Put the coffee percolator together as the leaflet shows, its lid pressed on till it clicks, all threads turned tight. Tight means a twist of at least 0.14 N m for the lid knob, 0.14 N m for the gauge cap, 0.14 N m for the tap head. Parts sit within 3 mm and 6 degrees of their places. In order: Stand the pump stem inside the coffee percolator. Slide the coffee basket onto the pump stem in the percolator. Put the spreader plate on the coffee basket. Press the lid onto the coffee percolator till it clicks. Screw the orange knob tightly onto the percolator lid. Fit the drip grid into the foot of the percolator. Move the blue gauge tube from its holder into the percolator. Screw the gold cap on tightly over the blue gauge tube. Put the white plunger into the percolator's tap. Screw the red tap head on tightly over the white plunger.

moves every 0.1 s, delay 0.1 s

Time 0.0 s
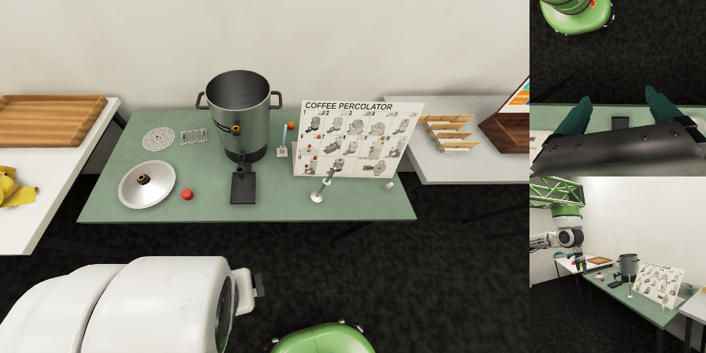C560 R484598243500600500402500480094e477528162

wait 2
R500499502
R500499505501502500500
R501498508502503501500
R501497510502504501500
R501496513502505501500e495506507
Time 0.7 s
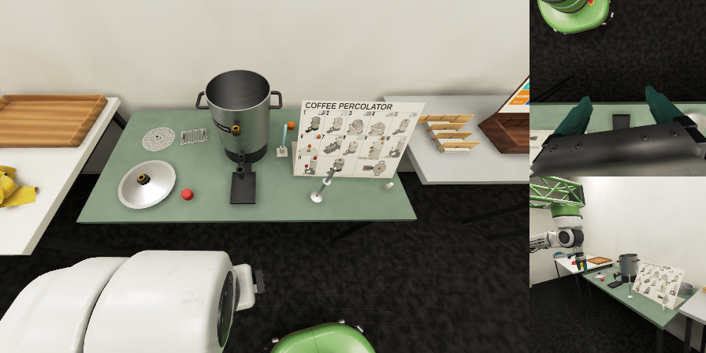C560 R484598245499600502402500482094e476529163

R501496517503506502500e494509509
R502495520504507502500e493508512
R503493523505509502500e492505514
R504492525505510503500e491506516
R506491528506510503500e491508518
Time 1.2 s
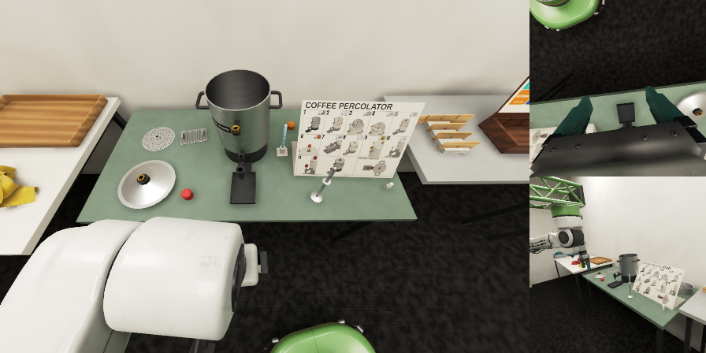C560 R485594256497600509400497496094e472531168

R507490530506511503500e491511520
R508489532507512503500e491511521
R510488535507513503500e490512525
R512486536508514503500e491512526
R515485538509515504500e492514528
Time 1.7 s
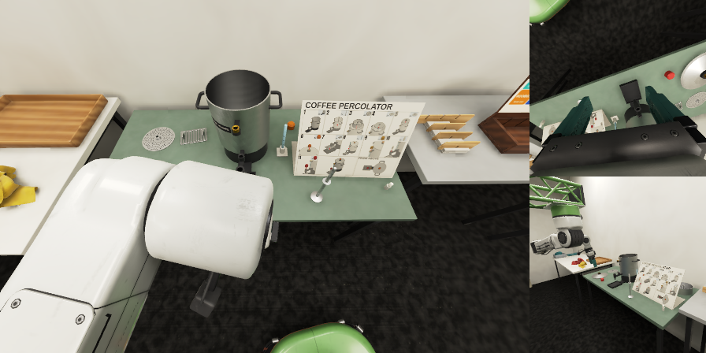C560 R489589273495598521402491517094e467537180

R518484539510515504500e493515531
R520482540510515504500e494517534
R523480539510516504500e495517535
R525478539511516504500e497516536
R528477539512516503500e499517537
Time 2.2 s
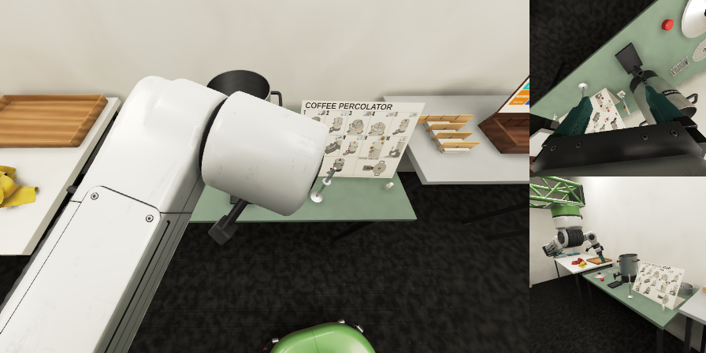C560 R500580293497592539411479541094e464545197

R531476538512516503500e500518538
R533475536513517503500e504518540
R535473535513517503500e506520541
R537472533514516503500e509521542
R539472530514515503500e512521543
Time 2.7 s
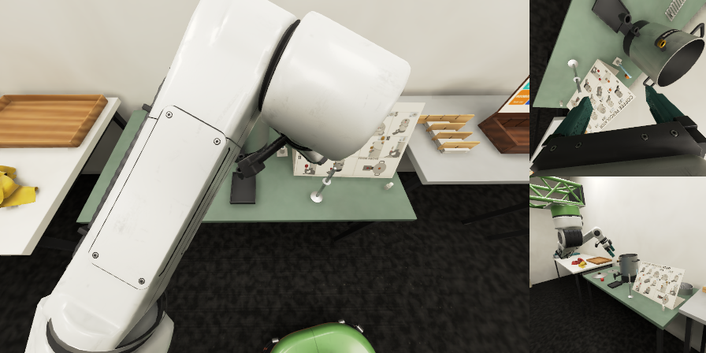C560 R517566312507581558428463559094e465553218

R540471527514515502500e515522542
R541471525514515502500e519522542
R541471522514514501500e522522541
R541471519514514501500e524523539
R541472517514513500500e528523538
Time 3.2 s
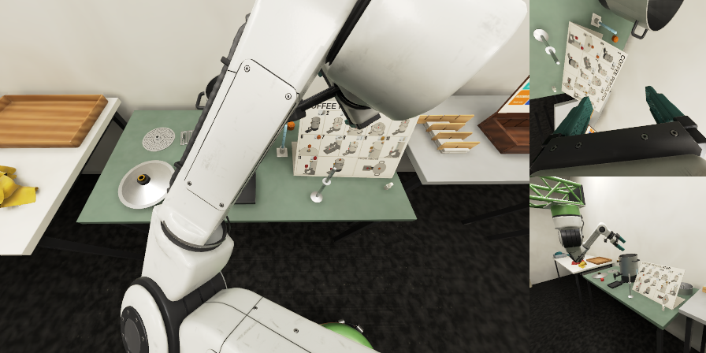C560 R538551326522565573447445565094e473564241

R540473514514512500500e532524536
R539475511513512499500e535524533
R537477509512511499500e537524530
R535479507512510498500e540524527
R534482505511509498500e542524524
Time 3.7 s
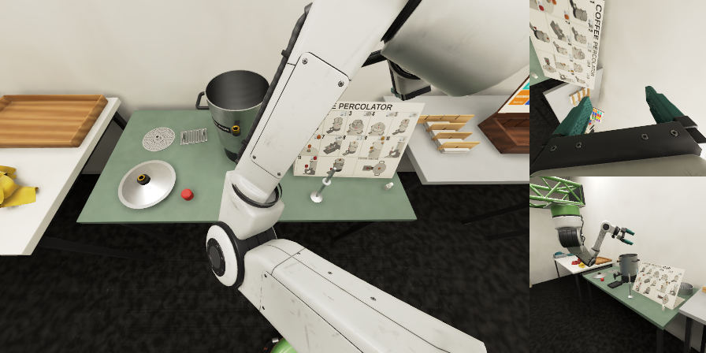C560 R558538332539547579460431561094e490576260

R532485504510508498500e544524520
R530489503509507498500e545523516
R529493502508506498500e546523511
R527498501507506499500e546522506
R526501500505505499500e546522502
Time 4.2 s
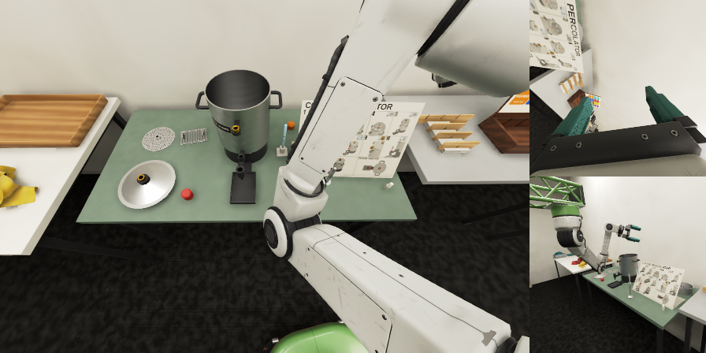C560 R575532334552532579466423554094e513588270

R523503500504504499500e545520499
R518500502504501498500e542517498
R509494505505496496500e538512499
R499484509506491494500e534507503
R490475512506486491500e532502506
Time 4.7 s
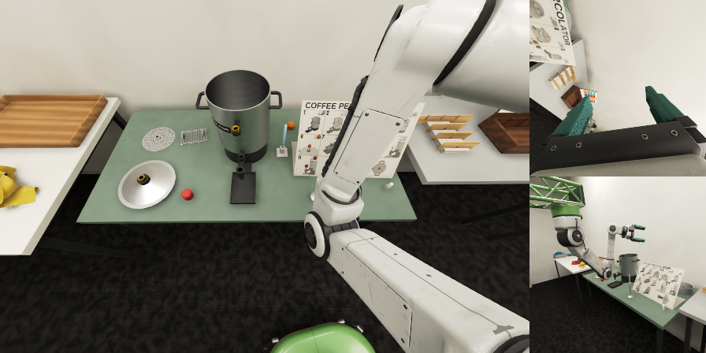C560 R583531335553523581463420547094e536597270

R484472512506484488500e532499506
R480473510505483487500e532499505
R477477508504483486500e533499503
R475482506502483486500e533499501
R473488505501483485500e533499498
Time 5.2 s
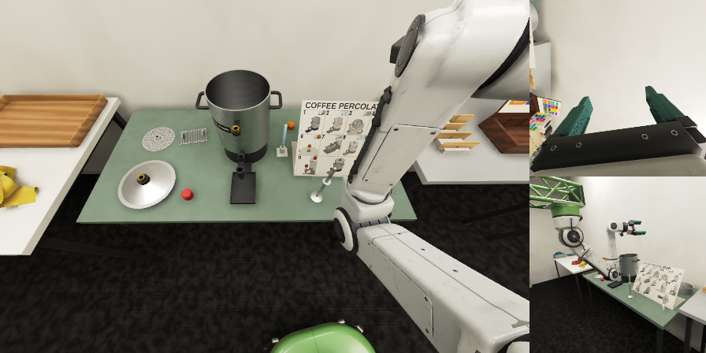C560 R574518341531507595435429526094e553597273

R471493504500483485500e533500496
R470499502499483485500e533500495
R467502500497483484500e533496497
R464502499496483481500e533490502
R462501499495485477500e534482509
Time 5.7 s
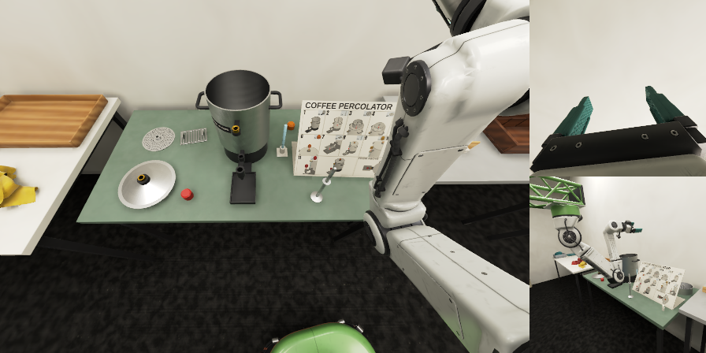C560 R557517342503505600413451505094e570596271

R464503499494488473500e535475515
R468507498493491471500e535469517
R474512497492493469500e536466516
R482516497491495468500e536463514
R492517499491496467500e535462511
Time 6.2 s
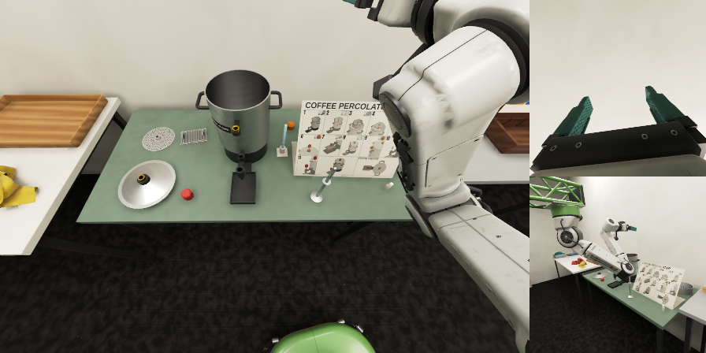C560 R541521341492520598400500491094e588583278

R500512500492496467500e533462509
R506505500494495469500e530461506
R509498500494495470500e527460506
R512493500494495471500e522459506
R513491500494495471500e521460504
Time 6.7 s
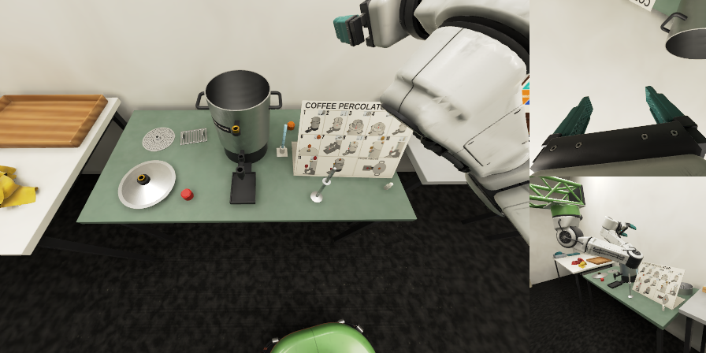C560 R543525341501535594417553481094e604563282

R514493500494494472500e522460499
R514498500491494474500e522461496
R514507500488494481500e522468491
R513517500486496490500e520478488
R511527500485498499500e517487486
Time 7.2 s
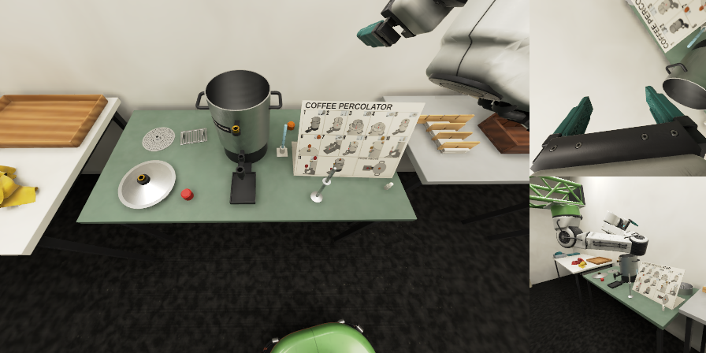C560 R550525341508548587449578463094e616543281

R509532498484500505500e517492484
R509534496484502509500e515495484
R508535494484505511500e514497485
R507535492484506512500e513498485
R507533490485507513500e511499485
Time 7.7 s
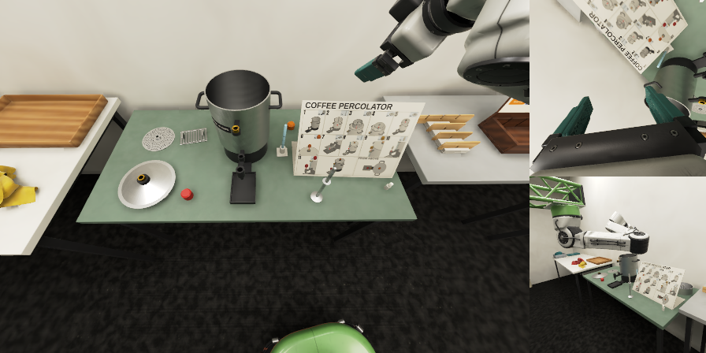C560 R555543340504571570439557445094e624538273

R507531489485508512500e512499485
R506528488486508511500e511499486
R505524488487508511500e508499488
R504522488488508510500e507499489
R504520488489508509500e507499489
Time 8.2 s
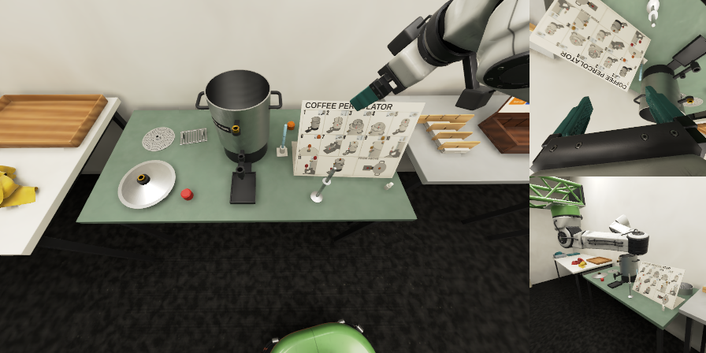C560 R558558334495586550422528444094e630538266

R504517488490507508500e506500490
R503514489491506507500e506498491
R502512491492506506500e506498492
R502510492493506505500e505498493
R501507493494505505500e503502494
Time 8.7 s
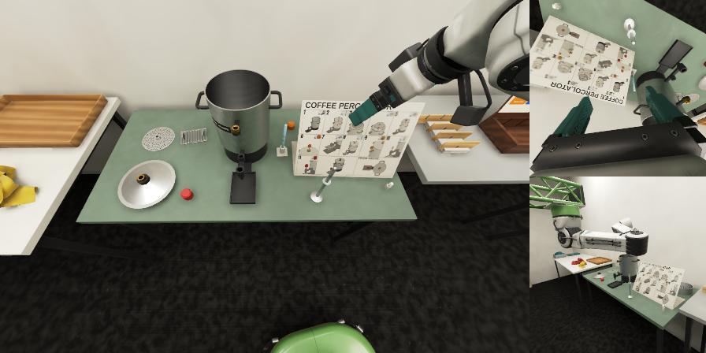C560 R559566328488593535412507452094e633537260

R501506494496503504500e502501495
R501505495497502503500e502500496
R501503497498502501500
R500500499499501501500
R500500499
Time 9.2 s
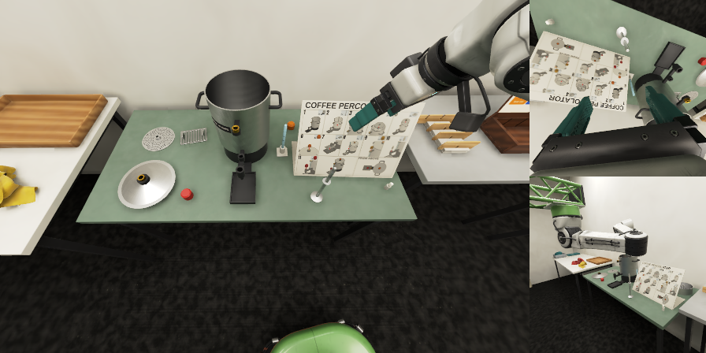C560 R560569326486594531410501456094e634537258

hold
hold
hold
R497512497497499498460
R493525494494499497460
R490539491489497495460
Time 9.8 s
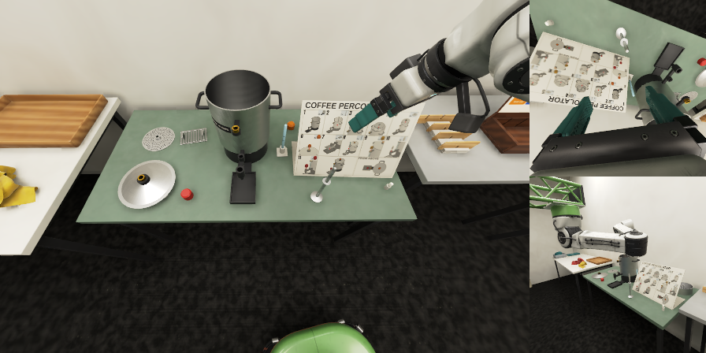C560 R560570325486595529410500456094e634538258

R489547488485496492500e486507521
R487551486484496491500e482507525
R487550486486496491460e481511523
R491542488490497494465e486514514
R495531492494499497500e492512506
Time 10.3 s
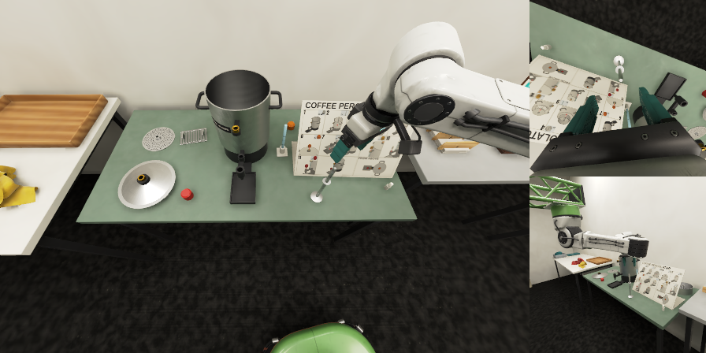C560 R554595319497600505413500450068e626544269

R498517496
hold
hold
hold
hold
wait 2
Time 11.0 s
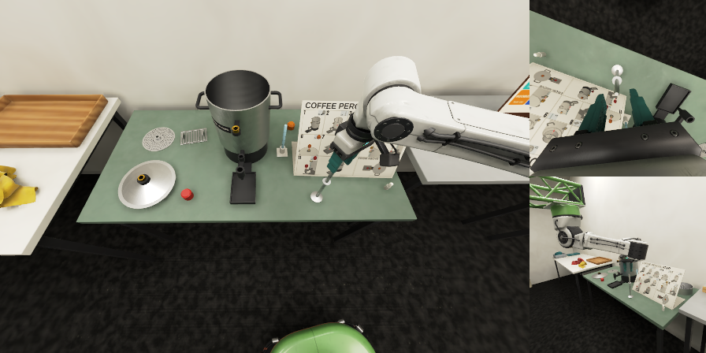C560 R552603317500600500414500449042e624547270

R500499500
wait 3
R500510501
R501521503
R501529503
R500531502
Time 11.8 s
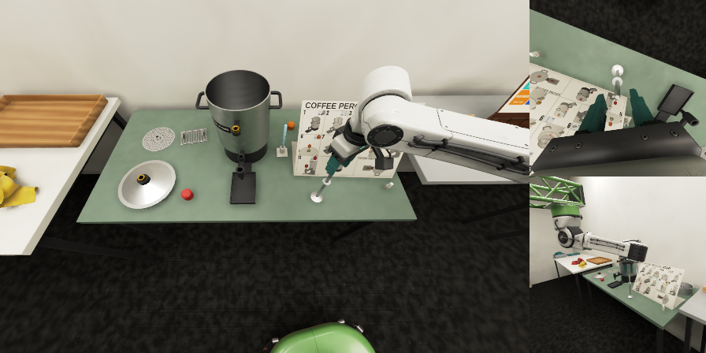C560 R552609318500600500414500449042e624550270

R500530500
R500526500
R500515500
hold
hold
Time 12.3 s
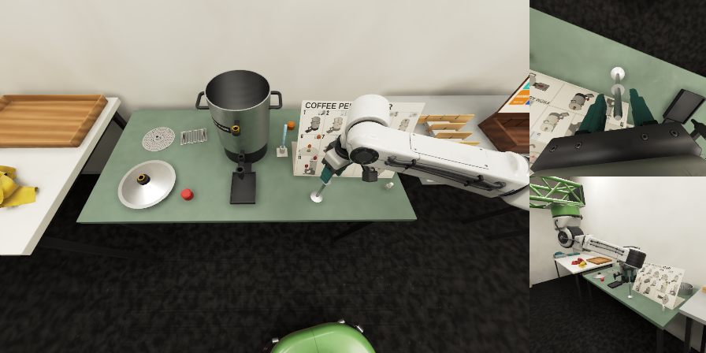C560 R552621318500600500414500449042e622557268

R500499499500500500460
R500500500500500500460
R500500500500500500460
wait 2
R500499500500500500464
hold
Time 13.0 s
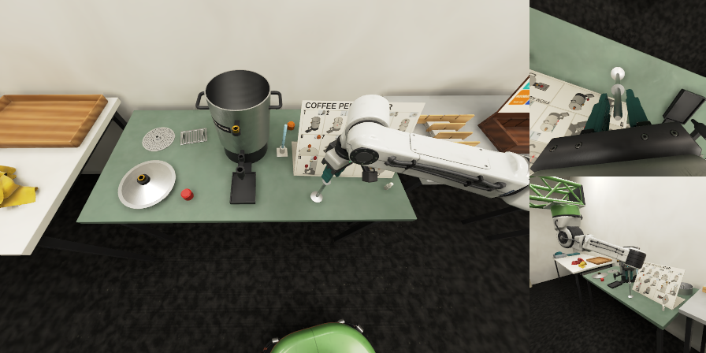C560 R552621318500600500414500449027e622557268

hold
hold
hold
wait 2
R496487500500499500500e500490506
R490473500500498500500
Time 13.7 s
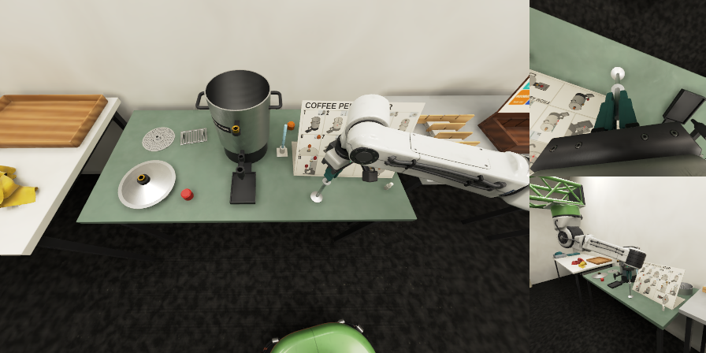C560 R552621318500600500414500449011e622557268

R478461497500496500500
R466455493500493500500
R460451490500491499500
R459450489500489500500e477471532
R459449489500488500500
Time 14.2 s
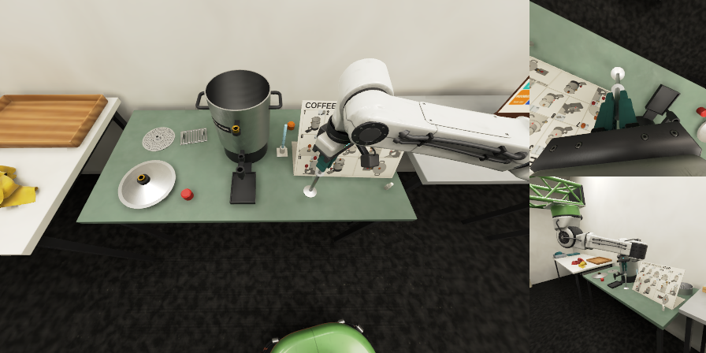C560 R539601316501600500419501441011e616547279

R460449490500488500500e474457530
R459450489499488500500e469449529
R458450489499488500500e467454526
R457450490500488500500
R457451490500489501500e460463519
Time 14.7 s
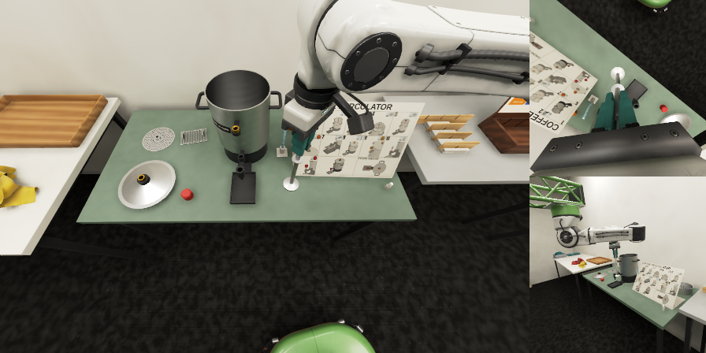C560 R518575310501600500434500425011e601526295

R457451490500492501500e460450513
R457451490500494500500e459450509
R458452490e456460507
R460455490e460468504
R466462492
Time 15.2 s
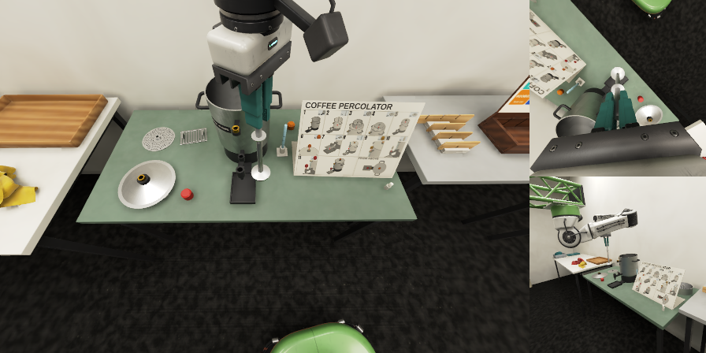C560 R495549305501600500445501417011e579503302

R474472494
R486485497
R495494499
R500499500
hold
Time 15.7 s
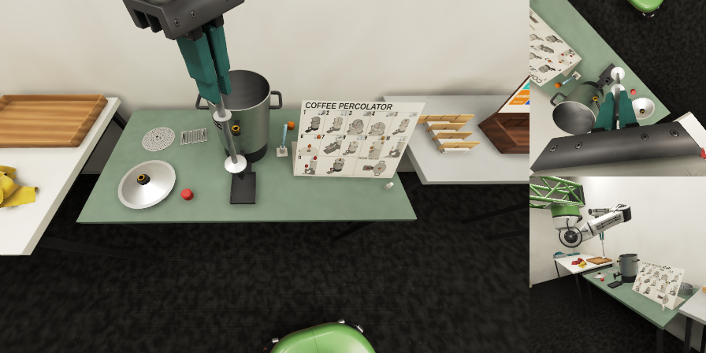C560 R484536302501600500445500417011e567495302

hold
hold
hold
R500500500
R500501500
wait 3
B501500500
B504502498
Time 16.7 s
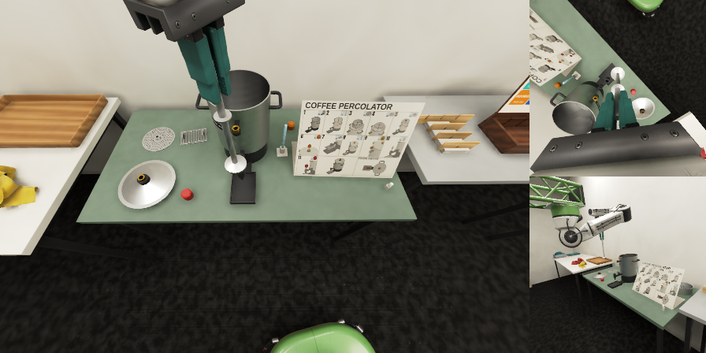C560 R484537303501600500445500417011e567495302

B509504496
B513505495
B517506494
R501499500 B521508492
B525510490
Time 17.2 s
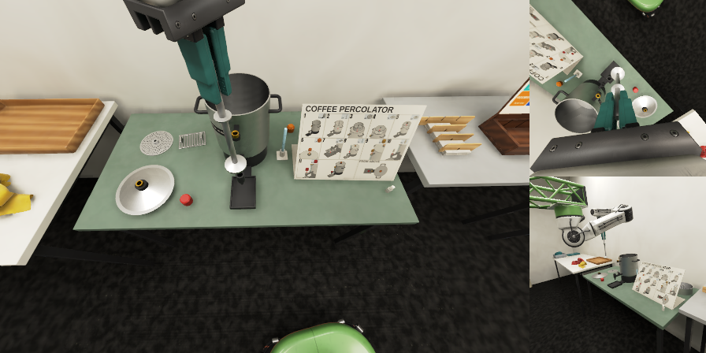C560 R484537303501600500445500417011e567495302

B529511489
B532512488
B534513487
B535514486
B537514485
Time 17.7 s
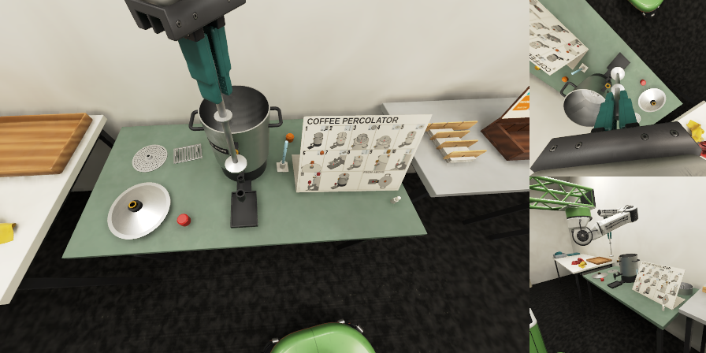C560 R484537303501600500445500417011e568495302

B538514485
B538515485
B538515485
B537514486
B536513487
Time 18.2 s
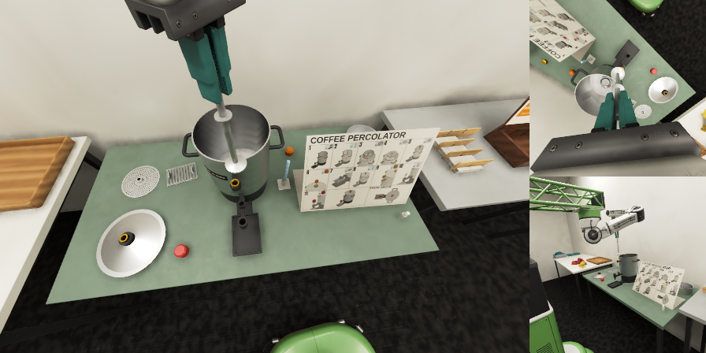C560 R484537303501600500445500417011e568495302

B534513487
B532512487
B529511489
B525510490
B521509491
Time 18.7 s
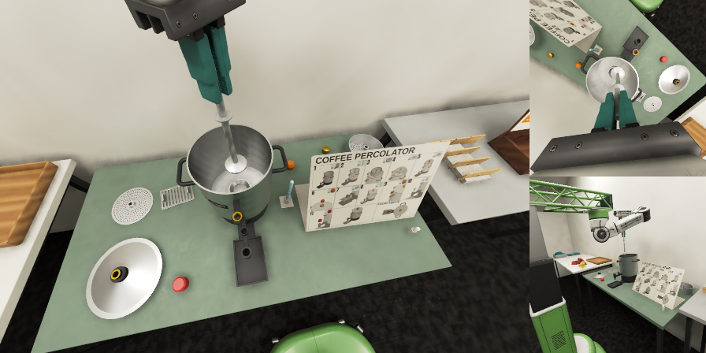C560 R484537303501600500445500417011e568495303

B518507493
B514505495
B509503497
R500499499 B504502498
hold
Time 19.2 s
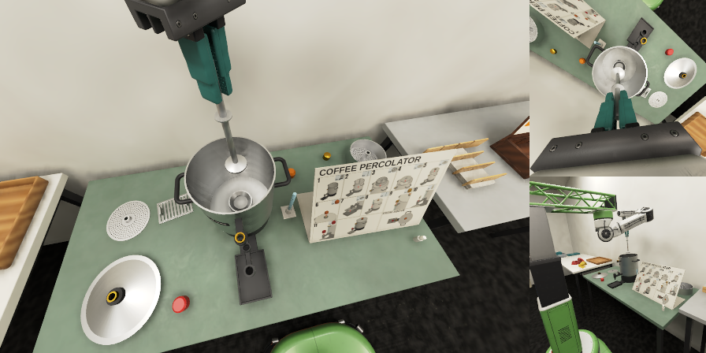C560 R484537303501600500445500417011e568495302

hold
hold
R500502500
R499514500500502500500
R497530500500504500500
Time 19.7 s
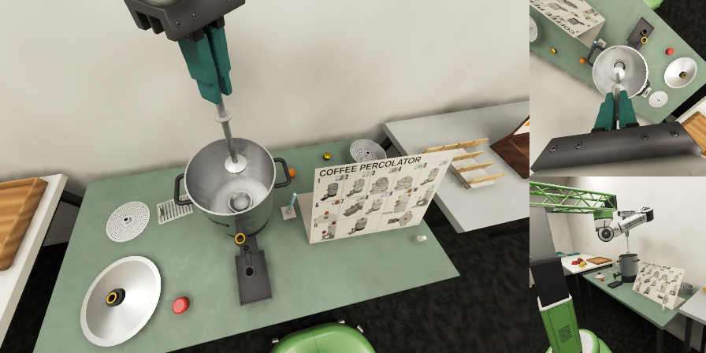C560 R484537303501600500445500417011e568495302

R495546501500507500500
R495557501500509500500e499528507
R494564501500511501500e499533507
R494566501501512501500e498534506
R495565501501511501500e496536505
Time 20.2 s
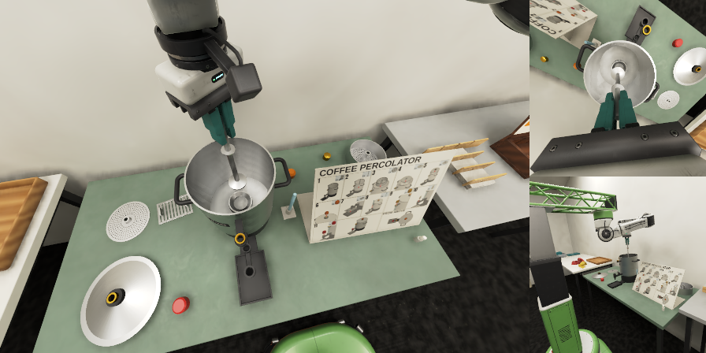C560 R481562303501600500434500425011e567508305

R496562501500509500500e496537504
R497552500500505500500e497531503
R499539500
R500521500
R500506500
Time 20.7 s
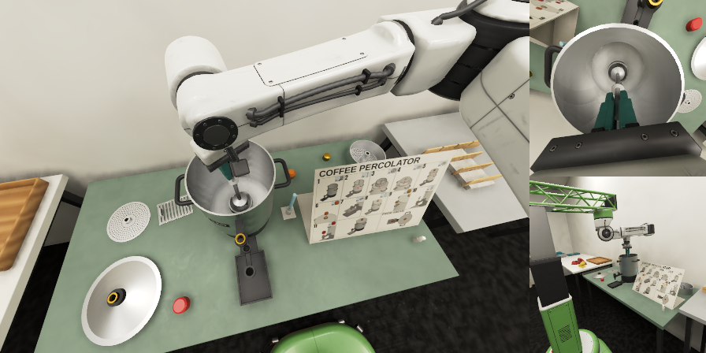C560 R479592304501600500425501434011e565525307

hold
hold
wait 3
R500498500
hold
R500499500
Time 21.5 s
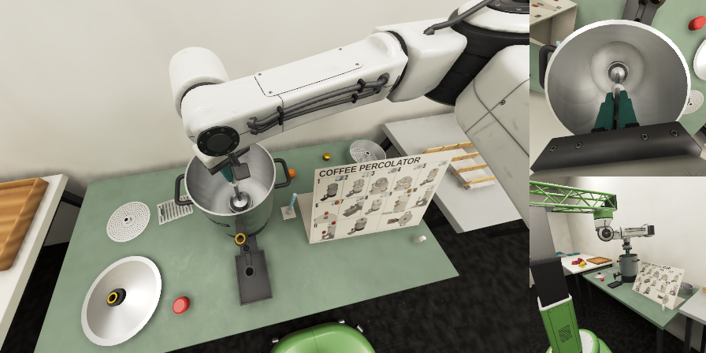C560 R479594304500600500425501434011e565527307

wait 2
R500500500
R499502501
R499503501
R500504501
R500505500
R500505500
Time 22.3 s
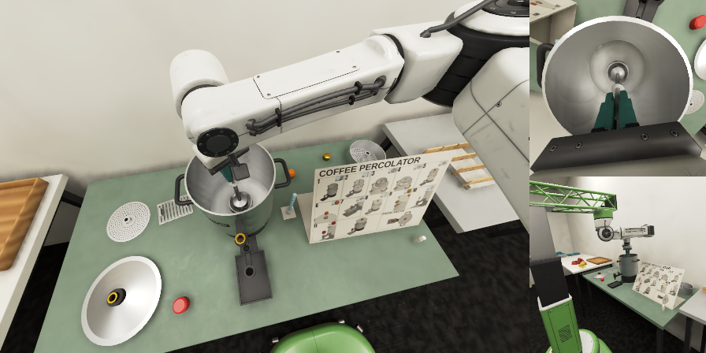C560 R479595304500600500425501434011e565527307

R500505500
R500505500
R500505500
R500504499
R501504499
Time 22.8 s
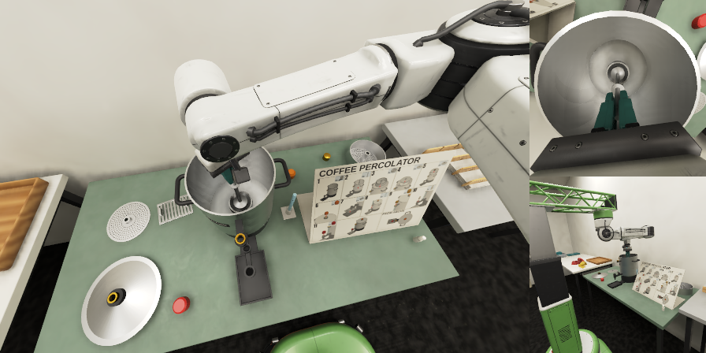C560 R479598304500600500425500434011e564529307

R501504500
R500505500
R500505500
R500504500
R500499500
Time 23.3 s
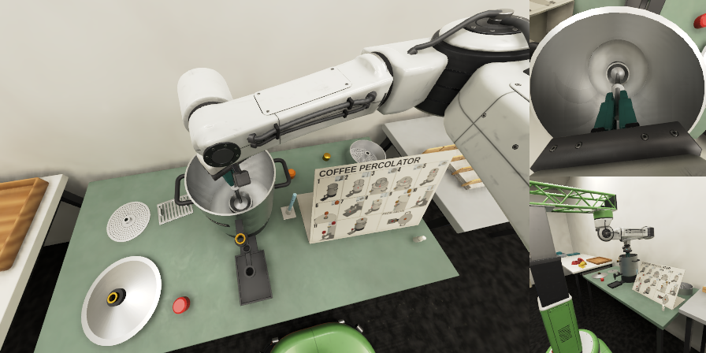C560 R479600304500600500425500434011e564531307

hold
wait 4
R500500500500500500519
hold
hold
hold
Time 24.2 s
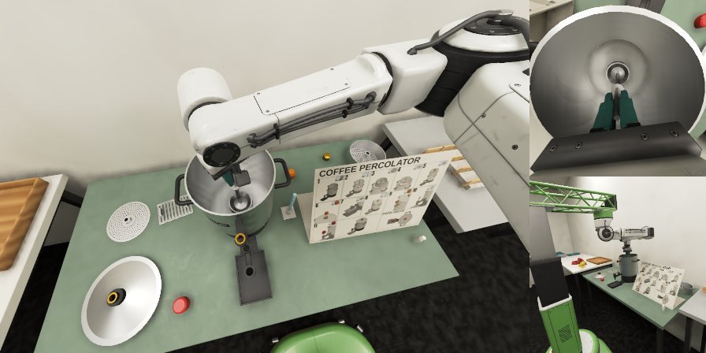C560 R479600304500600500425501434018e564531307

hold
hold
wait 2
R501485500
R501469500
R505453501500503500500
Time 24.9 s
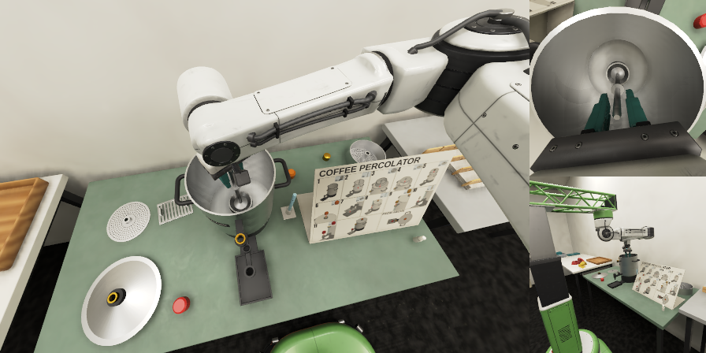C560 R479598304500600500425500434030e565530307

R513447503500507500518
R530455509501512501500e533469493
R546472515501518501500
R555493520502523501500
R557510523502525501500
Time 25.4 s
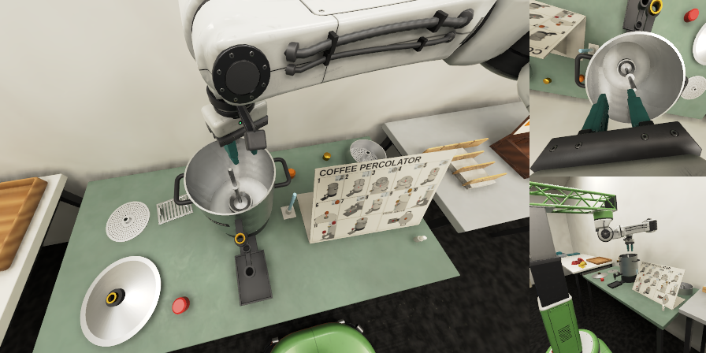C560 R494575309499600502413500452044e583516302

R557522526502526501500e553513479
R556527527503528501500e545513478
R553530527504530500500
R552533527504531500500
R552532528504531499500
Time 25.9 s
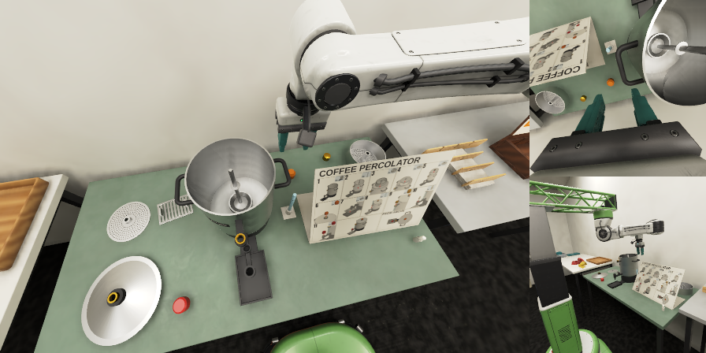C560 R523589323500600508400500501048e607525291

R552532527504532499500e525519480
R552532526504532499500e520517482
R553532526504533498500e517519483
R554532525503533498500e513520485
R554532525503532498500e510519487
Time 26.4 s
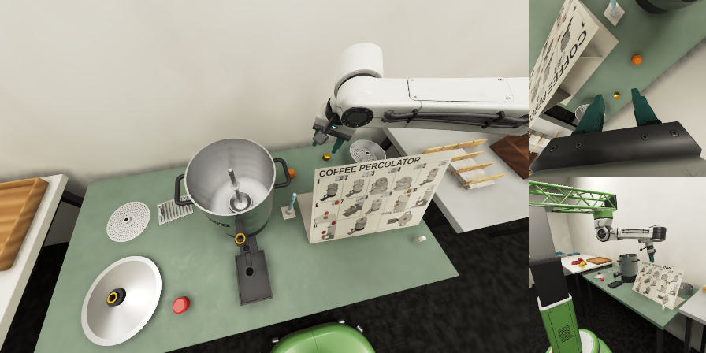C560 R548605336507599512414500552048e616534283

R554531525503531497500e506519490
R553531525503531497500e502520493
R553531524502530497500e499520495
R553531524502528497500e496518498
R553531524501526496500e491518502
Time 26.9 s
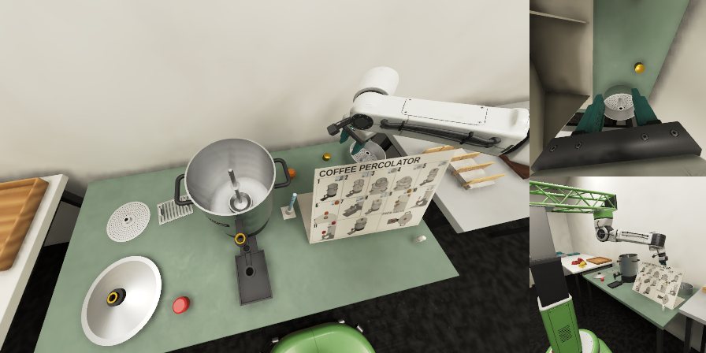C560 R577622348518598508457500590048e618544278

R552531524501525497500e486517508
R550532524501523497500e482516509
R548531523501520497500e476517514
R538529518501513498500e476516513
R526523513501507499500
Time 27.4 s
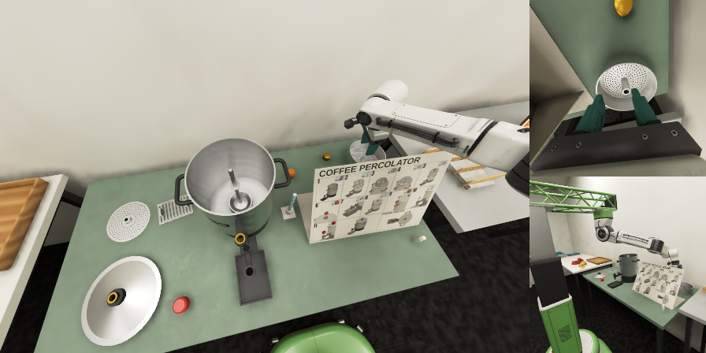C560 R604639360525597500500500600048e610554282

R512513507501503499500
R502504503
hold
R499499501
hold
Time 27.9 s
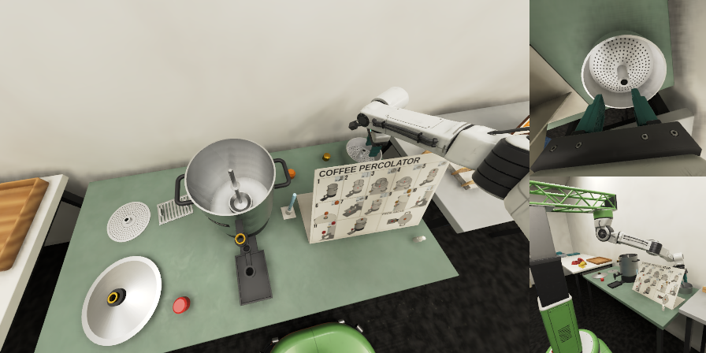C560 R612645364526596499507500600048e604558285

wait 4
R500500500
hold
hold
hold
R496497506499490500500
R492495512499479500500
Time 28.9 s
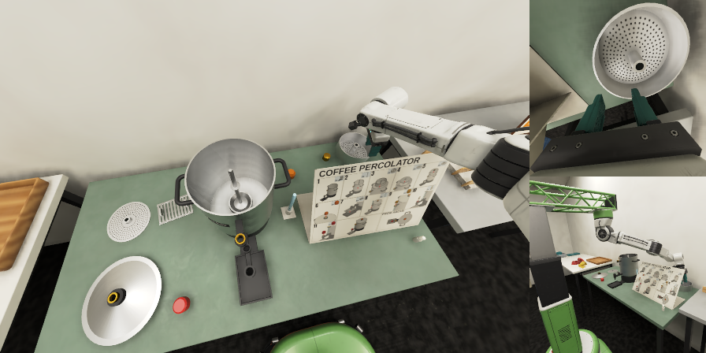C560 R611646364526596499507499600048e604558285

R491495515500471500500
R491496515500467500500e505492500
R491496515500465500500e505491501
R489497515500467500500e502494502
R488502513500475500500
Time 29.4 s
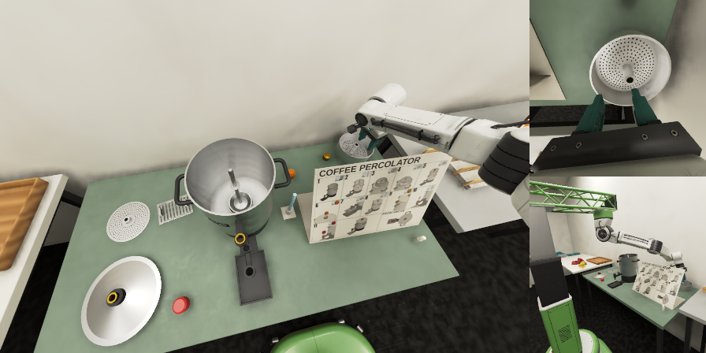C560 R607643371524596511457500590048e605554286

R488507511500484500500
R492507507500492500500
hold
hold
hold
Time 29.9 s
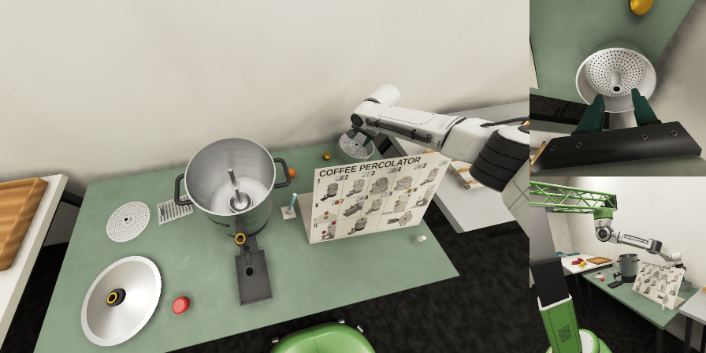C560 R602645376520596517434501575048e602555288

hold
R500512499
R500524499
R500530499
R500527501
R500517500
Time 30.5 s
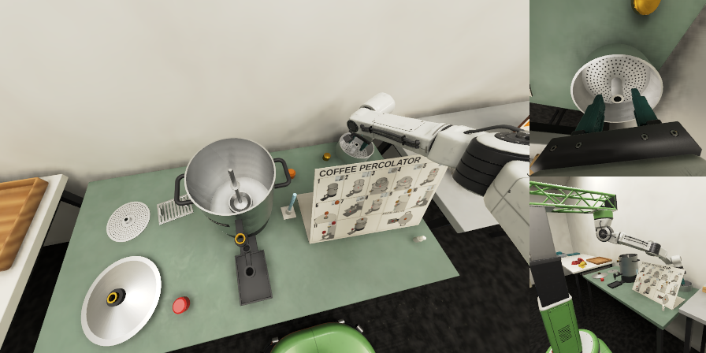C560 R602653376520597517434501575048e597560288

hold
R501499500
R501500500500500500460
R500500500500500500460
R500500500500500500460
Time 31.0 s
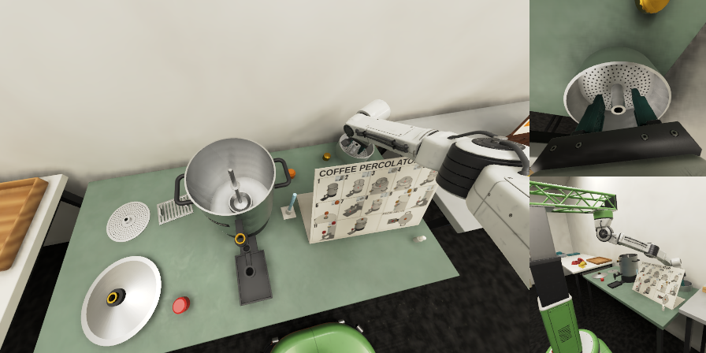C560 R603658376520596517434501575048e594563289

R500499499500500500460
R500499499500500500465
hold
hold
hold
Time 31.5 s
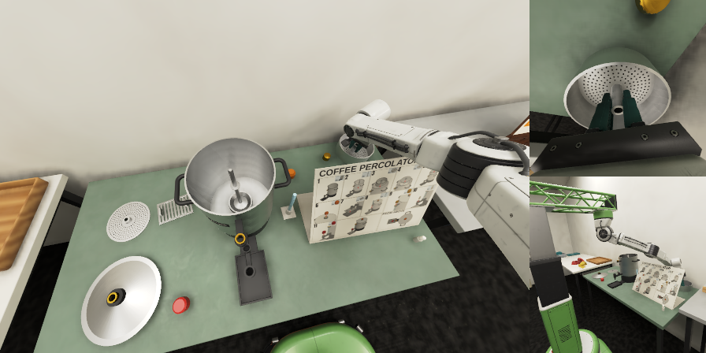C560 R603658376520596517434501575021e594563289

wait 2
R497488498e511489499
R492474495e523483494
R484463488500497500500e534485485
R475459481500494501500
R469454477500493501500
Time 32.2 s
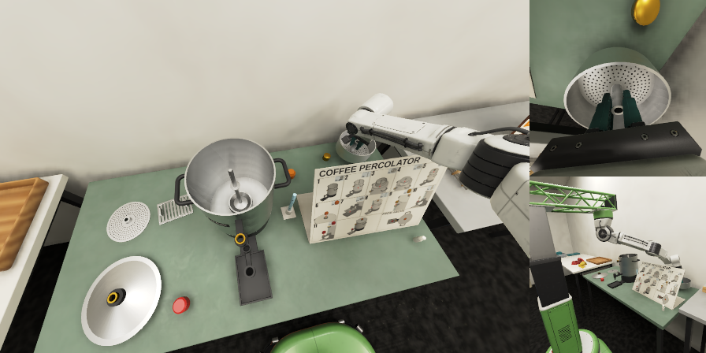C560 R599649373520596517433501574021e603559286

R466452475500492500500
R465453474499490500500e522476490
R465453474499489500500e517474494
R465453474499489500500e514474495
R464453474500489500500e511475497
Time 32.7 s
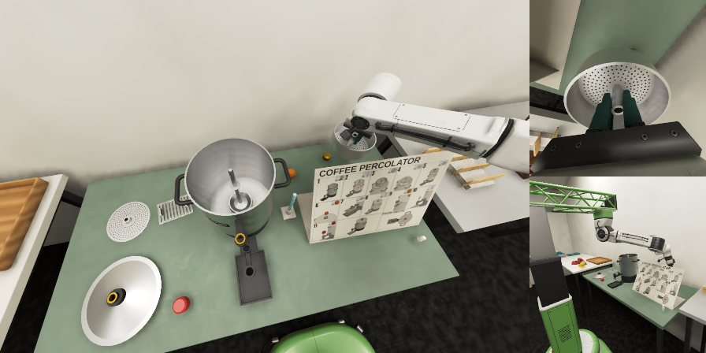C560 R582625361517596520422500562021e617547278

R464452475500488500500e508474499
R464453474499488500500e505473501
R464452474499488501500e502473503
R464453474499487501500e500473504
R464453475499486500500e497472506
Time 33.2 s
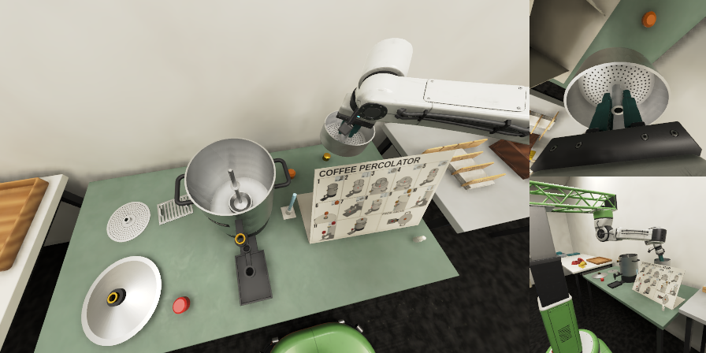C560 R563600347512596524411500545021e621534278

R464452475500487500500e495472508
R463452474500487500500
R463453474499487500500
R461458473499487500500e486468511
R457466472499487500500e482466513
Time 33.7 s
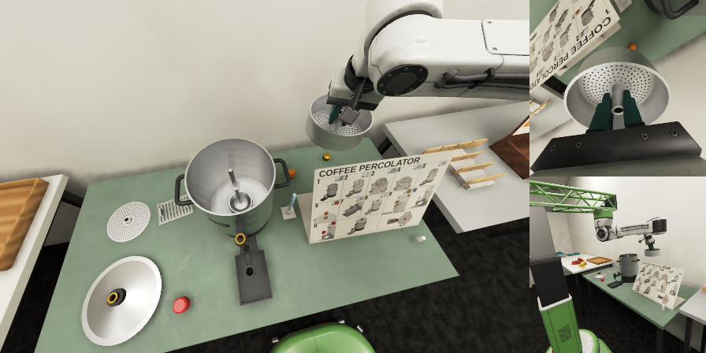C560 R544576334507596526402501522021e618520281

R451479471500487500500e475475518
R445492470500488501500e466489524
R442502471499488501500e459499528
R442507473499489500500e455503529
R442512476500490500500e449506528
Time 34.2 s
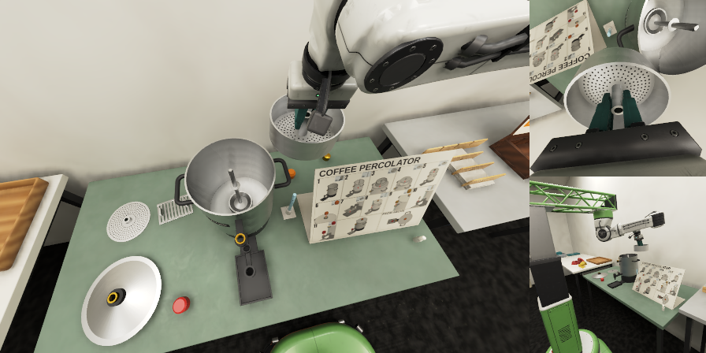C560 R515567317500597526400501498021e598510295

R442515477500490501500e448508525
R443517479500491501500e446508521
R447518480500492500500
R456518484500495500500
R468515488500497501500
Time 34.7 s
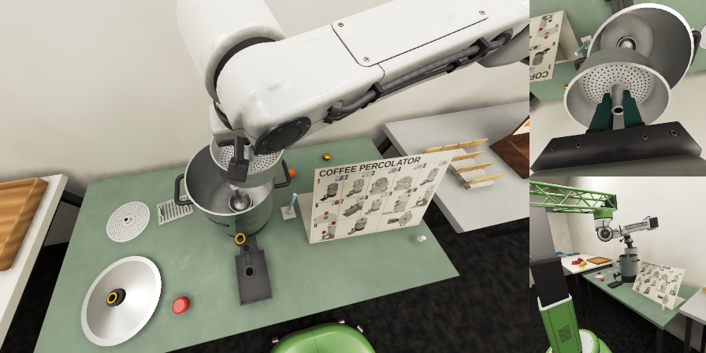C560 R488575307497597526401501483021e575513305

R483509494
R494503497
hold
hold
hold
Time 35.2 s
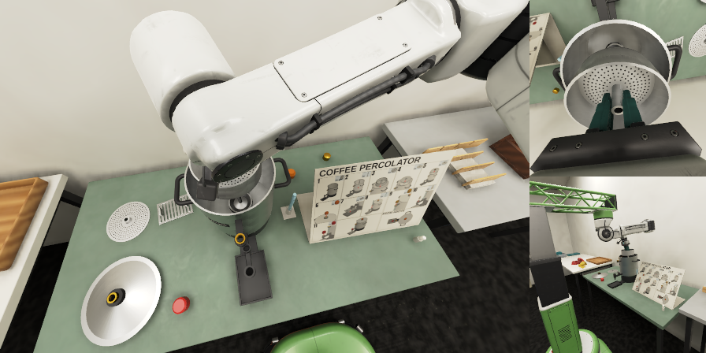C560 R479579304495597525402500480021e566517307

hold
R501499500
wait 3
R500500500
R499501502
R498503503
R499503502
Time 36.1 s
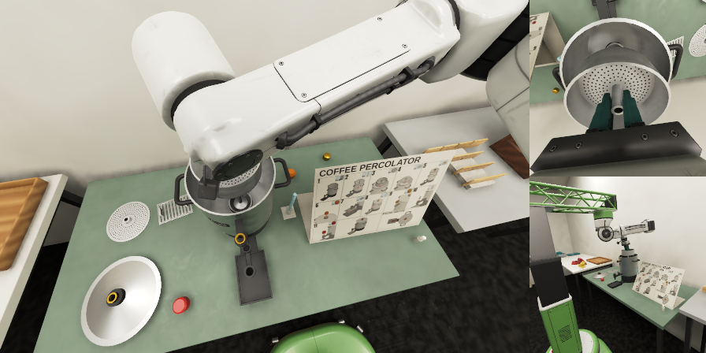C560 R479580304495597525402500480021e567517307

R500503500
R500503500
R500504500
R500504500
R500503499
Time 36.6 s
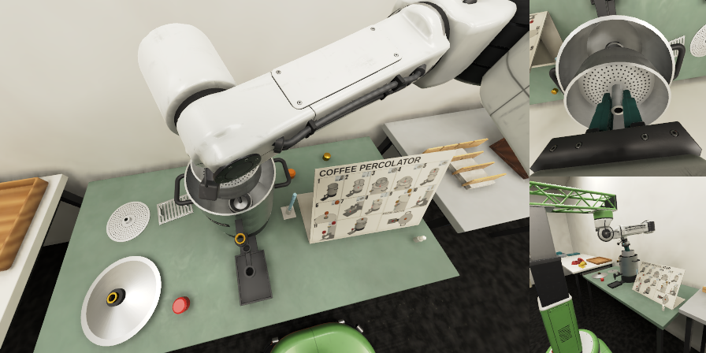C560 R479582305495597525402500480021e566519307

hold
hold
R501499500
hold
R500500500
R500506500
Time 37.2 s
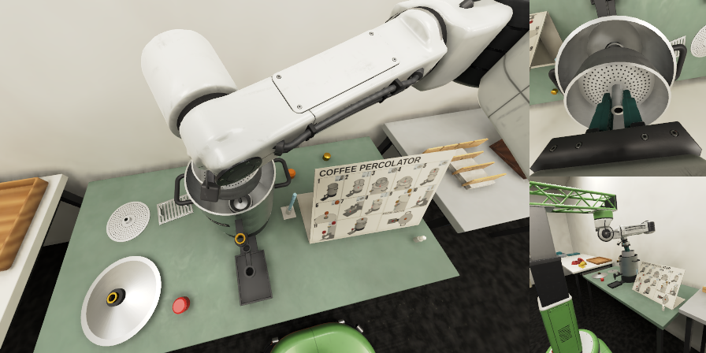C560 R479583305495597525402500480021e566520307

R500514500e498507500
R500520500e499510501
R500523500e498512501
R500524499
R500525499
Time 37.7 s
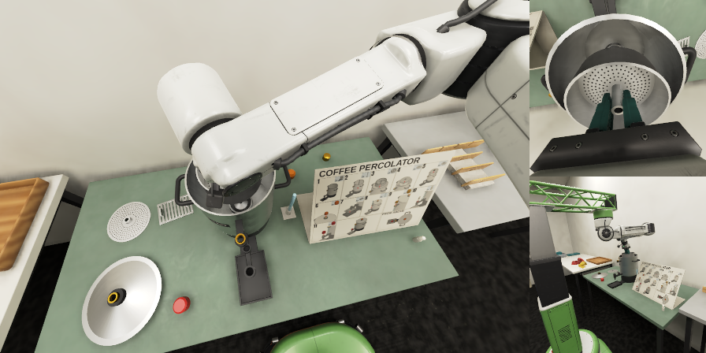C560 R479591305495597525402500480021e566524307

R500521500
R500519500501500500519
R500512500
R500504499
hold
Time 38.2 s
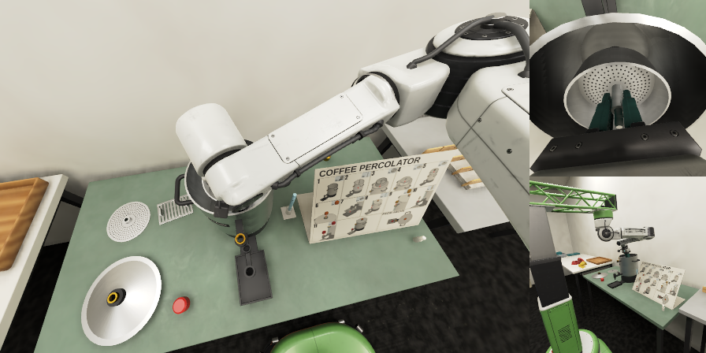C560 R479602305495596526402501480024e565532307

hold
hold
hold
hold
R501484496e500487501
R502470493500500500508e501479501
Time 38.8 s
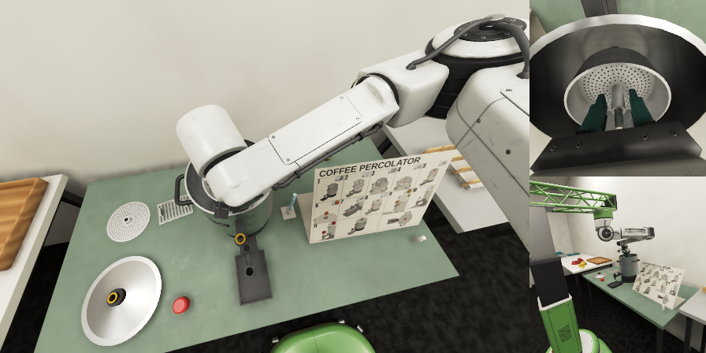C560 R479601304495596526402501480040e565532307

R503466492e502479501
R503469493
R501473493
R500474494
R500484496e500489500
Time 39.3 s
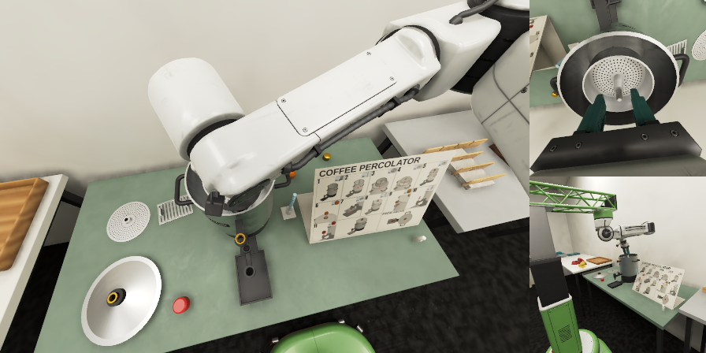C560 R480585301495596526402500480048e566522307

R500494499e500494500
Re500497500
hold
hold
hold
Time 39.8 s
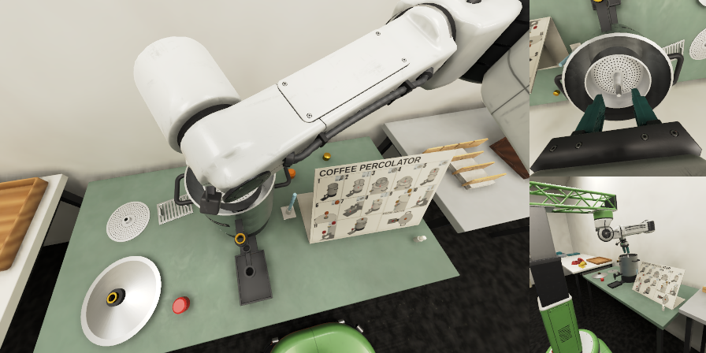C560 R480582300495596526402500480048e566518307

hold
B500501500
B499506500
B497512500
B496519500
B495525500
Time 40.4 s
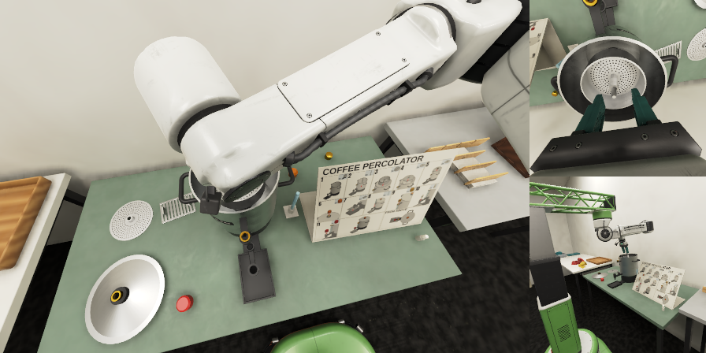C560 R480582300495596526402500480048e567518307

B494530500
B493535500
B492540500
B491545500
B490548500
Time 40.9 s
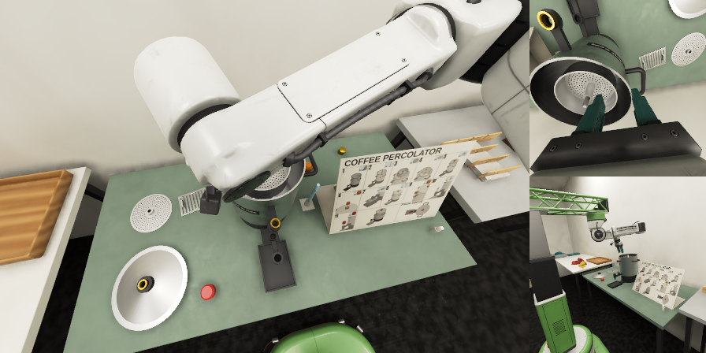C560 R480582300495596526402500480048e568518308

B490550500
B490552500
B489554500
B489555500
B489554500
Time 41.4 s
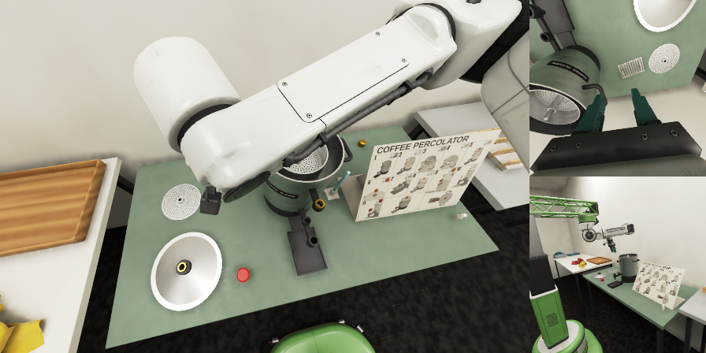C560 R480582300495596526402500480048e569518308

B489553500
B490551500
B491548500
B491545500
B491541500
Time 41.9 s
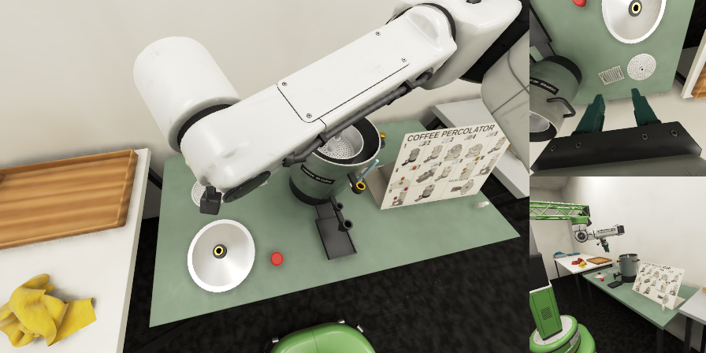C560 R480582300495596526402500480048e568518308

B492537500
B494531500
B495525500
B496520500
B497514500
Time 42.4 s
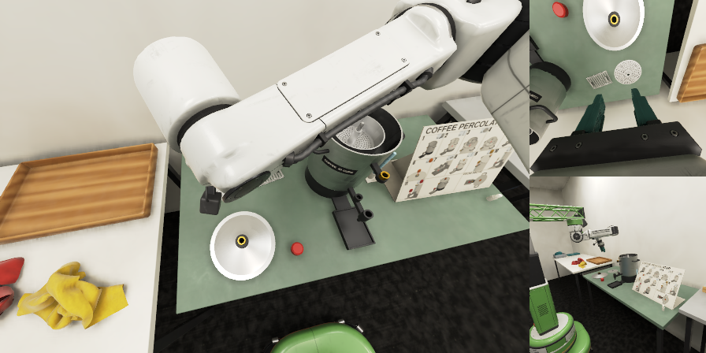C560 R480582300495596526402501480048e567518307

B499507500
hold
hold
hold
hold
R498513506499502500500
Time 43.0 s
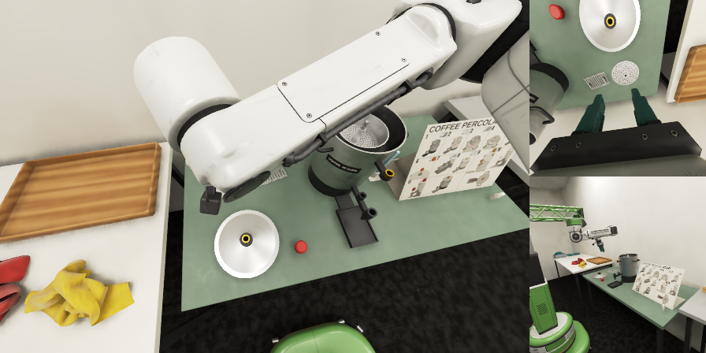C560 R480582300495596526402500480048e566518307

R495527512498505500500
R491542519496508499500
R490550524495511499500e486530501
R489555528494513500500e487534499
R489556528493515501500e486537497
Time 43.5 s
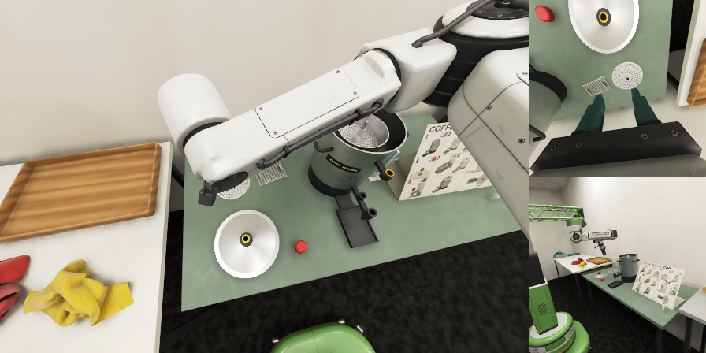C560 R476600309500598520400501494048e561532307

R489557528492515501500e484538495
R488559527492515501500e480537494
R488558528493515501500e477535492
R487558528494515502500e474534490
R487556528495513502500e470532488
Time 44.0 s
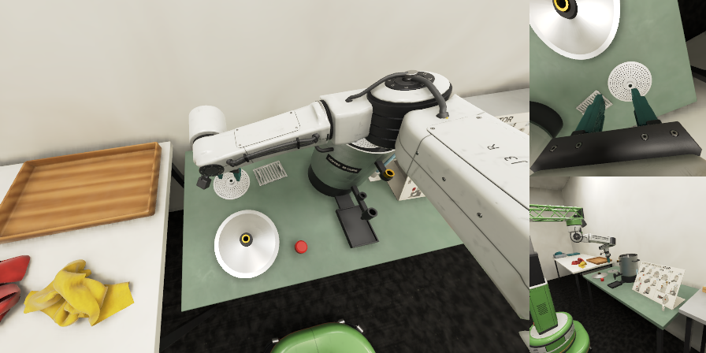C560 R471628322502600507402501518048e552548305

R488553528496510502500e467529486
R490544524e469524486
R492533517e474517488
R495517509e485508494
R498505504
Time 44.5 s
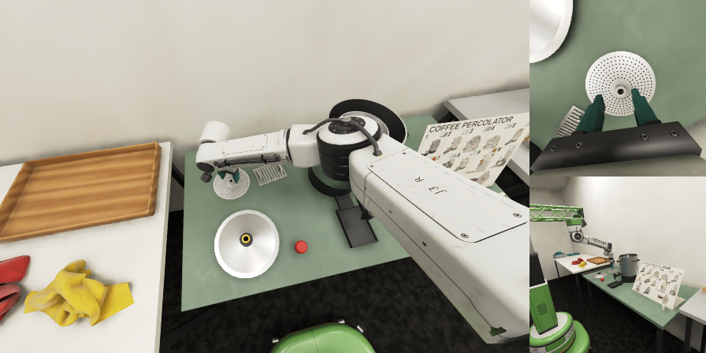C560 R465655335501600500405501532048e534562298

hold
hold
hold
hold
R500507500
R500515500
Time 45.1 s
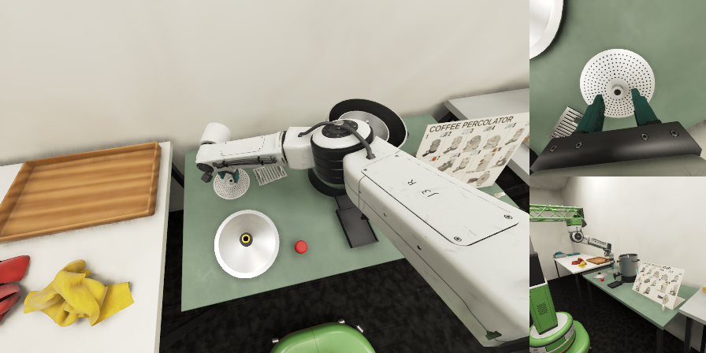C560 R465655336500600501405500532048e534562298

R500520499
R501518499
R500510500
R500503500
hold
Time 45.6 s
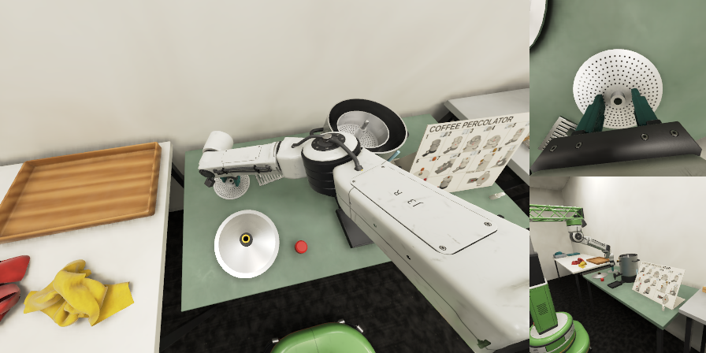C560 R465663336500600501405500532048e531567295

R500500500500500500460
R500500500500500500460
R500499500500500500460
hold
R500499500500500500460
hold
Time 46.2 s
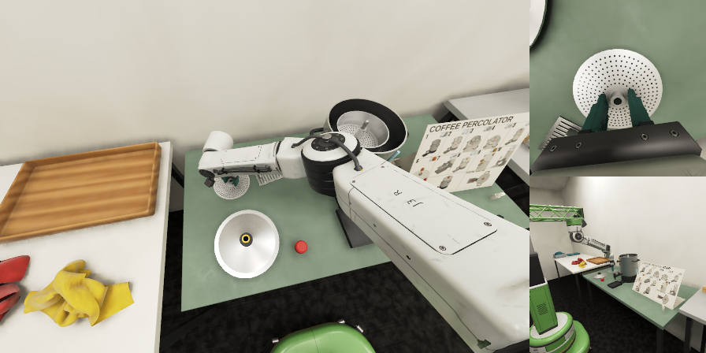C560 R465663336500600501405500532027e531567294

hold
hold
hold
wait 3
R504486500
R509471500500501500500e521484514
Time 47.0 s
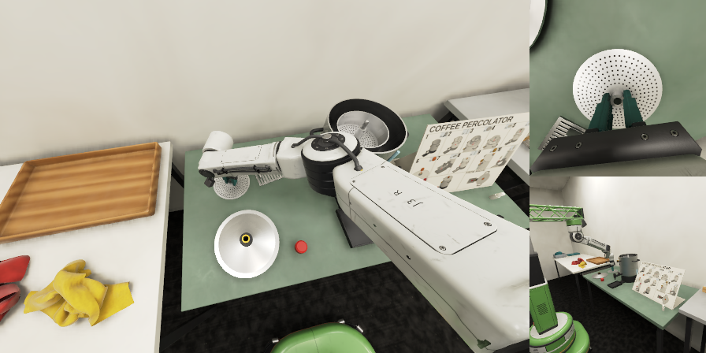C560 R466661336500600501405500532023e533566295

R520457502500502500500e536475519
R529451502499502500500e546473518
R536446502499503500500e551472515
R537444502499503500500e550471511
R538444502500503499500e546469508
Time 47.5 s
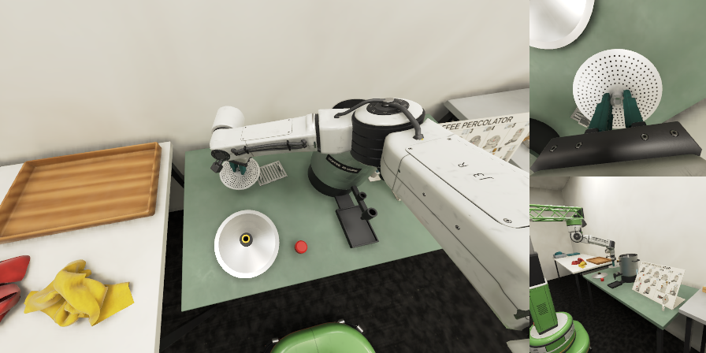C560 R478639337500600501406499535023e551555302

R538444502500504499500e543469505
R538444502499504500500e541468502
R538445502499504500500e539469499
R538444502499504500500e538468496
R539445502500504499500e538467493
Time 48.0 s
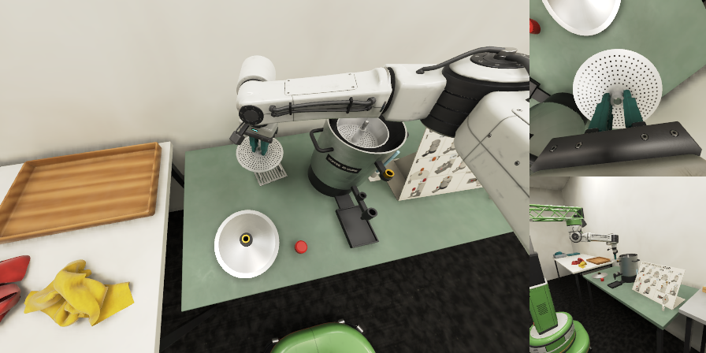C560 R498610338500600501409500541023e574539304

R541446503500504499500e535469491
R543449502499504500500e536469488
R548454503499504500500
R553462504499504500500
R559473506500504500500
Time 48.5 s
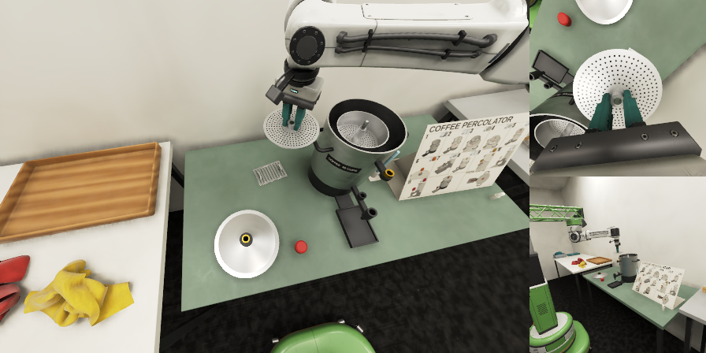C560 R521584339501600501412500548023e594523298

R563486507500504500500e541490473
R566495508500503500500
R566499509500503500500
R564504509500503499500e530502473
R560507508500503499500e524502477
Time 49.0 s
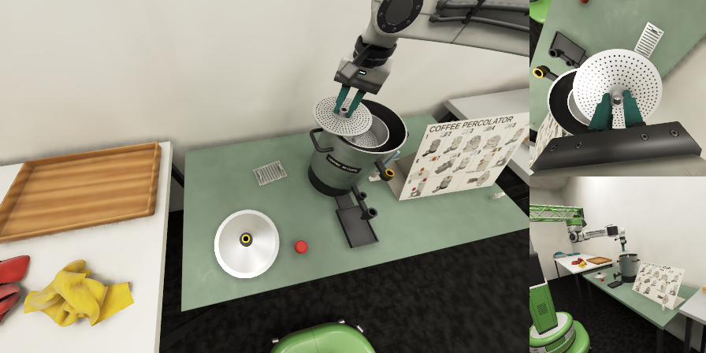C560 R558579343500600501416500554023e618519281

R548512505e518506482
R533515503500501500500
R516512501
hold
hold
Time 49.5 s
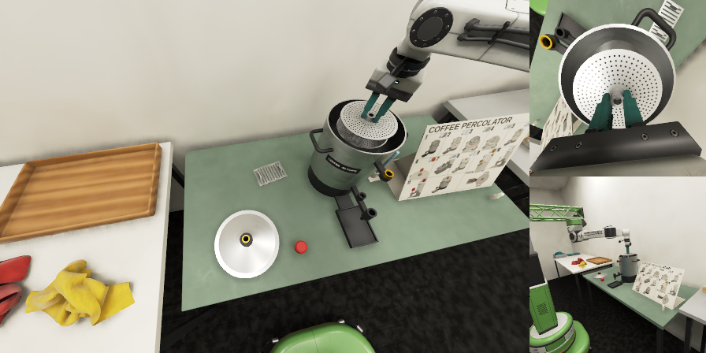C560 R573585345501600501417500555023e624523275

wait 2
R500500500
R500501500
R500503500
R500504500
R500505500
R499505500
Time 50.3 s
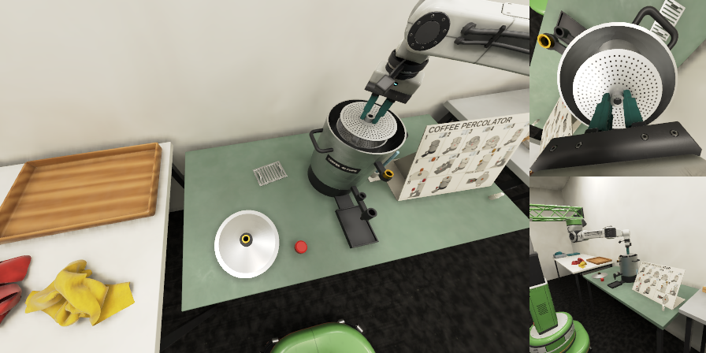C560 R573586345501600501417500555023e624524275

R499505500
R500505500
R500505499
R500505499
R500505500
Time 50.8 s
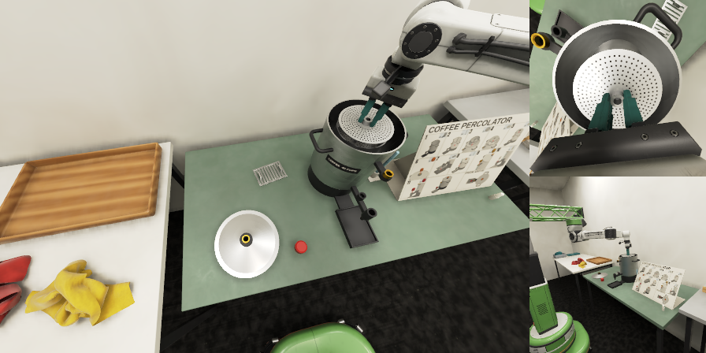C560 R573589345501600501417500555023e624526275

R500505500
R500505500
R500505500
R500506500
R500505500
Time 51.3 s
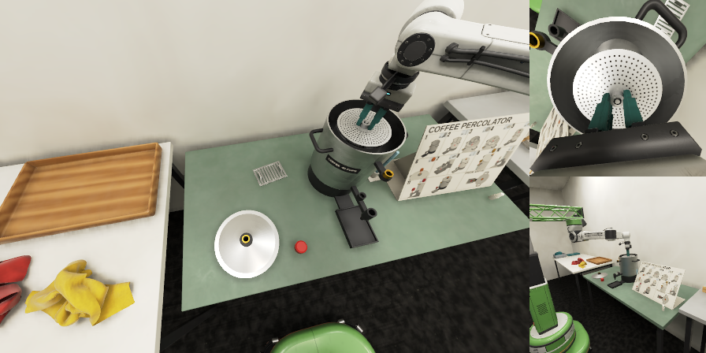C560 R573592345501600501417500555023e624528275

R500504500
R500502500
R500499500
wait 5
R500500499500500500519
hold
hold
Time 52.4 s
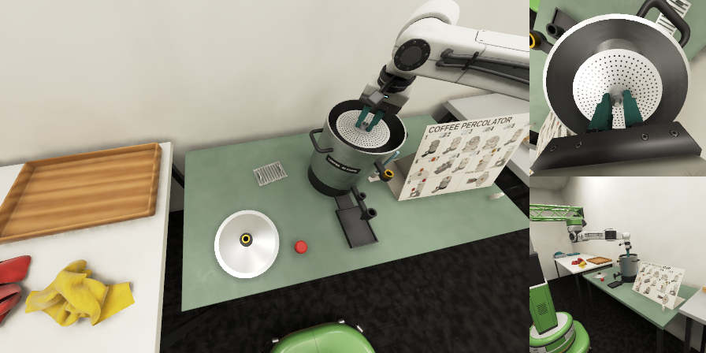C560 R573594345501600501417500555023e624529275

hold
hold
hold
R500499500
R500490500
R499476500500500500526
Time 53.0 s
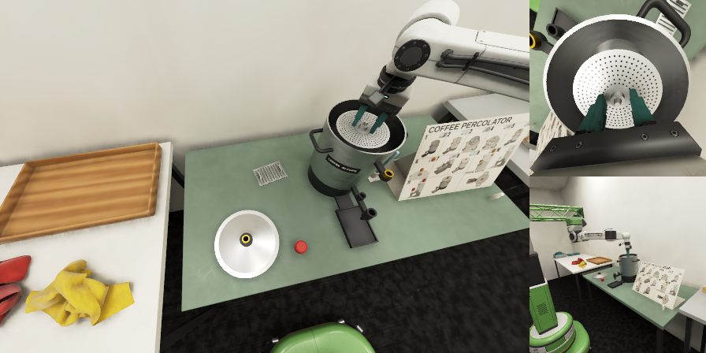C560 R573594345501600501417500555042e624529275

R487472492500497500500
R471477480500492500500
R459486469500486500500
R454494462500483500500
R452501458499480500500e492495508
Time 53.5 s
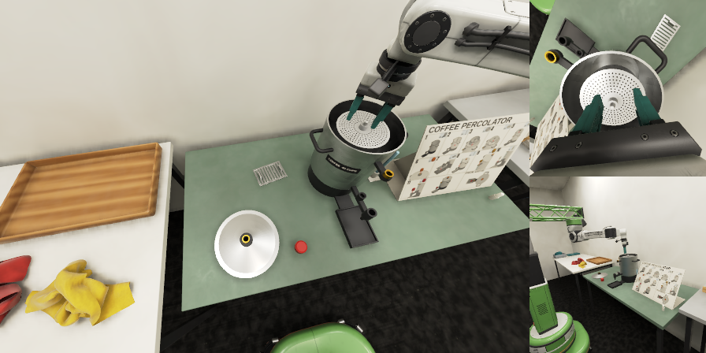C560 R560583336501600501410500543063e623524277

R451504458499479500500e489496512
R451506459499477500500e485501516
R451509461499476500500e480506520
R452516463499476500500
R454525465499476501500
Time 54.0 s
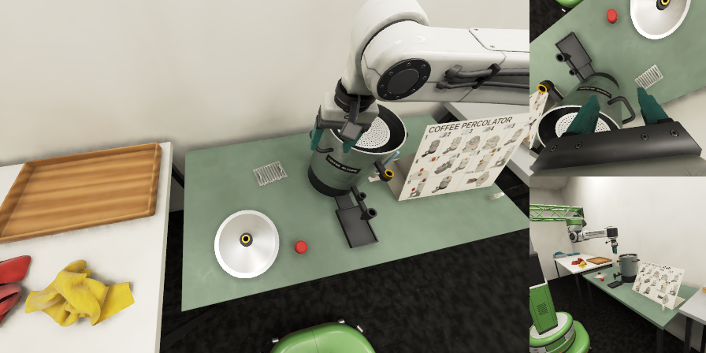C560 R537585317501600501400501508068e616524283

R456532467500475501500
R459537469500475500500e467523521
R462541471500477500500e465523519
R464543472500478500500
R465545472500479500500
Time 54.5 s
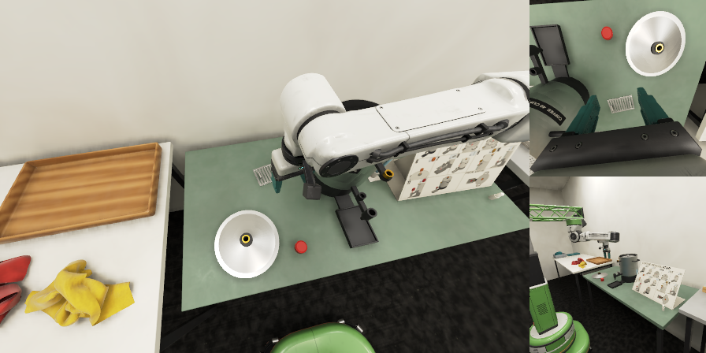C560 R515603300501600501407501464068e600535295

R466546473500481500500
R467547474500484501500
R467547474500487501500
R467546474500492500500e460532501
R469545475500497500500e461532497
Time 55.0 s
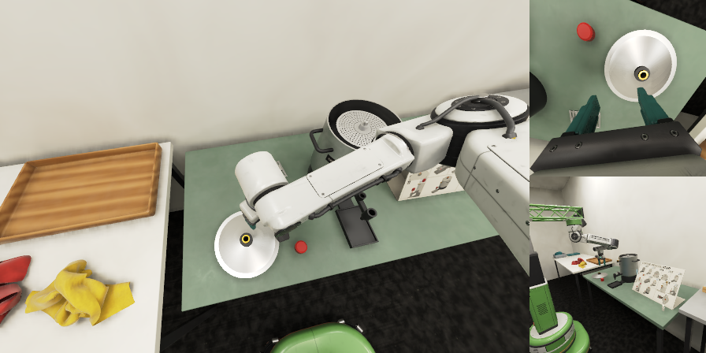C560 R496628285500600501423501436068e579553299

R475540480e470529494
R482533486e479524493
R490520492
R496508497
hold
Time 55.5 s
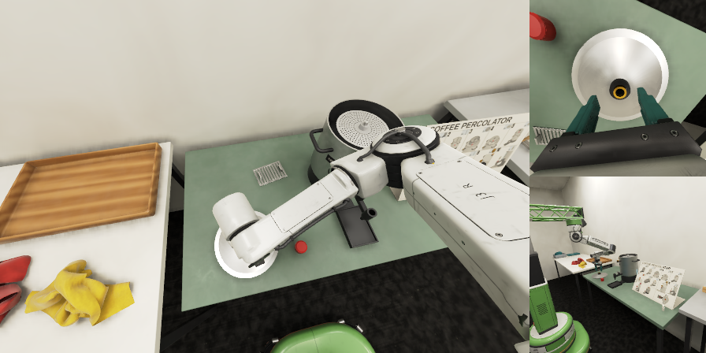C560 R485646276501600500425501434068e565566297

hold
R500509500
R499519500
R499524500
R499523500
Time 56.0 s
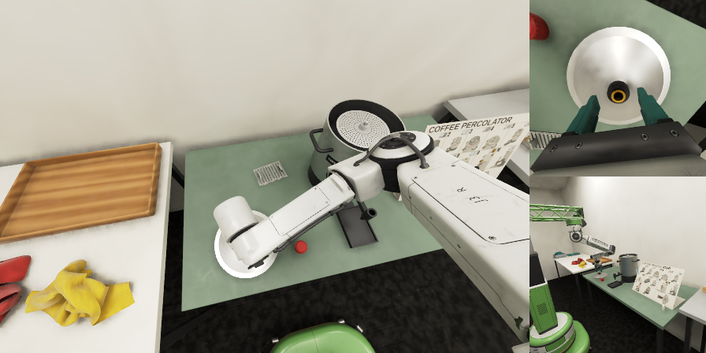C560 R484652276500600500425501434068e564570295

R500514500
R500505500
hold
R500499500500500501466
hold
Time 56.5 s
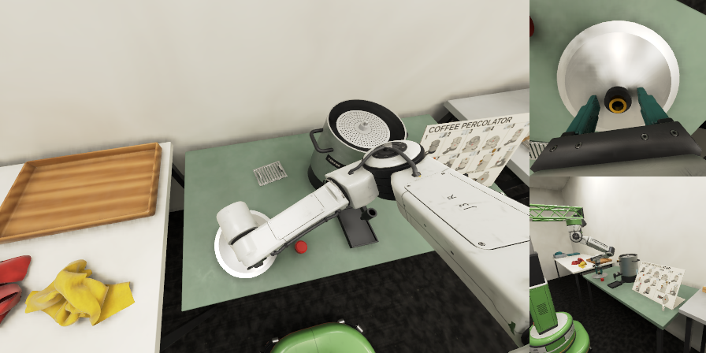C560 R484657276500600501425501434068e563572294

hold
hold
hold
hold
hold
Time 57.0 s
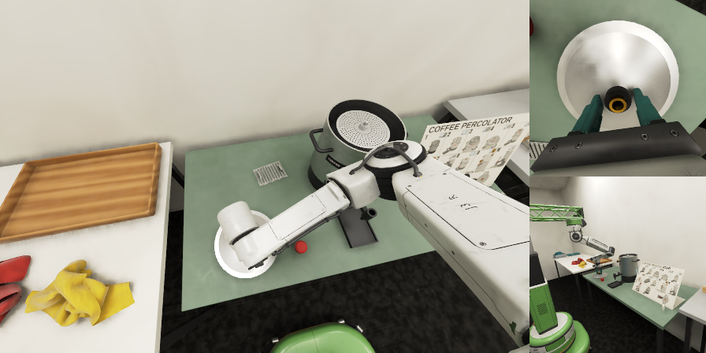C560 R484657276500600500425500434051e564572294

hold
hold
hold
R502487503e501490505
R504472508500501500500e506482509
R508458518500505500500e515475511
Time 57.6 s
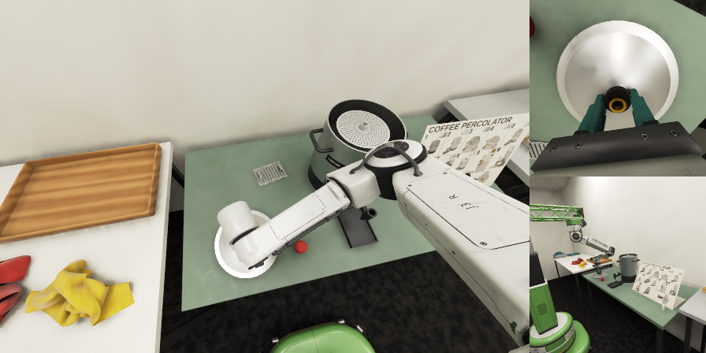C560 R484656277500600500425500434044e564571294

R513451526500508500500e521471511
R517447532500509500500
R518446534500510500500
R518446535500512499500
R517447535500513499500e521466505
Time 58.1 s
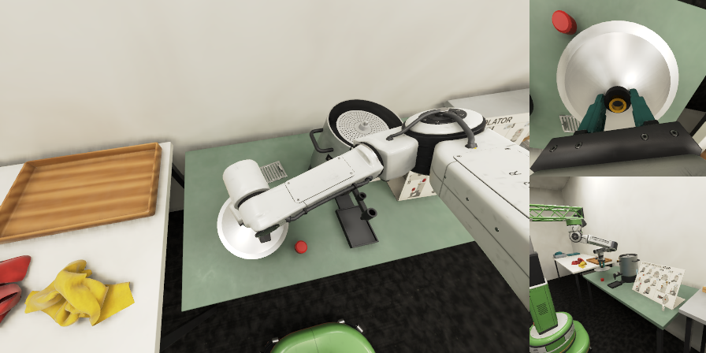C560 R491630290499600500417500445044e576556299

R517447534500513500500e520466503
R517447534500513500500e521467501
R517447534500514500500e519467500
R518447535500515500500e514465500
R519447535500515500500
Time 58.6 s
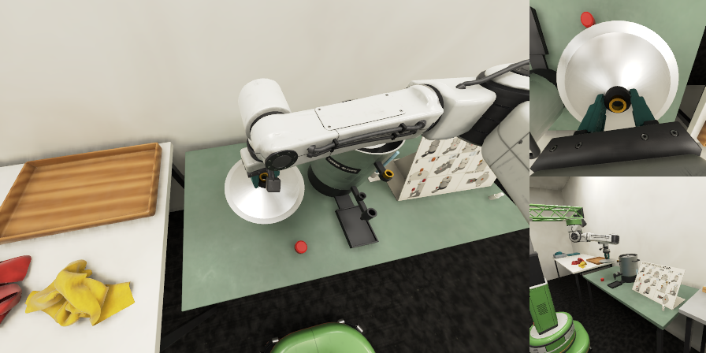C560 R501603308500600500406500467044e586538301

R520448534500514500500
R526451531501514500500
R533458529501515500500
R546475525500515500500e530483484
R556492522500514500500e536493479
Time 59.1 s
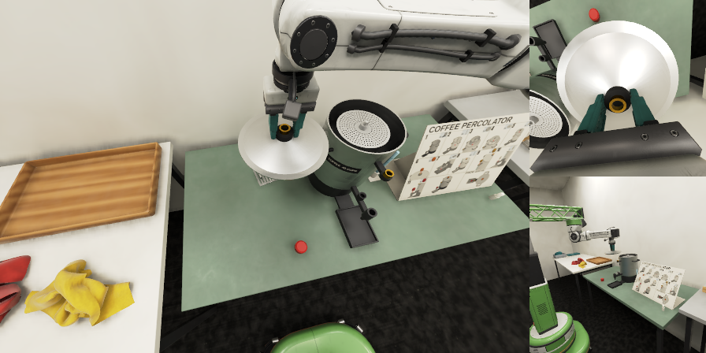C560 R514577325500600501400500493044e595523298

R562500521500513500500e539500475
R562502522500513500500e535501475
R562503522500512499500
R561502522500512499500
R560502520500511500500
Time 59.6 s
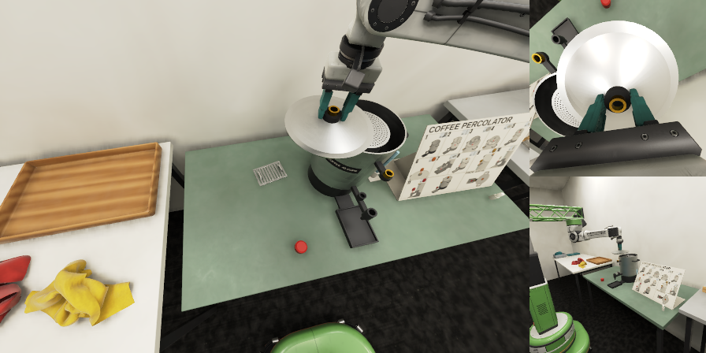C560 R545576337500600500402500517044e614522285

R557504518501509500500e520503481
R547508512501506500500e517501483
R533510506500504499500e511503487
R517507502
R506502500500501500500
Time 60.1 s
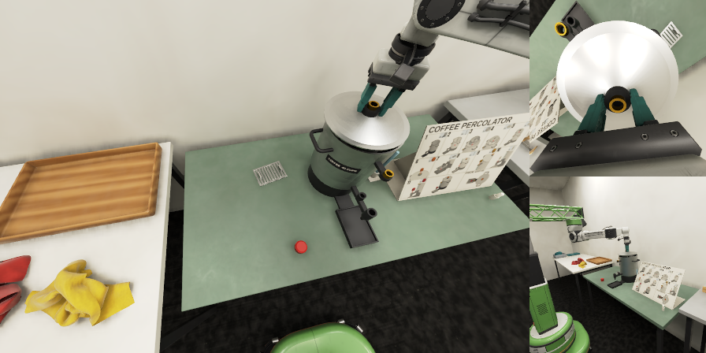C560 R571579345500600500405500531044e623525276

hold
hold
R499498500
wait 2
R499499500
hold
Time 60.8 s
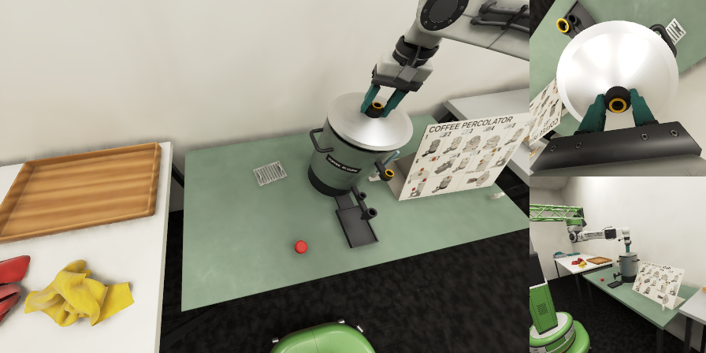C560 R573580345500600500405500532044e624525275

hold
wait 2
R501501500
R501502500
R501504500
R500504500
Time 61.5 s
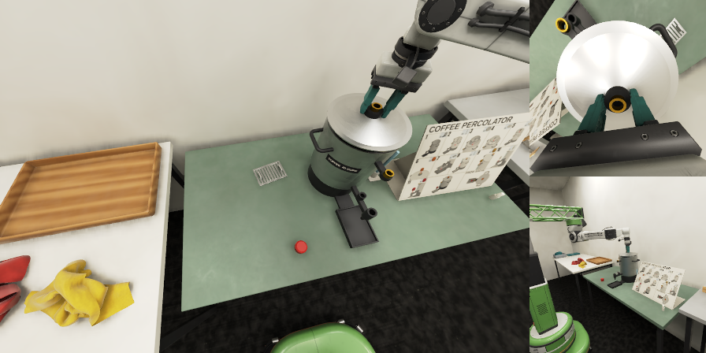C560 R573581345500600500405500532044e624526275

R500505499
R500505499
R500505500
R500503500
R500499500
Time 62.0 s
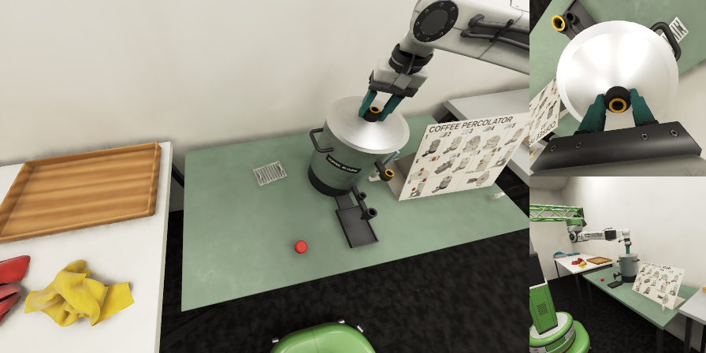C560 R573584345500600500405500532044e624527275

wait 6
R500502499
R500506499
R500508500
R500511500
R500514500
R500515499
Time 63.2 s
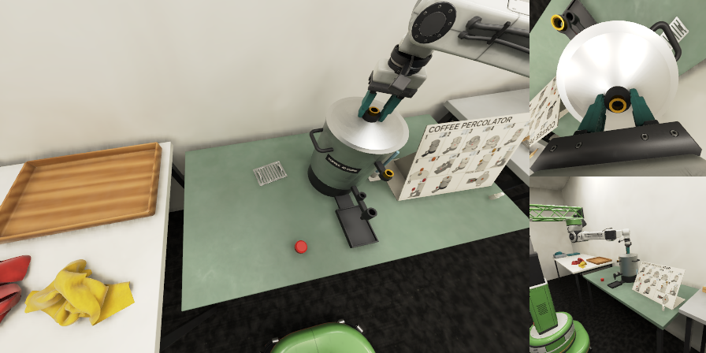C560 R573584345500600501405500532044e624528275

R499514500
hold
R499511500
R500506500
R500502499
R500498500
hold
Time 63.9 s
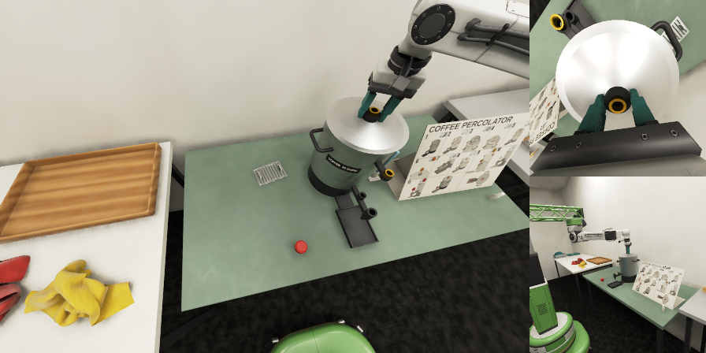C560 R573584345500600501405500532044e624528275

R499497500
hold
hold
R500499500
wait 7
R500500500500500500518
hold
hold
hold
hold
hold
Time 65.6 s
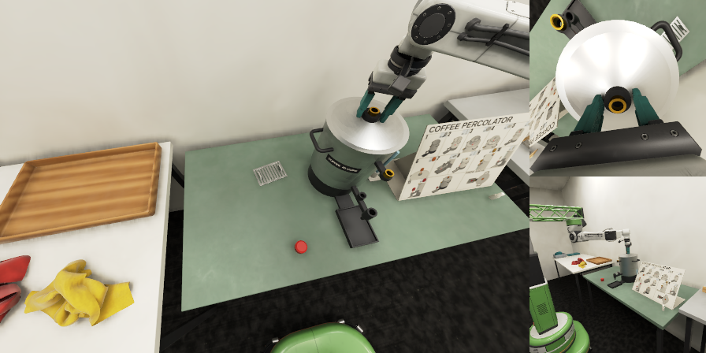C560 R573584345500600501405500532056e624528275

R500496499
R499483499
R497470498500497500500
R490465494500486500500
R483468490500474500500e497481503
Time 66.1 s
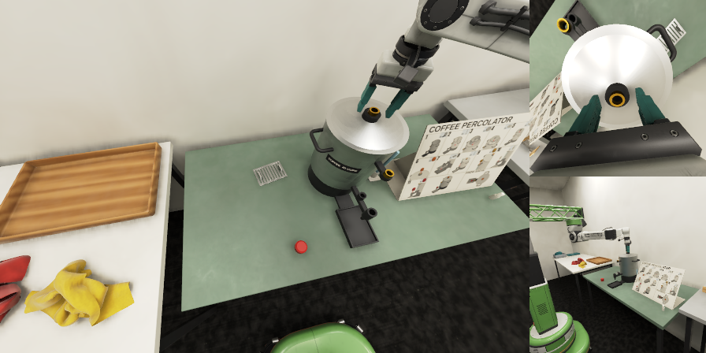C560 R573578345500600501405500531062e624525275

R478475488500467500500e495484505
R477482488499465500500
R477489487499465500500
R477494487500465500500
R476498487500465500500e494499506
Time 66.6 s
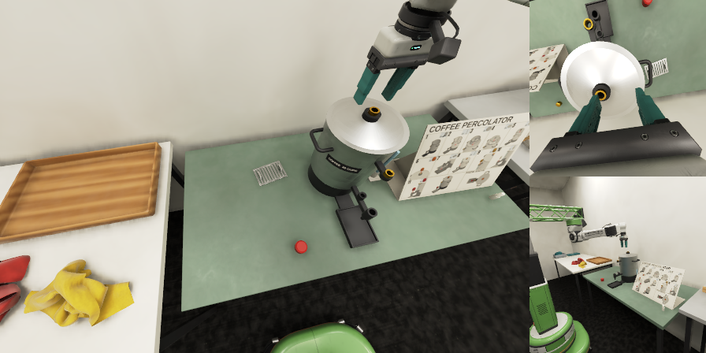C560 R561566338500600500405500469062e621519278

R476500486500465500500
R475501486500465500500
R474502485500466500500
R473504485500469500500
R476504486500474500500
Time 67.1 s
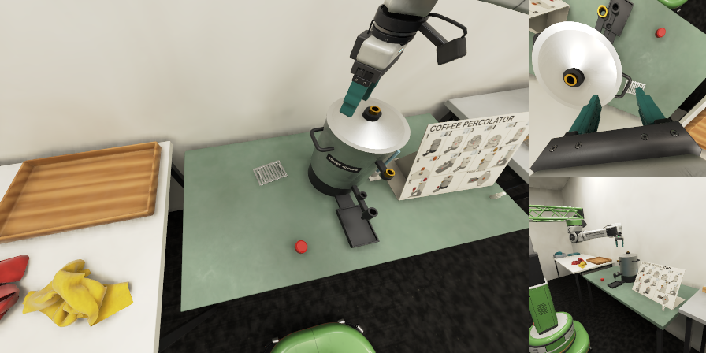C560 R549565331500600501437500422062e618520281

R485502492500485500500
R495501497e499497501
Re500497500
R501500500500500500500
R500500500
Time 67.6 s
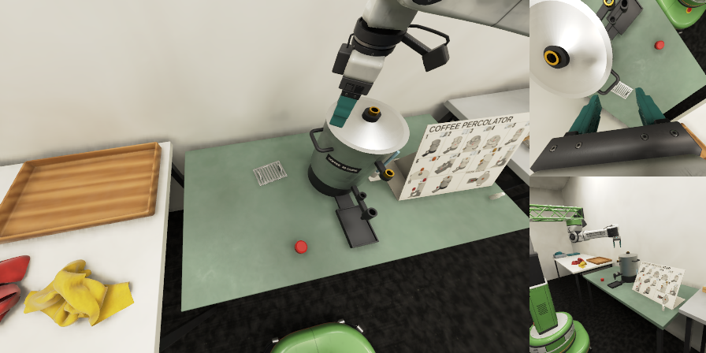C560 R542567328500600501458501409062e615521284

hold
hold
hold
R501500500
hold
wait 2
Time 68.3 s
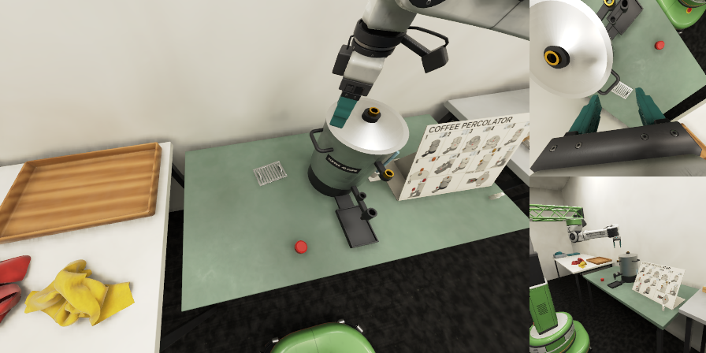C560 R542568328500600501458500409062e616522284

hold
B501496500
B503489500
B506482500
R500500500 B508475500
B510469500
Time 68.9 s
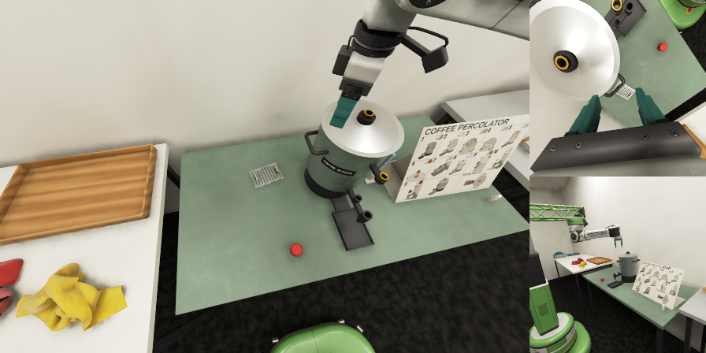C560 R542568328500600501458501409062e614522283

B512462500
B514456500
B516451500
B517447499
B519443499
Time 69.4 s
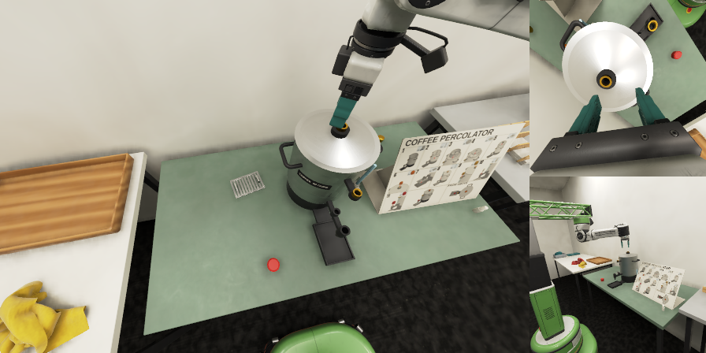C560 R542568328500600501458501409062e613522282

B520439500
B520437500
B521435499
B521433499
B522433500
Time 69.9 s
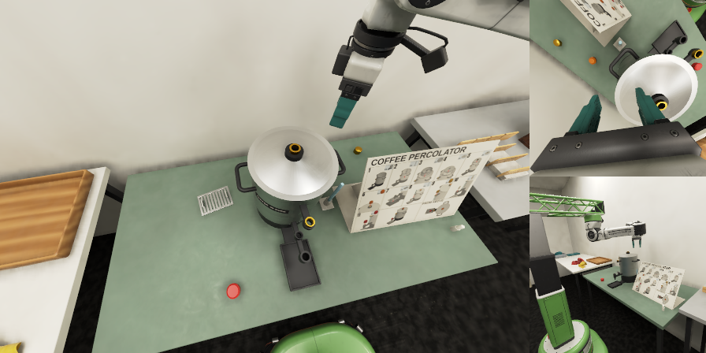C560 R542568328500600501458500409062e612522282

B522434500
B521435500
B520436500
B519439499
B518443499
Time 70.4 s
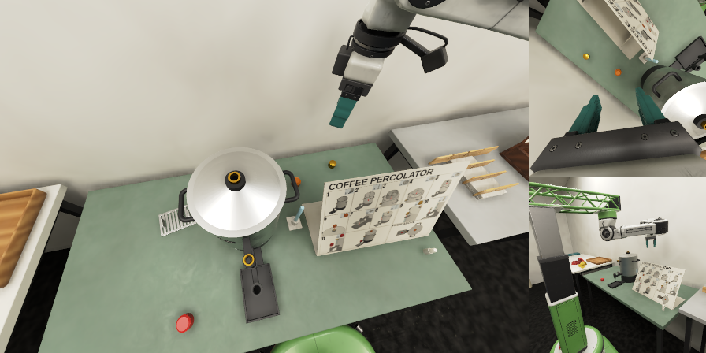C560 R542568328500600501458500409062e615522284

B517447500
B516451500
B514457500
B512463500
B510469500
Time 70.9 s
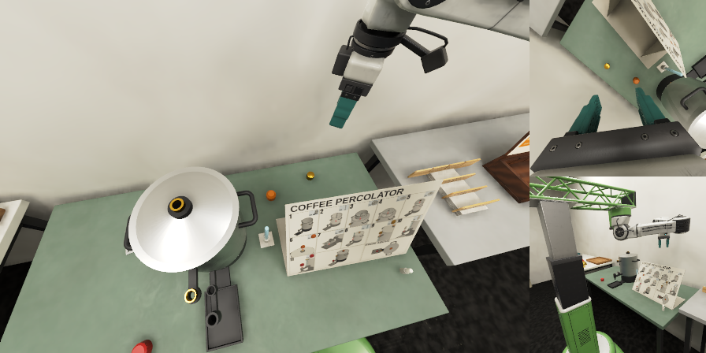C560 R542568328500600501458500409062e614522283

B508475499
B506482499
B503489500
hold
hold
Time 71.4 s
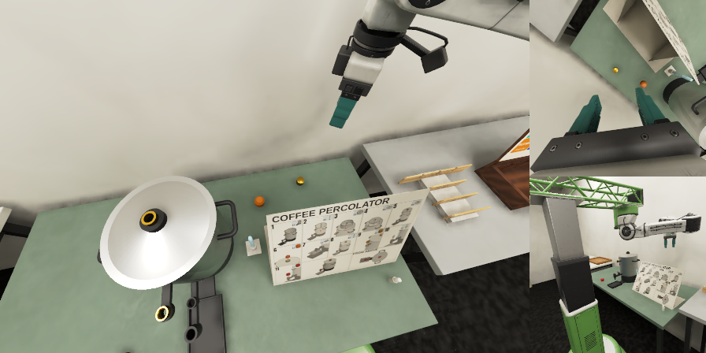C560 R542568328500600501458500409062e615522284

hold
hold
hold
R499502499500499500500
R493511497500492500500
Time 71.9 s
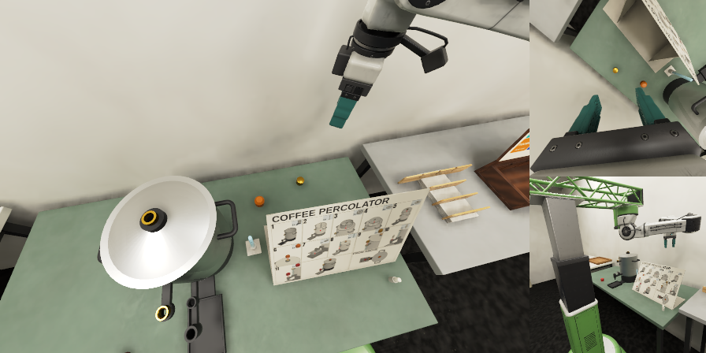C560 R542568328500600501458500409062e616522284

R486522494500483500500
R481531493500474500500
R479535494500469500500
R479535495500466500500e487517509
R480532495500466500500
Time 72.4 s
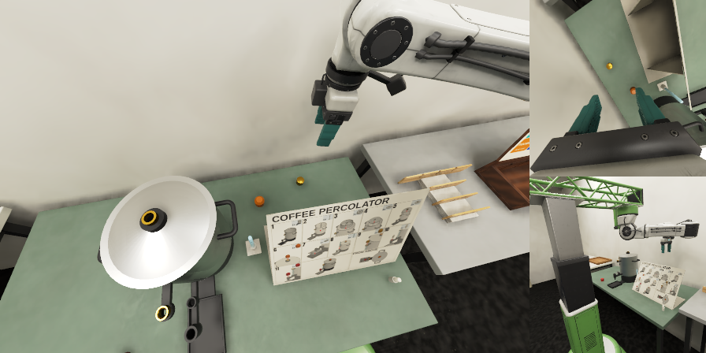C560 R534582325500600500498500400062e612530287

R482530495501466500500
R482529495501466500500
R483528495500466500500
R483528495500466500500
R484527495500466500500e488509506
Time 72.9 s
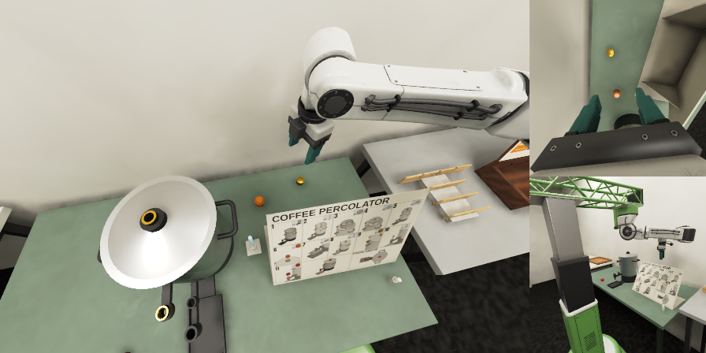C560 R524598323500600500557500418062e605538291

R485526495501466500500e488506506
R485526495501466500500e488506506
R484527495500466500500
R484526495500466500500
R485526496500466500500
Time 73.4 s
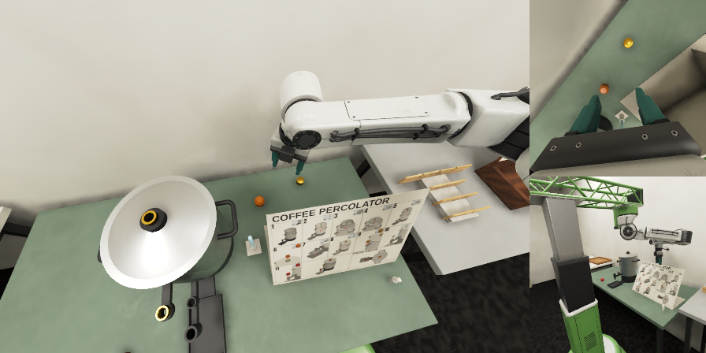C560 R516612320500600500594500467062e598542294

R485527495500466500500
R484528495500466500500
R483528495501466500500
R483529495501466500500e481504507
R482531494500466500500
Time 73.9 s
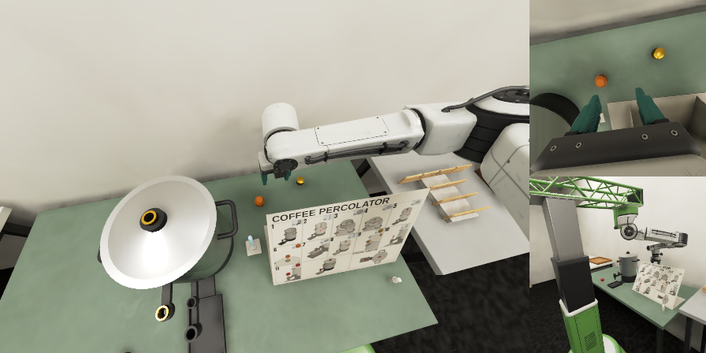C560 R507627318500600501596500528062e589547297

R482532494500466500500
R480535493500466500500
R479537493500468500500
R482535494501475500500
R487530495500484501500
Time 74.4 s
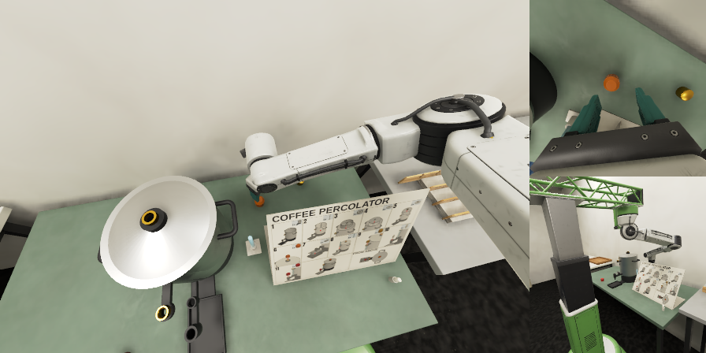C560 R497646315500600500563500578062e576552300

R494518497500493501500
hold
hold
hold
hold
R500510500
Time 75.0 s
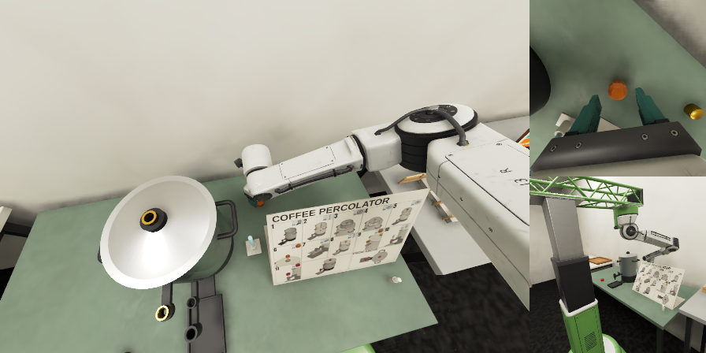C560 R495652313500600500555500583062e572556300

R500522500
R500528499
R500525500
R500516500
R500506500
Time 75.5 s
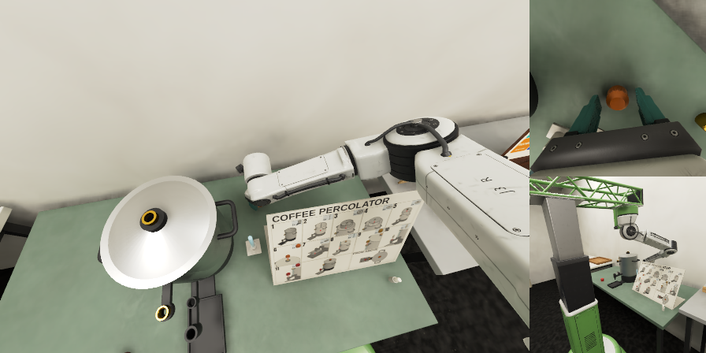C560 R495662313500600500555500583062e569562298

hold
R500499500500500500466
R500499500
hold
hold
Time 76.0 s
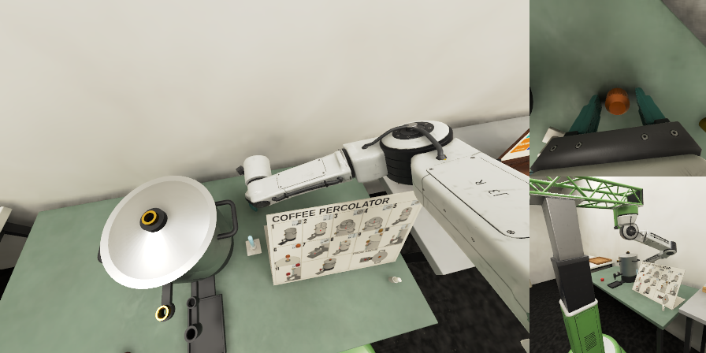C560 R495664314500600500555500583054e569563298

hold
hold
hold
hold
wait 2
R499486499
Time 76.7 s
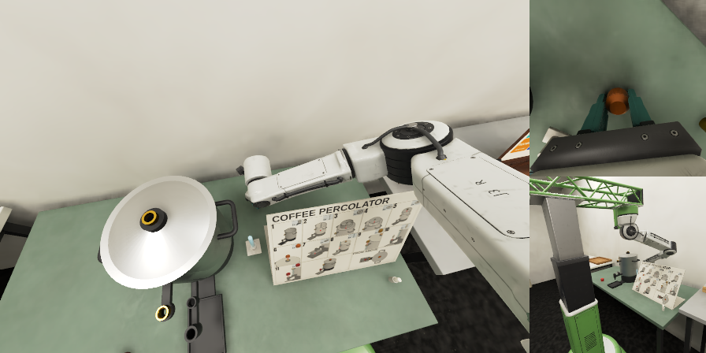C560 R495664314500600500555500583037e569563298

R497472499
R492457498500498500500e501473511
R488448497500495499500
R484442496500492500500
R484441495500489500500
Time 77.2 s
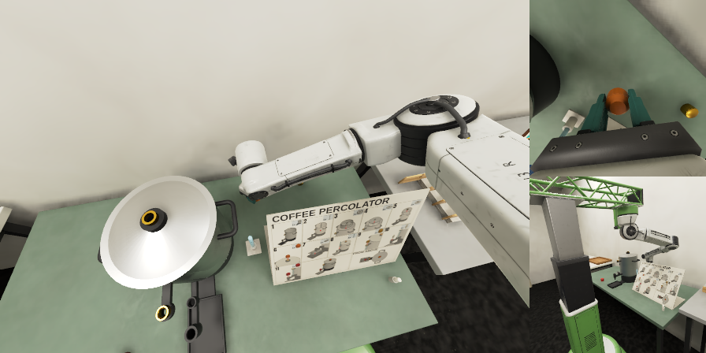C560 R491644313500600501551499586037e569553302

R484440496500487500500
R483439496500486499500
R483440495499485499500e490460507
R483440495499484500500e490460505
R483440494500483500500e489461504
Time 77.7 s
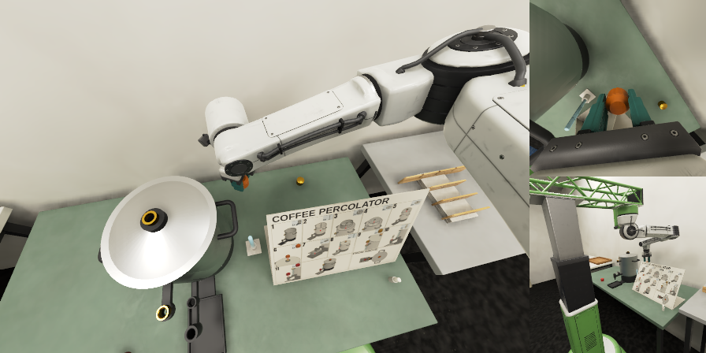C560 R482613310500600501528499596037e566534306

R482441491500483500500
R480444486500484500500
R478446480500485500500e479467499
R475457469499485499500e476473499
R473467459499486500500e470480498
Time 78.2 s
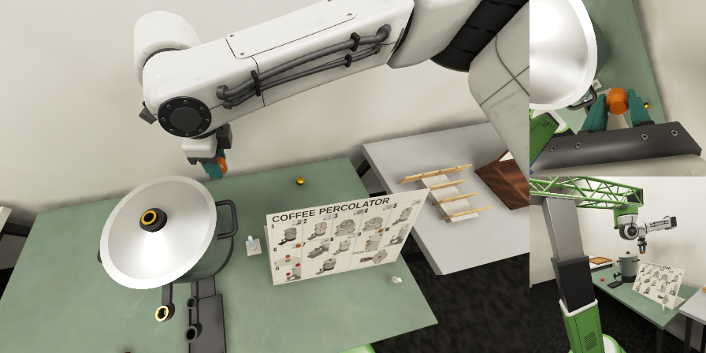C560 R471583303499600501499499600037e559515307

R472474453500487500500e467485497
R472478452500489500500e463486495
R466487456500493500500e457493494
R461497463e452499492
R465507471e458505492
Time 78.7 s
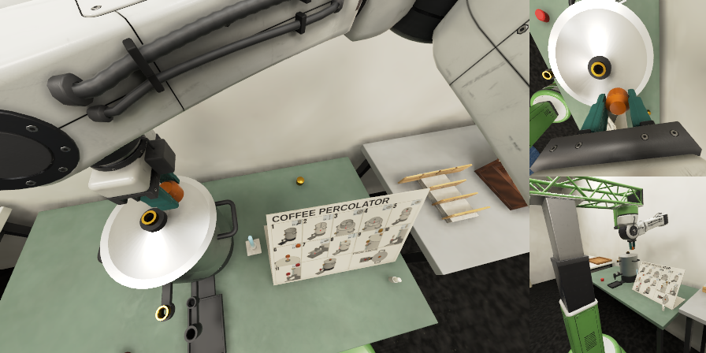C560 R455572279500600501480499598037e540507305

R475511480
R487508490
hold
R500500500
hold
hold
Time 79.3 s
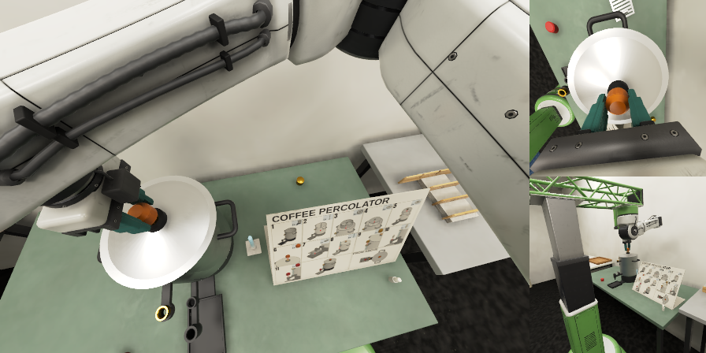C560 R446575272499600501481499598037e526509303

R500500500
R500502501
R500503501
R500504500
R500504500
R500505500
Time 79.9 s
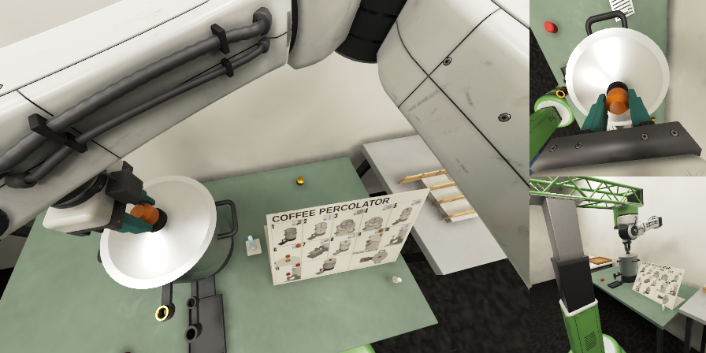C560 R446577273499600501481499598037e526510303

R500504500
R500504500
R500503500
R500500500
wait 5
R500500500500521500500
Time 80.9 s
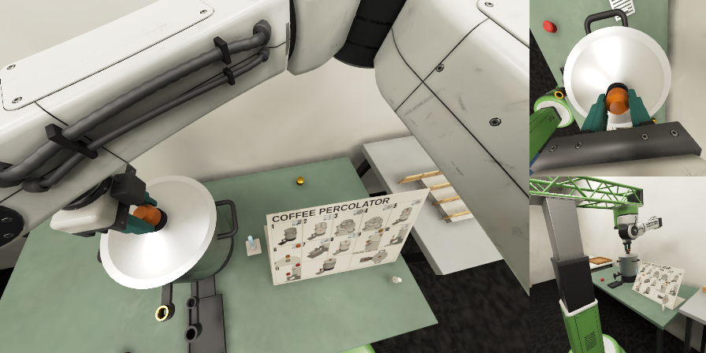C560 R446578273500600501481499598037e526511303

R500501500500544500500e499496499
R500501500500554500500
R500501500500554500500e500494499
R501501500500554500500
R501501500500555501500e500494499
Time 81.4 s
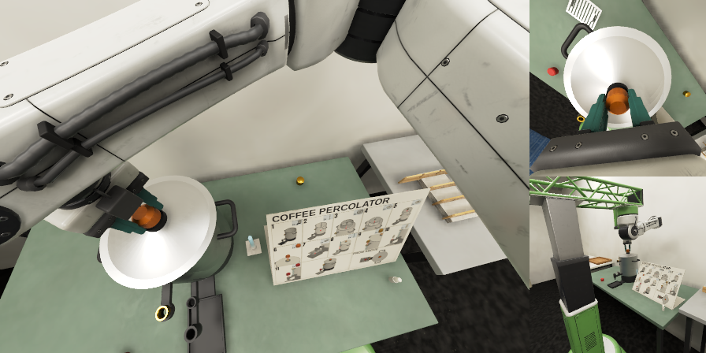C560 R446578273500600501548500588037e526509303

R501501500500555501500
R501501500500555500500e500493499
R501501499500555500500
R501501499500554501500e499493498
R501501499500554501500
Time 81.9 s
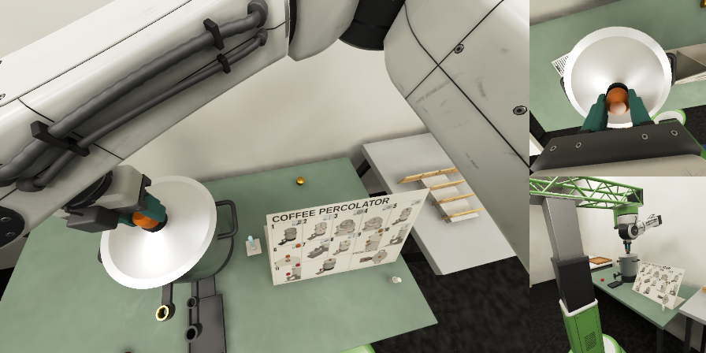C560 R446579273500600501600500507037e526507302

R501501499500555501500e500492498
R500501499500555501500
R500501499500554501500e499493498
R500501499500554501500
R500501499501555501500e500492498
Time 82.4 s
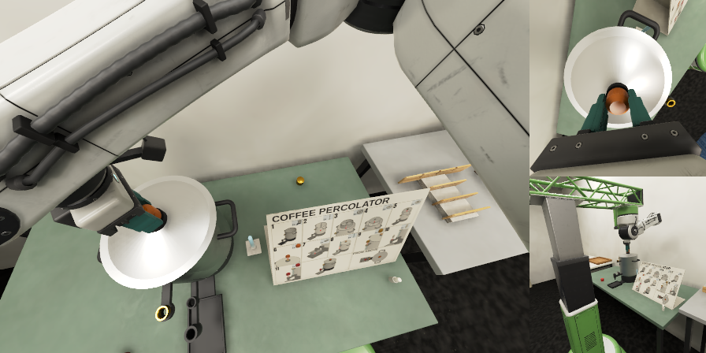C560 R446579273501600500561500421037e525502301

R500501499501555501500e499490497
R500501499501555501500
R500501499501555501500e499491497
R500501499500554501500e498489496
R499501499500554501500
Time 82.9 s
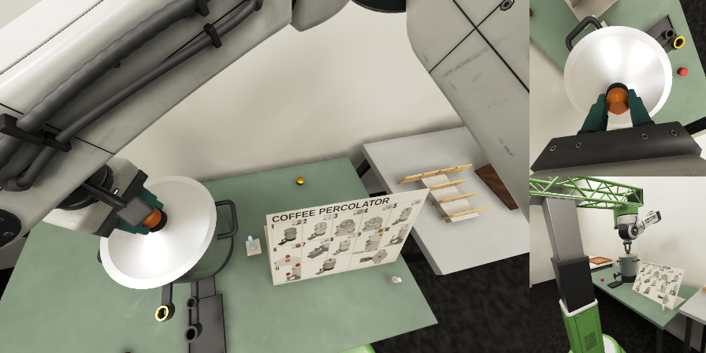C560 R446579273500600500466500406037e525498300

R499501499500555500500e500503501
R499501499500555500500
R499501499500555501500
R499501499500554501500
R499501500500551500510e499492497
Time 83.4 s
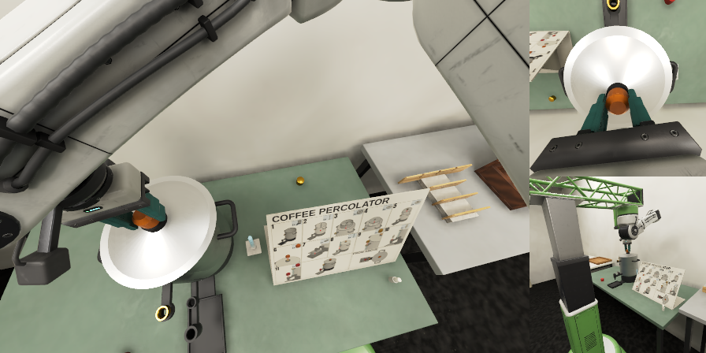C560 R446579272500600500403500477037e525497299

R499501500500533500508
hold
R500501499500502501500
R500499499500496501500
R500499500500477500500
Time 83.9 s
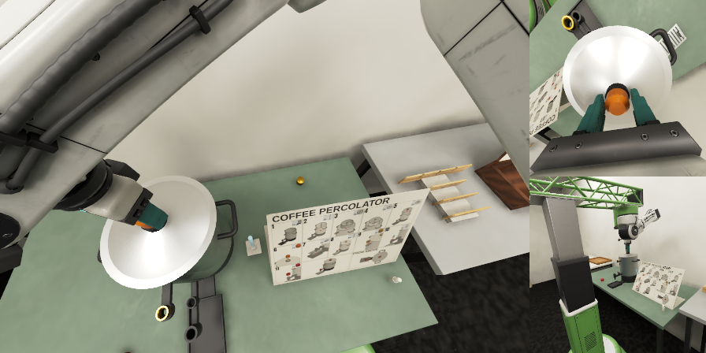C560 R446579272500600500403500525045e524495298

R500500500500456500500e501508503
R501500500500446500500
R501499500501444500500e501509503
R501500500501444500500
R500499500500443499500e501509503
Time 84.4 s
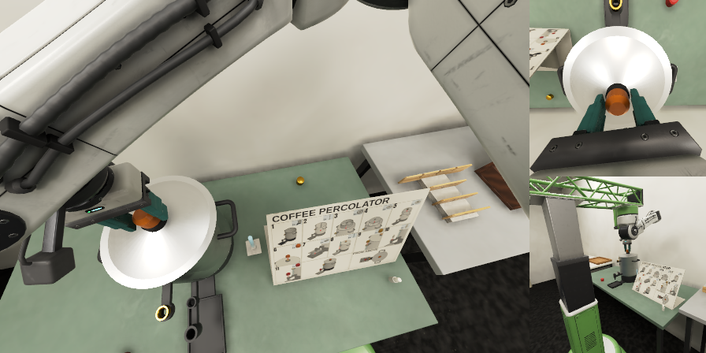C560 R446579272500600500411500455045e525499300

R500500500500443499500
R500500500500444500500e501507502
R501500500500444500500
R501499501500444499500e501506502
R500500501500443499500
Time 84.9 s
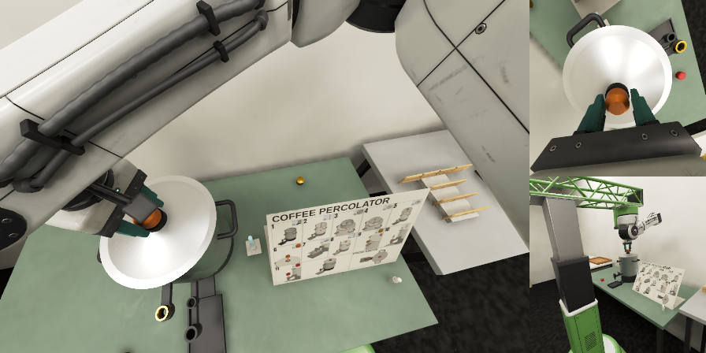C560 R446579272500600500493500400045e526503301

R500500500500443500500e499506501
R500500500500444500500
R500499500500444500500e501504501
R500500500500443500500
R500500500500443500500e500506501
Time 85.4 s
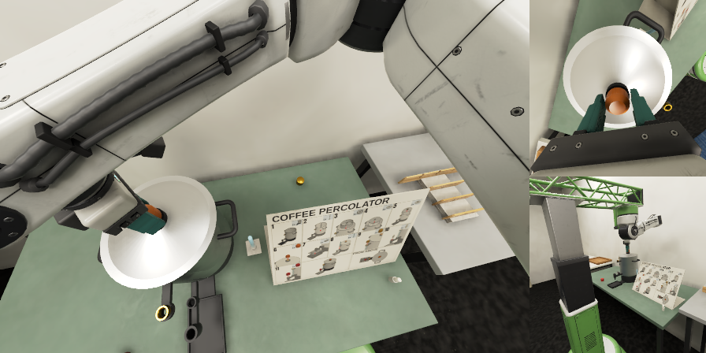C560 R446579273500600500581500442045e526507302

R500500500500444500500
R499499500501448500483e500505501
R500499500501466500500
R500500500500487500500
hold
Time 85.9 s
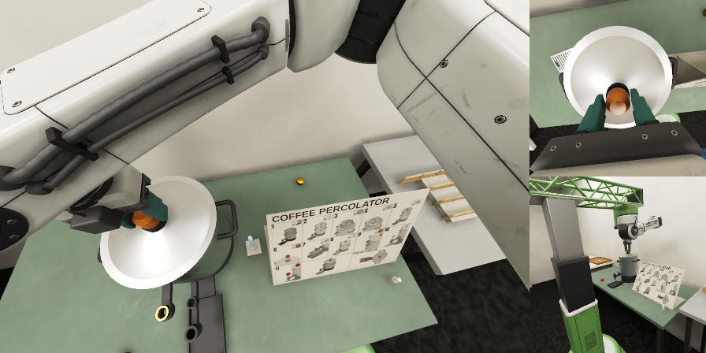C560 R446579273500600501596500528045e526510303

hold
R500500500500500500500
hold
hold
R500500500500521500500
R500500499500541500500e500494499
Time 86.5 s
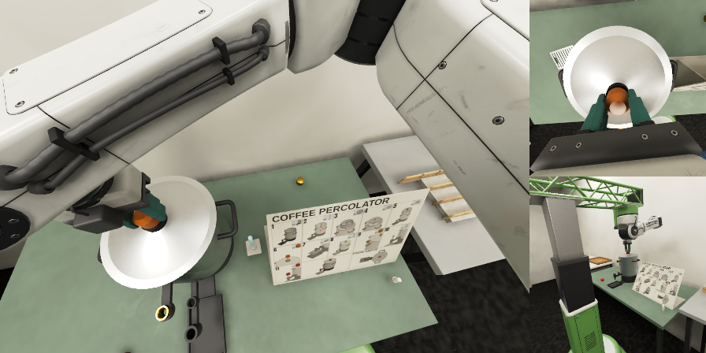C560 R446579273500600501596500527037e526510303

R500500499500550500500
R500500499500550500500e500493499
R500500499500551501500
R500500499500551501500e501493499
R500500499500551501500
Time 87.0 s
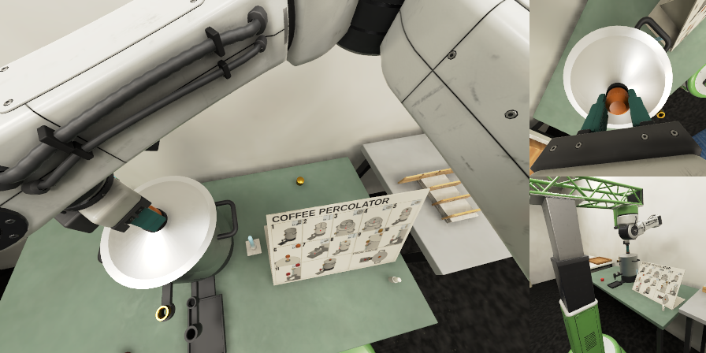C560 R446579273501600501581500441037e526508302

R500500499500551501500e501494499
R500500498500551501500
R500500498500550501500e500492498
R500500498500550501500
R500500498500551501500
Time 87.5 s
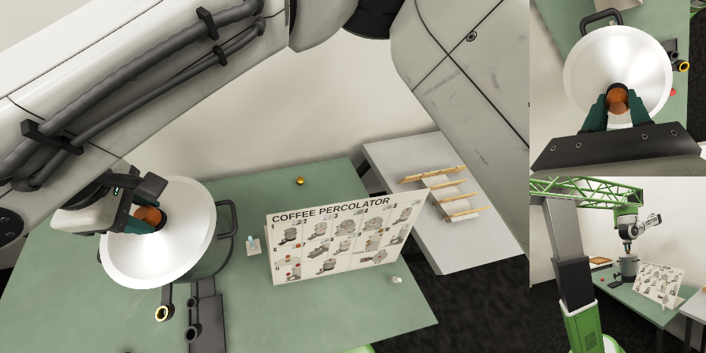C560 R446579273501600500502500400037e525504301

R500500498500551501500e499492498
R500500498500550500500
R500500498500550500500e498490497
R499500498500551500500
R499500498500551500500e497491496
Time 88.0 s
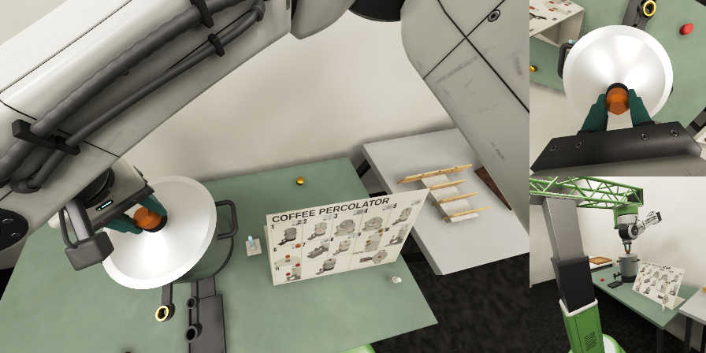C560 R446580273500600500416500446037e525500300

R499500498500551500500
R499500499500551500500e497491496
R499500499500547500510
R499500499500530500508
hold
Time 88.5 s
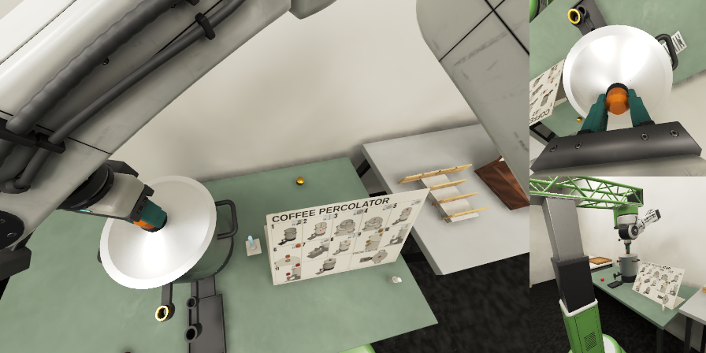C560 R446579273500600500402500521037e524496299

R499500498500502500500
R500499499
hold
R500499500500496500500
R500500500500477500500e501502501
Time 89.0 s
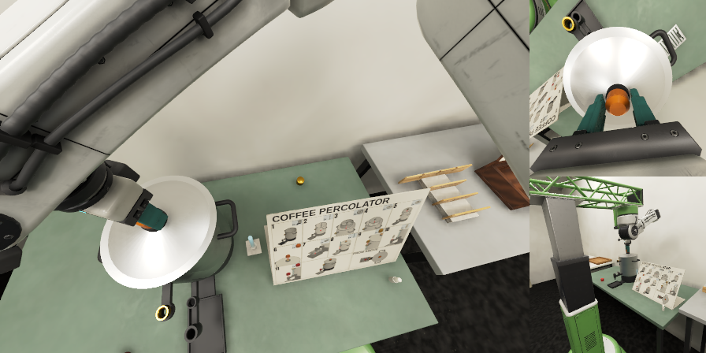C560 R446579272500600500403500524045e524496299

R500500500500456500500
R501500500500446500500e503509504
R501500500500444500500
R501499500501443500500e502508503
R501500500500443500500
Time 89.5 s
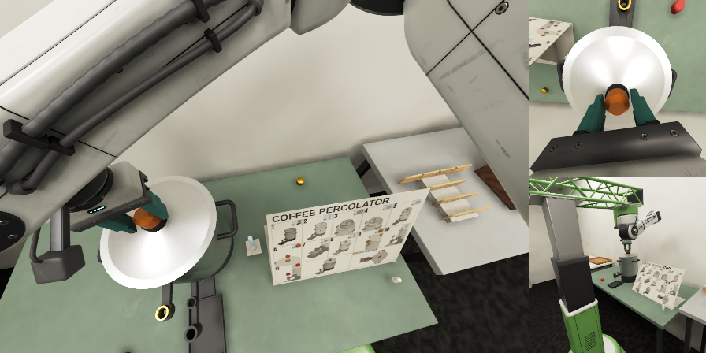C560 R446579272500600500416500446045e525499300

R501500500500444500500e500508502
R500500501500444500500
R500499500500444500500e501507502
R500500500501444499500
R500500500501443500500e499506501
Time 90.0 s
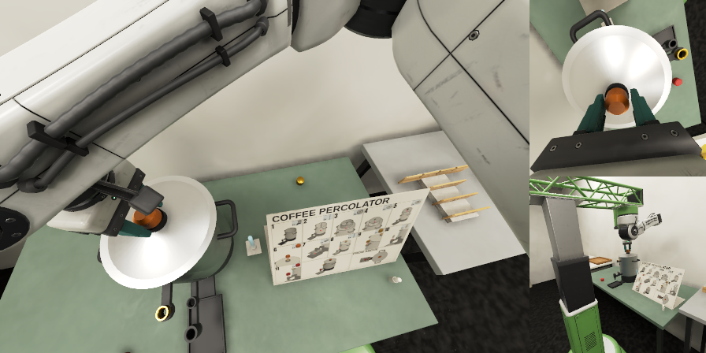C560 R446579272500600500503500400045e526504301

R500500500500443500500
R501499501500444500500e502507502
R500499501500444499500
R500500500500443499500e500505501
R499500500500443500500
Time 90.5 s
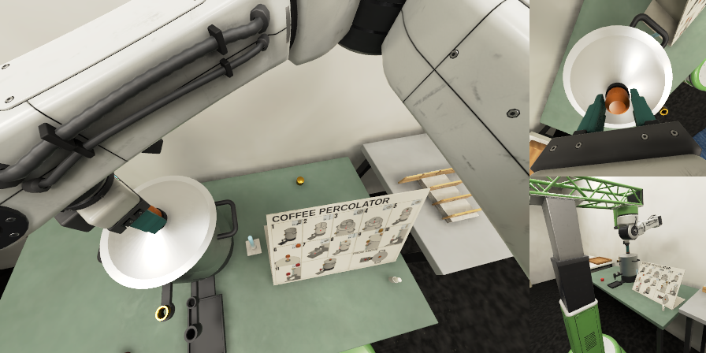C560 R446579273500600500587500451045e526508302

R499500500500444500500e501503501
R500500500500448500482
R500500500501466500500
hold
R500499499500498500500
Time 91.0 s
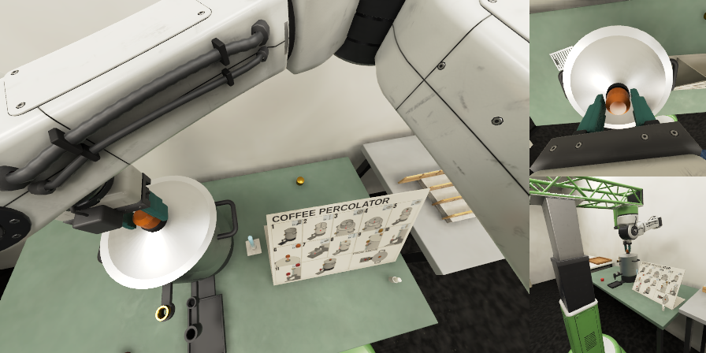C560 R446579273500600501596500529045e526511303

hold
hold
R500499499500503500500
R500499499500520500500
R500499499499539501500e500495499
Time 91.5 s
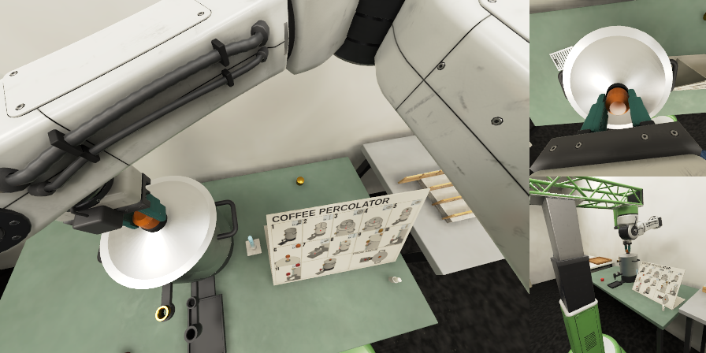C560 R446579273500600501597500525037e526510303

R500500499499549501500
R500500499500551501500e500493499
R500500499500551501500
R500500499500551501500e501494499
R500500499500551501500
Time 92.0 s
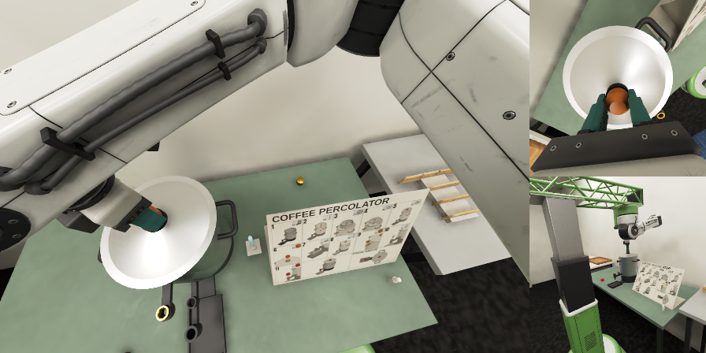C560 R446580273501600501581500442037e526508302

R500500498500551501500e501493499
R500500498500551501500
R500500498501551501500e501493499
R500500498501551501500
R500500498501551501500e500492498
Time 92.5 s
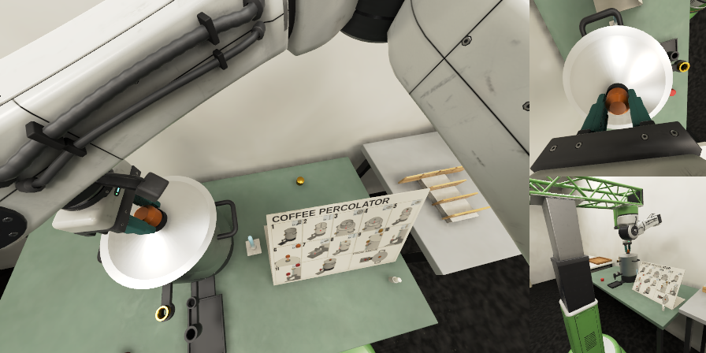C560 R446580273501600500502500400037e525505302

R500500498501551501500
R499499498501550501500e499490497
R499499498501550500500
R499499498501551500500e498490497
R499500499501551500500
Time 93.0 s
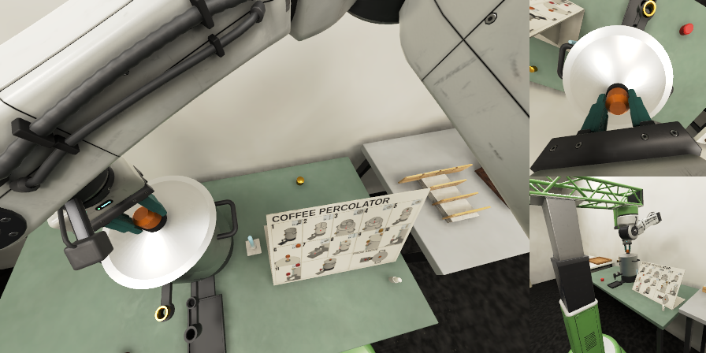C560 R446579272500600500421500438037e525501301

R499500499500551500500e498489496
R499500499500551500500
R499500499500547500500
R499499499500530500500
R499499499500512500500
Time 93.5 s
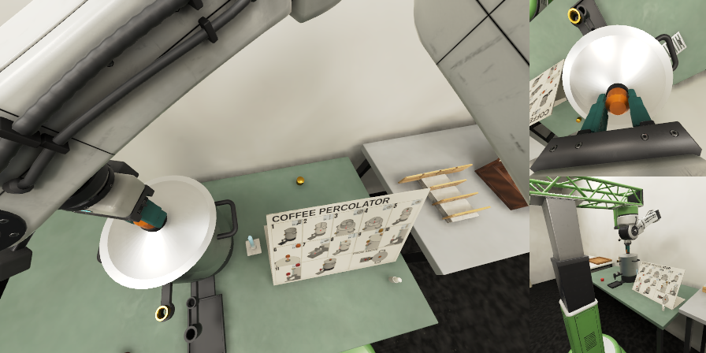C560 R446580273500600500403500523037e525496299

hold
hold
R500500500
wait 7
R500500500500500500519
hold
hold
hold
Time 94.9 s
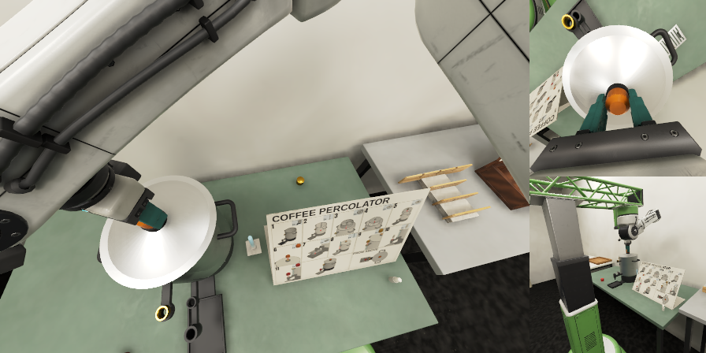C560 R446580273500600500403500525044e525496299

hold
hold
hold
R500491499
R500478499
R500471499501500500497e506491499
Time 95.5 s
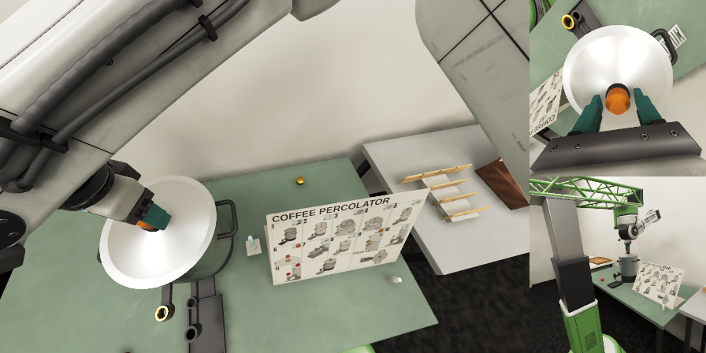C560 R446577272500600500403500525056e525495299

R500472499500500500497e506497501
R500481499500500500497e503502502
R500491500
hold
R500500500
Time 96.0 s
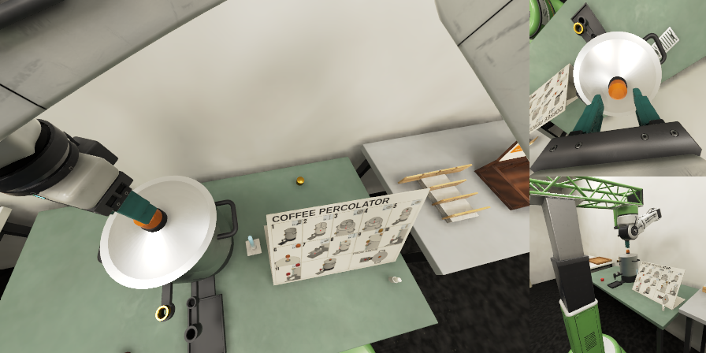C560 R446568272499600501403499525053e527494299

hold
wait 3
B499502500
B499506500
B498509500
B497513500
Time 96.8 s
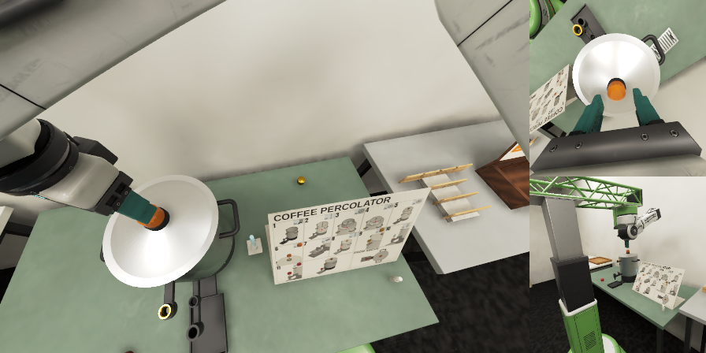C560 R446568272500600501403499525053e527494299

B495516500
B494520500
B494523500
B493526500
B492529500
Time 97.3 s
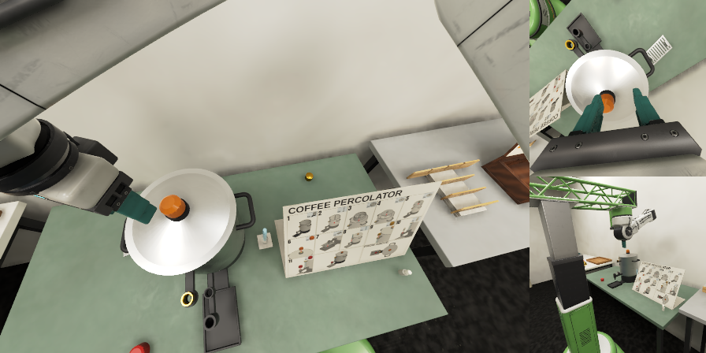C560 R446568272499600501403499525053e527494299

B492532500
B491535500
B490538499
B489540499
B489543500
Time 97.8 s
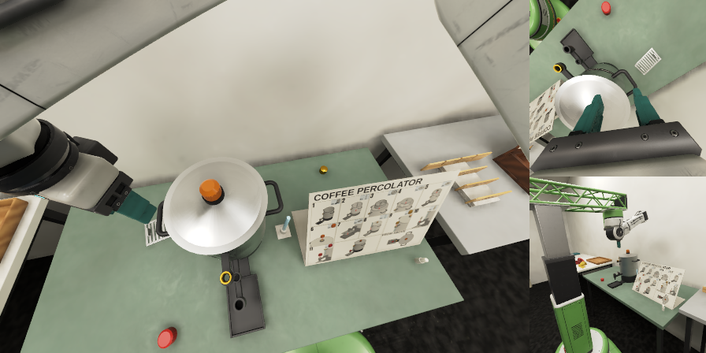C560 R446568272500600501403499525053e529494300

B488545500
B488546500
B488548500
B487549500
B486550500
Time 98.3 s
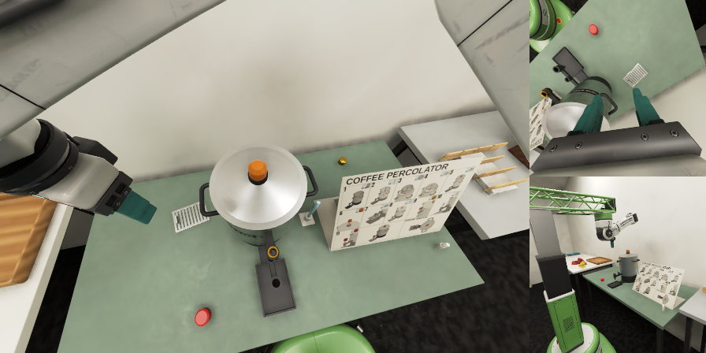C560 R446568272500600501403499525053e529494300

B486551500
B486552499
B486553499
B486553500
B487552500
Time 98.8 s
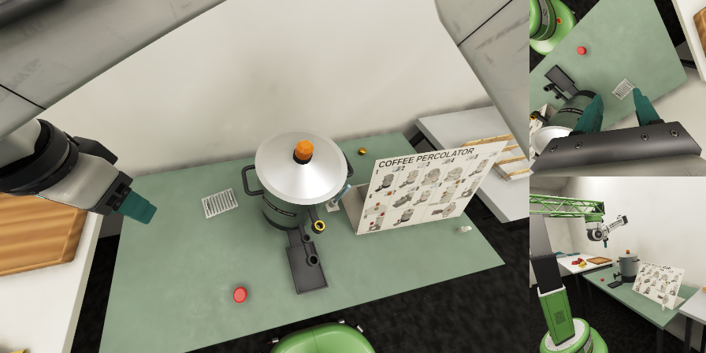C560 R446568272500600501403499525053e529494300

B487552500
B486551500
B486551500
B487550500
B488548500
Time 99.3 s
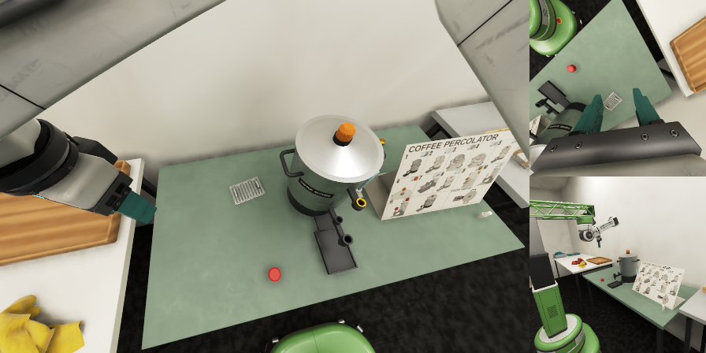C560 R446568272500600501403499525053e529494300

B488546500
B488544499
B488543499
B489541500
B490538500
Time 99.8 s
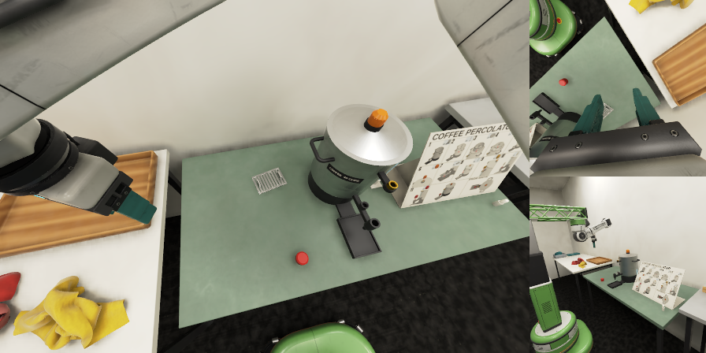C560 R446568272500600501403499525053e529494300

B491535500
B492532500
B492529500
B493527500
B494524500
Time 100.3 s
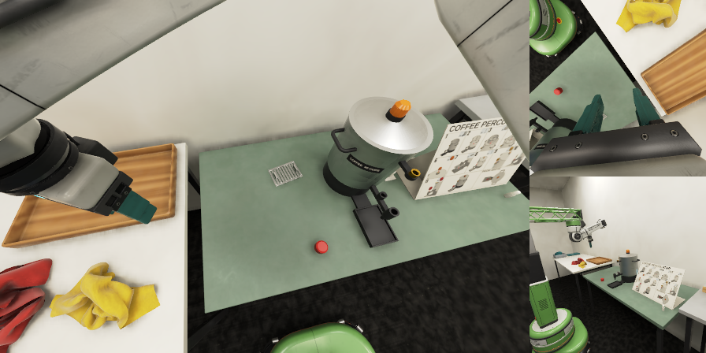C560 R446568272500600501403499525053e528494300

B495520500
B495516500
B496513500
B498509500
B499506500
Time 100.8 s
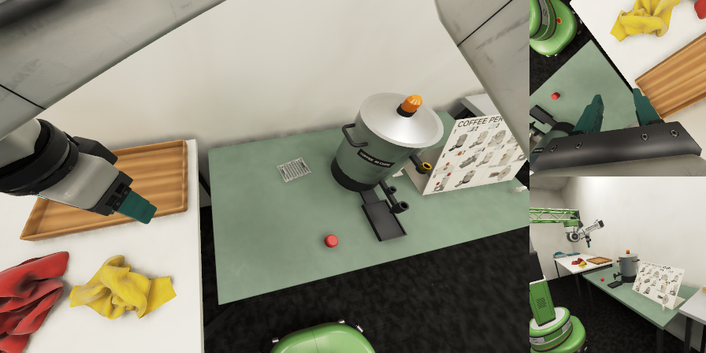C560 R446568272500600501403499525053e527494299

hold
hold
hold
R507508508500502500500
R516518518501504500500
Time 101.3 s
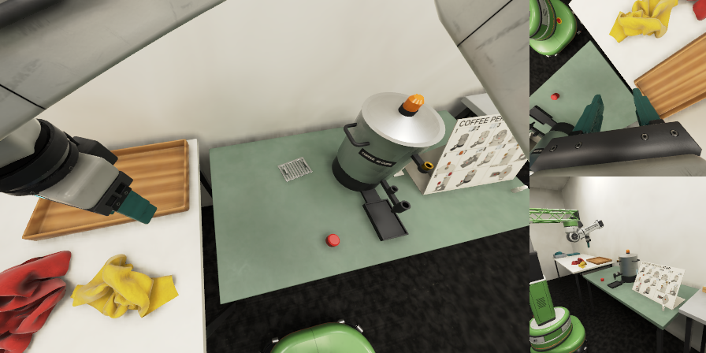C560 R446568273499600501403499525053e527494299

R525529528502507500500
R530535532502509499500
R534539535502511499500e531515510
R535540537502512499500e532515509
R536540537503513499500e529516507
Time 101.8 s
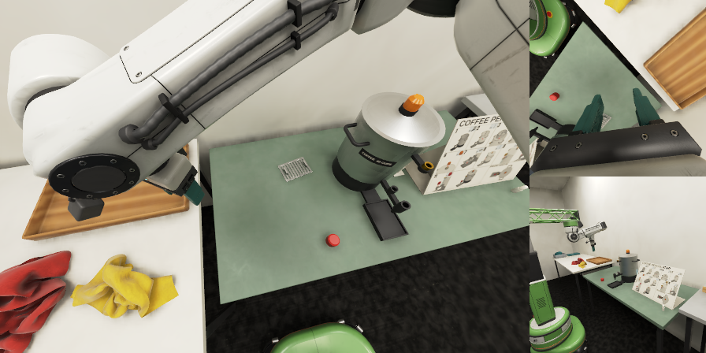C560 R461585288501600504408500540053e539501304

R536541538503514499500e528519506
R536541537503515498500e525520505
R536540537503515498500e524521504
R536540537503515498500e523522503
R536540537503515498500e521524502
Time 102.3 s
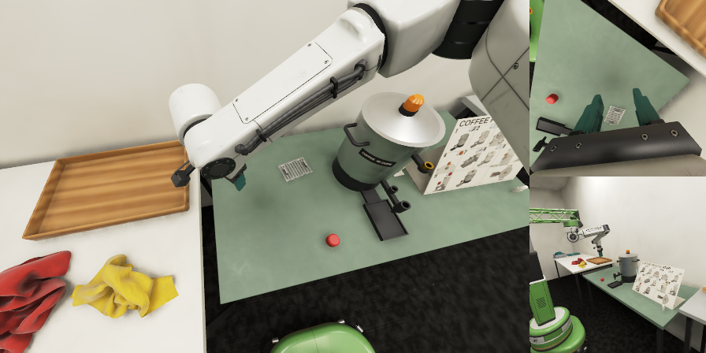C560 R482609310506599508424500564053e556514307

R536540536503515498500e519523501
R536540536503515498500e517524500
R537540536503514498500
R537540536502514497500e519539497
R537540536502513497500e521546494
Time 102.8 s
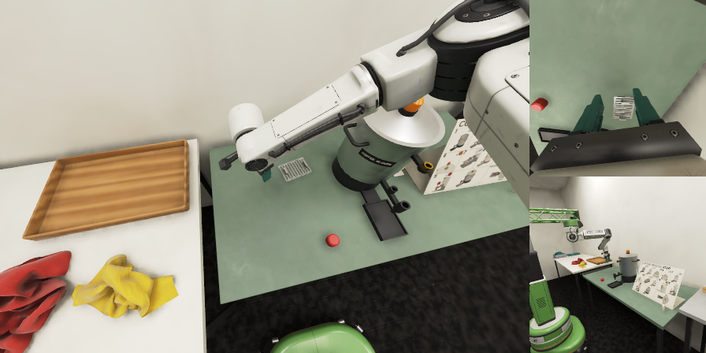C560 R499629327512599510441499581053e564524307

R536540535502512498500e518547492
R536539535502511498500
R535536533502510498500
R529529527501506499500
R520521518501503499500
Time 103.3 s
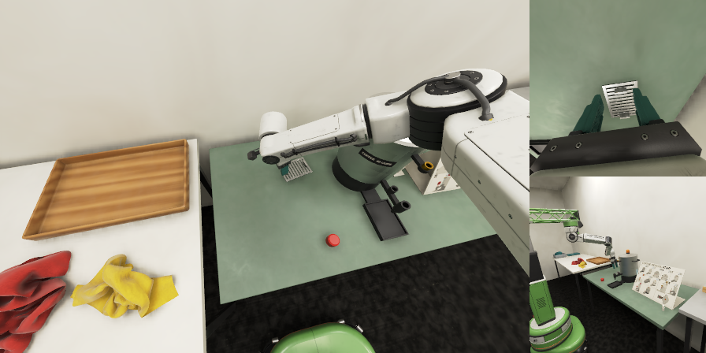C560 R518649345518598509459500591053e571545304

R510511509
R503503503501501500500
hold
hold
hold
hold
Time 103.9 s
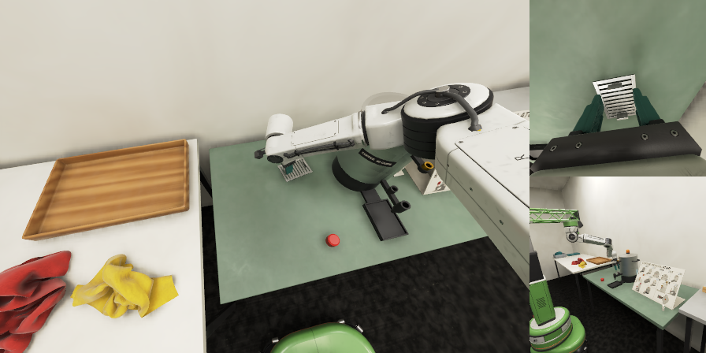C560 R522653349519598509461499592053e571549302

R500509499
R501518499e498521494
R501523498
R501520499499500500500
R500513500
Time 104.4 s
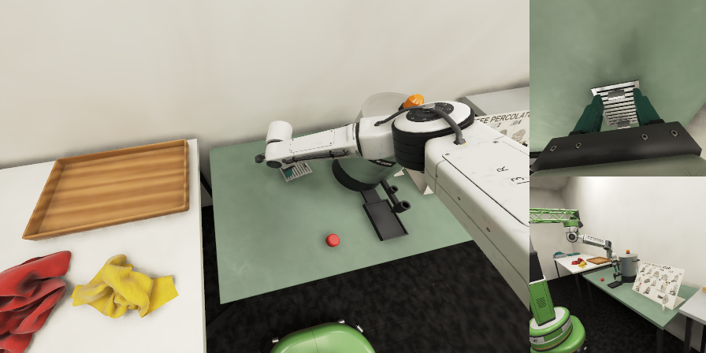C560 R522660348519598509461499592053e570556301

hold
hold
R500499500501500500466
hold
hold
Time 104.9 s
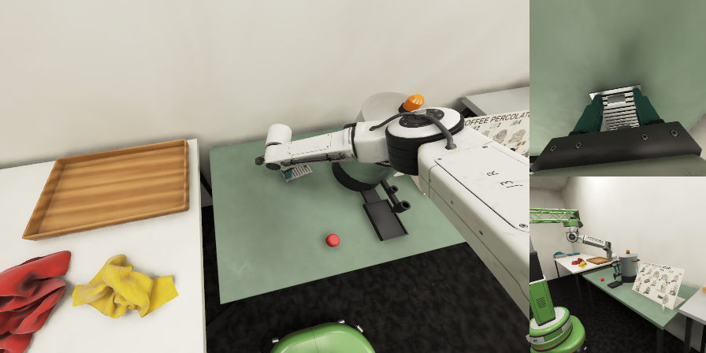C560 R522663348519598509461499592053e569558300

hold
hold
hold
hold
hold
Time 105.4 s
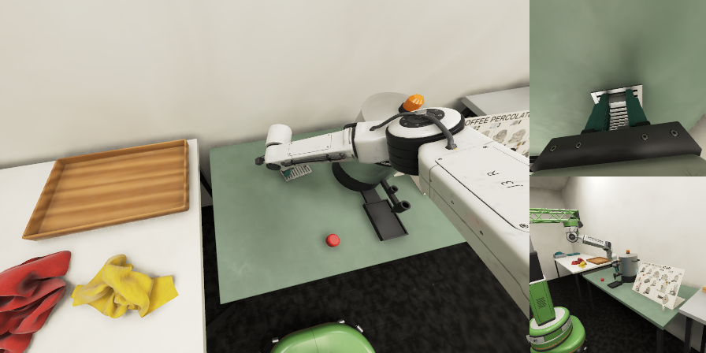C560 R522663348519598509461499592030e569558300

hold
hold
R504488496500499500500
R508478491500496500500
R519476478500488500500e541487494
R529480465499480499500e553489487
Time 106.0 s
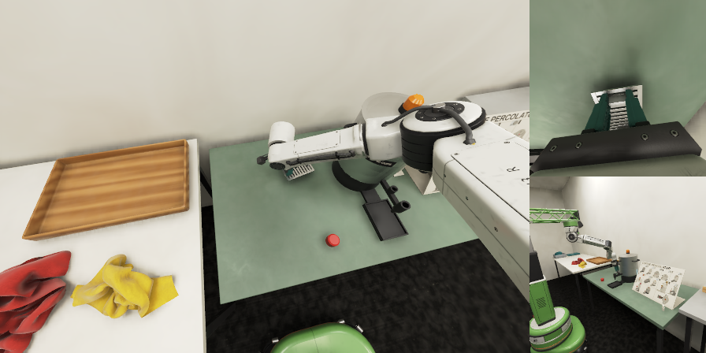C560 R526656344518598510454499589029e578554299

R532482458500475500500e556485484
R530483458500472500500e549477485
R529485459499471499500e546484480
R528487462499471499500e545490475
R528490463500472500500e544496470
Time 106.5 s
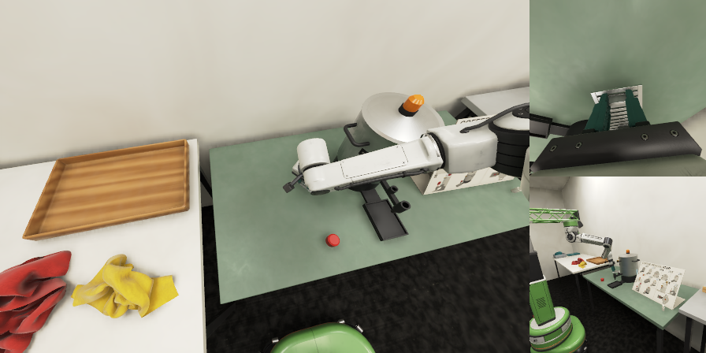C560 R540648325512598517420500560029e600547292

R529491464500472500500e545502462
R531494465500471499500e546510452
R534497466500471499500e545511445
R539503467500472500500e542509439
R543508468499472500500e538507434
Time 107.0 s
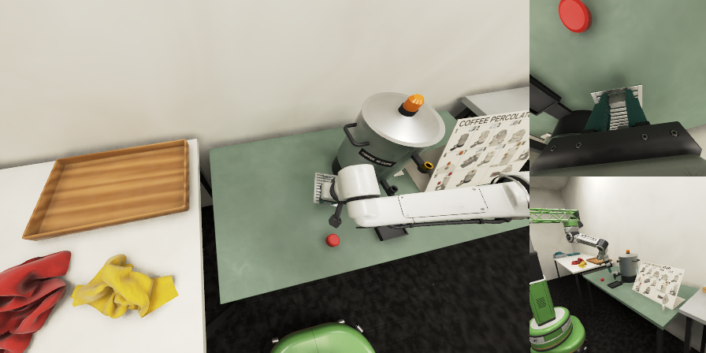C560 R557645306502598521401500511029e624549269

R548511468500476500500e533509425
R551512468500481500500e527510419
R552511467500489500500e518513414
R553509466500496499500e508515411
R553507465e499514412
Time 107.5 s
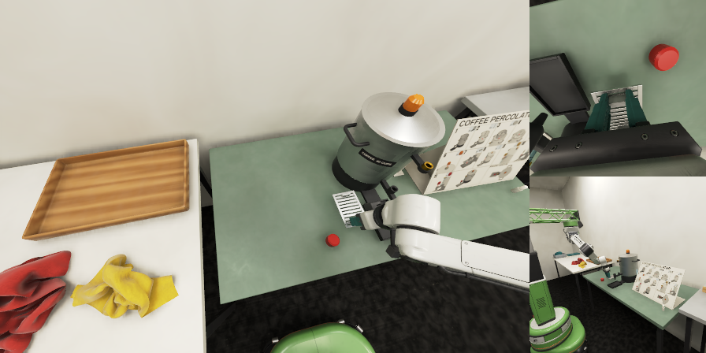C560 R583651289495598521402499478029e640554229

R552506465e494506422
R551505469e490502434
R548505475e487503446
R539505486e489505466
R529504498e496502488
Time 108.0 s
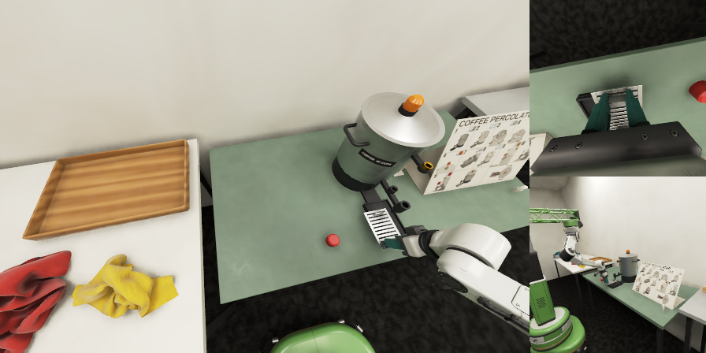C560 R609654273495598521402500479029e637558191

R518504508
R510503514
R504502516
R501501518
R499502518
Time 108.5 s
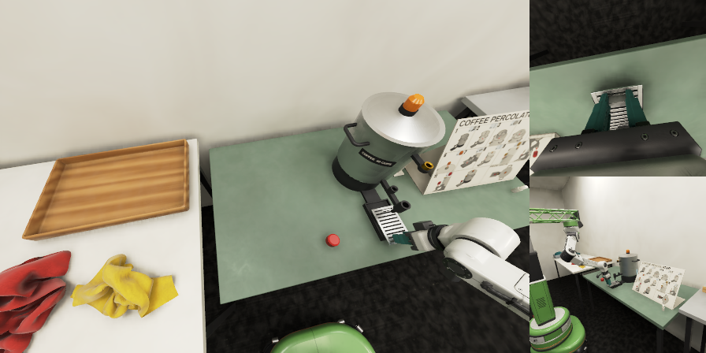C560 R616656278495598520402500478029e637558192

R497502517
R498500510
hold
hold
hold
R500500500
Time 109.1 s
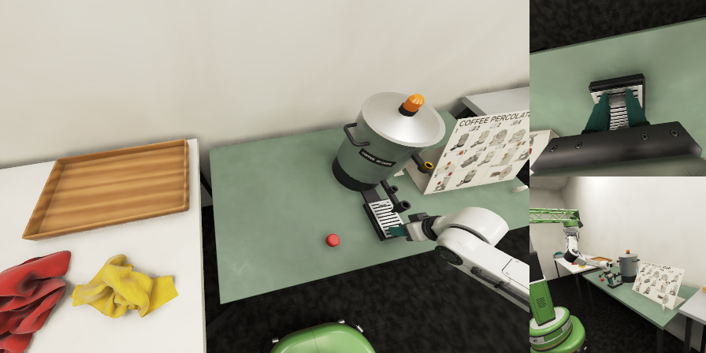C560 R615656284495598520402500479029e637560198

R499502500501500500500
R499504500501499501500
R500505500
R500505500500500500500
R500499500500500500500
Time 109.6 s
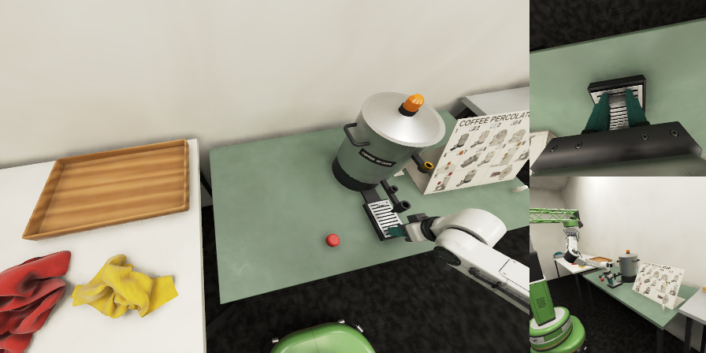C560 R615658284496598521402500478029e637562198

R499499499
hold
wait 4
R500498500
hold
R500498501
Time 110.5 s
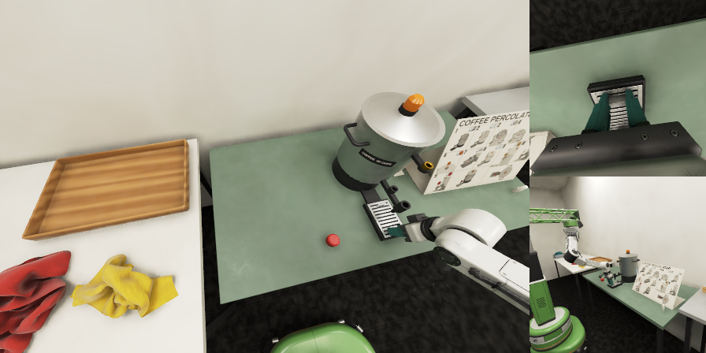C560 R615657284495598521403500478029e637561198

R499499501501500500500
R499501500
R500504500
R500505500
R500505500
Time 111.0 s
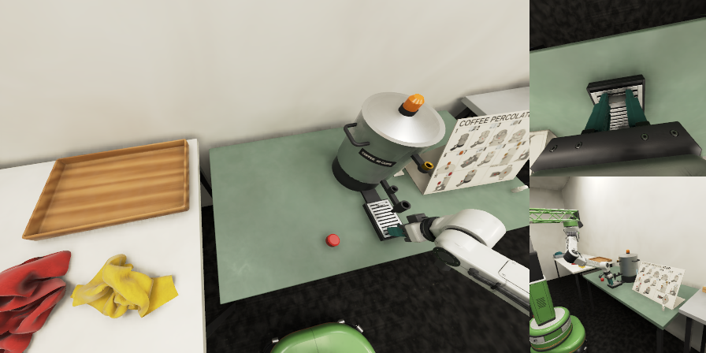C560 R615658284495597522403500478029e637562198

R500505499
R500505500
R500504500
R500499500500500500500
hold
hold
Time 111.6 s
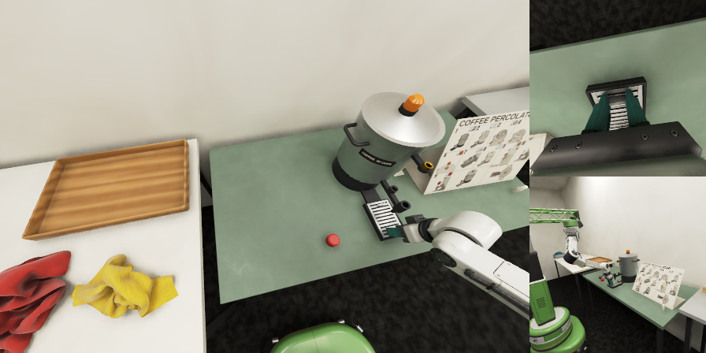C560 R615660284495597522403500478029e636563197

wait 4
R500500499
R500499498499500500500
R500499498498500500500
R500500499497500500500
R500501500496500499500
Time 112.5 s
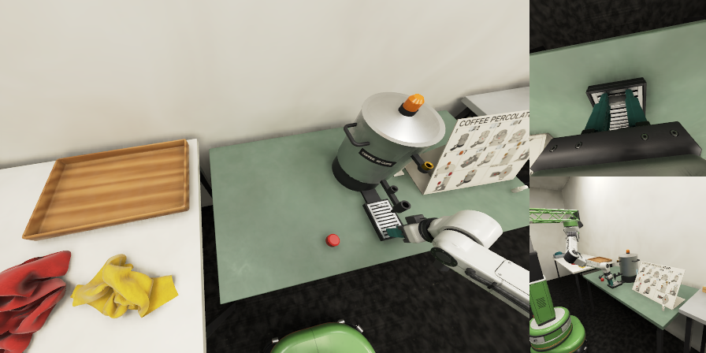C560 R615659284495598521403499478029e636562198

R500500501496500499500
hold
R500500500499500500500
hold
hold
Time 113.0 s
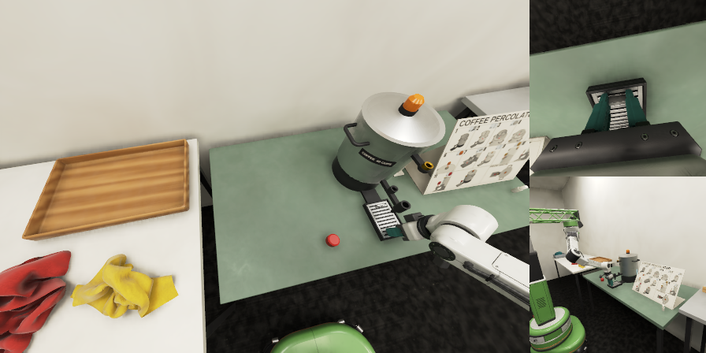C560 R615660284496599516402499478029e637562201

R500500500500500500518
hold
hold
hold
hold
hold
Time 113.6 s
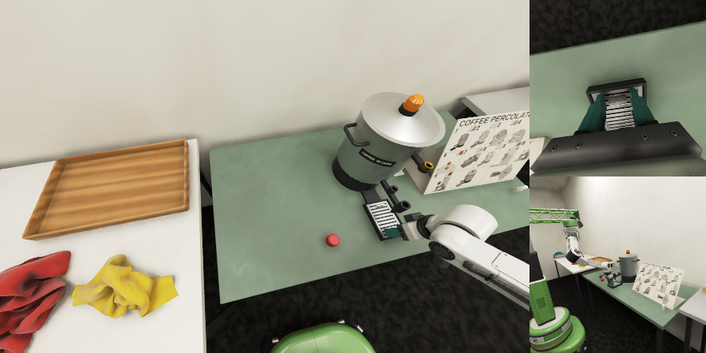C560 R615660284496599516402499478047e637562202

R500497499
R500485498
R502471498501499500481
R503455501505496501500
R504444504508493502500
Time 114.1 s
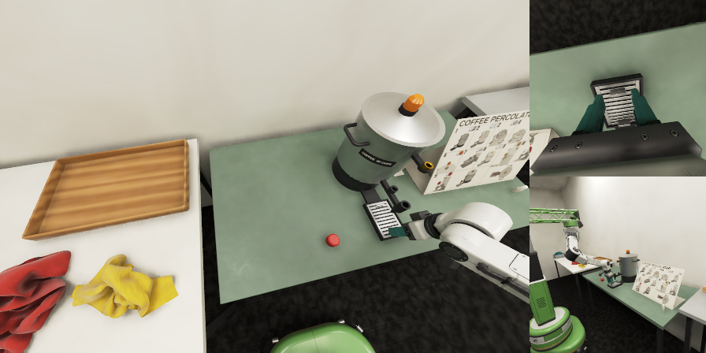C560 R615652283495598517403499477047e639558200

R506438509511491504500
R509440516513489505500
R516455532515487506500
R523472547515486507500
R528482556515486508500
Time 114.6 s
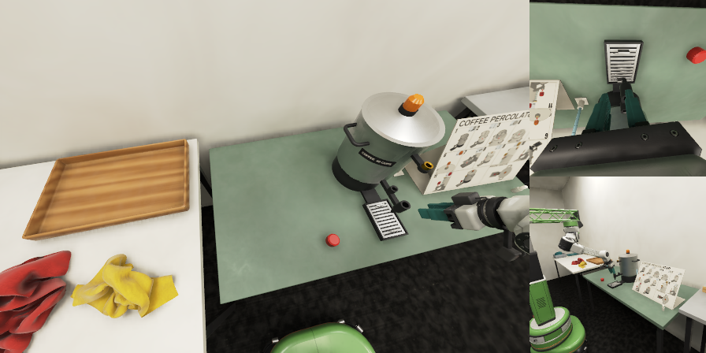C560 R622623296480590538410499456028e644535196

R529483557515486508500
R529482557514487508500
R528481557513488508500
R527481556511489508500
R525482555509491507500
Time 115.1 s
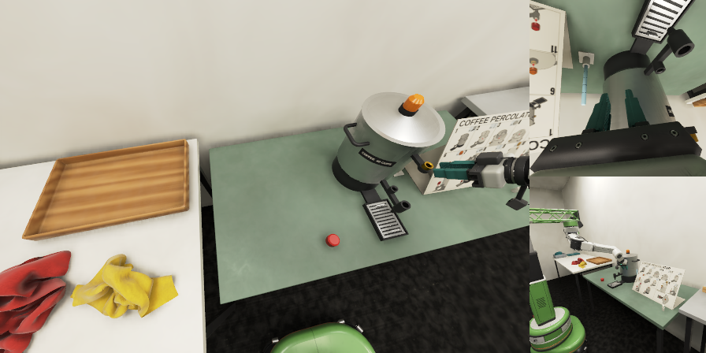C560 R637615324460576551422500438028e645538212

R521487554505495504500e490515558
R515495552e488504560
R505507542e487504549
R497517528e488509533
R496514514e493507516
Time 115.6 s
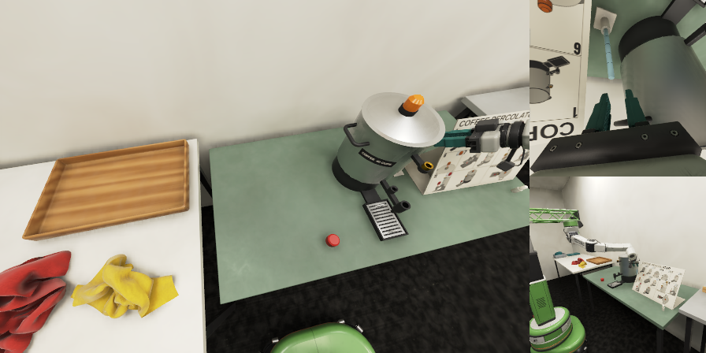C560 R643612349452570552426500433028e639547241

hold
hold
hold
hold
R500507500
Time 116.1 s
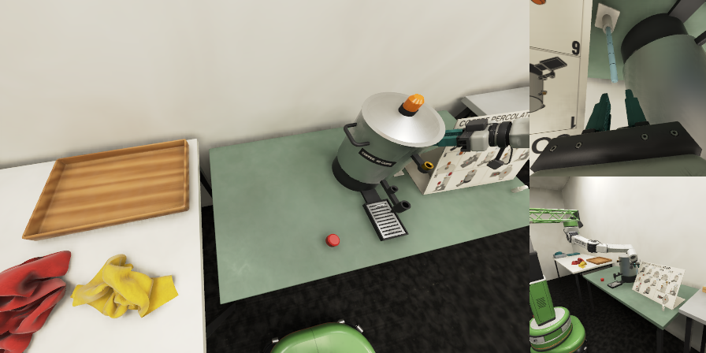C560 R643615351453571553426500433028e638549245

R500513500500500501500
R499517500
R500515500
R500509500
R500503500
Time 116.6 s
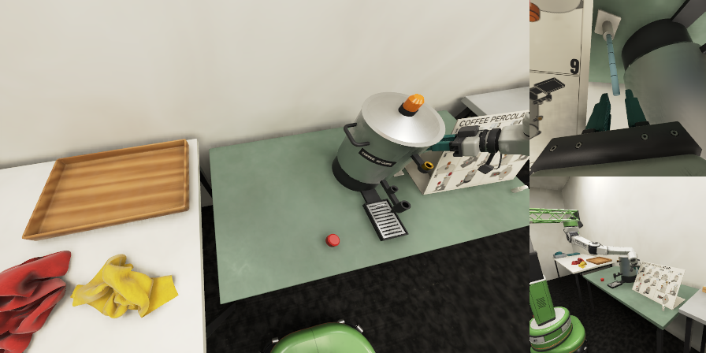C560 R643621352452570553426500433028e636553247

hold
R500500500500500500472
hold
hold
hold
hold
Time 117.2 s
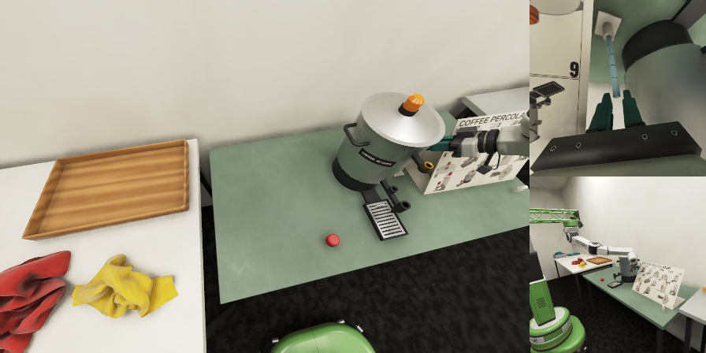C560 R643622352452570553426500433017e635554247

hold
hold
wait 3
R500492500
R500485500
R501481499e506487494
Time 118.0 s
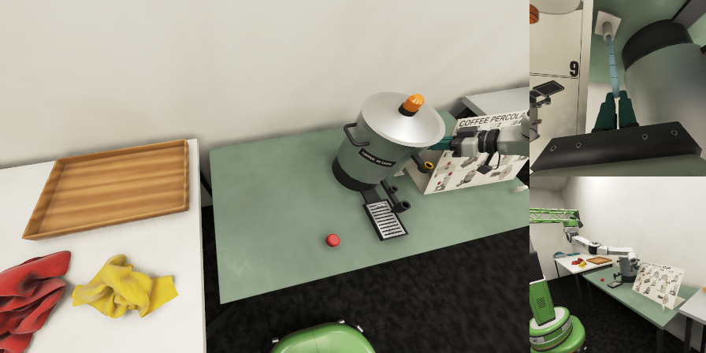C560 R642621352452570553426500433011e636553247

R500481499e506486494
R500481500
R500483498
R505486488500500500500
R511489476
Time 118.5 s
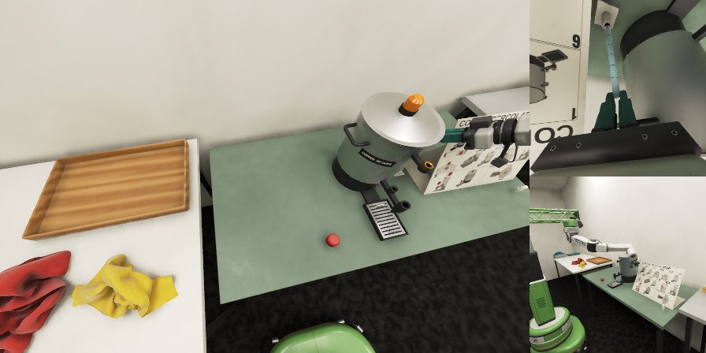C560 R643611351452570553426500433011e638547244

R515485464e512489464
R515476457
R515468453
R510463454e509478453
R496458461
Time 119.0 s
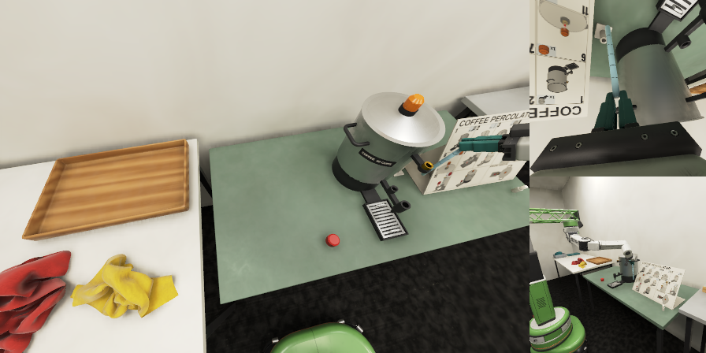C560 R650601333453570553425500434011e644541224

R481454471
R467453483e501470468
R460455491e501467478
R458455496
R458455498e498467490
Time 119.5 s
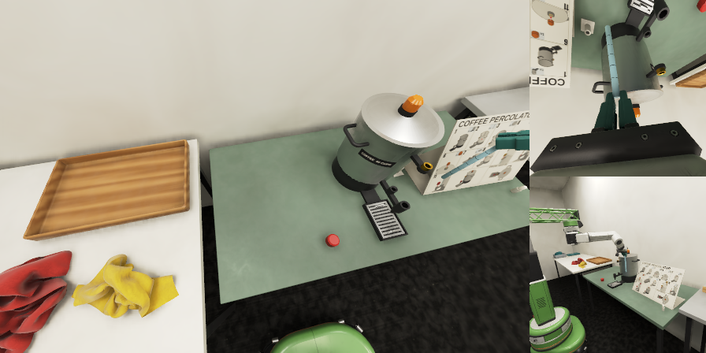C560 R639578319453571553425500433011e646526206

R459452499e497464494
R460453498e496467495
R460457496e495470495
R460465493e494472493
R467487491e495482492
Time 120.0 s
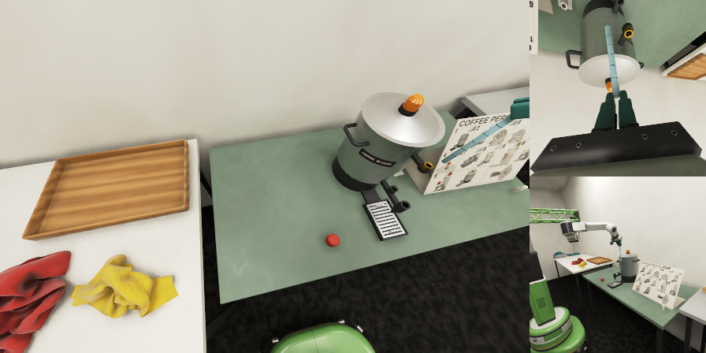C560 R617554318453571553425500433011e644508201

R478507490
R489511493
R496504497
hold
hold
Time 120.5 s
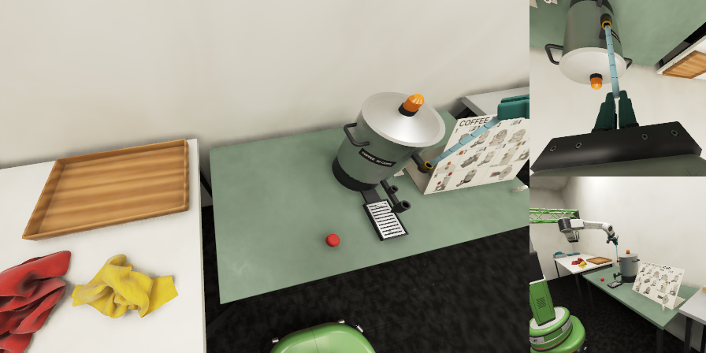C560 R607553314452570553426500433011e642503198

R500501501
R500502502
R500503502
R500504501
R500505500
R500505499
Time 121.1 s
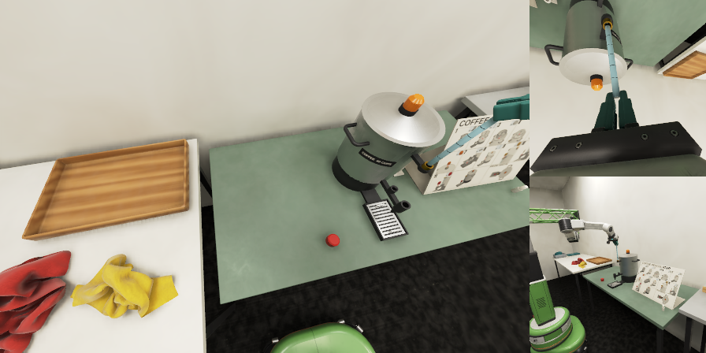C560 R607555315452570553426500433011e643504199

R500504499
R500504500
R500504500
hold
hold
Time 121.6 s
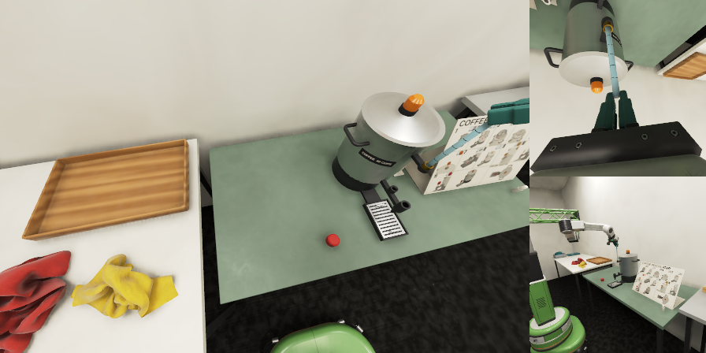C560 R607557315452570553426500433011e643505199

hold
R500509500
R500518500e501504503
R499524500
R499526500
R500527500
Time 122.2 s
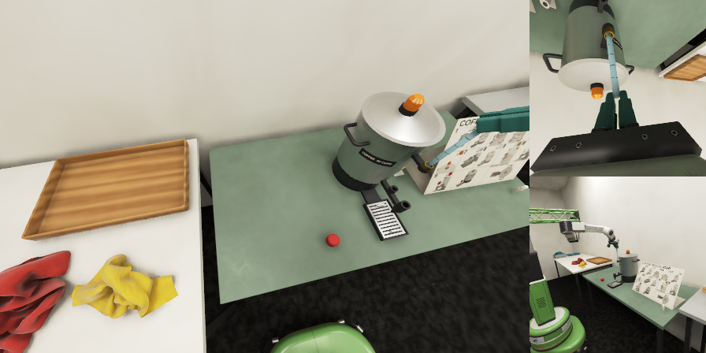C560 R607563315452570553426500433011e644507200

R500527500e502508505
R500527500e502508504
R500527499500500499500
R500527499
R500527500
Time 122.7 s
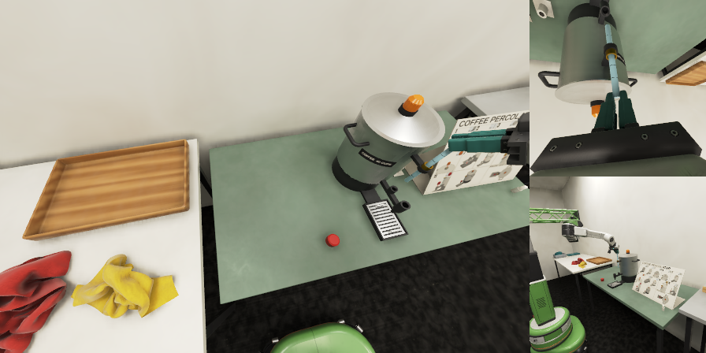C560 R607578315452570553426500433011e645514202

R500525500
R500521500e501508504
R500512500
hold
hold
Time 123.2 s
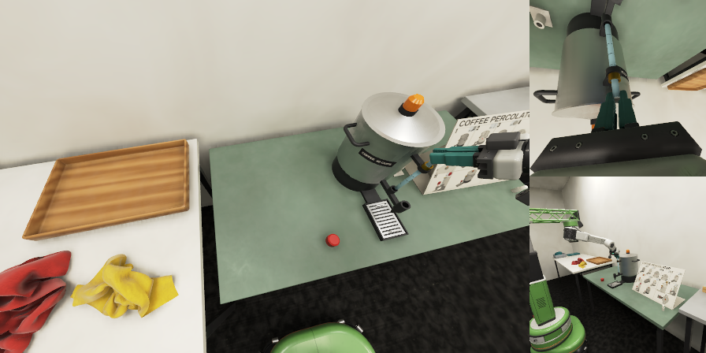C560 R607590315453571553426500433011e645519204

hold
R500501499
R501502499501500501500
R501503500502500502500
R500503500
R500504500
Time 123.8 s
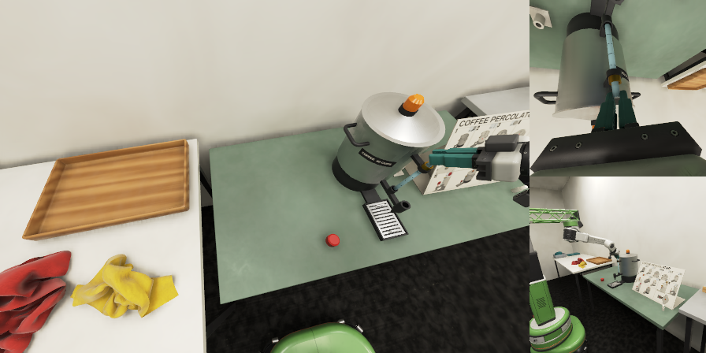C560 R607591315452569554426500433011e645522203

R500505500
R500505500
R499505500
R500504500
hold
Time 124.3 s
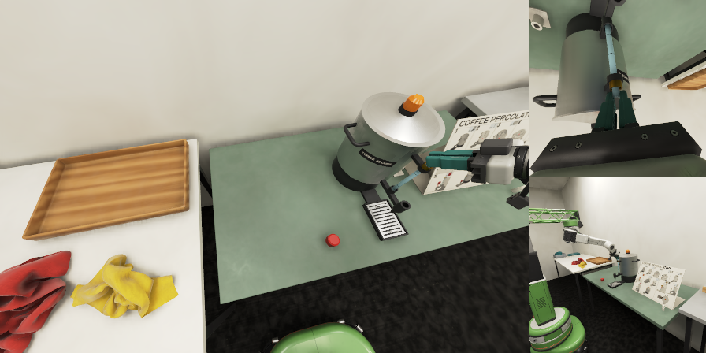C560 R607593315451569554426500433011e646524203

hold
hold
R500499500500500500519
hold
hold
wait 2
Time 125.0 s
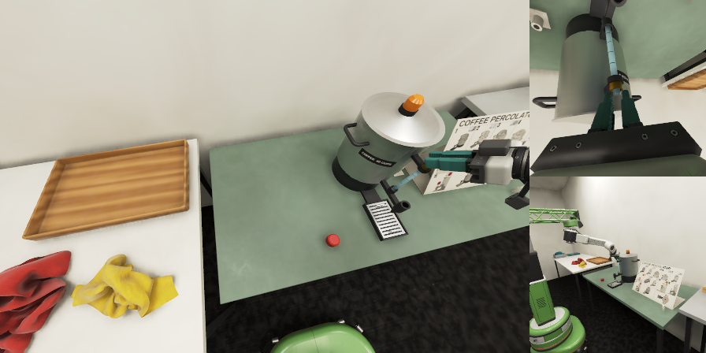C560 R607593315451569554426500433022e646524203

hold
R502497497
R506491493
R507487492500500500525
R504486494
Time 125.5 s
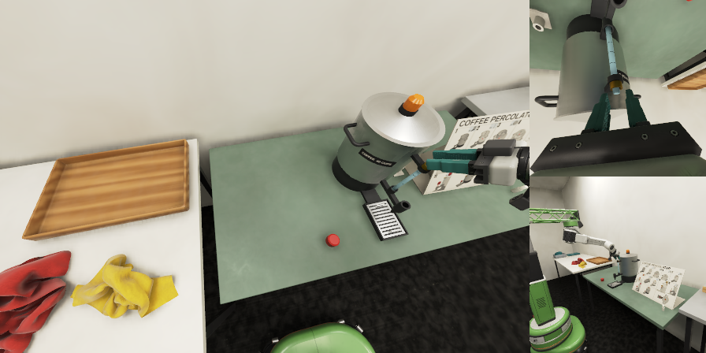C560 R608592314452569554426500433030e645524201

R501489497e499490496
Re500494501
R500498500
hold
hold
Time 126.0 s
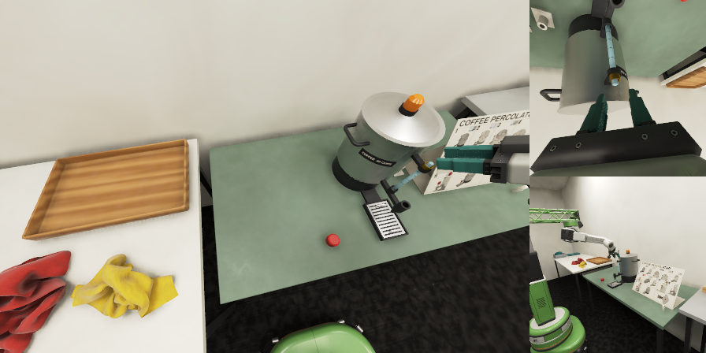C560 R609587312451569554426500433044e645521199

hold
hold
B500499500
B501496500
B501491500
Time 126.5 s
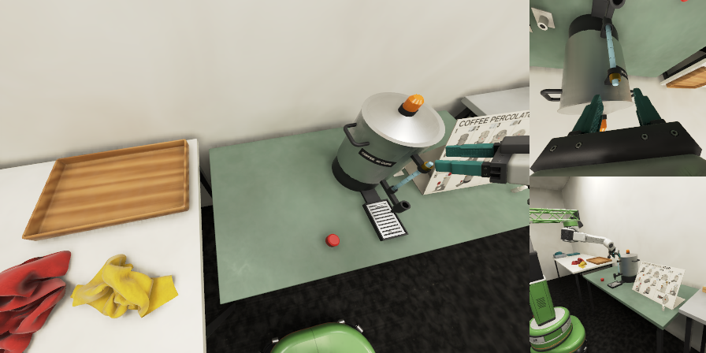C560 R609588312451569554426500433055e645521199

B502485500
B502481500
B503477500
B503472500
B504467500
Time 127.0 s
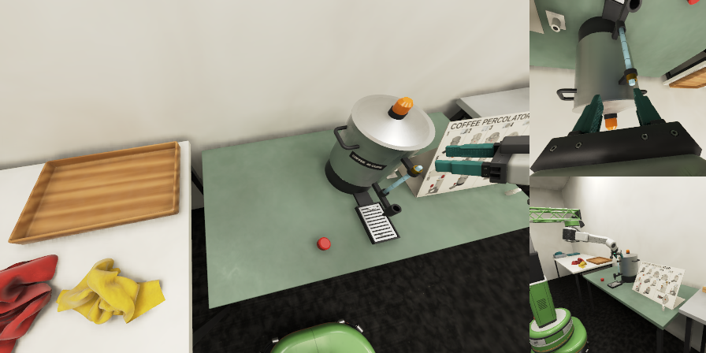C560 R609588312452569554426500433055e644521198

B505463501
B505460501
B505456500
B506453500
B506450500
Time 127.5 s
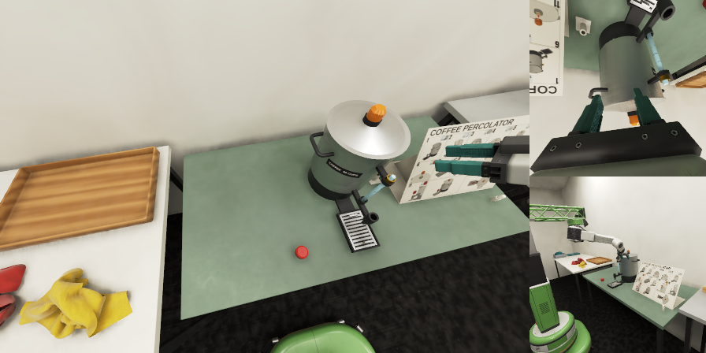C560 R609588312451569554426500433055e642521198

B506447500
B507445500
B507443501
B507441501
B508440500
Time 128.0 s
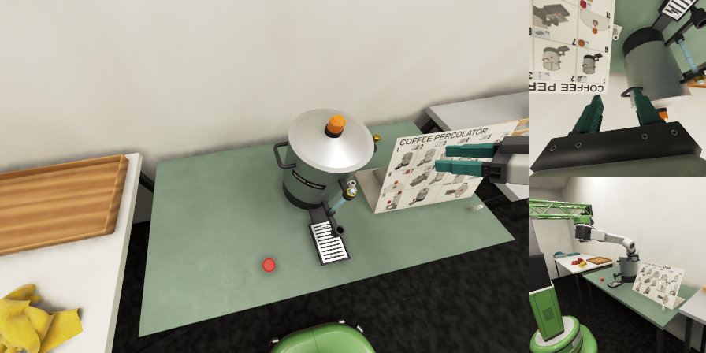C560 R609588312451569554426500433055e642521198

B508439500
B508439500
B507439500
B507439501
R500500500 B507440501
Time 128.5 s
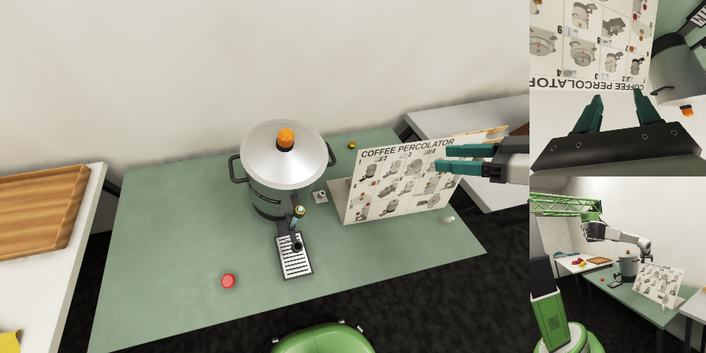C560 R609588312451569554426500433055e645521199

B507441500
B507443500
B507444500
B507446500
B507449501
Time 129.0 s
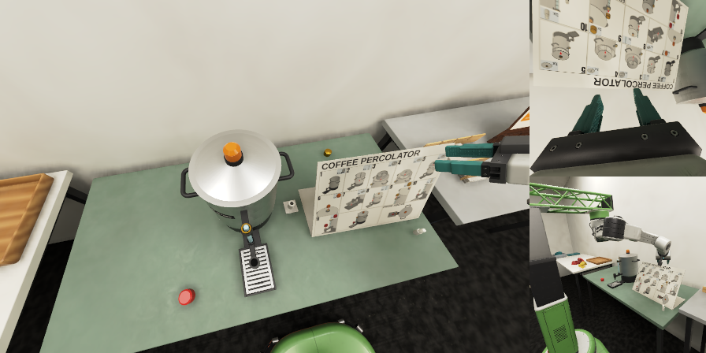C560 R609588312451569554426500433055e642521198

B506453501
B505456500
B505459500
B505463500
B504467500
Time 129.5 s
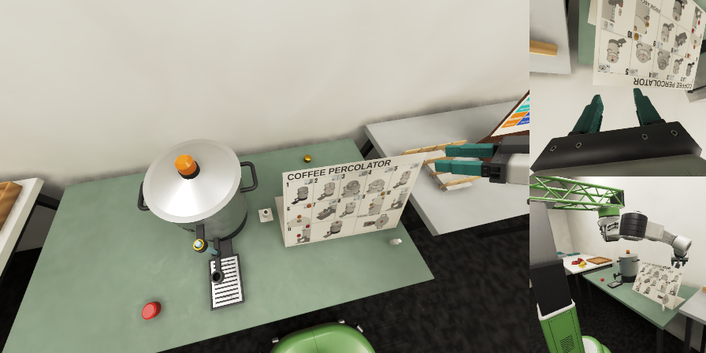C560 R609588312451569554426500433055e643521198

B503471500
B503475500
B503480500
B502485500
B501490500
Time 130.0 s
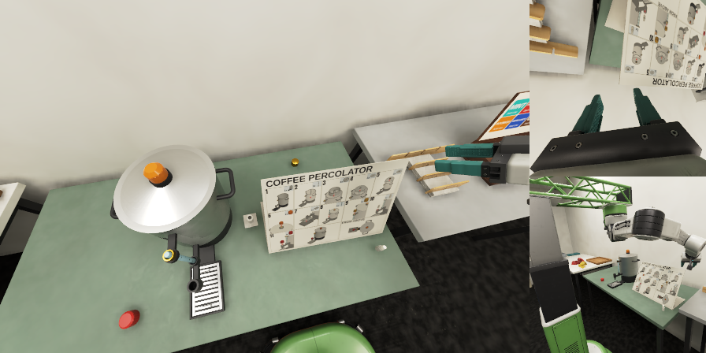C560 R609588312451569554426500433055e644521199

B501495500
hold
hold
hold
hold
R487499506499496499500
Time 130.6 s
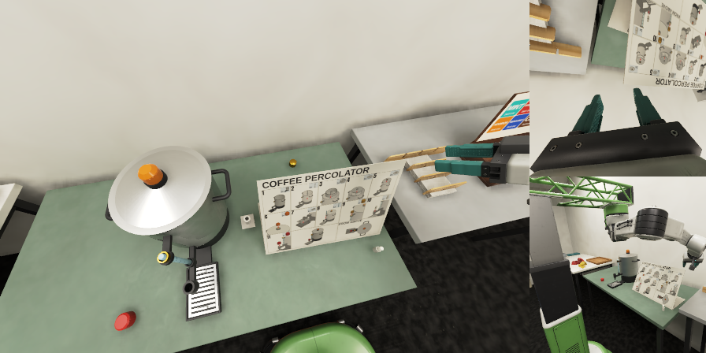C560 R609588312451569554426500433055e645521199

R474498514497491497500
R460500523495485494500e503486554
R453503528494481492500
R448508530493476489500
R447511530493473487500e486494584
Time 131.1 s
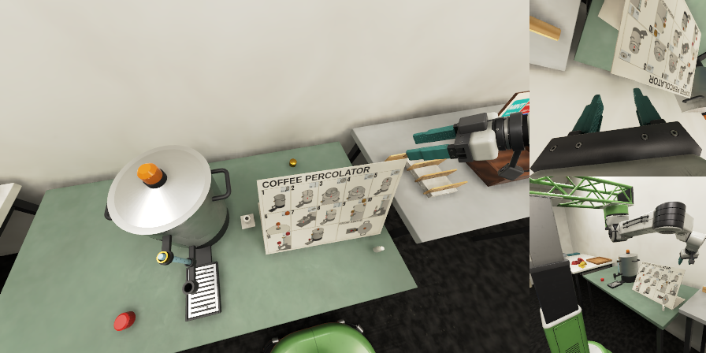C560 R591588322447577536444500417055e646516219

R447516529494471486500e477495586
R449521527495470485500e468498584
R453529525497470484500e461505579
R458536524499470484500e457510570
R462543522501469484500e453516563
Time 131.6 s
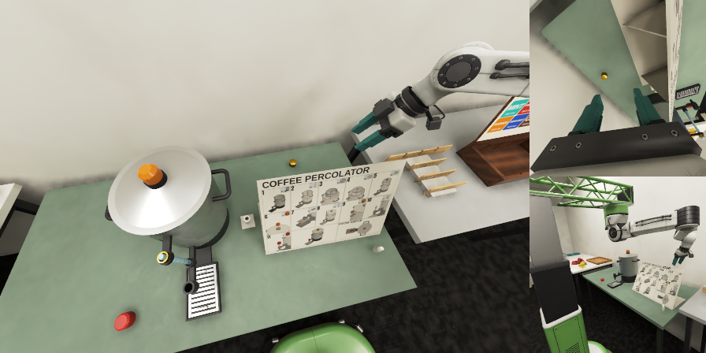C560 R565600337461592502495500400055e633516263

R464547521503469484500e449519557
R465549520505471485500
R467550520506472486500
R468551521507474488500e448527534
R468552521507477489500e447529528
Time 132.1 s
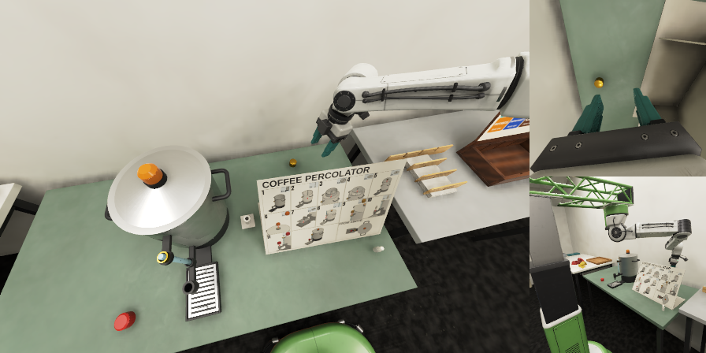C560 R547625348489599494548500412055e607527291

R469551520506483492500e449533521
R470550518505489496500e454536514
R476543515503495498500e460533508
R483533510
R491518505
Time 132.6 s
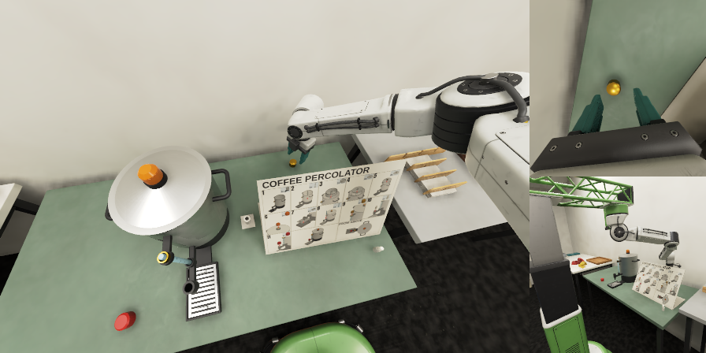C560 R532650357500600499567499425055e581545301

hold
R501500501
hold
hold
hold
R500509500
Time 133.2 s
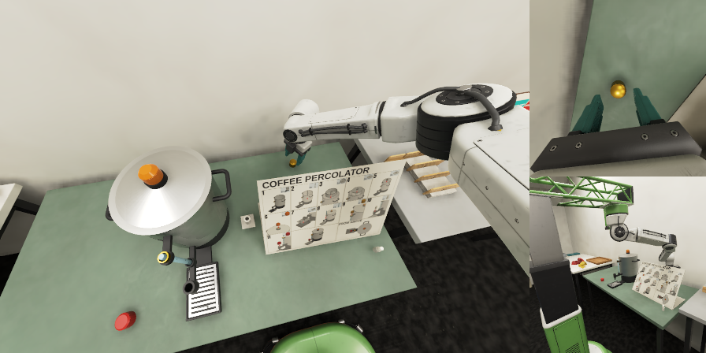C560 R531654358500600500566500425055e577549301

R500518500
R500523499
R500521500
R500514500
hold
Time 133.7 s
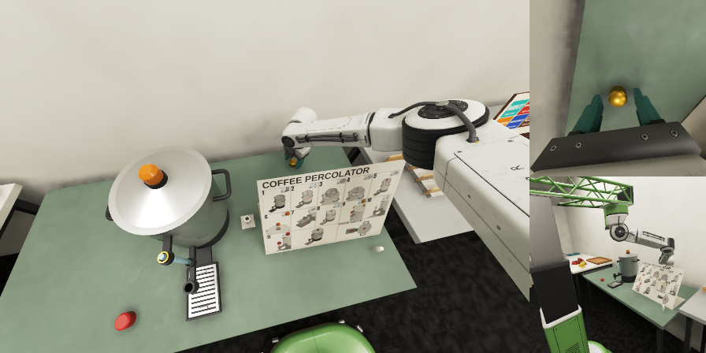C560 R531663358500600500566500425055e572556300

hold
R500499500500500500466
hold
hold
hold
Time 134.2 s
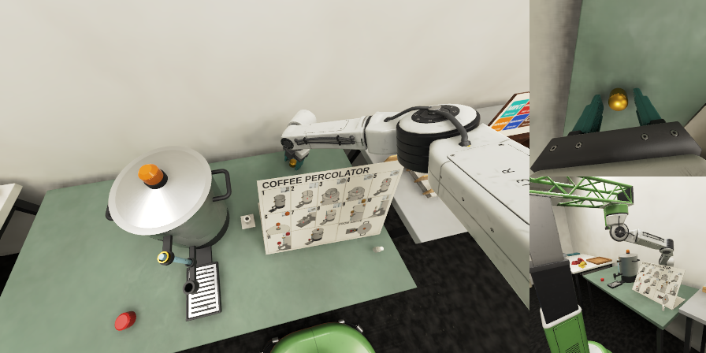C560 R531663358500600500566500425052e572556300

hold
hold
hold
hold
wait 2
R498487497500498500500e506487503
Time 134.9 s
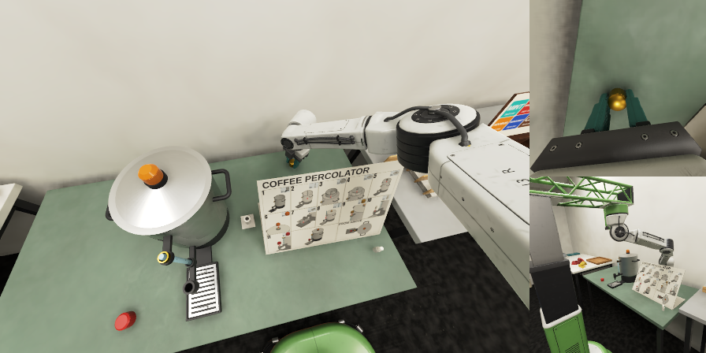C560 R531663358500600500566500425030e572556300

R494472493500496500500e513476505
R487460484500489500500e518467506
R479456475500481500500e517464505
R475452470500475500500e513462505
R473451469499472500500e508463504
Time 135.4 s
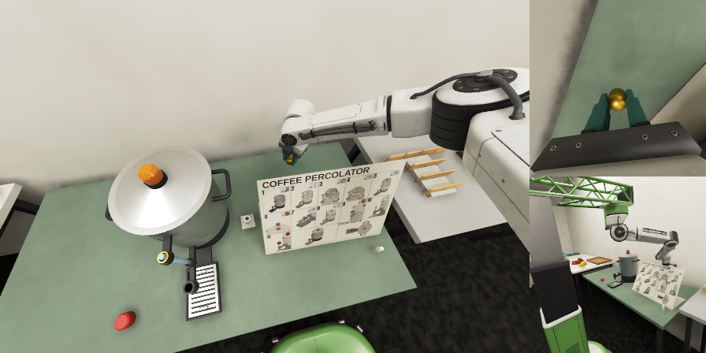C560 R524646351500600501580501440030e579544302

R475454470499470500500e504464503
R476456472499470500500
R477458473499470500500
R477461473499470500500
R478461475500471500500
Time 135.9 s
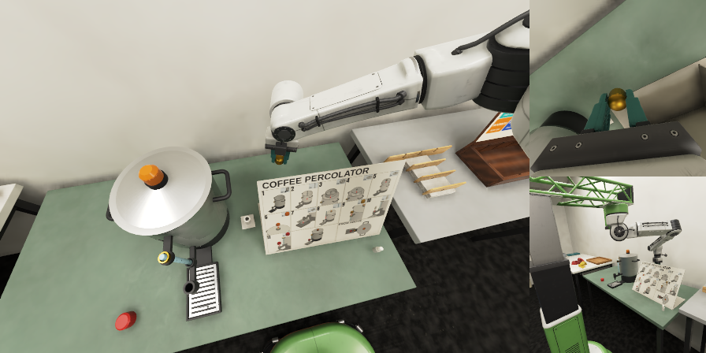C560 R512623336500600500599500490030e581526303

R479462475500471500500e494471500
R479464475500471500500e491472500
R479466474499471500500e490476500
R479467474499471500500e489478500
R478469472500471500500e487481500
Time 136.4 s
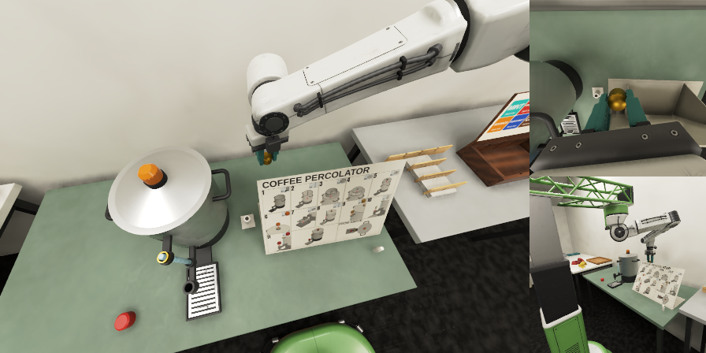C560 R501604322500600500591500542030e578511304

R477471471500470500500e486482500
R477473470500470500500e483484500
R476475468500471500500e482485500
R476477466500471500500e480488500
R475480464499471500500e478491501
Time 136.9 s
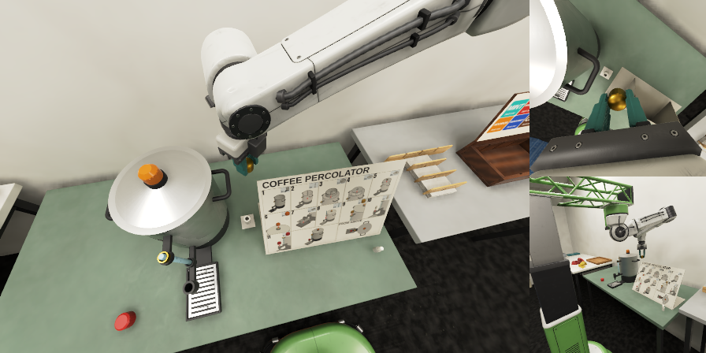C560 R488589306500600501556500583030e570502304

R473482462499471500500e474492501
R472484460500471500500e470493501
R470485459500471500500e465494500
R468488457500471500500e462498500
R466491454500471500500e456500498
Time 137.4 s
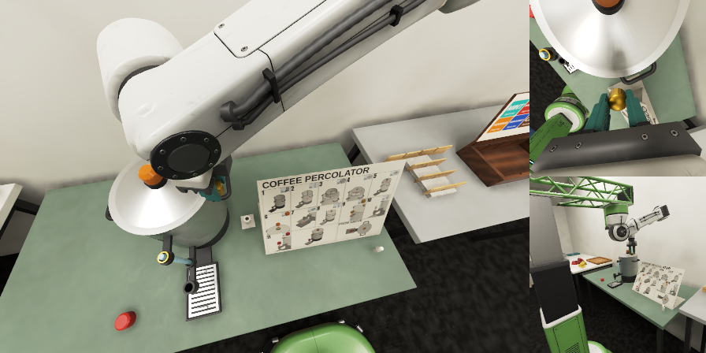C560 R473581286500600500505500600030e556497304

R464494451500472500500e451502496
R462498451500473500500e447505493
R462508454499478500500e446511491
R465519461499484500500e449517490
R475527475500491500500
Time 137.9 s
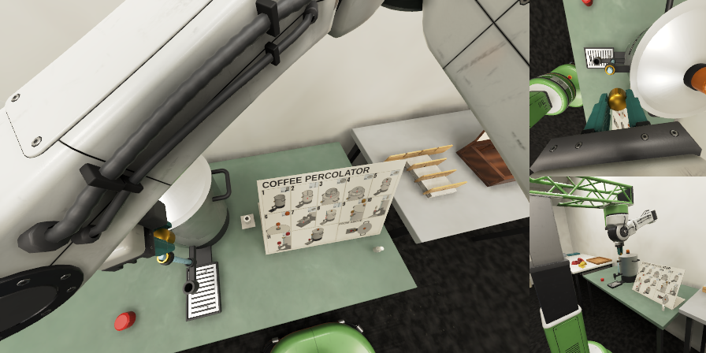C560 R454581261501600500460500592030e529499301

R487529489
R495519498
hold
hold
hold
hold
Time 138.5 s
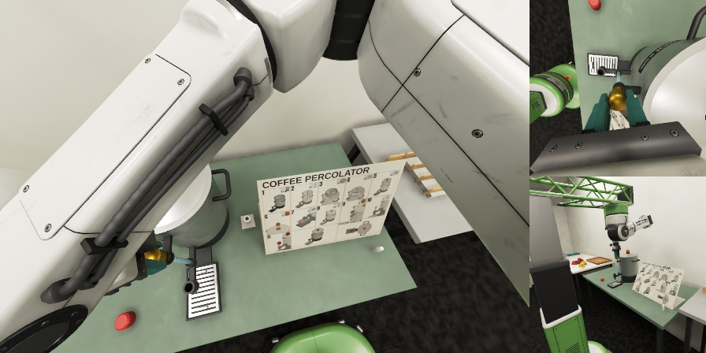C560 R448591257501600500455500589030e518507300

hold
R500501501
R500503503
R500504502
R500504501
R500504500
R500505500
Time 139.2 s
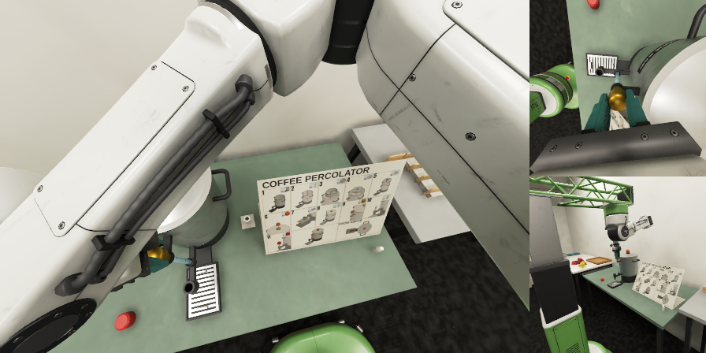C560 R448592258501600500455500589030e519509300

R500505499
R500505499
R500504500
R500504500
R500505500
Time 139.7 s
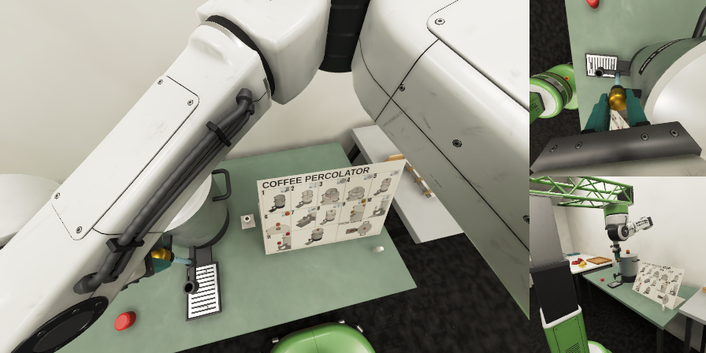C560 R448595258501600500455500589030e518510300

R500504500e498500499
R500502500
R500500500
hold
hold
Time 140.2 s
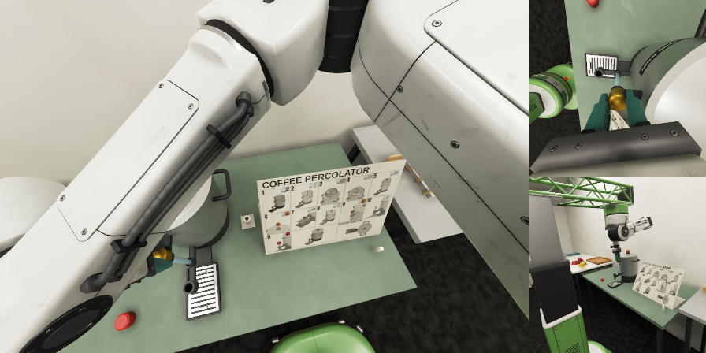C560 R448596258501600500455500589030e518511300

hold
hold
hold
hold
R500500500500522500500
R500501499500545500500
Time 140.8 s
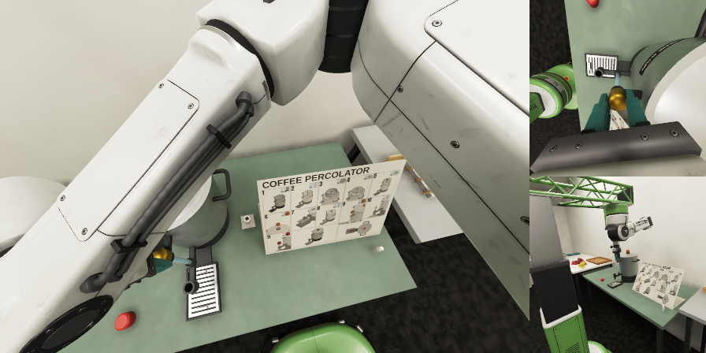C560 R448596258501600500455500589030e518511300

R500501499500555500500
R500501499500555500500e501502501
R500501499500556500500
R500501499500556500500e500500500
R500501499500555500500
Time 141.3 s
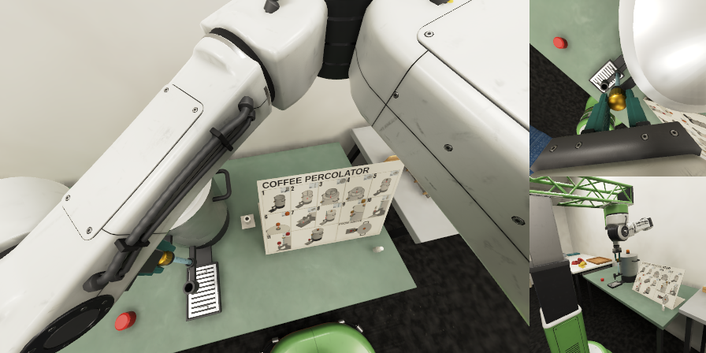C560 R448596257501600500544500590030e518513300

R500501499500555500500
R500501499500556500500e501503501
R500501499500556500500
R500501499500555500500e500500500
R500501499500555500500
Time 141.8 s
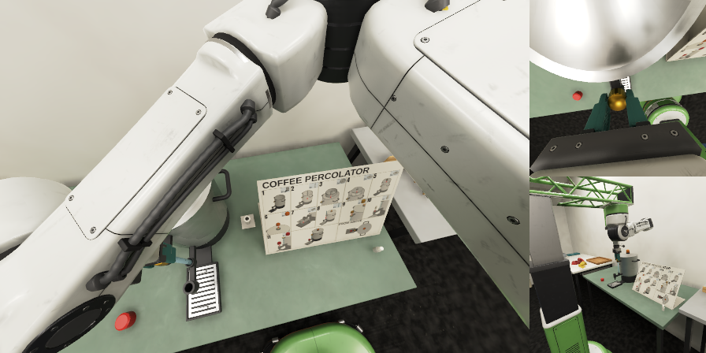C560 R448596257500600499600500501030e519514301

R500501499500556500500e500501500
R500501499500556500500
R500501499500555500500e501502501
R500501499500555500500
R500501499500556500500e501502501
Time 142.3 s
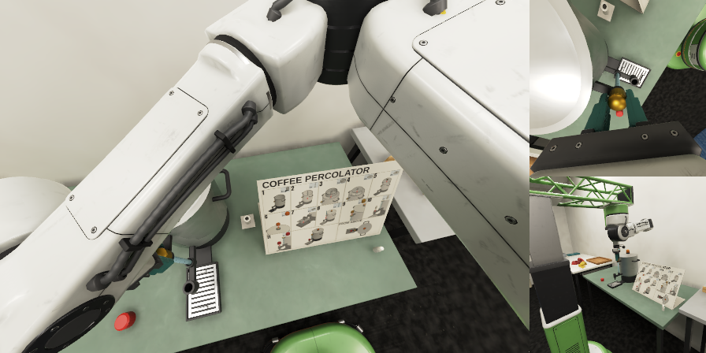C560 R448596257499600500562500422030e519514301

R500501499500556501500
R500501499500555500500e501502501
R500501499500555500500
R500501500500556500500e500501500
R500501500500556500500
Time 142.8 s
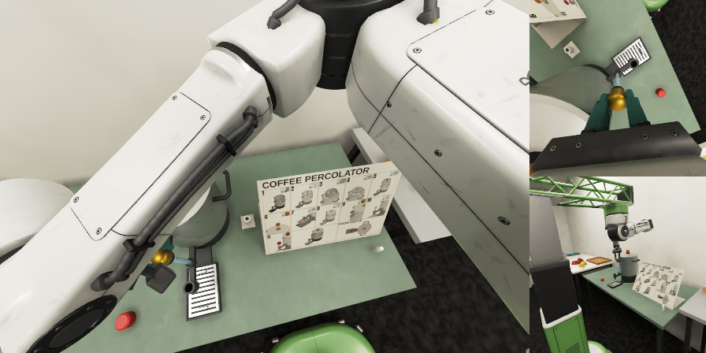C560 R448597258499600500467500405030e519516301

R500501500500555500500
R500501500500555500500e499504500
R500501500500556500500
R500501500500552500510e501502501
R500501500500533500508
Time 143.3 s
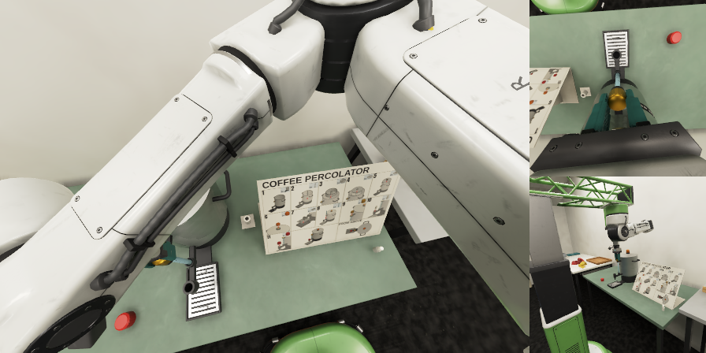C560 R448597258500600501403500477030e519517301

R500501500500513500500
hold
hold
hold
R500499499500496500500
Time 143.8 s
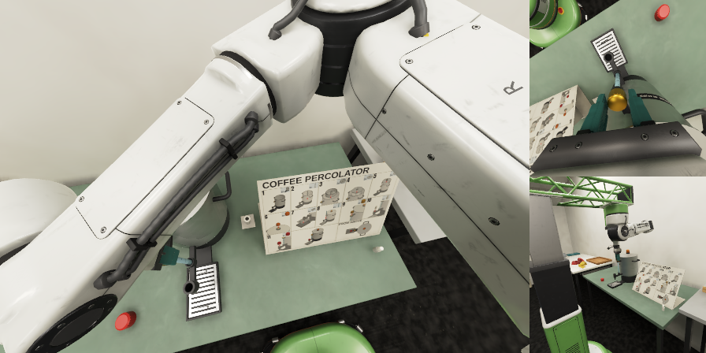C560 R448597258500600501400500507038e519518301

R500499499500477500500
R499500499500457500500e500497500
R499500500500446500500
R500499500500444500500e499495499
R500499499500444500500
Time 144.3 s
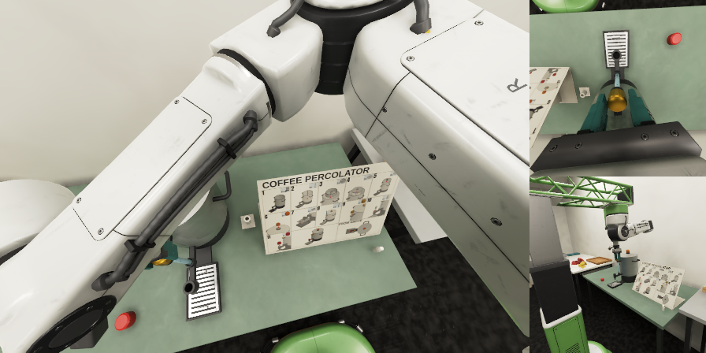C560 R448597258500600501410500457038e519517301

R500500499500444500500e499495499
R500500499500444500500
R500499499500444500500e500498500
R500499499500445500500e500497500
R500500499500445500500
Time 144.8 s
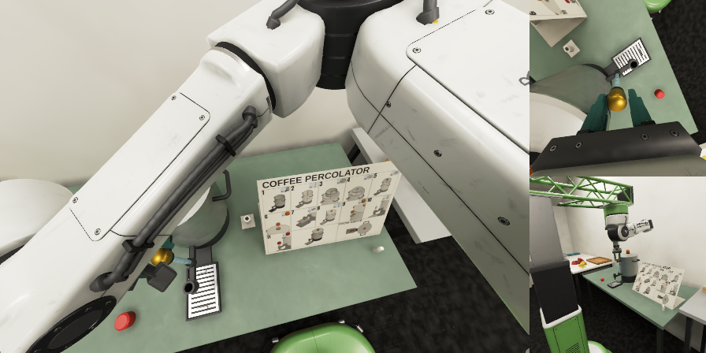C560 R448597257500600500490500401038e519516301

R501500499500444500500e499497499
R501500500500444500500
R501500500500444500500e499496499
R501500500500444500500
R501499500500444500500e499497499
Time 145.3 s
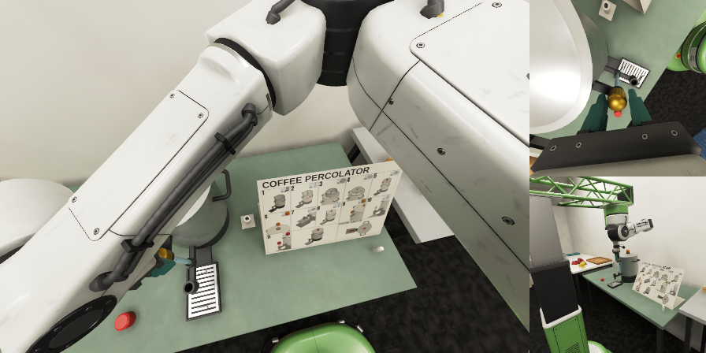C560 R448597257500600499579500438038e519514301

R501499500500444500500
R501500500500444500500e500498500
R501500500500448500482
R500500500500467500500
R500500500500487500500
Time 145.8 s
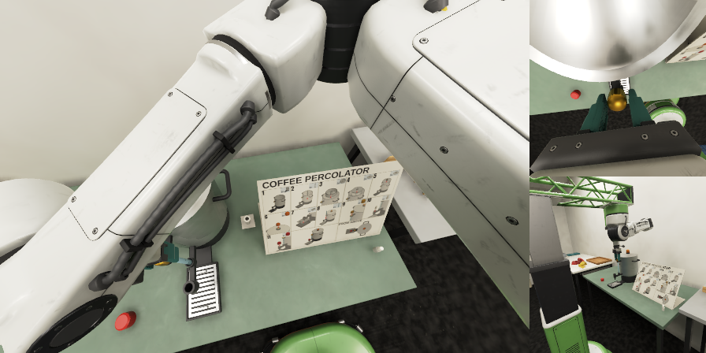C560 R448597257501600499592500539038e518514301

hold
hold
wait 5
R501499500
hold
hold
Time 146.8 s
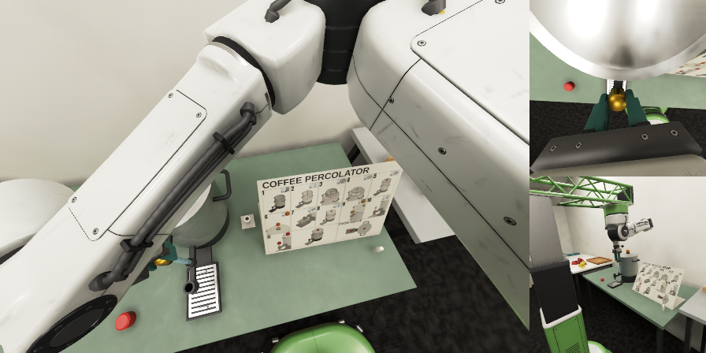C560 R448597257500600499590500543030e519514301

R501500499500523500500e499497499
R500500499500545501500
R500500499500555501500e502501501
R500500499500556500500
R500500499500557500500e500500500
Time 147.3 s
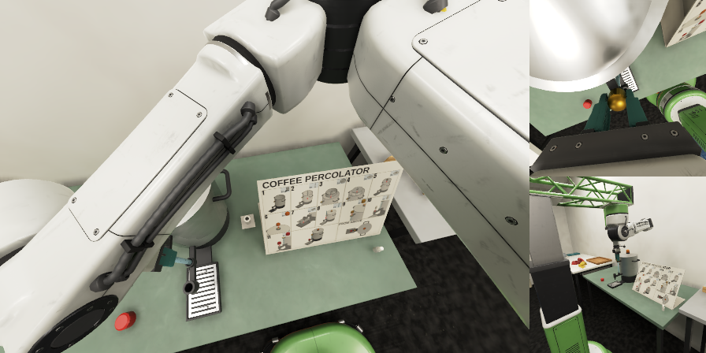C560 R448597257500600499599500484030e519514301

R501500499500557500500
R501500499500557500500
R501500499500557500500e501504501
R501500499500557500500
R501500499500556500500e500500500
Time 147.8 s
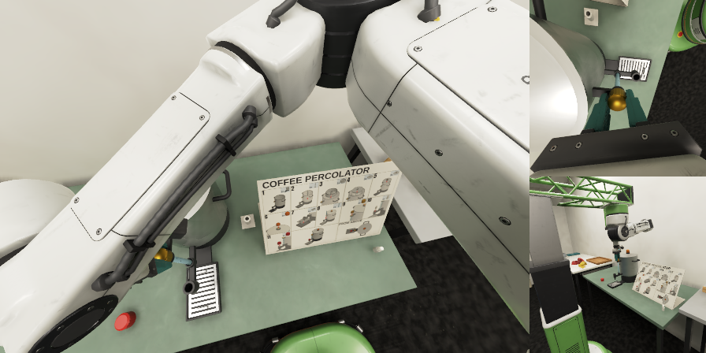C560 R448597257499600500538500407030e519515301

R501500499500556500500
R501500499500557500500
R501500499500557500500e501503501
R501500499500556500500
R501500499500556500500e500500500
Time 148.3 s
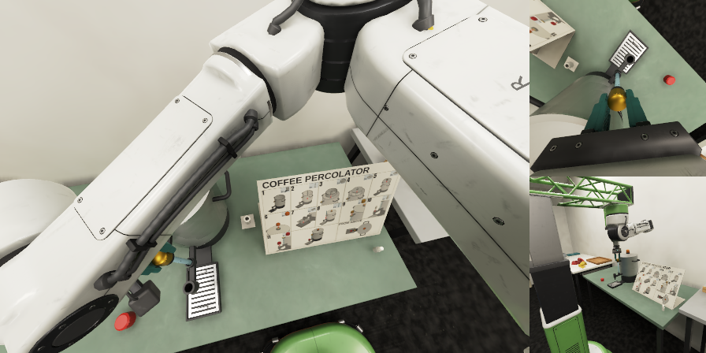C560 R448597258500600501434500425030e519517301

R501500499500557500500
R501500499500557500500
R501500499500553500510e501503501
R501499499500534500508
hold
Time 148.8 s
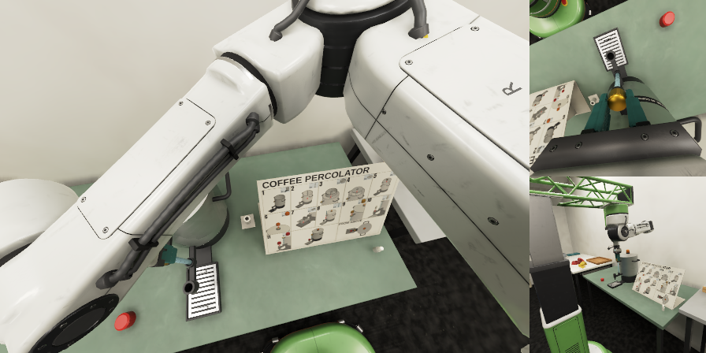C560 R448597258500600501400500502030e519519301

hold
hold
hold
R500500499500497500500
R500500499500478500500
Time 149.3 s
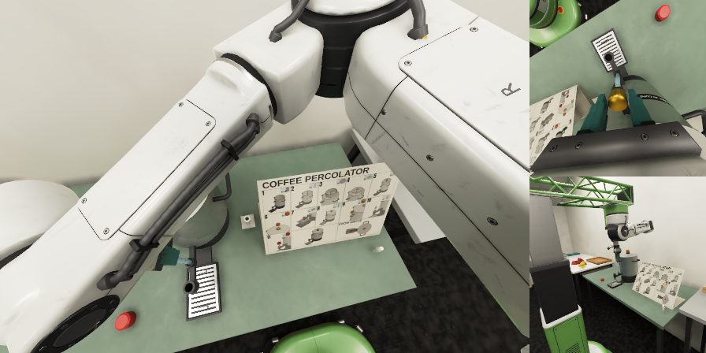C560 R448597258500600501400500506038e519518301

R499500500500457500500e500497500
R499500500500446500500
R499500499500444500500e499494499
R500500499500444500500
R500499499501444500500
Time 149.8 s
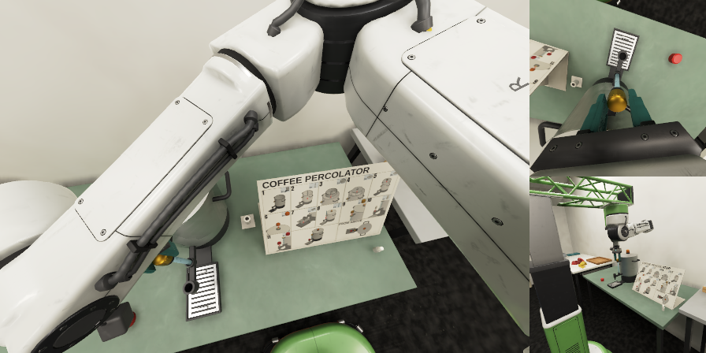C560 R448597257499600500427500432038e519517301

R500499499500444500500e500496500
R500500499500444500500
R501500500500444500500e499496499
R501500499500444500500
R501499499500444500500e499496499
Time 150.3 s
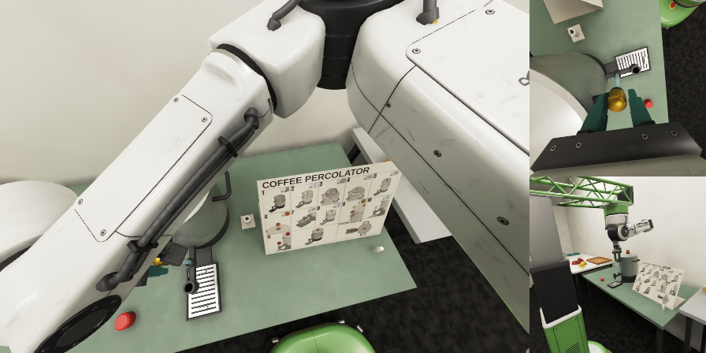C560 R448597257499600500520500402038e519516301

R501499499501445500500
R501500500501445500500e499496499
R501500500500444500500
R500499500500444500500e499496499
R500499500500444500500
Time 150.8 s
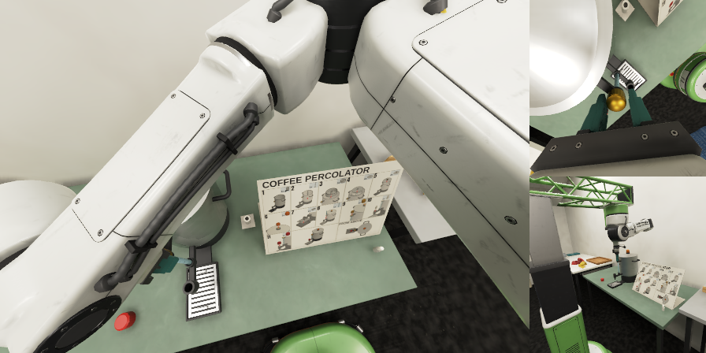C560 R448597257499600499594500465038e519514301

R501500500500444500500
R501500500500448500482e500499500
R501499500500467500500
R500499500500487500500
R500500500
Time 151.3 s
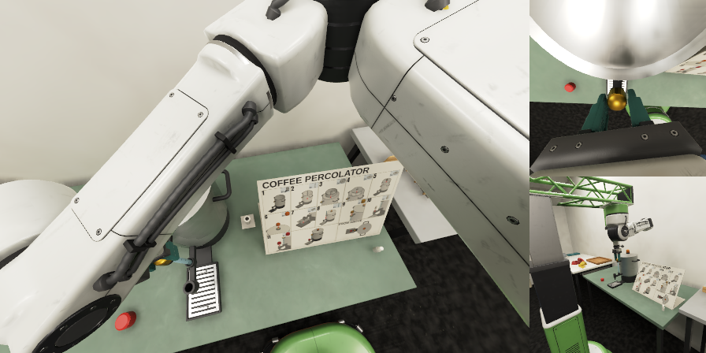C560 R449597257500600499590500543032e519513301

hold
hold
R501500500501504500500
R500500500500523500500e499498499
R500500500500543500500
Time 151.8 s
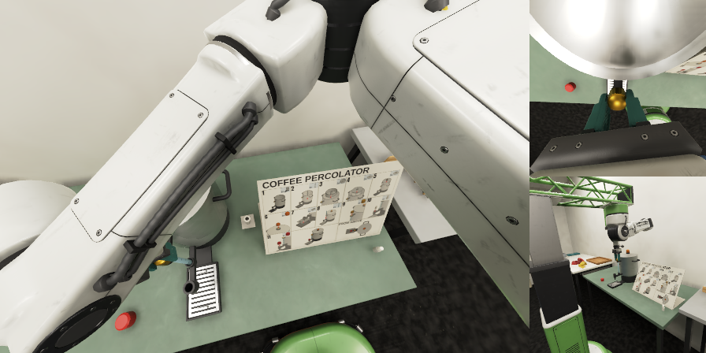C560 R448597257500600500592500538030e519513301

R500500500500554500500
R500500500500556500500e501503501
R500500500500556500500
R501500500500557500500e500501500
R501500500500557500500
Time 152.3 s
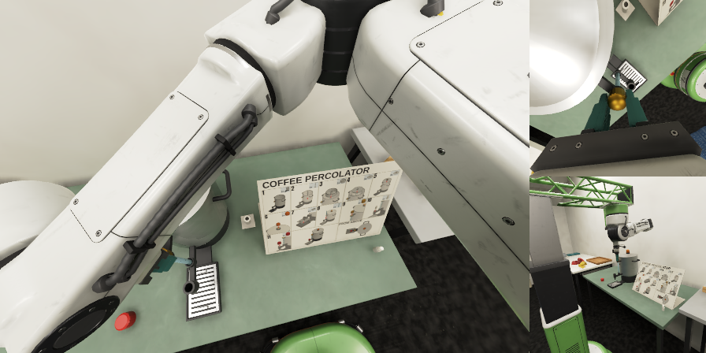C560 R448597257499600500584501446030e519514301

R501500500500556500500e501503501
R501500500500556500500e501503501
R502500500500557500500e500502500
R502500499500557500500
R502500499500556500500e500502500
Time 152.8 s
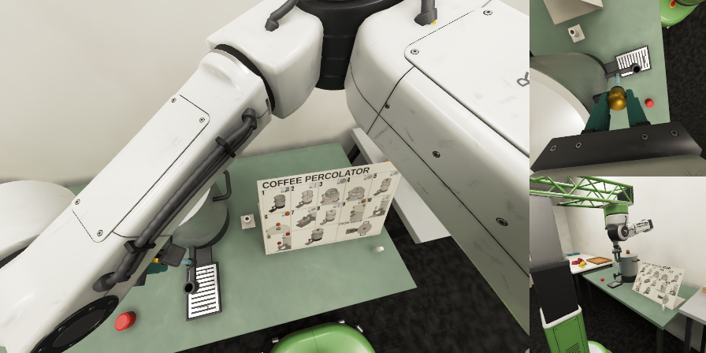C560 R447597257499600501498501400030e519516301

R502500499500556500500
R502500499500556500500e501504501
R502500499500557500500e501504501
R502500498500557500500e500501500
R502500498500556501500
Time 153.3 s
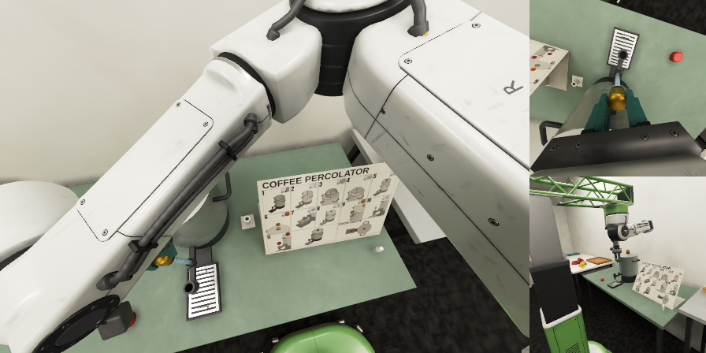C560 R448598258500600501414500449030e519518301

R501500498500552501500
R501500498499534500500e501504501
R500500498499514500500
R500500499
hold
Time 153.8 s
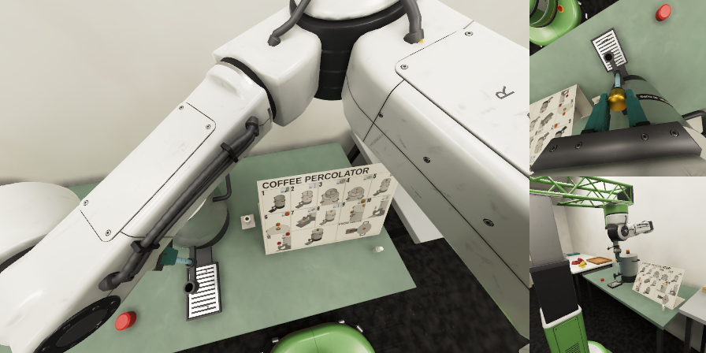C560 R448598258500600501400500506030e519519301

hold
R500500499500501500510
R500500499500501500508
hold
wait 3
R500493500
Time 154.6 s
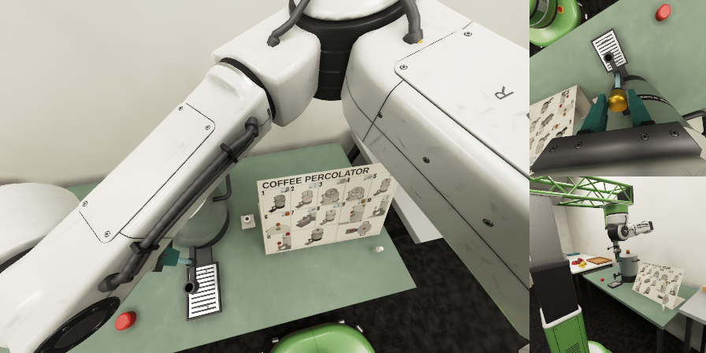C560 R448598257500600501400500507038e519519301

R500482500
R502468501e506477500
R504456503
R512458508
R525472514
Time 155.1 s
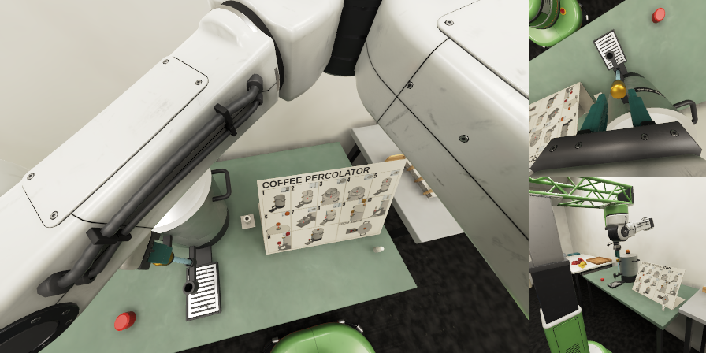C560 R449585258500600501400500507038e521511301

R538490518500501500500
R546502521502504500500e548494510
R549512522503508499500e549496508
R549520523504511499500e546501505
R545527523505512499500
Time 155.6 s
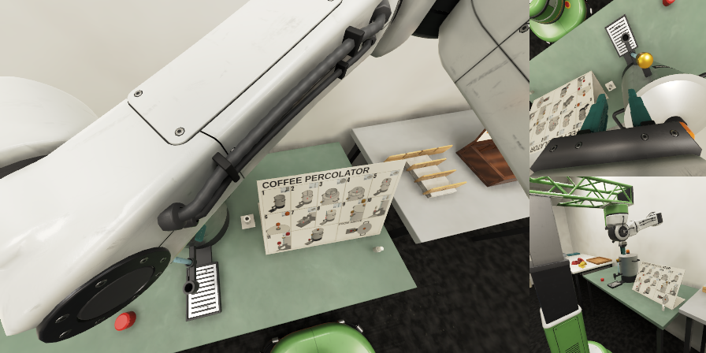C560 R468581268500600504401500513038e543506305

R539531522505512499500
R532531518504510499500
R525526514503507499500
R516517509
R507508504501501499500
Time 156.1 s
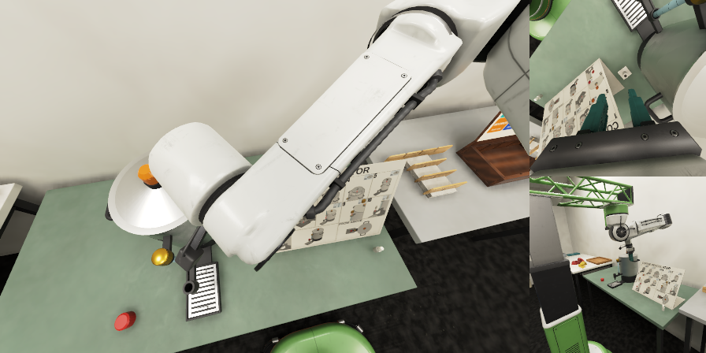C560 R488596278503599511405500532038e562514307

hold
hold
hold
B499501500
B495504500
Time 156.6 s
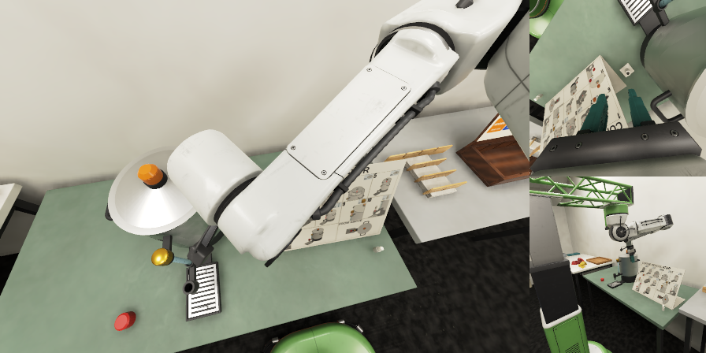C560 R489597279504599511405500532038e562514307

B490508500
B485512500
B480516500
B475520500
B471523500
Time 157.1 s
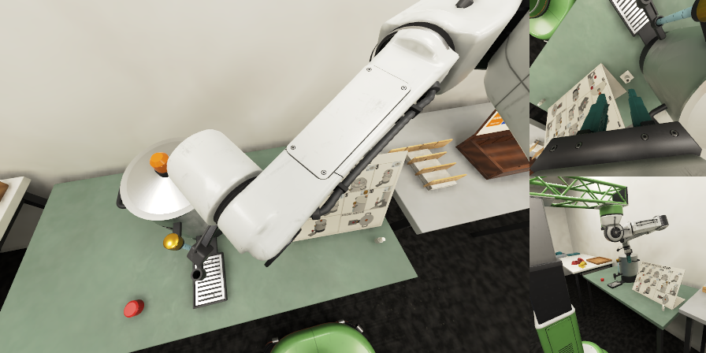C560 R489597279504599511405500532038e562514308

B468526500
B465529500
B461531501
B459532501
B458534500
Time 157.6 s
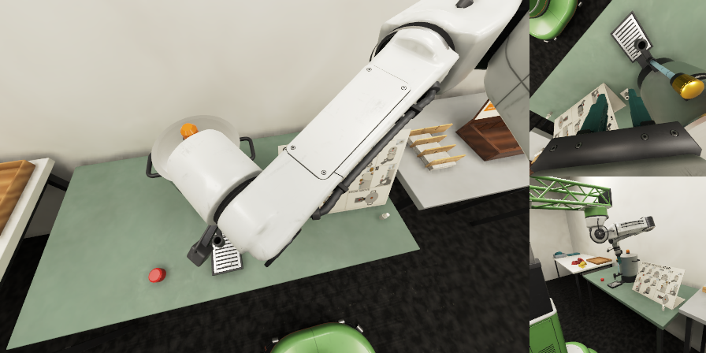C560 R489597279504599511405500532038e563514310

B457535500
B456535500
B457534500
B458534500
B460533500
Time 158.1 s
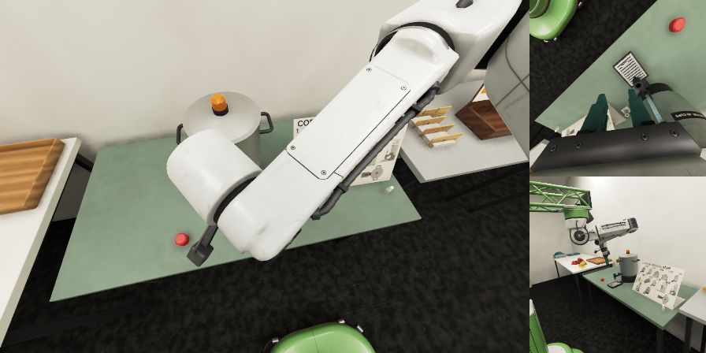C560 R489597279504599511405500532038e563514310

B462531500
B464528500
B467525500
B472523501
B476520501
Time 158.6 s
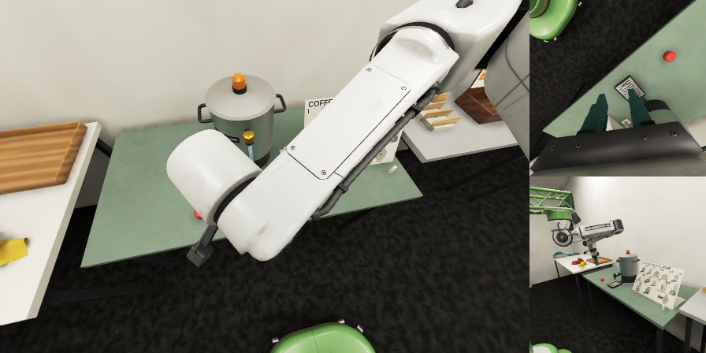C560 R489597279504599511405500532038e562514307

B481516500
B485511500
B490507500
hold
hold
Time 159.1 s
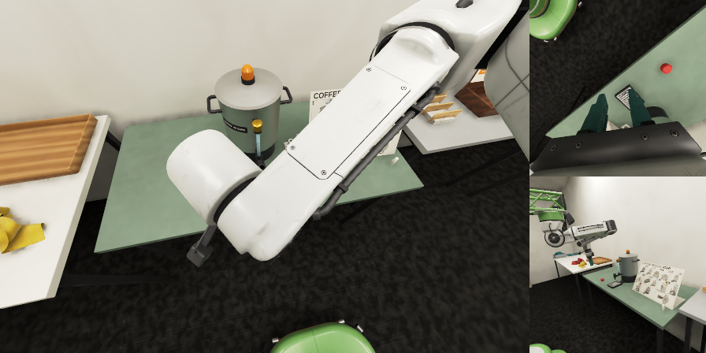C560 R489597279504599512405500532038e562514307

hold
hold
R511505508
R523511518
R535517527501502500500e543505494
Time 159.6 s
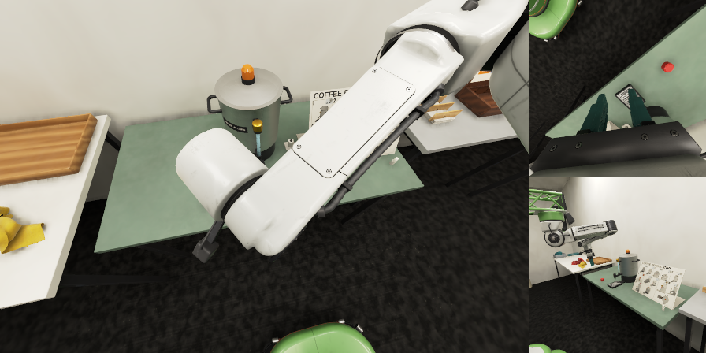C560 R492599281504599511405500532038e564514307

R542521533502503500500e549504490
R548523535502504499500e550507486
R551523535502505499500e551506483
R552522534502506499500e547505481
R554523532503506499500e544505479
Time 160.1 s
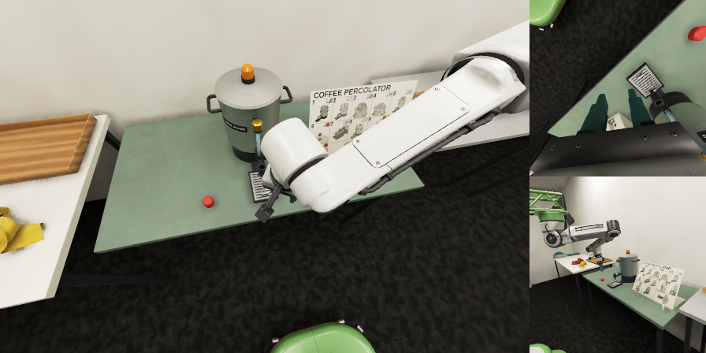C560 R516610299506599514408500539038e588517301

R555524529503507499500e541508477
R557523527503507499500e540507475
R558521525503507498500e536506475
R558522523503507498500e533506475
R559521521503508498500e533512472
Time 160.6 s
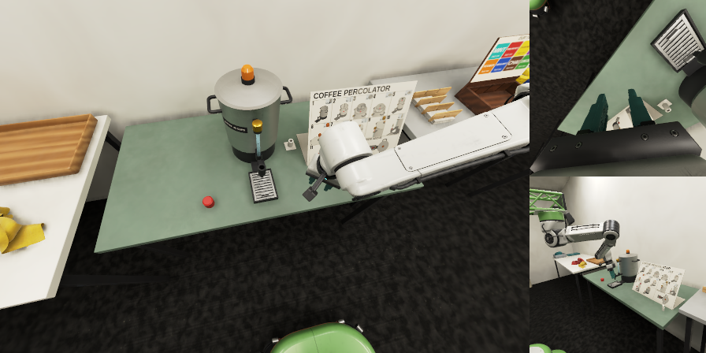C560 R546623313510598518413500550038e610521288

R560521520503508498500
R560520520503507498500e532525465
R560519521503507498500e529530464
R560516524503507498500e523525468
R560513526503507498500e517521473
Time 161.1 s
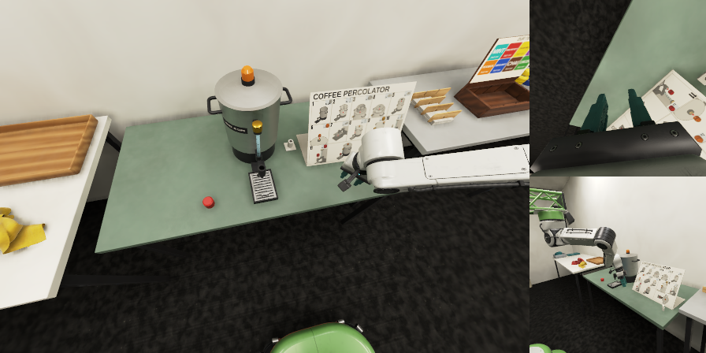C560 R577634324516597520421500561038e626531272

R559509529503507498500e511513481
R558509531503507498500e504507492
R557509533503507498500e500504499
R557508534503506498500e499514498
R556508533502505498500e497519499
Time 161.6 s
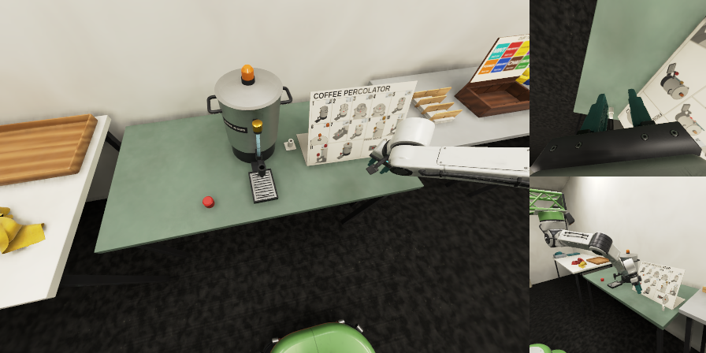C560 R609639340522595522429500571038e631537264

R556509533501505498500e492516506
R555510533e487512515
R551511532501502499500e483513519
R541511526e482514518
R529512519e483515514
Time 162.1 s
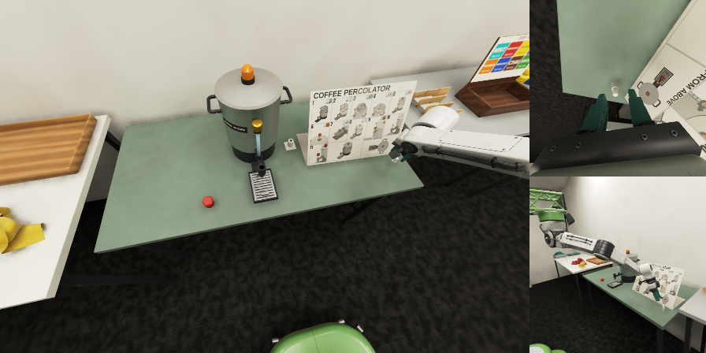C560 R639645358525594522434500575038e624547270

R515508510e489510509
R504503504
hold
R499500500
hold
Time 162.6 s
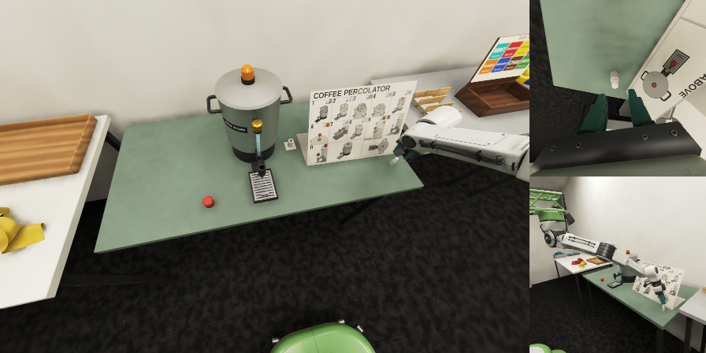C560 R643647360526594523434500575038e621549273

hold
hold
R499499500
hold
hold
R500500500
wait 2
R501508499
R502516498
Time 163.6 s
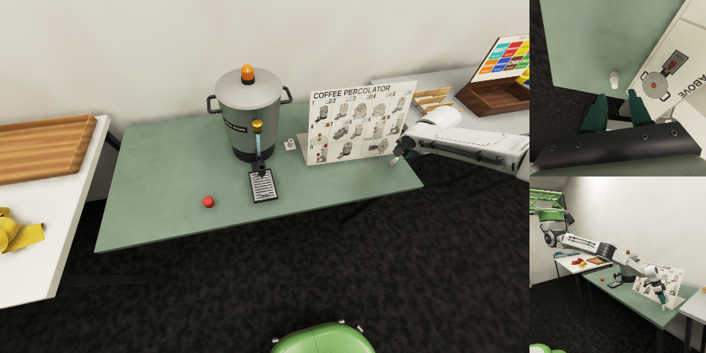C560 R643647360526594523434500575038e621549273

R501520498
R501518499
R500512500
hold
hold
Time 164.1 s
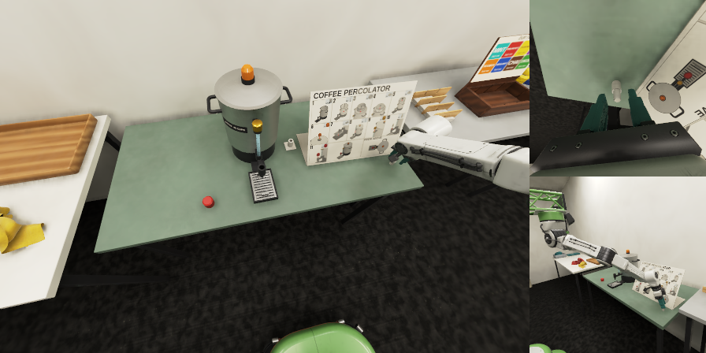C560 R643656360526594523434500575038e617556274

R501499500500500500462
hold
hold
hold
hold
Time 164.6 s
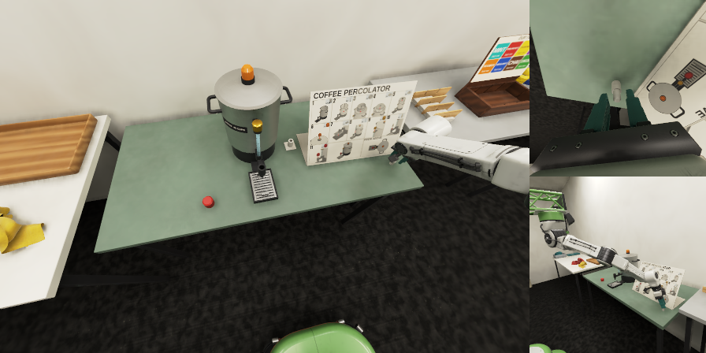C560 R644656360526594523434500575027e617556274

hold
hold
hold
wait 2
R495490500
R487482501500499500500e510482498
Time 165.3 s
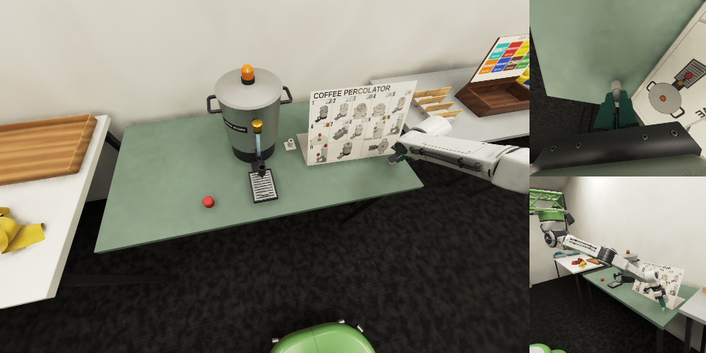C560 R644656360526594523434500575012e617556274

R470480498500495500500e513478496
R452484494500492500500e513481493
R443485491500489500500e511484494
R440485490500487500500e508486496
R440484489499486501500e506486497
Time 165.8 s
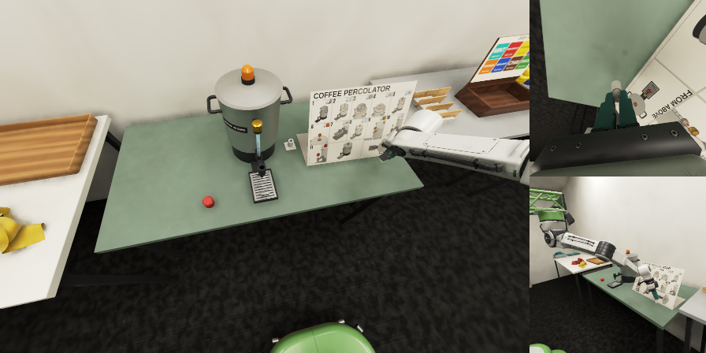C560 R622646358523594526425500566012e624545271

R439483489499485501500e503489500
R439483489500484500500e500488504
R439483489500483500500e496488509
R439484489500483500500e494490510
R439484489500483501500e492491512
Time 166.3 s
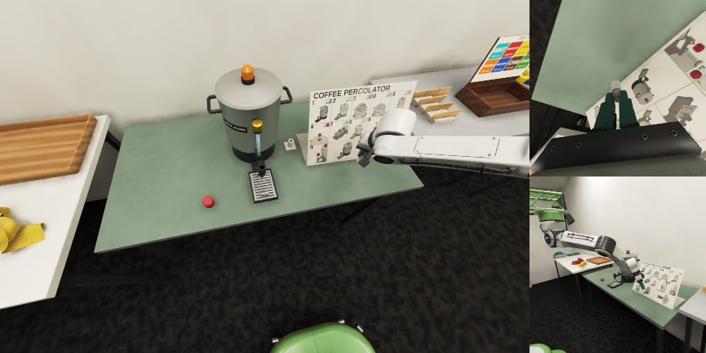C560 R594638352516594531410500544012e625540272

R439484489500483501500e489491515
R439485489499483500500e486492517
R439485489499483500500e483492519
R439485488500483500500e481492520
R439485488500484500500e478493521
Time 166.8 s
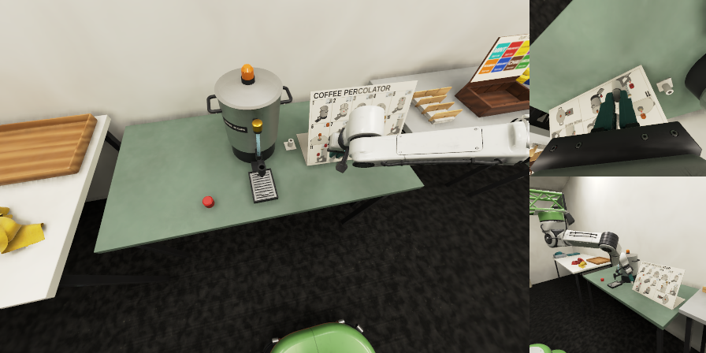C560 R561630347505594533401500515012e618535280

R439485488500485500500e476495521
R439485488500486500500e471495523
R439486487500487501500e468496523
R440485488500490501500e465495523
R440486487500492500500
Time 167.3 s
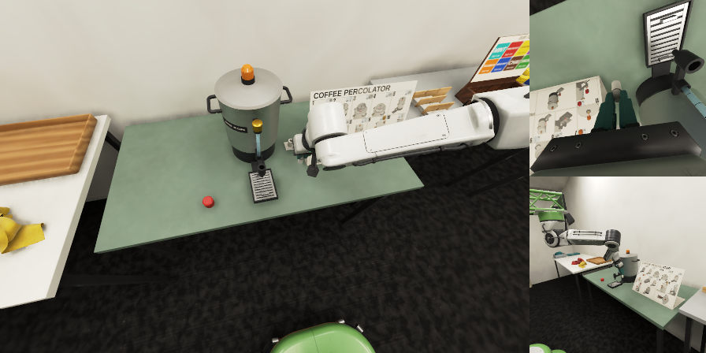C560 R529622340496594534401500488012e604533292

R441489487
R445492488e456504519
R458501492e465506513
R473508495e477509507
R488509497
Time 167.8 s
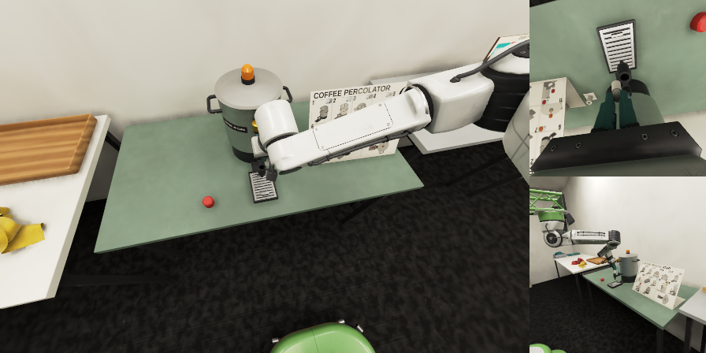C560 R499619334494594533402500481012e582535303

R496504499
hold
R500499500
hold
hold
hold
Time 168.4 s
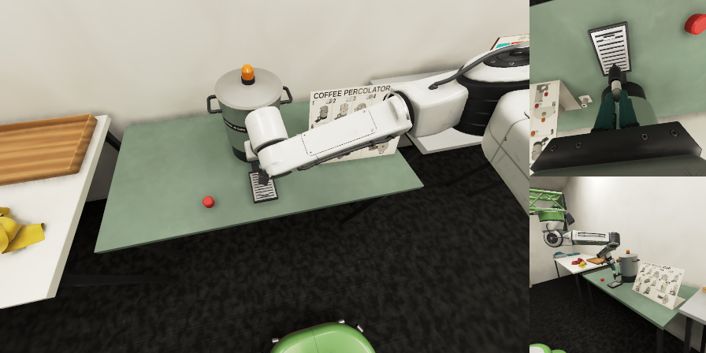C560 R497621334494594534402500481012e581536303

R501499500
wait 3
R500501500
R500502501499500500500
R500503502
R500504501
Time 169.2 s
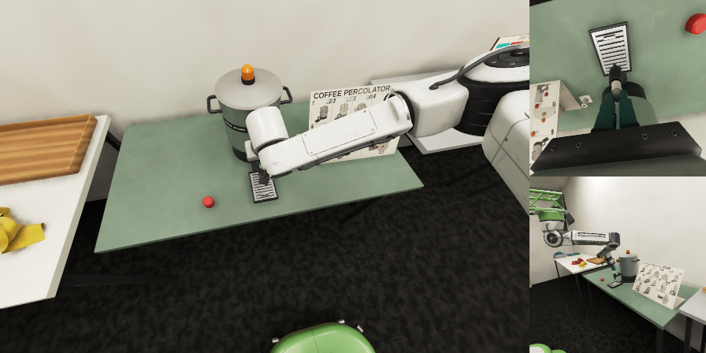C560 R497621334494594533402500481012e581536303

R500505500
R500505500
R500505500
R500505499
R500506499
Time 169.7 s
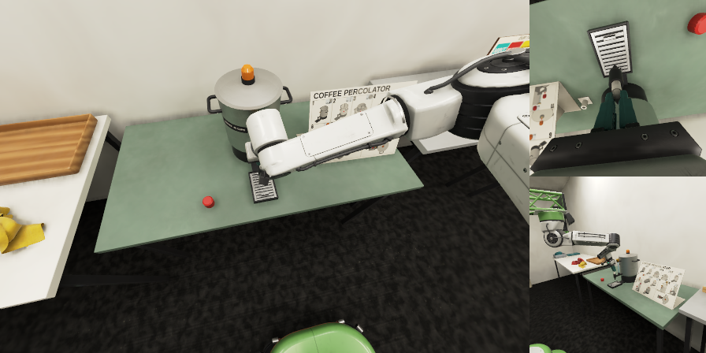C560 R497623335494594533402500481012e580538303

R500505499
R500505500
R500505500
R500505500
R500505499
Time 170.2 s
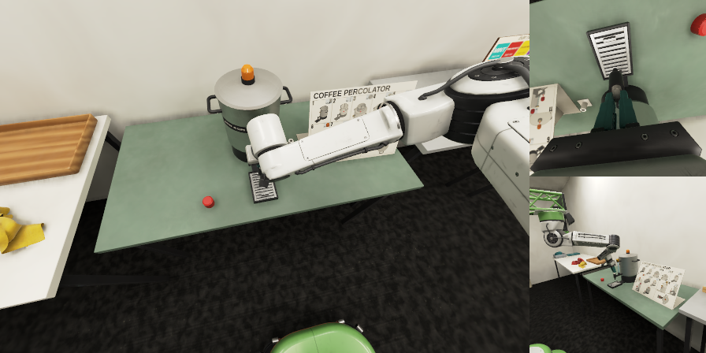C560 R497626335494594533402500481012e580540302

R500505499
R500505499e499501500
R500505500e500500500
R500505499e499502500
R500504499e499502500
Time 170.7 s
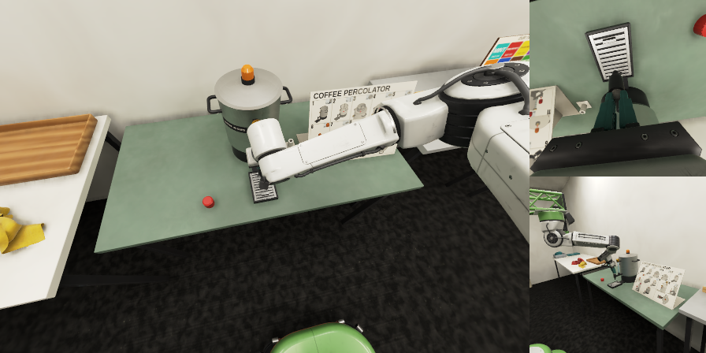C560 R497629335494594533402500481012e579542302

R500500500
hold
hold
hold
hold
hold
R500500499500500500519
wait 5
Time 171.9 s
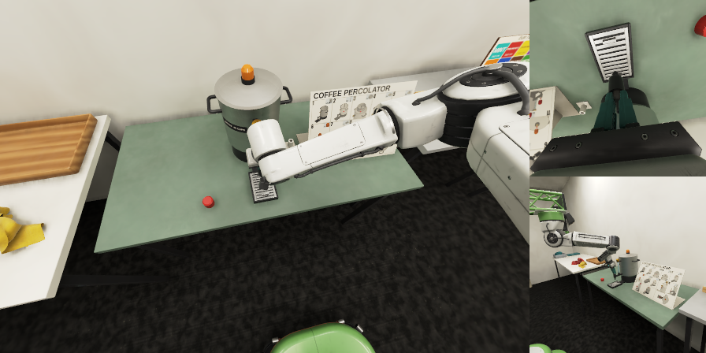C560 R497630335494594533402500481012e579542302

hold
R500499500
hold
hold
hold
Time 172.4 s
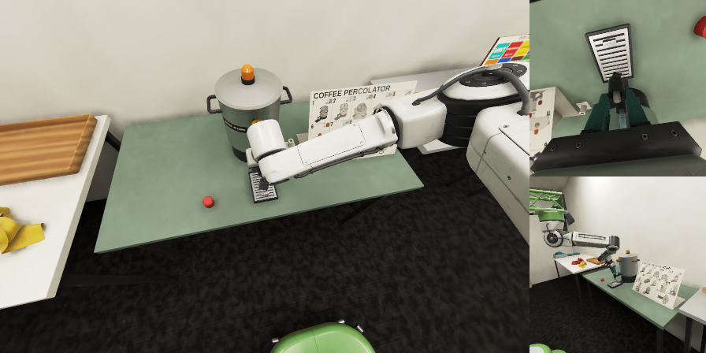C560 R497630334494594533402500481031e579542302

R501490498500499500500
R502478494500499500531
R493473489500493500500
R478476486500485500500
R462490483500478500500e477488508
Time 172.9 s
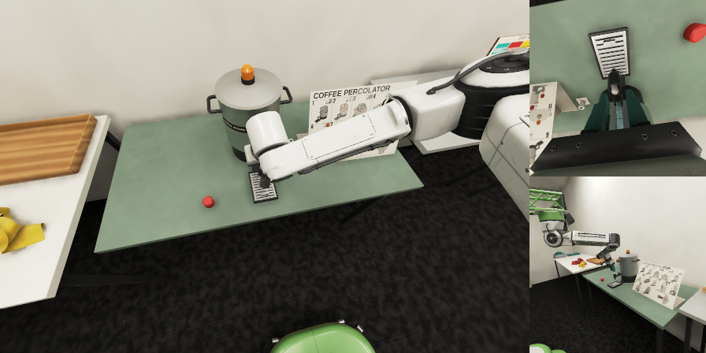C560 R495621331491594532404500474031e581538303

R450507480500473500500e467500508
R445520478500470500500e460509507
R445526477500469500500e458511505
R448530479500468501500e458515502
R450534481500469501500e458517499
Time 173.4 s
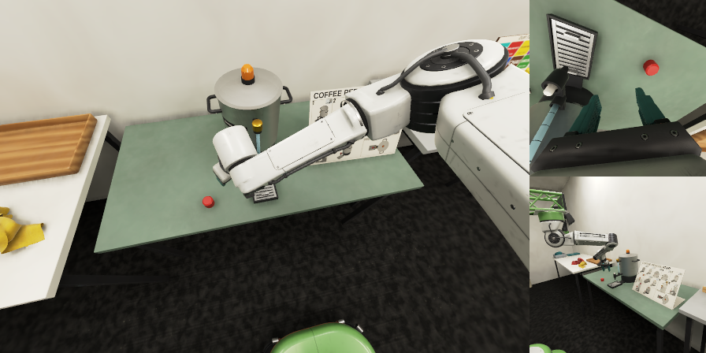C560 R469628321477594524429500429062e563538306

R453537484500472501500e454516497
R456538485501475500500
R464534489501482500500
R475530492500489501500
R487519496
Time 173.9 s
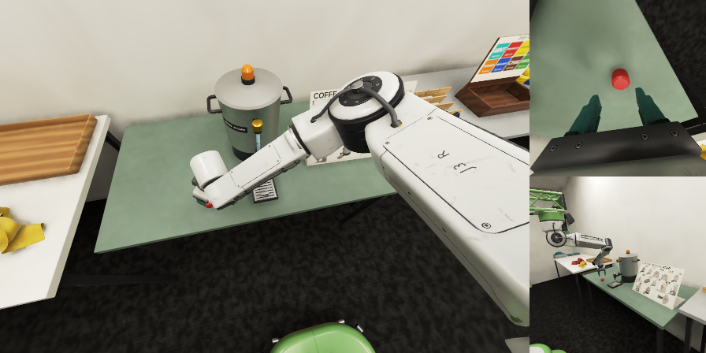C560 R446647313468594512466500406062e540547304

R495507498
R499500500500500500500
hold
hold
R500512500e496506497
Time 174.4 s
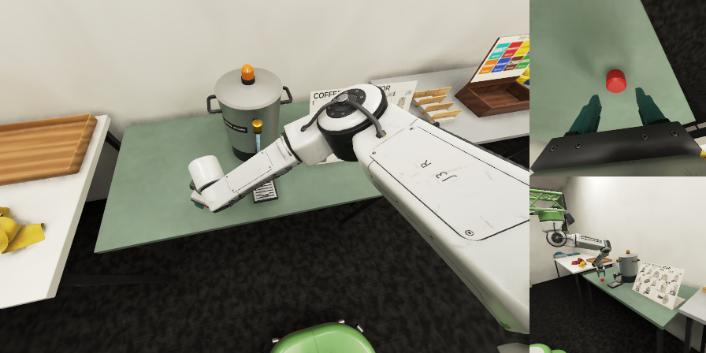C560 R444650313468594511468500405062e536550302

R500524501e493514494
R500530500e492519492
R501527500
R500516499
hold
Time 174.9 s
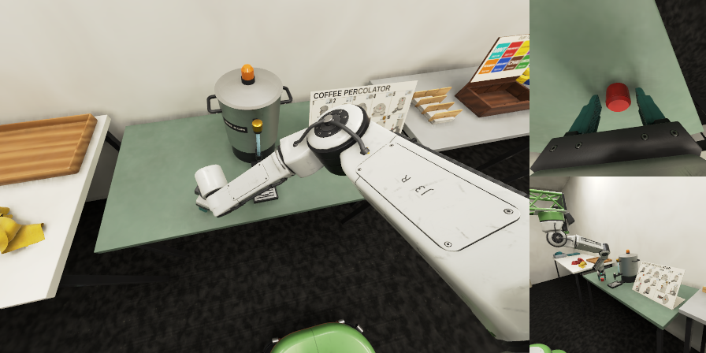C560 R444662313468594511468500405062e533557300

R500500500
R501500500500500500468
hold
hold
hold
hold
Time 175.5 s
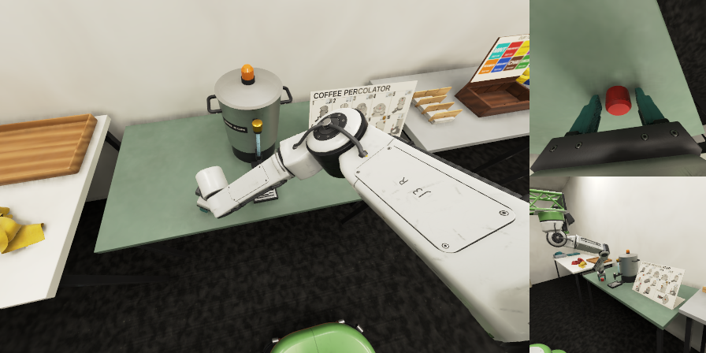C560 R444663313468594511468500405056e533558299

hold
hold
hold
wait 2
R503487500
R509475501
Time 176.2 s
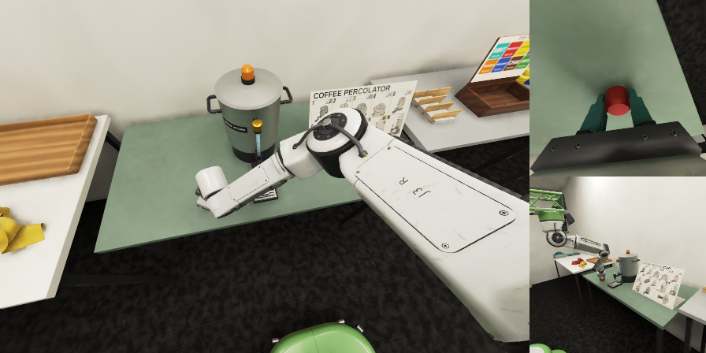C560 R444663313468594511468500405039e533558299

R524465503
R537462503e542470515
R545460505500501500500e548466513
R548460505500503500500e550466509
R550461506500504500500e550465505
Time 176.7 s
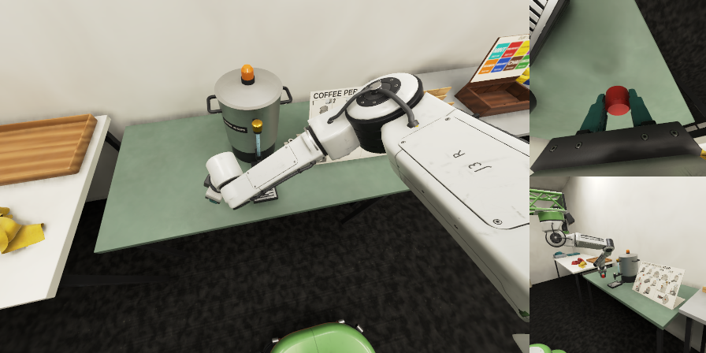C560 R458646314467594512467500406039e550546305

R550462509499504500500
R548463516499504500500
R546465524500503500500
R544471530500502499500
R540478532e523464493
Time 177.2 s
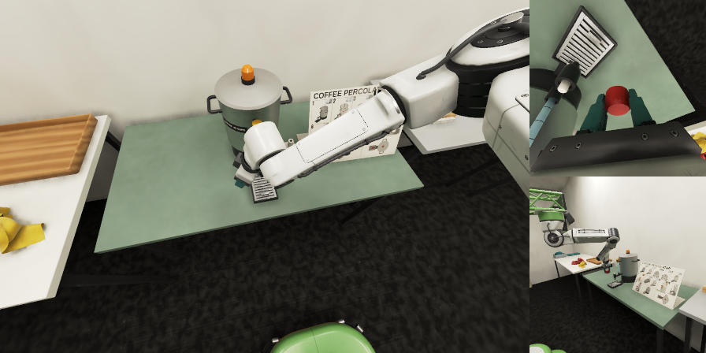C560 R483626321468594514461500408039e576527305

R529494529500501500500e510479496
R518509523e506503498
R508511513e505512499
hold
hold
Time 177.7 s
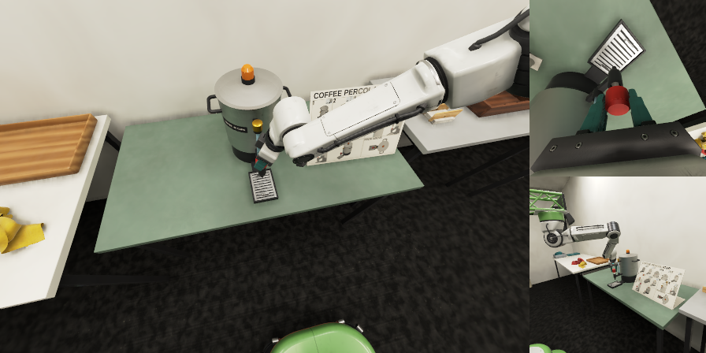C560 R497624334468594514460500409039e583520303

hold
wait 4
R499500499
hold
R500500500
hold
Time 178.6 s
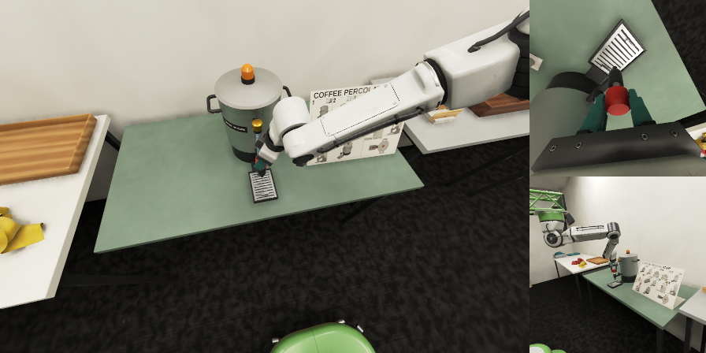C560 R497624334468594514460500409039e583521303

hold
R500500500
R500502500
R500503500
R500504500
R500505500
R500505500
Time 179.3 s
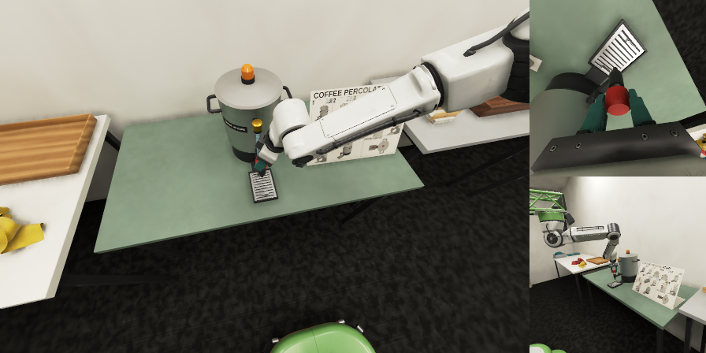C560 R497625334468594514460500409039e583522303

R500505500
R500504500
R500504500
R500505499
R500505499
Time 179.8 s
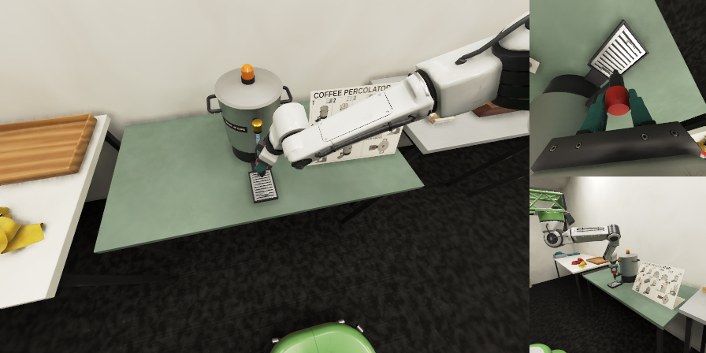C560 R497628334468594514460500409039e583524303

R500505500
R500504500
R500505500
R500504500
R500499500
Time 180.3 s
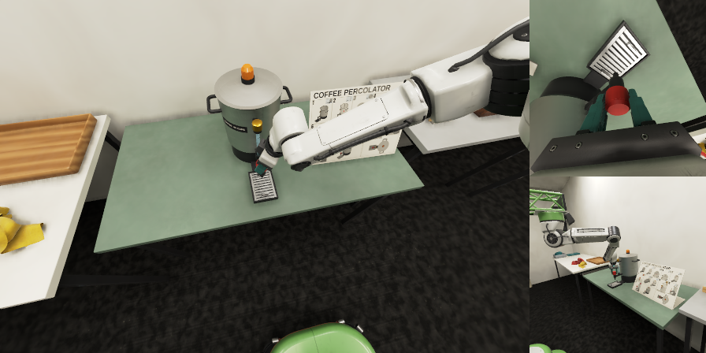C560 R497630334469594514459500409039e583527303

hold
hold
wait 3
R500500500500519501500e513532493
R500501500500539500500
R500501500500549501500
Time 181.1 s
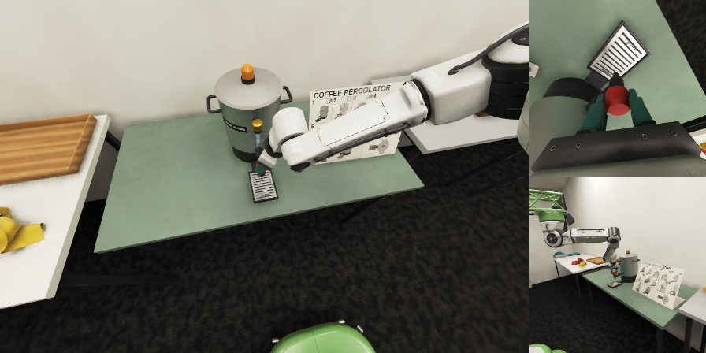C560 R497630334470594517451500413039e585531302

R500501500500550501500e493538495
R500501500500550501500
R500501500500549501500e479529499
R500501500500549500500
R500501499500550500500e471524500
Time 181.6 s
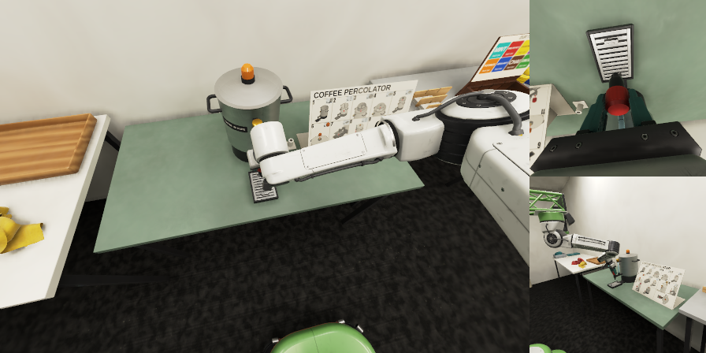C560 R497630334494594534401500483039e581551299

R500501499501550500500
R500501499500546500510e471513501
R500501499500530500508
hold
hold
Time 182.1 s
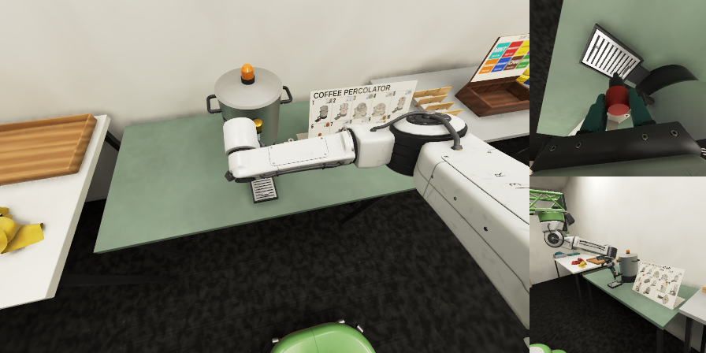C560 R498630334520594528419500558041e568560299

R500499500500497500500e502495502
R499499500500480500500e512489502
R499499501500462500500
R500500501500453500500e529479501
R500500500500451501500
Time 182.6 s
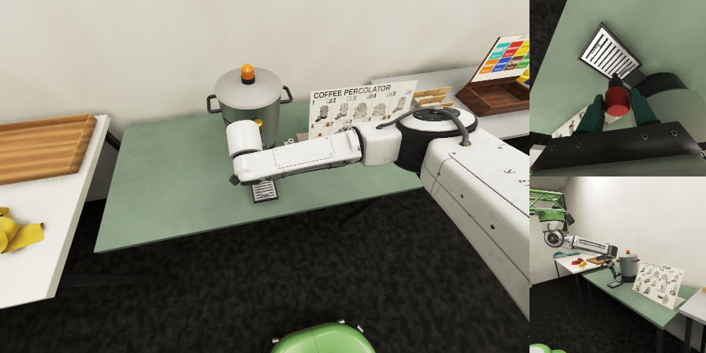C560 R497631334513594532406500535047e572556300

R499499499500451501500e529476499
R499499499500451500500
R499500500500450500500e518470501
R499500500500450500500
R500499500500451500500e504461505
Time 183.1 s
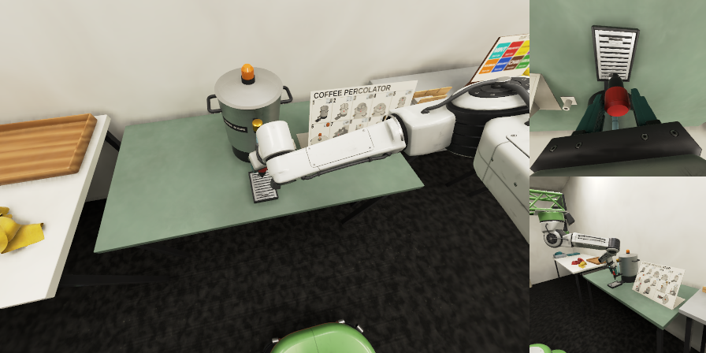C560 R497631334482594530414500449047e585543300

R500499499500455500482
R499498500500471501500
R499499500
R500500499499498500500
hold
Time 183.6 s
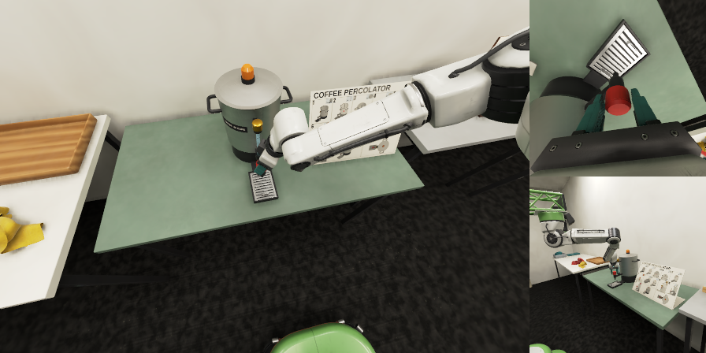C560 R497630334468594514460500409047e584529302

hold
hold
hold
R500500500500503500500
R500500500500520500500e511529493
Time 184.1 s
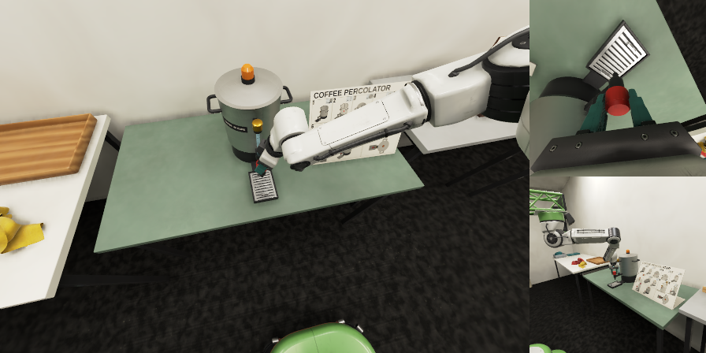C560 R497631334468594514459499409039e584529302

R500500500500538499500
R500500500500547500500
R500500500500549500500
R500500500500550500500e483532498
R500500500500550500500
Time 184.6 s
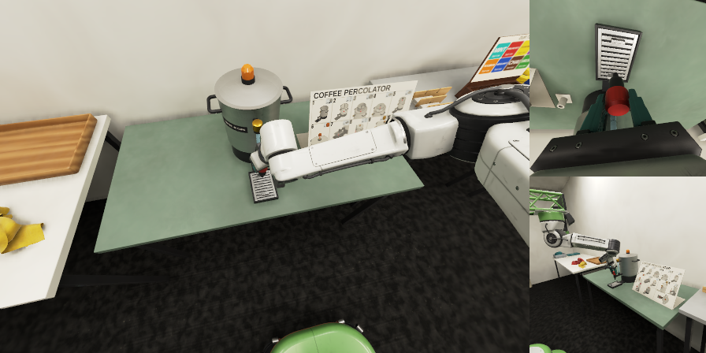C560 R497631334485594531409500458039e586547299

R500500500500550500500e473525500
R500500499500550500500
R500500499500549500500e468518501
R500500499500546500510e470510503
R499500499500530500508
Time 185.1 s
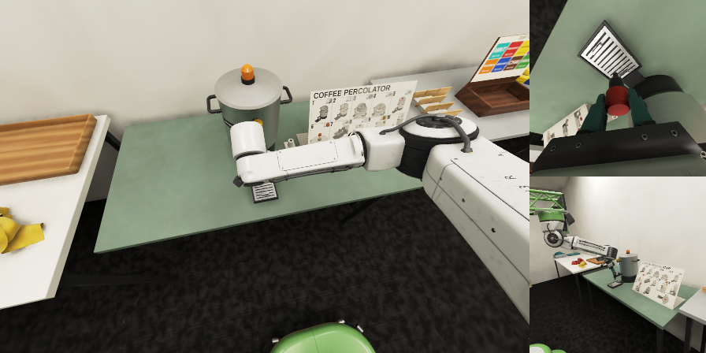C560 R498631334515594531410500544039e573560298

R499500499
hold
hold
hold
R500500500500497500500
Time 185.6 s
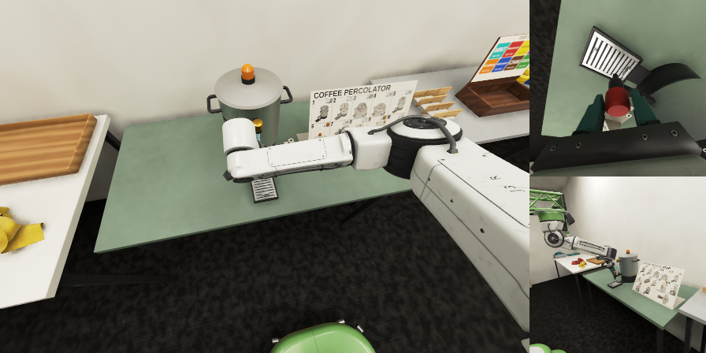C560 R498631334520594528419500559047e568561299

R500500500500480500500
R500499501500462500500e522484502
R500499501500453500500
R499499500500451500500e528476501
R499500499500451500500
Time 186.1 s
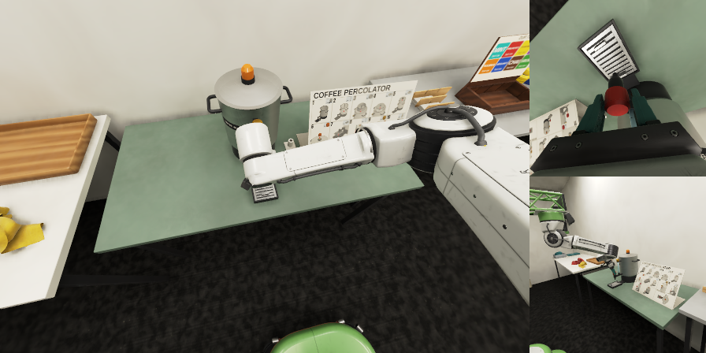C560 R497631334503594534400500509047e576556299

R500499500500451500500e523473501
R499500499500451500500
R499499500500451500500e513466503
R499500499499451500500
R500499500499454501483e494460508
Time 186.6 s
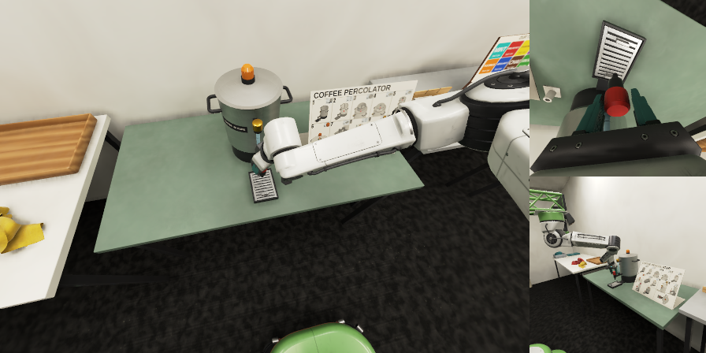C560 R497631334475594524431500428047e586542300

R499499500500471501500
R500498500501489501500
R500500499500498500500
R500499500
hold
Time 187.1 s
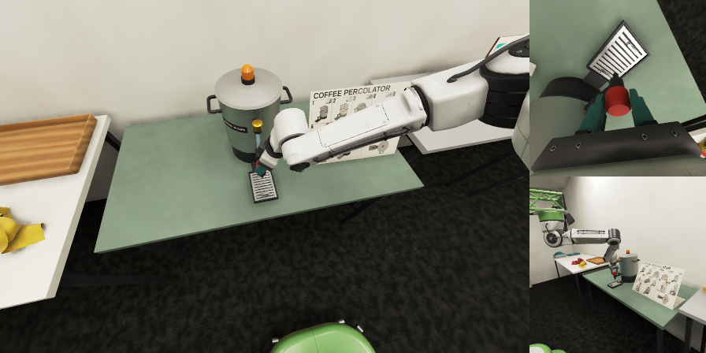C560 R497631334468594514460500408040e585531302

hold
hold
R499499500500503500500
R500500500500519500500e510529493
R500500500500538500500
R500500500500548500500
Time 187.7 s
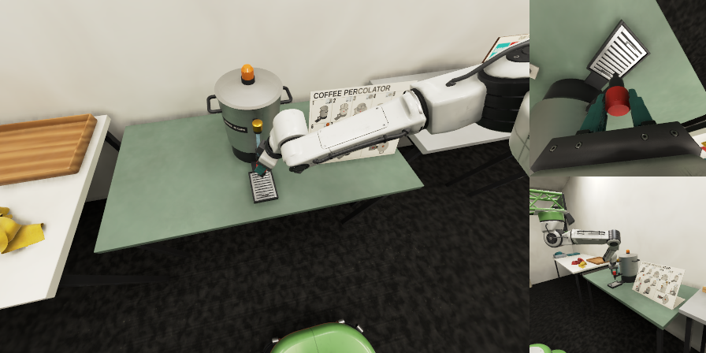C560 R497631334470594517450500413039e587535301

R500500500500549500500e490536495
R500500500500549500500
R500500500500550500500e476528499
R500500500500550500500
R500500499500550500500e469523500
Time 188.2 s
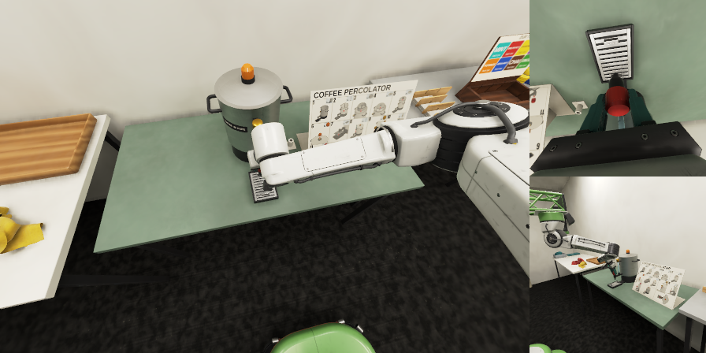C560 R498631334494594534401500483039e582554298

R500500499500550500500e468518501
R499500499500546500510e469511502
R499500499500529500508
R499499499500511500500
hold
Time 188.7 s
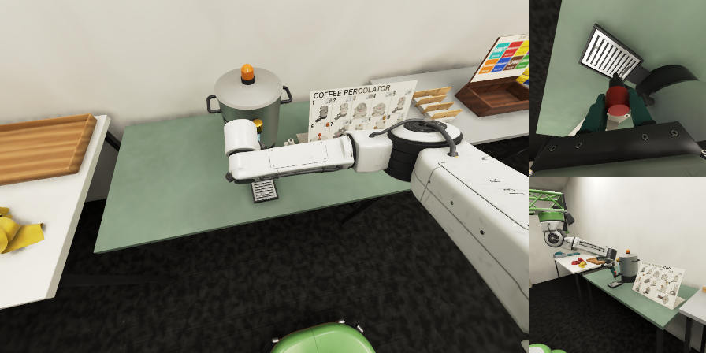C560 R498631334520594528418500558039e569563298

hold
hold
R500500500500497500500
R500500500500481500500e512491502
R500500500500462500500
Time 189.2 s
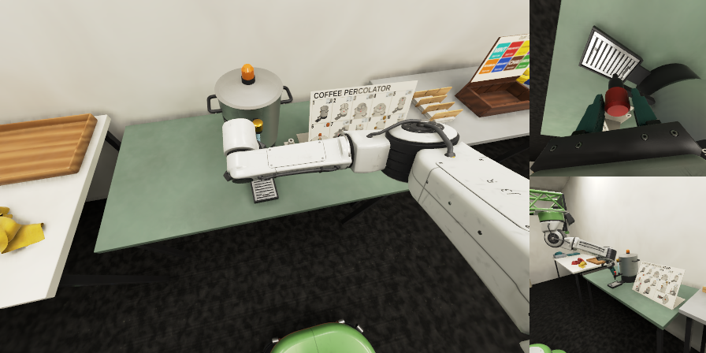C560 R498631334520594528418500558047e568563298

R500499500500453500500e529481501
R499500500500451500500e529477501
R499500500500451500500
R500500500499451500500e525474500
R499499500499451500500
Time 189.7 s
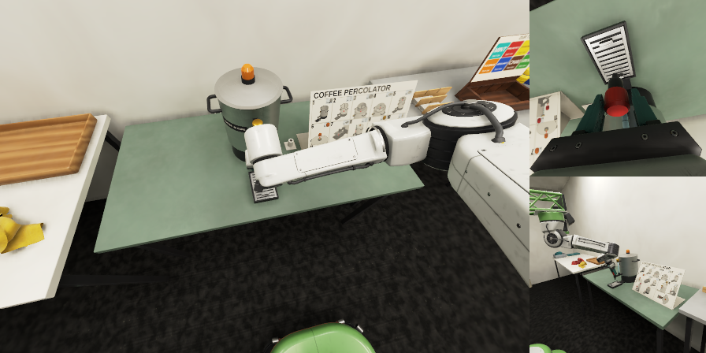C560 R497631334494594535402500482047e582552299

R499499500500451500500e512466504
R499500499500451501500
R500499499500454501482
R500499499500470501500e494473506
R499498500
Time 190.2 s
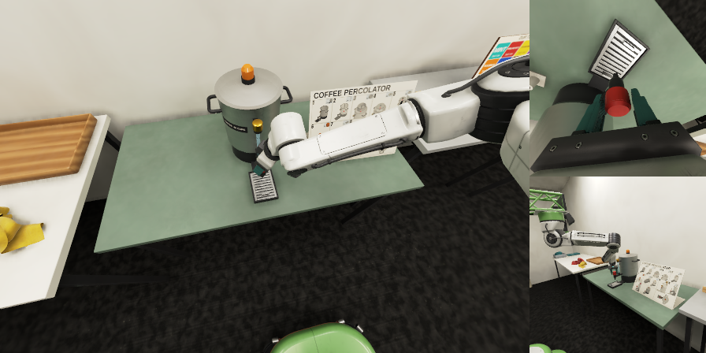C560 R497631334468594515456500410047e586533301

hold
hold
hold
hold
hold
R500501499500520499500e510531492
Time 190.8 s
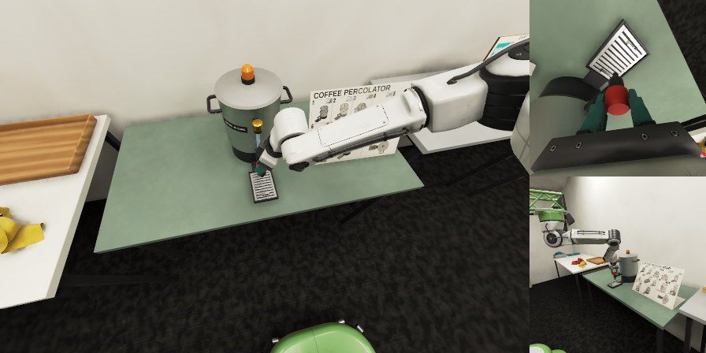C560 R497631334468594514460500408039e586532302

R501501500500540499500
R501501500500549500500
R501501499500549500500e490536494
R500501499500549500500
R500501499500549500500e476528499
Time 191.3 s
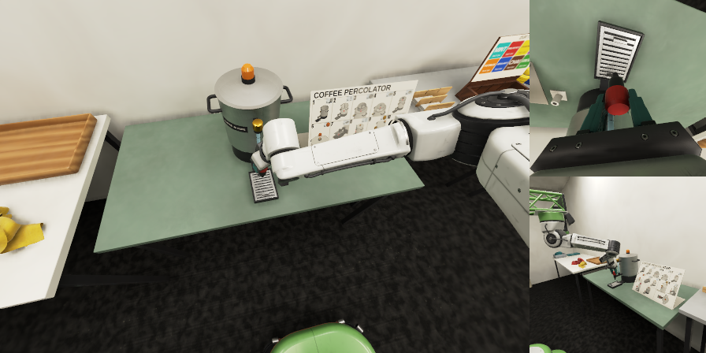C560 R497631335485594532409500458039e585553297

R500501498500550500500
R500501498500550500500e469525499
R500501498500550500500e467517501
R499501498500546500510e469511502
R499501498500529500508
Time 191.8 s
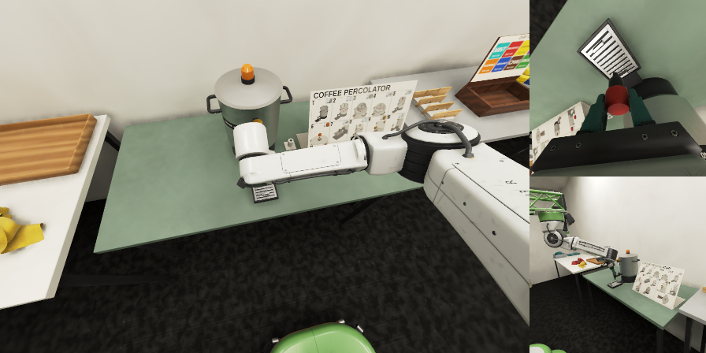C560 R498631335513594533407500537039e573562297

R498501498500512500500
hold
R499500499
hold
R500499500500496500500
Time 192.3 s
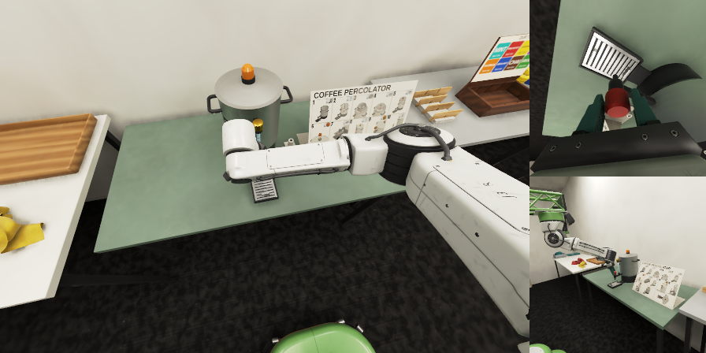C560 R498631334521594528420500560047e568564297

R500499501500480500500e513491502
R500499501500462500500
R500500500500453500500e530479502
R499500500499451500500
R499499500499451500500e528476500
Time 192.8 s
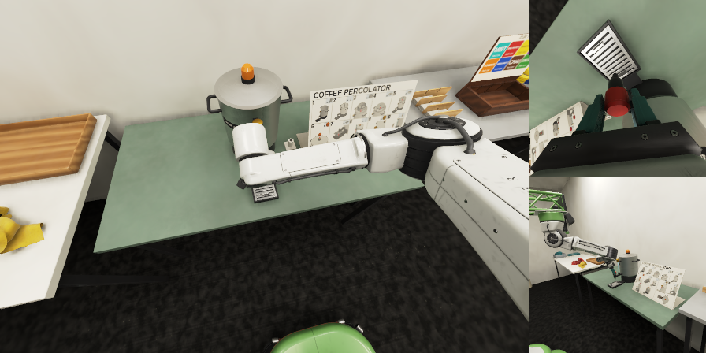C560 R497631334507594534402500518047e576559298

R499500499500451501500e526473500
R499500499500451501500
R500500499500451500500
R499499500500451500500e505461507
R500499500500454500483
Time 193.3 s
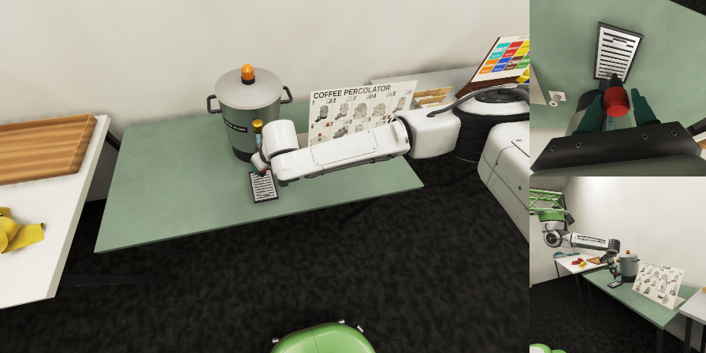C560 R497631334477594526424500434047e588545299

R499498500500470500500
hold
hold
hold
hold
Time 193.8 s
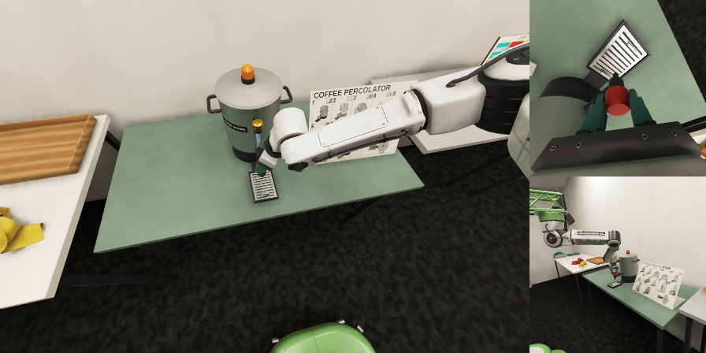C560 R497631334468594514460500408040e586533301

R500500499500503500500
R500500500500519500500
R501500500500536500500
R501500500500546500500e500536493
R500500499500549500500
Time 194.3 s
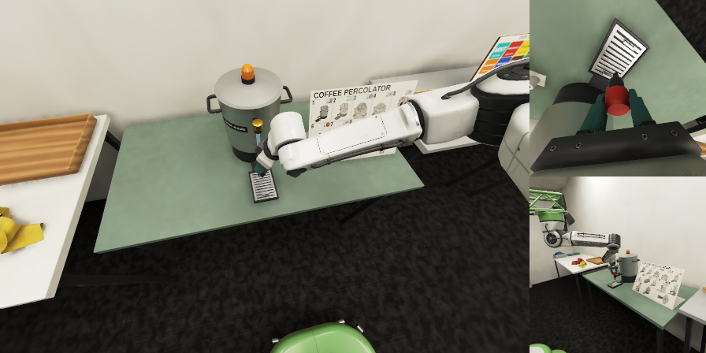C560 R497631334473594522438500422039e588540299

R500500499500550500500e484531497
R500500499500550500500
R500500498500549500500e474526499
R500500498500549500500
R499500498500550500500e469522499
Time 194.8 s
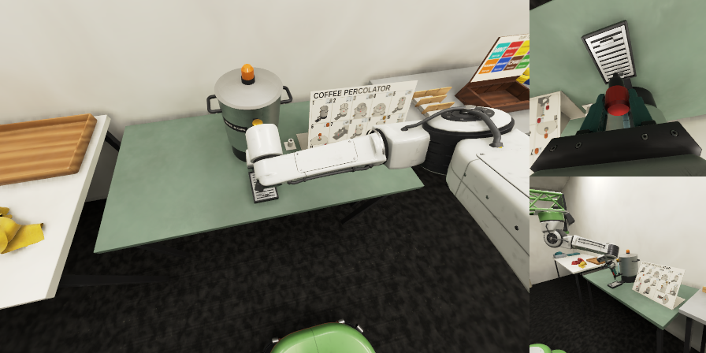C560 R498631335500594535400500499039e579556298

R499500498500548500510
R498500498500531500508
R498500498500513500500
hold
hold
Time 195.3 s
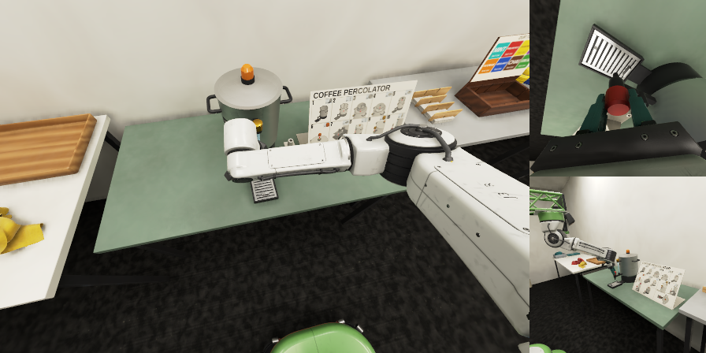C560 R498631334521594528419500559043e568565297

hold
R500499500500498500500
R500499500500482500500e512489503
R500500501500463500500
R500499501500453500500e530479502
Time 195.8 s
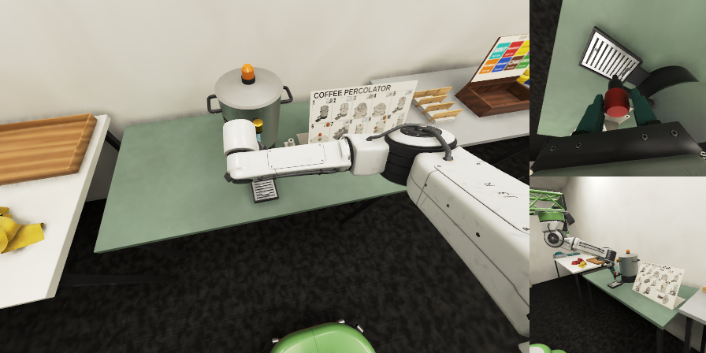C560 R497631334518594529414500551047e569563298

R499500500500451501500
R499499500500451501500e529475501
R500500499500451500500
R500499499500451500500e520470502
R499500499499451500500
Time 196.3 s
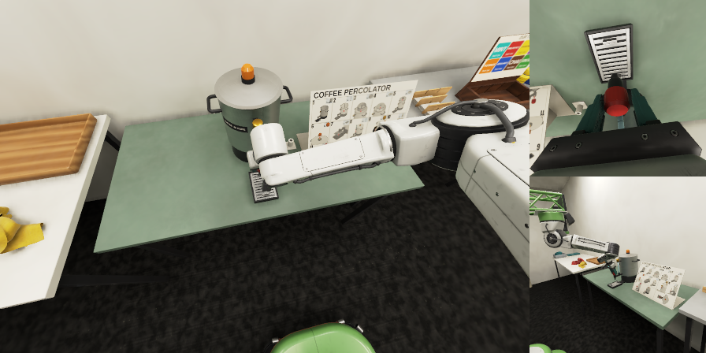C560 R497631334489594533406500467047e584551298

R499499500500451500500e507462506
R500499500500453501482
R500498500500469501500
R499499500500487500500
hold
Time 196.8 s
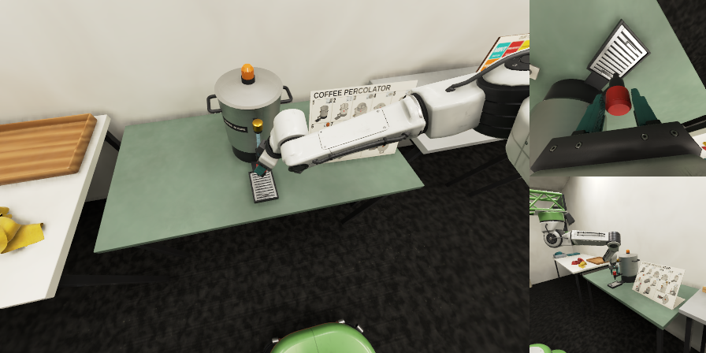C560 R497631334468594514459500409045e587534301

hold
hold
R500499500500502500500
R500500500500517500500
R500500500500535500500e504528494
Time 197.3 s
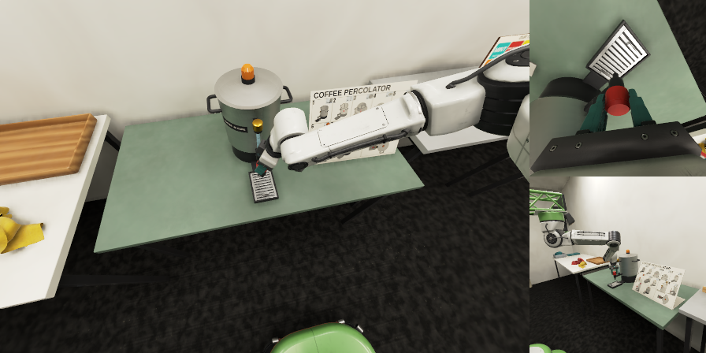C560 R497631334469594515457500410039e587536300

R500500500500546500500
R500500499500549500500
R500500499500549500500e484532497
R500500499500549500500
R500500499500549500500e473525500
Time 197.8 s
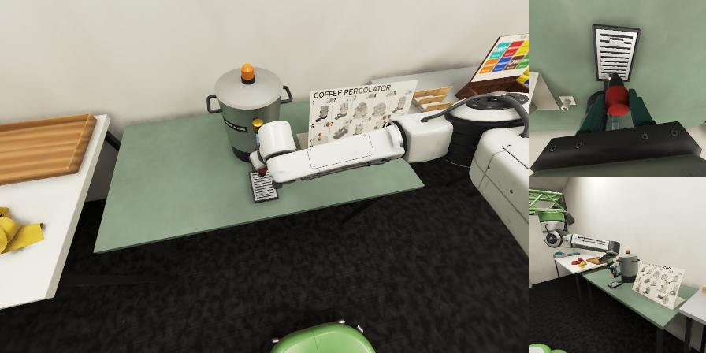C560 R497631335487594532407500463039e585551298

R499500498500550500500
R499500498500550500500e468522499
R499500498500548500510
R498500498500533500508
R498500498500514500500
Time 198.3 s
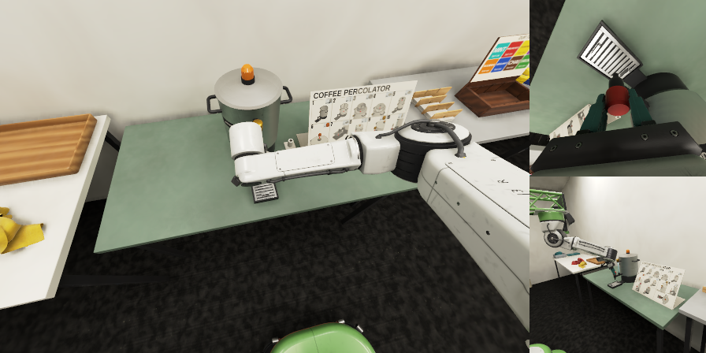C560 R498632335517594530413500549039e570563297

hold
R500499500500499500500
R500499500500484500500e510491503
R500499501500465500500
R500499501500454500500e529479503
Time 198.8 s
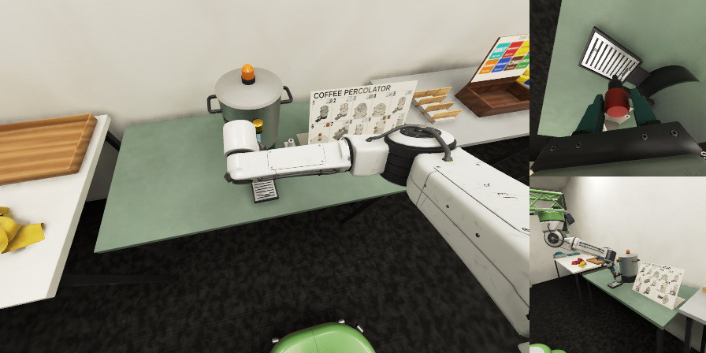C560 R497631334518594530415500552047e569564297

R499500500500451500500
R499500500500451500500e529475501
R500500499499451500500
R500499499499451500500e521470502
R499500499500451500500
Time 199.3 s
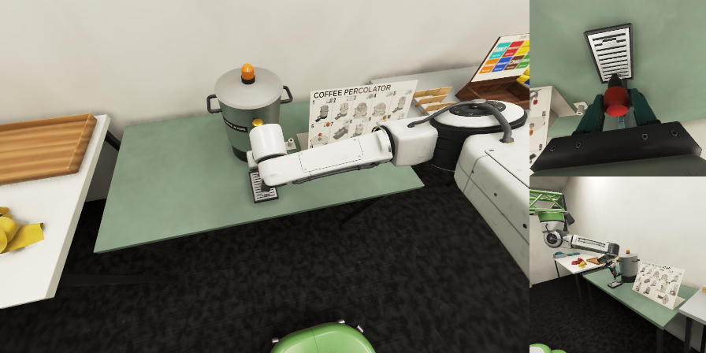C560 R497631334489594533405500468047e584552298

R499499500500451501500e507462506
R500499500499452501482
R500498500500467500500
R499499500500486500500
R499500499500497500500
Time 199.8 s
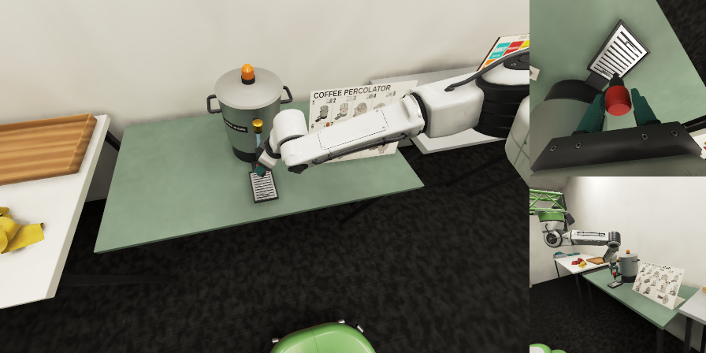C560 R497631334469594515457500410047e586534301

hold
hold
hold
hold
R500500500500519500500
R500500500500538500500
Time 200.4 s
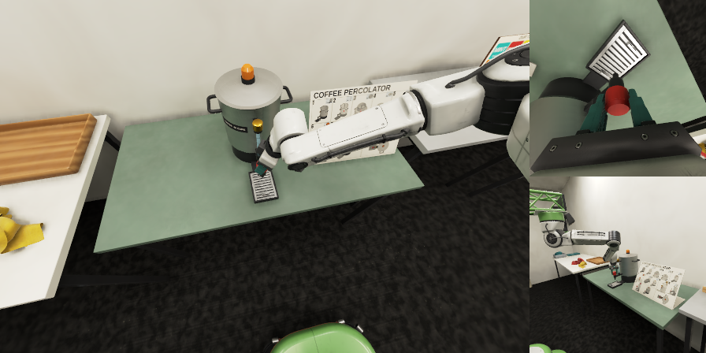C560 R497631334468594514460500409039e586534301

R500500500500547500500e499537493
R500500499500548500500
R500500499500549500500e484531497
R500500499500550500500
R500500498500550500500e473526500
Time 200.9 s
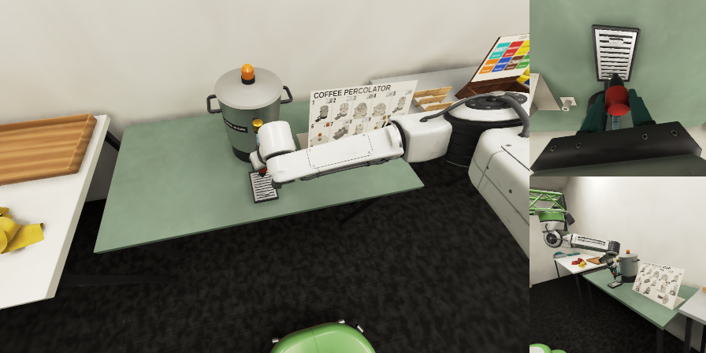C560 R497631335488594532407500464039e585551298

R499500498500549500500
R499500498500549500500e468522499
R499500498500547500500
R498500498500532500500
hold
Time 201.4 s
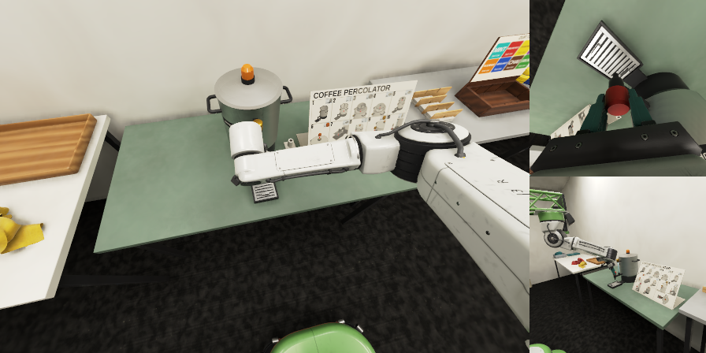C560 R498632335517594530413500549039e570563297

R498500498500503500500
hold
hold
R500500500500500500500
hold
hold
hold
R500500500
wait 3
R500500500500500500519
hold
hold
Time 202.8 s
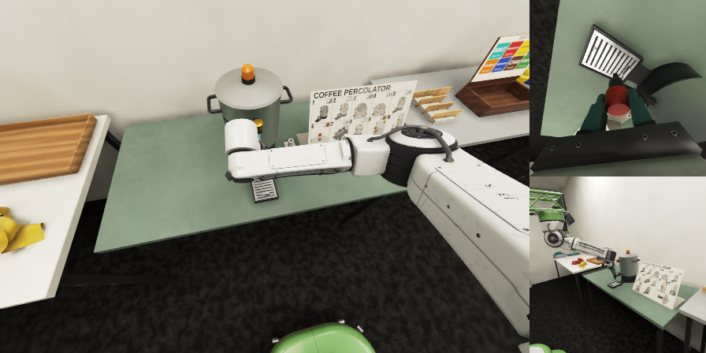C560 R499632335520594528419500559039e569565297

hold
hold
hold
R500497499
R496487495
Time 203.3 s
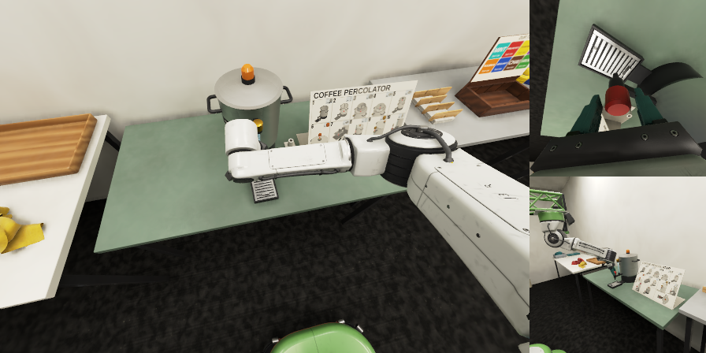C560 R499632335520594528419500559058e569565297

R493475492
R494464494499493500500e503482508
R500458499499484500500e514473509
R513461499499476500500e531473504
R524469497498471501500e545477496
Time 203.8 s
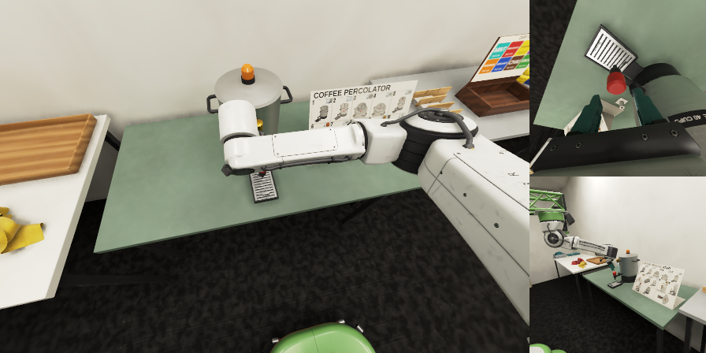C560 R497616333516594530411500546058e571558300

R529475495497468501500e551477491
R529478494497468500500e550476488
R527479493498468500500e545476486
R526479492498468500500e542476484
R526479491498468499500e540475482
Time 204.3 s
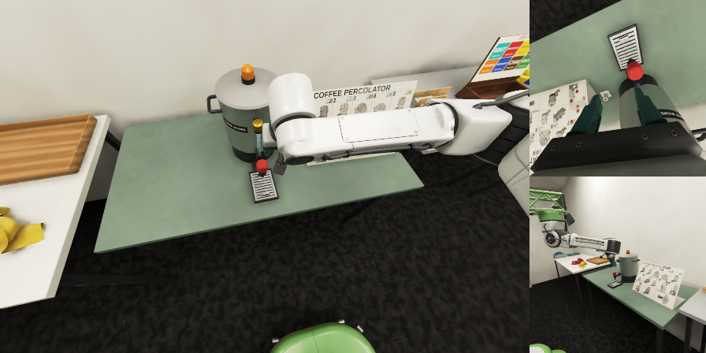C560 R512603329497595530401500490058e595546295

R527478490498468499500e538473480
R529476490497468499500
R531475490498469499500
R529477491498474499500
R524481494499481499500
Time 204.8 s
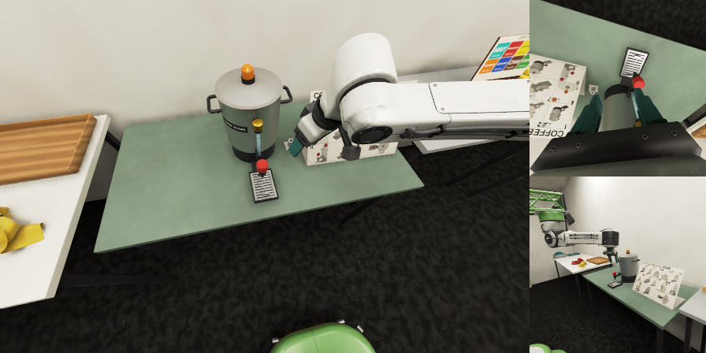C560 R527591324483596521422500438058e616532283

R513488497499489499500
hold
hold
hold
hold
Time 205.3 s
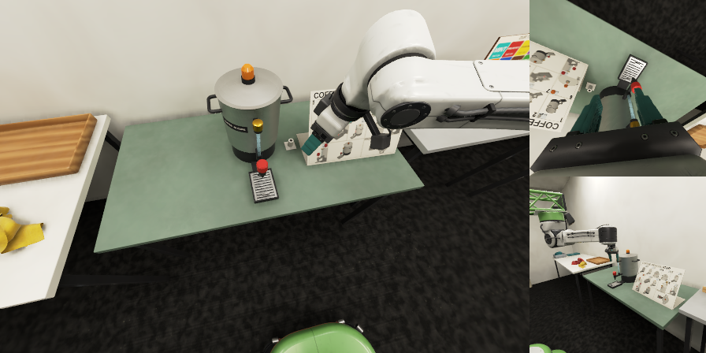C560 R532587323482597518431500428058e621526278

hold
hold
hold
hold
hold
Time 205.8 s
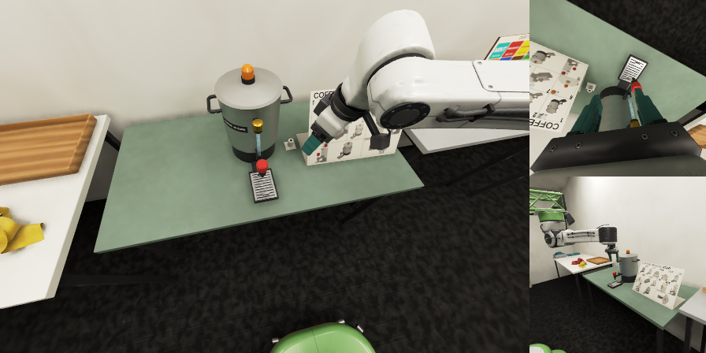C560 R532587323482597518431500428058e621526278

done
